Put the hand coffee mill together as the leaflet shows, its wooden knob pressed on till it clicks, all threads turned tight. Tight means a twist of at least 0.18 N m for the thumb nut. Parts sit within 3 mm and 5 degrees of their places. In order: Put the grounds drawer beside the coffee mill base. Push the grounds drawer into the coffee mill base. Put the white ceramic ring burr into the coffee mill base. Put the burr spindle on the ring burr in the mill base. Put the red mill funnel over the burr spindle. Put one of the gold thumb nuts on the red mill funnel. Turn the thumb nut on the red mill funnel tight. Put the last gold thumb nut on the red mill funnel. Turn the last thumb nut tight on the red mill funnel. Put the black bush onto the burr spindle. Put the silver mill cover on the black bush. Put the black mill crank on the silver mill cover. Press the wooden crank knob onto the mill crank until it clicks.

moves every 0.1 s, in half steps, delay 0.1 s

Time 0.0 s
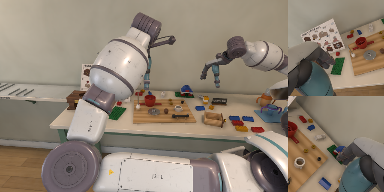C527 R601596488500600500469500595119t521486652i530630654m506630655e721576466 L497571423500600500530500405119t521514652i530370654m506370654e460585317

hold
R512500505 L510502503500502500500t500497501i500503501m500504500
R531498510 L525504511500504500500t500496501i500505501m500505500
R557494519 L550516521500508500500t500496501m500505500
R580492529 L575530532500510500500t500494502i500504501
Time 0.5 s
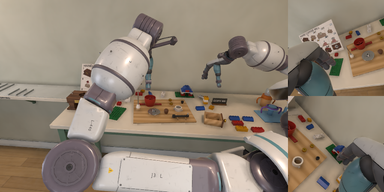C527 R607596490500600501469500595119t521486652i530630654m506630655e727577464 L502572425500600500527500404114t522510653i530375655m506374654e460585320

R596494535e584518463 L590542540500512500500t500485503i500510502m500506500
R602494537e587514456 L594546541500514500500t500499500i500500499m500501500
R602492537 L593546539500514500500i500497499
R601492536 L593546539500514500500e504484554
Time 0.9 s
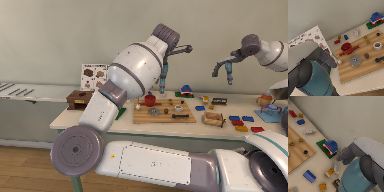C527 R626594497500600501469500595119t521486652i530630654m506630655e740580458 L520581432500600500519500402104t522503655i530380655m506378654e460583327

R602492537 L591546541501514498500i500498500e507484556
R602492537 L593546542501514498500e510488566
R599492534 L594546541501516498500e511490570
R595492533 L593546542500516500500e515488575
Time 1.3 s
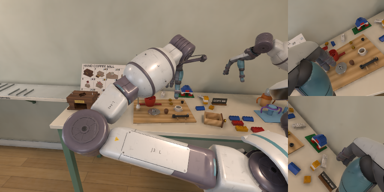C527 R650592505500600500469500595119t521486652i530630654m506630655e758585445 L542592442500600500507500400111t522508653i530376655m506376654e462579344

R576494528 L591546541500514500500e518492581
R554496520 L591546541500514497500e522494582
R529498512 L591546541501514498500e524498583
R512498505 L591546541501514498500e530496586
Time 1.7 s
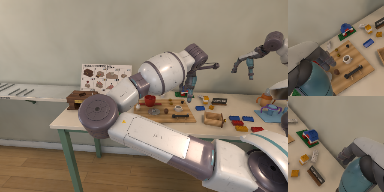C527 R662591510500600500469500595119t521486652i530630654m506630655e764587440 L560600449500600499498499400111t522508653i530376655m506376654e466578358

L593546539501514498500e536498588
L593546539501514498500e538504588
L594546541501514498500e543506589
L593546542500514500500e546508589
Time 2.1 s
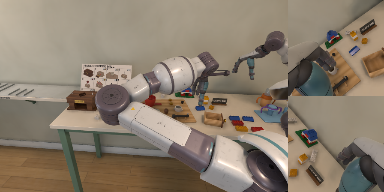C527 R663591510500600500469500595119t521486652i530630654m506630655e765588439 L580610457500600500488500401111t522508653i530376655m506376654e473577377

L593546542501514498500e552508587
L591546541501514498500e554512582
L591546541501514498500e558514580
L593546539501514498500e557520578
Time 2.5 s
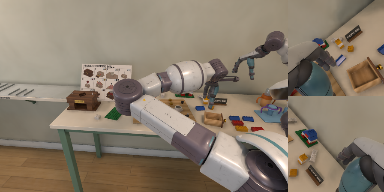C527 R663591510501600500469500595119t521486652i530630654m506630655e765588439 L600620466500600499477499403111t522508653i530376655m506376654e484579396

L590548540501514498500e563522574
L585552538503514500500e559524566
L566554530501512498500
L535550517
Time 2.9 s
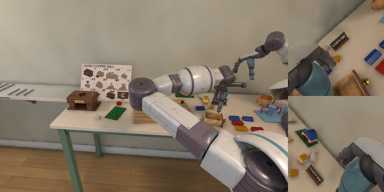C527 R663591510501600500469500595119t521486652i530630654m506630655e765588439 L619631474500600499467499406111t522508653i530376655m506376654e498583412

L510538506
hold
hold
L500500500
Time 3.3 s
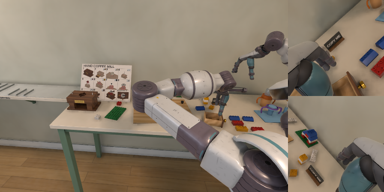C527 R662591510500600500469500595119t521486652i530630654m506630655e765588439 L622637475500600500466500406111t522508653i530376655m506376654e501588415

hold
hold
L504516498
L510532498502498501500
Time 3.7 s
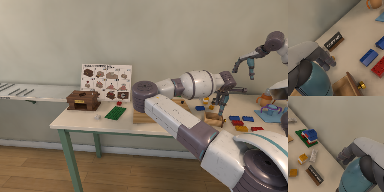C527 R663591510500600500469500595119t521486652i530630654m506630655e765588439 L622637475500600500466500406111t522508653i530376655m506376654e501588416

L510544498e508516509
L506546500
L501546498
R498500499 L500546500
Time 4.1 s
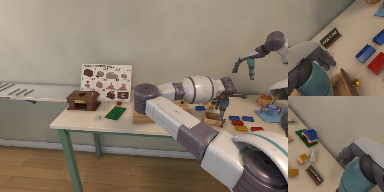C527 R663591510500600500469500595119t521486652i530630654m506630655e765588439 L624647475500600500467500406111t522508653i530376655m506376654e502592417

L500540500
L500532500
L500520500e500506500
hold
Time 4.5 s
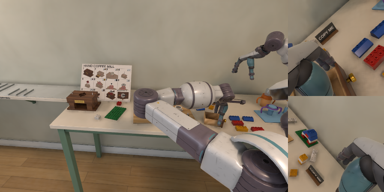C527 R663591510500600500469500595119t521486652i530630654m506630655e765588439 L624655475500600500467500406111t522508653i530376655m506376654e502598418

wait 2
Lt500498500i500501500m500502500
Lt500495500i500505500m500505500
Lt500492500i500508500m500509500
Lt500490500i500510500m500510500
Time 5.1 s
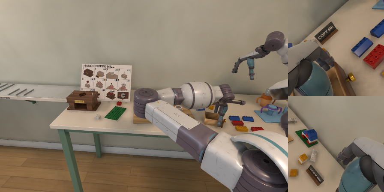C527 R663591510500600500469500595119t521486652i530630654m506630655e765588439 L623655475500600500467500406107t522506653i530378655m506378654e502597418

Lt500490500i500510500m500511500
Lt499496500i500504500m500505500
Lt499500500i500499500m499500500
Lt500493500i500502500m500501500
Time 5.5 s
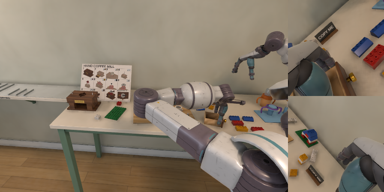C527 R663591510500600500469500595119t521486652i530630654m506630655e765588439 L623655475500600500467500406088t522497653i530388655m506389654e502597418

Lt501485501i500507501m500504500
Lt501481501i500511501m500506500
Lt501483500
Lt500483500i500512500m500508500
Lm500508499
hold
Li500511500
L500498500
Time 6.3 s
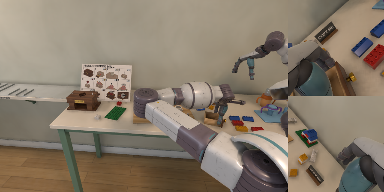C527 R663591510500600500469500595119t521486652i530630654m506630655e765588439 L623655475500600500467500406086t522495654i530389655m506389654e502597418

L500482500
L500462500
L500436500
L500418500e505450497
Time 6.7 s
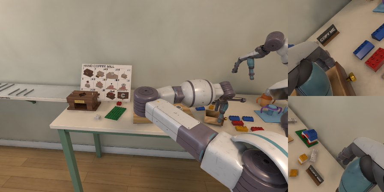C527 R663591510500600500469500595119t521486652i530630654m506630655e765588439 L623648475500600500467500406086t522495654i530389655m506389654e502594417

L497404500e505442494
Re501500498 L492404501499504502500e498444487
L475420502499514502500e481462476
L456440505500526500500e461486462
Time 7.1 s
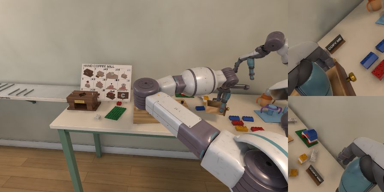C527 R663591510500600500469500595119t521486652i530630654m506630655e765587439 L622630475499600500465500406086t522495654i530389655m506389654e502585416

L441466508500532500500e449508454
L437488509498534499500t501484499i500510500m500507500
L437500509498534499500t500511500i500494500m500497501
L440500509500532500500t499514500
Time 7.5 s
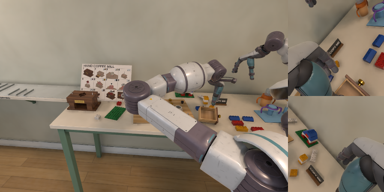C527 R662591510500600500469500595119t521486652i530630654m506630655e765587439 L610624476499600500444500417058t522477653i530401655m506397654e493585407

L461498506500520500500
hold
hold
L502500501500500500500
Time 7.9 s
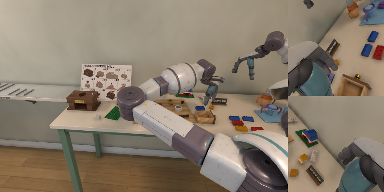C527 R662591510500600500469500595119t521486652i530630654m506630655e765587439 L603624478500600500434500425079t521491654i530392655m506392655e487589402

hold
L498486499
L501468498t500502500i500498500m500498500
L504464501500492500500t500505500i500495500m500495500
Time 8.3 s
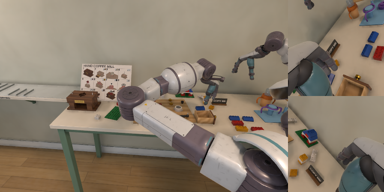C527 R662591510500600500469500595119t521486652i530630654m506630655e765587439 L603622478500600500434500425079t521492654i530392655m506392655e487589402

L508480506500480500500t500509500i500491500m500492500
L511504509500470500500t500511500i500490500m500490500
L515528510500466500500t500511500i500489500m500489500e517484514
L515540510500464500500t500508500m500492500
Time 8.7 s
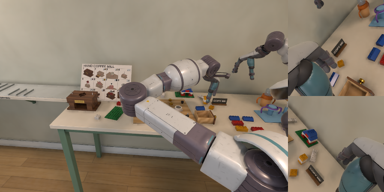C527 R663591510500600500469500595119t521486652i530630654m506630655e765587439 L606621479500600500450500413104t521504654i530380655m506381655e490585404

L515544510500464500500
L515546510500464500500
L515546510502464501500
L513546509502464501500e526502528
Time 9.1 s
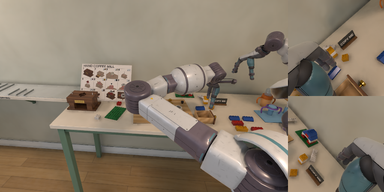C527 R663591510500600500469500595119t521486652i530630654m506630655e765586439 L608629481500600500471500404111t521508653i530376655m506376655e493585408

L512546508500466500500e529500527
L509548505500476500500
L505548504
L502538501
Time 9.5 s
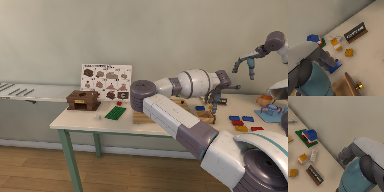C527 R663591510500600500469500595119t521486652i530630654m506630655e765587439 L611639482500600500492500400112t521508653i530376655m506376655e499586413

L500516500
hold
hold
L500514500
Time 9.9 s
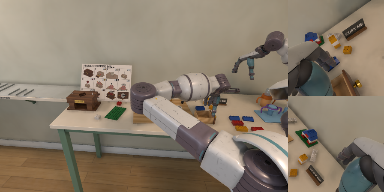C527 R663591510500600500469500595119t521486652i530630654m506630655e765587439 L611642482500600500492500400112t521508653i530376655m506376655e499589414

L500532500499502502500
L500544500
L500544500e499520502
L500542500e497518500
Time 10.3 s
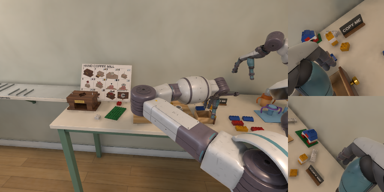C527 R663591510500600500469500595119t521486652i530630654m506630655e765587439 L611649482500600499491499400112t521508653i530376655m506376655e499592415

L500532500e497516500
L500518500e502508501
hold
hold
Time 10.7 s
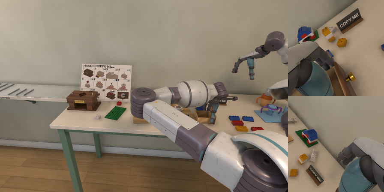C527 R663591510500600500469500595119t521486652i530630654m506630655e765587439 L611655483499600500491499400112t521508653i530376655m506376655e499595415

hold
Lt500499500m500501500
Lt500496500i500504500m500505500
Lt500493500i500507500m500508500
Lt500490500i500510500m500510500
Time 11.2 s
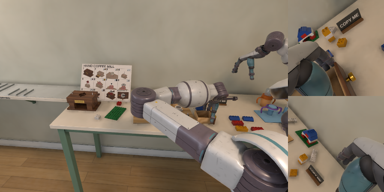C527 R663591510500600500469500595119t521486652i530630654m506630655e765587439 L611655483500600499491499400106t521505654i530379655m506379655e499595415

Lt500490500i500509500m500511500
Lt500491500i500508500m500505500
Lt500503500i500502500m500504500
Lt500497500i500499500m500501500
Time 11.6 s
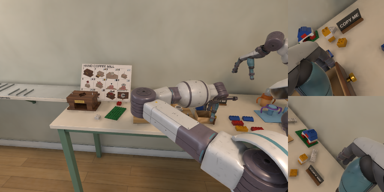C527 R663591510500600500469500595119t521486652i530630654m506630655e765587439 L611655482500600499491499400088t521497653i530388655m506388655e499595415

Lt500487500i500504500m500504499
Lt501477500i500511500m500506499
Lt501478500i500513500m500508499
Lt501478499i500515500m500511499
Lt501477499
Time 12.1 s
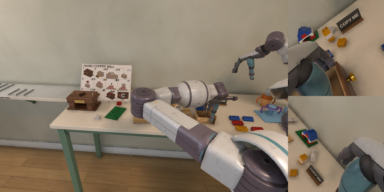C527 R663591510500600500469500595119t521486652i530630654m506630655e765587439 L611655482500600499491499400085t522495653i530389655m506389654e499595415

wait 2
L500478500
L500454500
L500424500
L500404497e502446494
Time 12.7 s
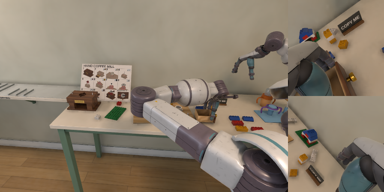C527 R663591510500600500469500595119t521486652i530630654m506630655e765587439 L611650483500600499491499400085t522495653i530389655m506389654e499593415

L494396498502506501500e496440486
L486400498500514500500e487452478
L470424501500524500500e470474464
L459452502500532500500
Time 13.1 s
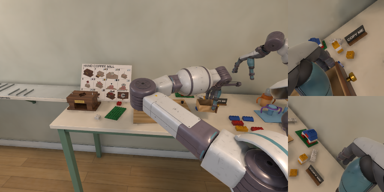C527 R663591510500600500469500595119t521486652i530630654m506630655e765587439 L610630482499600500486500401085t522495653i530389655m506389654e498583412

L455474501500536500500
L455486501498538499500
L456488502498538499500
L457490501500538500500
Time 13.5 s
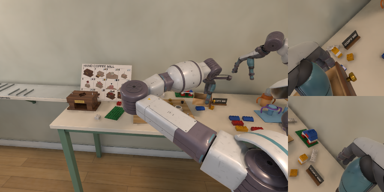C527 R662591510500600500469500595119t521486652i530630654m506630655e765587439 L600622482499600500462500408085t522495653i530389655m506389654e489584403

L456488499500538500500
L456488499500536500500e475514471
L466490500498530499500
L475492502498522499500
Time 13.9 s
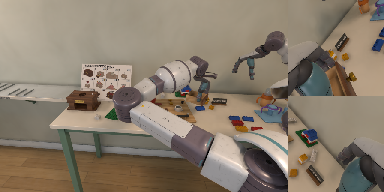C527 R663591510500600500469500595119t521486652i530630654m506630655e765587439 L591620483499600501438500422085t522495653i530389655m506389654e483589397

L486496501500512500500
Lt500477499
hold
hold
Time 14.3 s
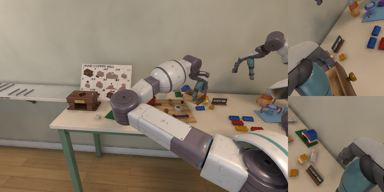C527 R663591510500600500469500595119t521486652i530630654m506630655e765587439 L588619483500600501430500429085t522495653i530389655m506389654e482590395

hold
B500502500
B501503500
B501505499
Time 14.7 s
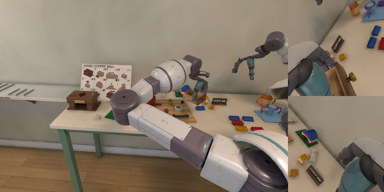C527 R662591510500600500469500595119t521486652i530630654m506630655e764587439 L587619483500600500430500429085t521495653i530389655m506389654e481590395

B501507499
B501509499
B501510499
B502511498
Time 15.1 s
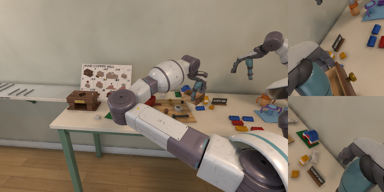C527 R660591509500600500470500595119t521486652i530630654m506630655e762587438 L585619482500600500430500429085t521495653i530389655m506389654e479590395

B502513498
B502515498
B502517498
B503518497
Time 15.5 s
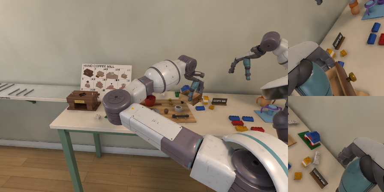C527 R655591508500600500470500595119t521486652i530630654m506630655e758587437 L580619482500600500429500429085t521495653i530389655m506389654e474590395

B503520497
B503521497
B504523497
B504524497
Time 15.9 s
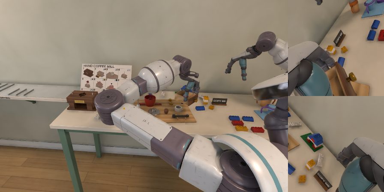C527 R648591507500600500471500596119t521486652i530630654m506630655e750587434 L573619481500600500429500430085t521495653i530389655m506389654e466590395

B504526497
B504527496
B504528496
B504529496
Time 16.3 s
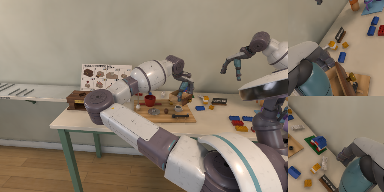C527 R639591505500600500472500596119t521486652i530630654m506630655e740587432 L563619480500600500428500431085t521495653i530389655m506389654e456590395

B505530496
B505532495
B505533495
B505534496
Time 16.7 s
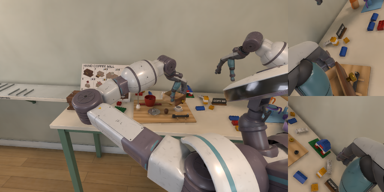C527 R628591503500600500473500596119t521486652i530630654m506630655e729587428 L552619479500600500427500432085t521495653i530389655m506389654e444590395

B505535496
B505536495
B506537495
B506538495
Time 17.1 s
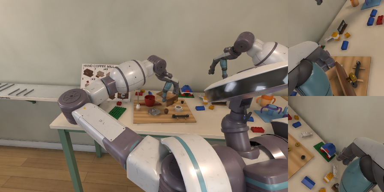C527 R616591500500600500475500597119t521486652i530630654m506630655e716587425 L539619477500600500426500433085t521495653i530389655m506389654e431590396

B506538495
L500500500 B506539494
B506539494
B506540494
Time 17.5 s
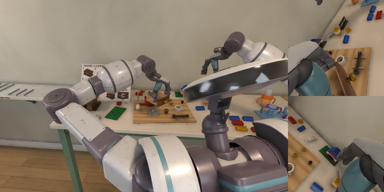C527 R602591498500600500476500597119t521486652i530630654m506630655e701587421 L526619477500600500425500434085t521495653i530389655m506389654e415590397

B506541495
B506541495
B506541495
B506542494
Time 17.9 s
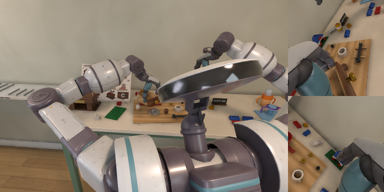C527 R586591496500600500478500598119t521486652i530630654m506630655e682587416 L509619476500600500424500435085t521495653i530389655m506389654e395590398

B507542494
B507542494
B506542494
B506542494
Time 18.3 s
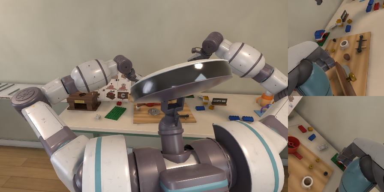C527 R573591494500600500479500598119t521486652i530630654m506630655e669587414 L496619475500600500423500436085t521495653i530389655m506389654e383590399

B506542495
B507542495
B507542494
B506541494
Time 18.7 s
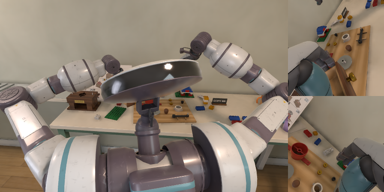C527 R556591492500600500481500598119t521486652i530630654m506630655e649587410 L478619475500600500422500438085t521495653i530389655m506389654e362590401

B506541494
B506540495
B506540495
B506540495
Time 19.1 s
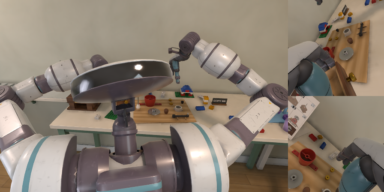C527 R543591491500600500483500598119t521486652i530630654m506630655e637587407 L466619475500600500421500439085t521495653i530389655m506389654e350590402

B506539494
B506538494
B506537495
B506537495
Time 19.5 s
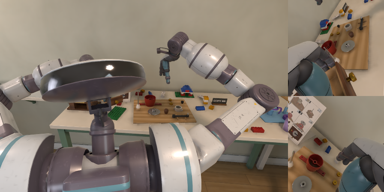C527 R530591490500600500484500599119t521486652i530630654m506630655e622587405 L452619475500600500420500440085t521495653i530389655m506389654e335590404

B505536495
B505535495
B505534496
B505532496
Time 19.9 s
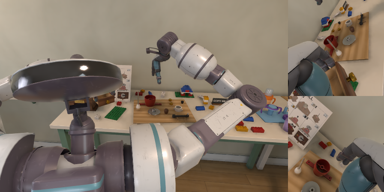C527 R515591489500600500486500599119t521486652i530630654m506630655e604587402 L437619475500600500419500441085t521495653i530389655m506389654e318590407

B505531496
B505530496
B504530496
B504528496
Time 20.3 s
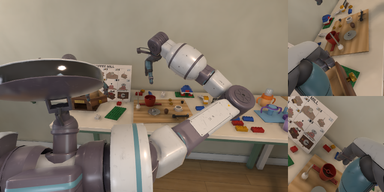C527 R506591489500600500487500599119t521486652i530630654m506630655e595587401 L427619476500600500418500442085t521495653i530389655m506389654e309590408

B504527496
B504525496
B504524497
B503522497
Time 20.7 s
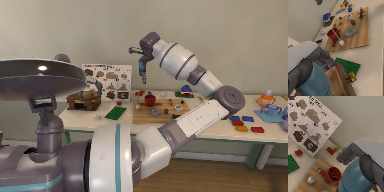C527 R497591489501600500488500599119t521486652i530630654m506630655e585587400 L418619476500600500418500443085t521495653i530389655m506389654e298590410

B503521497
B503520497
B503518498
B502516498
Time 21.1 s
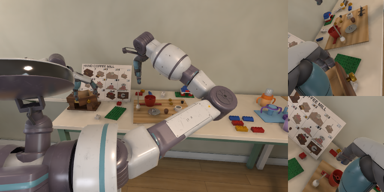C527 R489591488501600500489500599119t521486652i530630654m506630655e576587399 L410619477500600500417500444085t521495653i530389655m506389654e290590412

B502515498
B502513498
B502511498
B501510499
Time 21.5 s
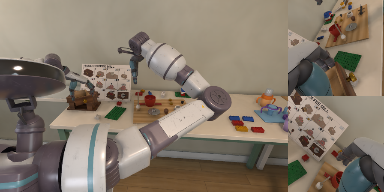C527 R484591488501600500489500599119t521486652i530630654m506630655e570587398 L405619477500600500417500444085t521495653i530389655m506389654e284590413

B501508499
B501506499
B501505499
hold
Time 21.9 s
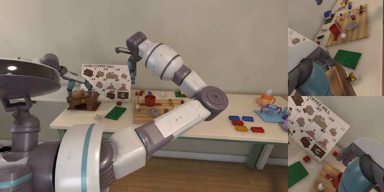C527 R481591488501600500490500599119t521486652i530630654m506630655e567587398 L403619477500600500417500445085t521495653i530389655m506389654e281590413

hold
hold
hold
R517508504500496500500t500503501i500497501m500497500 L500480500
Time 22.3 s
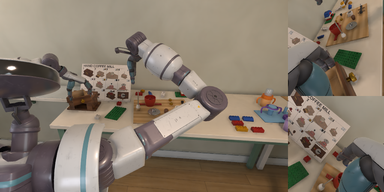C527 R481591488500600500490500599119t521486652i530630654m506630655e567587398 L402619477500600500417500445085t521495653i530389655m506389654e280590414

R536518510500492500500t500506501i500494501m500493500 L497464500500502500500
R564532515500488500500t500509501i500491501m500490500 L490462502500510500500
R581540519500484500500t500510500i500490500m500489500 L480476504500520500500
R591546522500480500500t500510500i500490500m500489500 L471498509500528500500
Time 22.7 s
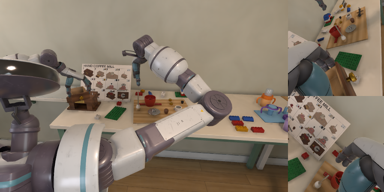C527 R491596490501600500483500599107t522494653i530621655m506622654e570590393 L401613477500600501414500449085t521495653i530389655m506389654e281589414

R593546524502480501500t500511500i500490500m500490500 L465520510500534500500
R594548525502480501500t500511500i500490500m500490500e524518450 L463532510500536500500e493528496
R594548525500480500500t500511500i500489500m500489500 L464532511500536500500
R594546522500480500500t500505500i500499500m500499500 L465532510499536502500
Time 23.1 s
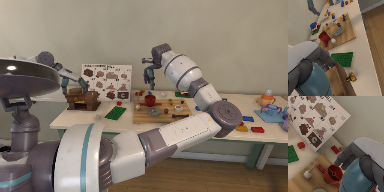C527 R510606496500600500468500595080t522508653i530608655m506609654e575596383 L394617480501600501404501472085t521495653i530389655m506389654e279594413

R596548523500480500500t501519499i500490499m500494499 L465534510499534502500
R594548525500480500500t500501500i500499500m500498500 L464538511499534502500
R594548525500480500500t500501500i500497500m500495500 L465546510499534502500
R593546524500480500500 L472564508499528502500e502534501
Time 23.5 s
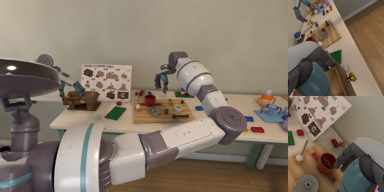C527 R530616501500600500454500589064t522518653i530601655m506603654e578599377 L386625482501600501400501497085t521495653i530389655m506389654e279601413

R593546524500480500500i500499500 L479580506500520500500e498534499
R593546524500480500500e497504510 L489588504500510500500
R590548524501480498500e494502513 L496588502
R584550522501480498500 L500570500
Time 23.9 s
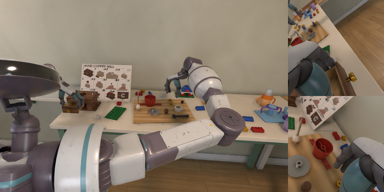C527 R553627507500600500439500580066t522515653i530601655m506601654e577601379 L382644483501600500400501510085t521495653i530389655m506389654e278611412

R574556518500482500500 L498550499
R548550512 L500524500
R522542505
R506524500500500497500
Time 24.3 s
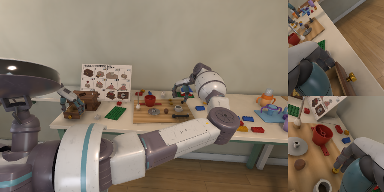C527 R563637509499600500433499574066t522515653i530601655m506601654e576603382 L382651483501600500400501510085t521495653i530389655m506389654e278615411

L500498497
hold
hold
hold
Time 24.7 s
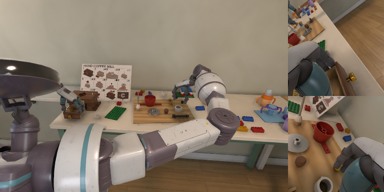C527 R563639509500600500433500574066t522515653i530601655m506601654e576604382 L382651483501600500400501510085t521495653i530389655m506389654e278615411

L502500504
L504500508502502501500
L504502511
L504502511
L504502511503500500500
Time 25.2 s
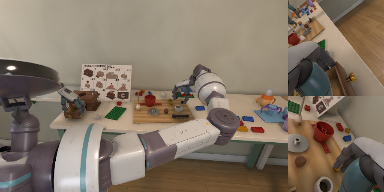C527 R564639509500600500433500574066t522515653i530601655m506601654e576604382 L383651484500600501401500510085t521495653i530389655m506389654e279615412

L504500508
L504500508
R500500500 L502500510
L501500511
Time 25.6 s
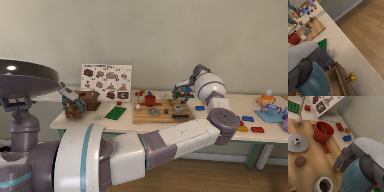C527 R563639509500600500433500574066t522515653i530601655m506601654e576604382 L384652486500600502401500510085t521495653i530389655m506389654e280615413

L501500511
L501500511t499477499
L501498511
L501498511
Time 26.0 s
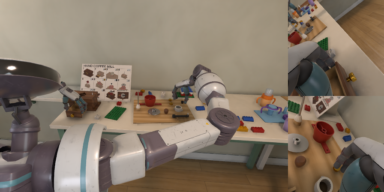C527 R564639509500600500433500574066t522515653i530601655m506601654e576604382 L384652489500600502401500511085t521495653i530389655m506389654e281615415

L502500510
L502500510
L501500511
L501498511
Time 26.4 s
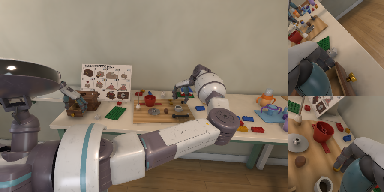C527 R563639509500600500433500574066t522515653i530601655m506601654e576604382 L384652491500600502401500510085t520495653i530389655m506389654e283615416

L501498511
L501498511t501477499
L499500510
L501500508
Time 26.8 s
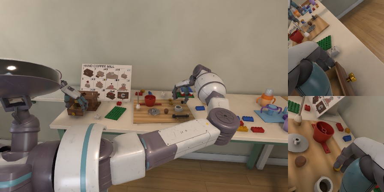C527 R564639509500600500433500574066t522515653i530601655m506601654e576604382 L384652493500600502401500510085t520495653i530389655m506389654e284615417

L502500510
L501500511
L501500511
L501498511e505492504
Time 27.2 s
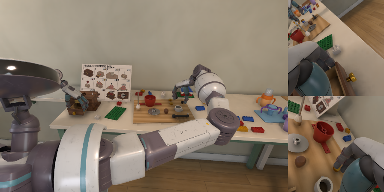C527 R564639509500600500433500574066t522515653i530601655m506601654e576604382 L384652496500600502401500510085t520495653i530389655m506389654e286615419

L501498511
L499498510
L501500508
L501500511
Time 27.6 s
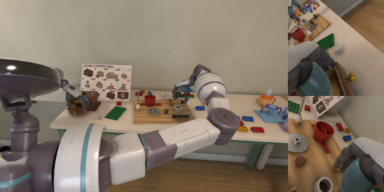C527 R564639509500600500433500574066t522515653i530601655m506601654e576603382 L384652498500600502401500510085t520495653i530389655m506389654e287614419

L501500511t502477499
L501498511
L502498510
hold
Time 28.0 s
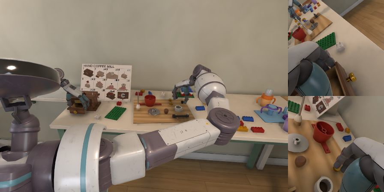C527 R564639509500600500433500574066t522515653i530601655m506601654e576603382 L385652500500600502401500511085t521495653i530389655m506389654e289615421

hold
hold
Lt501489500i500507500m500505500
Lt499500500i500501500m500501500
Lt500501500i500499500m500499500
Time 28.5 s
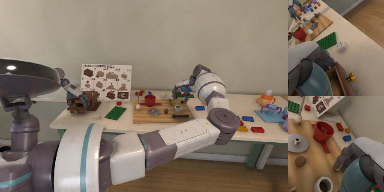C527 R563639509500600500433500574066t522515653i530601655m506601654e576603382 L385652501500600502401500510086t521496653i530389655m506389654e289615421

Li500499500m500499500
Lt500499500i500499500m500499500
Lt500500501i500499500m500498500
Lt500504500i500495500m500494500
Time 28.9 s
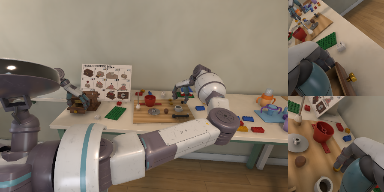C527 R564639509500600500433500574066t522515653i530601655m506601654e576603382 L385652501500600502401500510090t521498653i530387655m506388654e289615421

Lt500509500i500490500m500492500
Lt500510500i500489500m500490500
Lt500509500i500491500m500491500
Li500496500
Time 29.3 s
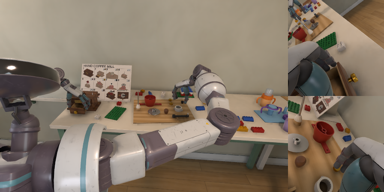C527 R564639509500600500433500574066t522515653i530601655m506601654e576603382 L385652501500600502401500510110t521508653i530376655m505378655e289615421

hold
L499500489503498500500
L497500469506498500500
L492502441511498499500e447500457
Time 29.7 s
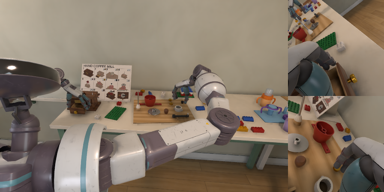C527 R564639509500600500433500574066t522515653i530601655m506601654e576603382 L385652499500600504400500510116t521510653i530373655m505374655e288615420

L487502416518496497500e425502434
L470504424515496497500e425506428
L446508459e446506443
L445514500501500498500
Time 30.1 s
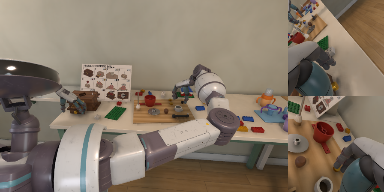C527 R563639509500600500433500574066t522515653i530601655m506601654e576604382 L378653485501599514400500507116t521510653i530373655m505374655e272615406

L468510528
L490504539
L502500541
L503498542
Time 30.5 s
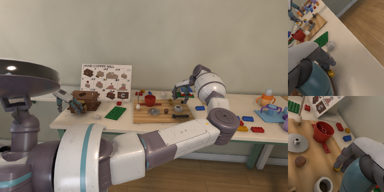C527 R564639509500600500433500574066t522515653i530601655m506601654e576604382 L374654491502599514400501508116t521510653i530373655m506374655e273617406

L503500542
L500500537
L502500528e514492514
L502500520
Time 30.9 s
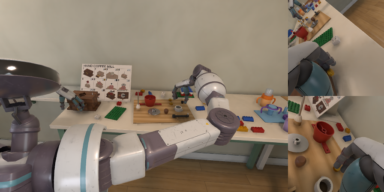C527 R563639509500600500433500574066t522515653i530601655m506601654e576604382 L374654499502599514400501508116t521510653i530373655m506374655e278617411

L501498514
L501500508
L500500506
hold
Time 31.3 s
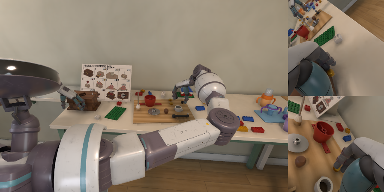C527 R563639509500600500433500574066t522515653i530601655m506601654e576604382 L375654501501599514400500508116t521510653i530373655m506374655e280616413

hold
R497512500500496500500 L499484492
R492524501500490500500 L498466480
R490536499500488500500 L499440476
R493540499500490500500 L497420479e491462495
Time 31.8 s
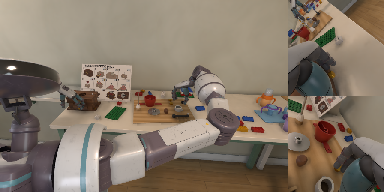C527 R563642509500600500431500572066t522515653i530601655m506601654e576604383 L375650500501599514400500507116t521510653i530373655m506374655e279615412

R496544499 L487408494497496497500e494458498
R498544499500498500500 L474408512495492496500e499460502
R500538500 L450426531493484489500e492478494
R499530502 L430442545491478482500e486488486
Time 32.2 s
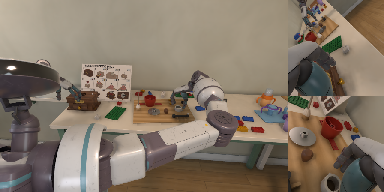C527 R562651509500600500427500569066t522515653i530601655m506601654e576606383 L372632498502599513400502504116t521510653i530373655m506374655e277607412

R499516502 L415456551491474479500
L415460551493472481500
L418460551493472481500
L418458551493474481500e492490494
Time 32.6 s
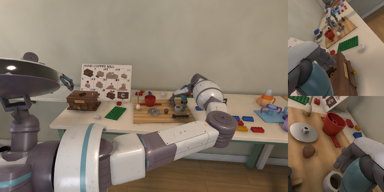C527 R561655509500600500427500569066t522515653i530601655m506601654e576607383 L356621508514599509402515486116t521510653i530373655m506374655e274605409

L416460552493474481500e495488496
L415458551493472481500e497488497
L416460549493472481500e500490500
L419462549494474482500e505490504
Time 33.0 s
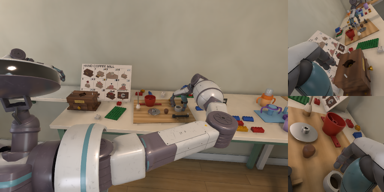C527 R562655509500600500427500569066t522515653i530601655m506601654e576607383 L339612519527596506410528466116t521510653i530373655m506374655e274604408

L427470546494474482500e505494504
L437482541495476485500e505498504
L458506525496486492500e502504501
L481526513500494497500e497510497
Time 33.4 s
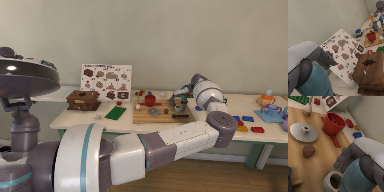C527 R562655509500600500427500569066t522515653i530601655m506601654e576607383 L324606529539592507423537448116t521510653i530373655m506374655e275602409

L496524505
L500508500502500501500
hold
hold
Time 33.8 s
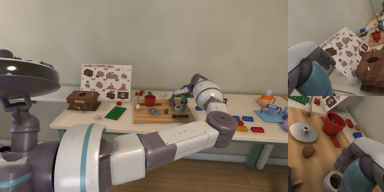C527 R562655509500600500427500569066t522515653i530601655m506601654e576607383 L321609531540591508425538446116t521510653i530373655m506374655e275604409

Rt500501500i500498500m500498500
Rt500505500i500495500m500495500
Rt500508500i500492500m500492500
Rt500511500i500490500m500490500
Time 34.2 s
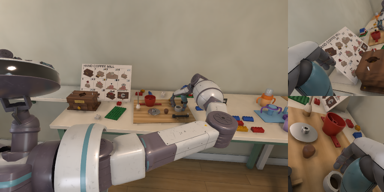C527 R562655509500600500427500569060t522518653i530598655m506598654e576607383 L321609531540591508424538447116t521510653i530373655m506374655e274604409

Rt500511500i500489500m500489500
Rt500510500i500494500m500490500
Rt500499500i500498500m500501500
Rt500504499i500497499m500501499
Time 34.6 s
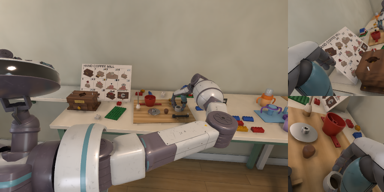C527 R562654509500600500427500569044t522525654i530590655m506589655e576607383 L321609531540591508424538447116t521510653i530373655m506374655e274604409

Rt500509498i500494499m500499499
Rt501512498i500492498m500496499
hold
Rt501512498i500490498m500495499
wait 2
R500480500
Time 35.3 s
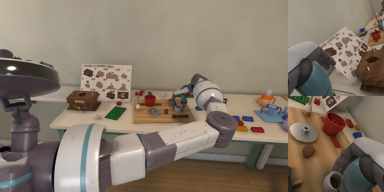C527 R562655509500600500427500569043t522525653i530589655m506589654e576607383 L321609531540591508424538447116t521510653i530373655m506374655e274604409

R497458500
R484432500e499480502
R467418501500504500500e499478502
R444420505500512500500e500480500
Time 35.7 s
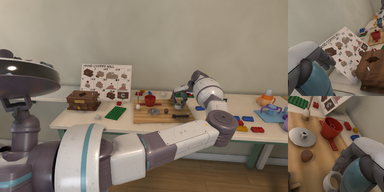C527 R560644509500600500428500569043t522525653i530589655m506589654e575604383 L321609531540591508424538447116t521510653i530373655m506374655e274603409

R421434506500518500500e500484503
R410444507500520500500e499486504
R406450509500520500500e496486507
R404454508502520501500
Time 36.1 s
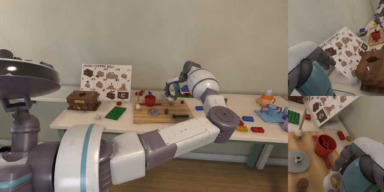C527 R546632510500600500436500577043t522525653i530589655m506589654e575602383 L321609531540591508424538447116t521510653i530373655m506374655e274604409

R403454506502520501500
R404452508502520501500
R404454508499520502500
R403456509499518502500
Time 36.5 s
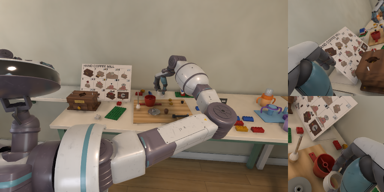C527 R523621512500600501450500586043t522525653i530589655m506589654e573599389 L321609531540591508424538447116t521510653i530373655m506374655e274604409

R401460508500518500500e478482539
R399468508500520500500e475478542
R396476508500522500500e470476548 L500500500
R396486508500522500500
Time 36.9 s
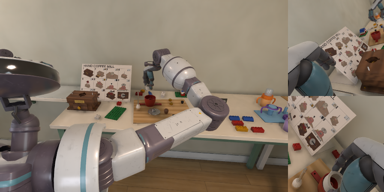C527 R502613514500600500463500593043t522525653i530589655m506589654e567595399 L321609531540591508424538447116t521510653i530373655m506374655e275604409

R394492510502522501500
R393502509500522500500
R393504509500522500500e452486559
R393506509500522500500e445480561
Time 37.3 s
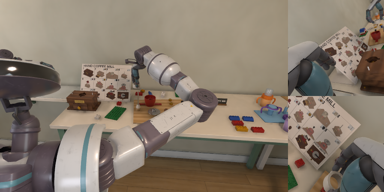C527 R482612516500600500477500597043t522525653i530589655m506589654e561593407 L321609531540591508424538447116t521510653i530373655m506374655e275604409

R393508509501522498500e444482560
R394510507501522498500e436486563
R394512507500522500500e430486564
R393508509502522501500e427486561
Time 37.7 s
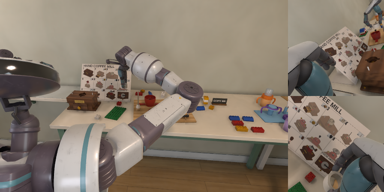C527 R456614518500600500495500600043t522525653i530589655m506589654e545588424 L321609531540591508424538447116t521510653i530373655m506374655e275603409

R394512507500522500500e418484562
R396512508500522500500e411486561
R394508510501520498500e405484559
R394512507501520498500t502513498e405486553
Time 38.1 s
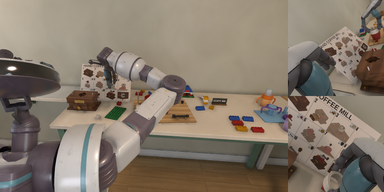C527 R437616520500600500510500600043t522525653i530589655m506589654e532586434 L321609531540591508424538447116t521510653i530373655m506374655e275603409

R394512507500522500500e399490551
R393510509500522500500e396488545
R393512509500522500500
R393510509501522498500
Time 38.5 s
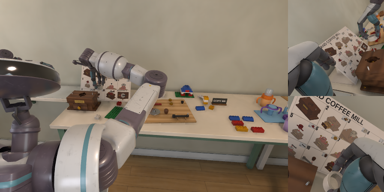C527 R414619521500600500526500597043t522525653i530589655m506589654e511584445 L321610531540591508424538447116t521510653i530373655m506374655e275604409

R397514507501522498500e385494531
R404522508501520498500e394498523
R418532507502516501500e408510519
R451542503502510501500e446518512
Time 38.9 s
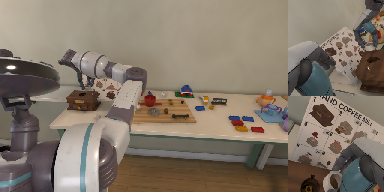C527 R392622523500600500541500591043t522525653i530589655m506589654e487583451 L321609531540591508424538447116t521510653i530373655m506374655e275603409

R483538501
R500524500
hold
hold
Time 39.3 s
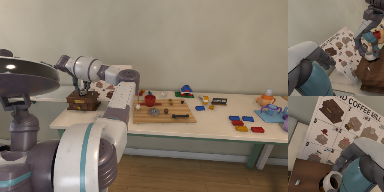C527 R386629524500600500545500589043t522525653i530589655m506589654e480586453 L321609531540591508424538447116t521510653i530373655m506374655e275603409

hold
hold
hold
R496498499498498499500
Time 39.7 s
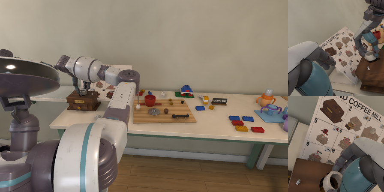C527 R385629524500600501545500589043t522525653i530589655m506589654e480586453 L321609531540591508424538447116t521510653i530373655m506374655e274603409

R490498497498496499500
R490498497
hold
hold
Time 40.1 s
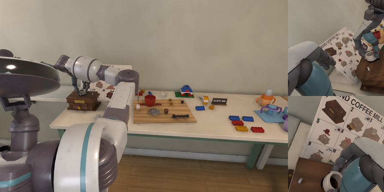C527 R384629523500600500543500590043t522525653i530589655m506589654e479586453 L321609531540591508424538447116t521510653i530373655m506374655e275603409

hold
R500502500
R500506500
R500508500
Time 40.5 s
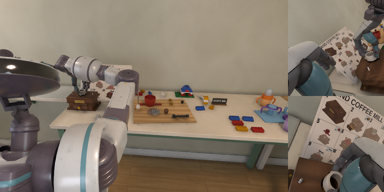C527 R384629523500600500543500590043t522525653i530589655m506589654e479586453 L321609531540591508424538447116t521510653i530373655m506374655e275603409

R500508500
R500506500
R500504500
R500502500500498500500
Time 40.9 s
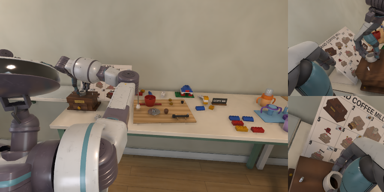C527 R384631523500600500543500590043t522525653i530589655m506589654e479587453 L321609531540591508424538447116t521510653i530373655m506374655e275603409

R503500500500496500500
R503500500500498500500
R499500502500506500500
R497500503500510500500
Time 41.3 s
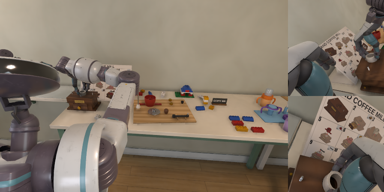C527 R384631523500600500542500591043t523525653i530589655m506588654e480588453 L321609531540591508424538447116t521510653i530373655m506374655e275603409

R497500500t500513497i499491498
R500500497500498500500
R501500496500490500500
hold
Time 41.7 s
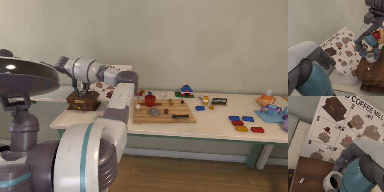C527 R384631523500600500545500589043t522525653i530589655m506588654e478588453 L321609531540591508424538447116t521510653i530373655m506374655e275603409

R502500501500500500500
R500504503
R500508500500502500500
R500510500
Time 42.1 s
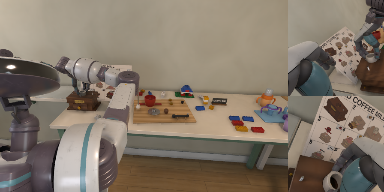C527 R384632523500600500543500590043t522525653i530589654m506588654e479589453 L321609531540591508424538447116t521510653i530373655m506374655e275603409

R500510500
R500508500
hold
hold
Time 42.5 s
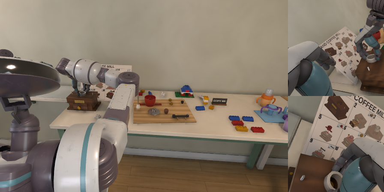C527 R384634523500600500543500590043t522525653i530589654m506588654e479589453 L321609531540591508424538447116t521510653i530373655m506374655e275603409

hold
R500500500t500506499i500496499m500498499
Rt499500500i500499500m500499500
Rt500499500i500501500m500501500
hold
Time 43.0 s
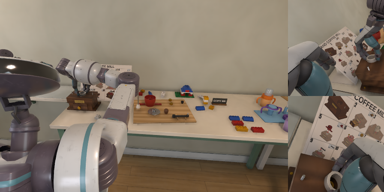C527 R384634523500600500543500590046t522523653i530589655m505589654e479590453 L321609531540591508424538447116t521510653i530373655m506374655e275603409

Rt501500500i500501500m500502500
Rt500499500i500502500
Rt500495500i500506500m500505500
Ri500507500m500506500
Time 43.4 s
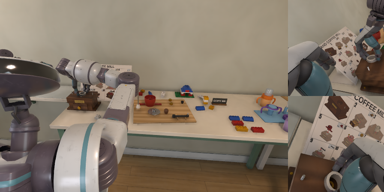C527 R384634523500600500543500590048t522522653i530591655m505591654e479590453 L321609531540591508424538447116t521510653i530373655m506374655e275603409

Rt499497500i500504500
Rt499500500
R500488500e501488498
R500468500t500501500e500478497
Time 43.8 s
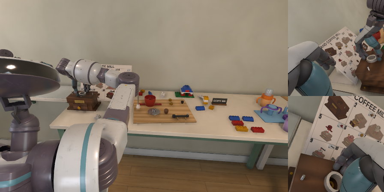C527 R384634523500600500543500590057t521519653i530597655m505596654e479590453 L321609531540591508424538447116t521510653i530373655m506374655e275603409

R500454500e494474498
R498452499e495472496
R500466500e497484497
R500484500e498492499
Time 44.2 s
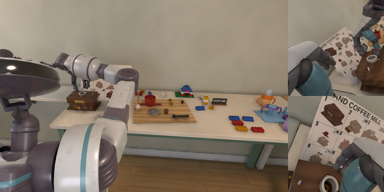C527 R384625523500600500543500590057t521519653i530597655m505596654e479584453 L321609531540591508424538447116t521510653i530373655m506374655e275603409

hold
hold
hold
Rt500499500i500501500m500499500
Rt500492502i498510502m501489496
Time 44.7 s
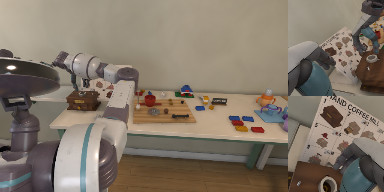C527 R384624523500600500543500590057t521519653i530597655m505596654e478583453 L321609531540591508424538447116t521510653i530373655m506374655e275603409

Rt500480501i495521501m501469476
Rt500473499i493524499m502461452
Rt500475497i494522496m502474452
Rm502489468
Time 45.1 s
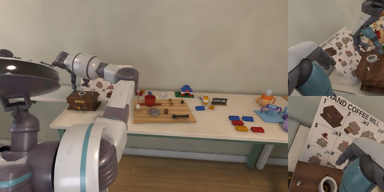C527 R384624523500600500543500590076t521493653i523623654m508557610e478583453 L321609531540591508424538447116t521510653i530373655m506374655e275603409

Rm501499486
Rm501499492
hold
Rm500499497
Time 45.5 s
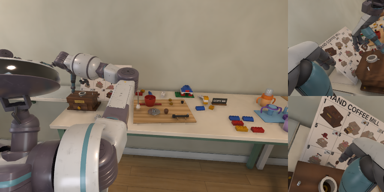C527 R384624523500600500543500590086t521486652i522629653m509555595e478583453 L321609531540591508424538447116t521510653i530373655m506374655e275603409

hold
R502500501t500506502i499493502
R514496499500498500500t500510502i499488502
R529490496502496501500t500513501i500486501
R557488491503492500500t500512500i500488500
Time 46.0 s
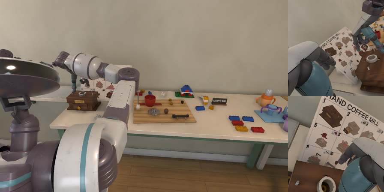C527 R386624523500600500542500591073t521493654i521620654m509554593e479584453 L321609531540591508424538447116t521510653i530373655m506374655e275603409

R586492489503490500500t500509499i500490500e594498482
R601494486503488500500t500509500i500490499
R605494487502486501500t500509500i500489493
R605496487500486500500t500510496i501489488e612510464
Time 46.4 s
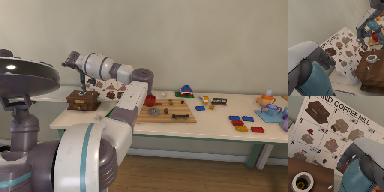C527 R404622520500600503535497594053t521506653i521605654m509554593e497583449 L321609531540591508424538447116t521510653i530373655m506374655e275603409

R605496487501486498500t501511489i503490484e610506457
R605496484501486498500t502510484i503491487e605510453
R605492484503486500500t502507486i502491493e602508448
R607496486501486498500t501506490i501491498e596514445
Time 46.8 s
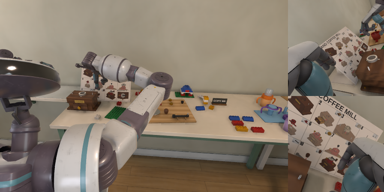C527 R426621518500600505525495597032t523520640i525591636m509554593e520586440 L321609531540591508424538447116t521510653i530373655m506374655e274603409

R605496487501486498500t500508495i501490500e593510440
R605496487502486501500t500510498i500495500e594512433
R605494484502486501500t501509499i501495500e588516430
R605496484501486498500e581516430
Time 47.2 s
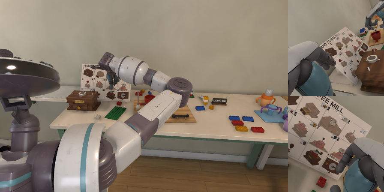C527 R449620515500600507514493599017t524530634i526581635m509554593e541588427 L321609531540591508424538447116t521510653i530373655m506374655e275603409

R605494487503486500500t500506500e575514427
R607496486503486500500t500500499i500496499m500500499e575518422
R605496484502486501500t500496500i499500500m500501500e566516422
R603496487503486500500t500498500i500501500m500500501e562516421
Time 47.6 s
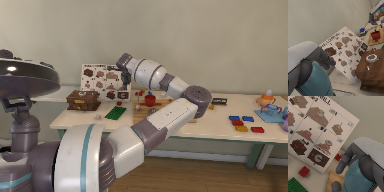C527 R471619511500600509504491600010t524535633i526577635m509554592e558592411 L321610531540591508424538447116t521510653i530373655m506374655e274604409

R598504486503486500500t500503500m500500501e553516425
R572522490500490500500e539516441
R539534497500496500500t500502499i500498499
R513532500t500507497i501491496m500500497
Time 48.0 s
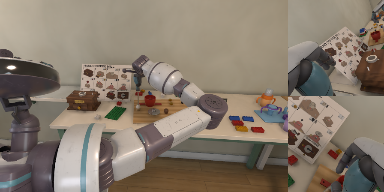C527 R489622509499599510495490599010t524536633i526579635m509554593e569595395 L321609530540591509424538447116t521510653i530373655m506374655e275603409

R503516500t500502500i500500501m500500499
R497502500500500500500t500500501i500503501m500500501
Rt500498502i499505502m500500502
Rm500500501
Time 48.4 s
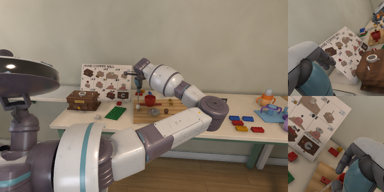C527 R489624509499599510495490599008t524538633i526578635m509554593e570596394 L321609531540591508424538447116t521510653i530373655m506374655e275603409

R500512500
R500530500
R500544500
R500550500
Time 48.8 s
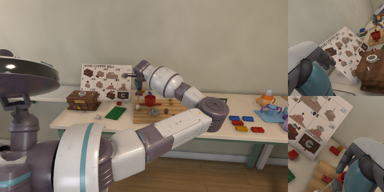C527 R489629509499600510495490599008t524538633i526579635m509554593e570598394 L321609531540591508424538447116t521510653i530373655m506374655e275603409

R500546500
R500538500
R500522500
hold
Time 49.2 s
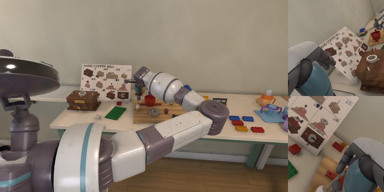C527 R489637509499600510495490599008t524538633i526579635m509554593e570600393 L321609531540591508424538447116t521510653i530373655m506374655e275603409

hold
R500500500t500502500i500499500
Rt500506500i501496500
Ri501495500
Ri501495500
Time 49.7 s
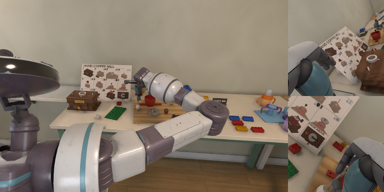C527 R489638509499599510495490599002t524542633i527575635m509554593e571601393 L321609531540591508424538447116t521510653i530373655m506374655e275603409

Rt500502500i500495500
Rt500502500i500495500
Rt500503500i500495500
Rt500499500i501495500
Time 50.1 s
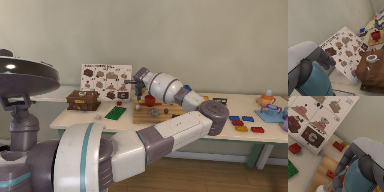C527 R489638509499599510495490599000t524544634i527570635m509554593e571601393 L321609531540591508424538447116t521510653i530373655m506374655e275603409

Rt500501499i500499499m500500499
Rt500502498i500499498m500500496
hold
Rt501504498i501497499m500500496
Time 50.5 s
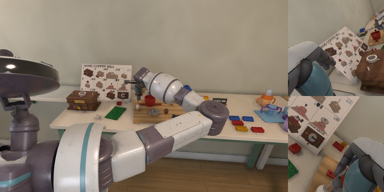C527 R489638509499599510495490599000t524544633i527569635m509554591e571601393 L321609531540591508424538447116t521510653i530373655m506374655e275603409

Rt501504499m500500496
Rm500500496
Rm500500496
Rm500500497
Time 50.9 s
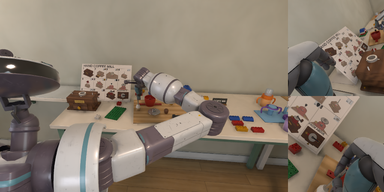C527 R489638509499599510495490599000t524545633i528569635m509554586e571601393 L321609531540591508424538447116t521510653i530373655m506374655e275603409

R500488500
R500474500
R500454500
R500440500e496480507
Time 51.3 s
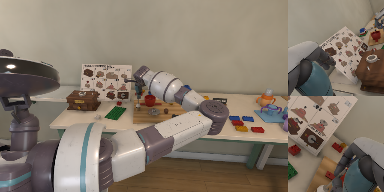C527 R489634509499599510495490599000t524545633i528569635m509554583e570600393 L321609531540591508424538447116t521510653i530373655m506374655e275603409

R497422500e494470510
R493410499
R468410504500502500500
R438432508498504499500
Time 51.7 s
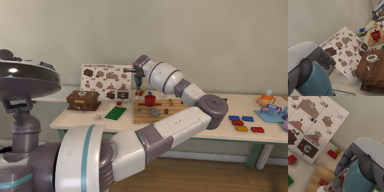C527 R487615509499599510496490599000t524545633i528569635m509554583e568594397 L321609531540591508424538447116t521510653i530373655m506374655e275604409

R407458513498506499500
R392480516500506500500e445474571
R389492516500508500500e439476572
R391490515500508500500e431472572
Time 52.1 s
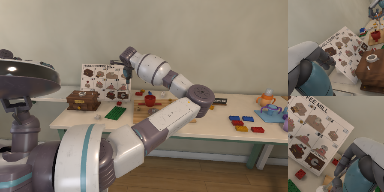C527 R469609512499600510500490600000t524545633i528569635m509554583e559590409 L321609531540591508424538447116t521510653i530374655m506374655e274604409

R389494513501508498500e424480574
R388490515501508498500e419476570
R388488515500508500500e417478566
R391488515500508500500e413476562
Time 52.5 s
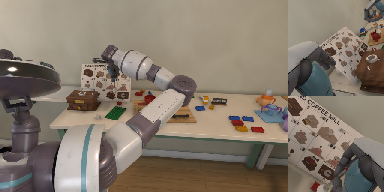C527 R445607515501600510506490599000t524545633i528569635m509554583e544585424 L321609531540591508424538447116t521510653i530374655m506374655e275604409

R391490515500506500500e408476559
R391490515501506498500e408478553
R388492515501508498500e402482551
R388492515502508501500e399480545
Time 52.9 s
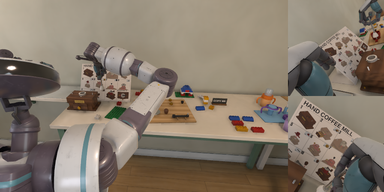C527 R419605519502600509512490599000t524545633i528569635m509554583e519578440 L321609531540591508424538447116t521510653i530374655m506374655e275603409

R389492513502508501500e398482539
R392492513500508500500e395482534
R396498514501508498500e397484528
R406512512501506498500e407494523
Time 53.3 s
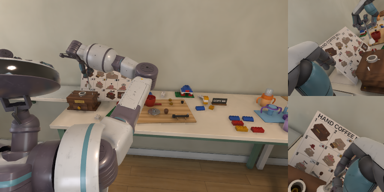C527 R396604522502600509518491598000t524545633i528569635m509554583e496575448 L321610531540591508424538447116t521510653i530374655m506374655e275604409

R430526509502504501500
R462546505
R487546502
R499536502
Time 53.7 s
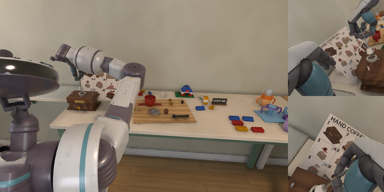C527 R386611523502600509520491598000t524545633i528569635m509554583e487577450 L321609531540591508424538447116t521510653i530374655m506374655e274603409

R500518500
R498508499
hold
hold
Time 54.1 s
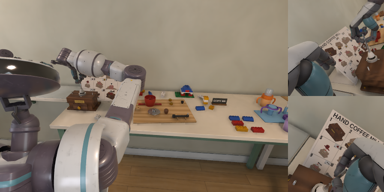C527 R385615523502600509520490598000t524545633i528569635m509554583e487580451 L321609531540591508424538447116t521510653i530374655m506374655e275603409

hold
hold
R502500501502500501500
R501502498504500501500
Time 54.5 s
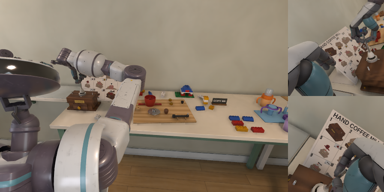C527 R385615523501600510520490598000t524545633i528569635m509554583e488580451 L321609531540591508424538447116t521510653i530374655m506374655e275603409

R501504498504500501500
R503504500503500503500
R502504501
R500508500
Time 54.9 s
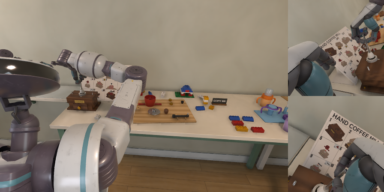C527 R386615523500599512520488597000t524545633i528569635m509554583e489581451 L321609531540591508424538447116t521510653i530374655m506374655e275603409

R500510500
R500510500e503498500
R500510500
R500508500
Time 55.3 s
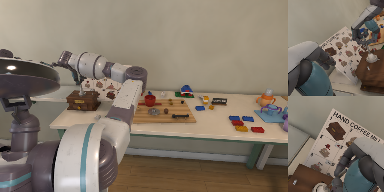C527 R386618523500599512520488597000t524545633i528569635m509554583e489581451 L321609531540591508424538447116t521510653i530374655m506374655e275603409

R500510500
R500510500
R500510500
R500510500
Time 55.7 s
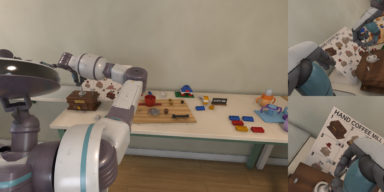C527 R386620523500599512520488597000t524545633i528569635m509554583e490582451 L321609531540591508424538447116t521510653i530374655m506374655e275603409

R500512500
R500510500
R500510500
R498510499
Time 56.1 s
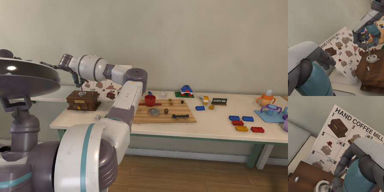C527 R386622523500599512520488597000t524545633i528569635m509554583e490584451 L321609531540591508424538447116t521510653i530374655m506374655e275603409

R498510499
R500510500
hold
hold
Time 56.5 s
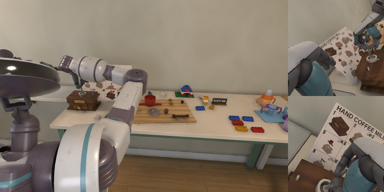C527 R386624523500599512520488597000t524545633i528569635m509554583e490585451 L321609531540591508424538447116t521510653i530374655m506374655e275603409

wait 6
Rt501501499i500498499
Rt500501500i500499500
Rt500499500i500501500
hold
Rt500499500i500501500
Rt500499500i500501500
Rt500495500i499505500
Rt500494500i499508500m500500504
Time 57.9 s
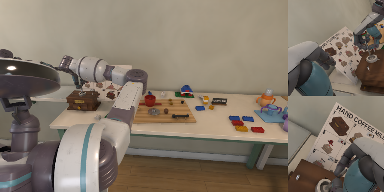C527 R386624523500599512520488597001t524542633i528572636m509554583e490585451 L321609531540591508424538447116t521510653i530374655m506374655e275603409

Ri499506500m500500506
Rt500499500m500500507
Rm500500505
Rm500500503
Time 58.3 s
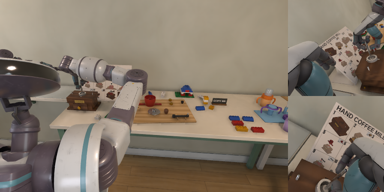C527 R386624523500599512520488597007t524538633i527578636m509554590e490585451 L321609531540591508424538447116t521510653i530374655m506374655e275603409

R500494500m500500502
R500478500
R498458499
R498438499
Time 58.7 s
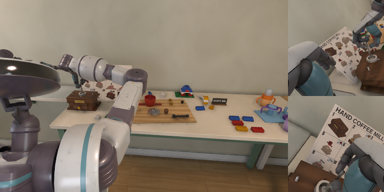C527 R386621523500599512520488597007t524539633i527578636m509554593e490584451 L321609531540591508424538447116t521510653i530374655m506374655e275604409

R500434500e491464495
R500444500
R501466498
R502488501
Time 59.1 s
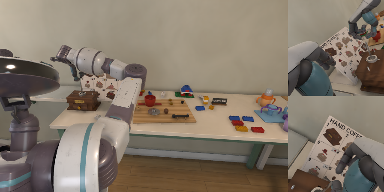C527 R385609523500599512520488597007t524539633i527578636m509554593e488578450 L321609531540591508424538447116t521510653i530373655m506374655e275603409

hold
R500500500
hold
Rt500500501i499501501
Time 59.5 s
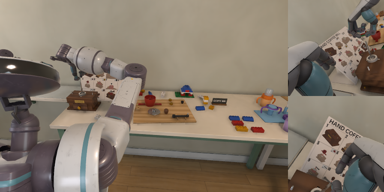C527 R386608523500599512520488597007t524539633i527578636m509554593e488577450 L321609531540591508424538447116t521510653i530374655m506374655e275603409

Rt500493508i499509510m499501510
Rt500476518i500528519m498509533
Rt500461519i505542517m499540555
Rt500461511i505539506m501569549
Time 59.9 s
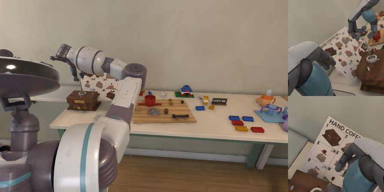C527 R386608523500599512520488597033t524524647i525598652m508557616e488577450 L321609531540591508424538447116t521510653i530374655m506374655e275603409

Rt499472501i507522499m502558526
Rt498485498i505509498m502535505
Rt498492498m501516500
Ri501501500
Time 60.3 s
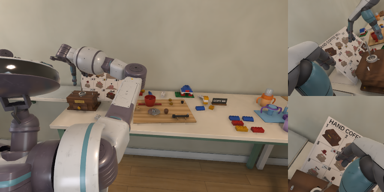C527 R386608523500599512520488597117t523488652i533629654m509623654e488577450 L321609531540591508424538447116t521510653i530374655m506374655e275603409

Rt499499500
Rt499505501i500499500m500500499
R510498501i500497501m500496500
R527494502t500506501i500496500m500495500
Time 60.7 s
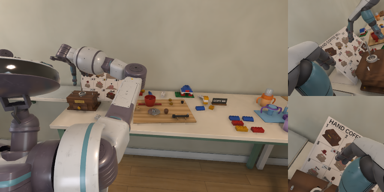C527 R386608523500599512520488597119t521488652i534626655m509629654e488577450 L321609531540591508424538447116t521510653i530374655m506374655e275603409

R554496504500498500500t500506501i500498500m500494501
R580502505497496500500i500499499m500495500e572506483
R597508506497494500500i500503498e589508476
R605508506497494500500e591514473
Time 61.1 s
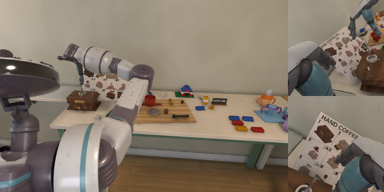C527 R399608524500599511518489598106t521494653i533618657m509622655e498578448 L321609531540591508424538447116t521510653i530374655m506374655e274603409

R605508506497496500500t500499501i500508498m500499500e590514469
R605510506496496499500t500510502i500502499m500493500e587516466
R605510506496494499500t500497499i501505498m500499500e584518463
R607508507496494502500t500498499i501500499m500501500e582516459
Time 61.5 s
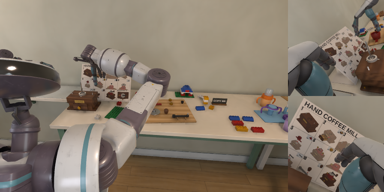C527 R421610525500600510514491599100t521499655i533621656m509618654e517581441 L321609531540591508424538447116t521510653i530374655m506374655e275604409

R607512507496494502500
R606510508496496499500t500509501i500496501m500495500
R604508507496496499500t500499500i500500499m500501500e568514458
R605508506497494500500t500502500i500499500m500499500e567512452
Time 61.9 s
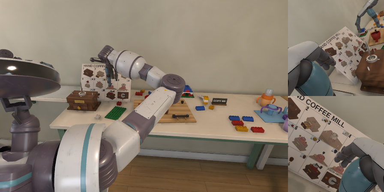C527 R444612526500600507510493599100t521499654i534621656m509618654e533586433 L321609531540591508424538447116t521510653i530373655m506374655e274604409

R605508506497494500500t500495499i500501499m500504500e564514452
R605512506497496500500e559516453
R605516506497496500500e553518453
R604518507497494500500e549516455
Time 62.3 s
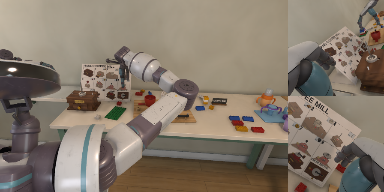C527 R466614527499600505506495600105t521495654i534621655m509621655e546589422 L321609531540591508424538447116t521510653i530374655m506374655e274604409

R604524507497494500500
R603532506497496497500
R600534506498496499500
R598540505497496500500e538516456
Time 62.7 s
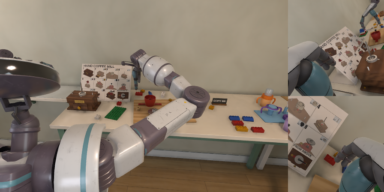C527 R491621529500600502501498600106t521495654i534621655m509621655e558594411 L321609531540591508424538447116t521510653i530374655m506374655e274603409

R595544505497496500500
R587550506498496499500
R563556503498496499500
R533552502
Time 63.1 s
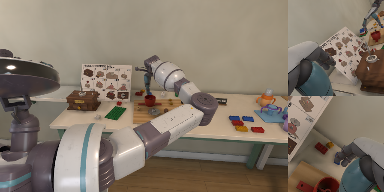C527 R509631530500600500498500600106t521495654i534621655m509621655e564598403 L321609531540591508424538447116t521510653i530374655m506374655e274603409

R510536501
R500516500
hold
hold
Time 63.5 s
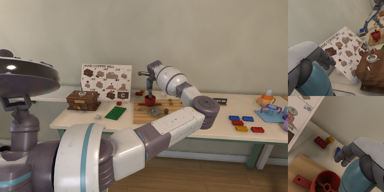C527 R510636530500600500498500600106t521495654i534621655m509621655e565600402 L321609531540591508424538447116t521510653i530374655m506374655e275603409

R500502500
R500512500
R500524500
R501532498
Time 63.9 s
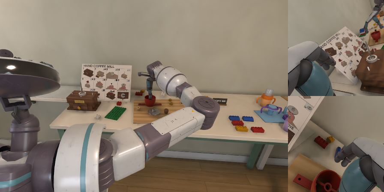C527 R510638530500600500498500600106t521495654i534621655m509621655e565601402 L321609531540591508424538447116t521510653i530374655m506374655e275603409

R501536498e503504497
R500532500500502500500
R500522500
R500514500
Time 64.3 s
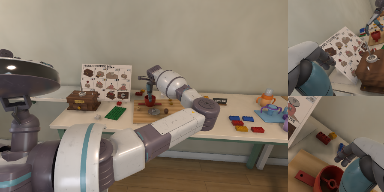C527 R510645530500600500499500600106t521495654i534621655m509621655e565602402 L321609531540591508424538447116t521510653i530374655m506374655e275603409

hold
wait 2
Rt500502500i500496500m500497500
Rt500505500i500493500m500493500
Rt500508500i500490500m500490500
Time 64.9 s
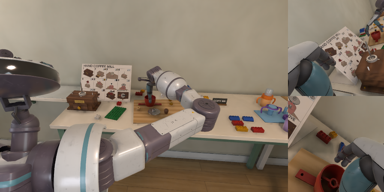C527 R510645530500600500499500600103t521496654i534619655m509620655e565602401 L321609531540591508424538447116t521510653i530374655m506374655e275603409

Rt500510499i500490500m500489500
Rt500509499i500489500m500489500
Rt500509500i500489500m500489500
Rt500502500i500499500m500499500
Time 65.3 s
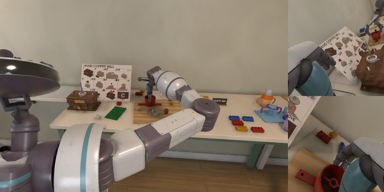C527 R510645530500600500499500600083t521505653i534608655m509609655e565602401 L321609531540591508424538447116t521510653i530374655m506374655e275603409

Rt500510500i500498500m500498499
Rt501518500i499495500m500495499
Rt501520500i499493500m500492499
Rt501520500i499490500m500489499
hold
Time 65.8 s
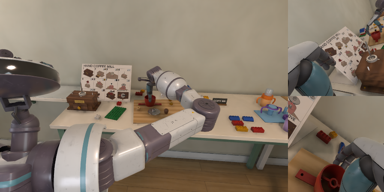C527 R510645530500600500499500600080t522507653i534607655m509608654e565602401 L321609531540591508424538447116t521510653i530374655m506374655e275603409

hold
R498480499
R496458499
R476434498500500500500
R453420497
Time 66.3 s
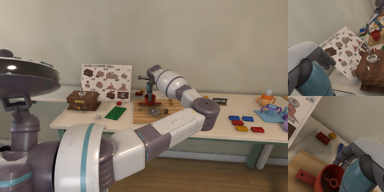C527 R509640530500600500499500600080t522507653i534606655m509607655e565600403 L321609531540591508424538447116t521510653i530374655m506374655e275603409

R430420496e476466532
R416428497500502500500
R410436495
R407438495500502500500
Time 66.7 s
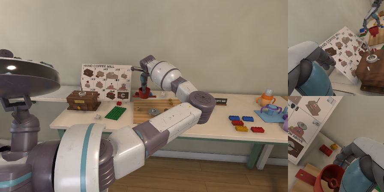C527 R494625529500600500500500600080t522507653i534606655m509607655e559594410 L321609531540591508424538447116t521510653i530374655m506374655e274603409

R407444495498502499500e458468543
R402448495e451466548
R400452494500502500500e450470549
R400460494e448478545
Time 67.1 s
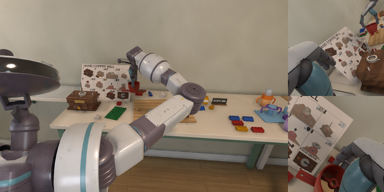C527 R477614528500600500501500600080t522507653i534606655m509607655e552589418 L321609531540591508424538447116t521510653i530373655m506374655e275603409

R399456495500502500500e444470544
R400456494500502500500e437466546
R399456493500502500500e438470542
R400458494500502500500e434468541
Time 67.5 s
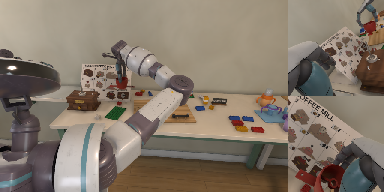C527 R453605526500600500503500600080t522507653i534606655m509607655e536582430 L321609531540591508424538447116t521510653i530374655m506374655e275603409

R399458495500502500500e431466538
R399460495500502500500e426468537
R399458493500502500500e422468536
R399460493500502500500e420466532
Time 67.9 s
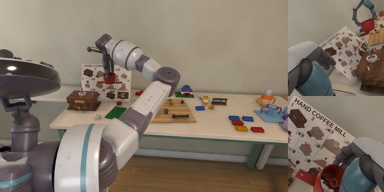C527 R431596526500600499505501600080t522507653i534606655m509607655e521575438 L321609531540591508424538447116t521510653i530374655m506374655e275604409

R397466494502502501500e416468531
R396474493503502500500e416474528
R393482493501504498500e413480526
R392488495e410480523
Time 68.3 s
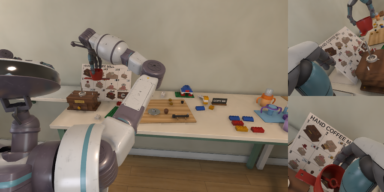C527 R412591524500600500506500600080t522507653i534606655m509607655e507571443 L321609531540591508424538447116t521510653i530374655m506374655e275604409

R393496493500502500500e409484520
R400504494e419490515
R427536496502502501500e446510514
R460566498e478528513
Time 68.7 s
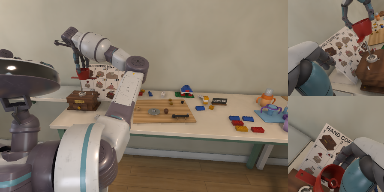C527 R389590523500600499508501600080t522507653i534606655m509607655e488567447 L321609531540591508424538447116t521510653i530374655m506374655e275604409

R487570500e502534510
R500552500e508528506
R503522500e506510502
hold
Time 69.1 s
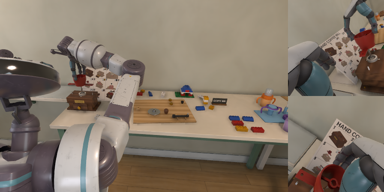C527 R384603523500600500509500600080t522507653i534606655m509607655e486573449 L321609531540591508424538447116t521510653i530373655m506374655e275603409

hold
hold
R500510500
R500522500
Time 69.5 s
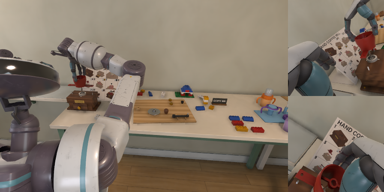C527 R384604523500600500509500600080t522507653i534606655m509607655e486573449 L321609531540591508424538447116t521510653i530374655m506374655e274603409

R500534500
R498538499
R498538499
R500530500
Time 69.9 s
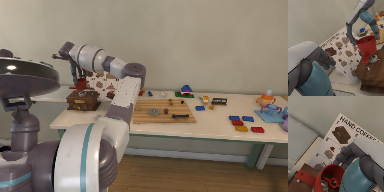C527 R384611523500600500509500600080t522507653i534606655m509607655e487577450 L321609531540591508424538447116t521510653i530374655m506374655e275603409

R500516500
hold
hold
hold
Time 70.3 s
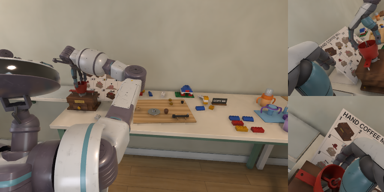C527 R384615523500600500509500600080t522507653i534606655m509607655e488580451 L321609531540591508424538447116t521510653i530374655m506374655e275603409

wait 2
R502500501
R502502501
R503504500
R501506498
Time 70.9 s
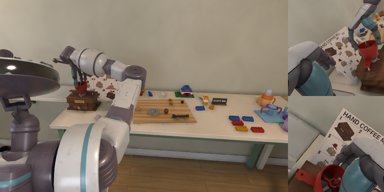C527 R384616523500600500509500600080t522507653i534606655m509607655e488580451 L321609531540591508424538447116t521510653i530374655m506374655e275603409

R500506500
R498508499e500494497
R498508499e497494500
R498506499e499502502
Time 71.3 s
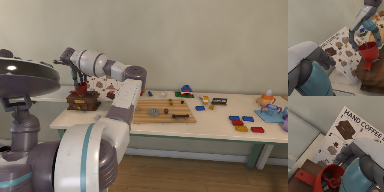C527 R384618523500600500509500600080t522507653i534606655m509607655e488581451 L321609531540591508424538447116t521510653i530374655m506374655e275603409

R500506500
R500508500
R500508500
R498506499
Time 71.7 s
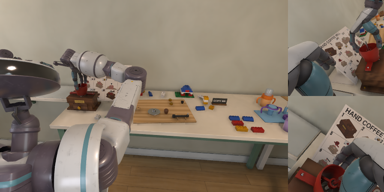C527 R384620523500600500509500600080t522507653i534606655m509607655e488582451 L321609531540591508424538447116t521510653i530374655m506374655e275603409

R498506499
R500506500
R500504500
hold
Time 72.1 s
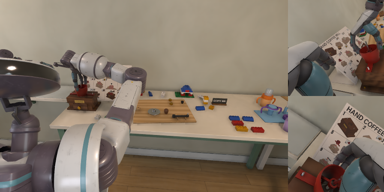C527 R384622523500600500509500600080t521507653i534606655m509607655e489583451 L321609531540591508424538447116t521510653i530373655m506374655e275603409

hold
R500502500t500510500i500495500m500495499
Rt501500500i500499500m500499500
Rt500499500i500501500m500501500
hold
Rt500499500i500501500m500501500
Ri500501500m500501500
Rt500496500i500506500m500506500
Rt500494500i500509500m500508500
Rt500496500i500507500m500506500
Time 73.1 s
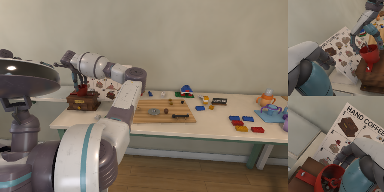C527 R384622523500600500509500600087t522503653i534609655m509611655e489583451 L321609531540591508424538447116t521510653i530374655m506374655e275604409

Rt500499500
R500490500
R500472500
R500448500
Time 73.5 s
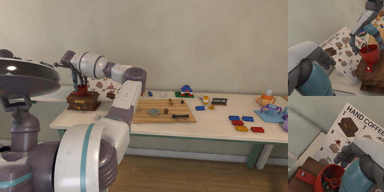C527 R384621523500600500509500600097t521499653i534616655m509616655e488583451 L321609531540591508424538447116t521510653i530374655m506374655e275604409

R498428499e490460494
R498430499e491458492
R498446499
R500470500
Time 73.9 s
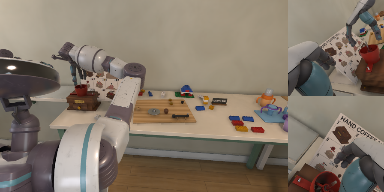C527 R384608523500600500509500600096t521499653i534616655m509616655e487576450 L321609531540591508424538447116t521510653i530374655m506374655e275603409

R502488501
hold
R500498500
hold
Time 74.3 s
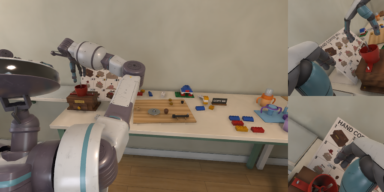C527 R384605523500600500509500600096t521499653i534616655m509616655e486574450 L321609531540591508424538447116t521510653i530374655m506374655e275603409

hold
hold
Rt500499500i498502500m499493499
Rt500495500i494507500m498468489
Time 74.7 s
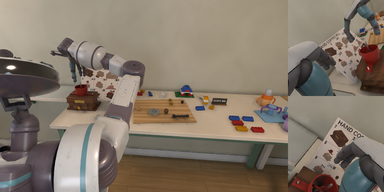C527 R384604523500600500509500600096t521499653i534617655m509615654e486574450 L321609531540591508424538447116t521510653i530374655m506374655e275603409

Rt500490499i492511499m498449468
Rt500489499i492510498m500450452
Rt500492499i493506498m502471452
hold
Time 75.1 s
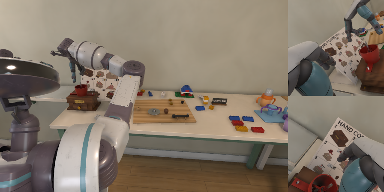C527 R384604523500600500509500600085t521488652i525628653m507560614e486574450 L321609531540591508424538447116t521510653i530374655m506374655e275603409

hold
Rm500499496
hold
Rm500500499
hold
R504500501t500502500i499491502
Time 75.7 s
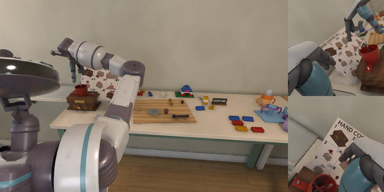C527 R384604523500600500509500600085t521486652i522630653m509554593e486574450 L321609531540591508424538447116t521510653i530374655m506374655e275603409

R520498501t500505501i500488502
R543498502t500508501i500486501
R574504503500498500500t500510501i500489500
R597510503500496500500t500511500i500490500e588512480
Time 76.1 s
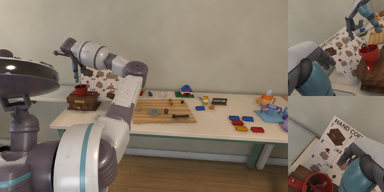C527 R390604523500600500509500600072t522493653i522616654m509554593e490574449 L321609531540591508424538447116t521510653i530374655m506374655e274603409

R611514505498496499500t500511500i500490500e596512474
R612514504497496500500t500510500i500489500e597516469
R611514505499496502500t500510500i500489500e592522468
R611516505t500511500i500489500e591524464
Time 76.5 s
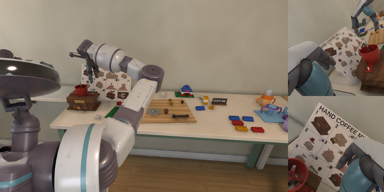C527 R413607524500600500505500600052t522506653i522602654m509554593e509577444 L321609531540591508424538447116t521510653i530374655m506374655e275604409

R611516505500496500500t500511500i501489500e585522462
R612514504t500511500i500495500e583520458
R612516504498496499500t500510500i500496500e576518457
R611514505t500499500i500499500
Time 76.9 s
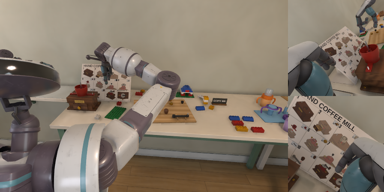C527 R437610525500600500503500600033t522519653i522592654m509554593e528583436 L321609531540591508424538447116t521510653i530374655m506374655e274604409

R610520504498498499500t500506499i501489499m500500498
R611518505500496500500t499500500i500499500m499500500e567522452
R611520505t500504500m500500501e565518448
R611522502500496500500t500504500i500499500m500500501e560520448
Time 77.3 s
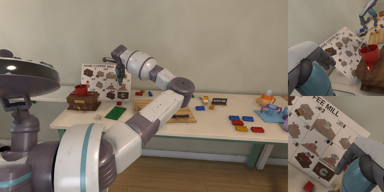C527 R460614526500600500500500600027t521523653i522587654m508554592e543587425 L321609531540591508424538447116t521510653i530374655m506374655e274603409

R608524503t501516497i502485497m500500497e557520449
R608526505500498500500t500501500i500501500m500500499e550522451
R608532505500498500500t500498501m500500501e546526452
R608528505500496500500e543520453
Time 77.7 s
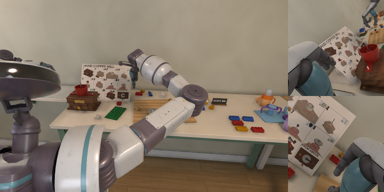C527 R486620527500600500498500600021t521529653i523586654m508554592e557593412 L321609531540591508424538447116t521510653i530373655m506374655e274604409

R608534503500496500500e539518451
R608536503e536518455
R608532505500498500500e532512456
R608540503498496499500e528520461
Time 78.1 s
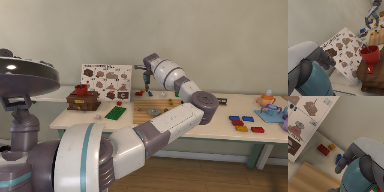C527 R506626528500600500496500600025t521527653i522589654m509554593e563595404 L321609531540591509424538447116t521510653i530374655m506374655e274603409

R607530507e525514461
R607534504500496500500e523512464
R607532504
R607536504500498500500
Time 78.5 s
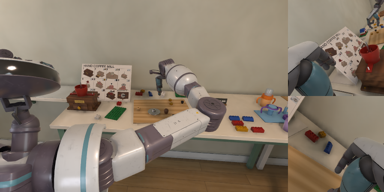C527 R529634529500600499492501600025t521527653i522589654m509554593e569598397 L321609531540591508424538447116t521510653i530374655m506374655e274603409

R604538504501498498500
R591540504501496498500
R561546502
R530546502
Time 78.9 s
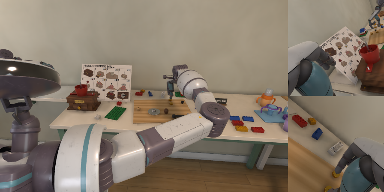C527 R550642529500600499490501600025t521527653i522589654m509554593e571602392 L321609531540591508424538447116t521510653i530374655m506374655e274604409

R508530499
Re502494494
hold
hold
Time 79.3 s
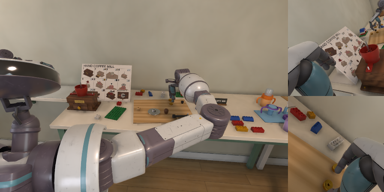C527 R552647529501600500490501600025t521527653i522589654m509554593e572603391 L321609531540591508424538447116t521510653i530374655m506374655e274604409

R499504502500494500500
R500508503502488501500
R500514503502482501500
R499518502500478500500
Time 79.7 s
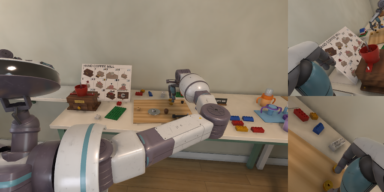C527 R552648530500600500485500599025t521527653i522589654m509554593e572603391 L321609531540591508424538447116t521510653i530374655m506374655e275604409

R497524500499482502500
R499530502500490503500
R500534500500496500500
R502530501
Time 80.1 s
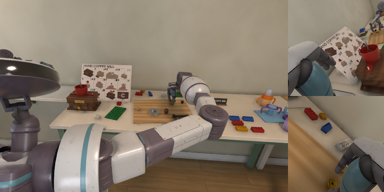C527 R552654530499600500474500596025t521527653i522589654m509554593e571605392 L321609531540591508424538447116t521510653i530374655m506374655e275604409

R500518500
hold
hold
hold
Rt500505500i500498501
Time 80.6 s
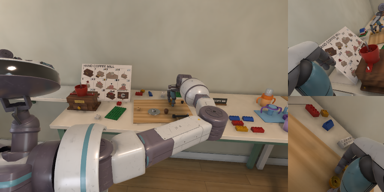C527 R552657530500600500474500596025t521527653i522589654m509554593e571606392 L321609531540591508424538447116t521510653i530374655m506374655e275604409

Rt500507500i500496501
Ri500495500
Rt500505500i501493500
Rt500505500i501493500
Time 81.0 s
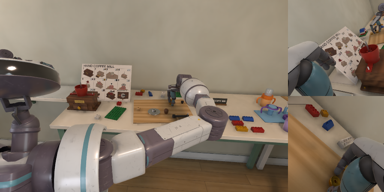C527 R552657530500600500474500596016t522533653i523585655m509554593e571606392 L321609531540591508424538447116t521510653i530374655m506374655e275604409

Ri501494500
Rt500505500i501493500
Rt500502499i500496499
Rt500505498i500494498m500500497
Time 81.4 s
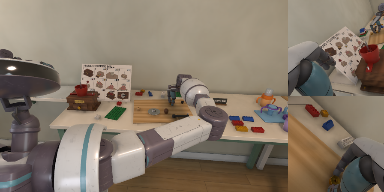C527 R552657530500600500474500596010t521536654i524579656m509554593e571606392 L321609531540591508424538447116t521510653i530374655m506374655e275604409

Rt501508498i501493498m500499496
Rt501508498
Rt501508498i501493498m500500496
Rm500500496
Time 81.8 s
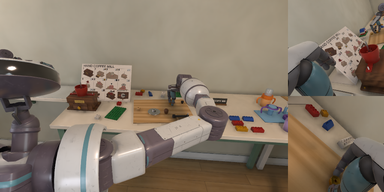C527 R552657530500600500474500596009t521537653i524579655m509554589e571606392 L321609531540591508424538447116t521510653i530374655m506374655e275604409

Rm500500496
Rm500500496
R500488500
R500470500m500500496
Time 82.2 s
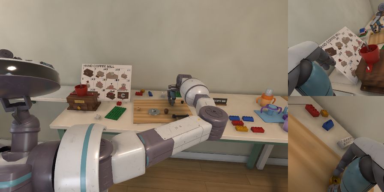C527 R552656530500600500474500596009t521537653i523578655m509554584e571606392 L321609531540591508424538447116t521510653i530374655m506374655e275604409

R488446498
R471428497m500500497
R444428497e496476505
R417446495m500501498e494480510
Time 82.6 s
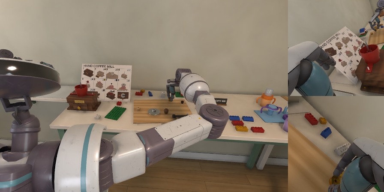C527 R548645530500600500474500596009t521537653i523578655m509554580e571604393 L321609531540591508424538447116t521510653i530374655m506374655e275604409

R400466494500502500500e494488510
R395478494e490494518
R393480496e488490521
R393480496499500502500e485490524
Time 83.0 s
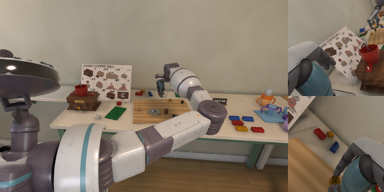C527 R524637528500600500475500597010t521537653i523579655m509555579e569601396 L321609531540591508424538447116t521510653i530374655m506374655e275603409

R395480494499502502500e482492527
R393480493e480490530
R393480493
R395482494500502500500
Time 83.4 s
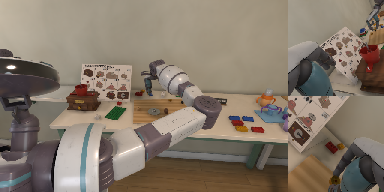C527 R504633527500600500476500597010t521537653i523579655m509555579e566599401 L321609531540591508424538447116t521510653i530374655m506374655e275603409

R395480494
R395482494e467484542
R395480494e464478543
R395478494500502500500
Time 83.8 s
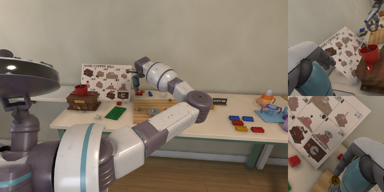C527 R479629526500600500477500597010t521537653i523579655m509555579e557596412 L321609531540591508424538447116t521510653i530374655m506374655e275603409

R393478493
R393482493500502500500
R395480494e447482550
R395480494500502500500e443474549
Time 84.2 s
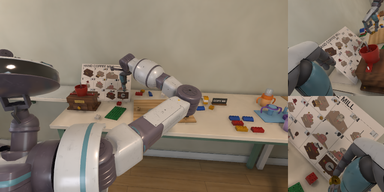C527 R459625524500600500478500598010t521537653i523579655m509555579e550594420 L321609531540591508424538447116t521510653i530374655m506374655e275603409

R395480494e440480549
R393478493e434478549
R396484493500502500500e434484546
R395476494e431480544
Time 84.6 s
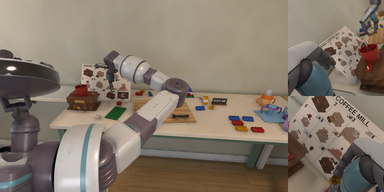C527 R434620523500600500480500598010t521537653i523579655m509555579e534588433 L321609531540591508424538447116t521510653i530374655m506374655e275603409

R396482493500502500500e427480543
R393480493e424478540
R400498494500502500500e428486536
R415526496
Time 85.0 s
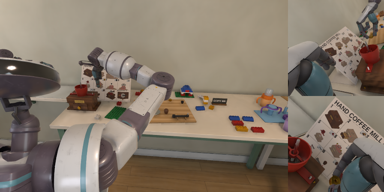C527 R412617522500600500481500598010t521537653i523578655m509555579e518584441 L321609531540591508424538447116t521510653i530374655m506374655e275603409

R442544498
R473550498
R497534500
R503516500
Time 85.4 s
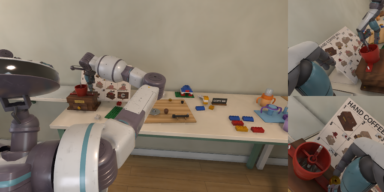C527 R404626521500600500481500598010t521537653i523579655m509555579e513588444 L321609531540591508424538447116t521510653i530374655m506374655e274603409

hold
hold
hold
R500502500
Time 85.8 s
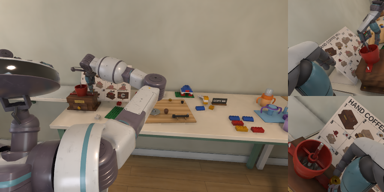C527 R404627521500600500481500598010t521537653i523579655m509555579e513589444 L321609531540591508424538447116t521510653i530374655m506374655e275603409

R499504502t502507499m500501500
R497506500
R497508500
R500512500
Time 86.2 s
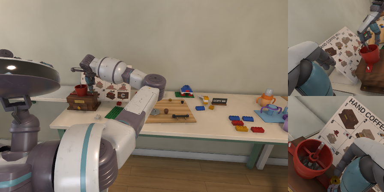C527 R403628521500600500481500598010t522536653i523578655m509556579e513590445 L321609531540591508424538447116t521510653i530374655m506374655e275603409

R500512500
R500512500e500498500
R500500500
hold
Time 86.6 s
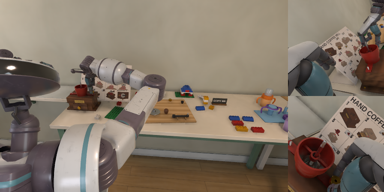C527 R403630521500600500481500598010t522536653i523578655m509556579e513590445 L321609531540591508424538447116t521510653i530374655m506374655e274603409

hold
hold
R500498500
hold
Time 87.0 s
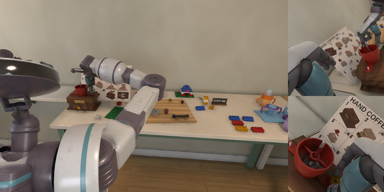C527 R403629521500600500481500598010t522536653i523578655m509556579e513589444 L321609531540591508424538447116t521510653i530374655m506374655e275603409

hold
R502498501
hold
R497500500
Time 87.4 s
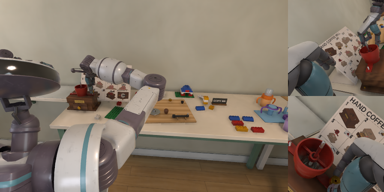C527 R404629522500600500481500598010t522536653i523578655m509556579e513589444 L321609531540591508424538447116t521510653i530374655m506374655e275603409

hold
R500502497
R504502498
R506502500
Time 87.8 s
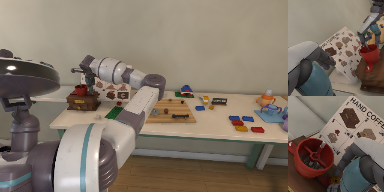C527 R403629521500600500481500598010t522536653i523578655m509556579e513589444 L321609531540591508424538447116t521510653i530374655m506374655e275603409

R503502503
R500502506
R497502503
R498502499
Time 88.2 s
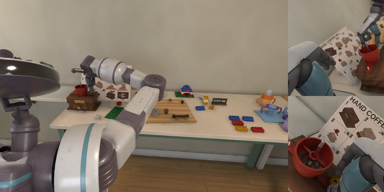C527 R404629522500600500481500598010t522536653i523578655m509556579e513590444 L321609531540591508424538447116t521510653i530374655m506374655e275603409

R500500500
Rt500508498
R500498500
hold
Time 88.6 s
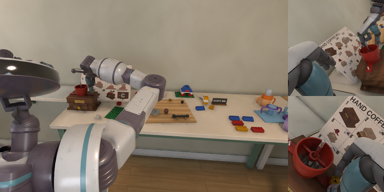C527 R404629522500600500481500598010t522536653i523578655m509556579e513590444 L321609531540591508424538447116t521510653i530374655m506374655e275603409

hold
hold
R498500499
R498502499503500500500
R500502497506500500500
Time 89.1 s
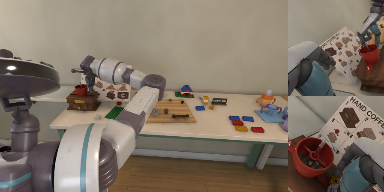C527 R404629522500600500481500598010t522537653i523578655m509556579e513590444 L321609531540591508424538447116t521510653i530374655m506374655e275603409

R500504497507500501500
R500504497507500501500
R501506498
R500506500
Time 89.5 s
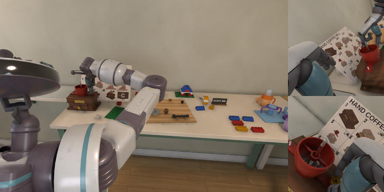C527 R403630521500600505481495598010t522537653i523578655m509556579e514591444 L321609531540591508424538447116t521510653i530374655m506374655e275603409

R500506500
R500504500
R500502500
hold
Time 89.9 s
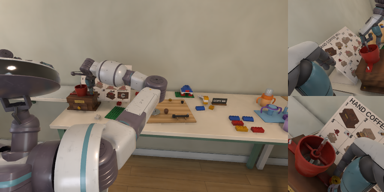C527 R404631521500600505481495598010t521537653i523578655m509556579e515591444 L321609531540591508424538447116t521510653i530374655m506374655e275603409

hold
R500502500500516500500
R500502500500530500500
R497502500500536500500
R499502502501534498500t502505499i501495499e471484509
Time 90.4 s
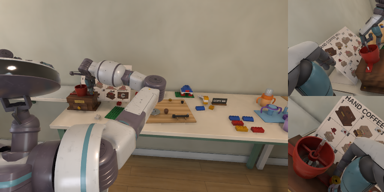C527 R404631521500600505495495600010t521537653i523578655m509556579e511591445 L321609531540591508424538447116t521510653i530374655m506374655e274603409

R500502500501522498500t501502500i500498500
Rt501500500i500501500
R500502500t500499500
Ri500501500
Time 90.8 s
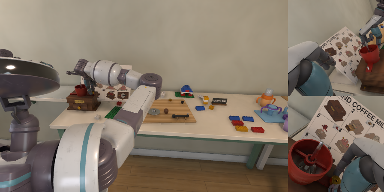C527 R403631521501600506508494599011t521536653i523579655m509556579e509589446 L321609531540591508424538447116t521510653i530374655m506374655e275603409

Rt500499500i500501500
Rt500497500i499503500
hold
Rm500499502
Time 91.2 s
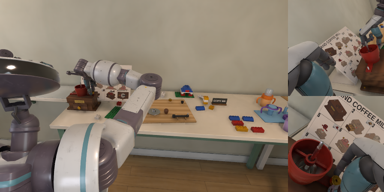C527 R403631521501600506508494600014t521534653i523581655m509556579e508589446 L321609531540591508424538447116t521510653i530374655m506374655e275603409

Ri500501500m500499507
Rm500498509
Rm500497506
Rm500500506
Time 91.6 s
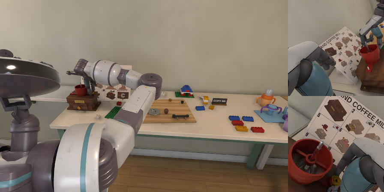C527 R403631521501600506508494600015t521533653i523583655m509554586e508589446 L321609531540591508424538447116t521510653i530374655m506374655e275603409

Rm500502504
Rm500502504
R498500499499500502500
R495504490496500507500m500500502
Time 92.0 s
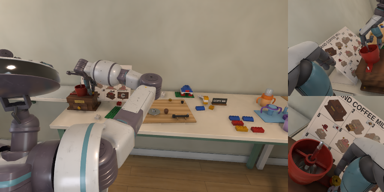C527 R403631521501600506508494600016t521533653i523583655m509555591e508589446 L321609531540591508424538447116t521510653i530374655m506374655e275603409

R496506483494500516500
R512504486496500520500
R529502491494500519500
R531502482495500512500i500495499
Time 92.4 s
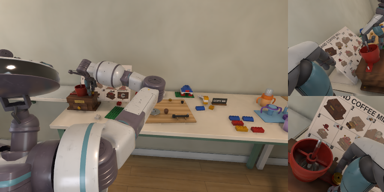C527 R404632519490599503508498600018t521533653i523588656m509555593e513592445 L321609531540591508424538447116t521510653i530374655m506374655e274603409

R524500481
R513500524i501492499
R505500568i501491499e482500509
R494502550i500496499e478498510
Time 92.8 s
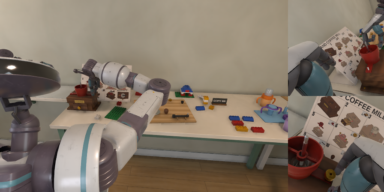C527 R408632523486599501508500600015t521532653i523582655m509555593e517594443 L321609530540591509424538447116t521510653i530374655m506374655e275603409

R483502504500500500500i500501500e488496505
R471500488t504505499i500503500e484496507
R461500496t506505500
R463500516t507506499
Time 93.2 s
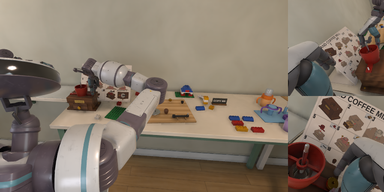C527 R405632523486599501508500600019t517529653i523582654m509555593e514594444 L322609531540591508424538447116t521510653i530374655m506374655e275603409

R473500522t506507499
R487502478t504508499
R499500431t501506499e525494489
R510498445t498500500
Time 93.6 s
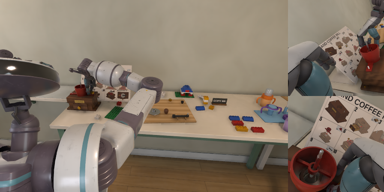C527 R399633522487599501508500600014t524535653i523583654m509555593e510594446 L321610531540591508424538447116t521510653i530374655m506374655e274604409

R519496490t497497500
R529502512
R537500505i499496500
R537500487i498495500
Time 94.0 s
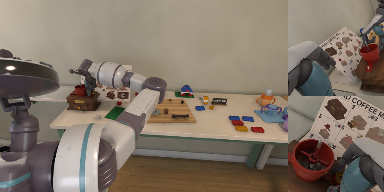C527 R403632519486599501508500600017t522533653i524587655m509555593e514594444 L320610531540591508424538447116t521510653i530374655m506374655e274603409

R527498481i499493499
R516498521i500491498
R505500568i501491498e478498510
R493502552i500497499
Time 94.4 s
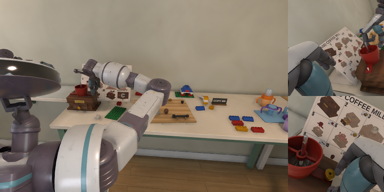C527 R409632521486599501508500600015t522533653i523582654m509555593e519595442 L322609530540591509424538447116t521510653i530374655m506374655e275603409

R482502506i500502500
R471500488
R461500496t506505501
R464500514
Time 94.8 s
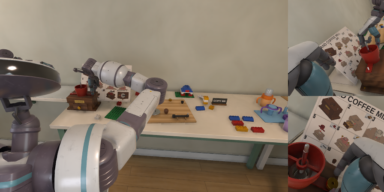C527 R405632524486599501508500600020t517528653i523582654m509555593e514594444 L322609531540591508424538447116t521510653i530374655m506374655e275604409

R472502521t507508500
R485502477t504509499e501492498
R499502431t502507499e525492489
R511496447t499500500
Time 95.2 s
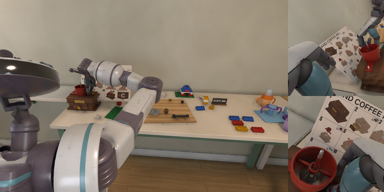C527 R399633522486599501508500600013t524535653i523583654m509555593e510594446 L321610531540591508424538447116t521510653i530374655m506374655e274603409

R518498491t498498500
R529500512t497497500i499498500
R539500504
R536500486i499496500
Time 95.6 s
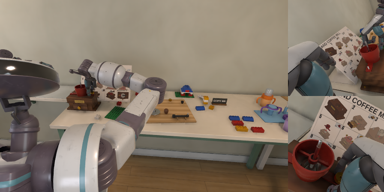C527 R404632519486599501508500600018t522533653i523588655m509555593e516594444 L320610531540591508424538447116t521510653i530374655m506374655e274604409

R527498481i499494499
R517498523i500492499e505496497
R507500566i501491499e478498510
R491502550i500497499e478502510
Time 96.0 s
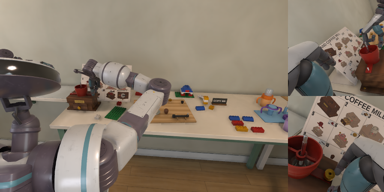C527 R409632521486599501508500600015t521533653i523583655m509555593e519594442 L322609530540591509424538447116t521510653i530374655m506374655e275603409

R480504504i500501500e488498505
R471498488i500503500
R461500496t506504500
R463500516t507505499
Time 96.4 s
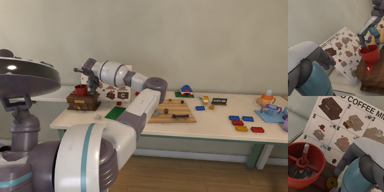C527 R405632524486599501508500600019t517529654i523583655m509555593e515593444 L322609531540591508424538447116t521510653i530374655m506374655e275603409

R473502522t507507499
R485502477t505509498
R497500429e523498491
R502496433t499500500e525494489
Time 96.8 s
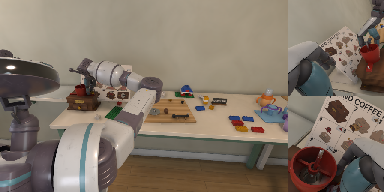C527 R399633519486599501508500600013t525536652i523583655m509555593e511594446 L321610531540591508424538447116t521510653i530374655m506374655e274604409

Rt497498501
Rt497497501
Ri499495499
R504500501t499499500i499495499
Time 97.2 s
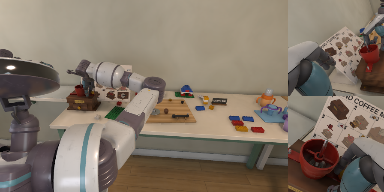C527 R399632516486599501508500600017t522533653i523586655m509555593e513593445 L321609531540591508424538447116t521510653i530374655m506374655e274603409

R512500510
R521500518i499496499
R532500514i499497500
R541500504
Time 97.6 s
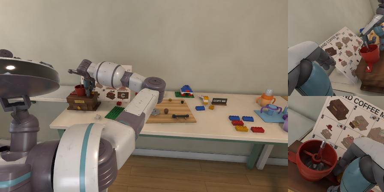C527 R401632518486599501507500600016t522533653i523583655m509555593e513594445 L320609531540591508424538447116t521510653i530374655m506374655e274603409

R540500487
R530500481
R516500521i501492498e504500498
R504500566i501492498e478496510
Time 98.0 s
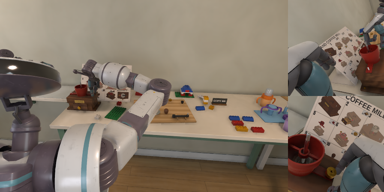C527 R409632517486599502508500600017t522533653i522585655m509555593e519594442 L322609531540591508424538447116t521510653i530374655m506374655e275603409

R491502550i500498499
R482502506i500502500
R471500488t504505500i500503501
R461500496t506505500i500503501
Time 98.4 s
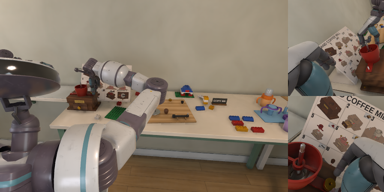C527 R406632524486599501508500600019t517529653i523582654m509555593e514594444 L322609531540591508424538447116t521510653i530374655m506374655e275603409

R463500516t507506500
R473502522t506508499
R485502477t504510499e501492498
R499500431t501507499
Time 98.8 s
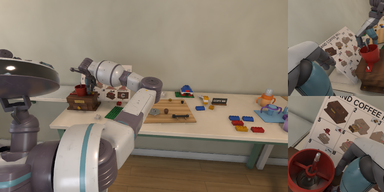C527 R399632526487599501508500600016t524533653i523583655m509555593e509594447 L320609531540591508424538447116t521510653i530374655m506374655e274603409

R510496445t499500500
R521498491t497497500
R529502512t497496500i499498499
R537502505
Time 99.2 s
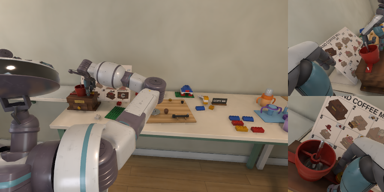C527 R401632518486599502508499600015t522535653i524586655m509555593e513594445 L321609530540591509424538447116t521510653i530374655m506374655e274603409

R536500486i499496499
R525498479i499494499
R516498521e504500498
R505500568i500492499e478496510
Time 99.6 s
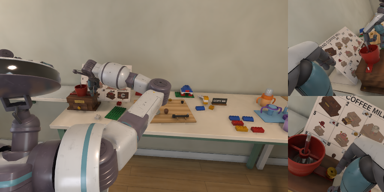C527 R409632519486599502508500600016t521533653i523584655m509555593e519594442 L322609530540591508424538447116t521510653i530374655m506374655e275603409

R493502552i500497499
R482502506i500501500
R471500488t504505500
R461500496t506505500
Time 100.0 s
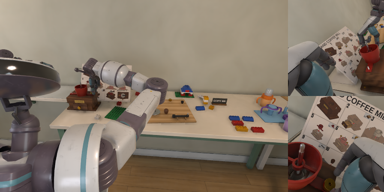C527 R407632524486599501508501600018t516529653i523582654m509555593e515594444 L321609531540591508424538447116t521510653i530374655m506374655e275603409

R464500514t508506500
R472502521t508508499
R485502477t505510499e501492498
R499500431t501508499
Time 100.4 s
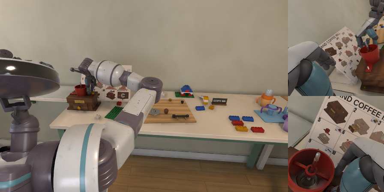C527 R399632526487599501508500600015t524533653i523583654m509555593e509594446 L321609531540591508424538447116t521510653i530374655m506374655e274603409

R511496447t498500500
R518498491t497497500
R528502511
R537502505t498498500
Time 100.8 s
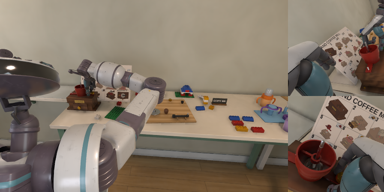C527 R401632518486599502508500600015t523534653i524585655m509555593e513594445 L321609530540591509424538447116t521510653i530374655m506374655e274603409

R536500486
R527498481i499494499
R517498523e504500498
R507500566i501491499e478496510
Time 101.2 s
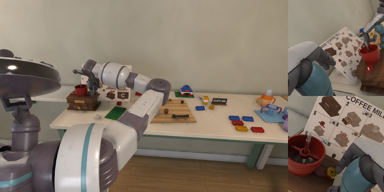C527 R408632517486599502508500600017t522533653i522587655m509555593e519594442 L322609531540591508424538447116t521510653i530374655m506374655e275603409

R493502549i500497499
R482502506i500501500
R471500488t504504500
R461500496t506504500
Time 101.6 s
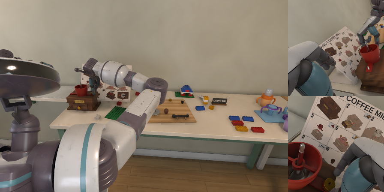C527 R407632524486599501508501600018t516530653i523581654m509555593e515594444 L321609531540591508424538447116t521510653i530374655m506374655e275603409

R463500516t507505500i500502500
R472502521t507508499
R485502477e501492498
R497500429t502507499
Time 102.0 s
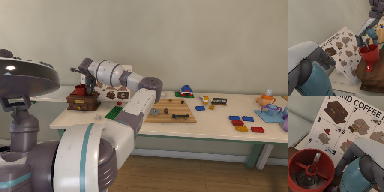C527 R399633524487599501508500600015t524534653i523584654m509555593e510594446 L320610531540591508424538446116t521510653i530374655m506374655e274603409

R503496434t499500500
R501498472t498498500
Rt497497501i499496500
Ri499494500
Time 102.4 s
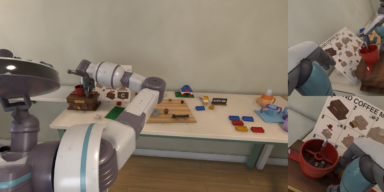C527 R399632516486599502508499600016t523534653i523587655m509555593e513593445 L321609530540591509424538447116t521510653i530374655m506374655e275603409

R504500501t499499500
R511500509i500495500
R521500518i500496499
R531502516
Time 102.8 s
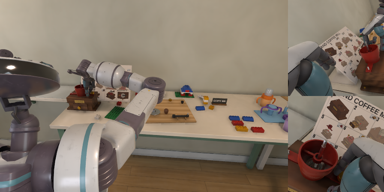C527 R400632518486599501507500600015t522533653i524581655m509555593e513594445 L321609531540591508424538447116t521510653i530374655m506374655e274603409

R540502505
R539500486i499497499
R528498479e526498488
R516498521i500492498e504498498
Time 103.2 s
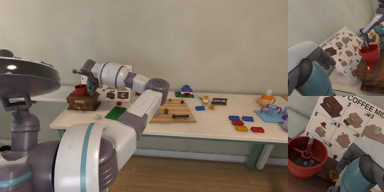C527 R407632518486599501508500600018t522533653i522587655m509555593e517595443 L322609531540591508424538447116t521510653i530374655m506374655e275603409

R505500568e478498510
R491502550i500498499
R482502506i500502501
R471502488t504505500i499503501
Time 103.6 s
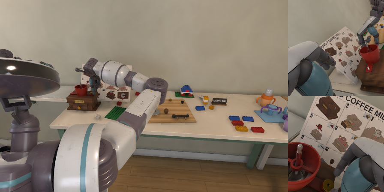C527 R407632525486599500508501600018t516529653i523581654m509555593e515594444 L321609531540591508424538447116t521510653i530374655m506374655e275603409

R461502496t506505500
R463502516t508506500i500501500
R472502521t507509499
R485502477t504510499e501492498
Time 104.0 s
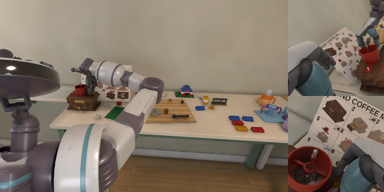C527 R400632526486599501508500600018t524531654i523583655m509555593e509594447 L321609530540591508424538447116t521510653i530374655m506374655e274603409

R499500431t501507499e525492489
R511498447t499500500e528500489
R519498493t498497500e521500491
R527500512t497496501e521502491
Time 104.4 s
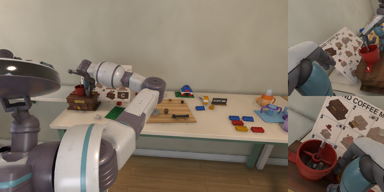C527 R400632517486599502508499600013t524536653i524585655m509555593e513594445 L321609530540591508424538447116t521510653i530374655m506374655e275604409

R536500504t498497500e530500486
R536502486i499497499
R527498481i499495499
R516500521i500493499
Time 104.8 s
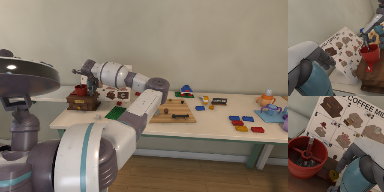C527 R408633517486599501508500600018t522533653i522588655m509555593e519594442 L322609531540591508424538447116t521510653i530374655m506374655e275603409

R505498568i500492499
R493502552i500497500
R482504506i500501500e488494505
R471502488t504506500
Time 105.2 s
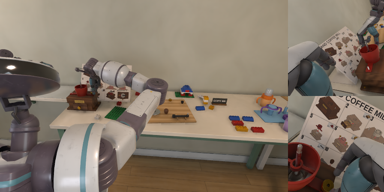C527 R408632525486599500508501600020t517528653i523581655m509555593e516595444 L321610531540591508424538447116t521510653i530374655m506374655e275603409

R461500496t507506500
R463500516
R472502521t507509499
R485502477t504511499
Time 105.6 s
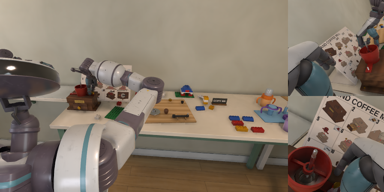C527 R401632526486599501508500600020t522528654i523583654m509555593e511594446 L321609530540591509424538447116t521510653i530374655m506374655e275603409

R499500431e529494488
R511498447t499500500
R519496493t497496500
R528502511
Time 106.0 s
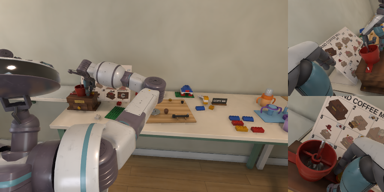C527 R401632518486599502508499600014t523535653i524585655m509555593e513593445 L321609530540591509424538447116t521510653i530374655m506374655e274603409

R536502504
R536500486i499497500
R527498481i499495499
R516498521i500492499
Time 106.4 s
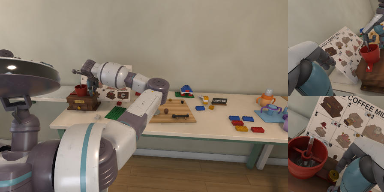C527 R408632517486599501508500600018t522533653i522587655m509555593e519594442 L322609531540591508424538447116t521510653i530374655m506374655e275603409

R505500568i500493499e478496510
R493504552i500498500e478498510
R482502506i500501500e488496505
R471500488t504506500i500502500
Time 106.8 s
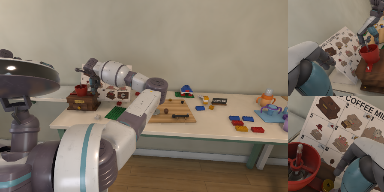C527 R407633525486599500508501600020t517528653i523582655m509555593e515594444 L321610531540591508424538447116t521510653i530374655m506374655e275604409

R463498497t506507500
R463500516t507508500
R472502521t506510499
R485502477t504512498
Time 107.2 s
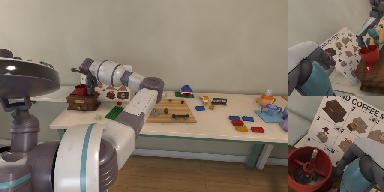C527 R401632526486599501508500600020t522529654i523583655m509555593e511594446 L321609530540591509424538447116t521510653i530374655m506374655e275603409

R497502429t501507499e529494488
R502498436t499500500e525494489
R501496472t498496500
Rt497496500
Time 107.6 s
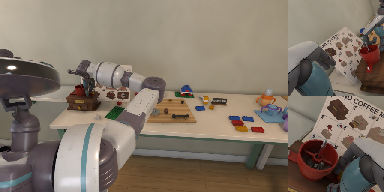C527 R399632516486599502508499600014t523536653i523586655m509555593e513593445 L321609530540591509424538447116t521510653i530374655m506374655e275603409

R502502501t498497500i499496499
R504500501
R513498509i499498500
R521500518
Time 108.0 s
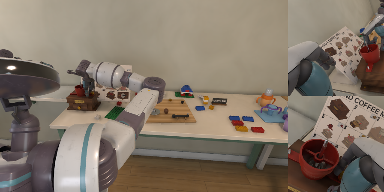C527 R399632516486599501508500600015t522533653i523583655m509555593e513593445 L321609531540591508424538447116t521510653i530374655m506374655e274603409

R532500514
R543500505
R546500492i497505501
R549500489i497505500
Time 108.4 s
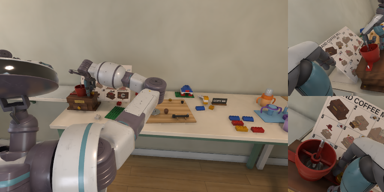C527 R401632518486599501506500600014t522533653i526581655m509555593e515594444 L319610531540591508425538446116t521510653i530374655m506374655e274603409

R548502530i495501499e514496493
R546502573e492496504
R518500550i497494499
R483502504i500498500
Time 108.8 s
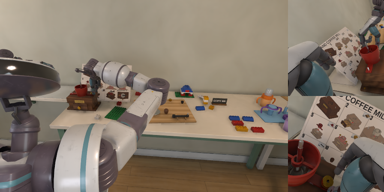C527 R410632525486599501508500600017t521532653i522585655m509555593e517594443 L323609531540591508424538447116t521510653i530374655m506374655e275603409

R464498487
R457496495t502500501
R463498513t507502501
R473502522t509506500
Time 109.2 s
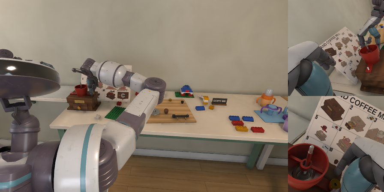C527 R402632524486599501508500600022t519527654i523584655m509555593e511594446 L321609530540591509424538447116t521510653i530374655m506374655e275603409

R486504480t505508499e501492498
R497502432t502506499
R510496445t499502500
R518496491t498499500
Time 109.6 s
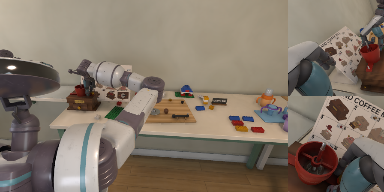C527 R400632517486599502508499600016t524535653i523588656m509555593e513593445 L321609531540591508424538447116t521510653i530374655m506374655e275603409

R528500513i500495499
R537502505i500494499
R536502486t499499500i500494499
R527498481i500493499
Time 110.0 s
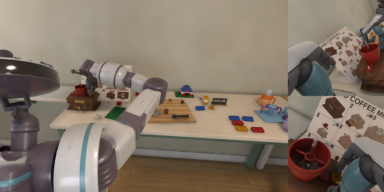C527 R405633519486599501508500600018t522533653i523588656m509555593e516594444 L321610531540591508424538447116t521510653i530374655m506374655e274603409

R515498523i500490498e500498500
R505500568i501491498e478498510
R491502550i500497499e478500510
R482502506i500502501e488498505
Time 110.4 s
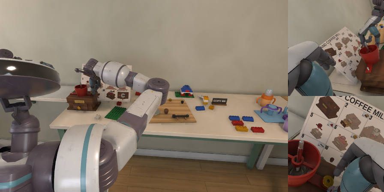C527 R408632525486599500508501600019t518528654i523579654m509555593e516594444 L321609531540591508424538447116t521510653i530374655m506374655e274603409

R471500488t503505500i499504501e484498507
R463498497t505506500e471498512
R463500516t507507499e468496513
R474502528500498500500t505508499e472500511
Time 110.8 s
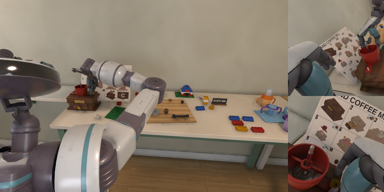C527 R402632524486599501508500600020t520528654i523583655m509555593e513594445 L322609530540591508424538447116t521510653i530374655m506374655e275604409

R495502512502486501500t504510498e503506500
R516504487502474501500t501506499e534510487
R525502474502466501500t499503499
R523502473500464500500t494500500
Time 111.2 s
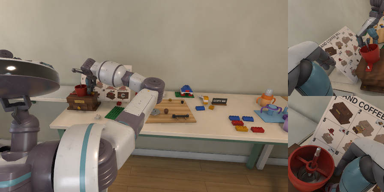C527 R401633525486599499495500600011t529537653i523583655m509555593e512594445 L321610531540591508424538447116t521510653i530374655m506374655e274604409

R517502483500464500500t492499500
R511502496499468502500t491500500
R502500501499480502500t495499500
Rt496499500
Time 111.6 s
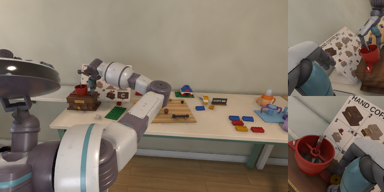C527 R404633521487599496472500596014t521535653i523583655m509555593e519597442 L321609531540591508424538447116t521510653i530374655m506374655e275604409

R498500499500498500500t498499500
hold
Rt501500500i500498500
Rt503500500i501495500
hold
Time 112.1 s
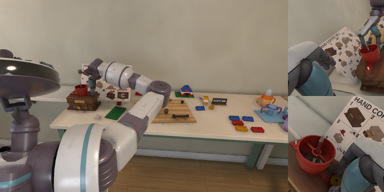C527 R404633521487599496470500596015t518534653i523583655m509555593e520598442 L321609531540591508424538447116t521510653i530374655m506374655e275603409

R500500500i501495500
Ri501495500
Rt500504499i500496499
Rt501512497i501489496m500500496
hold
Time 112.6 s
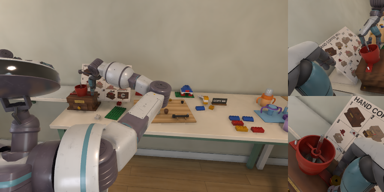C527 R404633522487599496470500596012t521534653i524578655m509555593e520598442 L321609531540591508424538447116t521510653i530374655m506374655e275603409

Rt501511498i502489497m500499496
Rm500500496
Rm500500496
Rm500500496
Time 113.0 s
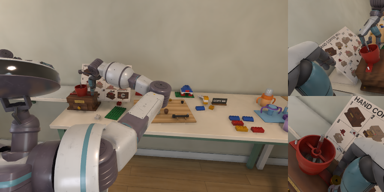C527 R404633521487599496470500596009t521536653i524577655m509555587e520598442 L321609531540591508424538447116t521510653i530374655m506374655e275603409

Rm500500496
R500500500500502500500
R501500498500514500500m500500496
R501500498500526500500e492488504
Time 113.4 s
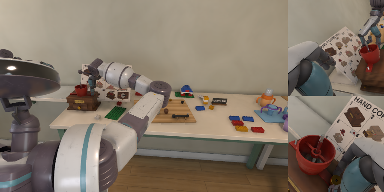C527 R404633521487599496471500596010t521536653i524577655m509555583e520598442 L321609531540591508424538447116t521510653i530374655m506374655e275603409

R500500500500534500500t501511497i501488496m500501497
R501500498500536500500t502513497i501486496m500501498
R501500498501534498500t504514496i502485495
R503500500501532498500t504515496i503484495e481484507
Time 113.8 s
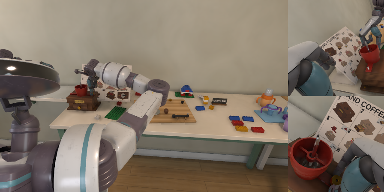C527 R403633521485599499493500600009t520537653i524577655m509555579e517596443 L321609531540591508424538447116t521510653i530374655m506374655e274604409

R504498498501522498500t504517495i503481493
R504498498t504520494i503480492
R504500498498502499500t504522493i502477491
Ri503477491
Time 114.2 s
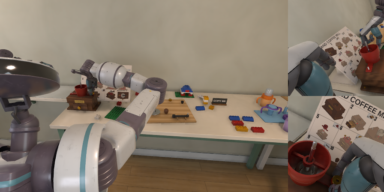C527 R403633521486599502508499600008t520538652i525576654m509556579e515594444 L321609531540591508424538447116t521510653i530374655m506374655e274603409

hold
R506498500500502500500t505523492i504476491
R504498498500510500500t504524492
R504498498500520500500t504524492i503475490
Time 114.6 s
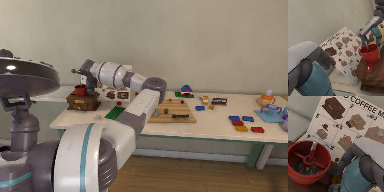C527 R403633521486599502509500600007t521538652i525576654m509556579e514594444 L321609531540591508424538447116t521510653i530374655m506374655e275603409

R505498497498526499500
R505498497498526499500
hold
R507498498501506498500
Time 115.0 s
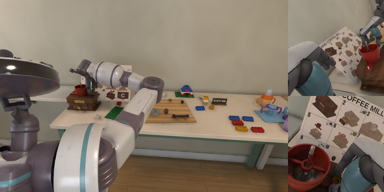C527 R403633522486599503524500597007t520538652i524576654m509556579e511593446 L321610531540591508424538447116t521510653i530374655m506374655e274603409

hold
hold
R501498498500500500500
hold
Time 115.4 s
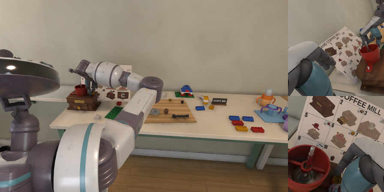C527 R403633522486599505526499596007t520538652i524576654m509556579e510593446 L321609531540591508424538447116t521510653i530374655m506374655e275603409

hold
hold
R501500498
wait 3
R501498498t506522493i504477491
Rt503511497i502489496
Rt500499500i500501500
hold
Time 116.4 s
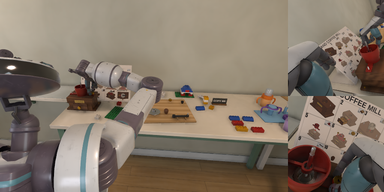C527 R403633522486599505526499596006t520539652i524575654m509556579e510593446 L321609531540591508424538447116t521510653i530374655m506374655e275603409

Rt500499500
Rt500499500i499500500
Rt500499500i500501500
Rt500497500i499502500
Rt500498500
Rt500499500
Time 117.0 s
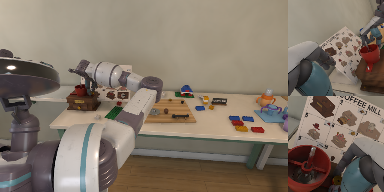C527 R403633521486599505527499596011t520536652i523579655m509556579e510593446 L321609531540591508424538447116t521510653i530374655m506374655e275603409

Ri500500499
Ri500500499
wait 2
R500500500500498500500
R503500500500494500500i500499500
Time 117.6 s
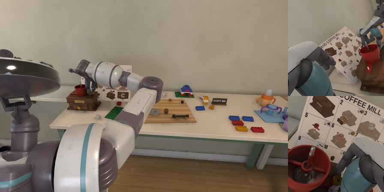C527 R403633521486599504526499596013t520535652i523580654m509556579e510593446 L321609531540591508424538447116t521510653i530374655m506374655e275603409

R508500499498488499500
R507500501498480499500
R503500500500474500500
R500500500499468502500
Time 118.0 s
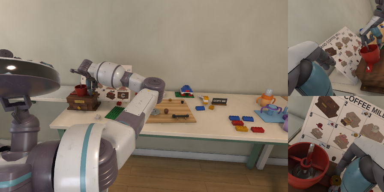C527 R404633521487599502515500599013t520535652i523580654m509556579e512594445 L321609531540591508424538447116t521510653i530374655m506374655e275603409

R500500500499466502500e525506489
R502500501502466501500
R499498502502466501500i500499501
R502500501499468502500
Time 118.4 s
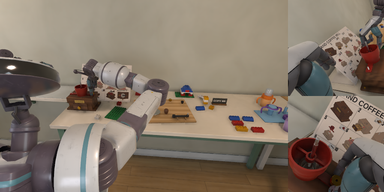C527 R404633521487599499487500599013t520535652i523580654m509556579e518596443 L321609531540591508424538447116t521510653i530374655m506374655e275603409

R502500501499472502500
R500500500500478500500i500500499
R499500502500486500500i500500499
R499500502499492502500
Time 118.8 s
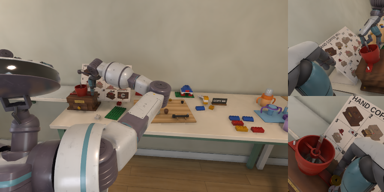C527 R404633521487599496471500596013t520535652i523580654m509556579e519598442 L321609531540591508424538447116t521510653i530374655m506374655e275603409

hold
hold
Rt502498501i500502501m499499514
Ri500499501
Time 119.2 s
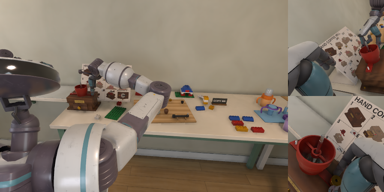C527 R404633521487599495470500595013t520534652i523580654m509555579e519598442 L321609531540591508424538447116t521510653i530374655m506374655e275603409

Rt501498501i500498501
Ri500495500
Ri500494500
Ri500497500
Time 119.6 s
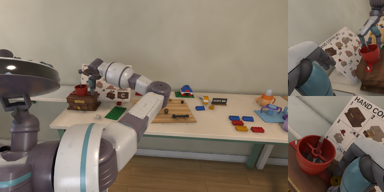C527 R404633522487599495470500595013t521532653i523577656m508555593e519598442 L321609531540591508424538447116t521510653i530374655m506374655e275603409

Rt501507499i501494498m500500499
Rt501515497i502487496m501500496
Rt502522494i504479492
Rt502522493i504478491m500500496
Rt502522493i504477491m500500496
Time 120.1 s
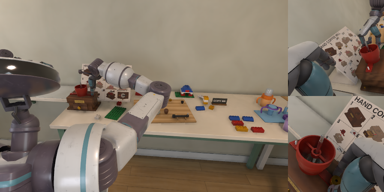C527 R404633522487599495470500595009t521536653i524576655m509555590e519598442 L321609531540591508424538447116t521510653i530374655m506374655e275603409

Rm500500496
Rm500500496
Rm500500496
hold
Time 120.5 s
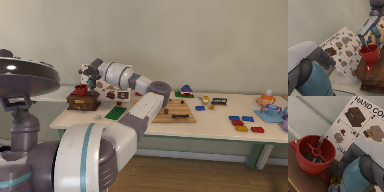C527 R404633522487599495470500595008t521537653i524575654m509555585e519598442 L321609531540591508424538447116t521510653i530374655m506374655e275603409

Rm500500496
hold
R501498498
Rm500501498
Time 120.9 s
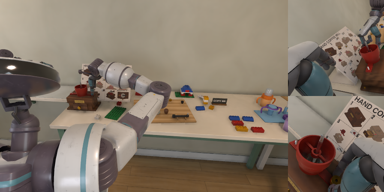C527 R404633522487599495470500595008t521537653i524575654m509555580e519598442 L321609531540591508424538447116t521510653i530374655m506374655e275603409

hold
hold
R500498497500514500500e501488498
R501498496500528500500
R500498497501534498500
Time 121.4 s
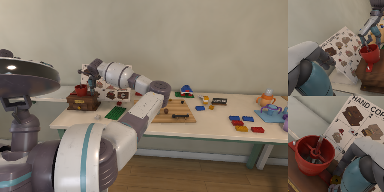C527 R404633521486599496476500597008t520537653i524576655m509556578e519597442 L321609531540591508424538447116t521510653i530374655m506374655e274603409

R501498498501536498500
R503498497500536500500t506521494i503477492
R503498497500534500500
R504498498501522498500t509521494
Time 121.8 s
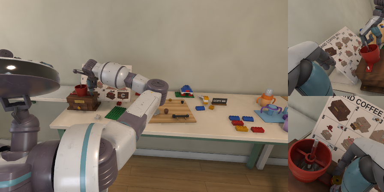C527 R403633521485599500501500600008t517538652i524576655m509556578e516596444 L321609531540591508424538447116t521510653i530374655m506374655e274603409

hold
hold
R504500498498512499500t510522493i504476491e493486502
R504500498498522499500t510523493i504475491
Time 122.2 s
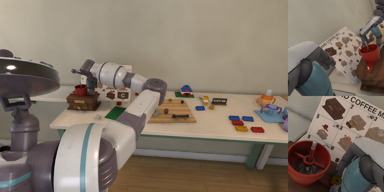C527 R403633521486599502508499600008t517537652i524576655m509556578e515595444 L321609531540591508424538447116t521510653i530374655m506374655e274603409

R503498497498528499500
R503498497498526499500t510524493
R503500497500518500500t511524493
hold
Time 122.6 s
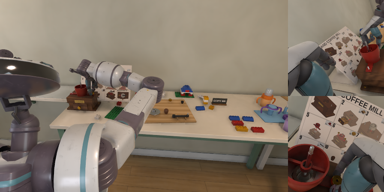C527 R403633521486599503525500597008t519538652i524576655m509556578e511593446 L321609531540591508424538447116t521510653i530374655m506374655e274603409

Rt504521493
hold
R501498498500500500500
hold
Rt501519493i505474490
hold
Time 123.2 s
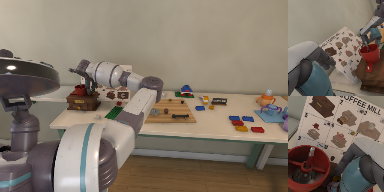C527 R403633522486599504527500596005t525540652i524576655m509556578e510593446 L321609531540591508424538447116t521510653i530374655m506374655e275603409

R501498498500500500500
hold
hold
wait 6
Rt500511497i500486495
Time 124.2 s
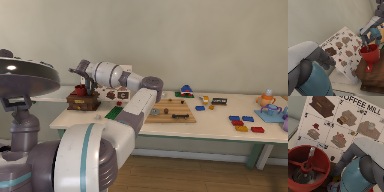C527 R403633522485599505527499596005t525540652i526575655m509556578e510593446 L321609531540591508424538447116t521510653i530374655m506374655e275603409

Rt500501500i500499500
R501500498t500499500i500501500
R501500498
Rt500499500
Ri500500499
Rt500495500i500503500
R500500500t498493500i498507499m500499506
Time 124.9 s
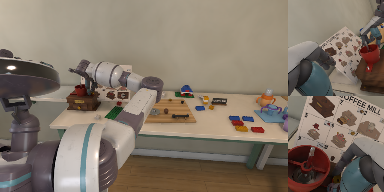C527 R403633521485599504527500596008t525538653i526577655m509556578e510593446 L321609531540591508424538447116t521510653i530374655m506374655e275603409

Ri498508500m500498509
Rt498498501i497504500m500499510
Rm500500508
Rt499501500m500500505
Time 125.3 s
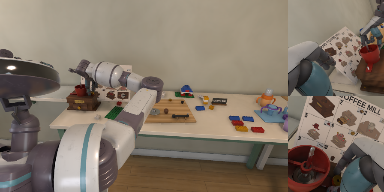C527 R403633521485599504527500596017t523532653i524585655m509554588e510593446 L321609531540591508424538447116t521510653i530374655m506374655e275603409

Rt499501500i499499500m500500503
Rm500500502
hold
R503500500500498500500
R506500500498492499500
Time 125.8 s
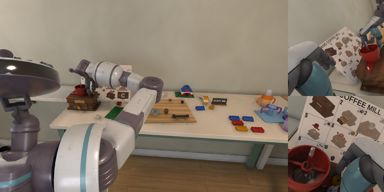C527 R403633521486599504526500597015t522533653i523584655m509554593e510593446 L321609531540591508424538447116t521510653i530374655m506374655e275603409

R508500499498484499500
R506500500498476499500
R503500500500470500500
R500500500502468501500
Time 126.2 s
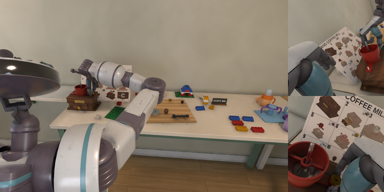C527 R404633521486599501513500599015t522533653i523584655m509554593e513594445 L321609531540591508424538447116t521510653i530374655m506374655e275603409

R500500503502466501500e521504491
R499500502500466500500
R502498501500468500500
R502500501499468502500
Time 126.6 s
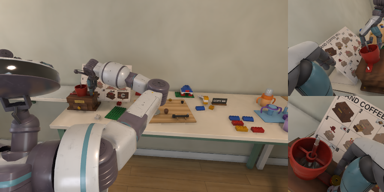C527 R404633521487599499488500599015t522533653i523584655m509554593e517595443 L321609531540591508424538447116t521510653i530374655m506374655e275603409

R499500502499472502500
R499500502500480503500
R500500500502490501500
R500500500500496500500
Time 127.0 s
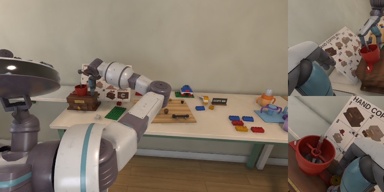C527 R404633521487599496471500596015t522533653i523584655m509554593e519598442 L321609531540591508424538447116t521510653i530374655m506374655e275603409

hold
hold
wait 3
R500502500
hold
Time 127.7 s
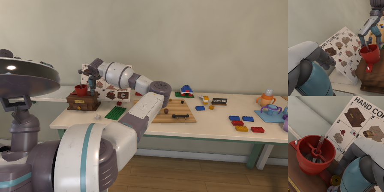C527 R404633521487599496470500595015t522533653i523584655m509554593e520598442 L321609531540591508424538447116t521510653i530374655m506374655e275603409

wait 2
Rt500503500i501496500
Rt500505500i501494500
hold
Rt499501500i500494500
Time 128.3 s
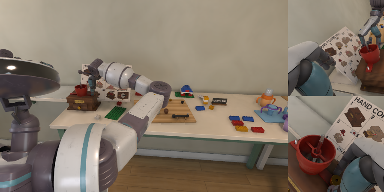C527 R404633521487599496470500595011t522536653i523580655m509554593e520598442 L321609531540591508424538447116t521510653i530374655m506374655e275603409

Rt500504499i500496499
Rt501512496i502487496m500500497
Rt502521494i504480493m500499496
Rt502523493i504478492
Rt502523493i504478492m500500496
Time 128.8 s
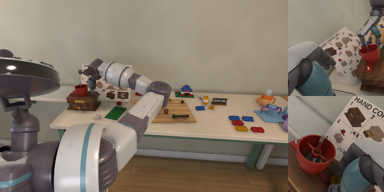C527 R404633521487599496470500595008t522537653i524577655m509554590e520598442 L321609531540591508424538447116t521510653i530374655m506374655e275603409

Rm500500496
Rm500500496
Rm500500496
hold
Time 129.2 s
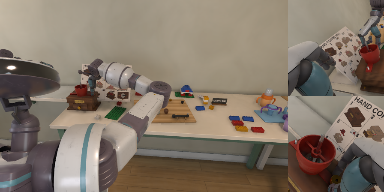C527 R404633521487599496470500595007t522538653i525577655m509554586e520598442 L321609531540591508424538447116t521510653i530374655m506374655e275603409

R500500500500506500500i502478492m500500496
R501500498500520500500e496490502
R501498498500530500500
R500500497500534500500t503523493m500501498
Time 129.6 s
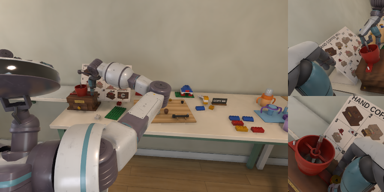C527 R404633521486599497477500597007t521538653i524577655m509554581e519597442 L321609531540591508424538447116t521510653i530374655m506374655e274603409

R501500498500534500500
R501500498500534500500e479486509
R501500498501528498500t507522493m500501499
R500500500500516497500
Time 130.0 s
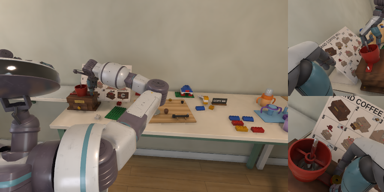C527 R404633521485599500501500600007t518538652i524577655m509555579e516595444 L321609531540591508424538447116t521510653i530374655m506374655e275604409

hold
Rt509522493
R503500500
R503500500500506500500t511524492i504477491
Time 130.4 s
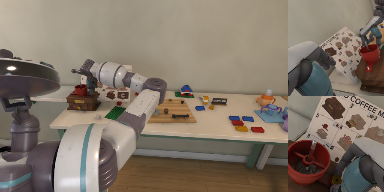C527 R404633521486599501508500600007t517538652i524577655m509555579e514594444 L321609531540591508424538447116t521510653i530374655m506374655e275604409

R501500498500516500500
R501500498500524500500
R500500500500526500500
R500500500500522500500
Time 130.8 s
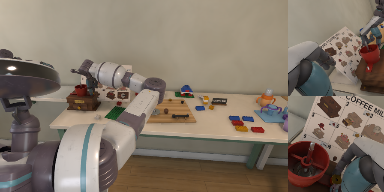C527 R404633521486599502517500599007t517539652i526577655m509555579e513594445 L321609531540591508424538447116t521510653i530374655m506374655e275604409

Rt513525492
hold
hold
Rt508514497i500487496
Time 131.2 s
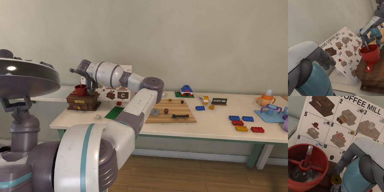C527 R404633521486599504526500597007t516539652i526576654m509555579e511594446 L321609531540591508424538447116t521510653i530374655m506374655e275604409

Rt501501500i500499500
Rt500499500i500501500
R501500498
Rt501499500i500500499
R500500500500502500500i500500499
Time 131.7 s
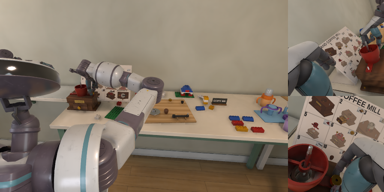C527 R404633521486599504526500597010t515537652i526579655m509555579e511594446 L321609531540591508424538447116t521510653i530374655m506374655e275604409

Rt501497500i500502500
Rt501497500i500503500
Rt501497500
Rt501499500i499501500m500499503
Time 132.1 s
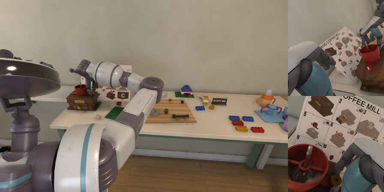C527 R404633521486599504527500596014t516534652i526581654m509555579e510594446 L321609531540591508424538447116t521510653i530374655m506374655e275604409

Rt503499500i498501500m500500507
Rt504500500m500500507
Ri498501500m500500508
Rt502500501m500500507
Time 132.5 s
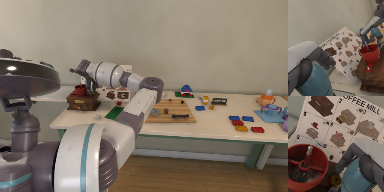C527 R404633521486599504527500596015t520533652i524582654m509555585e510594446 L321609531540591508424538447116t521510653i530374655m506374655e275604409

Rm500498505
R500490500m500500503e497490500
R500470500t501500500m499500502e500476497
R514456502t501496500i500504500
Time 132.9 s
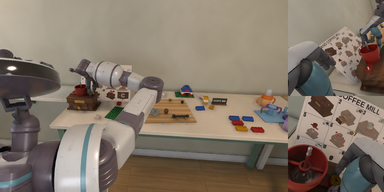C527 R404630521486599504527500596015t521533653i523583654m509554592e510592446 L321609531540591508424538447116t521510653i530374655m506374655e275603409

R547454506500498497500t500494500i499506500m500500501
R579468512
R599482516498496499500t500497500e571496466
R608498518498496499500e574502463
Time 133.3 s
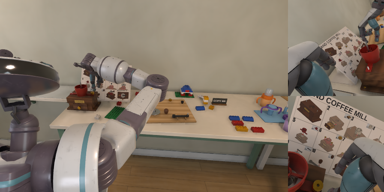C527 R415623523488599504526500597023t521527653i522589655m509554593e516589443 L321609531540591508424538447116t521510653i530374655m506374655e274603409

R611502518500496497500e573508460
R608502518500496497500e569508459
R608500518500496497500
R608502518498496496500
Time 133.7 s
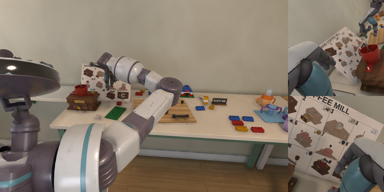C527 R442624527490599503522500597024t521527653i522589655m509554593e535591432 L321609531540591508424538447116t521510653i530374655m506374655e274603409

R611504518498496496500e556510459
R611508518500496497500e556508456
R609508517500496497500e553510456
R608510518500496497500e544508461
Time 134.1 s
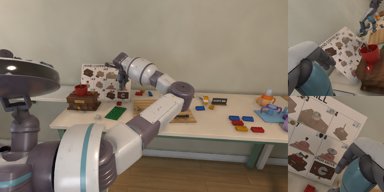C527 R462625531492600502520500598024t521527653i522589655m509554593e544592426 L321609531540591508424538447116t521510653i530374655m506374655e274603409

R607512520500496497500e542508460
R608512518500496497500
R608524515500496497500
R607518520500496497500
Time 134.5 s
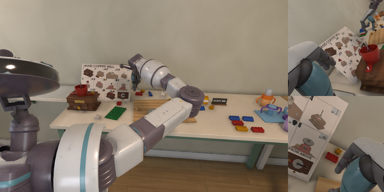C527 R485628534494600501516500599024t521527653i522589655m509554593e553595417 L321609530540591508424538447116t521510653i530374655m506374655e275603409

R608522518500496497500e527510471
R606522517500496497500e527508468
R606520517501496496500e522508474
R606520517e518508479
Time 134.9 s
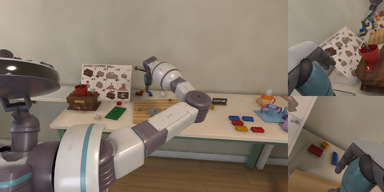C527 R508632538496600500513500599024t521527653i522589655m509554593e559597411 L321609531540591508424538447116t521510653i530374655m506374655e275604409

R606522517500498497500e514508483
R608522518500496497500e513508482
R605520518501496496500e510508485
R604522517501496496500e505510494
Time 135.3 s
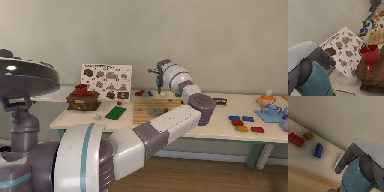C527 R531636542498600500510500599024t521527653i522589655m509554593e562599407 L321609531540591508424538447116t521510653i530374655m506374655e274603409

R602528516501496496500e504508495
R585534514
R550542509
R521538503
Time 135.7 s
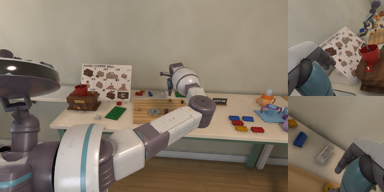C527 R551643545500600500508500600024t521527653i522589655m509554593e563601406 L321609531540591508424538447116t521510653i530374655m506374655e275604409

R507520501
hold
hold
R497500500
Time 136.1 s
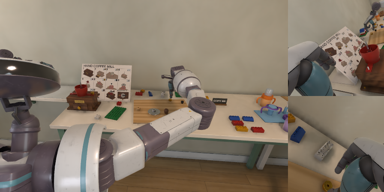C527 R552647545500600500508500600024t521527653i522589655m509554593e563603405 L321609531540591508424538447116t521510653i530374655m506374655e275603409

R499508502
R499520502500498500500
R500530500
R500536500
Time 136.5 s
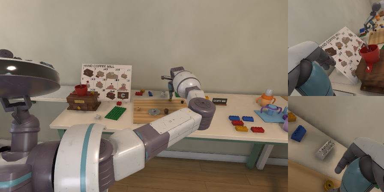C527 R552649546500600500507500600024t521527653i522589655m509554593e563603405 L321609531540591508424538447116t521510653i530374655m506374655e275603409

R500536500
R500532500
R500522500
R500510500
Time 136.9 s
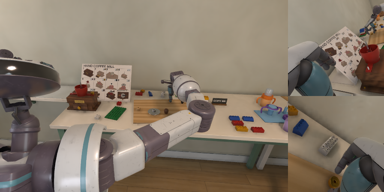C527 R552657546500600500507500600024t521527653i522589655m509554593e563606405 L321609531540591508424538447116t521510653i530374655m506374655e275603409

hold
hold
Rt500503500i500499500
Rt500506500i500496500
Rt500506500
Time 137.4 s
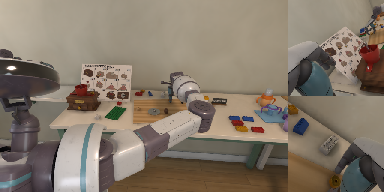C527 R552657546500600500507500600021t521529653i522588655m509554593e563607405 L321609531540591508424538447116t521510653i530374655m506374655e275603409

Rt500505500i500496500
Rt500504500i500496500
Rt500504500i501496500
Rt500504500i501496500
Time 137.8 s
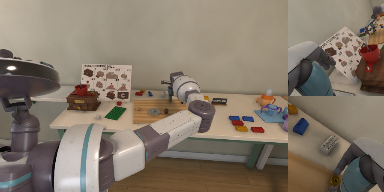C527 R552657546500600500507500600014t521534653i523584655m509554593e563607405 L321609531540591508424538447116t521510653i530374655m506374655e275603409

Rt500505500i501496500
Rt500505500i500496500
Rt500501500i500499500
Rt500504499i500496499m500500498
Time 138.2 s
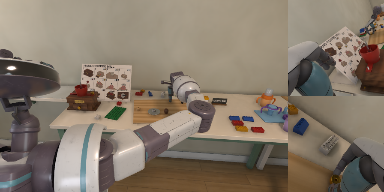C527 R552657546500600500507500600009t521538654i523581655m509554593e563607405 L321609531540591508424538447116t521510653i530374655m506374655e275603409

Rt501506498i501493498m500499496
hold
Rt500508498i501492498m500500496
Rm500500496
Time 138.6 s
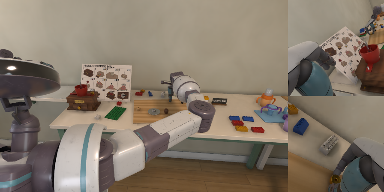C527 R552657546500600500507500600008t522538653i523580655m509553589e563607405 L321609531540591508424538447116t521510653i530374655m506374655e275603409

Rm500500496
Rm500500496
R500498500
R498480499m500500496
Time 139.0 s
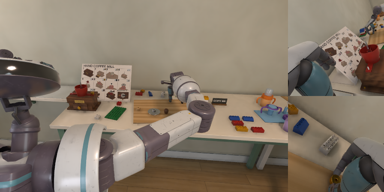C527 R552657546500600500507500600008t521538653i523580655m509554584e563607405 L321609531540591508424538447116t521510653i530374655m506374655e275603409

R494460498
R471442497500498500500m500501497e499478502
R443438493e496472507
R416444491498496499500e495474506
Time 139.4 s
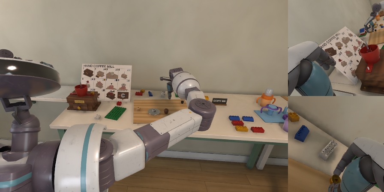C527 R548648545500600500507500600008t521538653i523580655m509554580e563604405 L321609531540591508424538447116t521510653i530374655m506374655e275603409

R401454490m500501498
R397460489499496502500
R397458489499496502500
R398462487500496500500
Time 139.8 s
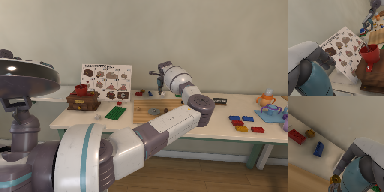C527 R525637542500600500504500600009t521538653i523580655m509556578e561600408 L321609531540591508424538447116t521510653i530374655m506374655e275604409

R395460487500496500500e482480521
R397460489499494502500e477478527
R394458489e473480532
R397464489499496502500e473482529
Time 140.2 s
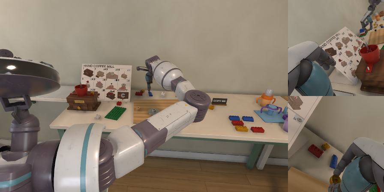C527 R503629540500600500501500600009t521539653i523580655m509556578e557596413 L321609531540591508424538447116t521510653i530374655m506374655e275604409

R397462489498496499500
R397460489500494500500
R397468486
R394468489499496502500e460478537
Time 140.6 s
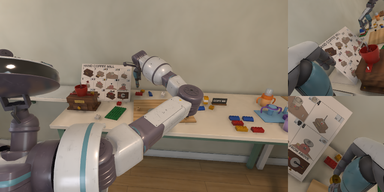C527 R481621537500600500498500600009t521539653i523580655m509556578e550593420 L321609531540591508424538447116t521510653i530374655m506374655e275603409

R393470490499496502500e455474538 Le500502503
R393472487500496500500e451478539
R391468486500494500500e448478540
R394480483500494500500e448482540
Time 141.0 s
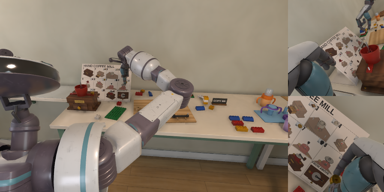C527 R460615535500600500495500600009t521539653i523580655m509556578e542589426 L321608531540591509424538447116t521510653i530374655m506374655e275603409

R393482487500496500500e446484538
R391478492500496500500e441480539
R391478489500496500500e434478538
R392480485500496500500e432482537
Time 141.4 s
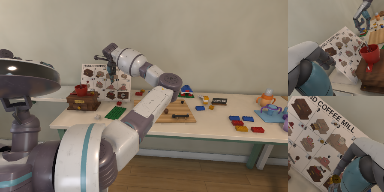C527 R435611532500600500491500600009t521539653i523580655m509556578e527584436 L321609531540591508424538447116t521510653i530374655m506374655e275603409

R392480485500496500500e432486534
R390480488502494501500e427482533
R391482489e426476529
R393480487500496500500
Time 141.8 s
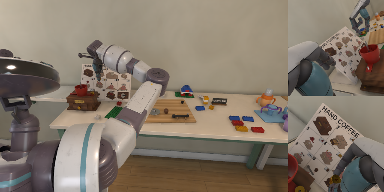C527 R414607529500600500488500599009t521539653i523580655m509556578e515581442 L321609531540591508424538447116t521510653i530374655m506374655e275603409

R391480486500496500500
R390478488502494501500e414482524
R391482486e416480518
R394494486500496500500e416484515
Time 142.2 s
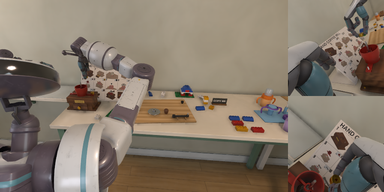C527 R388603526500600500485500599009t521539653i523580655m509556578e493576448 L321609531540591508424538447116t521510653i530374655m506374655e275604409

R394510486500496500500e416498515
R403536488502496501500e427510514
R416560491502496501500
R449584496
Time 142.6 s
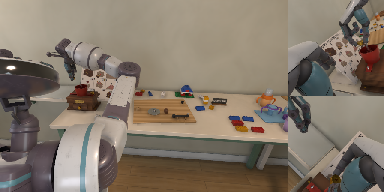C527 R367609524500600500482500598009t521539653i523580655m509556578e477577452 L321609531540591508424538447116t521510653i530374655m506374655e275603409

R479594497
R497582500e508538506
R502556501
R501526498
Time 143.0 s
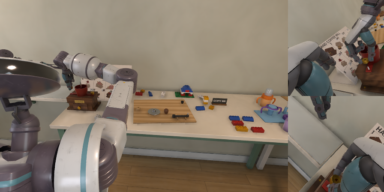C527 R365625524500600500482500598009t521539653i523580655m509556578e477585453 L321609531540591508424538447116t521510653i530374655m506374655e275603409

hold
R500500500
hold
hold
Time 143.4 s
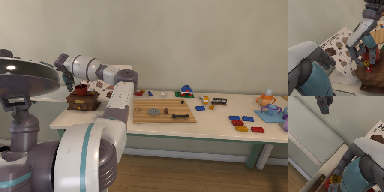C527 R364627523500600500482500598009t521539653i523580655m509556578e477586453 L321609531540591508424538447116t521510653i530374655m506374655e275603409

hold
R502500501
R502502501
R503504503
R504506501
R504506501
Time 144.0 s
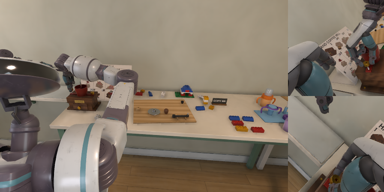C527 R365627524500600500482500598009t521539653i523580655m509556578e477587453 L321609531540591508424538447116t521510653i530374655m506374655e275603409

R502508501
R500510500
R498510499
R500500500
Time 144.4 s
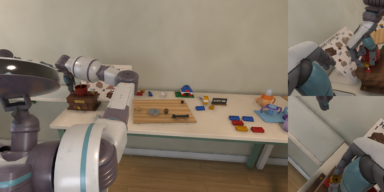C527 R365629524500600500482500598009t521539653i523580655m509556578e478588453 L321609531540591508424538447116t521510653i530374655m506374655e275603409

hold
hold
hold
hold
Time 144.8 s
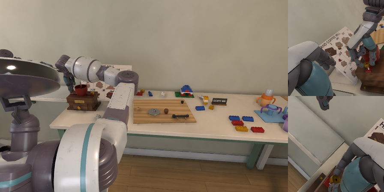C527 R365629524500600500482500598009t521539653i523580655m509556578e478588453 L321609531540591508424538447116t521510653i530374655m506374655e275603409

hold
hold
R498500499
hold
R496500499
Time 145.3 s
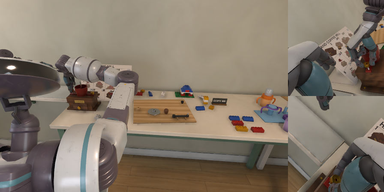C527 R365629524500600500482500598009t521539653i523580655m509556578e478588453 L321609531540591508424538447116t521510653i530374655m506374655e275603409

hold
R498502499
R503502497
R504502498
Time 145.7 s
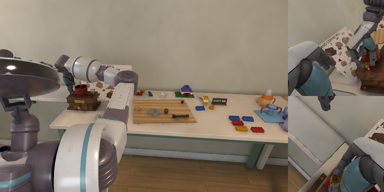C527 R365629523500600500482500598009t521539653i523580655m509556578e478588453 L321609531540591508424538447116t521510653i530374655m506374655e275603409

R504500501
R502500501
R499502504
R497502503
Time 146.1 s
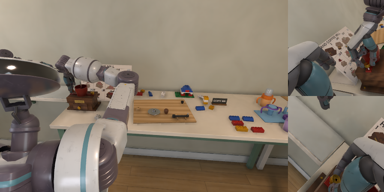C527 R365630524500600500482500598009t521539653i523580655m509556578e478588453 L321609531540591508424538447116t521510653i530374655m506374655e275603409

R498502499
R500504497
R501506498
R500508500
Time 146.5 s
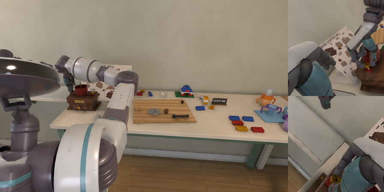C527 R365630524500600500482500598009t521539653i523580655m509556578e478589453 L321609531540591508424538447116t521510653i530374655m506374655e275603409

R500508500
hold
hold
R500500500
hold
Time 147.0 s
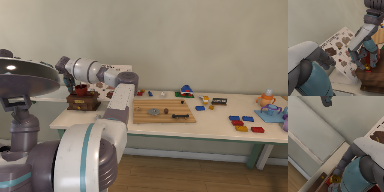C527 R365631524500600500482500598009t521539653i523580655m509556578e478589454 L321609531540591508424538447116t521510653i530374655m506374655e275603409

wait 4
R500500500498514499500
R500502500498530499500
R500502500500536500500
R500500500501534498500t501505499i501494499
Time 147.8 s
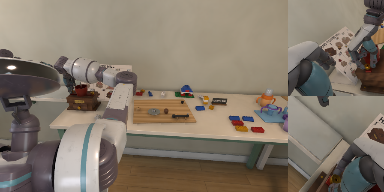C527 R365631524500600500492500600008t521539653i523580655m509556578e475589454 L321609531540591508424538447116t521510653i530374655m506374655e275603409

R501500498501522498500t500502500i500498500
Rt500499500i500501500
hold
Rt500499500i500501500
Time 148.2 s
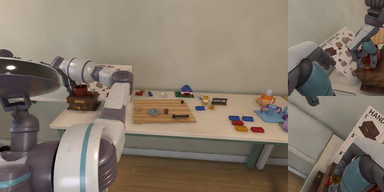C527 R365631524500600500508500600010t521538654i523581655m509556578e471588454 L321609531540591508424538447116t521510653i530374655m506374655e275603409

Rt500499500
Rt500497500i499502500
Ri499503500
hold
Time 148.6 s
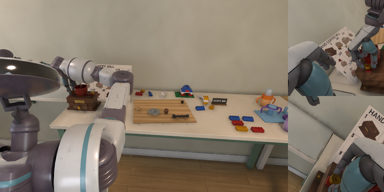C527 R365631524500600500508500600014t521535653i523584655m509556578e471588454 L321609531540591508424538447116t521510653i530374655m506374655e275603409

Rt500497500i500501500m500499504
Ri500499500m500499507
Ri500498500m500501509
Rt501500500m500500508
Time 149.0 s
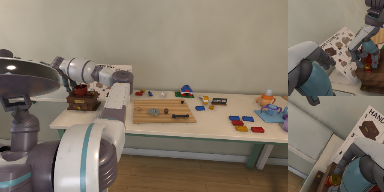C527 R365631524500600500508500600016t521533653i523585655m509554583e471588454 L321609531540591508424538447116t521510653i530374655m506374655e275603409

Rt501500500m500500503
Rm499500503
R497502500498500499500m499500503
R488502492498500487500
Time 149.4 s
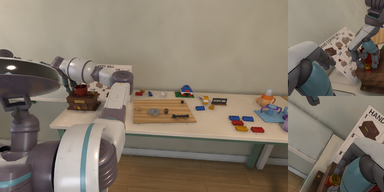C527 R365631524500600500508500600016t521533653i523583655m509555589e471588454 L321609531540591508424538447116t521510653i530374655m506374655e275603409

R483502486496500473500m500500502e440470496
R495500488497500466500m500500502
R512500489497500469500
R523502483498500480500i501495499
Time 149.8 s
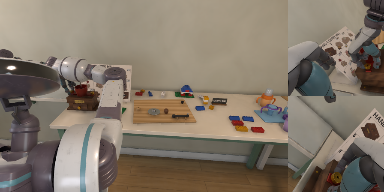C527 R365632522521598498508500600019t521533653i522589656m508555593e461582453 L321610531540591508424538447116t521510653i530374655m506374655e274603409

R524500481499500492500i501492498
R519500524i501490498
R508500567i501490498e480504499
R494502550i500497500
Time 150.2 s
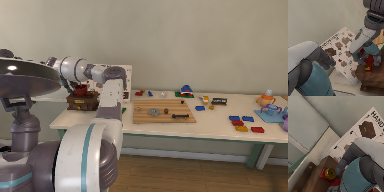C527 R369632526524597498508500600015t521533653i523581654m508555593e460583453 L322609530539591508424538447116t521510653i530374655m506374655e275603409

R479502503i500502501
R469500487
R463500497t506504499
R466500516
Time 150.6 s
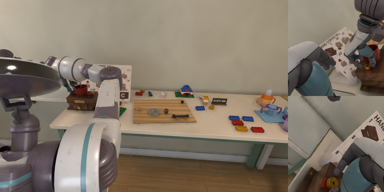C527 R365632527524597498508501600019t518529654i523582655m508555593e457583453 L322609531540591508424538447116t521510653i530374655m506374655e275603409

R475502521t506507499
R485502477t503508499e498494499
R497502432t501507499e531486500
R510498448t499501500e533490502
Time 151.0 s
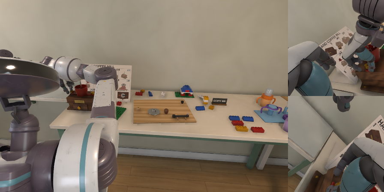C527 R360632522524597498508500600013t524535653i523583655m508555593e453582452 L321610531540591508424538447116t521510653i530374655m506374655e274603409

R521496491t498498501e519500503
R531500510i499497499
R540500505t498498500
R539502486i498495499
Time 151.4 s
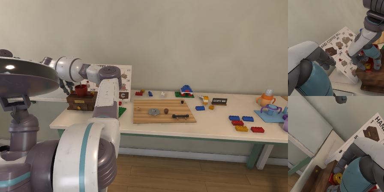C527 R364632522524597498508500600018t522533654i523588656m508555593e458582453 L320610531540591508424538447116t521510653i530374655m506374655e274603409

R528498479
R515498523i500492498
R505500568i500492498e477500499
R496502551i500497499e474502499
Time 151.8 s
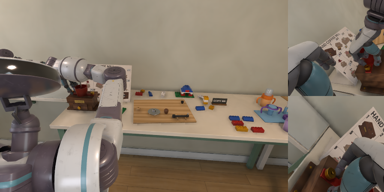C527 R369631524524597498508500600015t521532653i523582654m508554593e462582453 L322609530540591509424538447116t521510653i530374655m506374655e275603409

R482502506i500501501e483500499
R471502488t503504500i500503501e476498498
R463498497t505504500e464496496
R464498514e459504496
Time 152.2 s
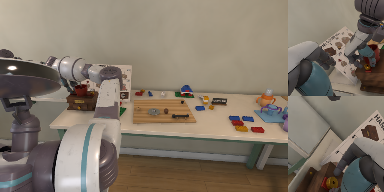C527 R365632527524597497508501600020t518529654i523583655m508555593e457582453 L322609531540591508424538447116t521510653i530374655m506374655e275604409

R473502519t505507499e466508497
R486502480t504508499e498496499
R499502433t502508499e526494504
R510498448t499501500e531498503
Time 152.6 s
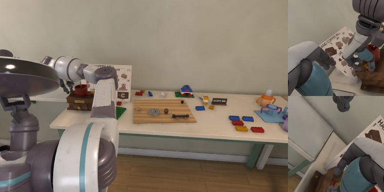C527 R360632524525597498508500600014t523534653i523583655m508555593e451582452 L321610531540591508424538447116t521510653i530374655m506374655e274603409

R519496493t498498500e523498501
R529500512i499496499
R537500503i498495499
R534498484i498494499
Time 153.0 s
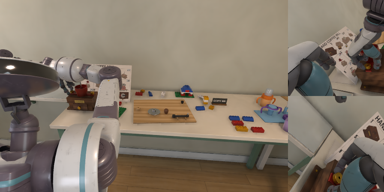C527 R364632522524597498508500600017t522533653i523588655m508555593e457582453 L320610531540591508424538447116t521510653i530374655m506374655e274603409

R527498481i499492499
R515498523i500491498
R505500568i500491498e477500499
R496502551i500497499e474502499
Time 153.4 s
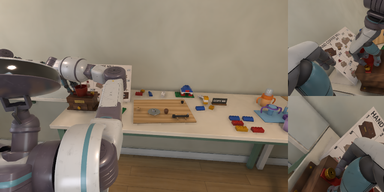C527 R369632526524597498508500600014t522533653i523580654m508555593e460582453 L321609530540591509424538447116t521510653i530374655m506374655e275603409

R482502506i500502500e483500499
R471498488i500503501
R461498496t505504500
R463498516t505504500i499502501
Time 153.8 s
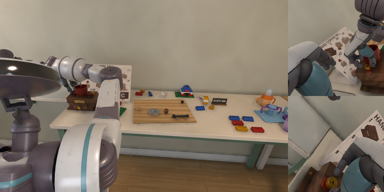C527 R365632526524597498508501600020t518529654i523582655m508555593e455583453 L322609530540591508424538447116t521510653i530374655m506374655e275604409

R472502521t505506499
R487502478t504508499
R497500432t502507499e527492502
R501498438t500501500e526488501
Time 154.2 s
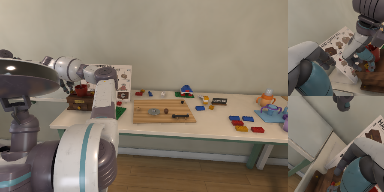C527 R360632524525597497508501600015t523534653i523584655m508555593e451583452 L321610531540591508424538447116t521510653i530374655m506374655e274604409

R501496472t498498500
hold
Ri500491498
Ri500490498
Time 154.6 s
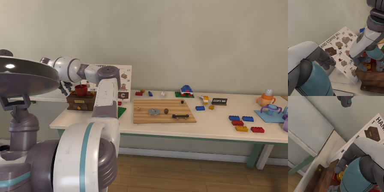C527 R360632519524597498508500600018t522533653i523589656m508555593e454582453 L321610531540591508424538447116t521510653i530374655m506374655e275603409

R506498500i500490498
R513500509i500491498
R524500518i500491498
R535500514i500492498
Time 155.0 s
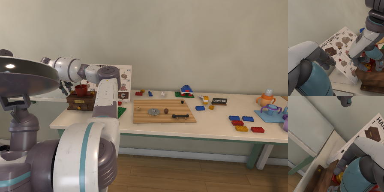C527 R361632521524597498507500600015t522533653i524582654m508555593e455582453 L320610531540591508424538447116t521510653i530374655m506374655e274603409

R543500502i499495499
R541500485
R529498478
R514498520i500490498
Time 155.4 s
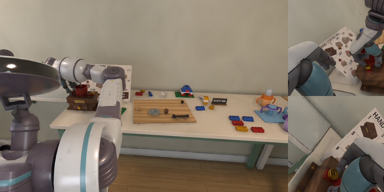C527 R369632520524597498508500600016t522533653i523584655m508555593e462582453 L322609531540591508424538447116t521510653i530374655m506374655e275603409

R504500566i500492499e477500499
R496500551i499497499
R484500507i499504501
R471496491i499506501
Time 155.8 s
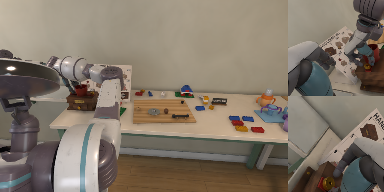C527 R368632528525597497508501600015t518530653i524577653m508555593e459582453 L321610531540591508424538447116t521510653i530374655m506374655e274604409

R463498497t504504500
R464500514t505505500
R472502521t506507500
R484502479t505509499i500501500
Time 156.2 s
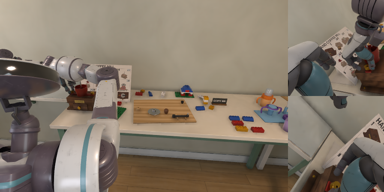C527 R362632528524597498508501600021t521527654i523582654m508555593e453583453 L321609530540591509424538447116t521510653i530374655m506374655e275604409

R496502434t503509498e528488501
R511498449t500502499e533490502
R519494493t498498500
R531500510
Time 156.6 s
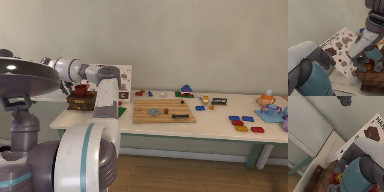C527 R361632520524597499507500600015t524536653i524587655m508555593e455582453 L321609531540591508424538447116t521510653i530374655m506374655e275603409

R539500504
R536500486i499494499
R527498481t499499500i499492499
R513498524i500492499
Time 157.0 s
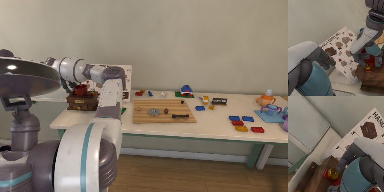C527 R368632520524597498508500600017t522533653i522588655m508555593e461582453 L322609531540591508424538447116t521510653i530374655m506374655e275603409

R504500569i500492499e474500499
R496502551i500497499
R482502506i500502500
R471498491t503503500
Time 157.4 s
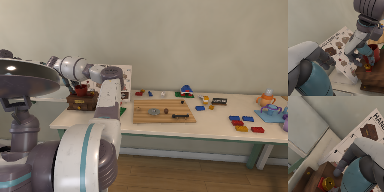C527 R368632528525597497508501600017t518530653i523580654m508555593e459582453 L321610531540591508424538447116t521510653i530374655m506374655e274604409

R463498497t505504500
R464498514
R472500521t506507500
R486502480t504508499
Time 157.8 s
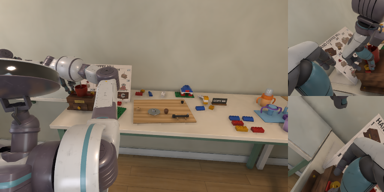C527 R362632528524597498508501600020t521528654i523582654m508555593e453583453 L321609530540591508424538447116t521510653i530374655m506374655e275604409

R498502435t502508499e524490502
R511498449t499502499
R519496493t498498500
R531500510
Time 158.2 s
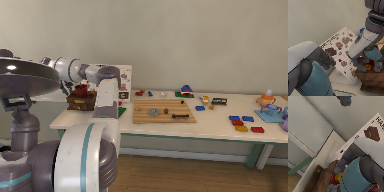C527 R361632521524597499507500600016t523535653i524587655m508555593e455582453 L321609531540591508424538447116t521510653i530374655m506374655e274603409

R537500503i498495499
R536498486t499499500
R527498481i499492499
R513498524i500492499
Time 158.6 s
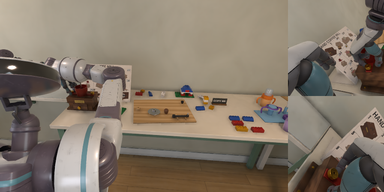C527 R368632520524597498508500600017t522533653i522588655m508555593e461582453 L322609531540591508424538447116t521510653i530374655m506374655e275603409

R504500569i500492499e474502499
R494502553i500497499
R482502506i500502500
R472500489
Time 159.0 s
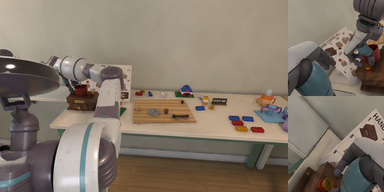C527 R368632528525597497508501600017t517530653i523580654m508555593e459582453 L321609531540591508424538447116t521510653i530374655m506374655e275603409

R463498497t505504500
R463500516t506504500
R472502521t506507500
R486502480t505508499e498496499
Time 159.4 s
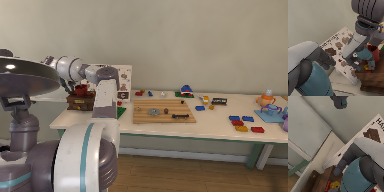C527 R362632528524597497508501600020t521528654i523582654m508555593e452583453 L321609530540591508424538447116t521510653i530374655m506374655e275603409

R497500432t502508499e527490502
R501496438t499502499e528490501
R501496472t498498500
Rt497497500
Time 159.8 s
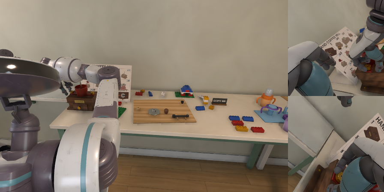C527 R360632519524597499508500600016t523535653i524589656m508555593e454582453 L321609531540591508424538447116t521510653i530374655m506374655e275603409

R503500500i499493499
Ri499493499
R507500501i499492499
R512500510i499492499
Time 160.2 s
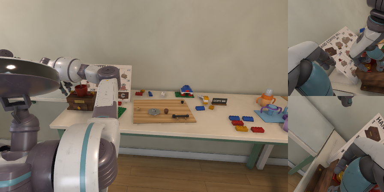C527 R360632519524597498507500600018t521533653i523587655m508555593e454582453 L321609531540591508424538447116t521510653i530374655m506374655e274603409

R523500519i499491498
R535500514
R544500503
R541498485
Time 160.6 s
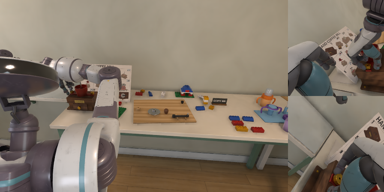C527 R363632522524597498507500600017t521533653i523586655m508555593e456582453 L320610531540591508424538447116t521510653i530374655m506374655e274603409

R528498479
R513498522i500491498e503500500
R505500568i500492499e477500499
R496502551i499497500
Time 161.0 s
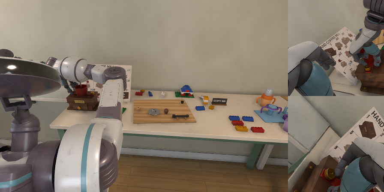C527 R369632524524597498508500600014t521533653i523579654m508555593e462582453 L322609530540591508424538447116t521510653i530374655m506374655e275603409

R482504506i499504501
R471500488t503503500i499505501
R463498497t505504500i499505500
R463500516t506504500i500503500
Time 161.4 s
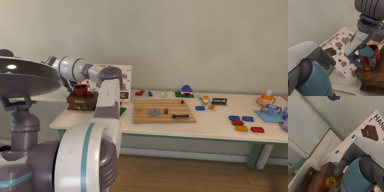C527 R365632527524597497508501600020t518528654i523582655m508555593e455583453 L322609531540591508424538447116t521510653i530374655m506374655e275603409

R472502521t506507499
R486502480t504508499
R498502435t502508499e527490502
R510498448t499501500
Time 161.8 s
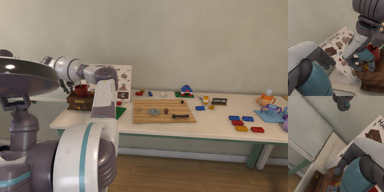C527 R360632524524597497508501600014t524534653i523583655m508555593e451583452 L321610531540591508424538447116t521510653i530374655m506374655e274603409

R519496493t498498500
R529498512
R537500503t498498500i498495499
R534500484i499494499
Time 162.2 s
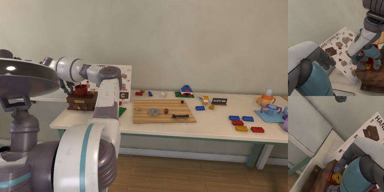C527 R364632522524597498508500600017t522533653i523588655m508555593e457582453 L321610531540591508424538447116t521510653i530374655m506374655e274604409

R527498481i499492499
R513498524i500491499e500498500
R504498569i500492499e479500497
R496502551i500497499
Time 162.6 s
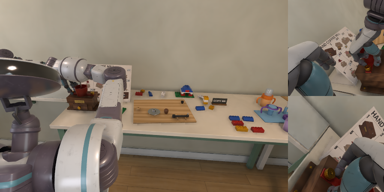C527 R369632524524597498508500600015t521533653i523581655m508555593e462582453 L322609530540591509424538447116t521510653i530374655m506374655e275603409

R482504506i500502500
R471500491t503503500
R463498497t505503500i499503501
R464500514t506505500
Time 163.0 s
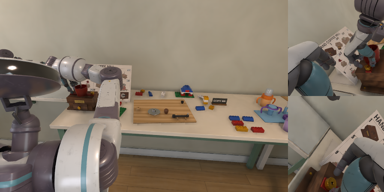C527 R365632527524597497508501600020t517528654i523582655m508555593e455583453 L322609531540591508424538447116t521510653i530374655m506374655e275603409

R472502521t507507499i500501500
R484504479t505509499
R496502434t502509499e527490502 Le500498500
R510498451t499502500
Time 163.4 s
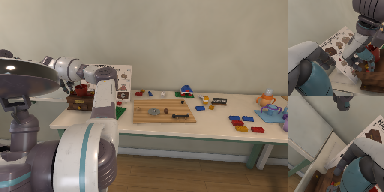C527 R360632524524597497508501600014t524534653i523583655m508555593e451583453 L321610531540591508424538447116t521510653i530374655m506374655e274603409

R519496493t498498500
R531500510t497497500
R539500504i498495499
R536500486
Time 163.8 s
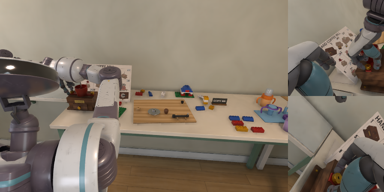C527 R364632522524597498508500600017t522534653i523588655m508555593e457582453 L320610531540591508424538447116t521510653i530374655m506374655e274603409

R527498481i499492499
R513498524t500499500e500498500
R504500569i500493499e474500499
R496502551i500498499
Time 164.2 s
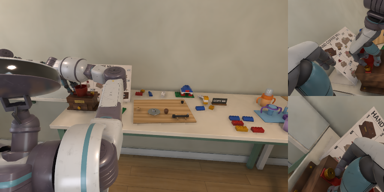C527 R369632524524597498508500600015t521533653i523582655m508554593e462582453 L322609530540591509424538447116t521510653i530374655m506374655e275603409

R482504506i500502500
R471498491t503504500
R464498499t504505500
R466498516t505506500
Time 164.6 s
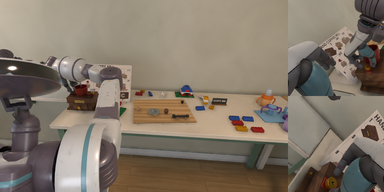C527 R366632527524597497508501600020t518528654i523582654m508555593e457583453 L322609531540591508424538447116t521510653i530374655m506374655e275603409

R472500521t506508499
R484502479t504509499e496496499
R496502434t502509498e524492502
R502498439t499501500e524492502
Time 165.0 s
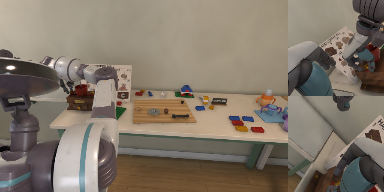C527 R360632522524597498508500600013t524536653i523583654m508555593e453582453 L321610531540591508424538447116t521510653i530374655m506374655e274603409

R502498473t498498500e507496501
hold
Rt498497500i499493499
R506500500i499492499
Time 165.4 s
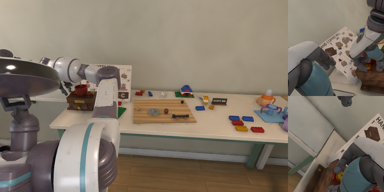C527 R360632519524597498508500600018t522534653i523589655m508555593e454582453 L321610531540591508424538447116t521510653i530374655m506374655e274603409

R512500510i499491498
R521500518i499490498
R532500514i499491498
R543500502
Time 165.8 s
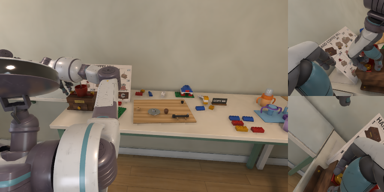C527 R361632521524597498507500600015t521533653i524582654m508555593e455582453 L320610531540591508424538447116t521510653i530374655m506374655e274603409

R546500486
R542500481i498491499
R529498522i500486498e508496499
R508498565i500488498
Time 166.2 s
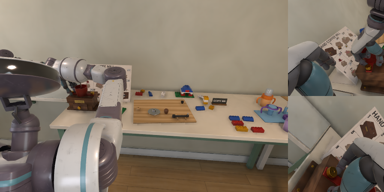C527 R369632520524597498508500600016t521532653i523583655m508555593e462583453 L322609531540591508424538447116t521510653i530374655m506374655e275603409

R494500553i499498499
R481504507i499505501
R472500489t503503500i499506501
R464498499t505505500i499505501
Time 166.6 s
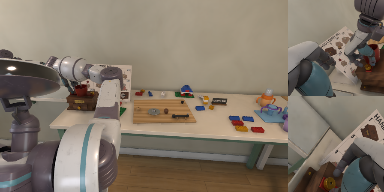C527 R366632527525597497508501600018t518529653i523581655m508555593e457583453 L321609531540591508424538447116t521510653i530374655m506374655e275604409

R466500516t506505500
R472502521t506508499
R484504479t504509499e496494499
R498502435t501507499e528486501
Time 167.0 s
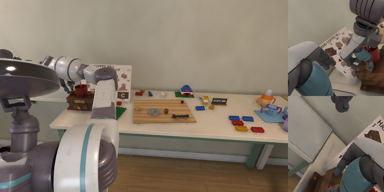C527 R360632528525597497508501600016t523532653i523583655m508555593e451584452 L321609531540591508424538447116t521510653i530374655m506374655e274603409

R511496449t499500500e529494503
R519496493t498498500e520498501
R531502510t498497500
R537502503i499494499
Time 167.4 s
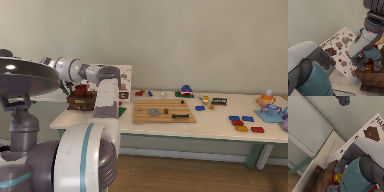C527 R362632521524597499508500600016t523534653i523588656m508555593e455582453 L321609531540591508424538447116t521510653i530374655m506374655e274603409

R536500486t499499500i500493498
R527498481i500491498
R515498523i501490498
R505500568i501492499
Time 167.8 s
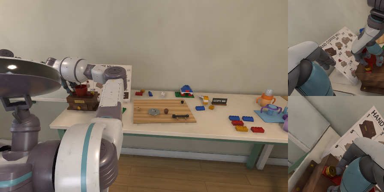C527 R369632520524597498508500600016t522533653i523585655m508555593e462582453 L322609531540591508424538447116t521510653i530374655m506374655e275603409

R494502553i500497500
R481504507i500502501e481494497
R471500491i499504501
R463498497t505505500
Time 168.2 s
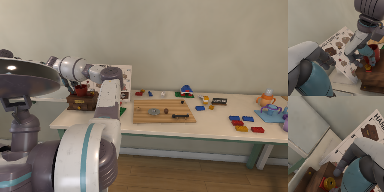C527 R367632527524597497508501600018t518529653i523581655m508555593e458583453 L321610531540591508424538447116t521510653i530374655m506374655e274603409

R463496516
R475500526500498500500t506508499i500501500
R495504512500486500500t503509499
R513504488500472500500t501507499
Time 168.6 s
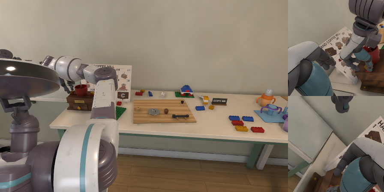C527 R360632529525597498504501600016t524532653i523583655m508555593e451583453 L320610531540591508424538447116t521510653i530374655m506374655e274604409

R525502471502466501500t499505499
R526500470502466501500t496503499e578498504
R518502481500464500500t493500500e564500502
R507500495499466502500t494500500e547502500
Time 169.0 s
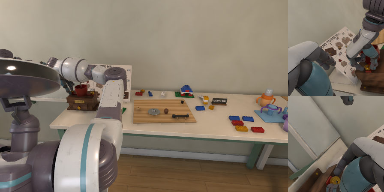C527 R364632524525597505483500598012t524537653i523583655m508555593e463583453 L321609531540591508424538447116t521510653i530374655m506374655e274603409

R502504501499478502500t496499500e528506501
Rt499497500
hold
hold
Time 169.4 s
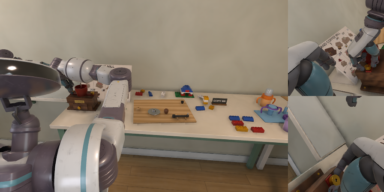C527 R365633524523597507470500595014t520534653i523583655m508555593e469584453 L321609531540591508424538447116t521510653i530374655m506374655e275603409

Rt501501500i500498500
Rt501504500i501495500
hold
Rt500504500i500495500
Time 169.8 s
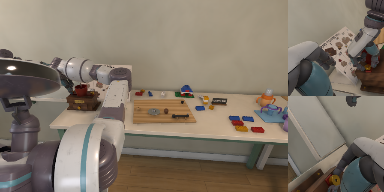C527 R365632524523597507470500595011t521536653i524580655m508555593e469584453 L321609531540591508424538447116t521510653i530374655m506374655e274603409

Ri500495499
Rt502512497i502486496m500500497
Rt503522493i504477492m500499496
Rt503524492i504476491
Rt503525492i504475491m500500496
Rm500500496
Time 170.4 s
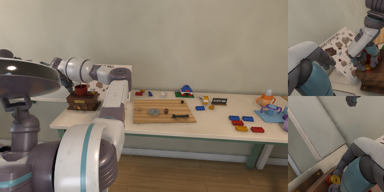C527 R365633524523597507470500595008t521538653i524578655m508554589e469584453 L321609531540591508424538447116t521510653i530374655m506374655e275603409

Rm500500496
Rm500500496
hold
R498500499498504499500m500500496
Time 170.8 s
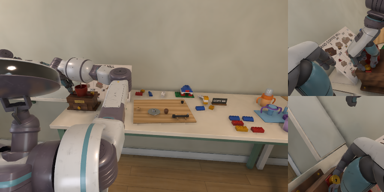C527 R365633524523597507470500595008t521538653i524577655m508554584e469584453 L321609531540591508424538447116t521510653i530374655m506374655e274603409

R500500500498514499500
R500500500500526500500m500500496
R500500500500534500500
R500500500500536500500t506525492m500501498
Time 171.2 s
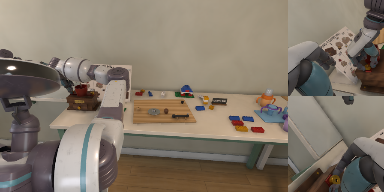C527 R364633524524597504482500598008t519538653i524578655m508554580e466584453 L321609531540591508424538447116t521510653i530374655m506374655e274603409

R500500500500536497500
R502500501500534497500
R503498500500522497500
hold
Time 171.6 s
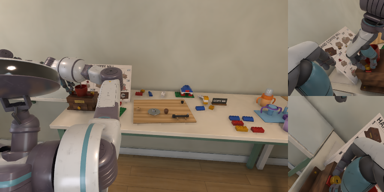C527 R364633524524597498506500600007t520539653i525577655m508555579e458583453 L321609531540591508424538447116t521510653i530374655m506374655e274603409

hold
R507500498500502500500
hold
hold
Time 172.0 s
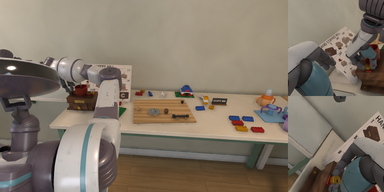C527 R364633524524597498508500600007t520539653i525577655m508555579e456583453 L321609531540591508424538447116t521510653i530374655m506374655e274603409

R501498498500500500500
hold
Rt506524492
hold
R501498498500500500500
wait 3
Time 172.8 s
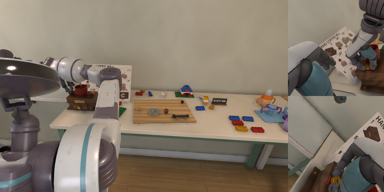C527 R363632524524597498507500600006t521539653i525577655m508555579e456584453 L321609531540591508424538447116t521510653i530374655m506374655e275603409

R500500500
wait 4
Rt503513496i501487496
Rt500501500i500499500
Rt500499500i500501500
hold
Rt500499500i500500499
R503500500i500501500
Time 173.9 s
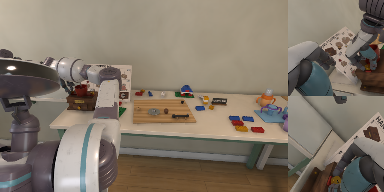C527 R363632524524597498507500600009t521537653i525578655m508555579e456584453 L321609531540591508424538447116t521510653i530374655m506374655e274603409

Rt500496500i499503500
Ri499504500
hold
Ri500501500
Rm500499506
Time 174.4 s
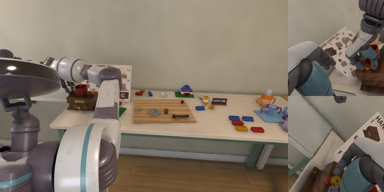C527 R364632524524597498507500600015t521534653i524582655m508555579e456584453 L321609531540591508424538447116t521510653i530374655m506374655e275603409

Ri499500500m500500507
Ri499501500m500501509
Rt500499500m500500504
Rm500500503
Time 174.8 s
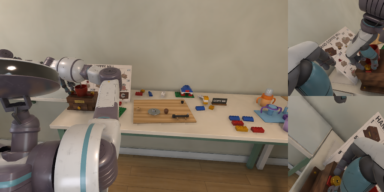C527 R364632524524597498507500600015t521534653i523583655m508555587e456584453 L321609531540591508424538447116t521510653i530374655m506374655e274603409

R501500498500496500500m500500503
R506500500498490499500
R507500501498482499500m500500503
R506500500500474500500m500500502
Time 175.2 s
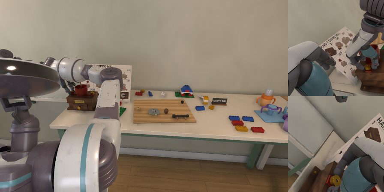C527 R364632524525597500500500600016t521533653i523583655m509555590e459584453 L321609531540591508424538447116t521510653i530374655m506374655e274603409

R503502497500468500500m500500502
R501500498500464500500m500500502
R501500498500468500500e537498500
R501500498499476502500
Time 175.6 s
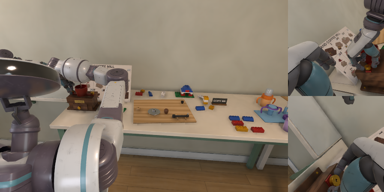C527 R365632524525597505478500598016t521533653i523583655m509555593e465585454 L321609531540591508424538447116t521510653i530374655m506374655e274603409

R500500500499486502500
hold
hold
hold
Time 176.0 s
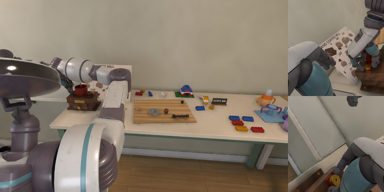C527 R364633524524597507470501595016t521533653i523583655m509555593e469585454 L321609531540591508424538447116t521510653i530374655m506374655e274603409

hold
Rt500502500i500498500
Rt500504500i500496500
Ri500496500
Rt500503500i500495500
Rt500499500i500499500
Rt501507498i501493498m500500498
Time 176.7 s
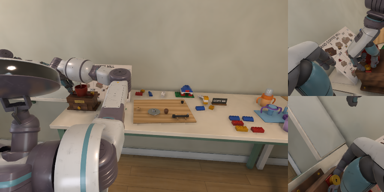C527 R364633524524597507470501595012t521535653i523580655m509555593e469585454 L321609531540591508424538447116t521510653i530374655m506374655e274603409

Rt502516496i503485495m500499496
Rt503523493i504478492
Rm500500496
Ri503479493m500500496
Rm500500496
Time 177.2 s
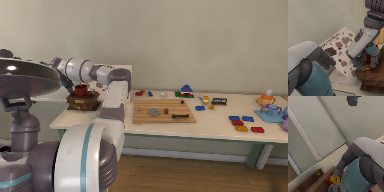C527 R365633524524597507470501595008t521538652i524578654m509554588e469585454 L321609531540591508424538447116t521510653i530374655m506374655e275603409

R500498500m500500496
Rm500500496
hold
Rm500500496
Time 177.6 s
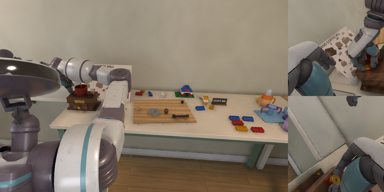C527 R365633524524597507470501595008t521538653i524578654m509554583e469585454 L321609531540591508424538447116t521510653i530374655m506374655e274603409

hold
hold
R499496502500514500500m500501498
R499496502500528500500
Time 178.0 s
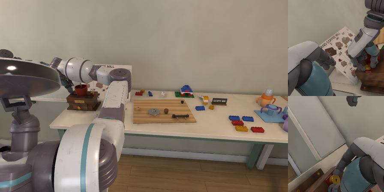C527 R365633524524597507471501596008t521538653i524578654m509554580e469585454 L321609531540591508424538447116t521510653i530374655m506374655e274603409

R499498502500534500500
R499498502501536498500
R502498501501536498500
R502496501500534500500t507522493
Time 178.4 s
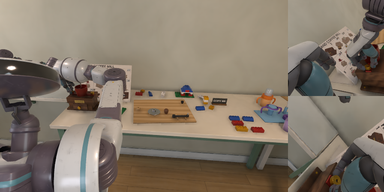C527 R364633524524597501495500600008t519538652i525577654m509555578e462585454 L321609531540591508424538447116t521510653i530374655m506374655e274603409

R503498500498522499500e474492496
hold
hold
hold
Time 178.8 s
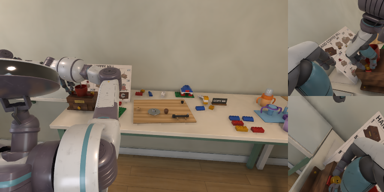C527 R364633524524597497508501600007t521539652i525577654m509555578e456584453 L321610531540591508424538447116t521510653i530374655m506374655e274604409

R506498500501512498500
R506498500500522500500t505522493i503478492
R506498500500526500500
R506498500498526499500
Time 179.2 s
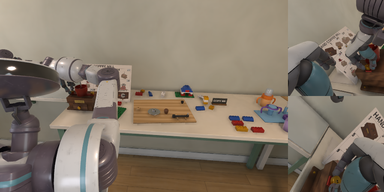C527 R364632524523597495517500599007t521539652i526577654m509555578e454584453 L321609531540591508424538447116t521510653i530374655m506374655e274604409

hold
hold
R507498498501502498500
Rt507523493i501478492
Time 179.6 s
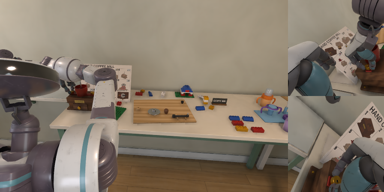C527 R364632525523597493526500597007t520539652i526577654m509555578e450584452 L321609531540591508424538447116t521510653i530374655m506374655e275604409

hold
R507498498498504499500t508524492i502477492
R507498498498512499500t508525491i503477491
R507498498500522500500i503476491
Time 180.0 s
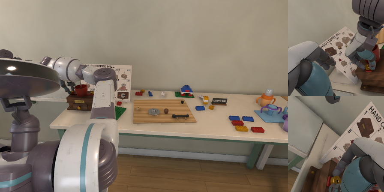C527 R364632525523597493529500596007t521538652i526577654m509555578e448584452 L321609531540591508424538447116t521510653i530374655m506374655e274604409

R507498498500526500500
R504500498498526499500e470498493
R501500498498516499500
hold
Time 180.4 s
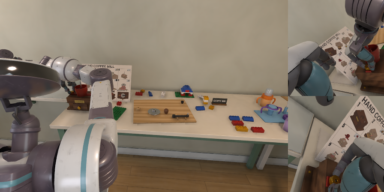C527 R364632525522597489543500590008t521538653i524577654m509555578e444584452 L321609531540591508424538447116t521510653i530374655m506374655e275604409

R503500497500502500500
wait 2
R500498500500500500500
hold
R501500498
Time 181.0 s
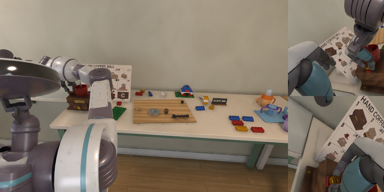C527 R364632525522597490544500590008t521538653i524577654m509555578e443584451 L321609531540591508424538447116t521510653i530374655m506374655e275604409

Rt508527491i503477492
R500500500500500500500
hold
hold
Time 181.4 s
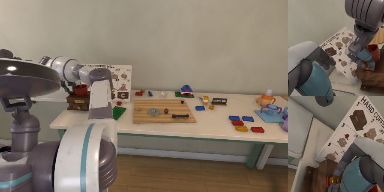C527 R364632525522597490543500590008t521538653i524577654m509555578e444584451 L321609531540591508424538447116t521510653i530374655m506374655e274604409

hold
Rt508525491i503478492
Rt504512497i501489497
Rt500499500i501500500
Ri500501500
hold
Rt501500500i500501500
Rt501499500i500501500
Rt501497500i500503500
Ri499503500
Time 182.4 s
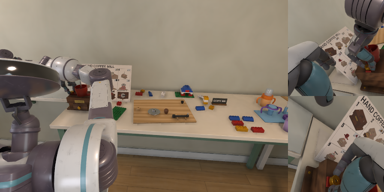C527 R364632525522597490544500590013t521534653i524580655m509555578e443584451 L321609531540591508424538447116t521510653i530374655m506374655e275604409

Ri499502500m500500501
Rm500499507
Rm500498509
Ri500501500m500498509
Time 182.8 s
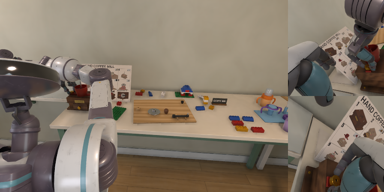C527 R364632525522597490544500590015t521533653i523582655m509554582e443584451 L321609531540591508424538447116t521510653i530374655m506374655e274604409

Rm500501505
Rm500502504
Rm500500503
R501500498500496500500m500500503
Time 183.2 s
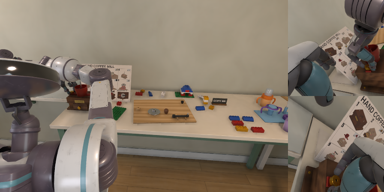C527 R364632525522597490544500590016t521533653i523583655m509555590e443584451 L321609531540591508424538447116t521510653i530374655m506374655e274604409

R500500497498492499500
R501500498497482500500
R500500497499472502500m500500501
R501500498500466500500
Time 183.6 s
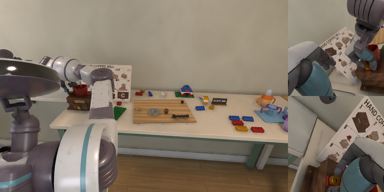C527 R364632524523597491535501594016t521533653i523583655m509554592e446584452 L321609531540591508424538447116t521510653i530374655m506374655e275604409

R500500497500464500500
R498500499500464500500e544496503
R500500500500464503500
R500498497499464502500
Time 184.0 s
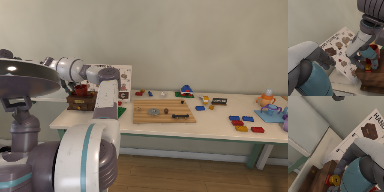C527 R364632524525597498509500600016t521533653i523583655m509554593e454584453 L321609531540591508424538447116t521510653i530374655m506374655e274604409

R501500498499464502500
R501500498500464500500
R501500498502466501500e544502501
R501500498500472503500
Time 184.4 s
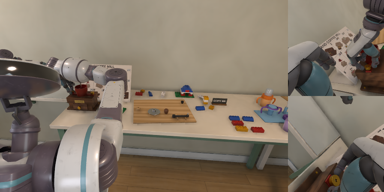C527 R364632524525597505479500598016t521533653i523583655m509554593e466585454 L321609531540591508424538447116t521510653i530374655m506374655e274604409

R500500500499480502500
R500502500499490502500
R498500499500496500500
R500500500
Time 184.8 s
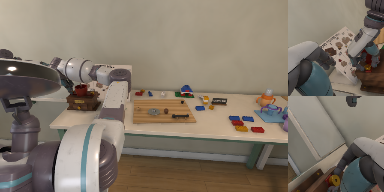C527 R364632524524597507470500595016t521533653i523583655m509554593e469585454 L321609531540591508424538447116t521510653i530374655m506374655e274604409

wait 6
Rt500501500i500499500
Rt500504500i500496500
R500502500
Rt500504500i500496500
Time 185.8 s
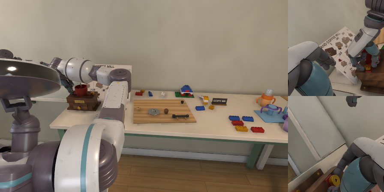C527 R365632524524597507470500595014t521534653i523582655m509554593e469585454 L321609531540591508424538447116t521510653i530374655m506374655e274604409

Rt500499500i500496500
Rt501505499i501494499m500500499
Rt502515496i503485495m500500497
R500500500t503522493i504479492m500499496
Rt502517495i502484495m500500496
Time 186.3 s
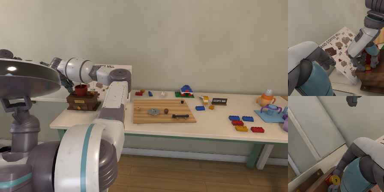C527 R365633524524597507470500595009t521537653i524578654m509554591e469585454 L321609531540591508424538447116t521510653i530374655m506374655e274604409

Rt502518495i502483495m500500496
Rm500500496
Rt503521494i503480493m500500496
Rt504523493i504477492m500500496
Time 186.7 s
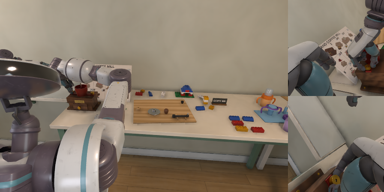C527 R365633524524597507470500595008t521537653i524578654m509554586e469586454 L321609531540591508424538447116t521510653i530374655m506374655e274604409

R500498500499504502500t504525492i504476491m500500496
R500498500500516500500m500500496
R499500502500528500500
R499498502500534500500m500501498e459488499
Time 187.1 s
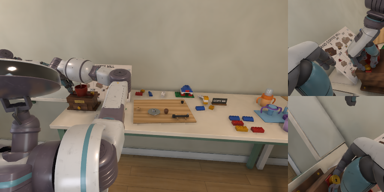C527 R364633524524597506477500597008t520538653i523578654m509554581e466585454 L321609531540591508424538447116t521510653i530374655m506374655e274604409

R502498501498536499500
R502498501500536497500
R503498500501532498500t508526492m500501499
R503498500501520498500
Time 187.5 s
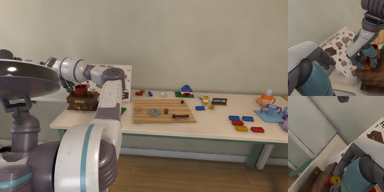C527 R364633524524597500499501600008t517537653i524577654m509555579e459584453 L321609531540591508424538447116t521510653i530374655m506374655e274604409

hold
hold
hold
R503498500500500500500
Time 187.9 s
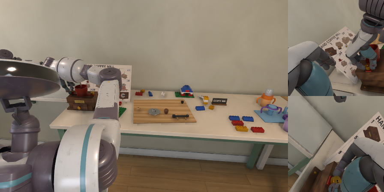C527 R364633524524597498507500600007t521539653i524577654m509556579e456584453 L321609531540591508424538447116t521510653i530374655m506374655e274604409

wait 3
Rt504519494i503482494
Rt501507498i501493498
Rt500499500i500501500
R503500500
hold
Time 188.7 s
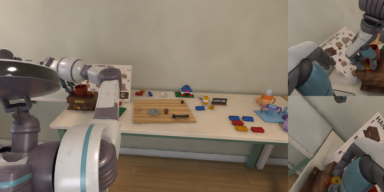C527 R364632524524597498507500600010t521537653i524579654m509556579e456584453 L321609531540591508424538447116t521510653i530374655m506374655e274604409

Rt500500499i499500500
Rt500498500i500502500
Ri499502500
Rt500498500i500502499
Ri500501500m500500501
Rt500498500m500499506
Ri500501501m500498509
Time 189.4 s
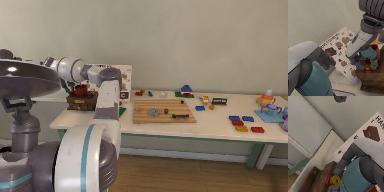C527 R364632524524597498507500600014t521534653i523582654m509555580e456584453 L321609531540591508424538447116t521510653i530374655m506374655e274604409

Rm500498509
Ri499501500m500500507
Rm499501505
Rm500500503
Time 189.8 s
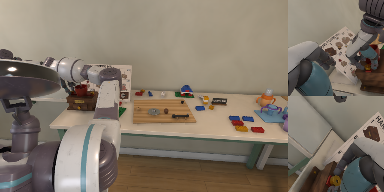C527 R364632524524597498507500600015t521533653i523583655m509554590e456584453 L321609531540591508424538447116t521510653i530374655m506374655e274604409

Rm500500502
hold
R498500499500502500500
hold
hold
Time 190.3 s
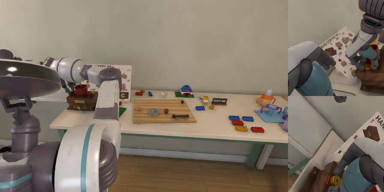C527 R364632524524597498508500600015t521533653i523583655m509554592e456584453 L321609531540591508424538447116t521510653i530374655m506374655e274604409

hold
R503500500498492499500
R506500500500484500500
R506500500500476500500
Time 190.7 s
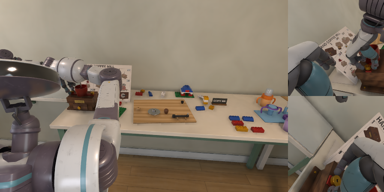C527 R364632524525597499504500600015t521533653i523583655m509554592e456584453 L321609531540591508424538447116t521510653i530374655m506374655e274604409

R504500498500468500500
R501500498499464502500
R501500498499466502500e541504501
R500500500499474502500
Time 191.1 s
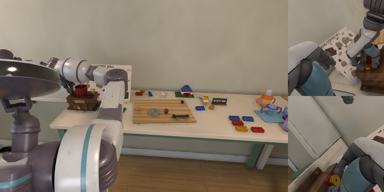C527 R365633524525597504481501598015t521533653i523583655m509554592e464586454 L321609531540591508424538447116t521510653i530374655m506374655e274604409

R500498500502482501500
hold
R500500500500496500500
hold
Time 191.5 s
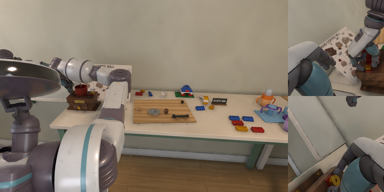C527 R364632524524597508470500595015t521533653i523583655m509554592e469586454 L321609531540591508424538447116t521510653i530374655m506374655e274604409

R500500500
Rt500501500i500499500
Rt500504500i500496500
hold
Ri500495500
Rt500498500i500495500
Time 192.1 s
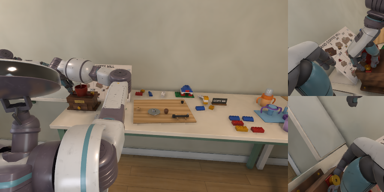C527 R364632524524597507470500595011t521536653i523580655m509554592e469586454 L321609531540591508424538447116t521510653i530374655m506374655e274604409

Rt501503499i501496499
Rt501513497i502488496m500500497
Rt502517496i503484495m500499496
Rt501510498i501491497
Ri501490497m500500496
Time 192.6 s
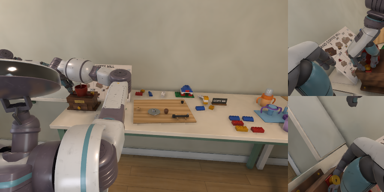C527 R365633524524597507470500595008t521537653i524578654m509554589e469586454 L321609531540591508424538447116t521510653i530374655m506374655e274604409

Rt501510498m500500496
Ri502489497m500500496
Rm500500496
R500500500500504500500t502512497i502488497m500500496
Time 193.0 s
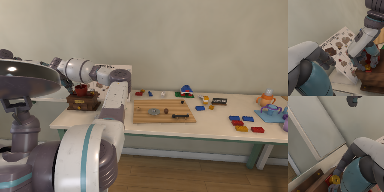C527 R364633524524597507470500595008t521537653i523578654m509554585e469586454 L321609531540591508424538447116t521510653i530374655m506374655e274604409

R500500500500516500500t502513497i502487497m500500496
R499500502500528500500i502486496m500501497
R499500502500532500500t502515496i502484495m500501498e462488499
R500500503500534500500t503518495i502482494m500502498
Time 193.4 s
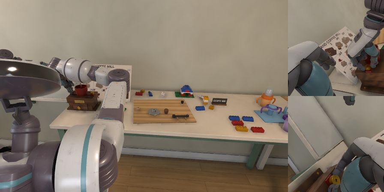C527 R364632524524597505480500598008t520537653i524578655m509554580e466586454 L321609531540591508424538447116t521510653i530374655m506374655e274604409

R500500500500536500500t505521494i503481494
R503500500500534497500t506523493i503479493
R503500500500520497500t505523492i503477492
Rt505522493
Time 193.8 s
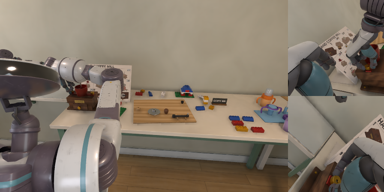C527 R364632524524597499504500600007t520539653i525577655m509556579e457585453 L321609531540591508424538447116t521510653i530374655m506374655e274604409

R506500500500502500500
hold
R507500498498504499500t504523492
R506500500498512499500t505524492i504476491
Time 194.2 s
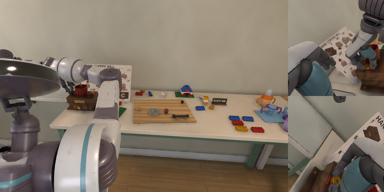C527 R364632524524597498507500600007t521539653i524577654m509556579e456585453 L321609531540591508424538447116t521510653i530374655m506374655e274604409

R506500500498520499500
R506500500501526498500i503476491
R506500500501526498500e473494495
R507500498498516499500
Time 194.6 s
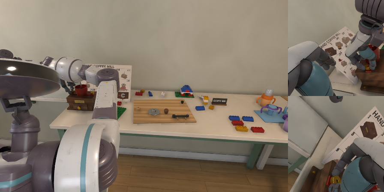C527 R364632524524597495520500598007t520539653i526577654m509556579e452585453 L321609531540591508424538447116t521510653i530374655m506374655e274604409

hold
Rt508524491
hold
R501498498500500500500
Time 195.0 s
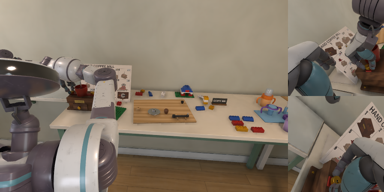C527 R364632525523597493526500597007t520539653i525577654m509556579e450584452 L321610531540591508424538447116t521510653i530374655m506374655e274604409

hold
hold
hold
R501498498500500500500
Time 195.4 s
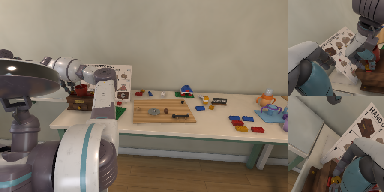C527 R363632525523597494525500597007t520539652i525577654m509556579e450584452 L321609531540591508424538447116t521510653i530374655m506374655e275604409

hold
hold
Rt509525492i503477492
R500500500500500500500
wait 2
R501500498
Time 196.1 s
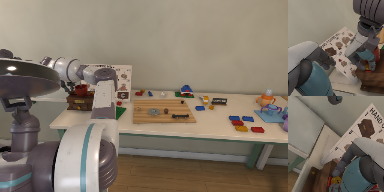C527 R363632525523597495524500597007t520539652i525576654m509556579e450584452 L321609531540591508424538447116t521510653i530374655m506374655e275604409

hold
Rt505514496i501487496
Rt500501500i500499500
Rt500499500i500501500
hold
Rt501499500
Ri500500499
Rt500496500i499503500
Ri499503500
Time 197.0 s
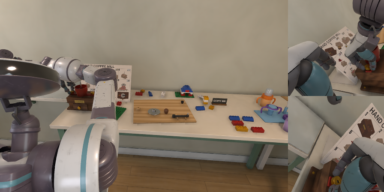C527 R363632525523597494525500597011t520536653i525579654m509556579e450584452 L321609531540591508424538447116t521510653i530374655m506374655e275604409

Ri499503500
Ri500501500m500500501
Rt501500500i500501500m500499506
Ri499501500m500498509
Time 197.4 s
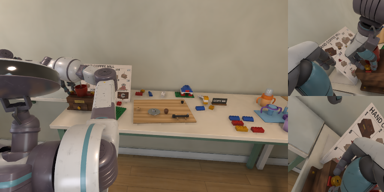C527 R363632524523597494525500597016t519533653i524582655m509556579e450584452 L321609531540591508424538447116t521510653i530374655m506374655e275604409

Rt502500500m500498509
Rm500500507
Rm499501505
R503500500500498500500m500500503
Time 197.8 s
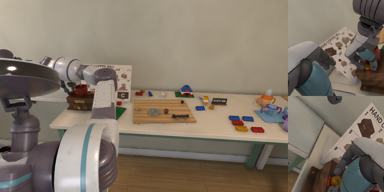C527 R363632524523597494525500597015t521533653i523583655m509554589e450584452 L321609531540591508424538447116t521510653i530374655m506374655e274604409

R506500500498494499500m500500502
R507500498498488499500
R504500498500478500500
R503500497500472500500
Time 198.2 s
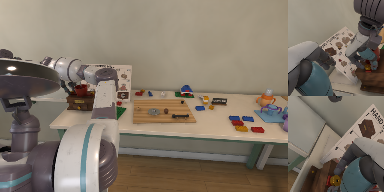C527 R364632524524597495520500598015t521533653i523583655m509554592e452584453 L321609531540591508424538447116t521510653i530374655m506374655e274604409

R500500497500468500500
R501500498500466500500
R501500498499466502500e540498502
R501500498499466502500
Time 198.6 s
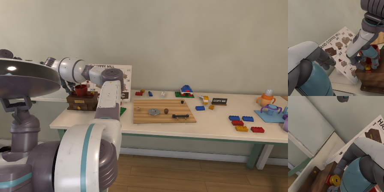C527 R364632524525597501497500600015t521533653i523583655m509554592e459585453 L321609531540591508424538447116t521510653i530374655m506374655e275604409

R500498497499468502500
R501502498500474500500
R500500500502482501500
R499500502500488503500
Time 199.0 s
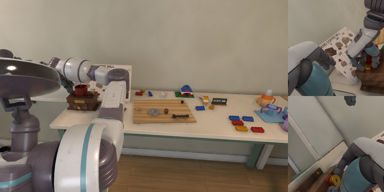C527 R364632524525597506475501597015t521533653i523583655m509554592e467585454 L321609531540591508424538447116t521510653i530374655m506374655e274603409

hold
R500500500
hold
hold
hold
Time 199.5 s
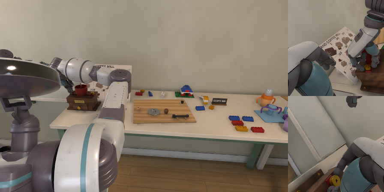C527 R364632524523597507470500595015t521533653i523583655m509554592e469586454 L321609531540591508424538447116t521510653i530374655m506374655e274603409

hold
R503500500
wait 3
Rt500502500i500498500
Rt500504500i500496500
hold
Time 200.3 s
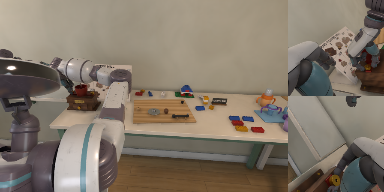C527 R365632524523597507470500595013t521535653i523582655m509554592e469586454 L321609531540591508424538447116t521510653i530374655m506374655e274603409

Ri501496500
Rt500501500i500498500
Rt501509498i502490497m500500498
Rt502518495i503482494m500499496
Rt502522493i503479492
R500500500i503480493m500500496
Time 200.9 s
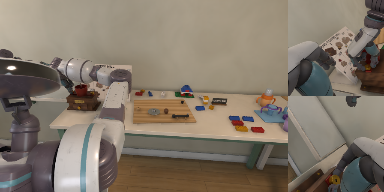C527 R365633524523597507470500595008t521538653i524578654m509553589e469586454 L321609531540591508424538447116t521510653i530374655m506374655e274603409

Ri503480493m500500496
Rm500500496
Rm500500496
hold
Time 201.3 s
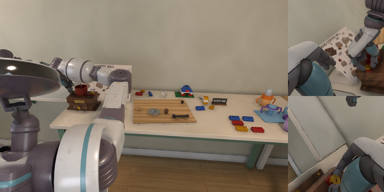C527 R365633524523597507470500595007t521538652i524578654m509554585e469586454 L321609531540591508424538447116t521510653i530374655m506374655e274603409

R500500500498508499500m500500496
R499500502498520499500
R499500502501530498500e467490498
R499500502501534498500t504521494m500501498
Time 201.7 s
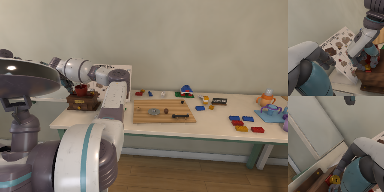C527 R364633524524597505478501598008t520537652i524578654m509554581e467586454 L321609531540591508424538447116t521510653i530374655m506374655e274603409

R502498501500536500500
R502498501500536500500
R503500500498530499500t508522493m500501499
R503500500500516497500
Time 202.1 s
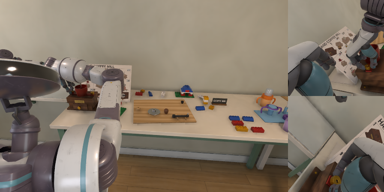C527 R364633524524597499503500600007t520538653i524577654m509555579e459585454 L321609531540591508424538447116t521510653i530374655m506374655e274604409

R506500500e497492497
hold
hold
R501500498500500500500
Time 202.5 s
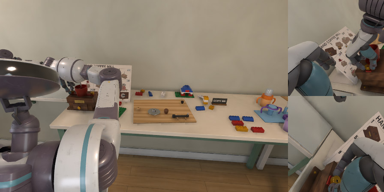C527 R363633524524597498507500600007t522539652i524577654m509556578e456584453 L321609531540591508424538447116t521510653i530374655m506374655e274604409

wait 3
Rt502513496i501487496
Rt500503499i500497499
Rt500499500i500501500
hold
Rt500499500
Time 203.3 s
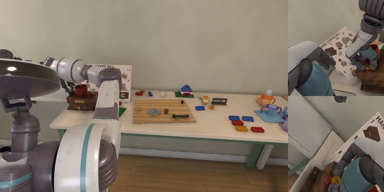C527 R364633524524597498507500600009t522538652i524579654m509556578e456584453 L321609531540591508424538447116t521510653i530374655m506374655e275604409

R503500500i500500499
Rt500499500
hold
hold
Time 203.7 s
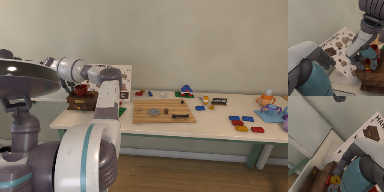C527 R364632524524597498507500600011t522536652i524581653m509556578e456584453 L321609531540591508424538447116t521510653i530374655m506374655e275604409

Ri500500501
hold
hold
Ri500499500
R497500500
Ri500498499
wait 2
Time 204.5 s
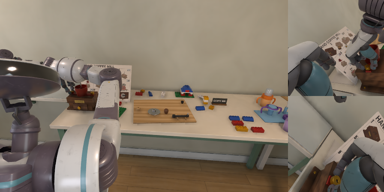C527 R364633524524597498507500600011t522536652i524580654m509556578e456584453 L321609531540591508424538447116t521510653i530374655m506374655e274604409

hold
R501500498500494500500
R504500498500486500500
R505500497500476500500
R504500498500468500500
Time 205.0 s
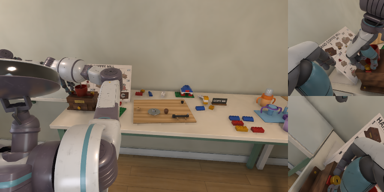C527 R364633524524597499503500600011t522536652i524580654m509556578e458584453 L321609531540591508424538447116t521510653i530374655m506374655e274604409

R503500500500464500500
R501500498499466502500
R501498498499472502500
R500498500500482500500e523496498
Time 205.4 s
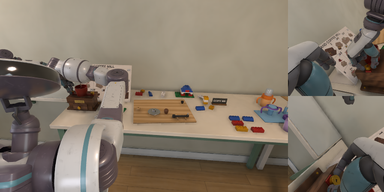C527 R364633524524597505478500598012t523536653i524580654m509556578e466586454 L321609531540591508424538447116t521510653i530374655m506374655e274604409

R500500500500490500500t499501499
hold
Rt499502499
hold
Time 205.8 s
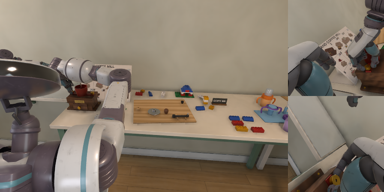C527 R364633524524597507470500595012t522536652i524580654m509556578e469586454 L321609531540591508424538447116t521510653i530374655m506374655e274604409

Rt499500501i499501501m499499514
Rt500507499i500494499m500499512
Rt501515497i502487497m500500505
Rt502518495i503483495m500500496
Rt502519494i503482494m500500496
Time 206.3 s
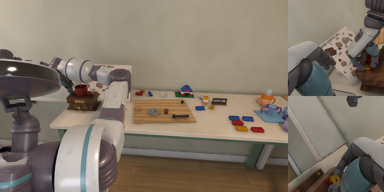C527 R364632524524597507470500595009t522537652i523579654m509554589e469586454 L321609531540591508424538447116t521510653i530374655m506374655e274604409

Rt502520494m500500496
Ri503482494m500500496
Rt502520494i503481494
Rt502521494m500500496
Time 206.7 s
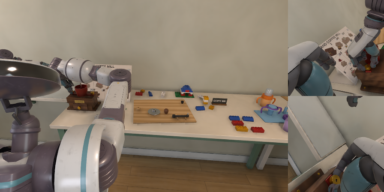C527 R364633524524597507470500595008t522538652i524578654m509554583e469586454 L321609531540591508424538447116t521510653i530374655m506374655e274604409

R500500500500504500500m500501497
R499500502500514500500
R499500502500526500500
R500500503500534500500
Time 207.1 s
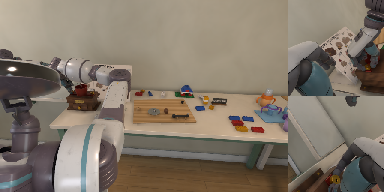C527 R364632524524597506474500596008t521538653i524578654m509555579e467586454 L321609531540591508424538447116t521510653i530374655m506374655e274604409

R500500503500536500500
R502500501498536499500t505522493
R502500501500532497500e463488495
R504500501501520498500
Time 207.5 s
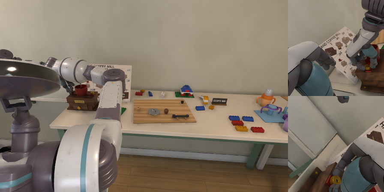C527 R364632524524597500498501600007t520539653i525577654m509555579e459585454 L321609531540591508424538447116t521510653i530374655m506374655e274604409

R506500500501508498500
hold
Rt505519494
R506500500498502499500t505520493i502481493
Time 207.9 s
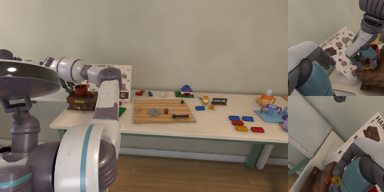C527 R364632524524597498507500600006t520540652i525577654m509555579e456584453 L321609531540591508424538447116t521510653i530374655m506374655e274604409

R507500501498512499500t505521493i502480493
R507500501500522500500
R507500501500526500500t505522493
R507500501498526499500
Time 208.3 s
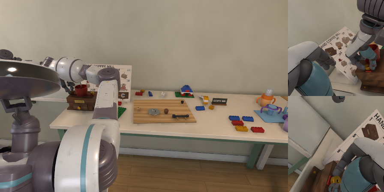C527 R363632524524597496517500599006t521540652i525577654m509555579e452584453 L321609531540591508424538447116t521510653i530374655m506374655e274604409

R508500499498518499500
hold
hold
R503498500500500500500
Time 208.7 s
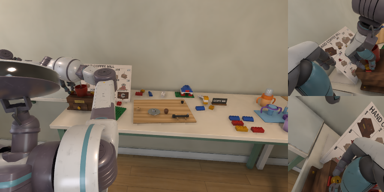C527 R363632524523597493526501597006t520540652i525577654m509555579e450585453 L321610531540591508424538447116t521510653i530374655m506374655e274604409

Rt507522492
R504498498
hold
R501500498500500500500
hold
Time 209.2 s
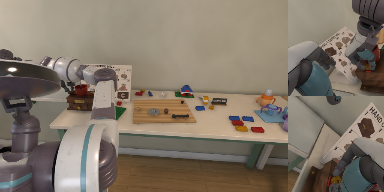C527 R363632524523597494525500597006t520540652i525576654m509555579e449585453 L321609531540591508424538447116t521510653i530374655m506374655e275604409

hold
hold
Rt506520493i502482494
Rt498504499i501493498
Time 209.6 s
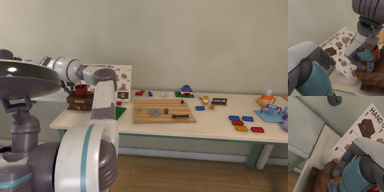C527 R362632525522597494525500597000t528547650i525574653m509555579e449585453 L321610531540591508424538447116t521510653i530374655m506374655e274604409

R507498498t493492503i500503501
Rt493491502i500504501
hold
Rt496496500i499502500
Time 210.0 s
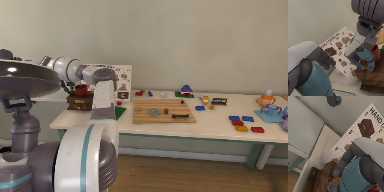C527 R363632525523597494526500597006t524540652i525577654m509555579e449585452 L321609531540591508424538447116t521510653i530374655m506374655e274604409

Rt498498500i500502500
Rt499498500i500502500
Rt499499500
Rt499499500
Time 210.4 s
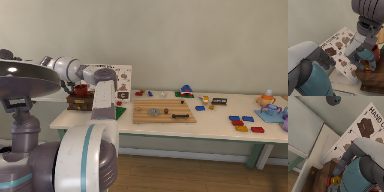C527 R363632525523597494526500597011t522536652i525580654m509555579e449585452 L321609531540591508424538447116t521510653i530374655m506374655e275604409

Rt499500500
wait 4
R500500500498502499500
hold
hold
R504500498501494498500
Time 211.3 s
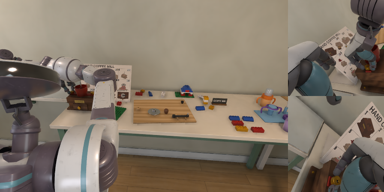C527 R363632524523597493526501596011t521536652i525581654m509555579e448585452 L321609531540591508424538447116t521510653i530374655m506374655e274604409

R510500498501488498500
R510500498500480500500
R504500498499472502500i499499499
R500500500500468500500
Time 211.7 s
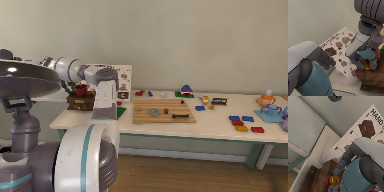C527 R364632524525597495518500598012t521536652i525581654m509555579e453585453 L321609531540591508424538447116t521510653i530374655m506374655e274604409

R500500500500466500500t501501500
R500500500499466502500i500499500e540498502
R503500500500466503500
R503500500500468503500i501499500
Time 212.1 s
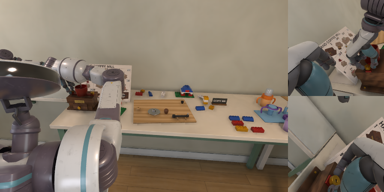C527 R364632524525597502491501600012t522535653i524580654m509555579e463585454 L321609531540591508424538447116t521510653i530374655m506374655e274604409

R503500503500470500500t499502499
R502500501500478500500
R502500501499486502500
R500500503t499503499
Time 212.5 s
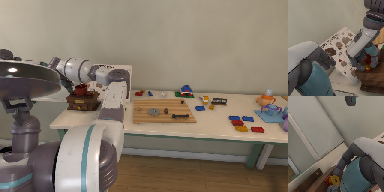C527 R365632524524597507473500596012t522535652i524580654m509555579e467586454 L321609531540591508424538447116t521510653i530374655m506374655e274604409

Ri500499500
Rt499504499
hold
Rt499499501i498504501m500499514
Rt500497501i499500501
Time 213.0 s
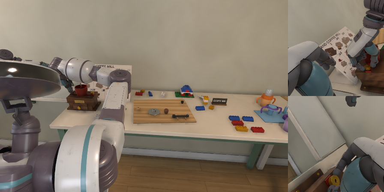C527 R365632524524597507470501595012t521535652i524579654m509555579e468587454 L321609531540591508424538447116t521510653i530374655m506374655e274604409

hold
Ri500497500
Ri500496500
hold
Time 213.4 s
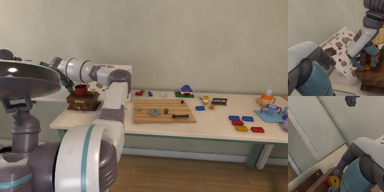C527 R365632525523597507470501595014t521532653i523579655m509554593e468587454 L321609531540591508424538447116t521510653i530374655m506374655e274604409

Ri500496500
Rt501505499i501497499
Rt501515497i502488496m500500497
Rt502519495i503484494m500499496
Rt502517496
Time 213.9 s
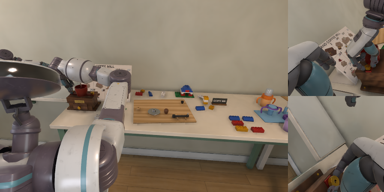C527 R365632525524597507470501595010t521534653i524576654m509554592e468587454 L321609531540591508424538447116t521510653i530374655m506374655e274604409

Ri502484495m500500496
Rm500500496
Rm500500496
Rm500500496
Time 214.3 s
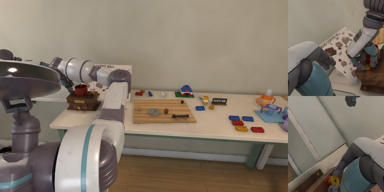C527 R365632525523597507470501595009t521535653i524575654m509554586e468587454 L321609531540591508424538447116t521510653i530374655m506374655e274604409

R500500500500502500500
R500500500500514500500t502517496m500500496
R500500500500528500500e473490498
R500500500501534498500t503519495i503482494m500501497
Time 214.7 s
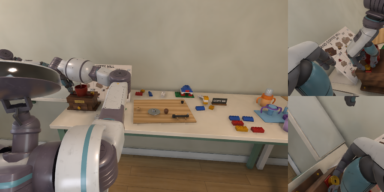C527 R365632525523597505477501597009t520536653i524576654m509554582e466586454 L321609531540591508424538447116t521510653i530374655m506374655e274604409

R502500501501534498500t505522494i504479493m500501498
R503500500500522500500t507525492i504477491m500501498
Rm500501499
hold
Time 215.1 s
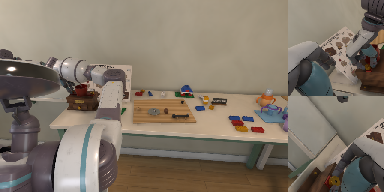C527 R364632525524597501495500600009t517535653i525575654m509555579e461585454 L321609531540591508424538447116t521510653i530374655m506374655e274604409

Rt509525493i503478492
R501500498498502499500
R503500500498510499500t510526492i503477491
R503500500498518499500
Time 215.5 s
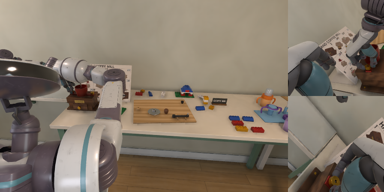C527 R364632525524597501495500600010t517535653i525575654m509556579e461585454 L321609531540591508424538447116t521510653i530374655m506374655e274604409

R502500501498522499500
R501500498498522499500t511526491
R501500498500514500500
Ri504478492
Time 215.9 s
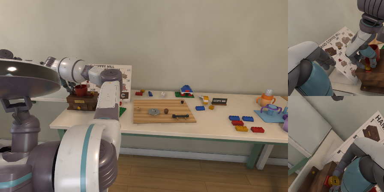C527 R366632525524597497511501599009t519536653i524575654m509556579e456586453 L321609531540591508424538447116t521510653i530374655m506374655e275604409

hold
hold
R494500500500516500500t509526492i504477491e473492498
R494500500500528500500
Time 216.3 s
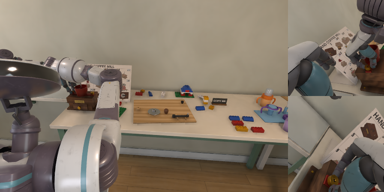C527 R366632525524597497512500599009t520536652i525575654m509556579e456586453 L321609531540591508424538447116t521510653i530374655m506374655e275604409

R493500499498522499500
hold
hold
R494500500500500500500t511527491
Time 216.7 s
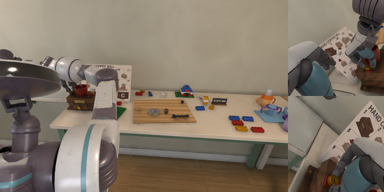C527 R366632525524597493525501597009t519536652i526575654m509556579e451585453 L321609531540591508424538447116t521510653i530374655m506374655e274604409

R498500499
hold
R497500500
hold
Rt509523493i501480492
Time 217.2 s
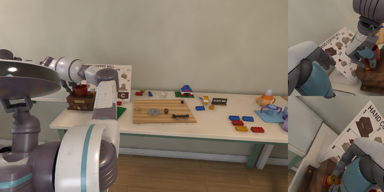C527 R366632525524597494525500597009t520536653i526575654m509556579e452585453 L321609531540591508424538447116t521510653i530374655m506374655e274604409

Rt504510498i500491498
Rt500499500i501500500
Ri501501500
Ri501501500
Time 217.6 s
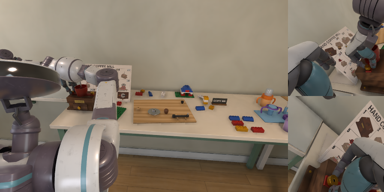C527 R366632525524597494525500597011t519534653i525576655m509556579e452585453 L321609531540591508424538447116t521510653i530374655m506374655e274604409

Rt501500500
Rt501498500i501501500
Rt500496500i500503500
Ri500504499
Rt500498500m500500501
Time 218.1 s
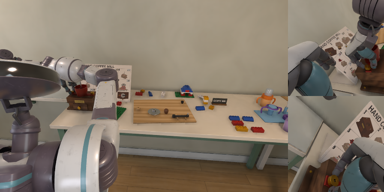C527 R365632525524597493525501597016t519531653i526579655m509556579e451585453 L321609531540591508424538447116t521510653i530374655m506374655e274604409

Rt501501500i498503500m500499506
Rt502501500i498503501m500498509
Ri498502501m500498509
Rm500500507
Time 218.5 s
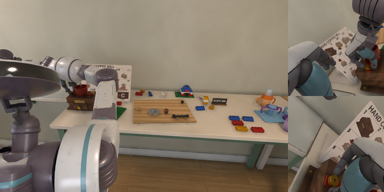C527 R366632525524597493525501597017t520531653i524583654m509554584e451585453 L321609531540591508424538447116t521510653i530374655m506374655e274604409

Rm500501505
Ri499500500m500500503
R498500499500494500500m499500502
R496500499500486500500
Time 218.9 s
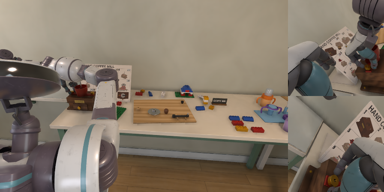C527 R366632525524597493525501597017t521531653i523584655m509554592e451585453 L321609531540591508424538447116t521510653i530374655m506374655e274604409

R496500499500476500500
R497500500500470500500
R500500500500464500500
R501500498500462500500e548498502
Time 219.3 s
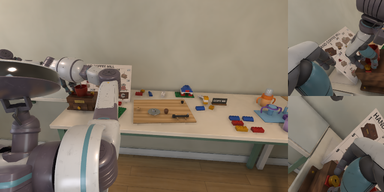C527 R365632525525597497509500600017t521531653i523584655m508554593e456585453 L321609531540591508424538447116t521510653i530374655m506374655e274604409

R500500497500464503500
R500498497500466503500
R501500498499472502500
R500500500499480502500
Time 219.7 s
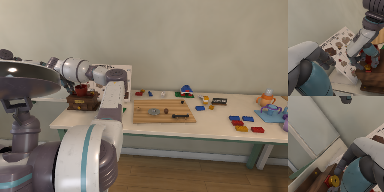C527 R365632525525597504483500598017t521531653i523584655m508554593e465586454 L321609531540591508424538447116t521510653i530374655m506374655e274604409

R500500500500490500500
R500500500500496500500
hold
hold
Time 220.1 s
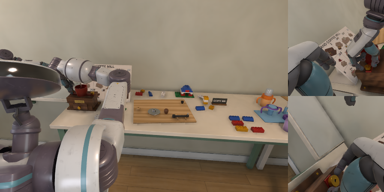C527 R365632525524597506473500596017t521531653i523584655m508554593e468587454 L321609531540591508424538447116t521510653i530374655m506374655e274604409

Ri500498500
Rt500503501i500495500
Rt501504501i501494500
Rt500504500i501494500
Rt500505500i501494500
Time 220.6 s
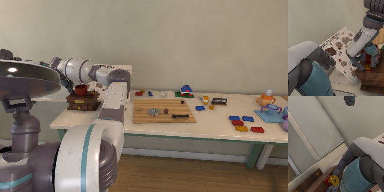C527 R365632525524597506473500596012t521534654i523579655m508554593e468587454 L321609531540591508424538447116t521510653i530374655m506374655e274604409

Rt500504499i500497499
Rt501515496i502486495m501500498
Rt503526491i504475490m501499496
Rt504531489i506470488
Rm500500496
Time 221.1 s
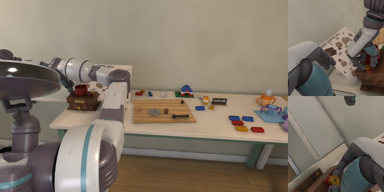C527 R365632525524597506473500596008t521536653i524576654m509554591e468587454 L321609531540591508424538447116t521510653i530374655m506374655e274604409

Rt504530489m500500496
Rt506531489i489482491m500500496
Rt509530489m500500496
R505498507500502500500t506528490i490485493m500500496
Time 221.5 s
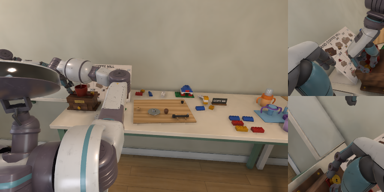C527 R364633524524597506473500596000t518539652i538565652m509553586e468587454 L321609530540591508424538447116t521510653i530374655m506374655e274604409

R511496512501512498500i495481491m500500496
R515498513501524498500t501526490i499479490m500500497
R518496513500530500500e479488497
R520496514498532499500i501479490m500501498
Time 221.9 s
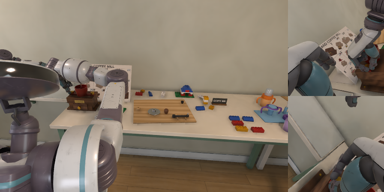C527 R362633523523597504482500598000t525547651i527565652m509554581e462586454 L320609530540591508424538447116t521510653i530374655m506374655e274604409

R525494511500524497500m500502498
hold
Rt498517493i504481491
R529492506501504498500
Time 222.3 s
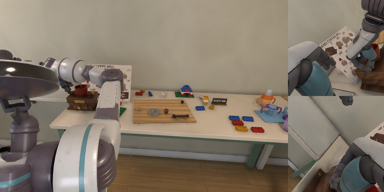C527 R361633524524597500494501600000t527554649i526563651m509555579e459586454 L320610531540591508424538447116t521510653i530374655m506374655e274604409

hold
R529492506t498518493i504479490
R520492504t498512495i503485493m500500502
R512492502t496501500i501497499m500497505
R504494501t494487503i497512502m500500510
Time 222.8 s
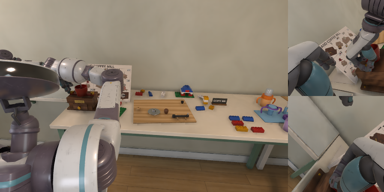C527 R361633524524597501494501600000t528554649i527563652m509555580e458586454 L321610531540591508424538447116t521510653i530374655m506374655e275604409

R499496502t494481504i497518503m499502510
R500496500t493475503i495525503m500501508
R500498500t495480501i496520501m500499505
Rt498492500i498507500
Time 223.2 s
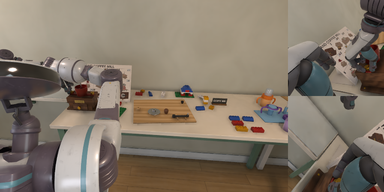C527 R361632524524597501496501600011t522537653i524580655m508556590e457586453 L322609531540591508424538447116t521510653i530374655m506374655e275604409

Rt500501500i500499500
Rt501504500i500495500
Ri500497500
Rt501502500i500498500
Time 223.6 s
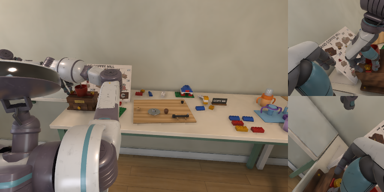C527 R360632524524597501496501600020t521530653i522586655m509554593e457586453 L321609531540591508424538447116t521510653i530374655m506374655e275604409

R503500500500496500500
R506500500500490500500
R510500501500484500500
R514500502500478500500
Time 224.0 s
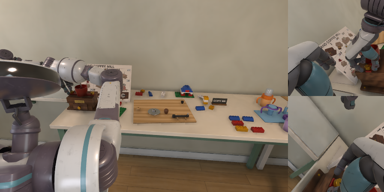C527 R361632524525597501492500600017t521532653i523584655m509554593e458586454 L321609531540591508424538447116t521510653i530374655m506374655e274604409

R516500503500476500500e541500501
R514500502500476500500e540496500
R512498502500482500500
R507500501499488502500
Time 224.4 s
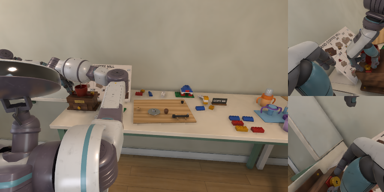C527 R364632525524597506476500597017t521532653i523584655m509554593e466586454 L321609531540591508424538447116t521510653i530374655m506374655e274604409

R503500500499494502500
hold
R500500500
hold
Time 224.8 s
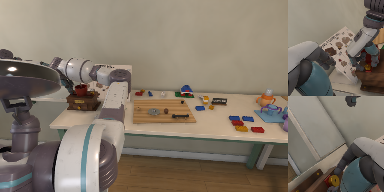C527 R365632525524597507470501595017t521532653i523584655m509554593e469586454 L321609531540591508424538447116t521510653i530374655m506374655e274604409

Ri500498500
Rt500504500i501494500
Ri501494500
Rt500504500i501494500
Rt500499500i501494500
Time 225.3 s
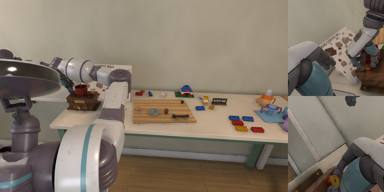C527 R365632525524597507470501595012t521534653i523579655m509554593e469586454 L321609531540591508424538447116t521510653i530374655m506374655e274604409

Rt500502499i500497499
Rt501512497i502488496m500500498
Rt502521494i503481493m500499496
Rt502521494i503480493
Rt502521494i503480493m500500496
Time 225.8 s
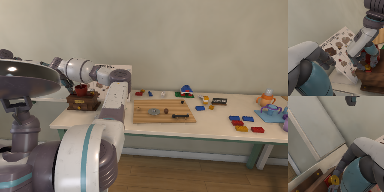C527 R365632525524597507470501595008t521536653i524576655m509554590e469586454 L321609531540591508424538447116t521510653i530374655m506374655e274604409

Ri503479493m500500496
Rt503522494m500500496
Ri504479492m500500496
Rt503523493i504477492m500500496
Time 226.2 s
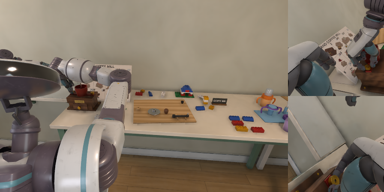C527 R365632525524597507470501595008t521536653i524576655m509553585e469586454 L321609531540591508424538447116t521510653i530374655m506374655e274604409

R500500500500512500500t503524492i504476491m500500496
R499500502500526500500m500500497
R499498502500534500500m500501497
R502498501500534500500t506525492
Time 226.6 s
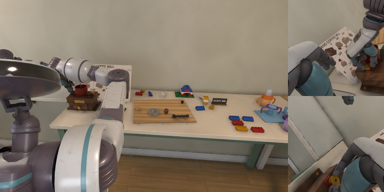C527 R365632525524597503485500599008t518536653i524576655m509554580e464586454 L321609531540591508424538447116t521510653i530374655m506374655e274604409

R502498501501524498500m500502498
hold
R501498498
R501498498498502499500t510525492i504477491
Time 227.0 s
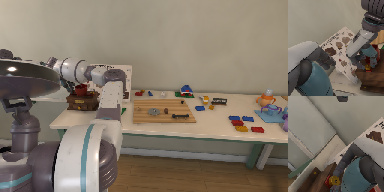C527 R365633525524597502495500600009t517536653i524576654m509556578e461586454 L321609531540591508424538447116t521510653i530374655m506374655e274604409

hold
Rt508522494i503480493
Rt503509498i501492498
Rt499500500i500501500
hold
Rt500499500
Ri500500499
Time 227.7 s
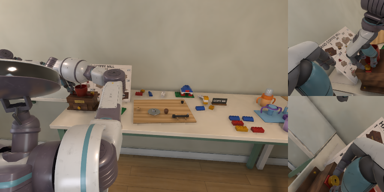C527 R365632525525597501496500600012t516535653i524578655m509556578e461586454 L321609531540591508424538447116t521510653i530374655m506374655e274604409

Rt501497500i500501500
Rt501495500i499505500m500499503
Rt503496500i499506500m500498508
Rt503499500m500498509
Rt503501500i500502500m500499509
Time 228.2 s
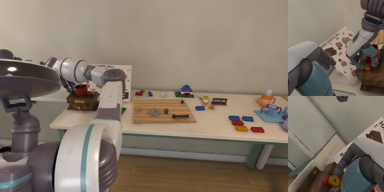C527 R365632525525597501496500600018t519530653i523584655m509554584e461586454 L321609531540591508424538447116t521510653i530374655m506374655e274604409

hold
hold
R500480500m499501502
R503454500t501498500i500502500m499501502e498472496
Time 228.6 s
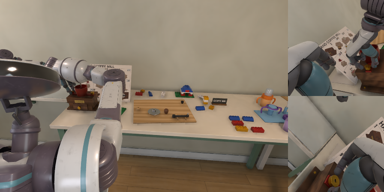C527 R365632525525597501496500600017t521531653i523585655m509553590e461586454 L321609531540591508424538447116t521510653i530374655m506374655e274604409

R513426500e506456492
R528410501i499502500e522454490
R548402502500500503500t500499500m500500501e536452491
R568414503e555464491
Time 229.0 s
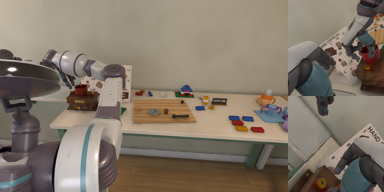C527 R367618525525597501496500600021t521530653i523587655m508554592e462578452 L321609531540591509424538447116t521510653i530374655m506374655e274604409

R583428507499502504500e567470492
R595452505e582482491
R605476506500502503500e596496489
R610496507499502504500e603510487
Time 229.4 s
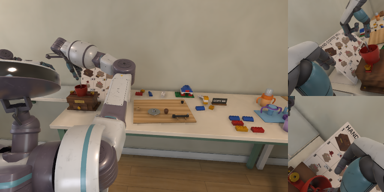C527 R387602526522598501497500600021t521529653i522587655m508554593e482572450 L321609531540591508424538447116t521510653i530374655m506374655e274604409

R613514506499502504500e602516485
R611520508499502504500
R610526507
R610522507499502502500e593526474
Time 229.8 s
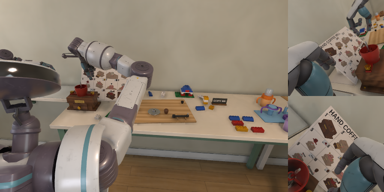C527 R408605527519598501498500600021t521529653i522587655m508554593e499575447 L321609531540591508424538447116t521510653i530374655m506374655e274604409

R611524505499504504500e592522468
R611522505e591522464
R611526505499502504500e582524465
R610522507e581526461
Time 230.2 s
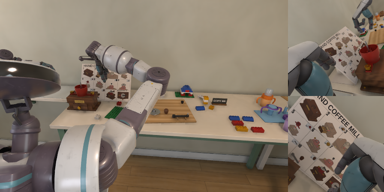C527 R431610528517599500499500600021t521529653i522587655m508554593e518580440 L321609531540591508424538447116t521510653i530374655m506374655e274604409

R610524507500502503500e577528458
R610522507500502503500e573524457
R610524507499502504500e571520453
R610524507499502504500
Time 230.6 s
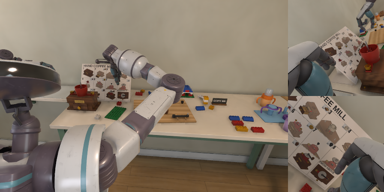C527 R454615530514599500501500600021t521529653i522587655m508554593e535586431 L321609531540591508424538447116t521510653i530374655m506374655e274604409

R611524505500502503500
R611522505500502503500
R610524507500502503500e553520453
R610524507499502504500e549516452
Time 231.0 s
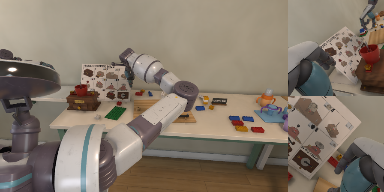C527 R478619531512599500502500600021t521529653i522587655m508554593e548591421 L321609531540591508424538447116t521510653i530374655m506374655e274604409

R610522507500502506500e546514452
R611520505502502504500e543516453
R612528504500502503500e539516454
R608524505500502503500
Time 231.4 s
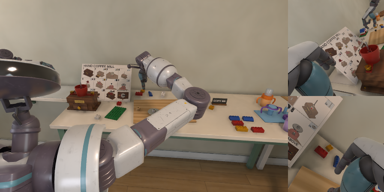C527 R501624532508600500503500600021t521529653i522587655m508554593e558595411 L321609531540591508424538447116t521510653i530374655m506374655e274604409

R610522507500502503500
R611526505500502503500
R610522507502502504500
R608522505502502504500e522506468
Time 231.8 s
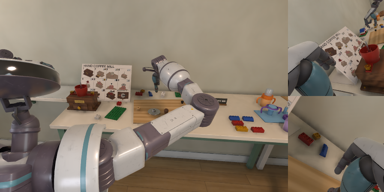C527 R528630533506600499504500600021t521529653i522587655m508554593e566599401 L321609531540591508424538447116t521510653i530374655m506374655e274604409

R611522505502504504500
R611522505
R610524507500502503500
R608526505500502503500
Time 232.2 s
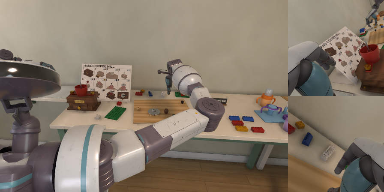C527 R548634534503600500506500600021t521529653i522587655m508554593e568600397 L321609531540591508424538447116t521510653i530374655m506374655e274604409

R605528506500502503500e503504497
R598532505500502503500e500502500
R567538504502502501500
R533544502
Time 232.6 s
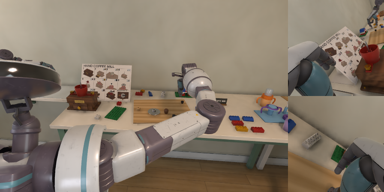C527 R570640536500600499507501600021t521529653i522587655m508554593e568602397 L321609531540591508424538447116t521510653i530374655m506374655e274604409

R510530501
hold
hold
hold
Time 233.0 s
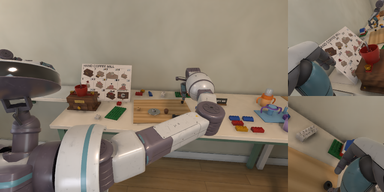C527 R575646536500600500508500600021t521529653i522587655m508554593e569604397 L321609531540591508424538447116t521510653i530374655m506374655e274604409

R500512500
R500526500
R500536500
R500538500
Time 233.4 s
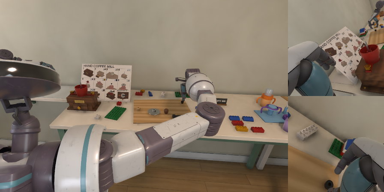C527 R575649536500600500508500600021t521529653i522587655m508554593e569604396 L321609531540591508424538447116t521510653i530374655m506374655e274604409

R500532500
R500524500
R500512500
hold
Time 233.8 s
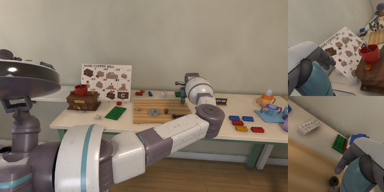C527 R575656536500600500508500600021t521529653i522587655m508554593e569607396 L321609531540591508424538447116t521510653i530374655m506374655e274604409

hold
Rt500501500i500499500
Rt500504500i500495500
hold
Rt500504500i501495500
Rt500503500i501495500
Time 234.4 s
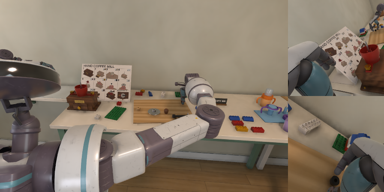C527 R575656536500600500508500600016t521532653i523584655m508554593e569607396 L321609531540591508424538447116t521510653i530374655m506374655e274604409

Rt500503500i501495500
Rt500503500i500495500
Rt500503500i500495500
Rt500503500i500495500
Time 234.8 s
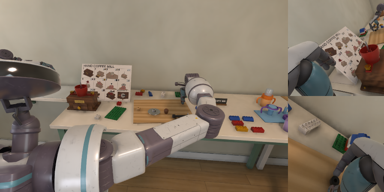C527 R575656536500600500508500600010t522535653i524578655m508554593e569607396 L321609531540591508424538447116t521510653i530374655m506374655e274604409

Rt500501500i500498500
R500502500t500504499i501496498m500500497
Rt501506498i501494497m500499496
Ri501495498
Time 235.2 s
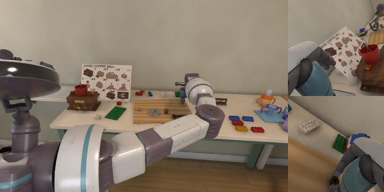C527 R575656536500600500508500600009t521536653i524576655m508554592e569607396 L321609531540591508424538447116t521510653i530374655m506374655e274604409

Rt501508499i501494499m500500496
Rm500500496
Ri501493499m500500496
Rm500500496
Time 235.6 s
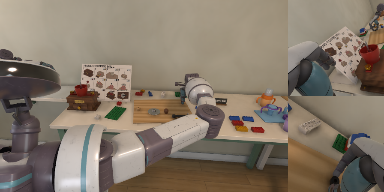C527 R575656536500600500508500600007t521537653i524576655m508554586e569607396 L321609531540591508424538447116t521510653i530374655m506374655e274604409

R500498500
R497480500m501500496
R493460499
R466446497t501507498m500501497
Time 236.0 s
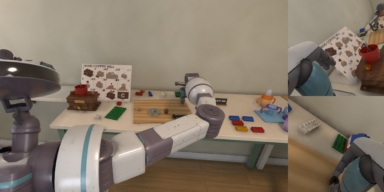C527 R575655536500600500508500600007t521537653i524576655m509554583e569606396 L321609531540591508424538447116t521510653i530374655m506374655e274604409

R436444495e502478494
R410454495
R397464494m500501498
R392474495
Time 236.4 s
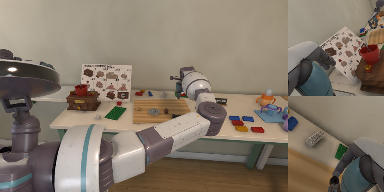C527 R563644535500600500508500600008t521537653i524576655m509555580e569603395 L321609531540591508424538447116t521510653i530374655m506374655e274604409

R395474494e494486510
R395472494
R393470493
R390470493
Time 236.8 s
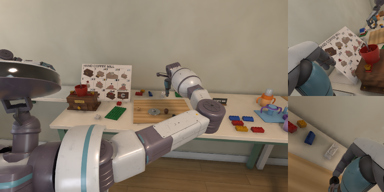C527 R540638534501600500508500600008t521537653i524576655m509556578e568601397 L321609531540591508424538447116t521510653i530374655m506374655e275604409

R393472493
R395472494e478486532
R393472493e477480530
R393472493
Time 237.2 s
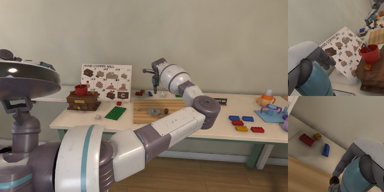C527 R517632532500600500508500600008t521537653i524576655m509556578e565599403 L321609531540591508424538447116t521510653i530374655m506374655e274604409

R393472493
R393476493
R393472493e462484544
R393472493e458476543
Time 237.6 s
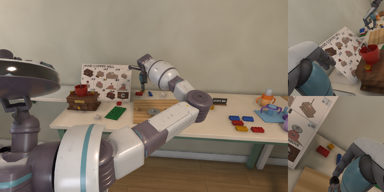C527 R495626531500600500508500600008t521537653i524576655m509556578e558596411 L321609531540591508424538447116t521510653i530374655m506374655e274604409

R393470493e456478546
R393468493e450474547
R394478492e449484548
R393466496e443474546
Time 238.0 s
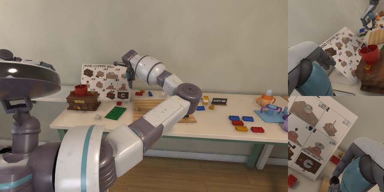C527 R472621529500600500508500600008t521537653i524576655m509556578e549592421 L321610530539592508424537446116t521510653i530374655m506374655e274604409

R394478492e443482546
R392466495e438472545
R393478490e434480544
R392470495e431476541
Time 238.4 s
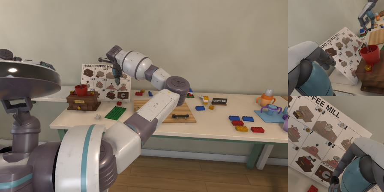C527 R449614527500600500508500600008t521537653i524576655m509556578e536587431 L321609531540591508424538447116t521510653i530374655m506374655e274604409

R393476493t502507499e425478542
R393472493e422478539
R393470493e421474535
R394472492e417474532
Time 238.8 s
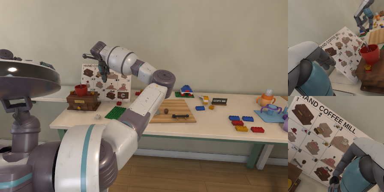C527 R426608526500600500508500600008t522537653i524576655m509556578e520582440 L321609531540591508424538447116t521510653i530374655m506374655e274604409

R394470492e414476530
R393472493e413476526
R393474493e411474521
R399484493e414480518
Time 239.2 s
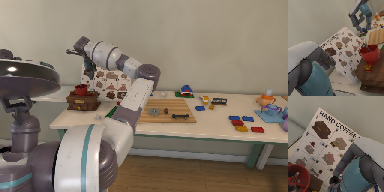C527 R403602524500600500508500600008t522537654i524576655m509556578e502576446 L321609531540591508424538447116t521510653i530374655m506374655e274604409

R409498493e425492515
R443520496e454504511
R477534499e486516507
R499526502e503512503
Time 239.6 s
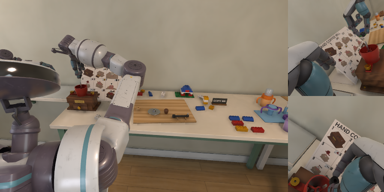C527 R385601523501600500508500600008t522537654i524576655m509556578e486574449 L321609531540591508424538447116t521510653i530374655m506374655e274604409

hold
hold
hold
hold
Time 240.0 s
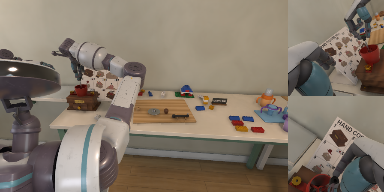C527 R385605523500600500508500600008t522537654i524576655m509556578e487575450 L321609531540591508424538447116t521510653i530374655m506374655e275604409

hold
R502502501
hold
hold
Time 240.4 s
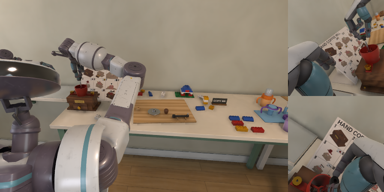C527 R385605523500600500508500600008t522537654i524576655m509556578e487575450 L321609531540591508424538447116t521510653i530374655m506374655e274604409

hold
R500502500
R500504500
R500508500
R500510500
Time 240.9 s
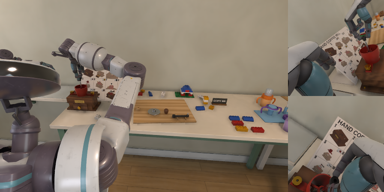C527 R385605523500600500508500600008t522537654i524576655m509556578e487576450 L321609531540591508424538447116t521510653i530374655m506374655e274604409

R500510500
R500510500
R500512500
R500512500
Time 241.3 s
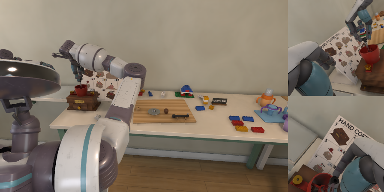C527 R385608523500600500508500600008t522537654i524576655m509556578e487577450 L321609531540591508424538447116t521510653i530374655m506374655e274604409

R500510500
R500510500
R500510500
R500510500
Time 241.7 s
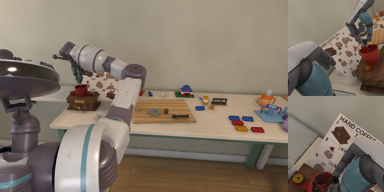C527 R385610523500600500508500600008t522537654i524576655m509556578e488578450 L321609531540591508424538447116t521510653i530374655m506374655e274604409

R500510500
R500510500
R500510500
R500510500
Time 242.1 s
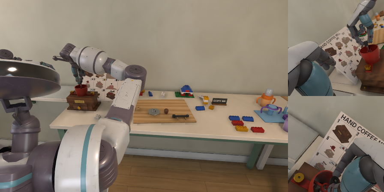C527 R385612523500600500508500600008t522537654i524576655m509556578e488580451 L321609531540591508424538447116t521510653i530374655m506374655e274604409

R500512500
R500512500
R500512500
R500510500
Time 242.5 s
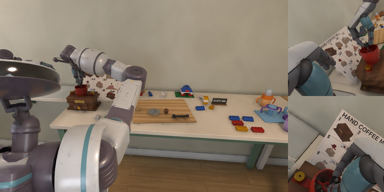C527 R385614523500600500508500600008t522537654i524576655m509556578e488581451 L321609531540591508424538447116t521510653i530374655m506374655e274604409

R500510500
R500510500e503498500
R500510497
R500508497
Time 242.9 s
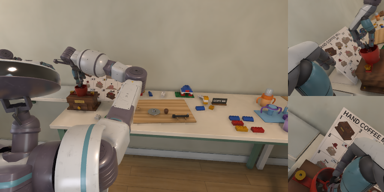C527 R385617523500600500508500600008t522537654i524576655m509556578e489582451 L321609531540591508424538447116t521510653i530374655m506374655e274604409

R500512500
R502512501
R500508500
R500504500
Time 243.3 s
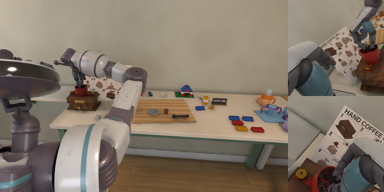C527 R385619523500600500508500600008t522537654i524576655m509556578e489583451 L321609531540591508424538447116t521510653i530374655m506374655e274604409

hold
R500500500
hold
hold
hold
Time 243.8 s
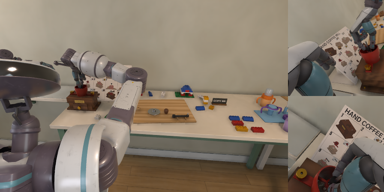C527 R385619523500600500508500600008t522537654i524576655m509556578e489583451 L321609531540591508424538447116t521510653i530374655m506374655e274604409

R498502499
R498504499
R498508499
R500510500
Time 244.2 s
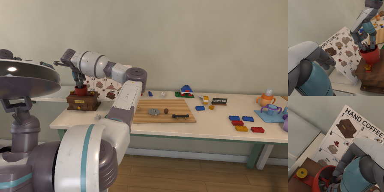C527 R384620523500600500508500600008t522537654i524576655m509556578e489583451 L321609531540591508424538447116t521510653i530374655m506374655e274604409

R500510500
R500510500
R500512500
R500512500
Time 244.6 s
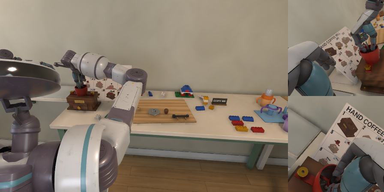C527 R384622523500600500508500600008t522537654i524576655m509556578e489584451 L321609531540591508424538447116t521510653i530374655m506374655e274604409

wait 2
Rt501505499i500495499
Rt500502500i500498500
Rt500499500i500501500
hold
Rt500499500
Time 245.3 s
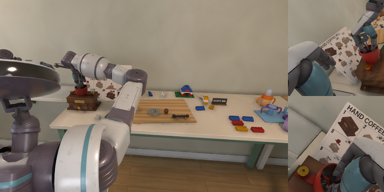C527 R384623523500600500508500600010t522536654i524577656m509556578e489585451 L321609531540591508424538447116t521510653i530374655m506374655e274604409

Rt500499500i500501500
Rt501497500i500503500
Rt500495499i499507499m500498503
Rt500497499i499505499m500499507
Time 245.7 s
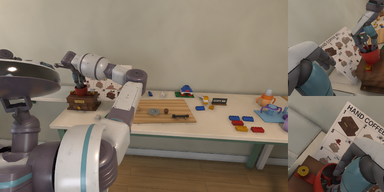C527 R384623523500600500508500600014t522533654i524580655m509555579e489585451 L321609531540591508424538447116t521510653i530374655m506374655e274604409

Rt499500500m500501509
R502498501m500500508
R500486503m500500503
R499468502m500500503
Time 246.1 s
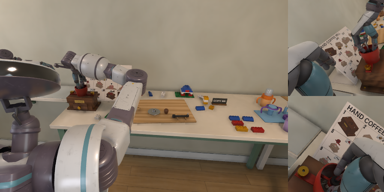C527 R385623523500600500508500600016t521533653i523583654m509555588e489585451 L321609531540591508424538447116t521510653i530374655m506374655e274604409

R498448499m500500503e493468496 Le500502500
R501438498e491464495
R501442498m500500502e494470495
R500462500m500500502e495480496
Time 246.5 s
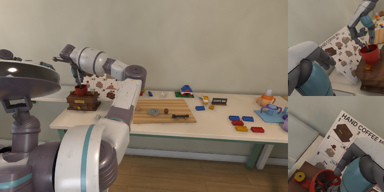C527 R385612523500600500508500600015t521533654i523583654m509555591e488580451 L321609531540591508424538447116t521510653i530374655m506374655e274604409

R499480502
hold
hold
hold
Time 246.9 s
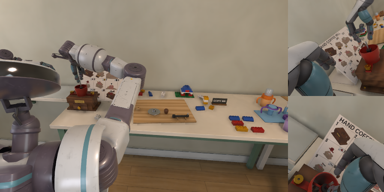C527 R384608523500600500508500600015t521533654i523583654m509554592e487577450 L321609531540591508424538447116t521510653i530374655m506374655e274604409

hold
hold
hold
R498500499
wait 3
Rt500499500i500502501m500500501
Rt500489502i500513503m499501512
Rt500473502i503527503m498512538
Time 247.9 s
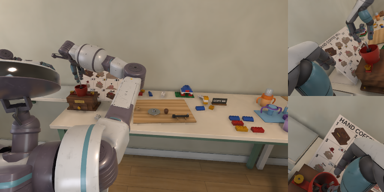C527 R384608523500600500508500600016t521533654i523584655m509554593e487577450 L321609531540591508424538447116t521510653i530374655m506374655e274604409

Rt500461499i507538499m496551557
Rt500464496i507530496m501567546
Ri508519496m502555521
Rm503532503
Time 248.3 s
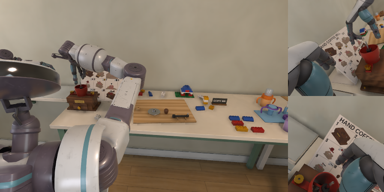C527 R384608523500600500508500600092t521496654i529622656m506597651e487577450 L321609531540591508424538447116t521510653i530374655m506374655e274604409

Rm501515500
hold
hold
hold
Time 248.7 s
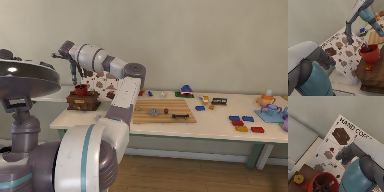C527 R384608523500600500508500600119t521486652i534630654m509630654e487577450 L321609531540591508424538447116t521510653i530374655m506374655e274604409

hold
R518498497t500510502i500494501m500496500
R536500494t500513502i500490501m500493500
R565508492t500515501i500489500m500490500
R584516487t500512500i500490500m500489500e581514482
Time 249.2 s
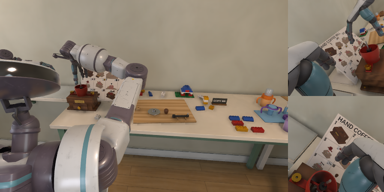C527 R388608522500600500508500600111t521494653i533623655m509627654e491577449 L321609531540591508424538447116t521510653i530374655m506374655e274604409

R600522485t500510500i500490500m500489500e596512474
R601522483t500510500i500489500m500489500
R601522483t500511500i500489500m500489500
R601522483t500511500i500489500m500489500
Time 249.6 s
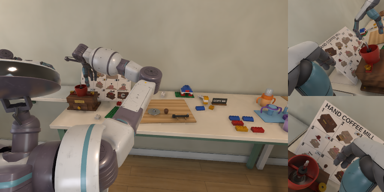C527 R407612519500600501508499600083t521508653i533610655m509613654e509581444 L321609531540591508424538447116t521510653i530374655m506374655e275604409

R601524483t500510500i500489500m500489500e589520460
R601524483t500509500i500489500m500489500e587514453
R601520483t500508500i500489500m500489500
R602520485t500508500i500495500m500489500
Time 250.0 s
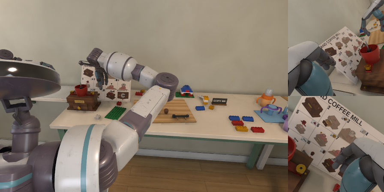C527 R429617515500600501508499600056t521521653i533596655m509599654e529586436 L321609531540591508424538447116t521510653i530374655m506374655e274604409

R602524485t500502500i500495500m500495500
R602524485t500502500m501495500e577520440
R601524483t500502500m500499500e572512437
R602520482t501513497i500494498m500493498
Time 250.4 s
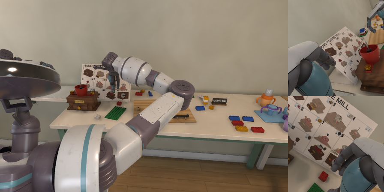C527 R453622512500600501508499600041t521527653i533588655m509589654e549591420 L321609531540591508424538447116t521510653i530374655m506374655e274604409

R602522482t500502500i500499500m500499500
R601524483
R600524485e554514433
R601524483i500501500e552510429
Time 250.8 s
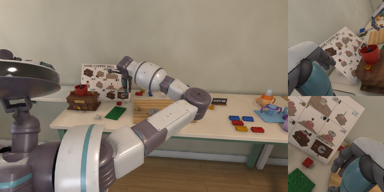C527 R472626508500600500508500600035t521531653i533586654m509587654e559595410 L321609531540591508424538447116t521510653i530374655m506374655e274604409

R601524483
R601528483
R601530483
R598532484
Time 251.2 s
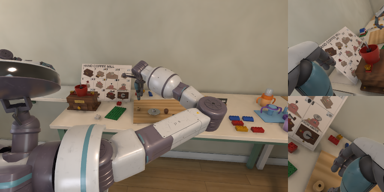C527 R496633504500600500508500600037t521529653i533587654m509587654e572599390 L321609531540591508424538447116t521510653i530374655m506374655e274604409

R594534485
R585538486
R556544490
R527544496e508502481
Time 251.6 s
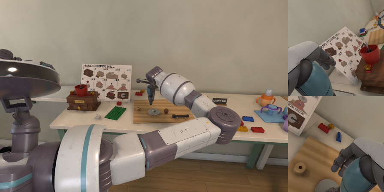C527 R513639501500600500508500600037t521529653i533587654m509587654e577602380 L321609531540591508424538447116t521510653i530374655m506374655e274604409

R508528499
hold
R497500500
hold
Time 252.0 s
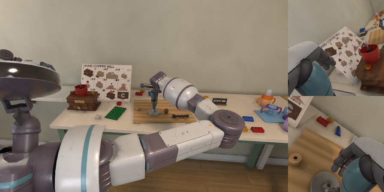C527 R517645501500600500508500600037t521529653i533587654m509587654e578602377 L321609531540591508424538447116t521510653i530374655m506374655e274604409

R500500500
hold
R500506500
R500518500
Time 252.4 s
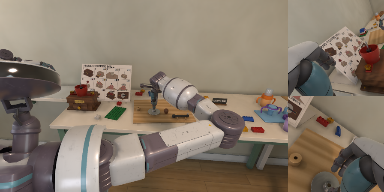C527 R517645501500600500508500600037t521529653i533587654m509587654e578602377 L321609531540591508424538447116t521510653i530374655m506374655e274604409

R503532500
R503538500
R500538500
R500530500
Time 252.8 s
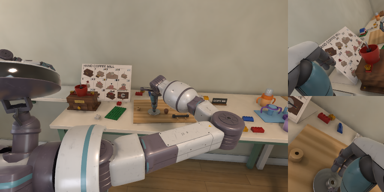C527 R517652501500600500508500600037t521529653i533587654m509587654e578604377 L321609531540591508424538447116t521510653i530374655m506374655e274604409

R500520500
R500510500
hold
hold
Rt500502500i500499500m500499500
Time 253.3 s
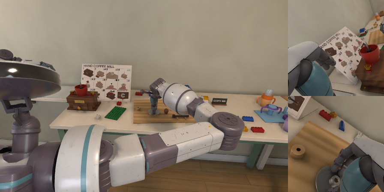C527 R517655501500600500508500600037t521530653i533587654m509587654e578604377 L321609531540591508424538447116t521510653i530374655m506374655e274604409

Rt500506500i500496500m500495500
hold
Ri500496500m500495500
Rt500505500i500496500m500495500
Rt500505500i500496500m500495500
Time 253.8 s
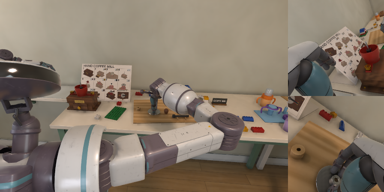C527 R517655501500600500508500600028t521534653i533583654m509582654e578604377 L321609531540591508424538447116t521510653i530374655m506374655e274604409

Rt500505500i500496500m500495500
Rt500506499i500496500m500495500
Rt500506499i500496500m500495500
Rt500501500i500496500m500501500
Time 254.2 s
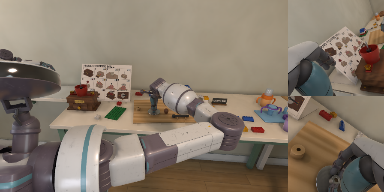C527 R517655501500600500508500600018t521538653i533577654m509576655e578604377 L321609531540591508424538447116t521510653i530374655m506374655e274604409

Ri500496500
R500502500i500495500
Rt501507498i500498499m500495499
Rt501513496i499496498m500492498
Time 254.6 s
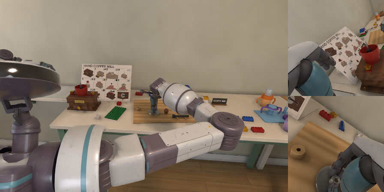C527 R517655501500600500508500600017t521538654i534574655m509578655e578604377 L321609531540591508424538447116t521510653i530374655m506374655e274604409

Rt502518494i499494497m499490496
Rt502517495m499492497
Ri499493498
Rm500492497
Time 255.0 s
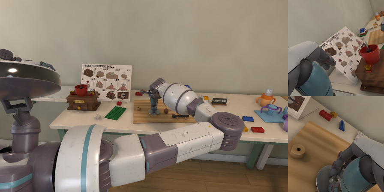C527 R517655501500600500508500600014t522541653i534575654m509575654e578604376 L321609531540591508424538447116t521510653i530374655m506374655e274604409

hold
R500498500
R500480500
R494460500
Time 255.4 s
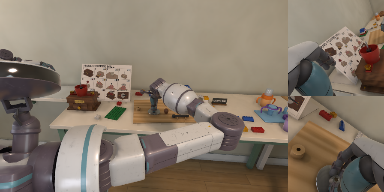C527 R517655501500600500508500600013t522541653i534574654m509575654e578604376 L321609531540591508424538447116t521510653i530374655m506374655e274604409

R475440505
R449430507
R427430512e476478556
R413438516e471474562
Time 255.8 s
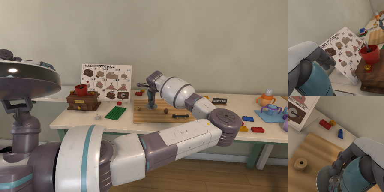C527 R510642502500600500508500600013t522541653i534574654m509575654e577603380 L321609531540591508424538447116t521510653i530374655m506374655e274604409

R408444516
R406448515
R406452515
R403454515
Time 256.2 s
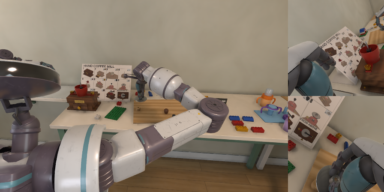C527 R491631505500600500508500600013t522541653i534574654m509575654e570598394 L321609531540591508424538447116t521510653i530374655m506374655e274604409

R400458515e446472572
R399462517e445470571
R399464517e442470569
R400470515
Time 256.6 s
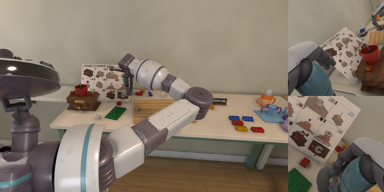C527 R469622508500600500508500600013t522541653i534574654m509575654e559593410 L321609530540591508424538447116t521510653i530374655m506374655e275603409

R398462518
R399466517
R399466514e427470558
R398466515e425470554
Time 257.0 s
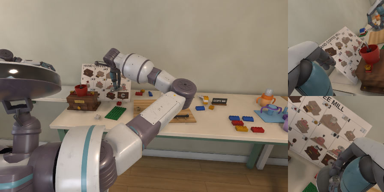C527 R448615512500600500508500600013t522541653i534574654m509575654e545588424 L321609531540591508424538447116t521510653i530374655m506374655e274605409

R398466515e419468552
R399470517e416472549
R399468517e414474545
R399466517e413474541
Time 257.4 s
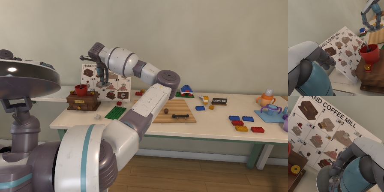C527 R426608516500600500508500600013t522541653i534574654m509575654e527582436 L321609531540591508424538447116t521510653i530374655m506374655e275604409

R399468514e407474539
R398464515e406472533
R398468515e404474529
R399474517e407476523
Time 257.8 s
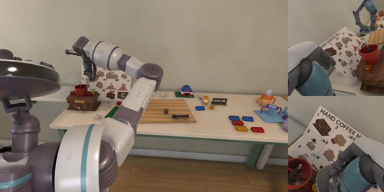C527 R405601519500600500508500600013t522541653i534574654m509575654e508576444 L321609531540591508424538447116t521510653i530374655m506374655e275604409

R403490515e408486522
R416504513e423494516
R447524507
R480532504
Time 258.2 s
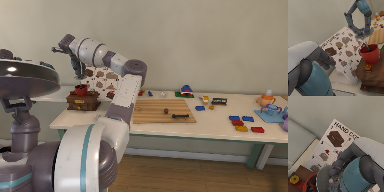C527 R384601522501600500508500600013t522541653i534574654m509575654e486573449 L321610531540591508424538447116t521510653i530374655m506374655e274604409

R500524503
hold
Rt501515496i498492498
hold
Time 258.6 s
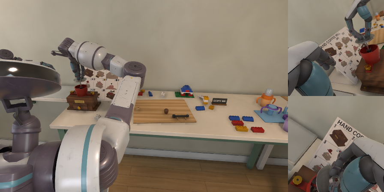C527 R385604522500600500508500600013t522541653i534574654m509575654e487575450 L321609531540591508424538447116t521510653i530374655m506374655e275604409

R498500499
hold
R500500500
R498502499
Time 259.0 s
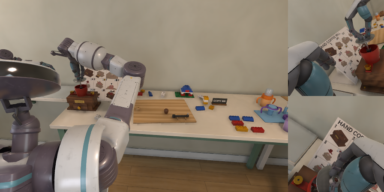C527 R384604522500600500508500600013t521541653i534574655m509575655e487575450 L321609531540591508424538447116t521510653i530374655m506374655e274604409

R496504499
R496504499
R497504500
R500508500
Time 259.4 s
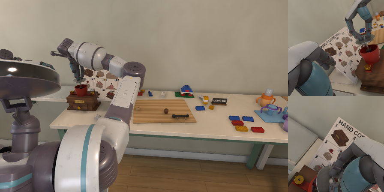C527 R384605522500600500508500600013t520541653i534574655m509575655e486575450 L321609531540591508424538447116t521510653i530374655m506374655e274604409

R500510500
R500510500
R500510500
R500510500
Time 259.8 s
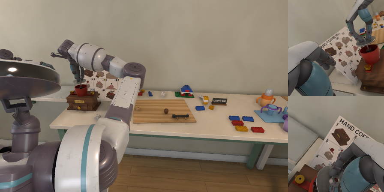C527 R384607522500600500508500600013t520541653i534574655m509575655e487577450 L321609531540591508424538447116t521510653i530374655m506374655e274604409

R500510500
R500510500t503515495i498493497m500491496
R500512500
R500512500
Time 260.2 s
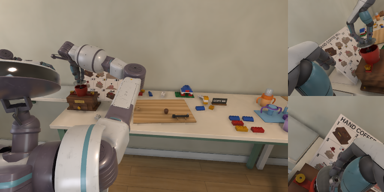C527 R384610522500600500508500600013t521541653i533574654m509575654e487578450 L321609531540591508424538447116t521510653i530374655m506374655e274604409

R500508500
hold
hold
R501500498
R503504500
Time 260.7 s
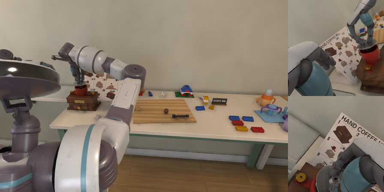C527 R384611522500600500508500600013t521541653i533574654m509575654e487579450 L321609531540591508424538447116t521510653i530374655m506374655e274604409

R502508501
R502510501e504496498
R500510500e500498500
R500514500
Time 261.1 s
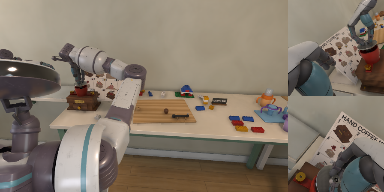C527 R384612522500600500508500600013t521540653i533574654m509575654e488579450 L321609531540591508424538447116t521510653i530374655m506374655e274604409

R500518500
R502518501
R502520501
R502520501
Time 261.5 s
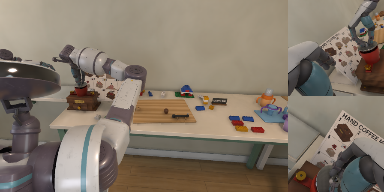C527 R384614522500600501508499600013t521540653i533574654m509575654e488580450 L321609531540591508424538447116t521510653i530374655m506374655e274604409

R500520500
R500520500
R500520500
R500520503
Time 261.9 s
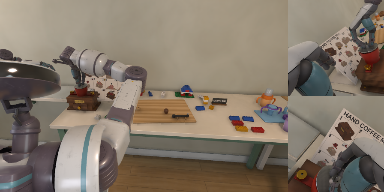C527 R384616522500600501508499600013t521540653i533574654m509575654e489581451 L321609531540591508424538447116t521510653i530374655m506374655e274604409

R500520503
R500516500
hold
hold
hold
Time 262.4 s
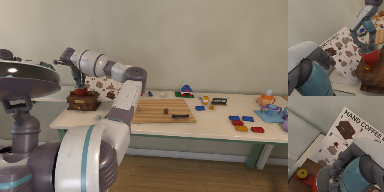C527 R384617522500600500508500600013t521541653i533574654m509575654e489582451 L321609531540591508424538447116t521510653i530374655m506374655e274604409

R499500502
hold
hold
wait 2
R500502500t502511498i499495499m499494498
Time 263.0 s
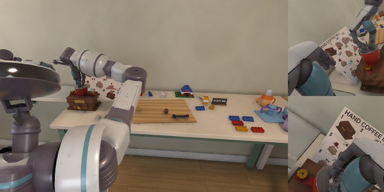C527 R384617522500600500508500600013t521541653i533574654m509575654e488582451 L321609531540591508424538447116t521510653i530374655m506374655e274604409

Rt501503499i500499499m500498499
Rt500499500i500501500m500501500
hold
Rt500499500i500501500m500501500
Ri500501500m500501500
Rt500497500i500503500m500504500
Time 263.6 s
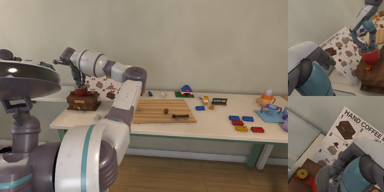C527 R384617522500600500508500600017t521539653i534576654m509577654e489582451 L321609531540591508424538447116t521510653i530374655m506374655e274604409

Rt500494500i500506500m500506500
Rt500493500i500507500m500507500
Rt501494500i500507500m500503500
Rt501496500
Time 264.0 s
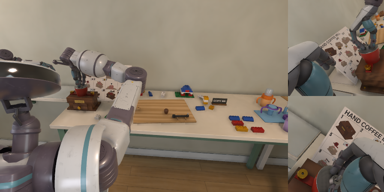C527 R384617522500600500508500600026t521535653i533581654m509582654e488582451 L321609531540591508424538447116t521510653i530374655m506374655e274604409

Ri500503501
Rt500500501m500501500
Rt500507499i500499500m500498499
R502502501t501513498i500495499m499495499
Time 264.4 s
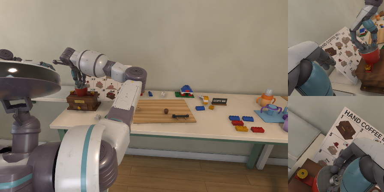C527 R384617522500600500508500600032t522532653i533585655m509583654e488582451 L321609531540591508424538447116t521510653i530374655m506374655e274604409

R502498501t501517496i499493498m499492498
R502484501i499493499
R507466498
R531444495t500503499i501500500m500499500
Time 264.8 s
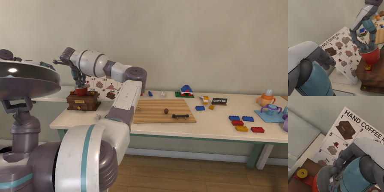C527 R384616522500600500508500600014t523543651i533578653m508577653e489581451 L321609531540591508424538447116t521510653i530374655m506374655e274604409

R557440488t499492502i501504501m501505502e548474483
R585464483t499485503i501506501m501507502e573486478
R602494479497498500500t499488503m501506502e594502472
R608516478497498500500e602518469
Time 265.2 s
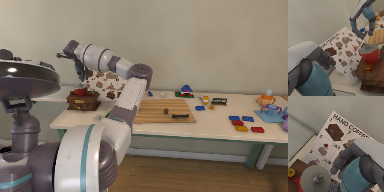C527 R398607519500600501508499600024t522537652i534582654m509581654e503578446 L321609530540591508424538447116t521510653i530374655m506374655e274605409

R608520478e601520465
R606524477t500499500e599526461
R606524477e594526457
R606524477498498499500e591520451
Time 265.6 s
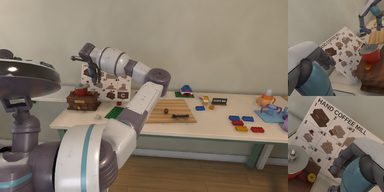C527 R418610515500600500507500600029t521533653i534583654m509583655e520582440 L321609531540591508424538447116t521510653i530374655m506374655e274604409

R608524478e591520446
R608524478e588524443
R606524477e583528439
R605522479e583522434
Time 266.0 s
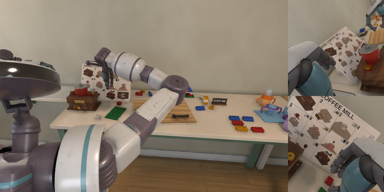C527 R441616510500600500506500600030t521533653i534583654m509583655e539587429 L321609531540591508424538447116t521510653i530374655m506374655e274604409

R605522479500498500500e574520432
R608524478e571522429
R608522478e570524423
R607526476e562520424
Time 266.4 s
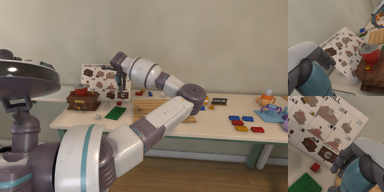C527 R463620506500600501505499600030t521533653i534583654m509583655e555592414 L321609531540591509424538447116t521510653i530374655m506374655e274604409

R606522477
R606524477497498500500
R606526477
R606522480
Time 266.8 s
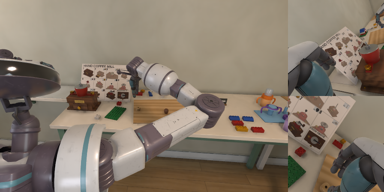C527 R489626500500600499504501600030t521533653i534583654m509583655e571598393 L321609531540591508424538447116t521510653i530374655m506374655e274604409

R606524480500500500500
R606524477
R607522476500498500500
R606522477
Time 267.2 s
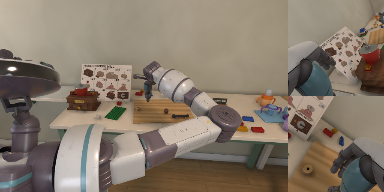C527 R511631495500600499504501600030t521533653i534583654m509583655e579601375 L321609531540591508424538447116t521510653i530374655m506374655e274604409

R606524477
R608524478
R608524478
R608522478
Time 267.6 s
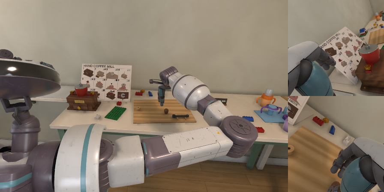C527 R534636491500600499503501600030t521533653i534583654m509583655e583602360 L321609531540591508424538447116t521510653i530374655m506374655e274604409

R606524477501498498500e511506441
R602528479e508508447
R591534480e508506457
R560538488e506502471
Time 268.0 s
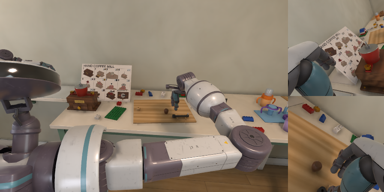C527 R554641487500600500502500600030t521533653i534583654m509583655e584603351 L321610531540591508424538447116t521510653i530374655m506374655e274605409

R529542493e503502484
R507528498500500500500e502502494
R503510500e501502498
R500500500
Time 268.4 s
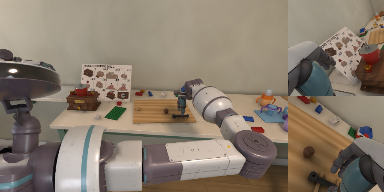C527 R562649485500600500502500600030t521533653i534583654m509583655e585604346 L321609531540591508424538447116t521510653i530374655m506374655e274604409

hold
R500504500
R499518502
R499534502500502500500
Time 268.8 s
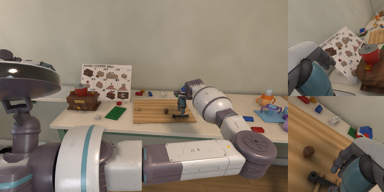C527 R562649485500600500502500600030t521533653i534583654m509583655e585604346 L321609531540591508424538447116t521510653i530374655m506374655e274604409

R497538500
R500532500
R500518500
hold
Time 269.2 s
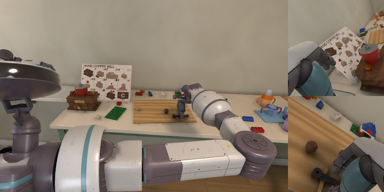C527 R562656485500600499503501600030t521533653i534583654m509583655e585604346 L321609531540591508424538447116t521510653i530374655m506374655e274604409

R500500500
hold
Rt500502500i500499500m500497499
Rt500505500i500496500m500494499
Rm500494500
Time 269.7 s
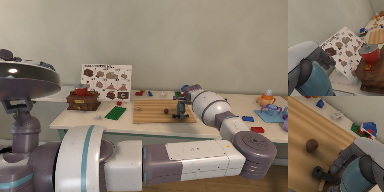C527 R562657485500600500503500600026t521535653i534582654m509580654e585604346 L321609531540591508424538447116t521510653i530374655m506374655e274604409

Rt500504500i500496500m500496500
Rt500504500i500496500m500496500
Rt500504500i500496500m500495500
Rt500504500i500496500m500495500
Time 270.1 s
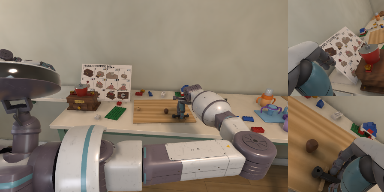C527 R562657485500600500503500600015t522540653i534577654m509574654e585604346 L321609531540591508424538447116t521510653i530374655m506374655e274604409

Rt500504500i500496500m500495500
Rt500499500i500496500m500501500
Ri500496501
Ri500495500
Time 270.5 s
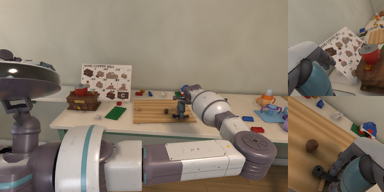C527 R562657485500600500503500600013t522539654i534572655m510574655e585604346 L321609531540591508424538447116t521510653i530374655m506374655e274604409

Rt500509498i499498499m499495499
Rt502519495i498495497m499490497
Rt503527491i498492496m499487495
Rt503526490i498489495m499488494
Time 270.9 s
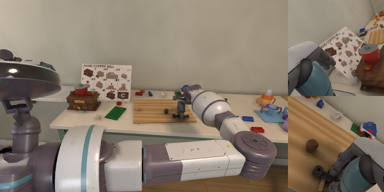C527 R562657485500600500503500600009t522542653i533572655m509572655e585604346 L321609531540591508424538447116t521510653i530374655m506374655e274604409

Rt502525491i498487495m499487494
hold
hold
R500496500
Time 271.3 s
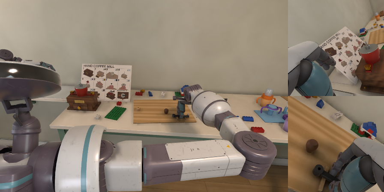C527 R562657485500600500503500600008t522543653i533572654m510571655e585604346 L321609531540591508424538447116t521510653i530374655m506374655e274604409

R498478499
R492458501
R465444507
R435444515
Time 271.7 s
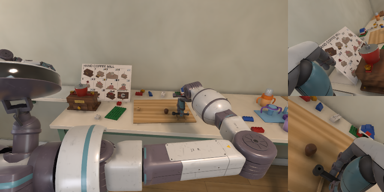C527 R561651485500600500503500600008t522543653i533572654m510572655e585604346 L321609531540591508424538447116t521510653i530374655m506374655e274604409

R411452521
R398462524
R396470524
R394470523e488494566
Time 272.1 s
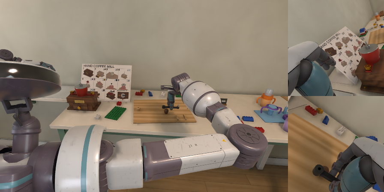C527 R539641490500600500503500600008t522543653i533572654m510572655e583604358 L321609531540591508424538447116t521510653i530374655m506374655e274604409

R394470523e484488568
R393466524e480486573
R394470523e478488576
R394468526e474488577
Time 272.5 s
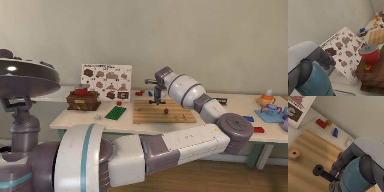C527 R519635494500600500503500600008t522543653i533572654m510572655e580602369 L321609531540591508424538447116t521510653i530374655m506374655e275604409

R396470524e467484582
R394468523
R394468523
R394468523
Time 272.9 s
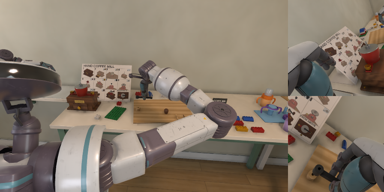C527 R497628499500600500503500600008t522543653i533572654m510572655e574599386 L321609531540591508424538447116t521510653i530374655m506374655e274605409

R394470523
R394470523e445476580
R394470523e442474577
R396466524e434472578
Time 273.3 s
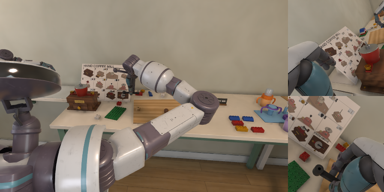C527 R472621505500600500503500600008t522543653i533572654m510572655e560593408 L321609531540591508424538447116t521510653i530374655m506374655e274604409

R394468523e431474575
R394466526e428472573
R394470523e423476569
R396470524e419472565
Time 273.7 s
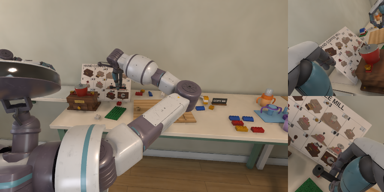C527 R452615510500600500503500600008t522543653i533572654m510572655e549589420 L321609531540591508424538447116t521510653i530374655m506374655e274604409

R394468523502502501500e418472559
R395468521e412472557
R395468521e411476553
R394468523e407470547
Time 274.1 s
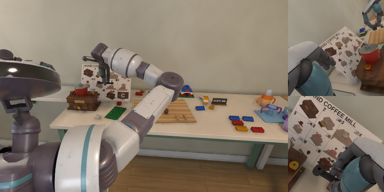C527 R429609514500600500504500600008t522543653i533572654m510572655e531583434 L321609531540591508424538447116t521510653i530374655m506374655e274604409

R394470523e406474543
R394470523e405474538
R400480522e406480533
R411492519e417486527
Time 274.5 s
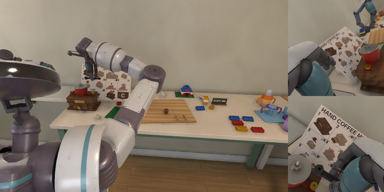C527 R407602519500600500504500600008t522543653i533572654m510572655e511578443 L321609531540591508424538447116t521510653i530374655m506374655e274604409

R443518512e452504517
R478532505
R500528503t501524491i498488496m498486493
R504508501
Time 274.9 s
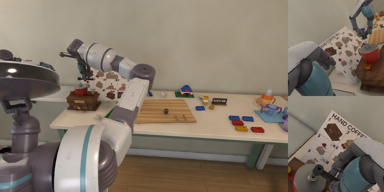C527 R396607522500600500504500600008t522543653i533572654m510572655e499577447 L321610531540591508424538447116t521510653i530374655m506374655e274604409

R501500498
hold
hold
hold
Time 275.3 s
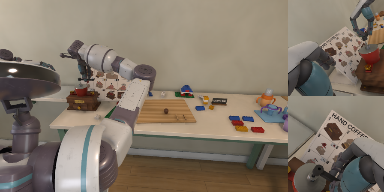C527 R397607522500600500504500600008t522543653i533572654m509571654e500578447 L321609531540591508424538447116t521510653i530374655m506374655e274604409

hold
R500502500501500498500
R499504502504500498500
R497504500504500498500
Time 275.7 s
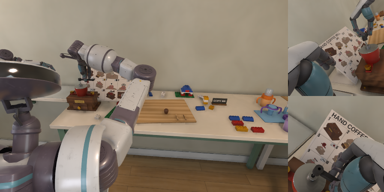C527 R397607522500600501504499600008t522543653i533572654m509571654e500578447 L321609531540591508424538447116t521510653i530374655m506374655e274604409

R499504502504502498500
R500504500
R500504500
R500504500
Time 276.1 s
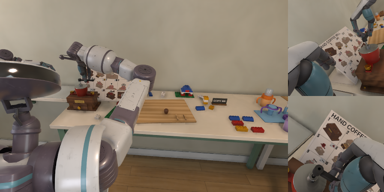C527 R396608522501600503504497600008t522543653i533572654m509571654e499579447 L321609531540591508424538447116t521510653i530374655m506374655e274604409

R500504500
R500504500
R500504500
R500506500
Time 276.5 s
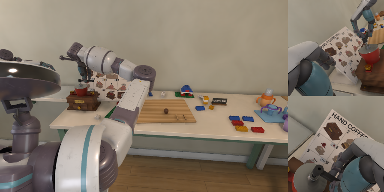C527 R396609522501600503505497600008t522543653i533572654m509571654e500579448 L321609531540591508424538447116t521510653i530374655m506374655e274604409

R500506500
R500508500
R500508500
R500508500
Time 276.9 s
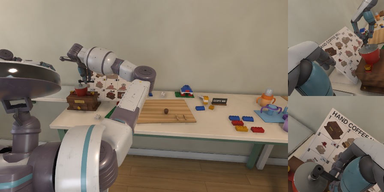C527 R396611522501600503505497600008t522543653i533572654m509571654e500580448 L321609531540591508424538447116t521510653i530374655m506374655e274604409

R500506500
R500508500
R500506500
Rt501523492
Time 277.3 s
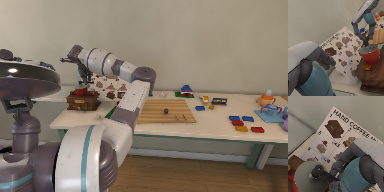C527 R396613522501600503505497600008t522543653i533572654m509571654e500581448 L321609531540591508424538447116t521510653i530374655m506374655e274604409

hold
hold
Rt500512497i499494498m499493497
R500500500t500501500i500501500m500500501
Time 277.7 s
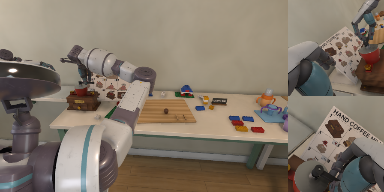C527 R396613522501600503505497600008t521543653i533572654m509571654e500581448 L321609531540591508424538447116t521510653i530374655m506374655e274604409

Rt500500499m500501500
Rt500500499i500501500
Ri500501500m500501499
Rt500499500
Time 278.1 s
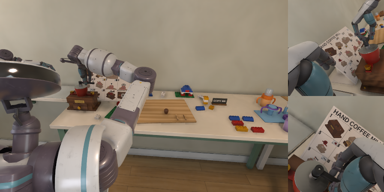C527 R396613522501600503505497600012t521541653i533574655m509573655e500581448 L321609531540591508424538447116t521510653i530374655m506374655e274604409

Rt500496500i500505500m500505500
Rt500494500m500507499
Rt500496500m500505500
Rt500499500
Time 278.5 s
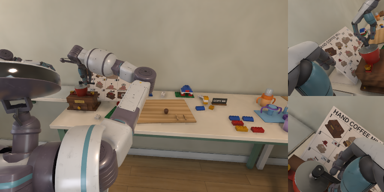C527 R396613522501600503505497600021t521536653i533578655m509579654e500581448 L321609531540591508424538447116t521510653i530374655m506374655e274604409

hold
hold
R500480500
R504458498t500498501i500503500m500502500e500474494
R525436495t500495501i500506500m500505500e516468487
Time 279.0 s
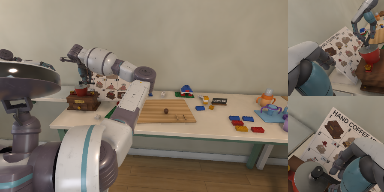C527 R396610522501600503504497600023t521536653i534579655m509580655e500581448 L321609531540591508424538447116t521510653i530374655m506374655e274604409

R553432490t500492500i500509500m500508500e537472481
R583454486t500490500i500510500m500510500e565486473
R602478485499500502500t500492500i500508500m500508500e587500466
R612502482t500495500e595516462
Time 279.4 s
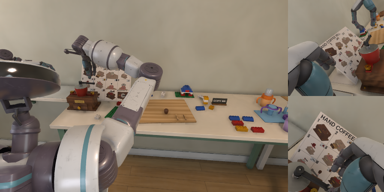C527 R409599520501600504505496600042t521527653i534589655m509589655e507575444 L321609531540591508424538447116t521510653i530374655m506374655e274604409

R611508484e592520460
R608520481e590524456
R605526482497502500500e584522453
R605532482e581526451
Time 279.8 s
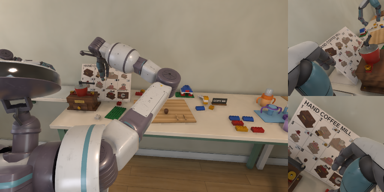C527 R435602516500600503505497600048t521524653i534592655m509592655e532581432 L321609531540591508424538447116t521510653i530374655m506374655e274604409

R604534483e579526447
R605536484
R605536484
R605536482
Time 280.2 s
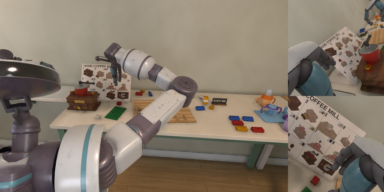C527 R455609512500600503505497600048t521524653i534592655m509592655e545585423 L321609531540591508424538447116t521510653i530374655m506374655e274604409

R604534483497502500500e568526435
R604536483e561520434
R604534483e560520430
R605534482e555522426
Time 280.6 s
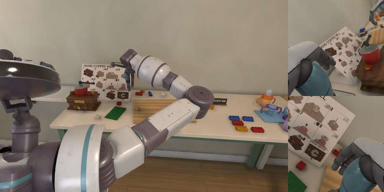C527 R477617509500600501506499600048t521524653i534592655m509592655e559591409 L321609531540591508424538447116t521510653i530374655m506374655e274604409

R604534483
R604536483
R605538482
R604536483499502502500
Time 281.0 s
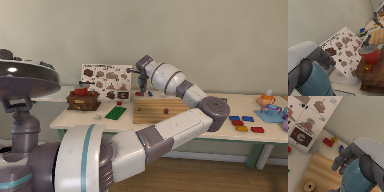C527 R502625504500600501506499600048t521524653i534592655m509592655e572598390 L321609531540591508424538447116t521510653i530374655m506374655e274604409

R604534483
R604534483
R604536483
R601540483
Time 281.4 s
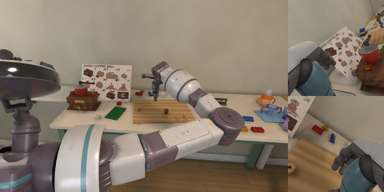C527 R521631501500600501507499600048t521524653i534592655m509592655e577601378 L321609531540591508424538447116t521510653i530374655m506374655e274604409

R592542484498502499500
R563546491
R529548496
R508530499500500500500
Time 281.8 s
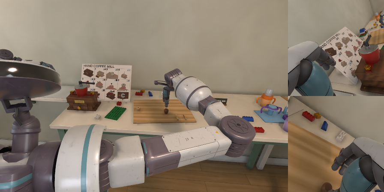C527 R538641498500600500508500600048t521524653i534592655m509592655e581603367 L321609531540591508424538447116t521510653i530374655m506374655e274604409

hold
R500500500
hold
R500502500
R498512499
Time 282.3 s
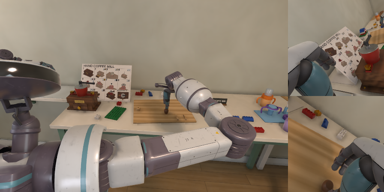C527 R538643498500600500508500600048t521524653i534592655m509592655e581603366 L321609531540591508424538447116t521510653i530374655m506374655e274604409

R498526499
R498536499
R500540500
R500536500
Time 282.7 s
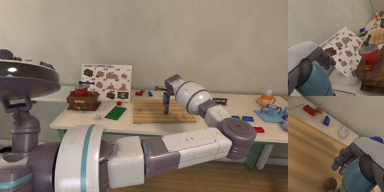C527 R538649498500600500508500600048t521524653i534592655m509592655e582604366 L321609531540591508424538447116t521510653i530374655m506374655e274604409

R500528500
R500514500501500498500
hold
hold
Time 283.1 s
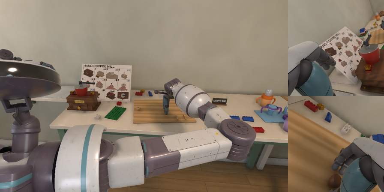C527 R538654498500600500508500600048t521524653i534592655m509592655e582605365 L321609531540591508424538447116t521510653i530374655m506374655e274604409

hold
Rt500504500i500498500m500498500
Rt500507500i500494500m500495500
Rm500495500
Rt500505500i500494500m500495500
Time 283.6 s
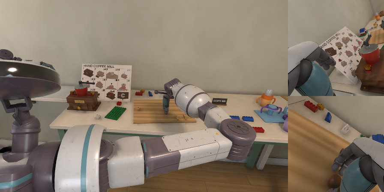C527 R538654498500600500508500600040t521529653i534589655m509589655e582605365 L321609531540591508424538447116t521510653i530374655m506374655e274604409

Rt500504500i500494500m500495500
Rt500504500i500494500m500495500
Rt500504500i500494500m500495500
Rt500504500i500494500m500495500
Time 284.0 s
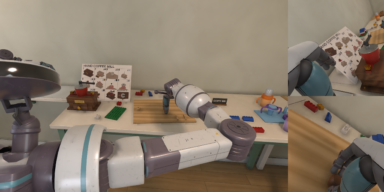C527 R538654498500600500508500600027t521534653i534581655m509583655e582605365 L321609531540591508424538447116t521510653i530374655m506374655e274604409

Rt500500499i500494500m500494500
Rt501506499i500497499m500498499
Rt502518495i499493497m500494497
Rt503529491i498490496m499490495
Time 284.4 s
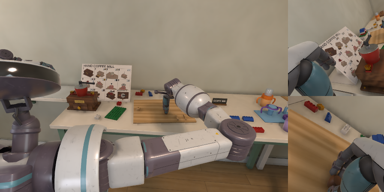C527 R538654498500600500508500600025t521534653i534578655m509580655e582605365 L321609531540591508424538447116t521510653i530374655m506374655e274604409

Rt503530490i498487496m499488495
Ri498486495m499486494
hold
hold
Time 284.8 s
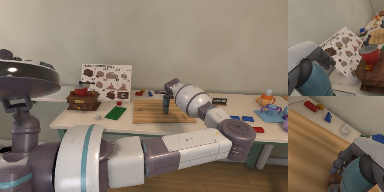C527 R538654498500600500508500600021t521537653i534578654m508580654e582605365 L321609531540591508424538447116t521510653i530374655m506374655e274604409

R500482500
R494462500
R473444504e496488517 Le500502500
R445438509499500502500e491484535
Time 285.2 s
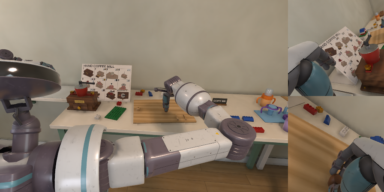C527 R536647498500600500508500600021t521537653i534577654m508580654e581604366 L321609531540591508424538447116t521510653i530374655m506374655e275604409

R422442515
R409456517
R404462518
R404460518
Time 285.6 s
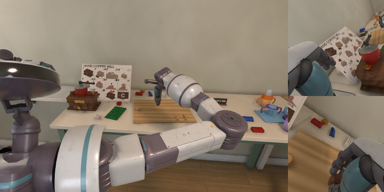C527 R521638501500600500508500600021t521537653i534577654m508580654e579602375 L321609531540591508424538447116t521510653i530374655m506374655e274604409

R402462516499500502500
R402462516e467480569
R404462518
R404458518
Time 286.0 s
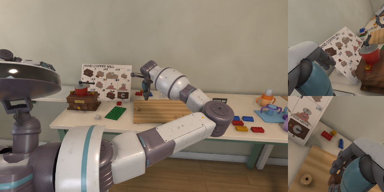C527 R498628505499600500508501600021t521537653i534577654m508580654e571598393 L321610531540591508424538447116t521510653i530374655m506374655e275605409

R404458518
R403462515500500503500
R404462518e450474565
R404462518e443468567
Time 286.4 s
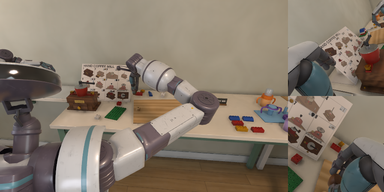C527 R477620509498600500508501600021t521537653i534577654m508580654e561594408 L321609531540591508424538447116t521510653i530374655m506374655e275605409

R404460518e441472566
R403464515e440476562
R404462518e437474559
R404458518499500502500e430466558
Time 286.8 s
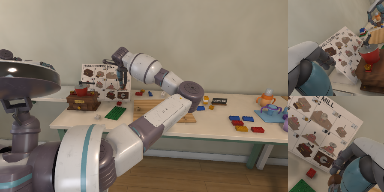C527 R459613512498600500508501600021t521537653i534577654m508580654e551589418 L321609531540591508424538447116t521510653i530374655m506374655e275604409

R404460518e431472554
R404460518e429470550
R402462516502500501500e426472547
R403462515e424472543
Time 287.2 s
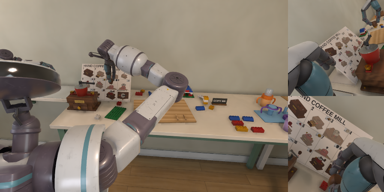C527 R438604516497600499508502600021t521537653i534577654m508580654e536582430 L321609531540591508424538447116t521510653i530374655m506374655e275604409

R405462516e417470542
R405460519502498501500e415468538
R408474516e422480533
R420492514502500501500e431490528
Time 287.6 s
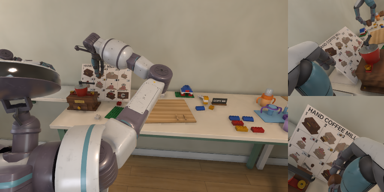C527 R418596520496600499508502600021t521537653i534577654m508580654e518576439 L321609531540591508424538447116t521510653i530374655m506374655e275604409

R450514510e459500518
R480530504e488510508
R500524500
R503508500
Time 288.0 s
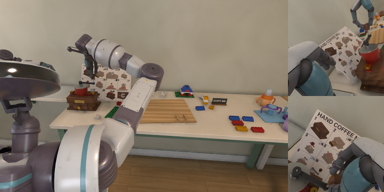C527 R409600521496600499508501600021t521537653i534577654m508580654e509576443 L321609531540591508424538447116t521510653i530374655m506374655e274604409

hold
R498500499499500502500
Rt505528490i497486495
hold
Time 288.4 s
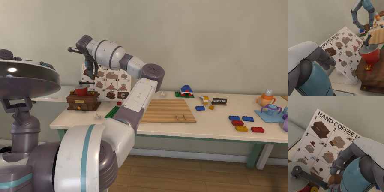C527 R408600521495600499508502600021t521537653i534577654m508580654e509576443 L321609531540591508424538447116t521510653i530374655m506374655e275604409

hold
hold
R499500502
R500502503
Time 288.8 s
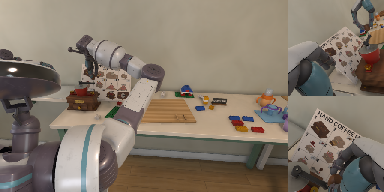C527 R409600521495600499508502600021t522537653i534578654m508580654e509576443 L321609531540591508424538447116t521510653i530374655m506374655e275604409

R500504503
R500504503
R500504503
R499506502
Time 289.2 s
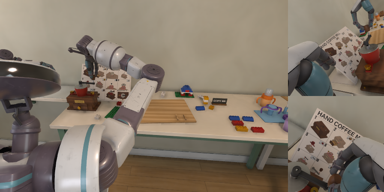C527 R409601522495600499508502600021t522537653i534578654m508580654e509577444 L321609531540591508424538447116t521510653i530374655m506374655e275604409

R500510500
R500510500
R500510500
R500510500
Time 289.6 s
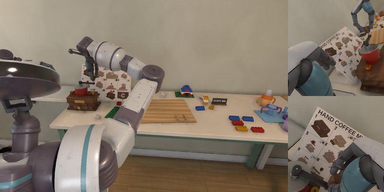C527 R409602522495600499508502600021t522537653i534578654m508580654e509578444 L321609531540591508424538447116t521510653i530374655m506374655e275604409

R500510500
R500510500
R498512499t503527490i497485495
R498512499
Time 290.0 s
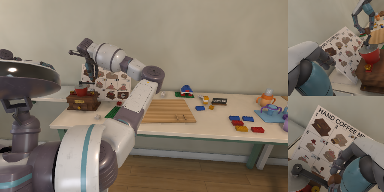C527 R408605522495600499508502600021t522537653i534578654m508580654e510579444 L321609531540591508424538447116t521510653i530374655m506374655e275604409

R500508500
hold
hold
hold
R500504500t504535486i497481493m500483492
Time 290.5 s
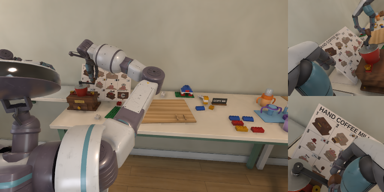C527 R408606522495600499508502600021t521537652i533578654m508580654e510580444 L321609531540591508424538447116t521510653i530374655m506374655e275604409

R500508500t505537485i497480493m500482492
R500512500t505538485
R498512499
R498514499
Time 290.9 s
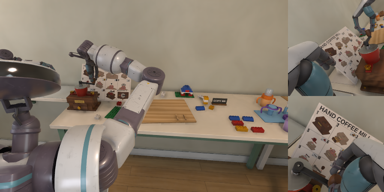C527 R408607522495600499508502600021t521537653i534577654m509580654e510580444 L321609531540591508424538447116t521510653i530374655m506374655e275604409

R499514502
hold
hold
hold
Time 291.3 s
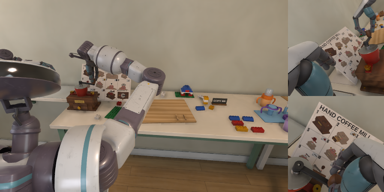C527 R409608521495600499508501600021t521537653i534577654m509580654e510581444 L321609530540591508424538447116t521510653i530374655m506374655e275604409

hold
R494504500500500494500
R494500500499500492500e485484503
R494496500498500490500
R494492500498500490500
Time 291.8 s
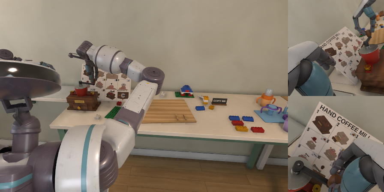C527 R408608521497600499508501600021t521537653i534577654m509580654e509580444 L321609531540591508424538447116t521510653i530374655m506374655e275604409

R493492499499500489500
R494490500501500490500
hold
hold
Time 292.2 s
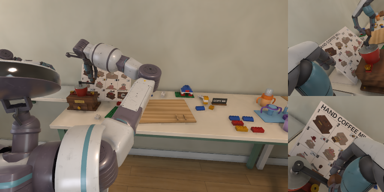C527 R408606521504600499508501600021t521537653i534577654m509580654e505577445 L321609531540591508424538447116t521510653i530374655m506374655e274604409

hold
R500506500
R498510499t504529490i497485495m499486494
Rt501510497i499495498m500495498
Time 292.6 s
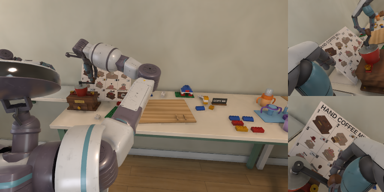C527 R408606522505600499508501600021t521537653i534577654m509580654e505577445 L321609531540591508424538447116t521510653i530374655m506374655e275604409

R500504500t500499500i500501500m501500500
Rm500501500
Ri500501500
Rt501500500i500501500m500501500
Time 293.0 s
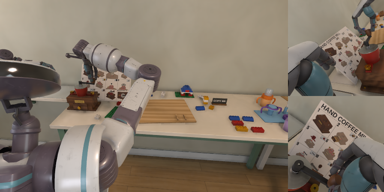C527 R408607521505600499508501600025t520535653i534579654m509582655e505577445 L321609531540591508424538447116t521510653i530374655m506374655e275604409

Rt500498500i500503500m500502500
Rt501493500i500508500m500507499
Rt501492500i500508500m500509499
Rt501495500m500506500
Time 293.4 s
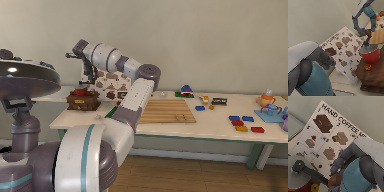C527 R408607521505600499508501600038t521529653i534586654m509588654e505577445 L321609531540591508424538447116t521510653i530374655m506374655e274604409

Rm500501500
Rm500498500
R500496500m500498500
R500480500
R500460500
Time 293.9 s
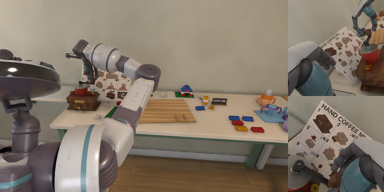C527 R408607521505600499508501600041t521527653i534588654m509589654e505577445 L321609531540591508424538447116t521510653i530374655m506374655e275604409

R501434498e487460494
R502416494
R514410475
R527424452
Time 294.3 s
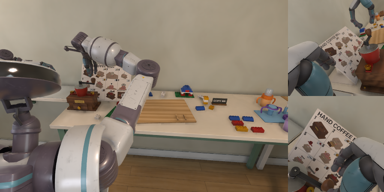C527 R408594521505600499508501600041t521527653i534588654m509589654e503570444 L321609531540591508424538447116t521510653i530374655m506374655e275604409

R544450433e550474472
R551474418e567488468
R555486410e571496466
R554488412e569498465
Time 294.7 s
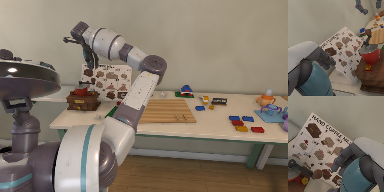C527 R416582508505600500508500600041t521527653i534588654m509589654e513565438 L321609531540591508424538447116t521510653i530374655m506374655e275604409

R551490415e561496465
R546492421
R536494439
R525496461
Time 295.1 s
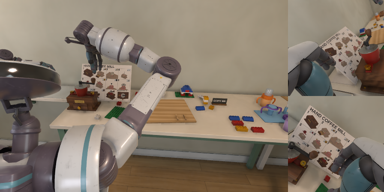C527 R426580490505600500508500600041t521527653i534588654m509589654e526565431 L321609531540591508424538447116t521510653i530374655m506374655e275604409

R511500483
R501500496
hold
hold
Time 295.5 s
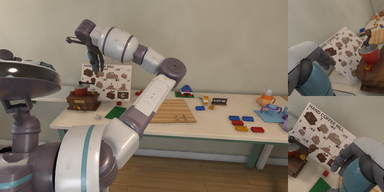C527 R430579485505600499508501600041t521527653i534588654m509589654e530565429 L321609531540591508424538447116t521510653i530374655m506374655e274604409

hold
hold
hold
hold
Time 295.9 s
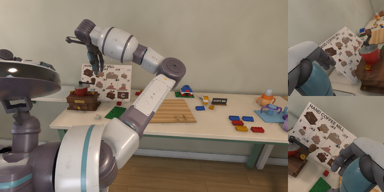C527 R430579485505600499508501600041t521527653i534588654m509589654e530565429 L321609531540591508424538447116t521510653i530374655m506374655e275604409

hold
hold
hold
hold
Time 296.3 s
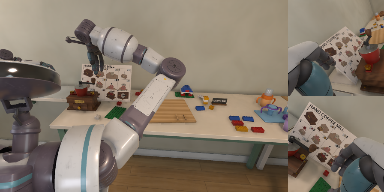C527 R430579485505600499508501600041t521527653i534588654m509589654e530565429 L321609531540591508424538447116t521510653i530374655m506374655e274604409

done
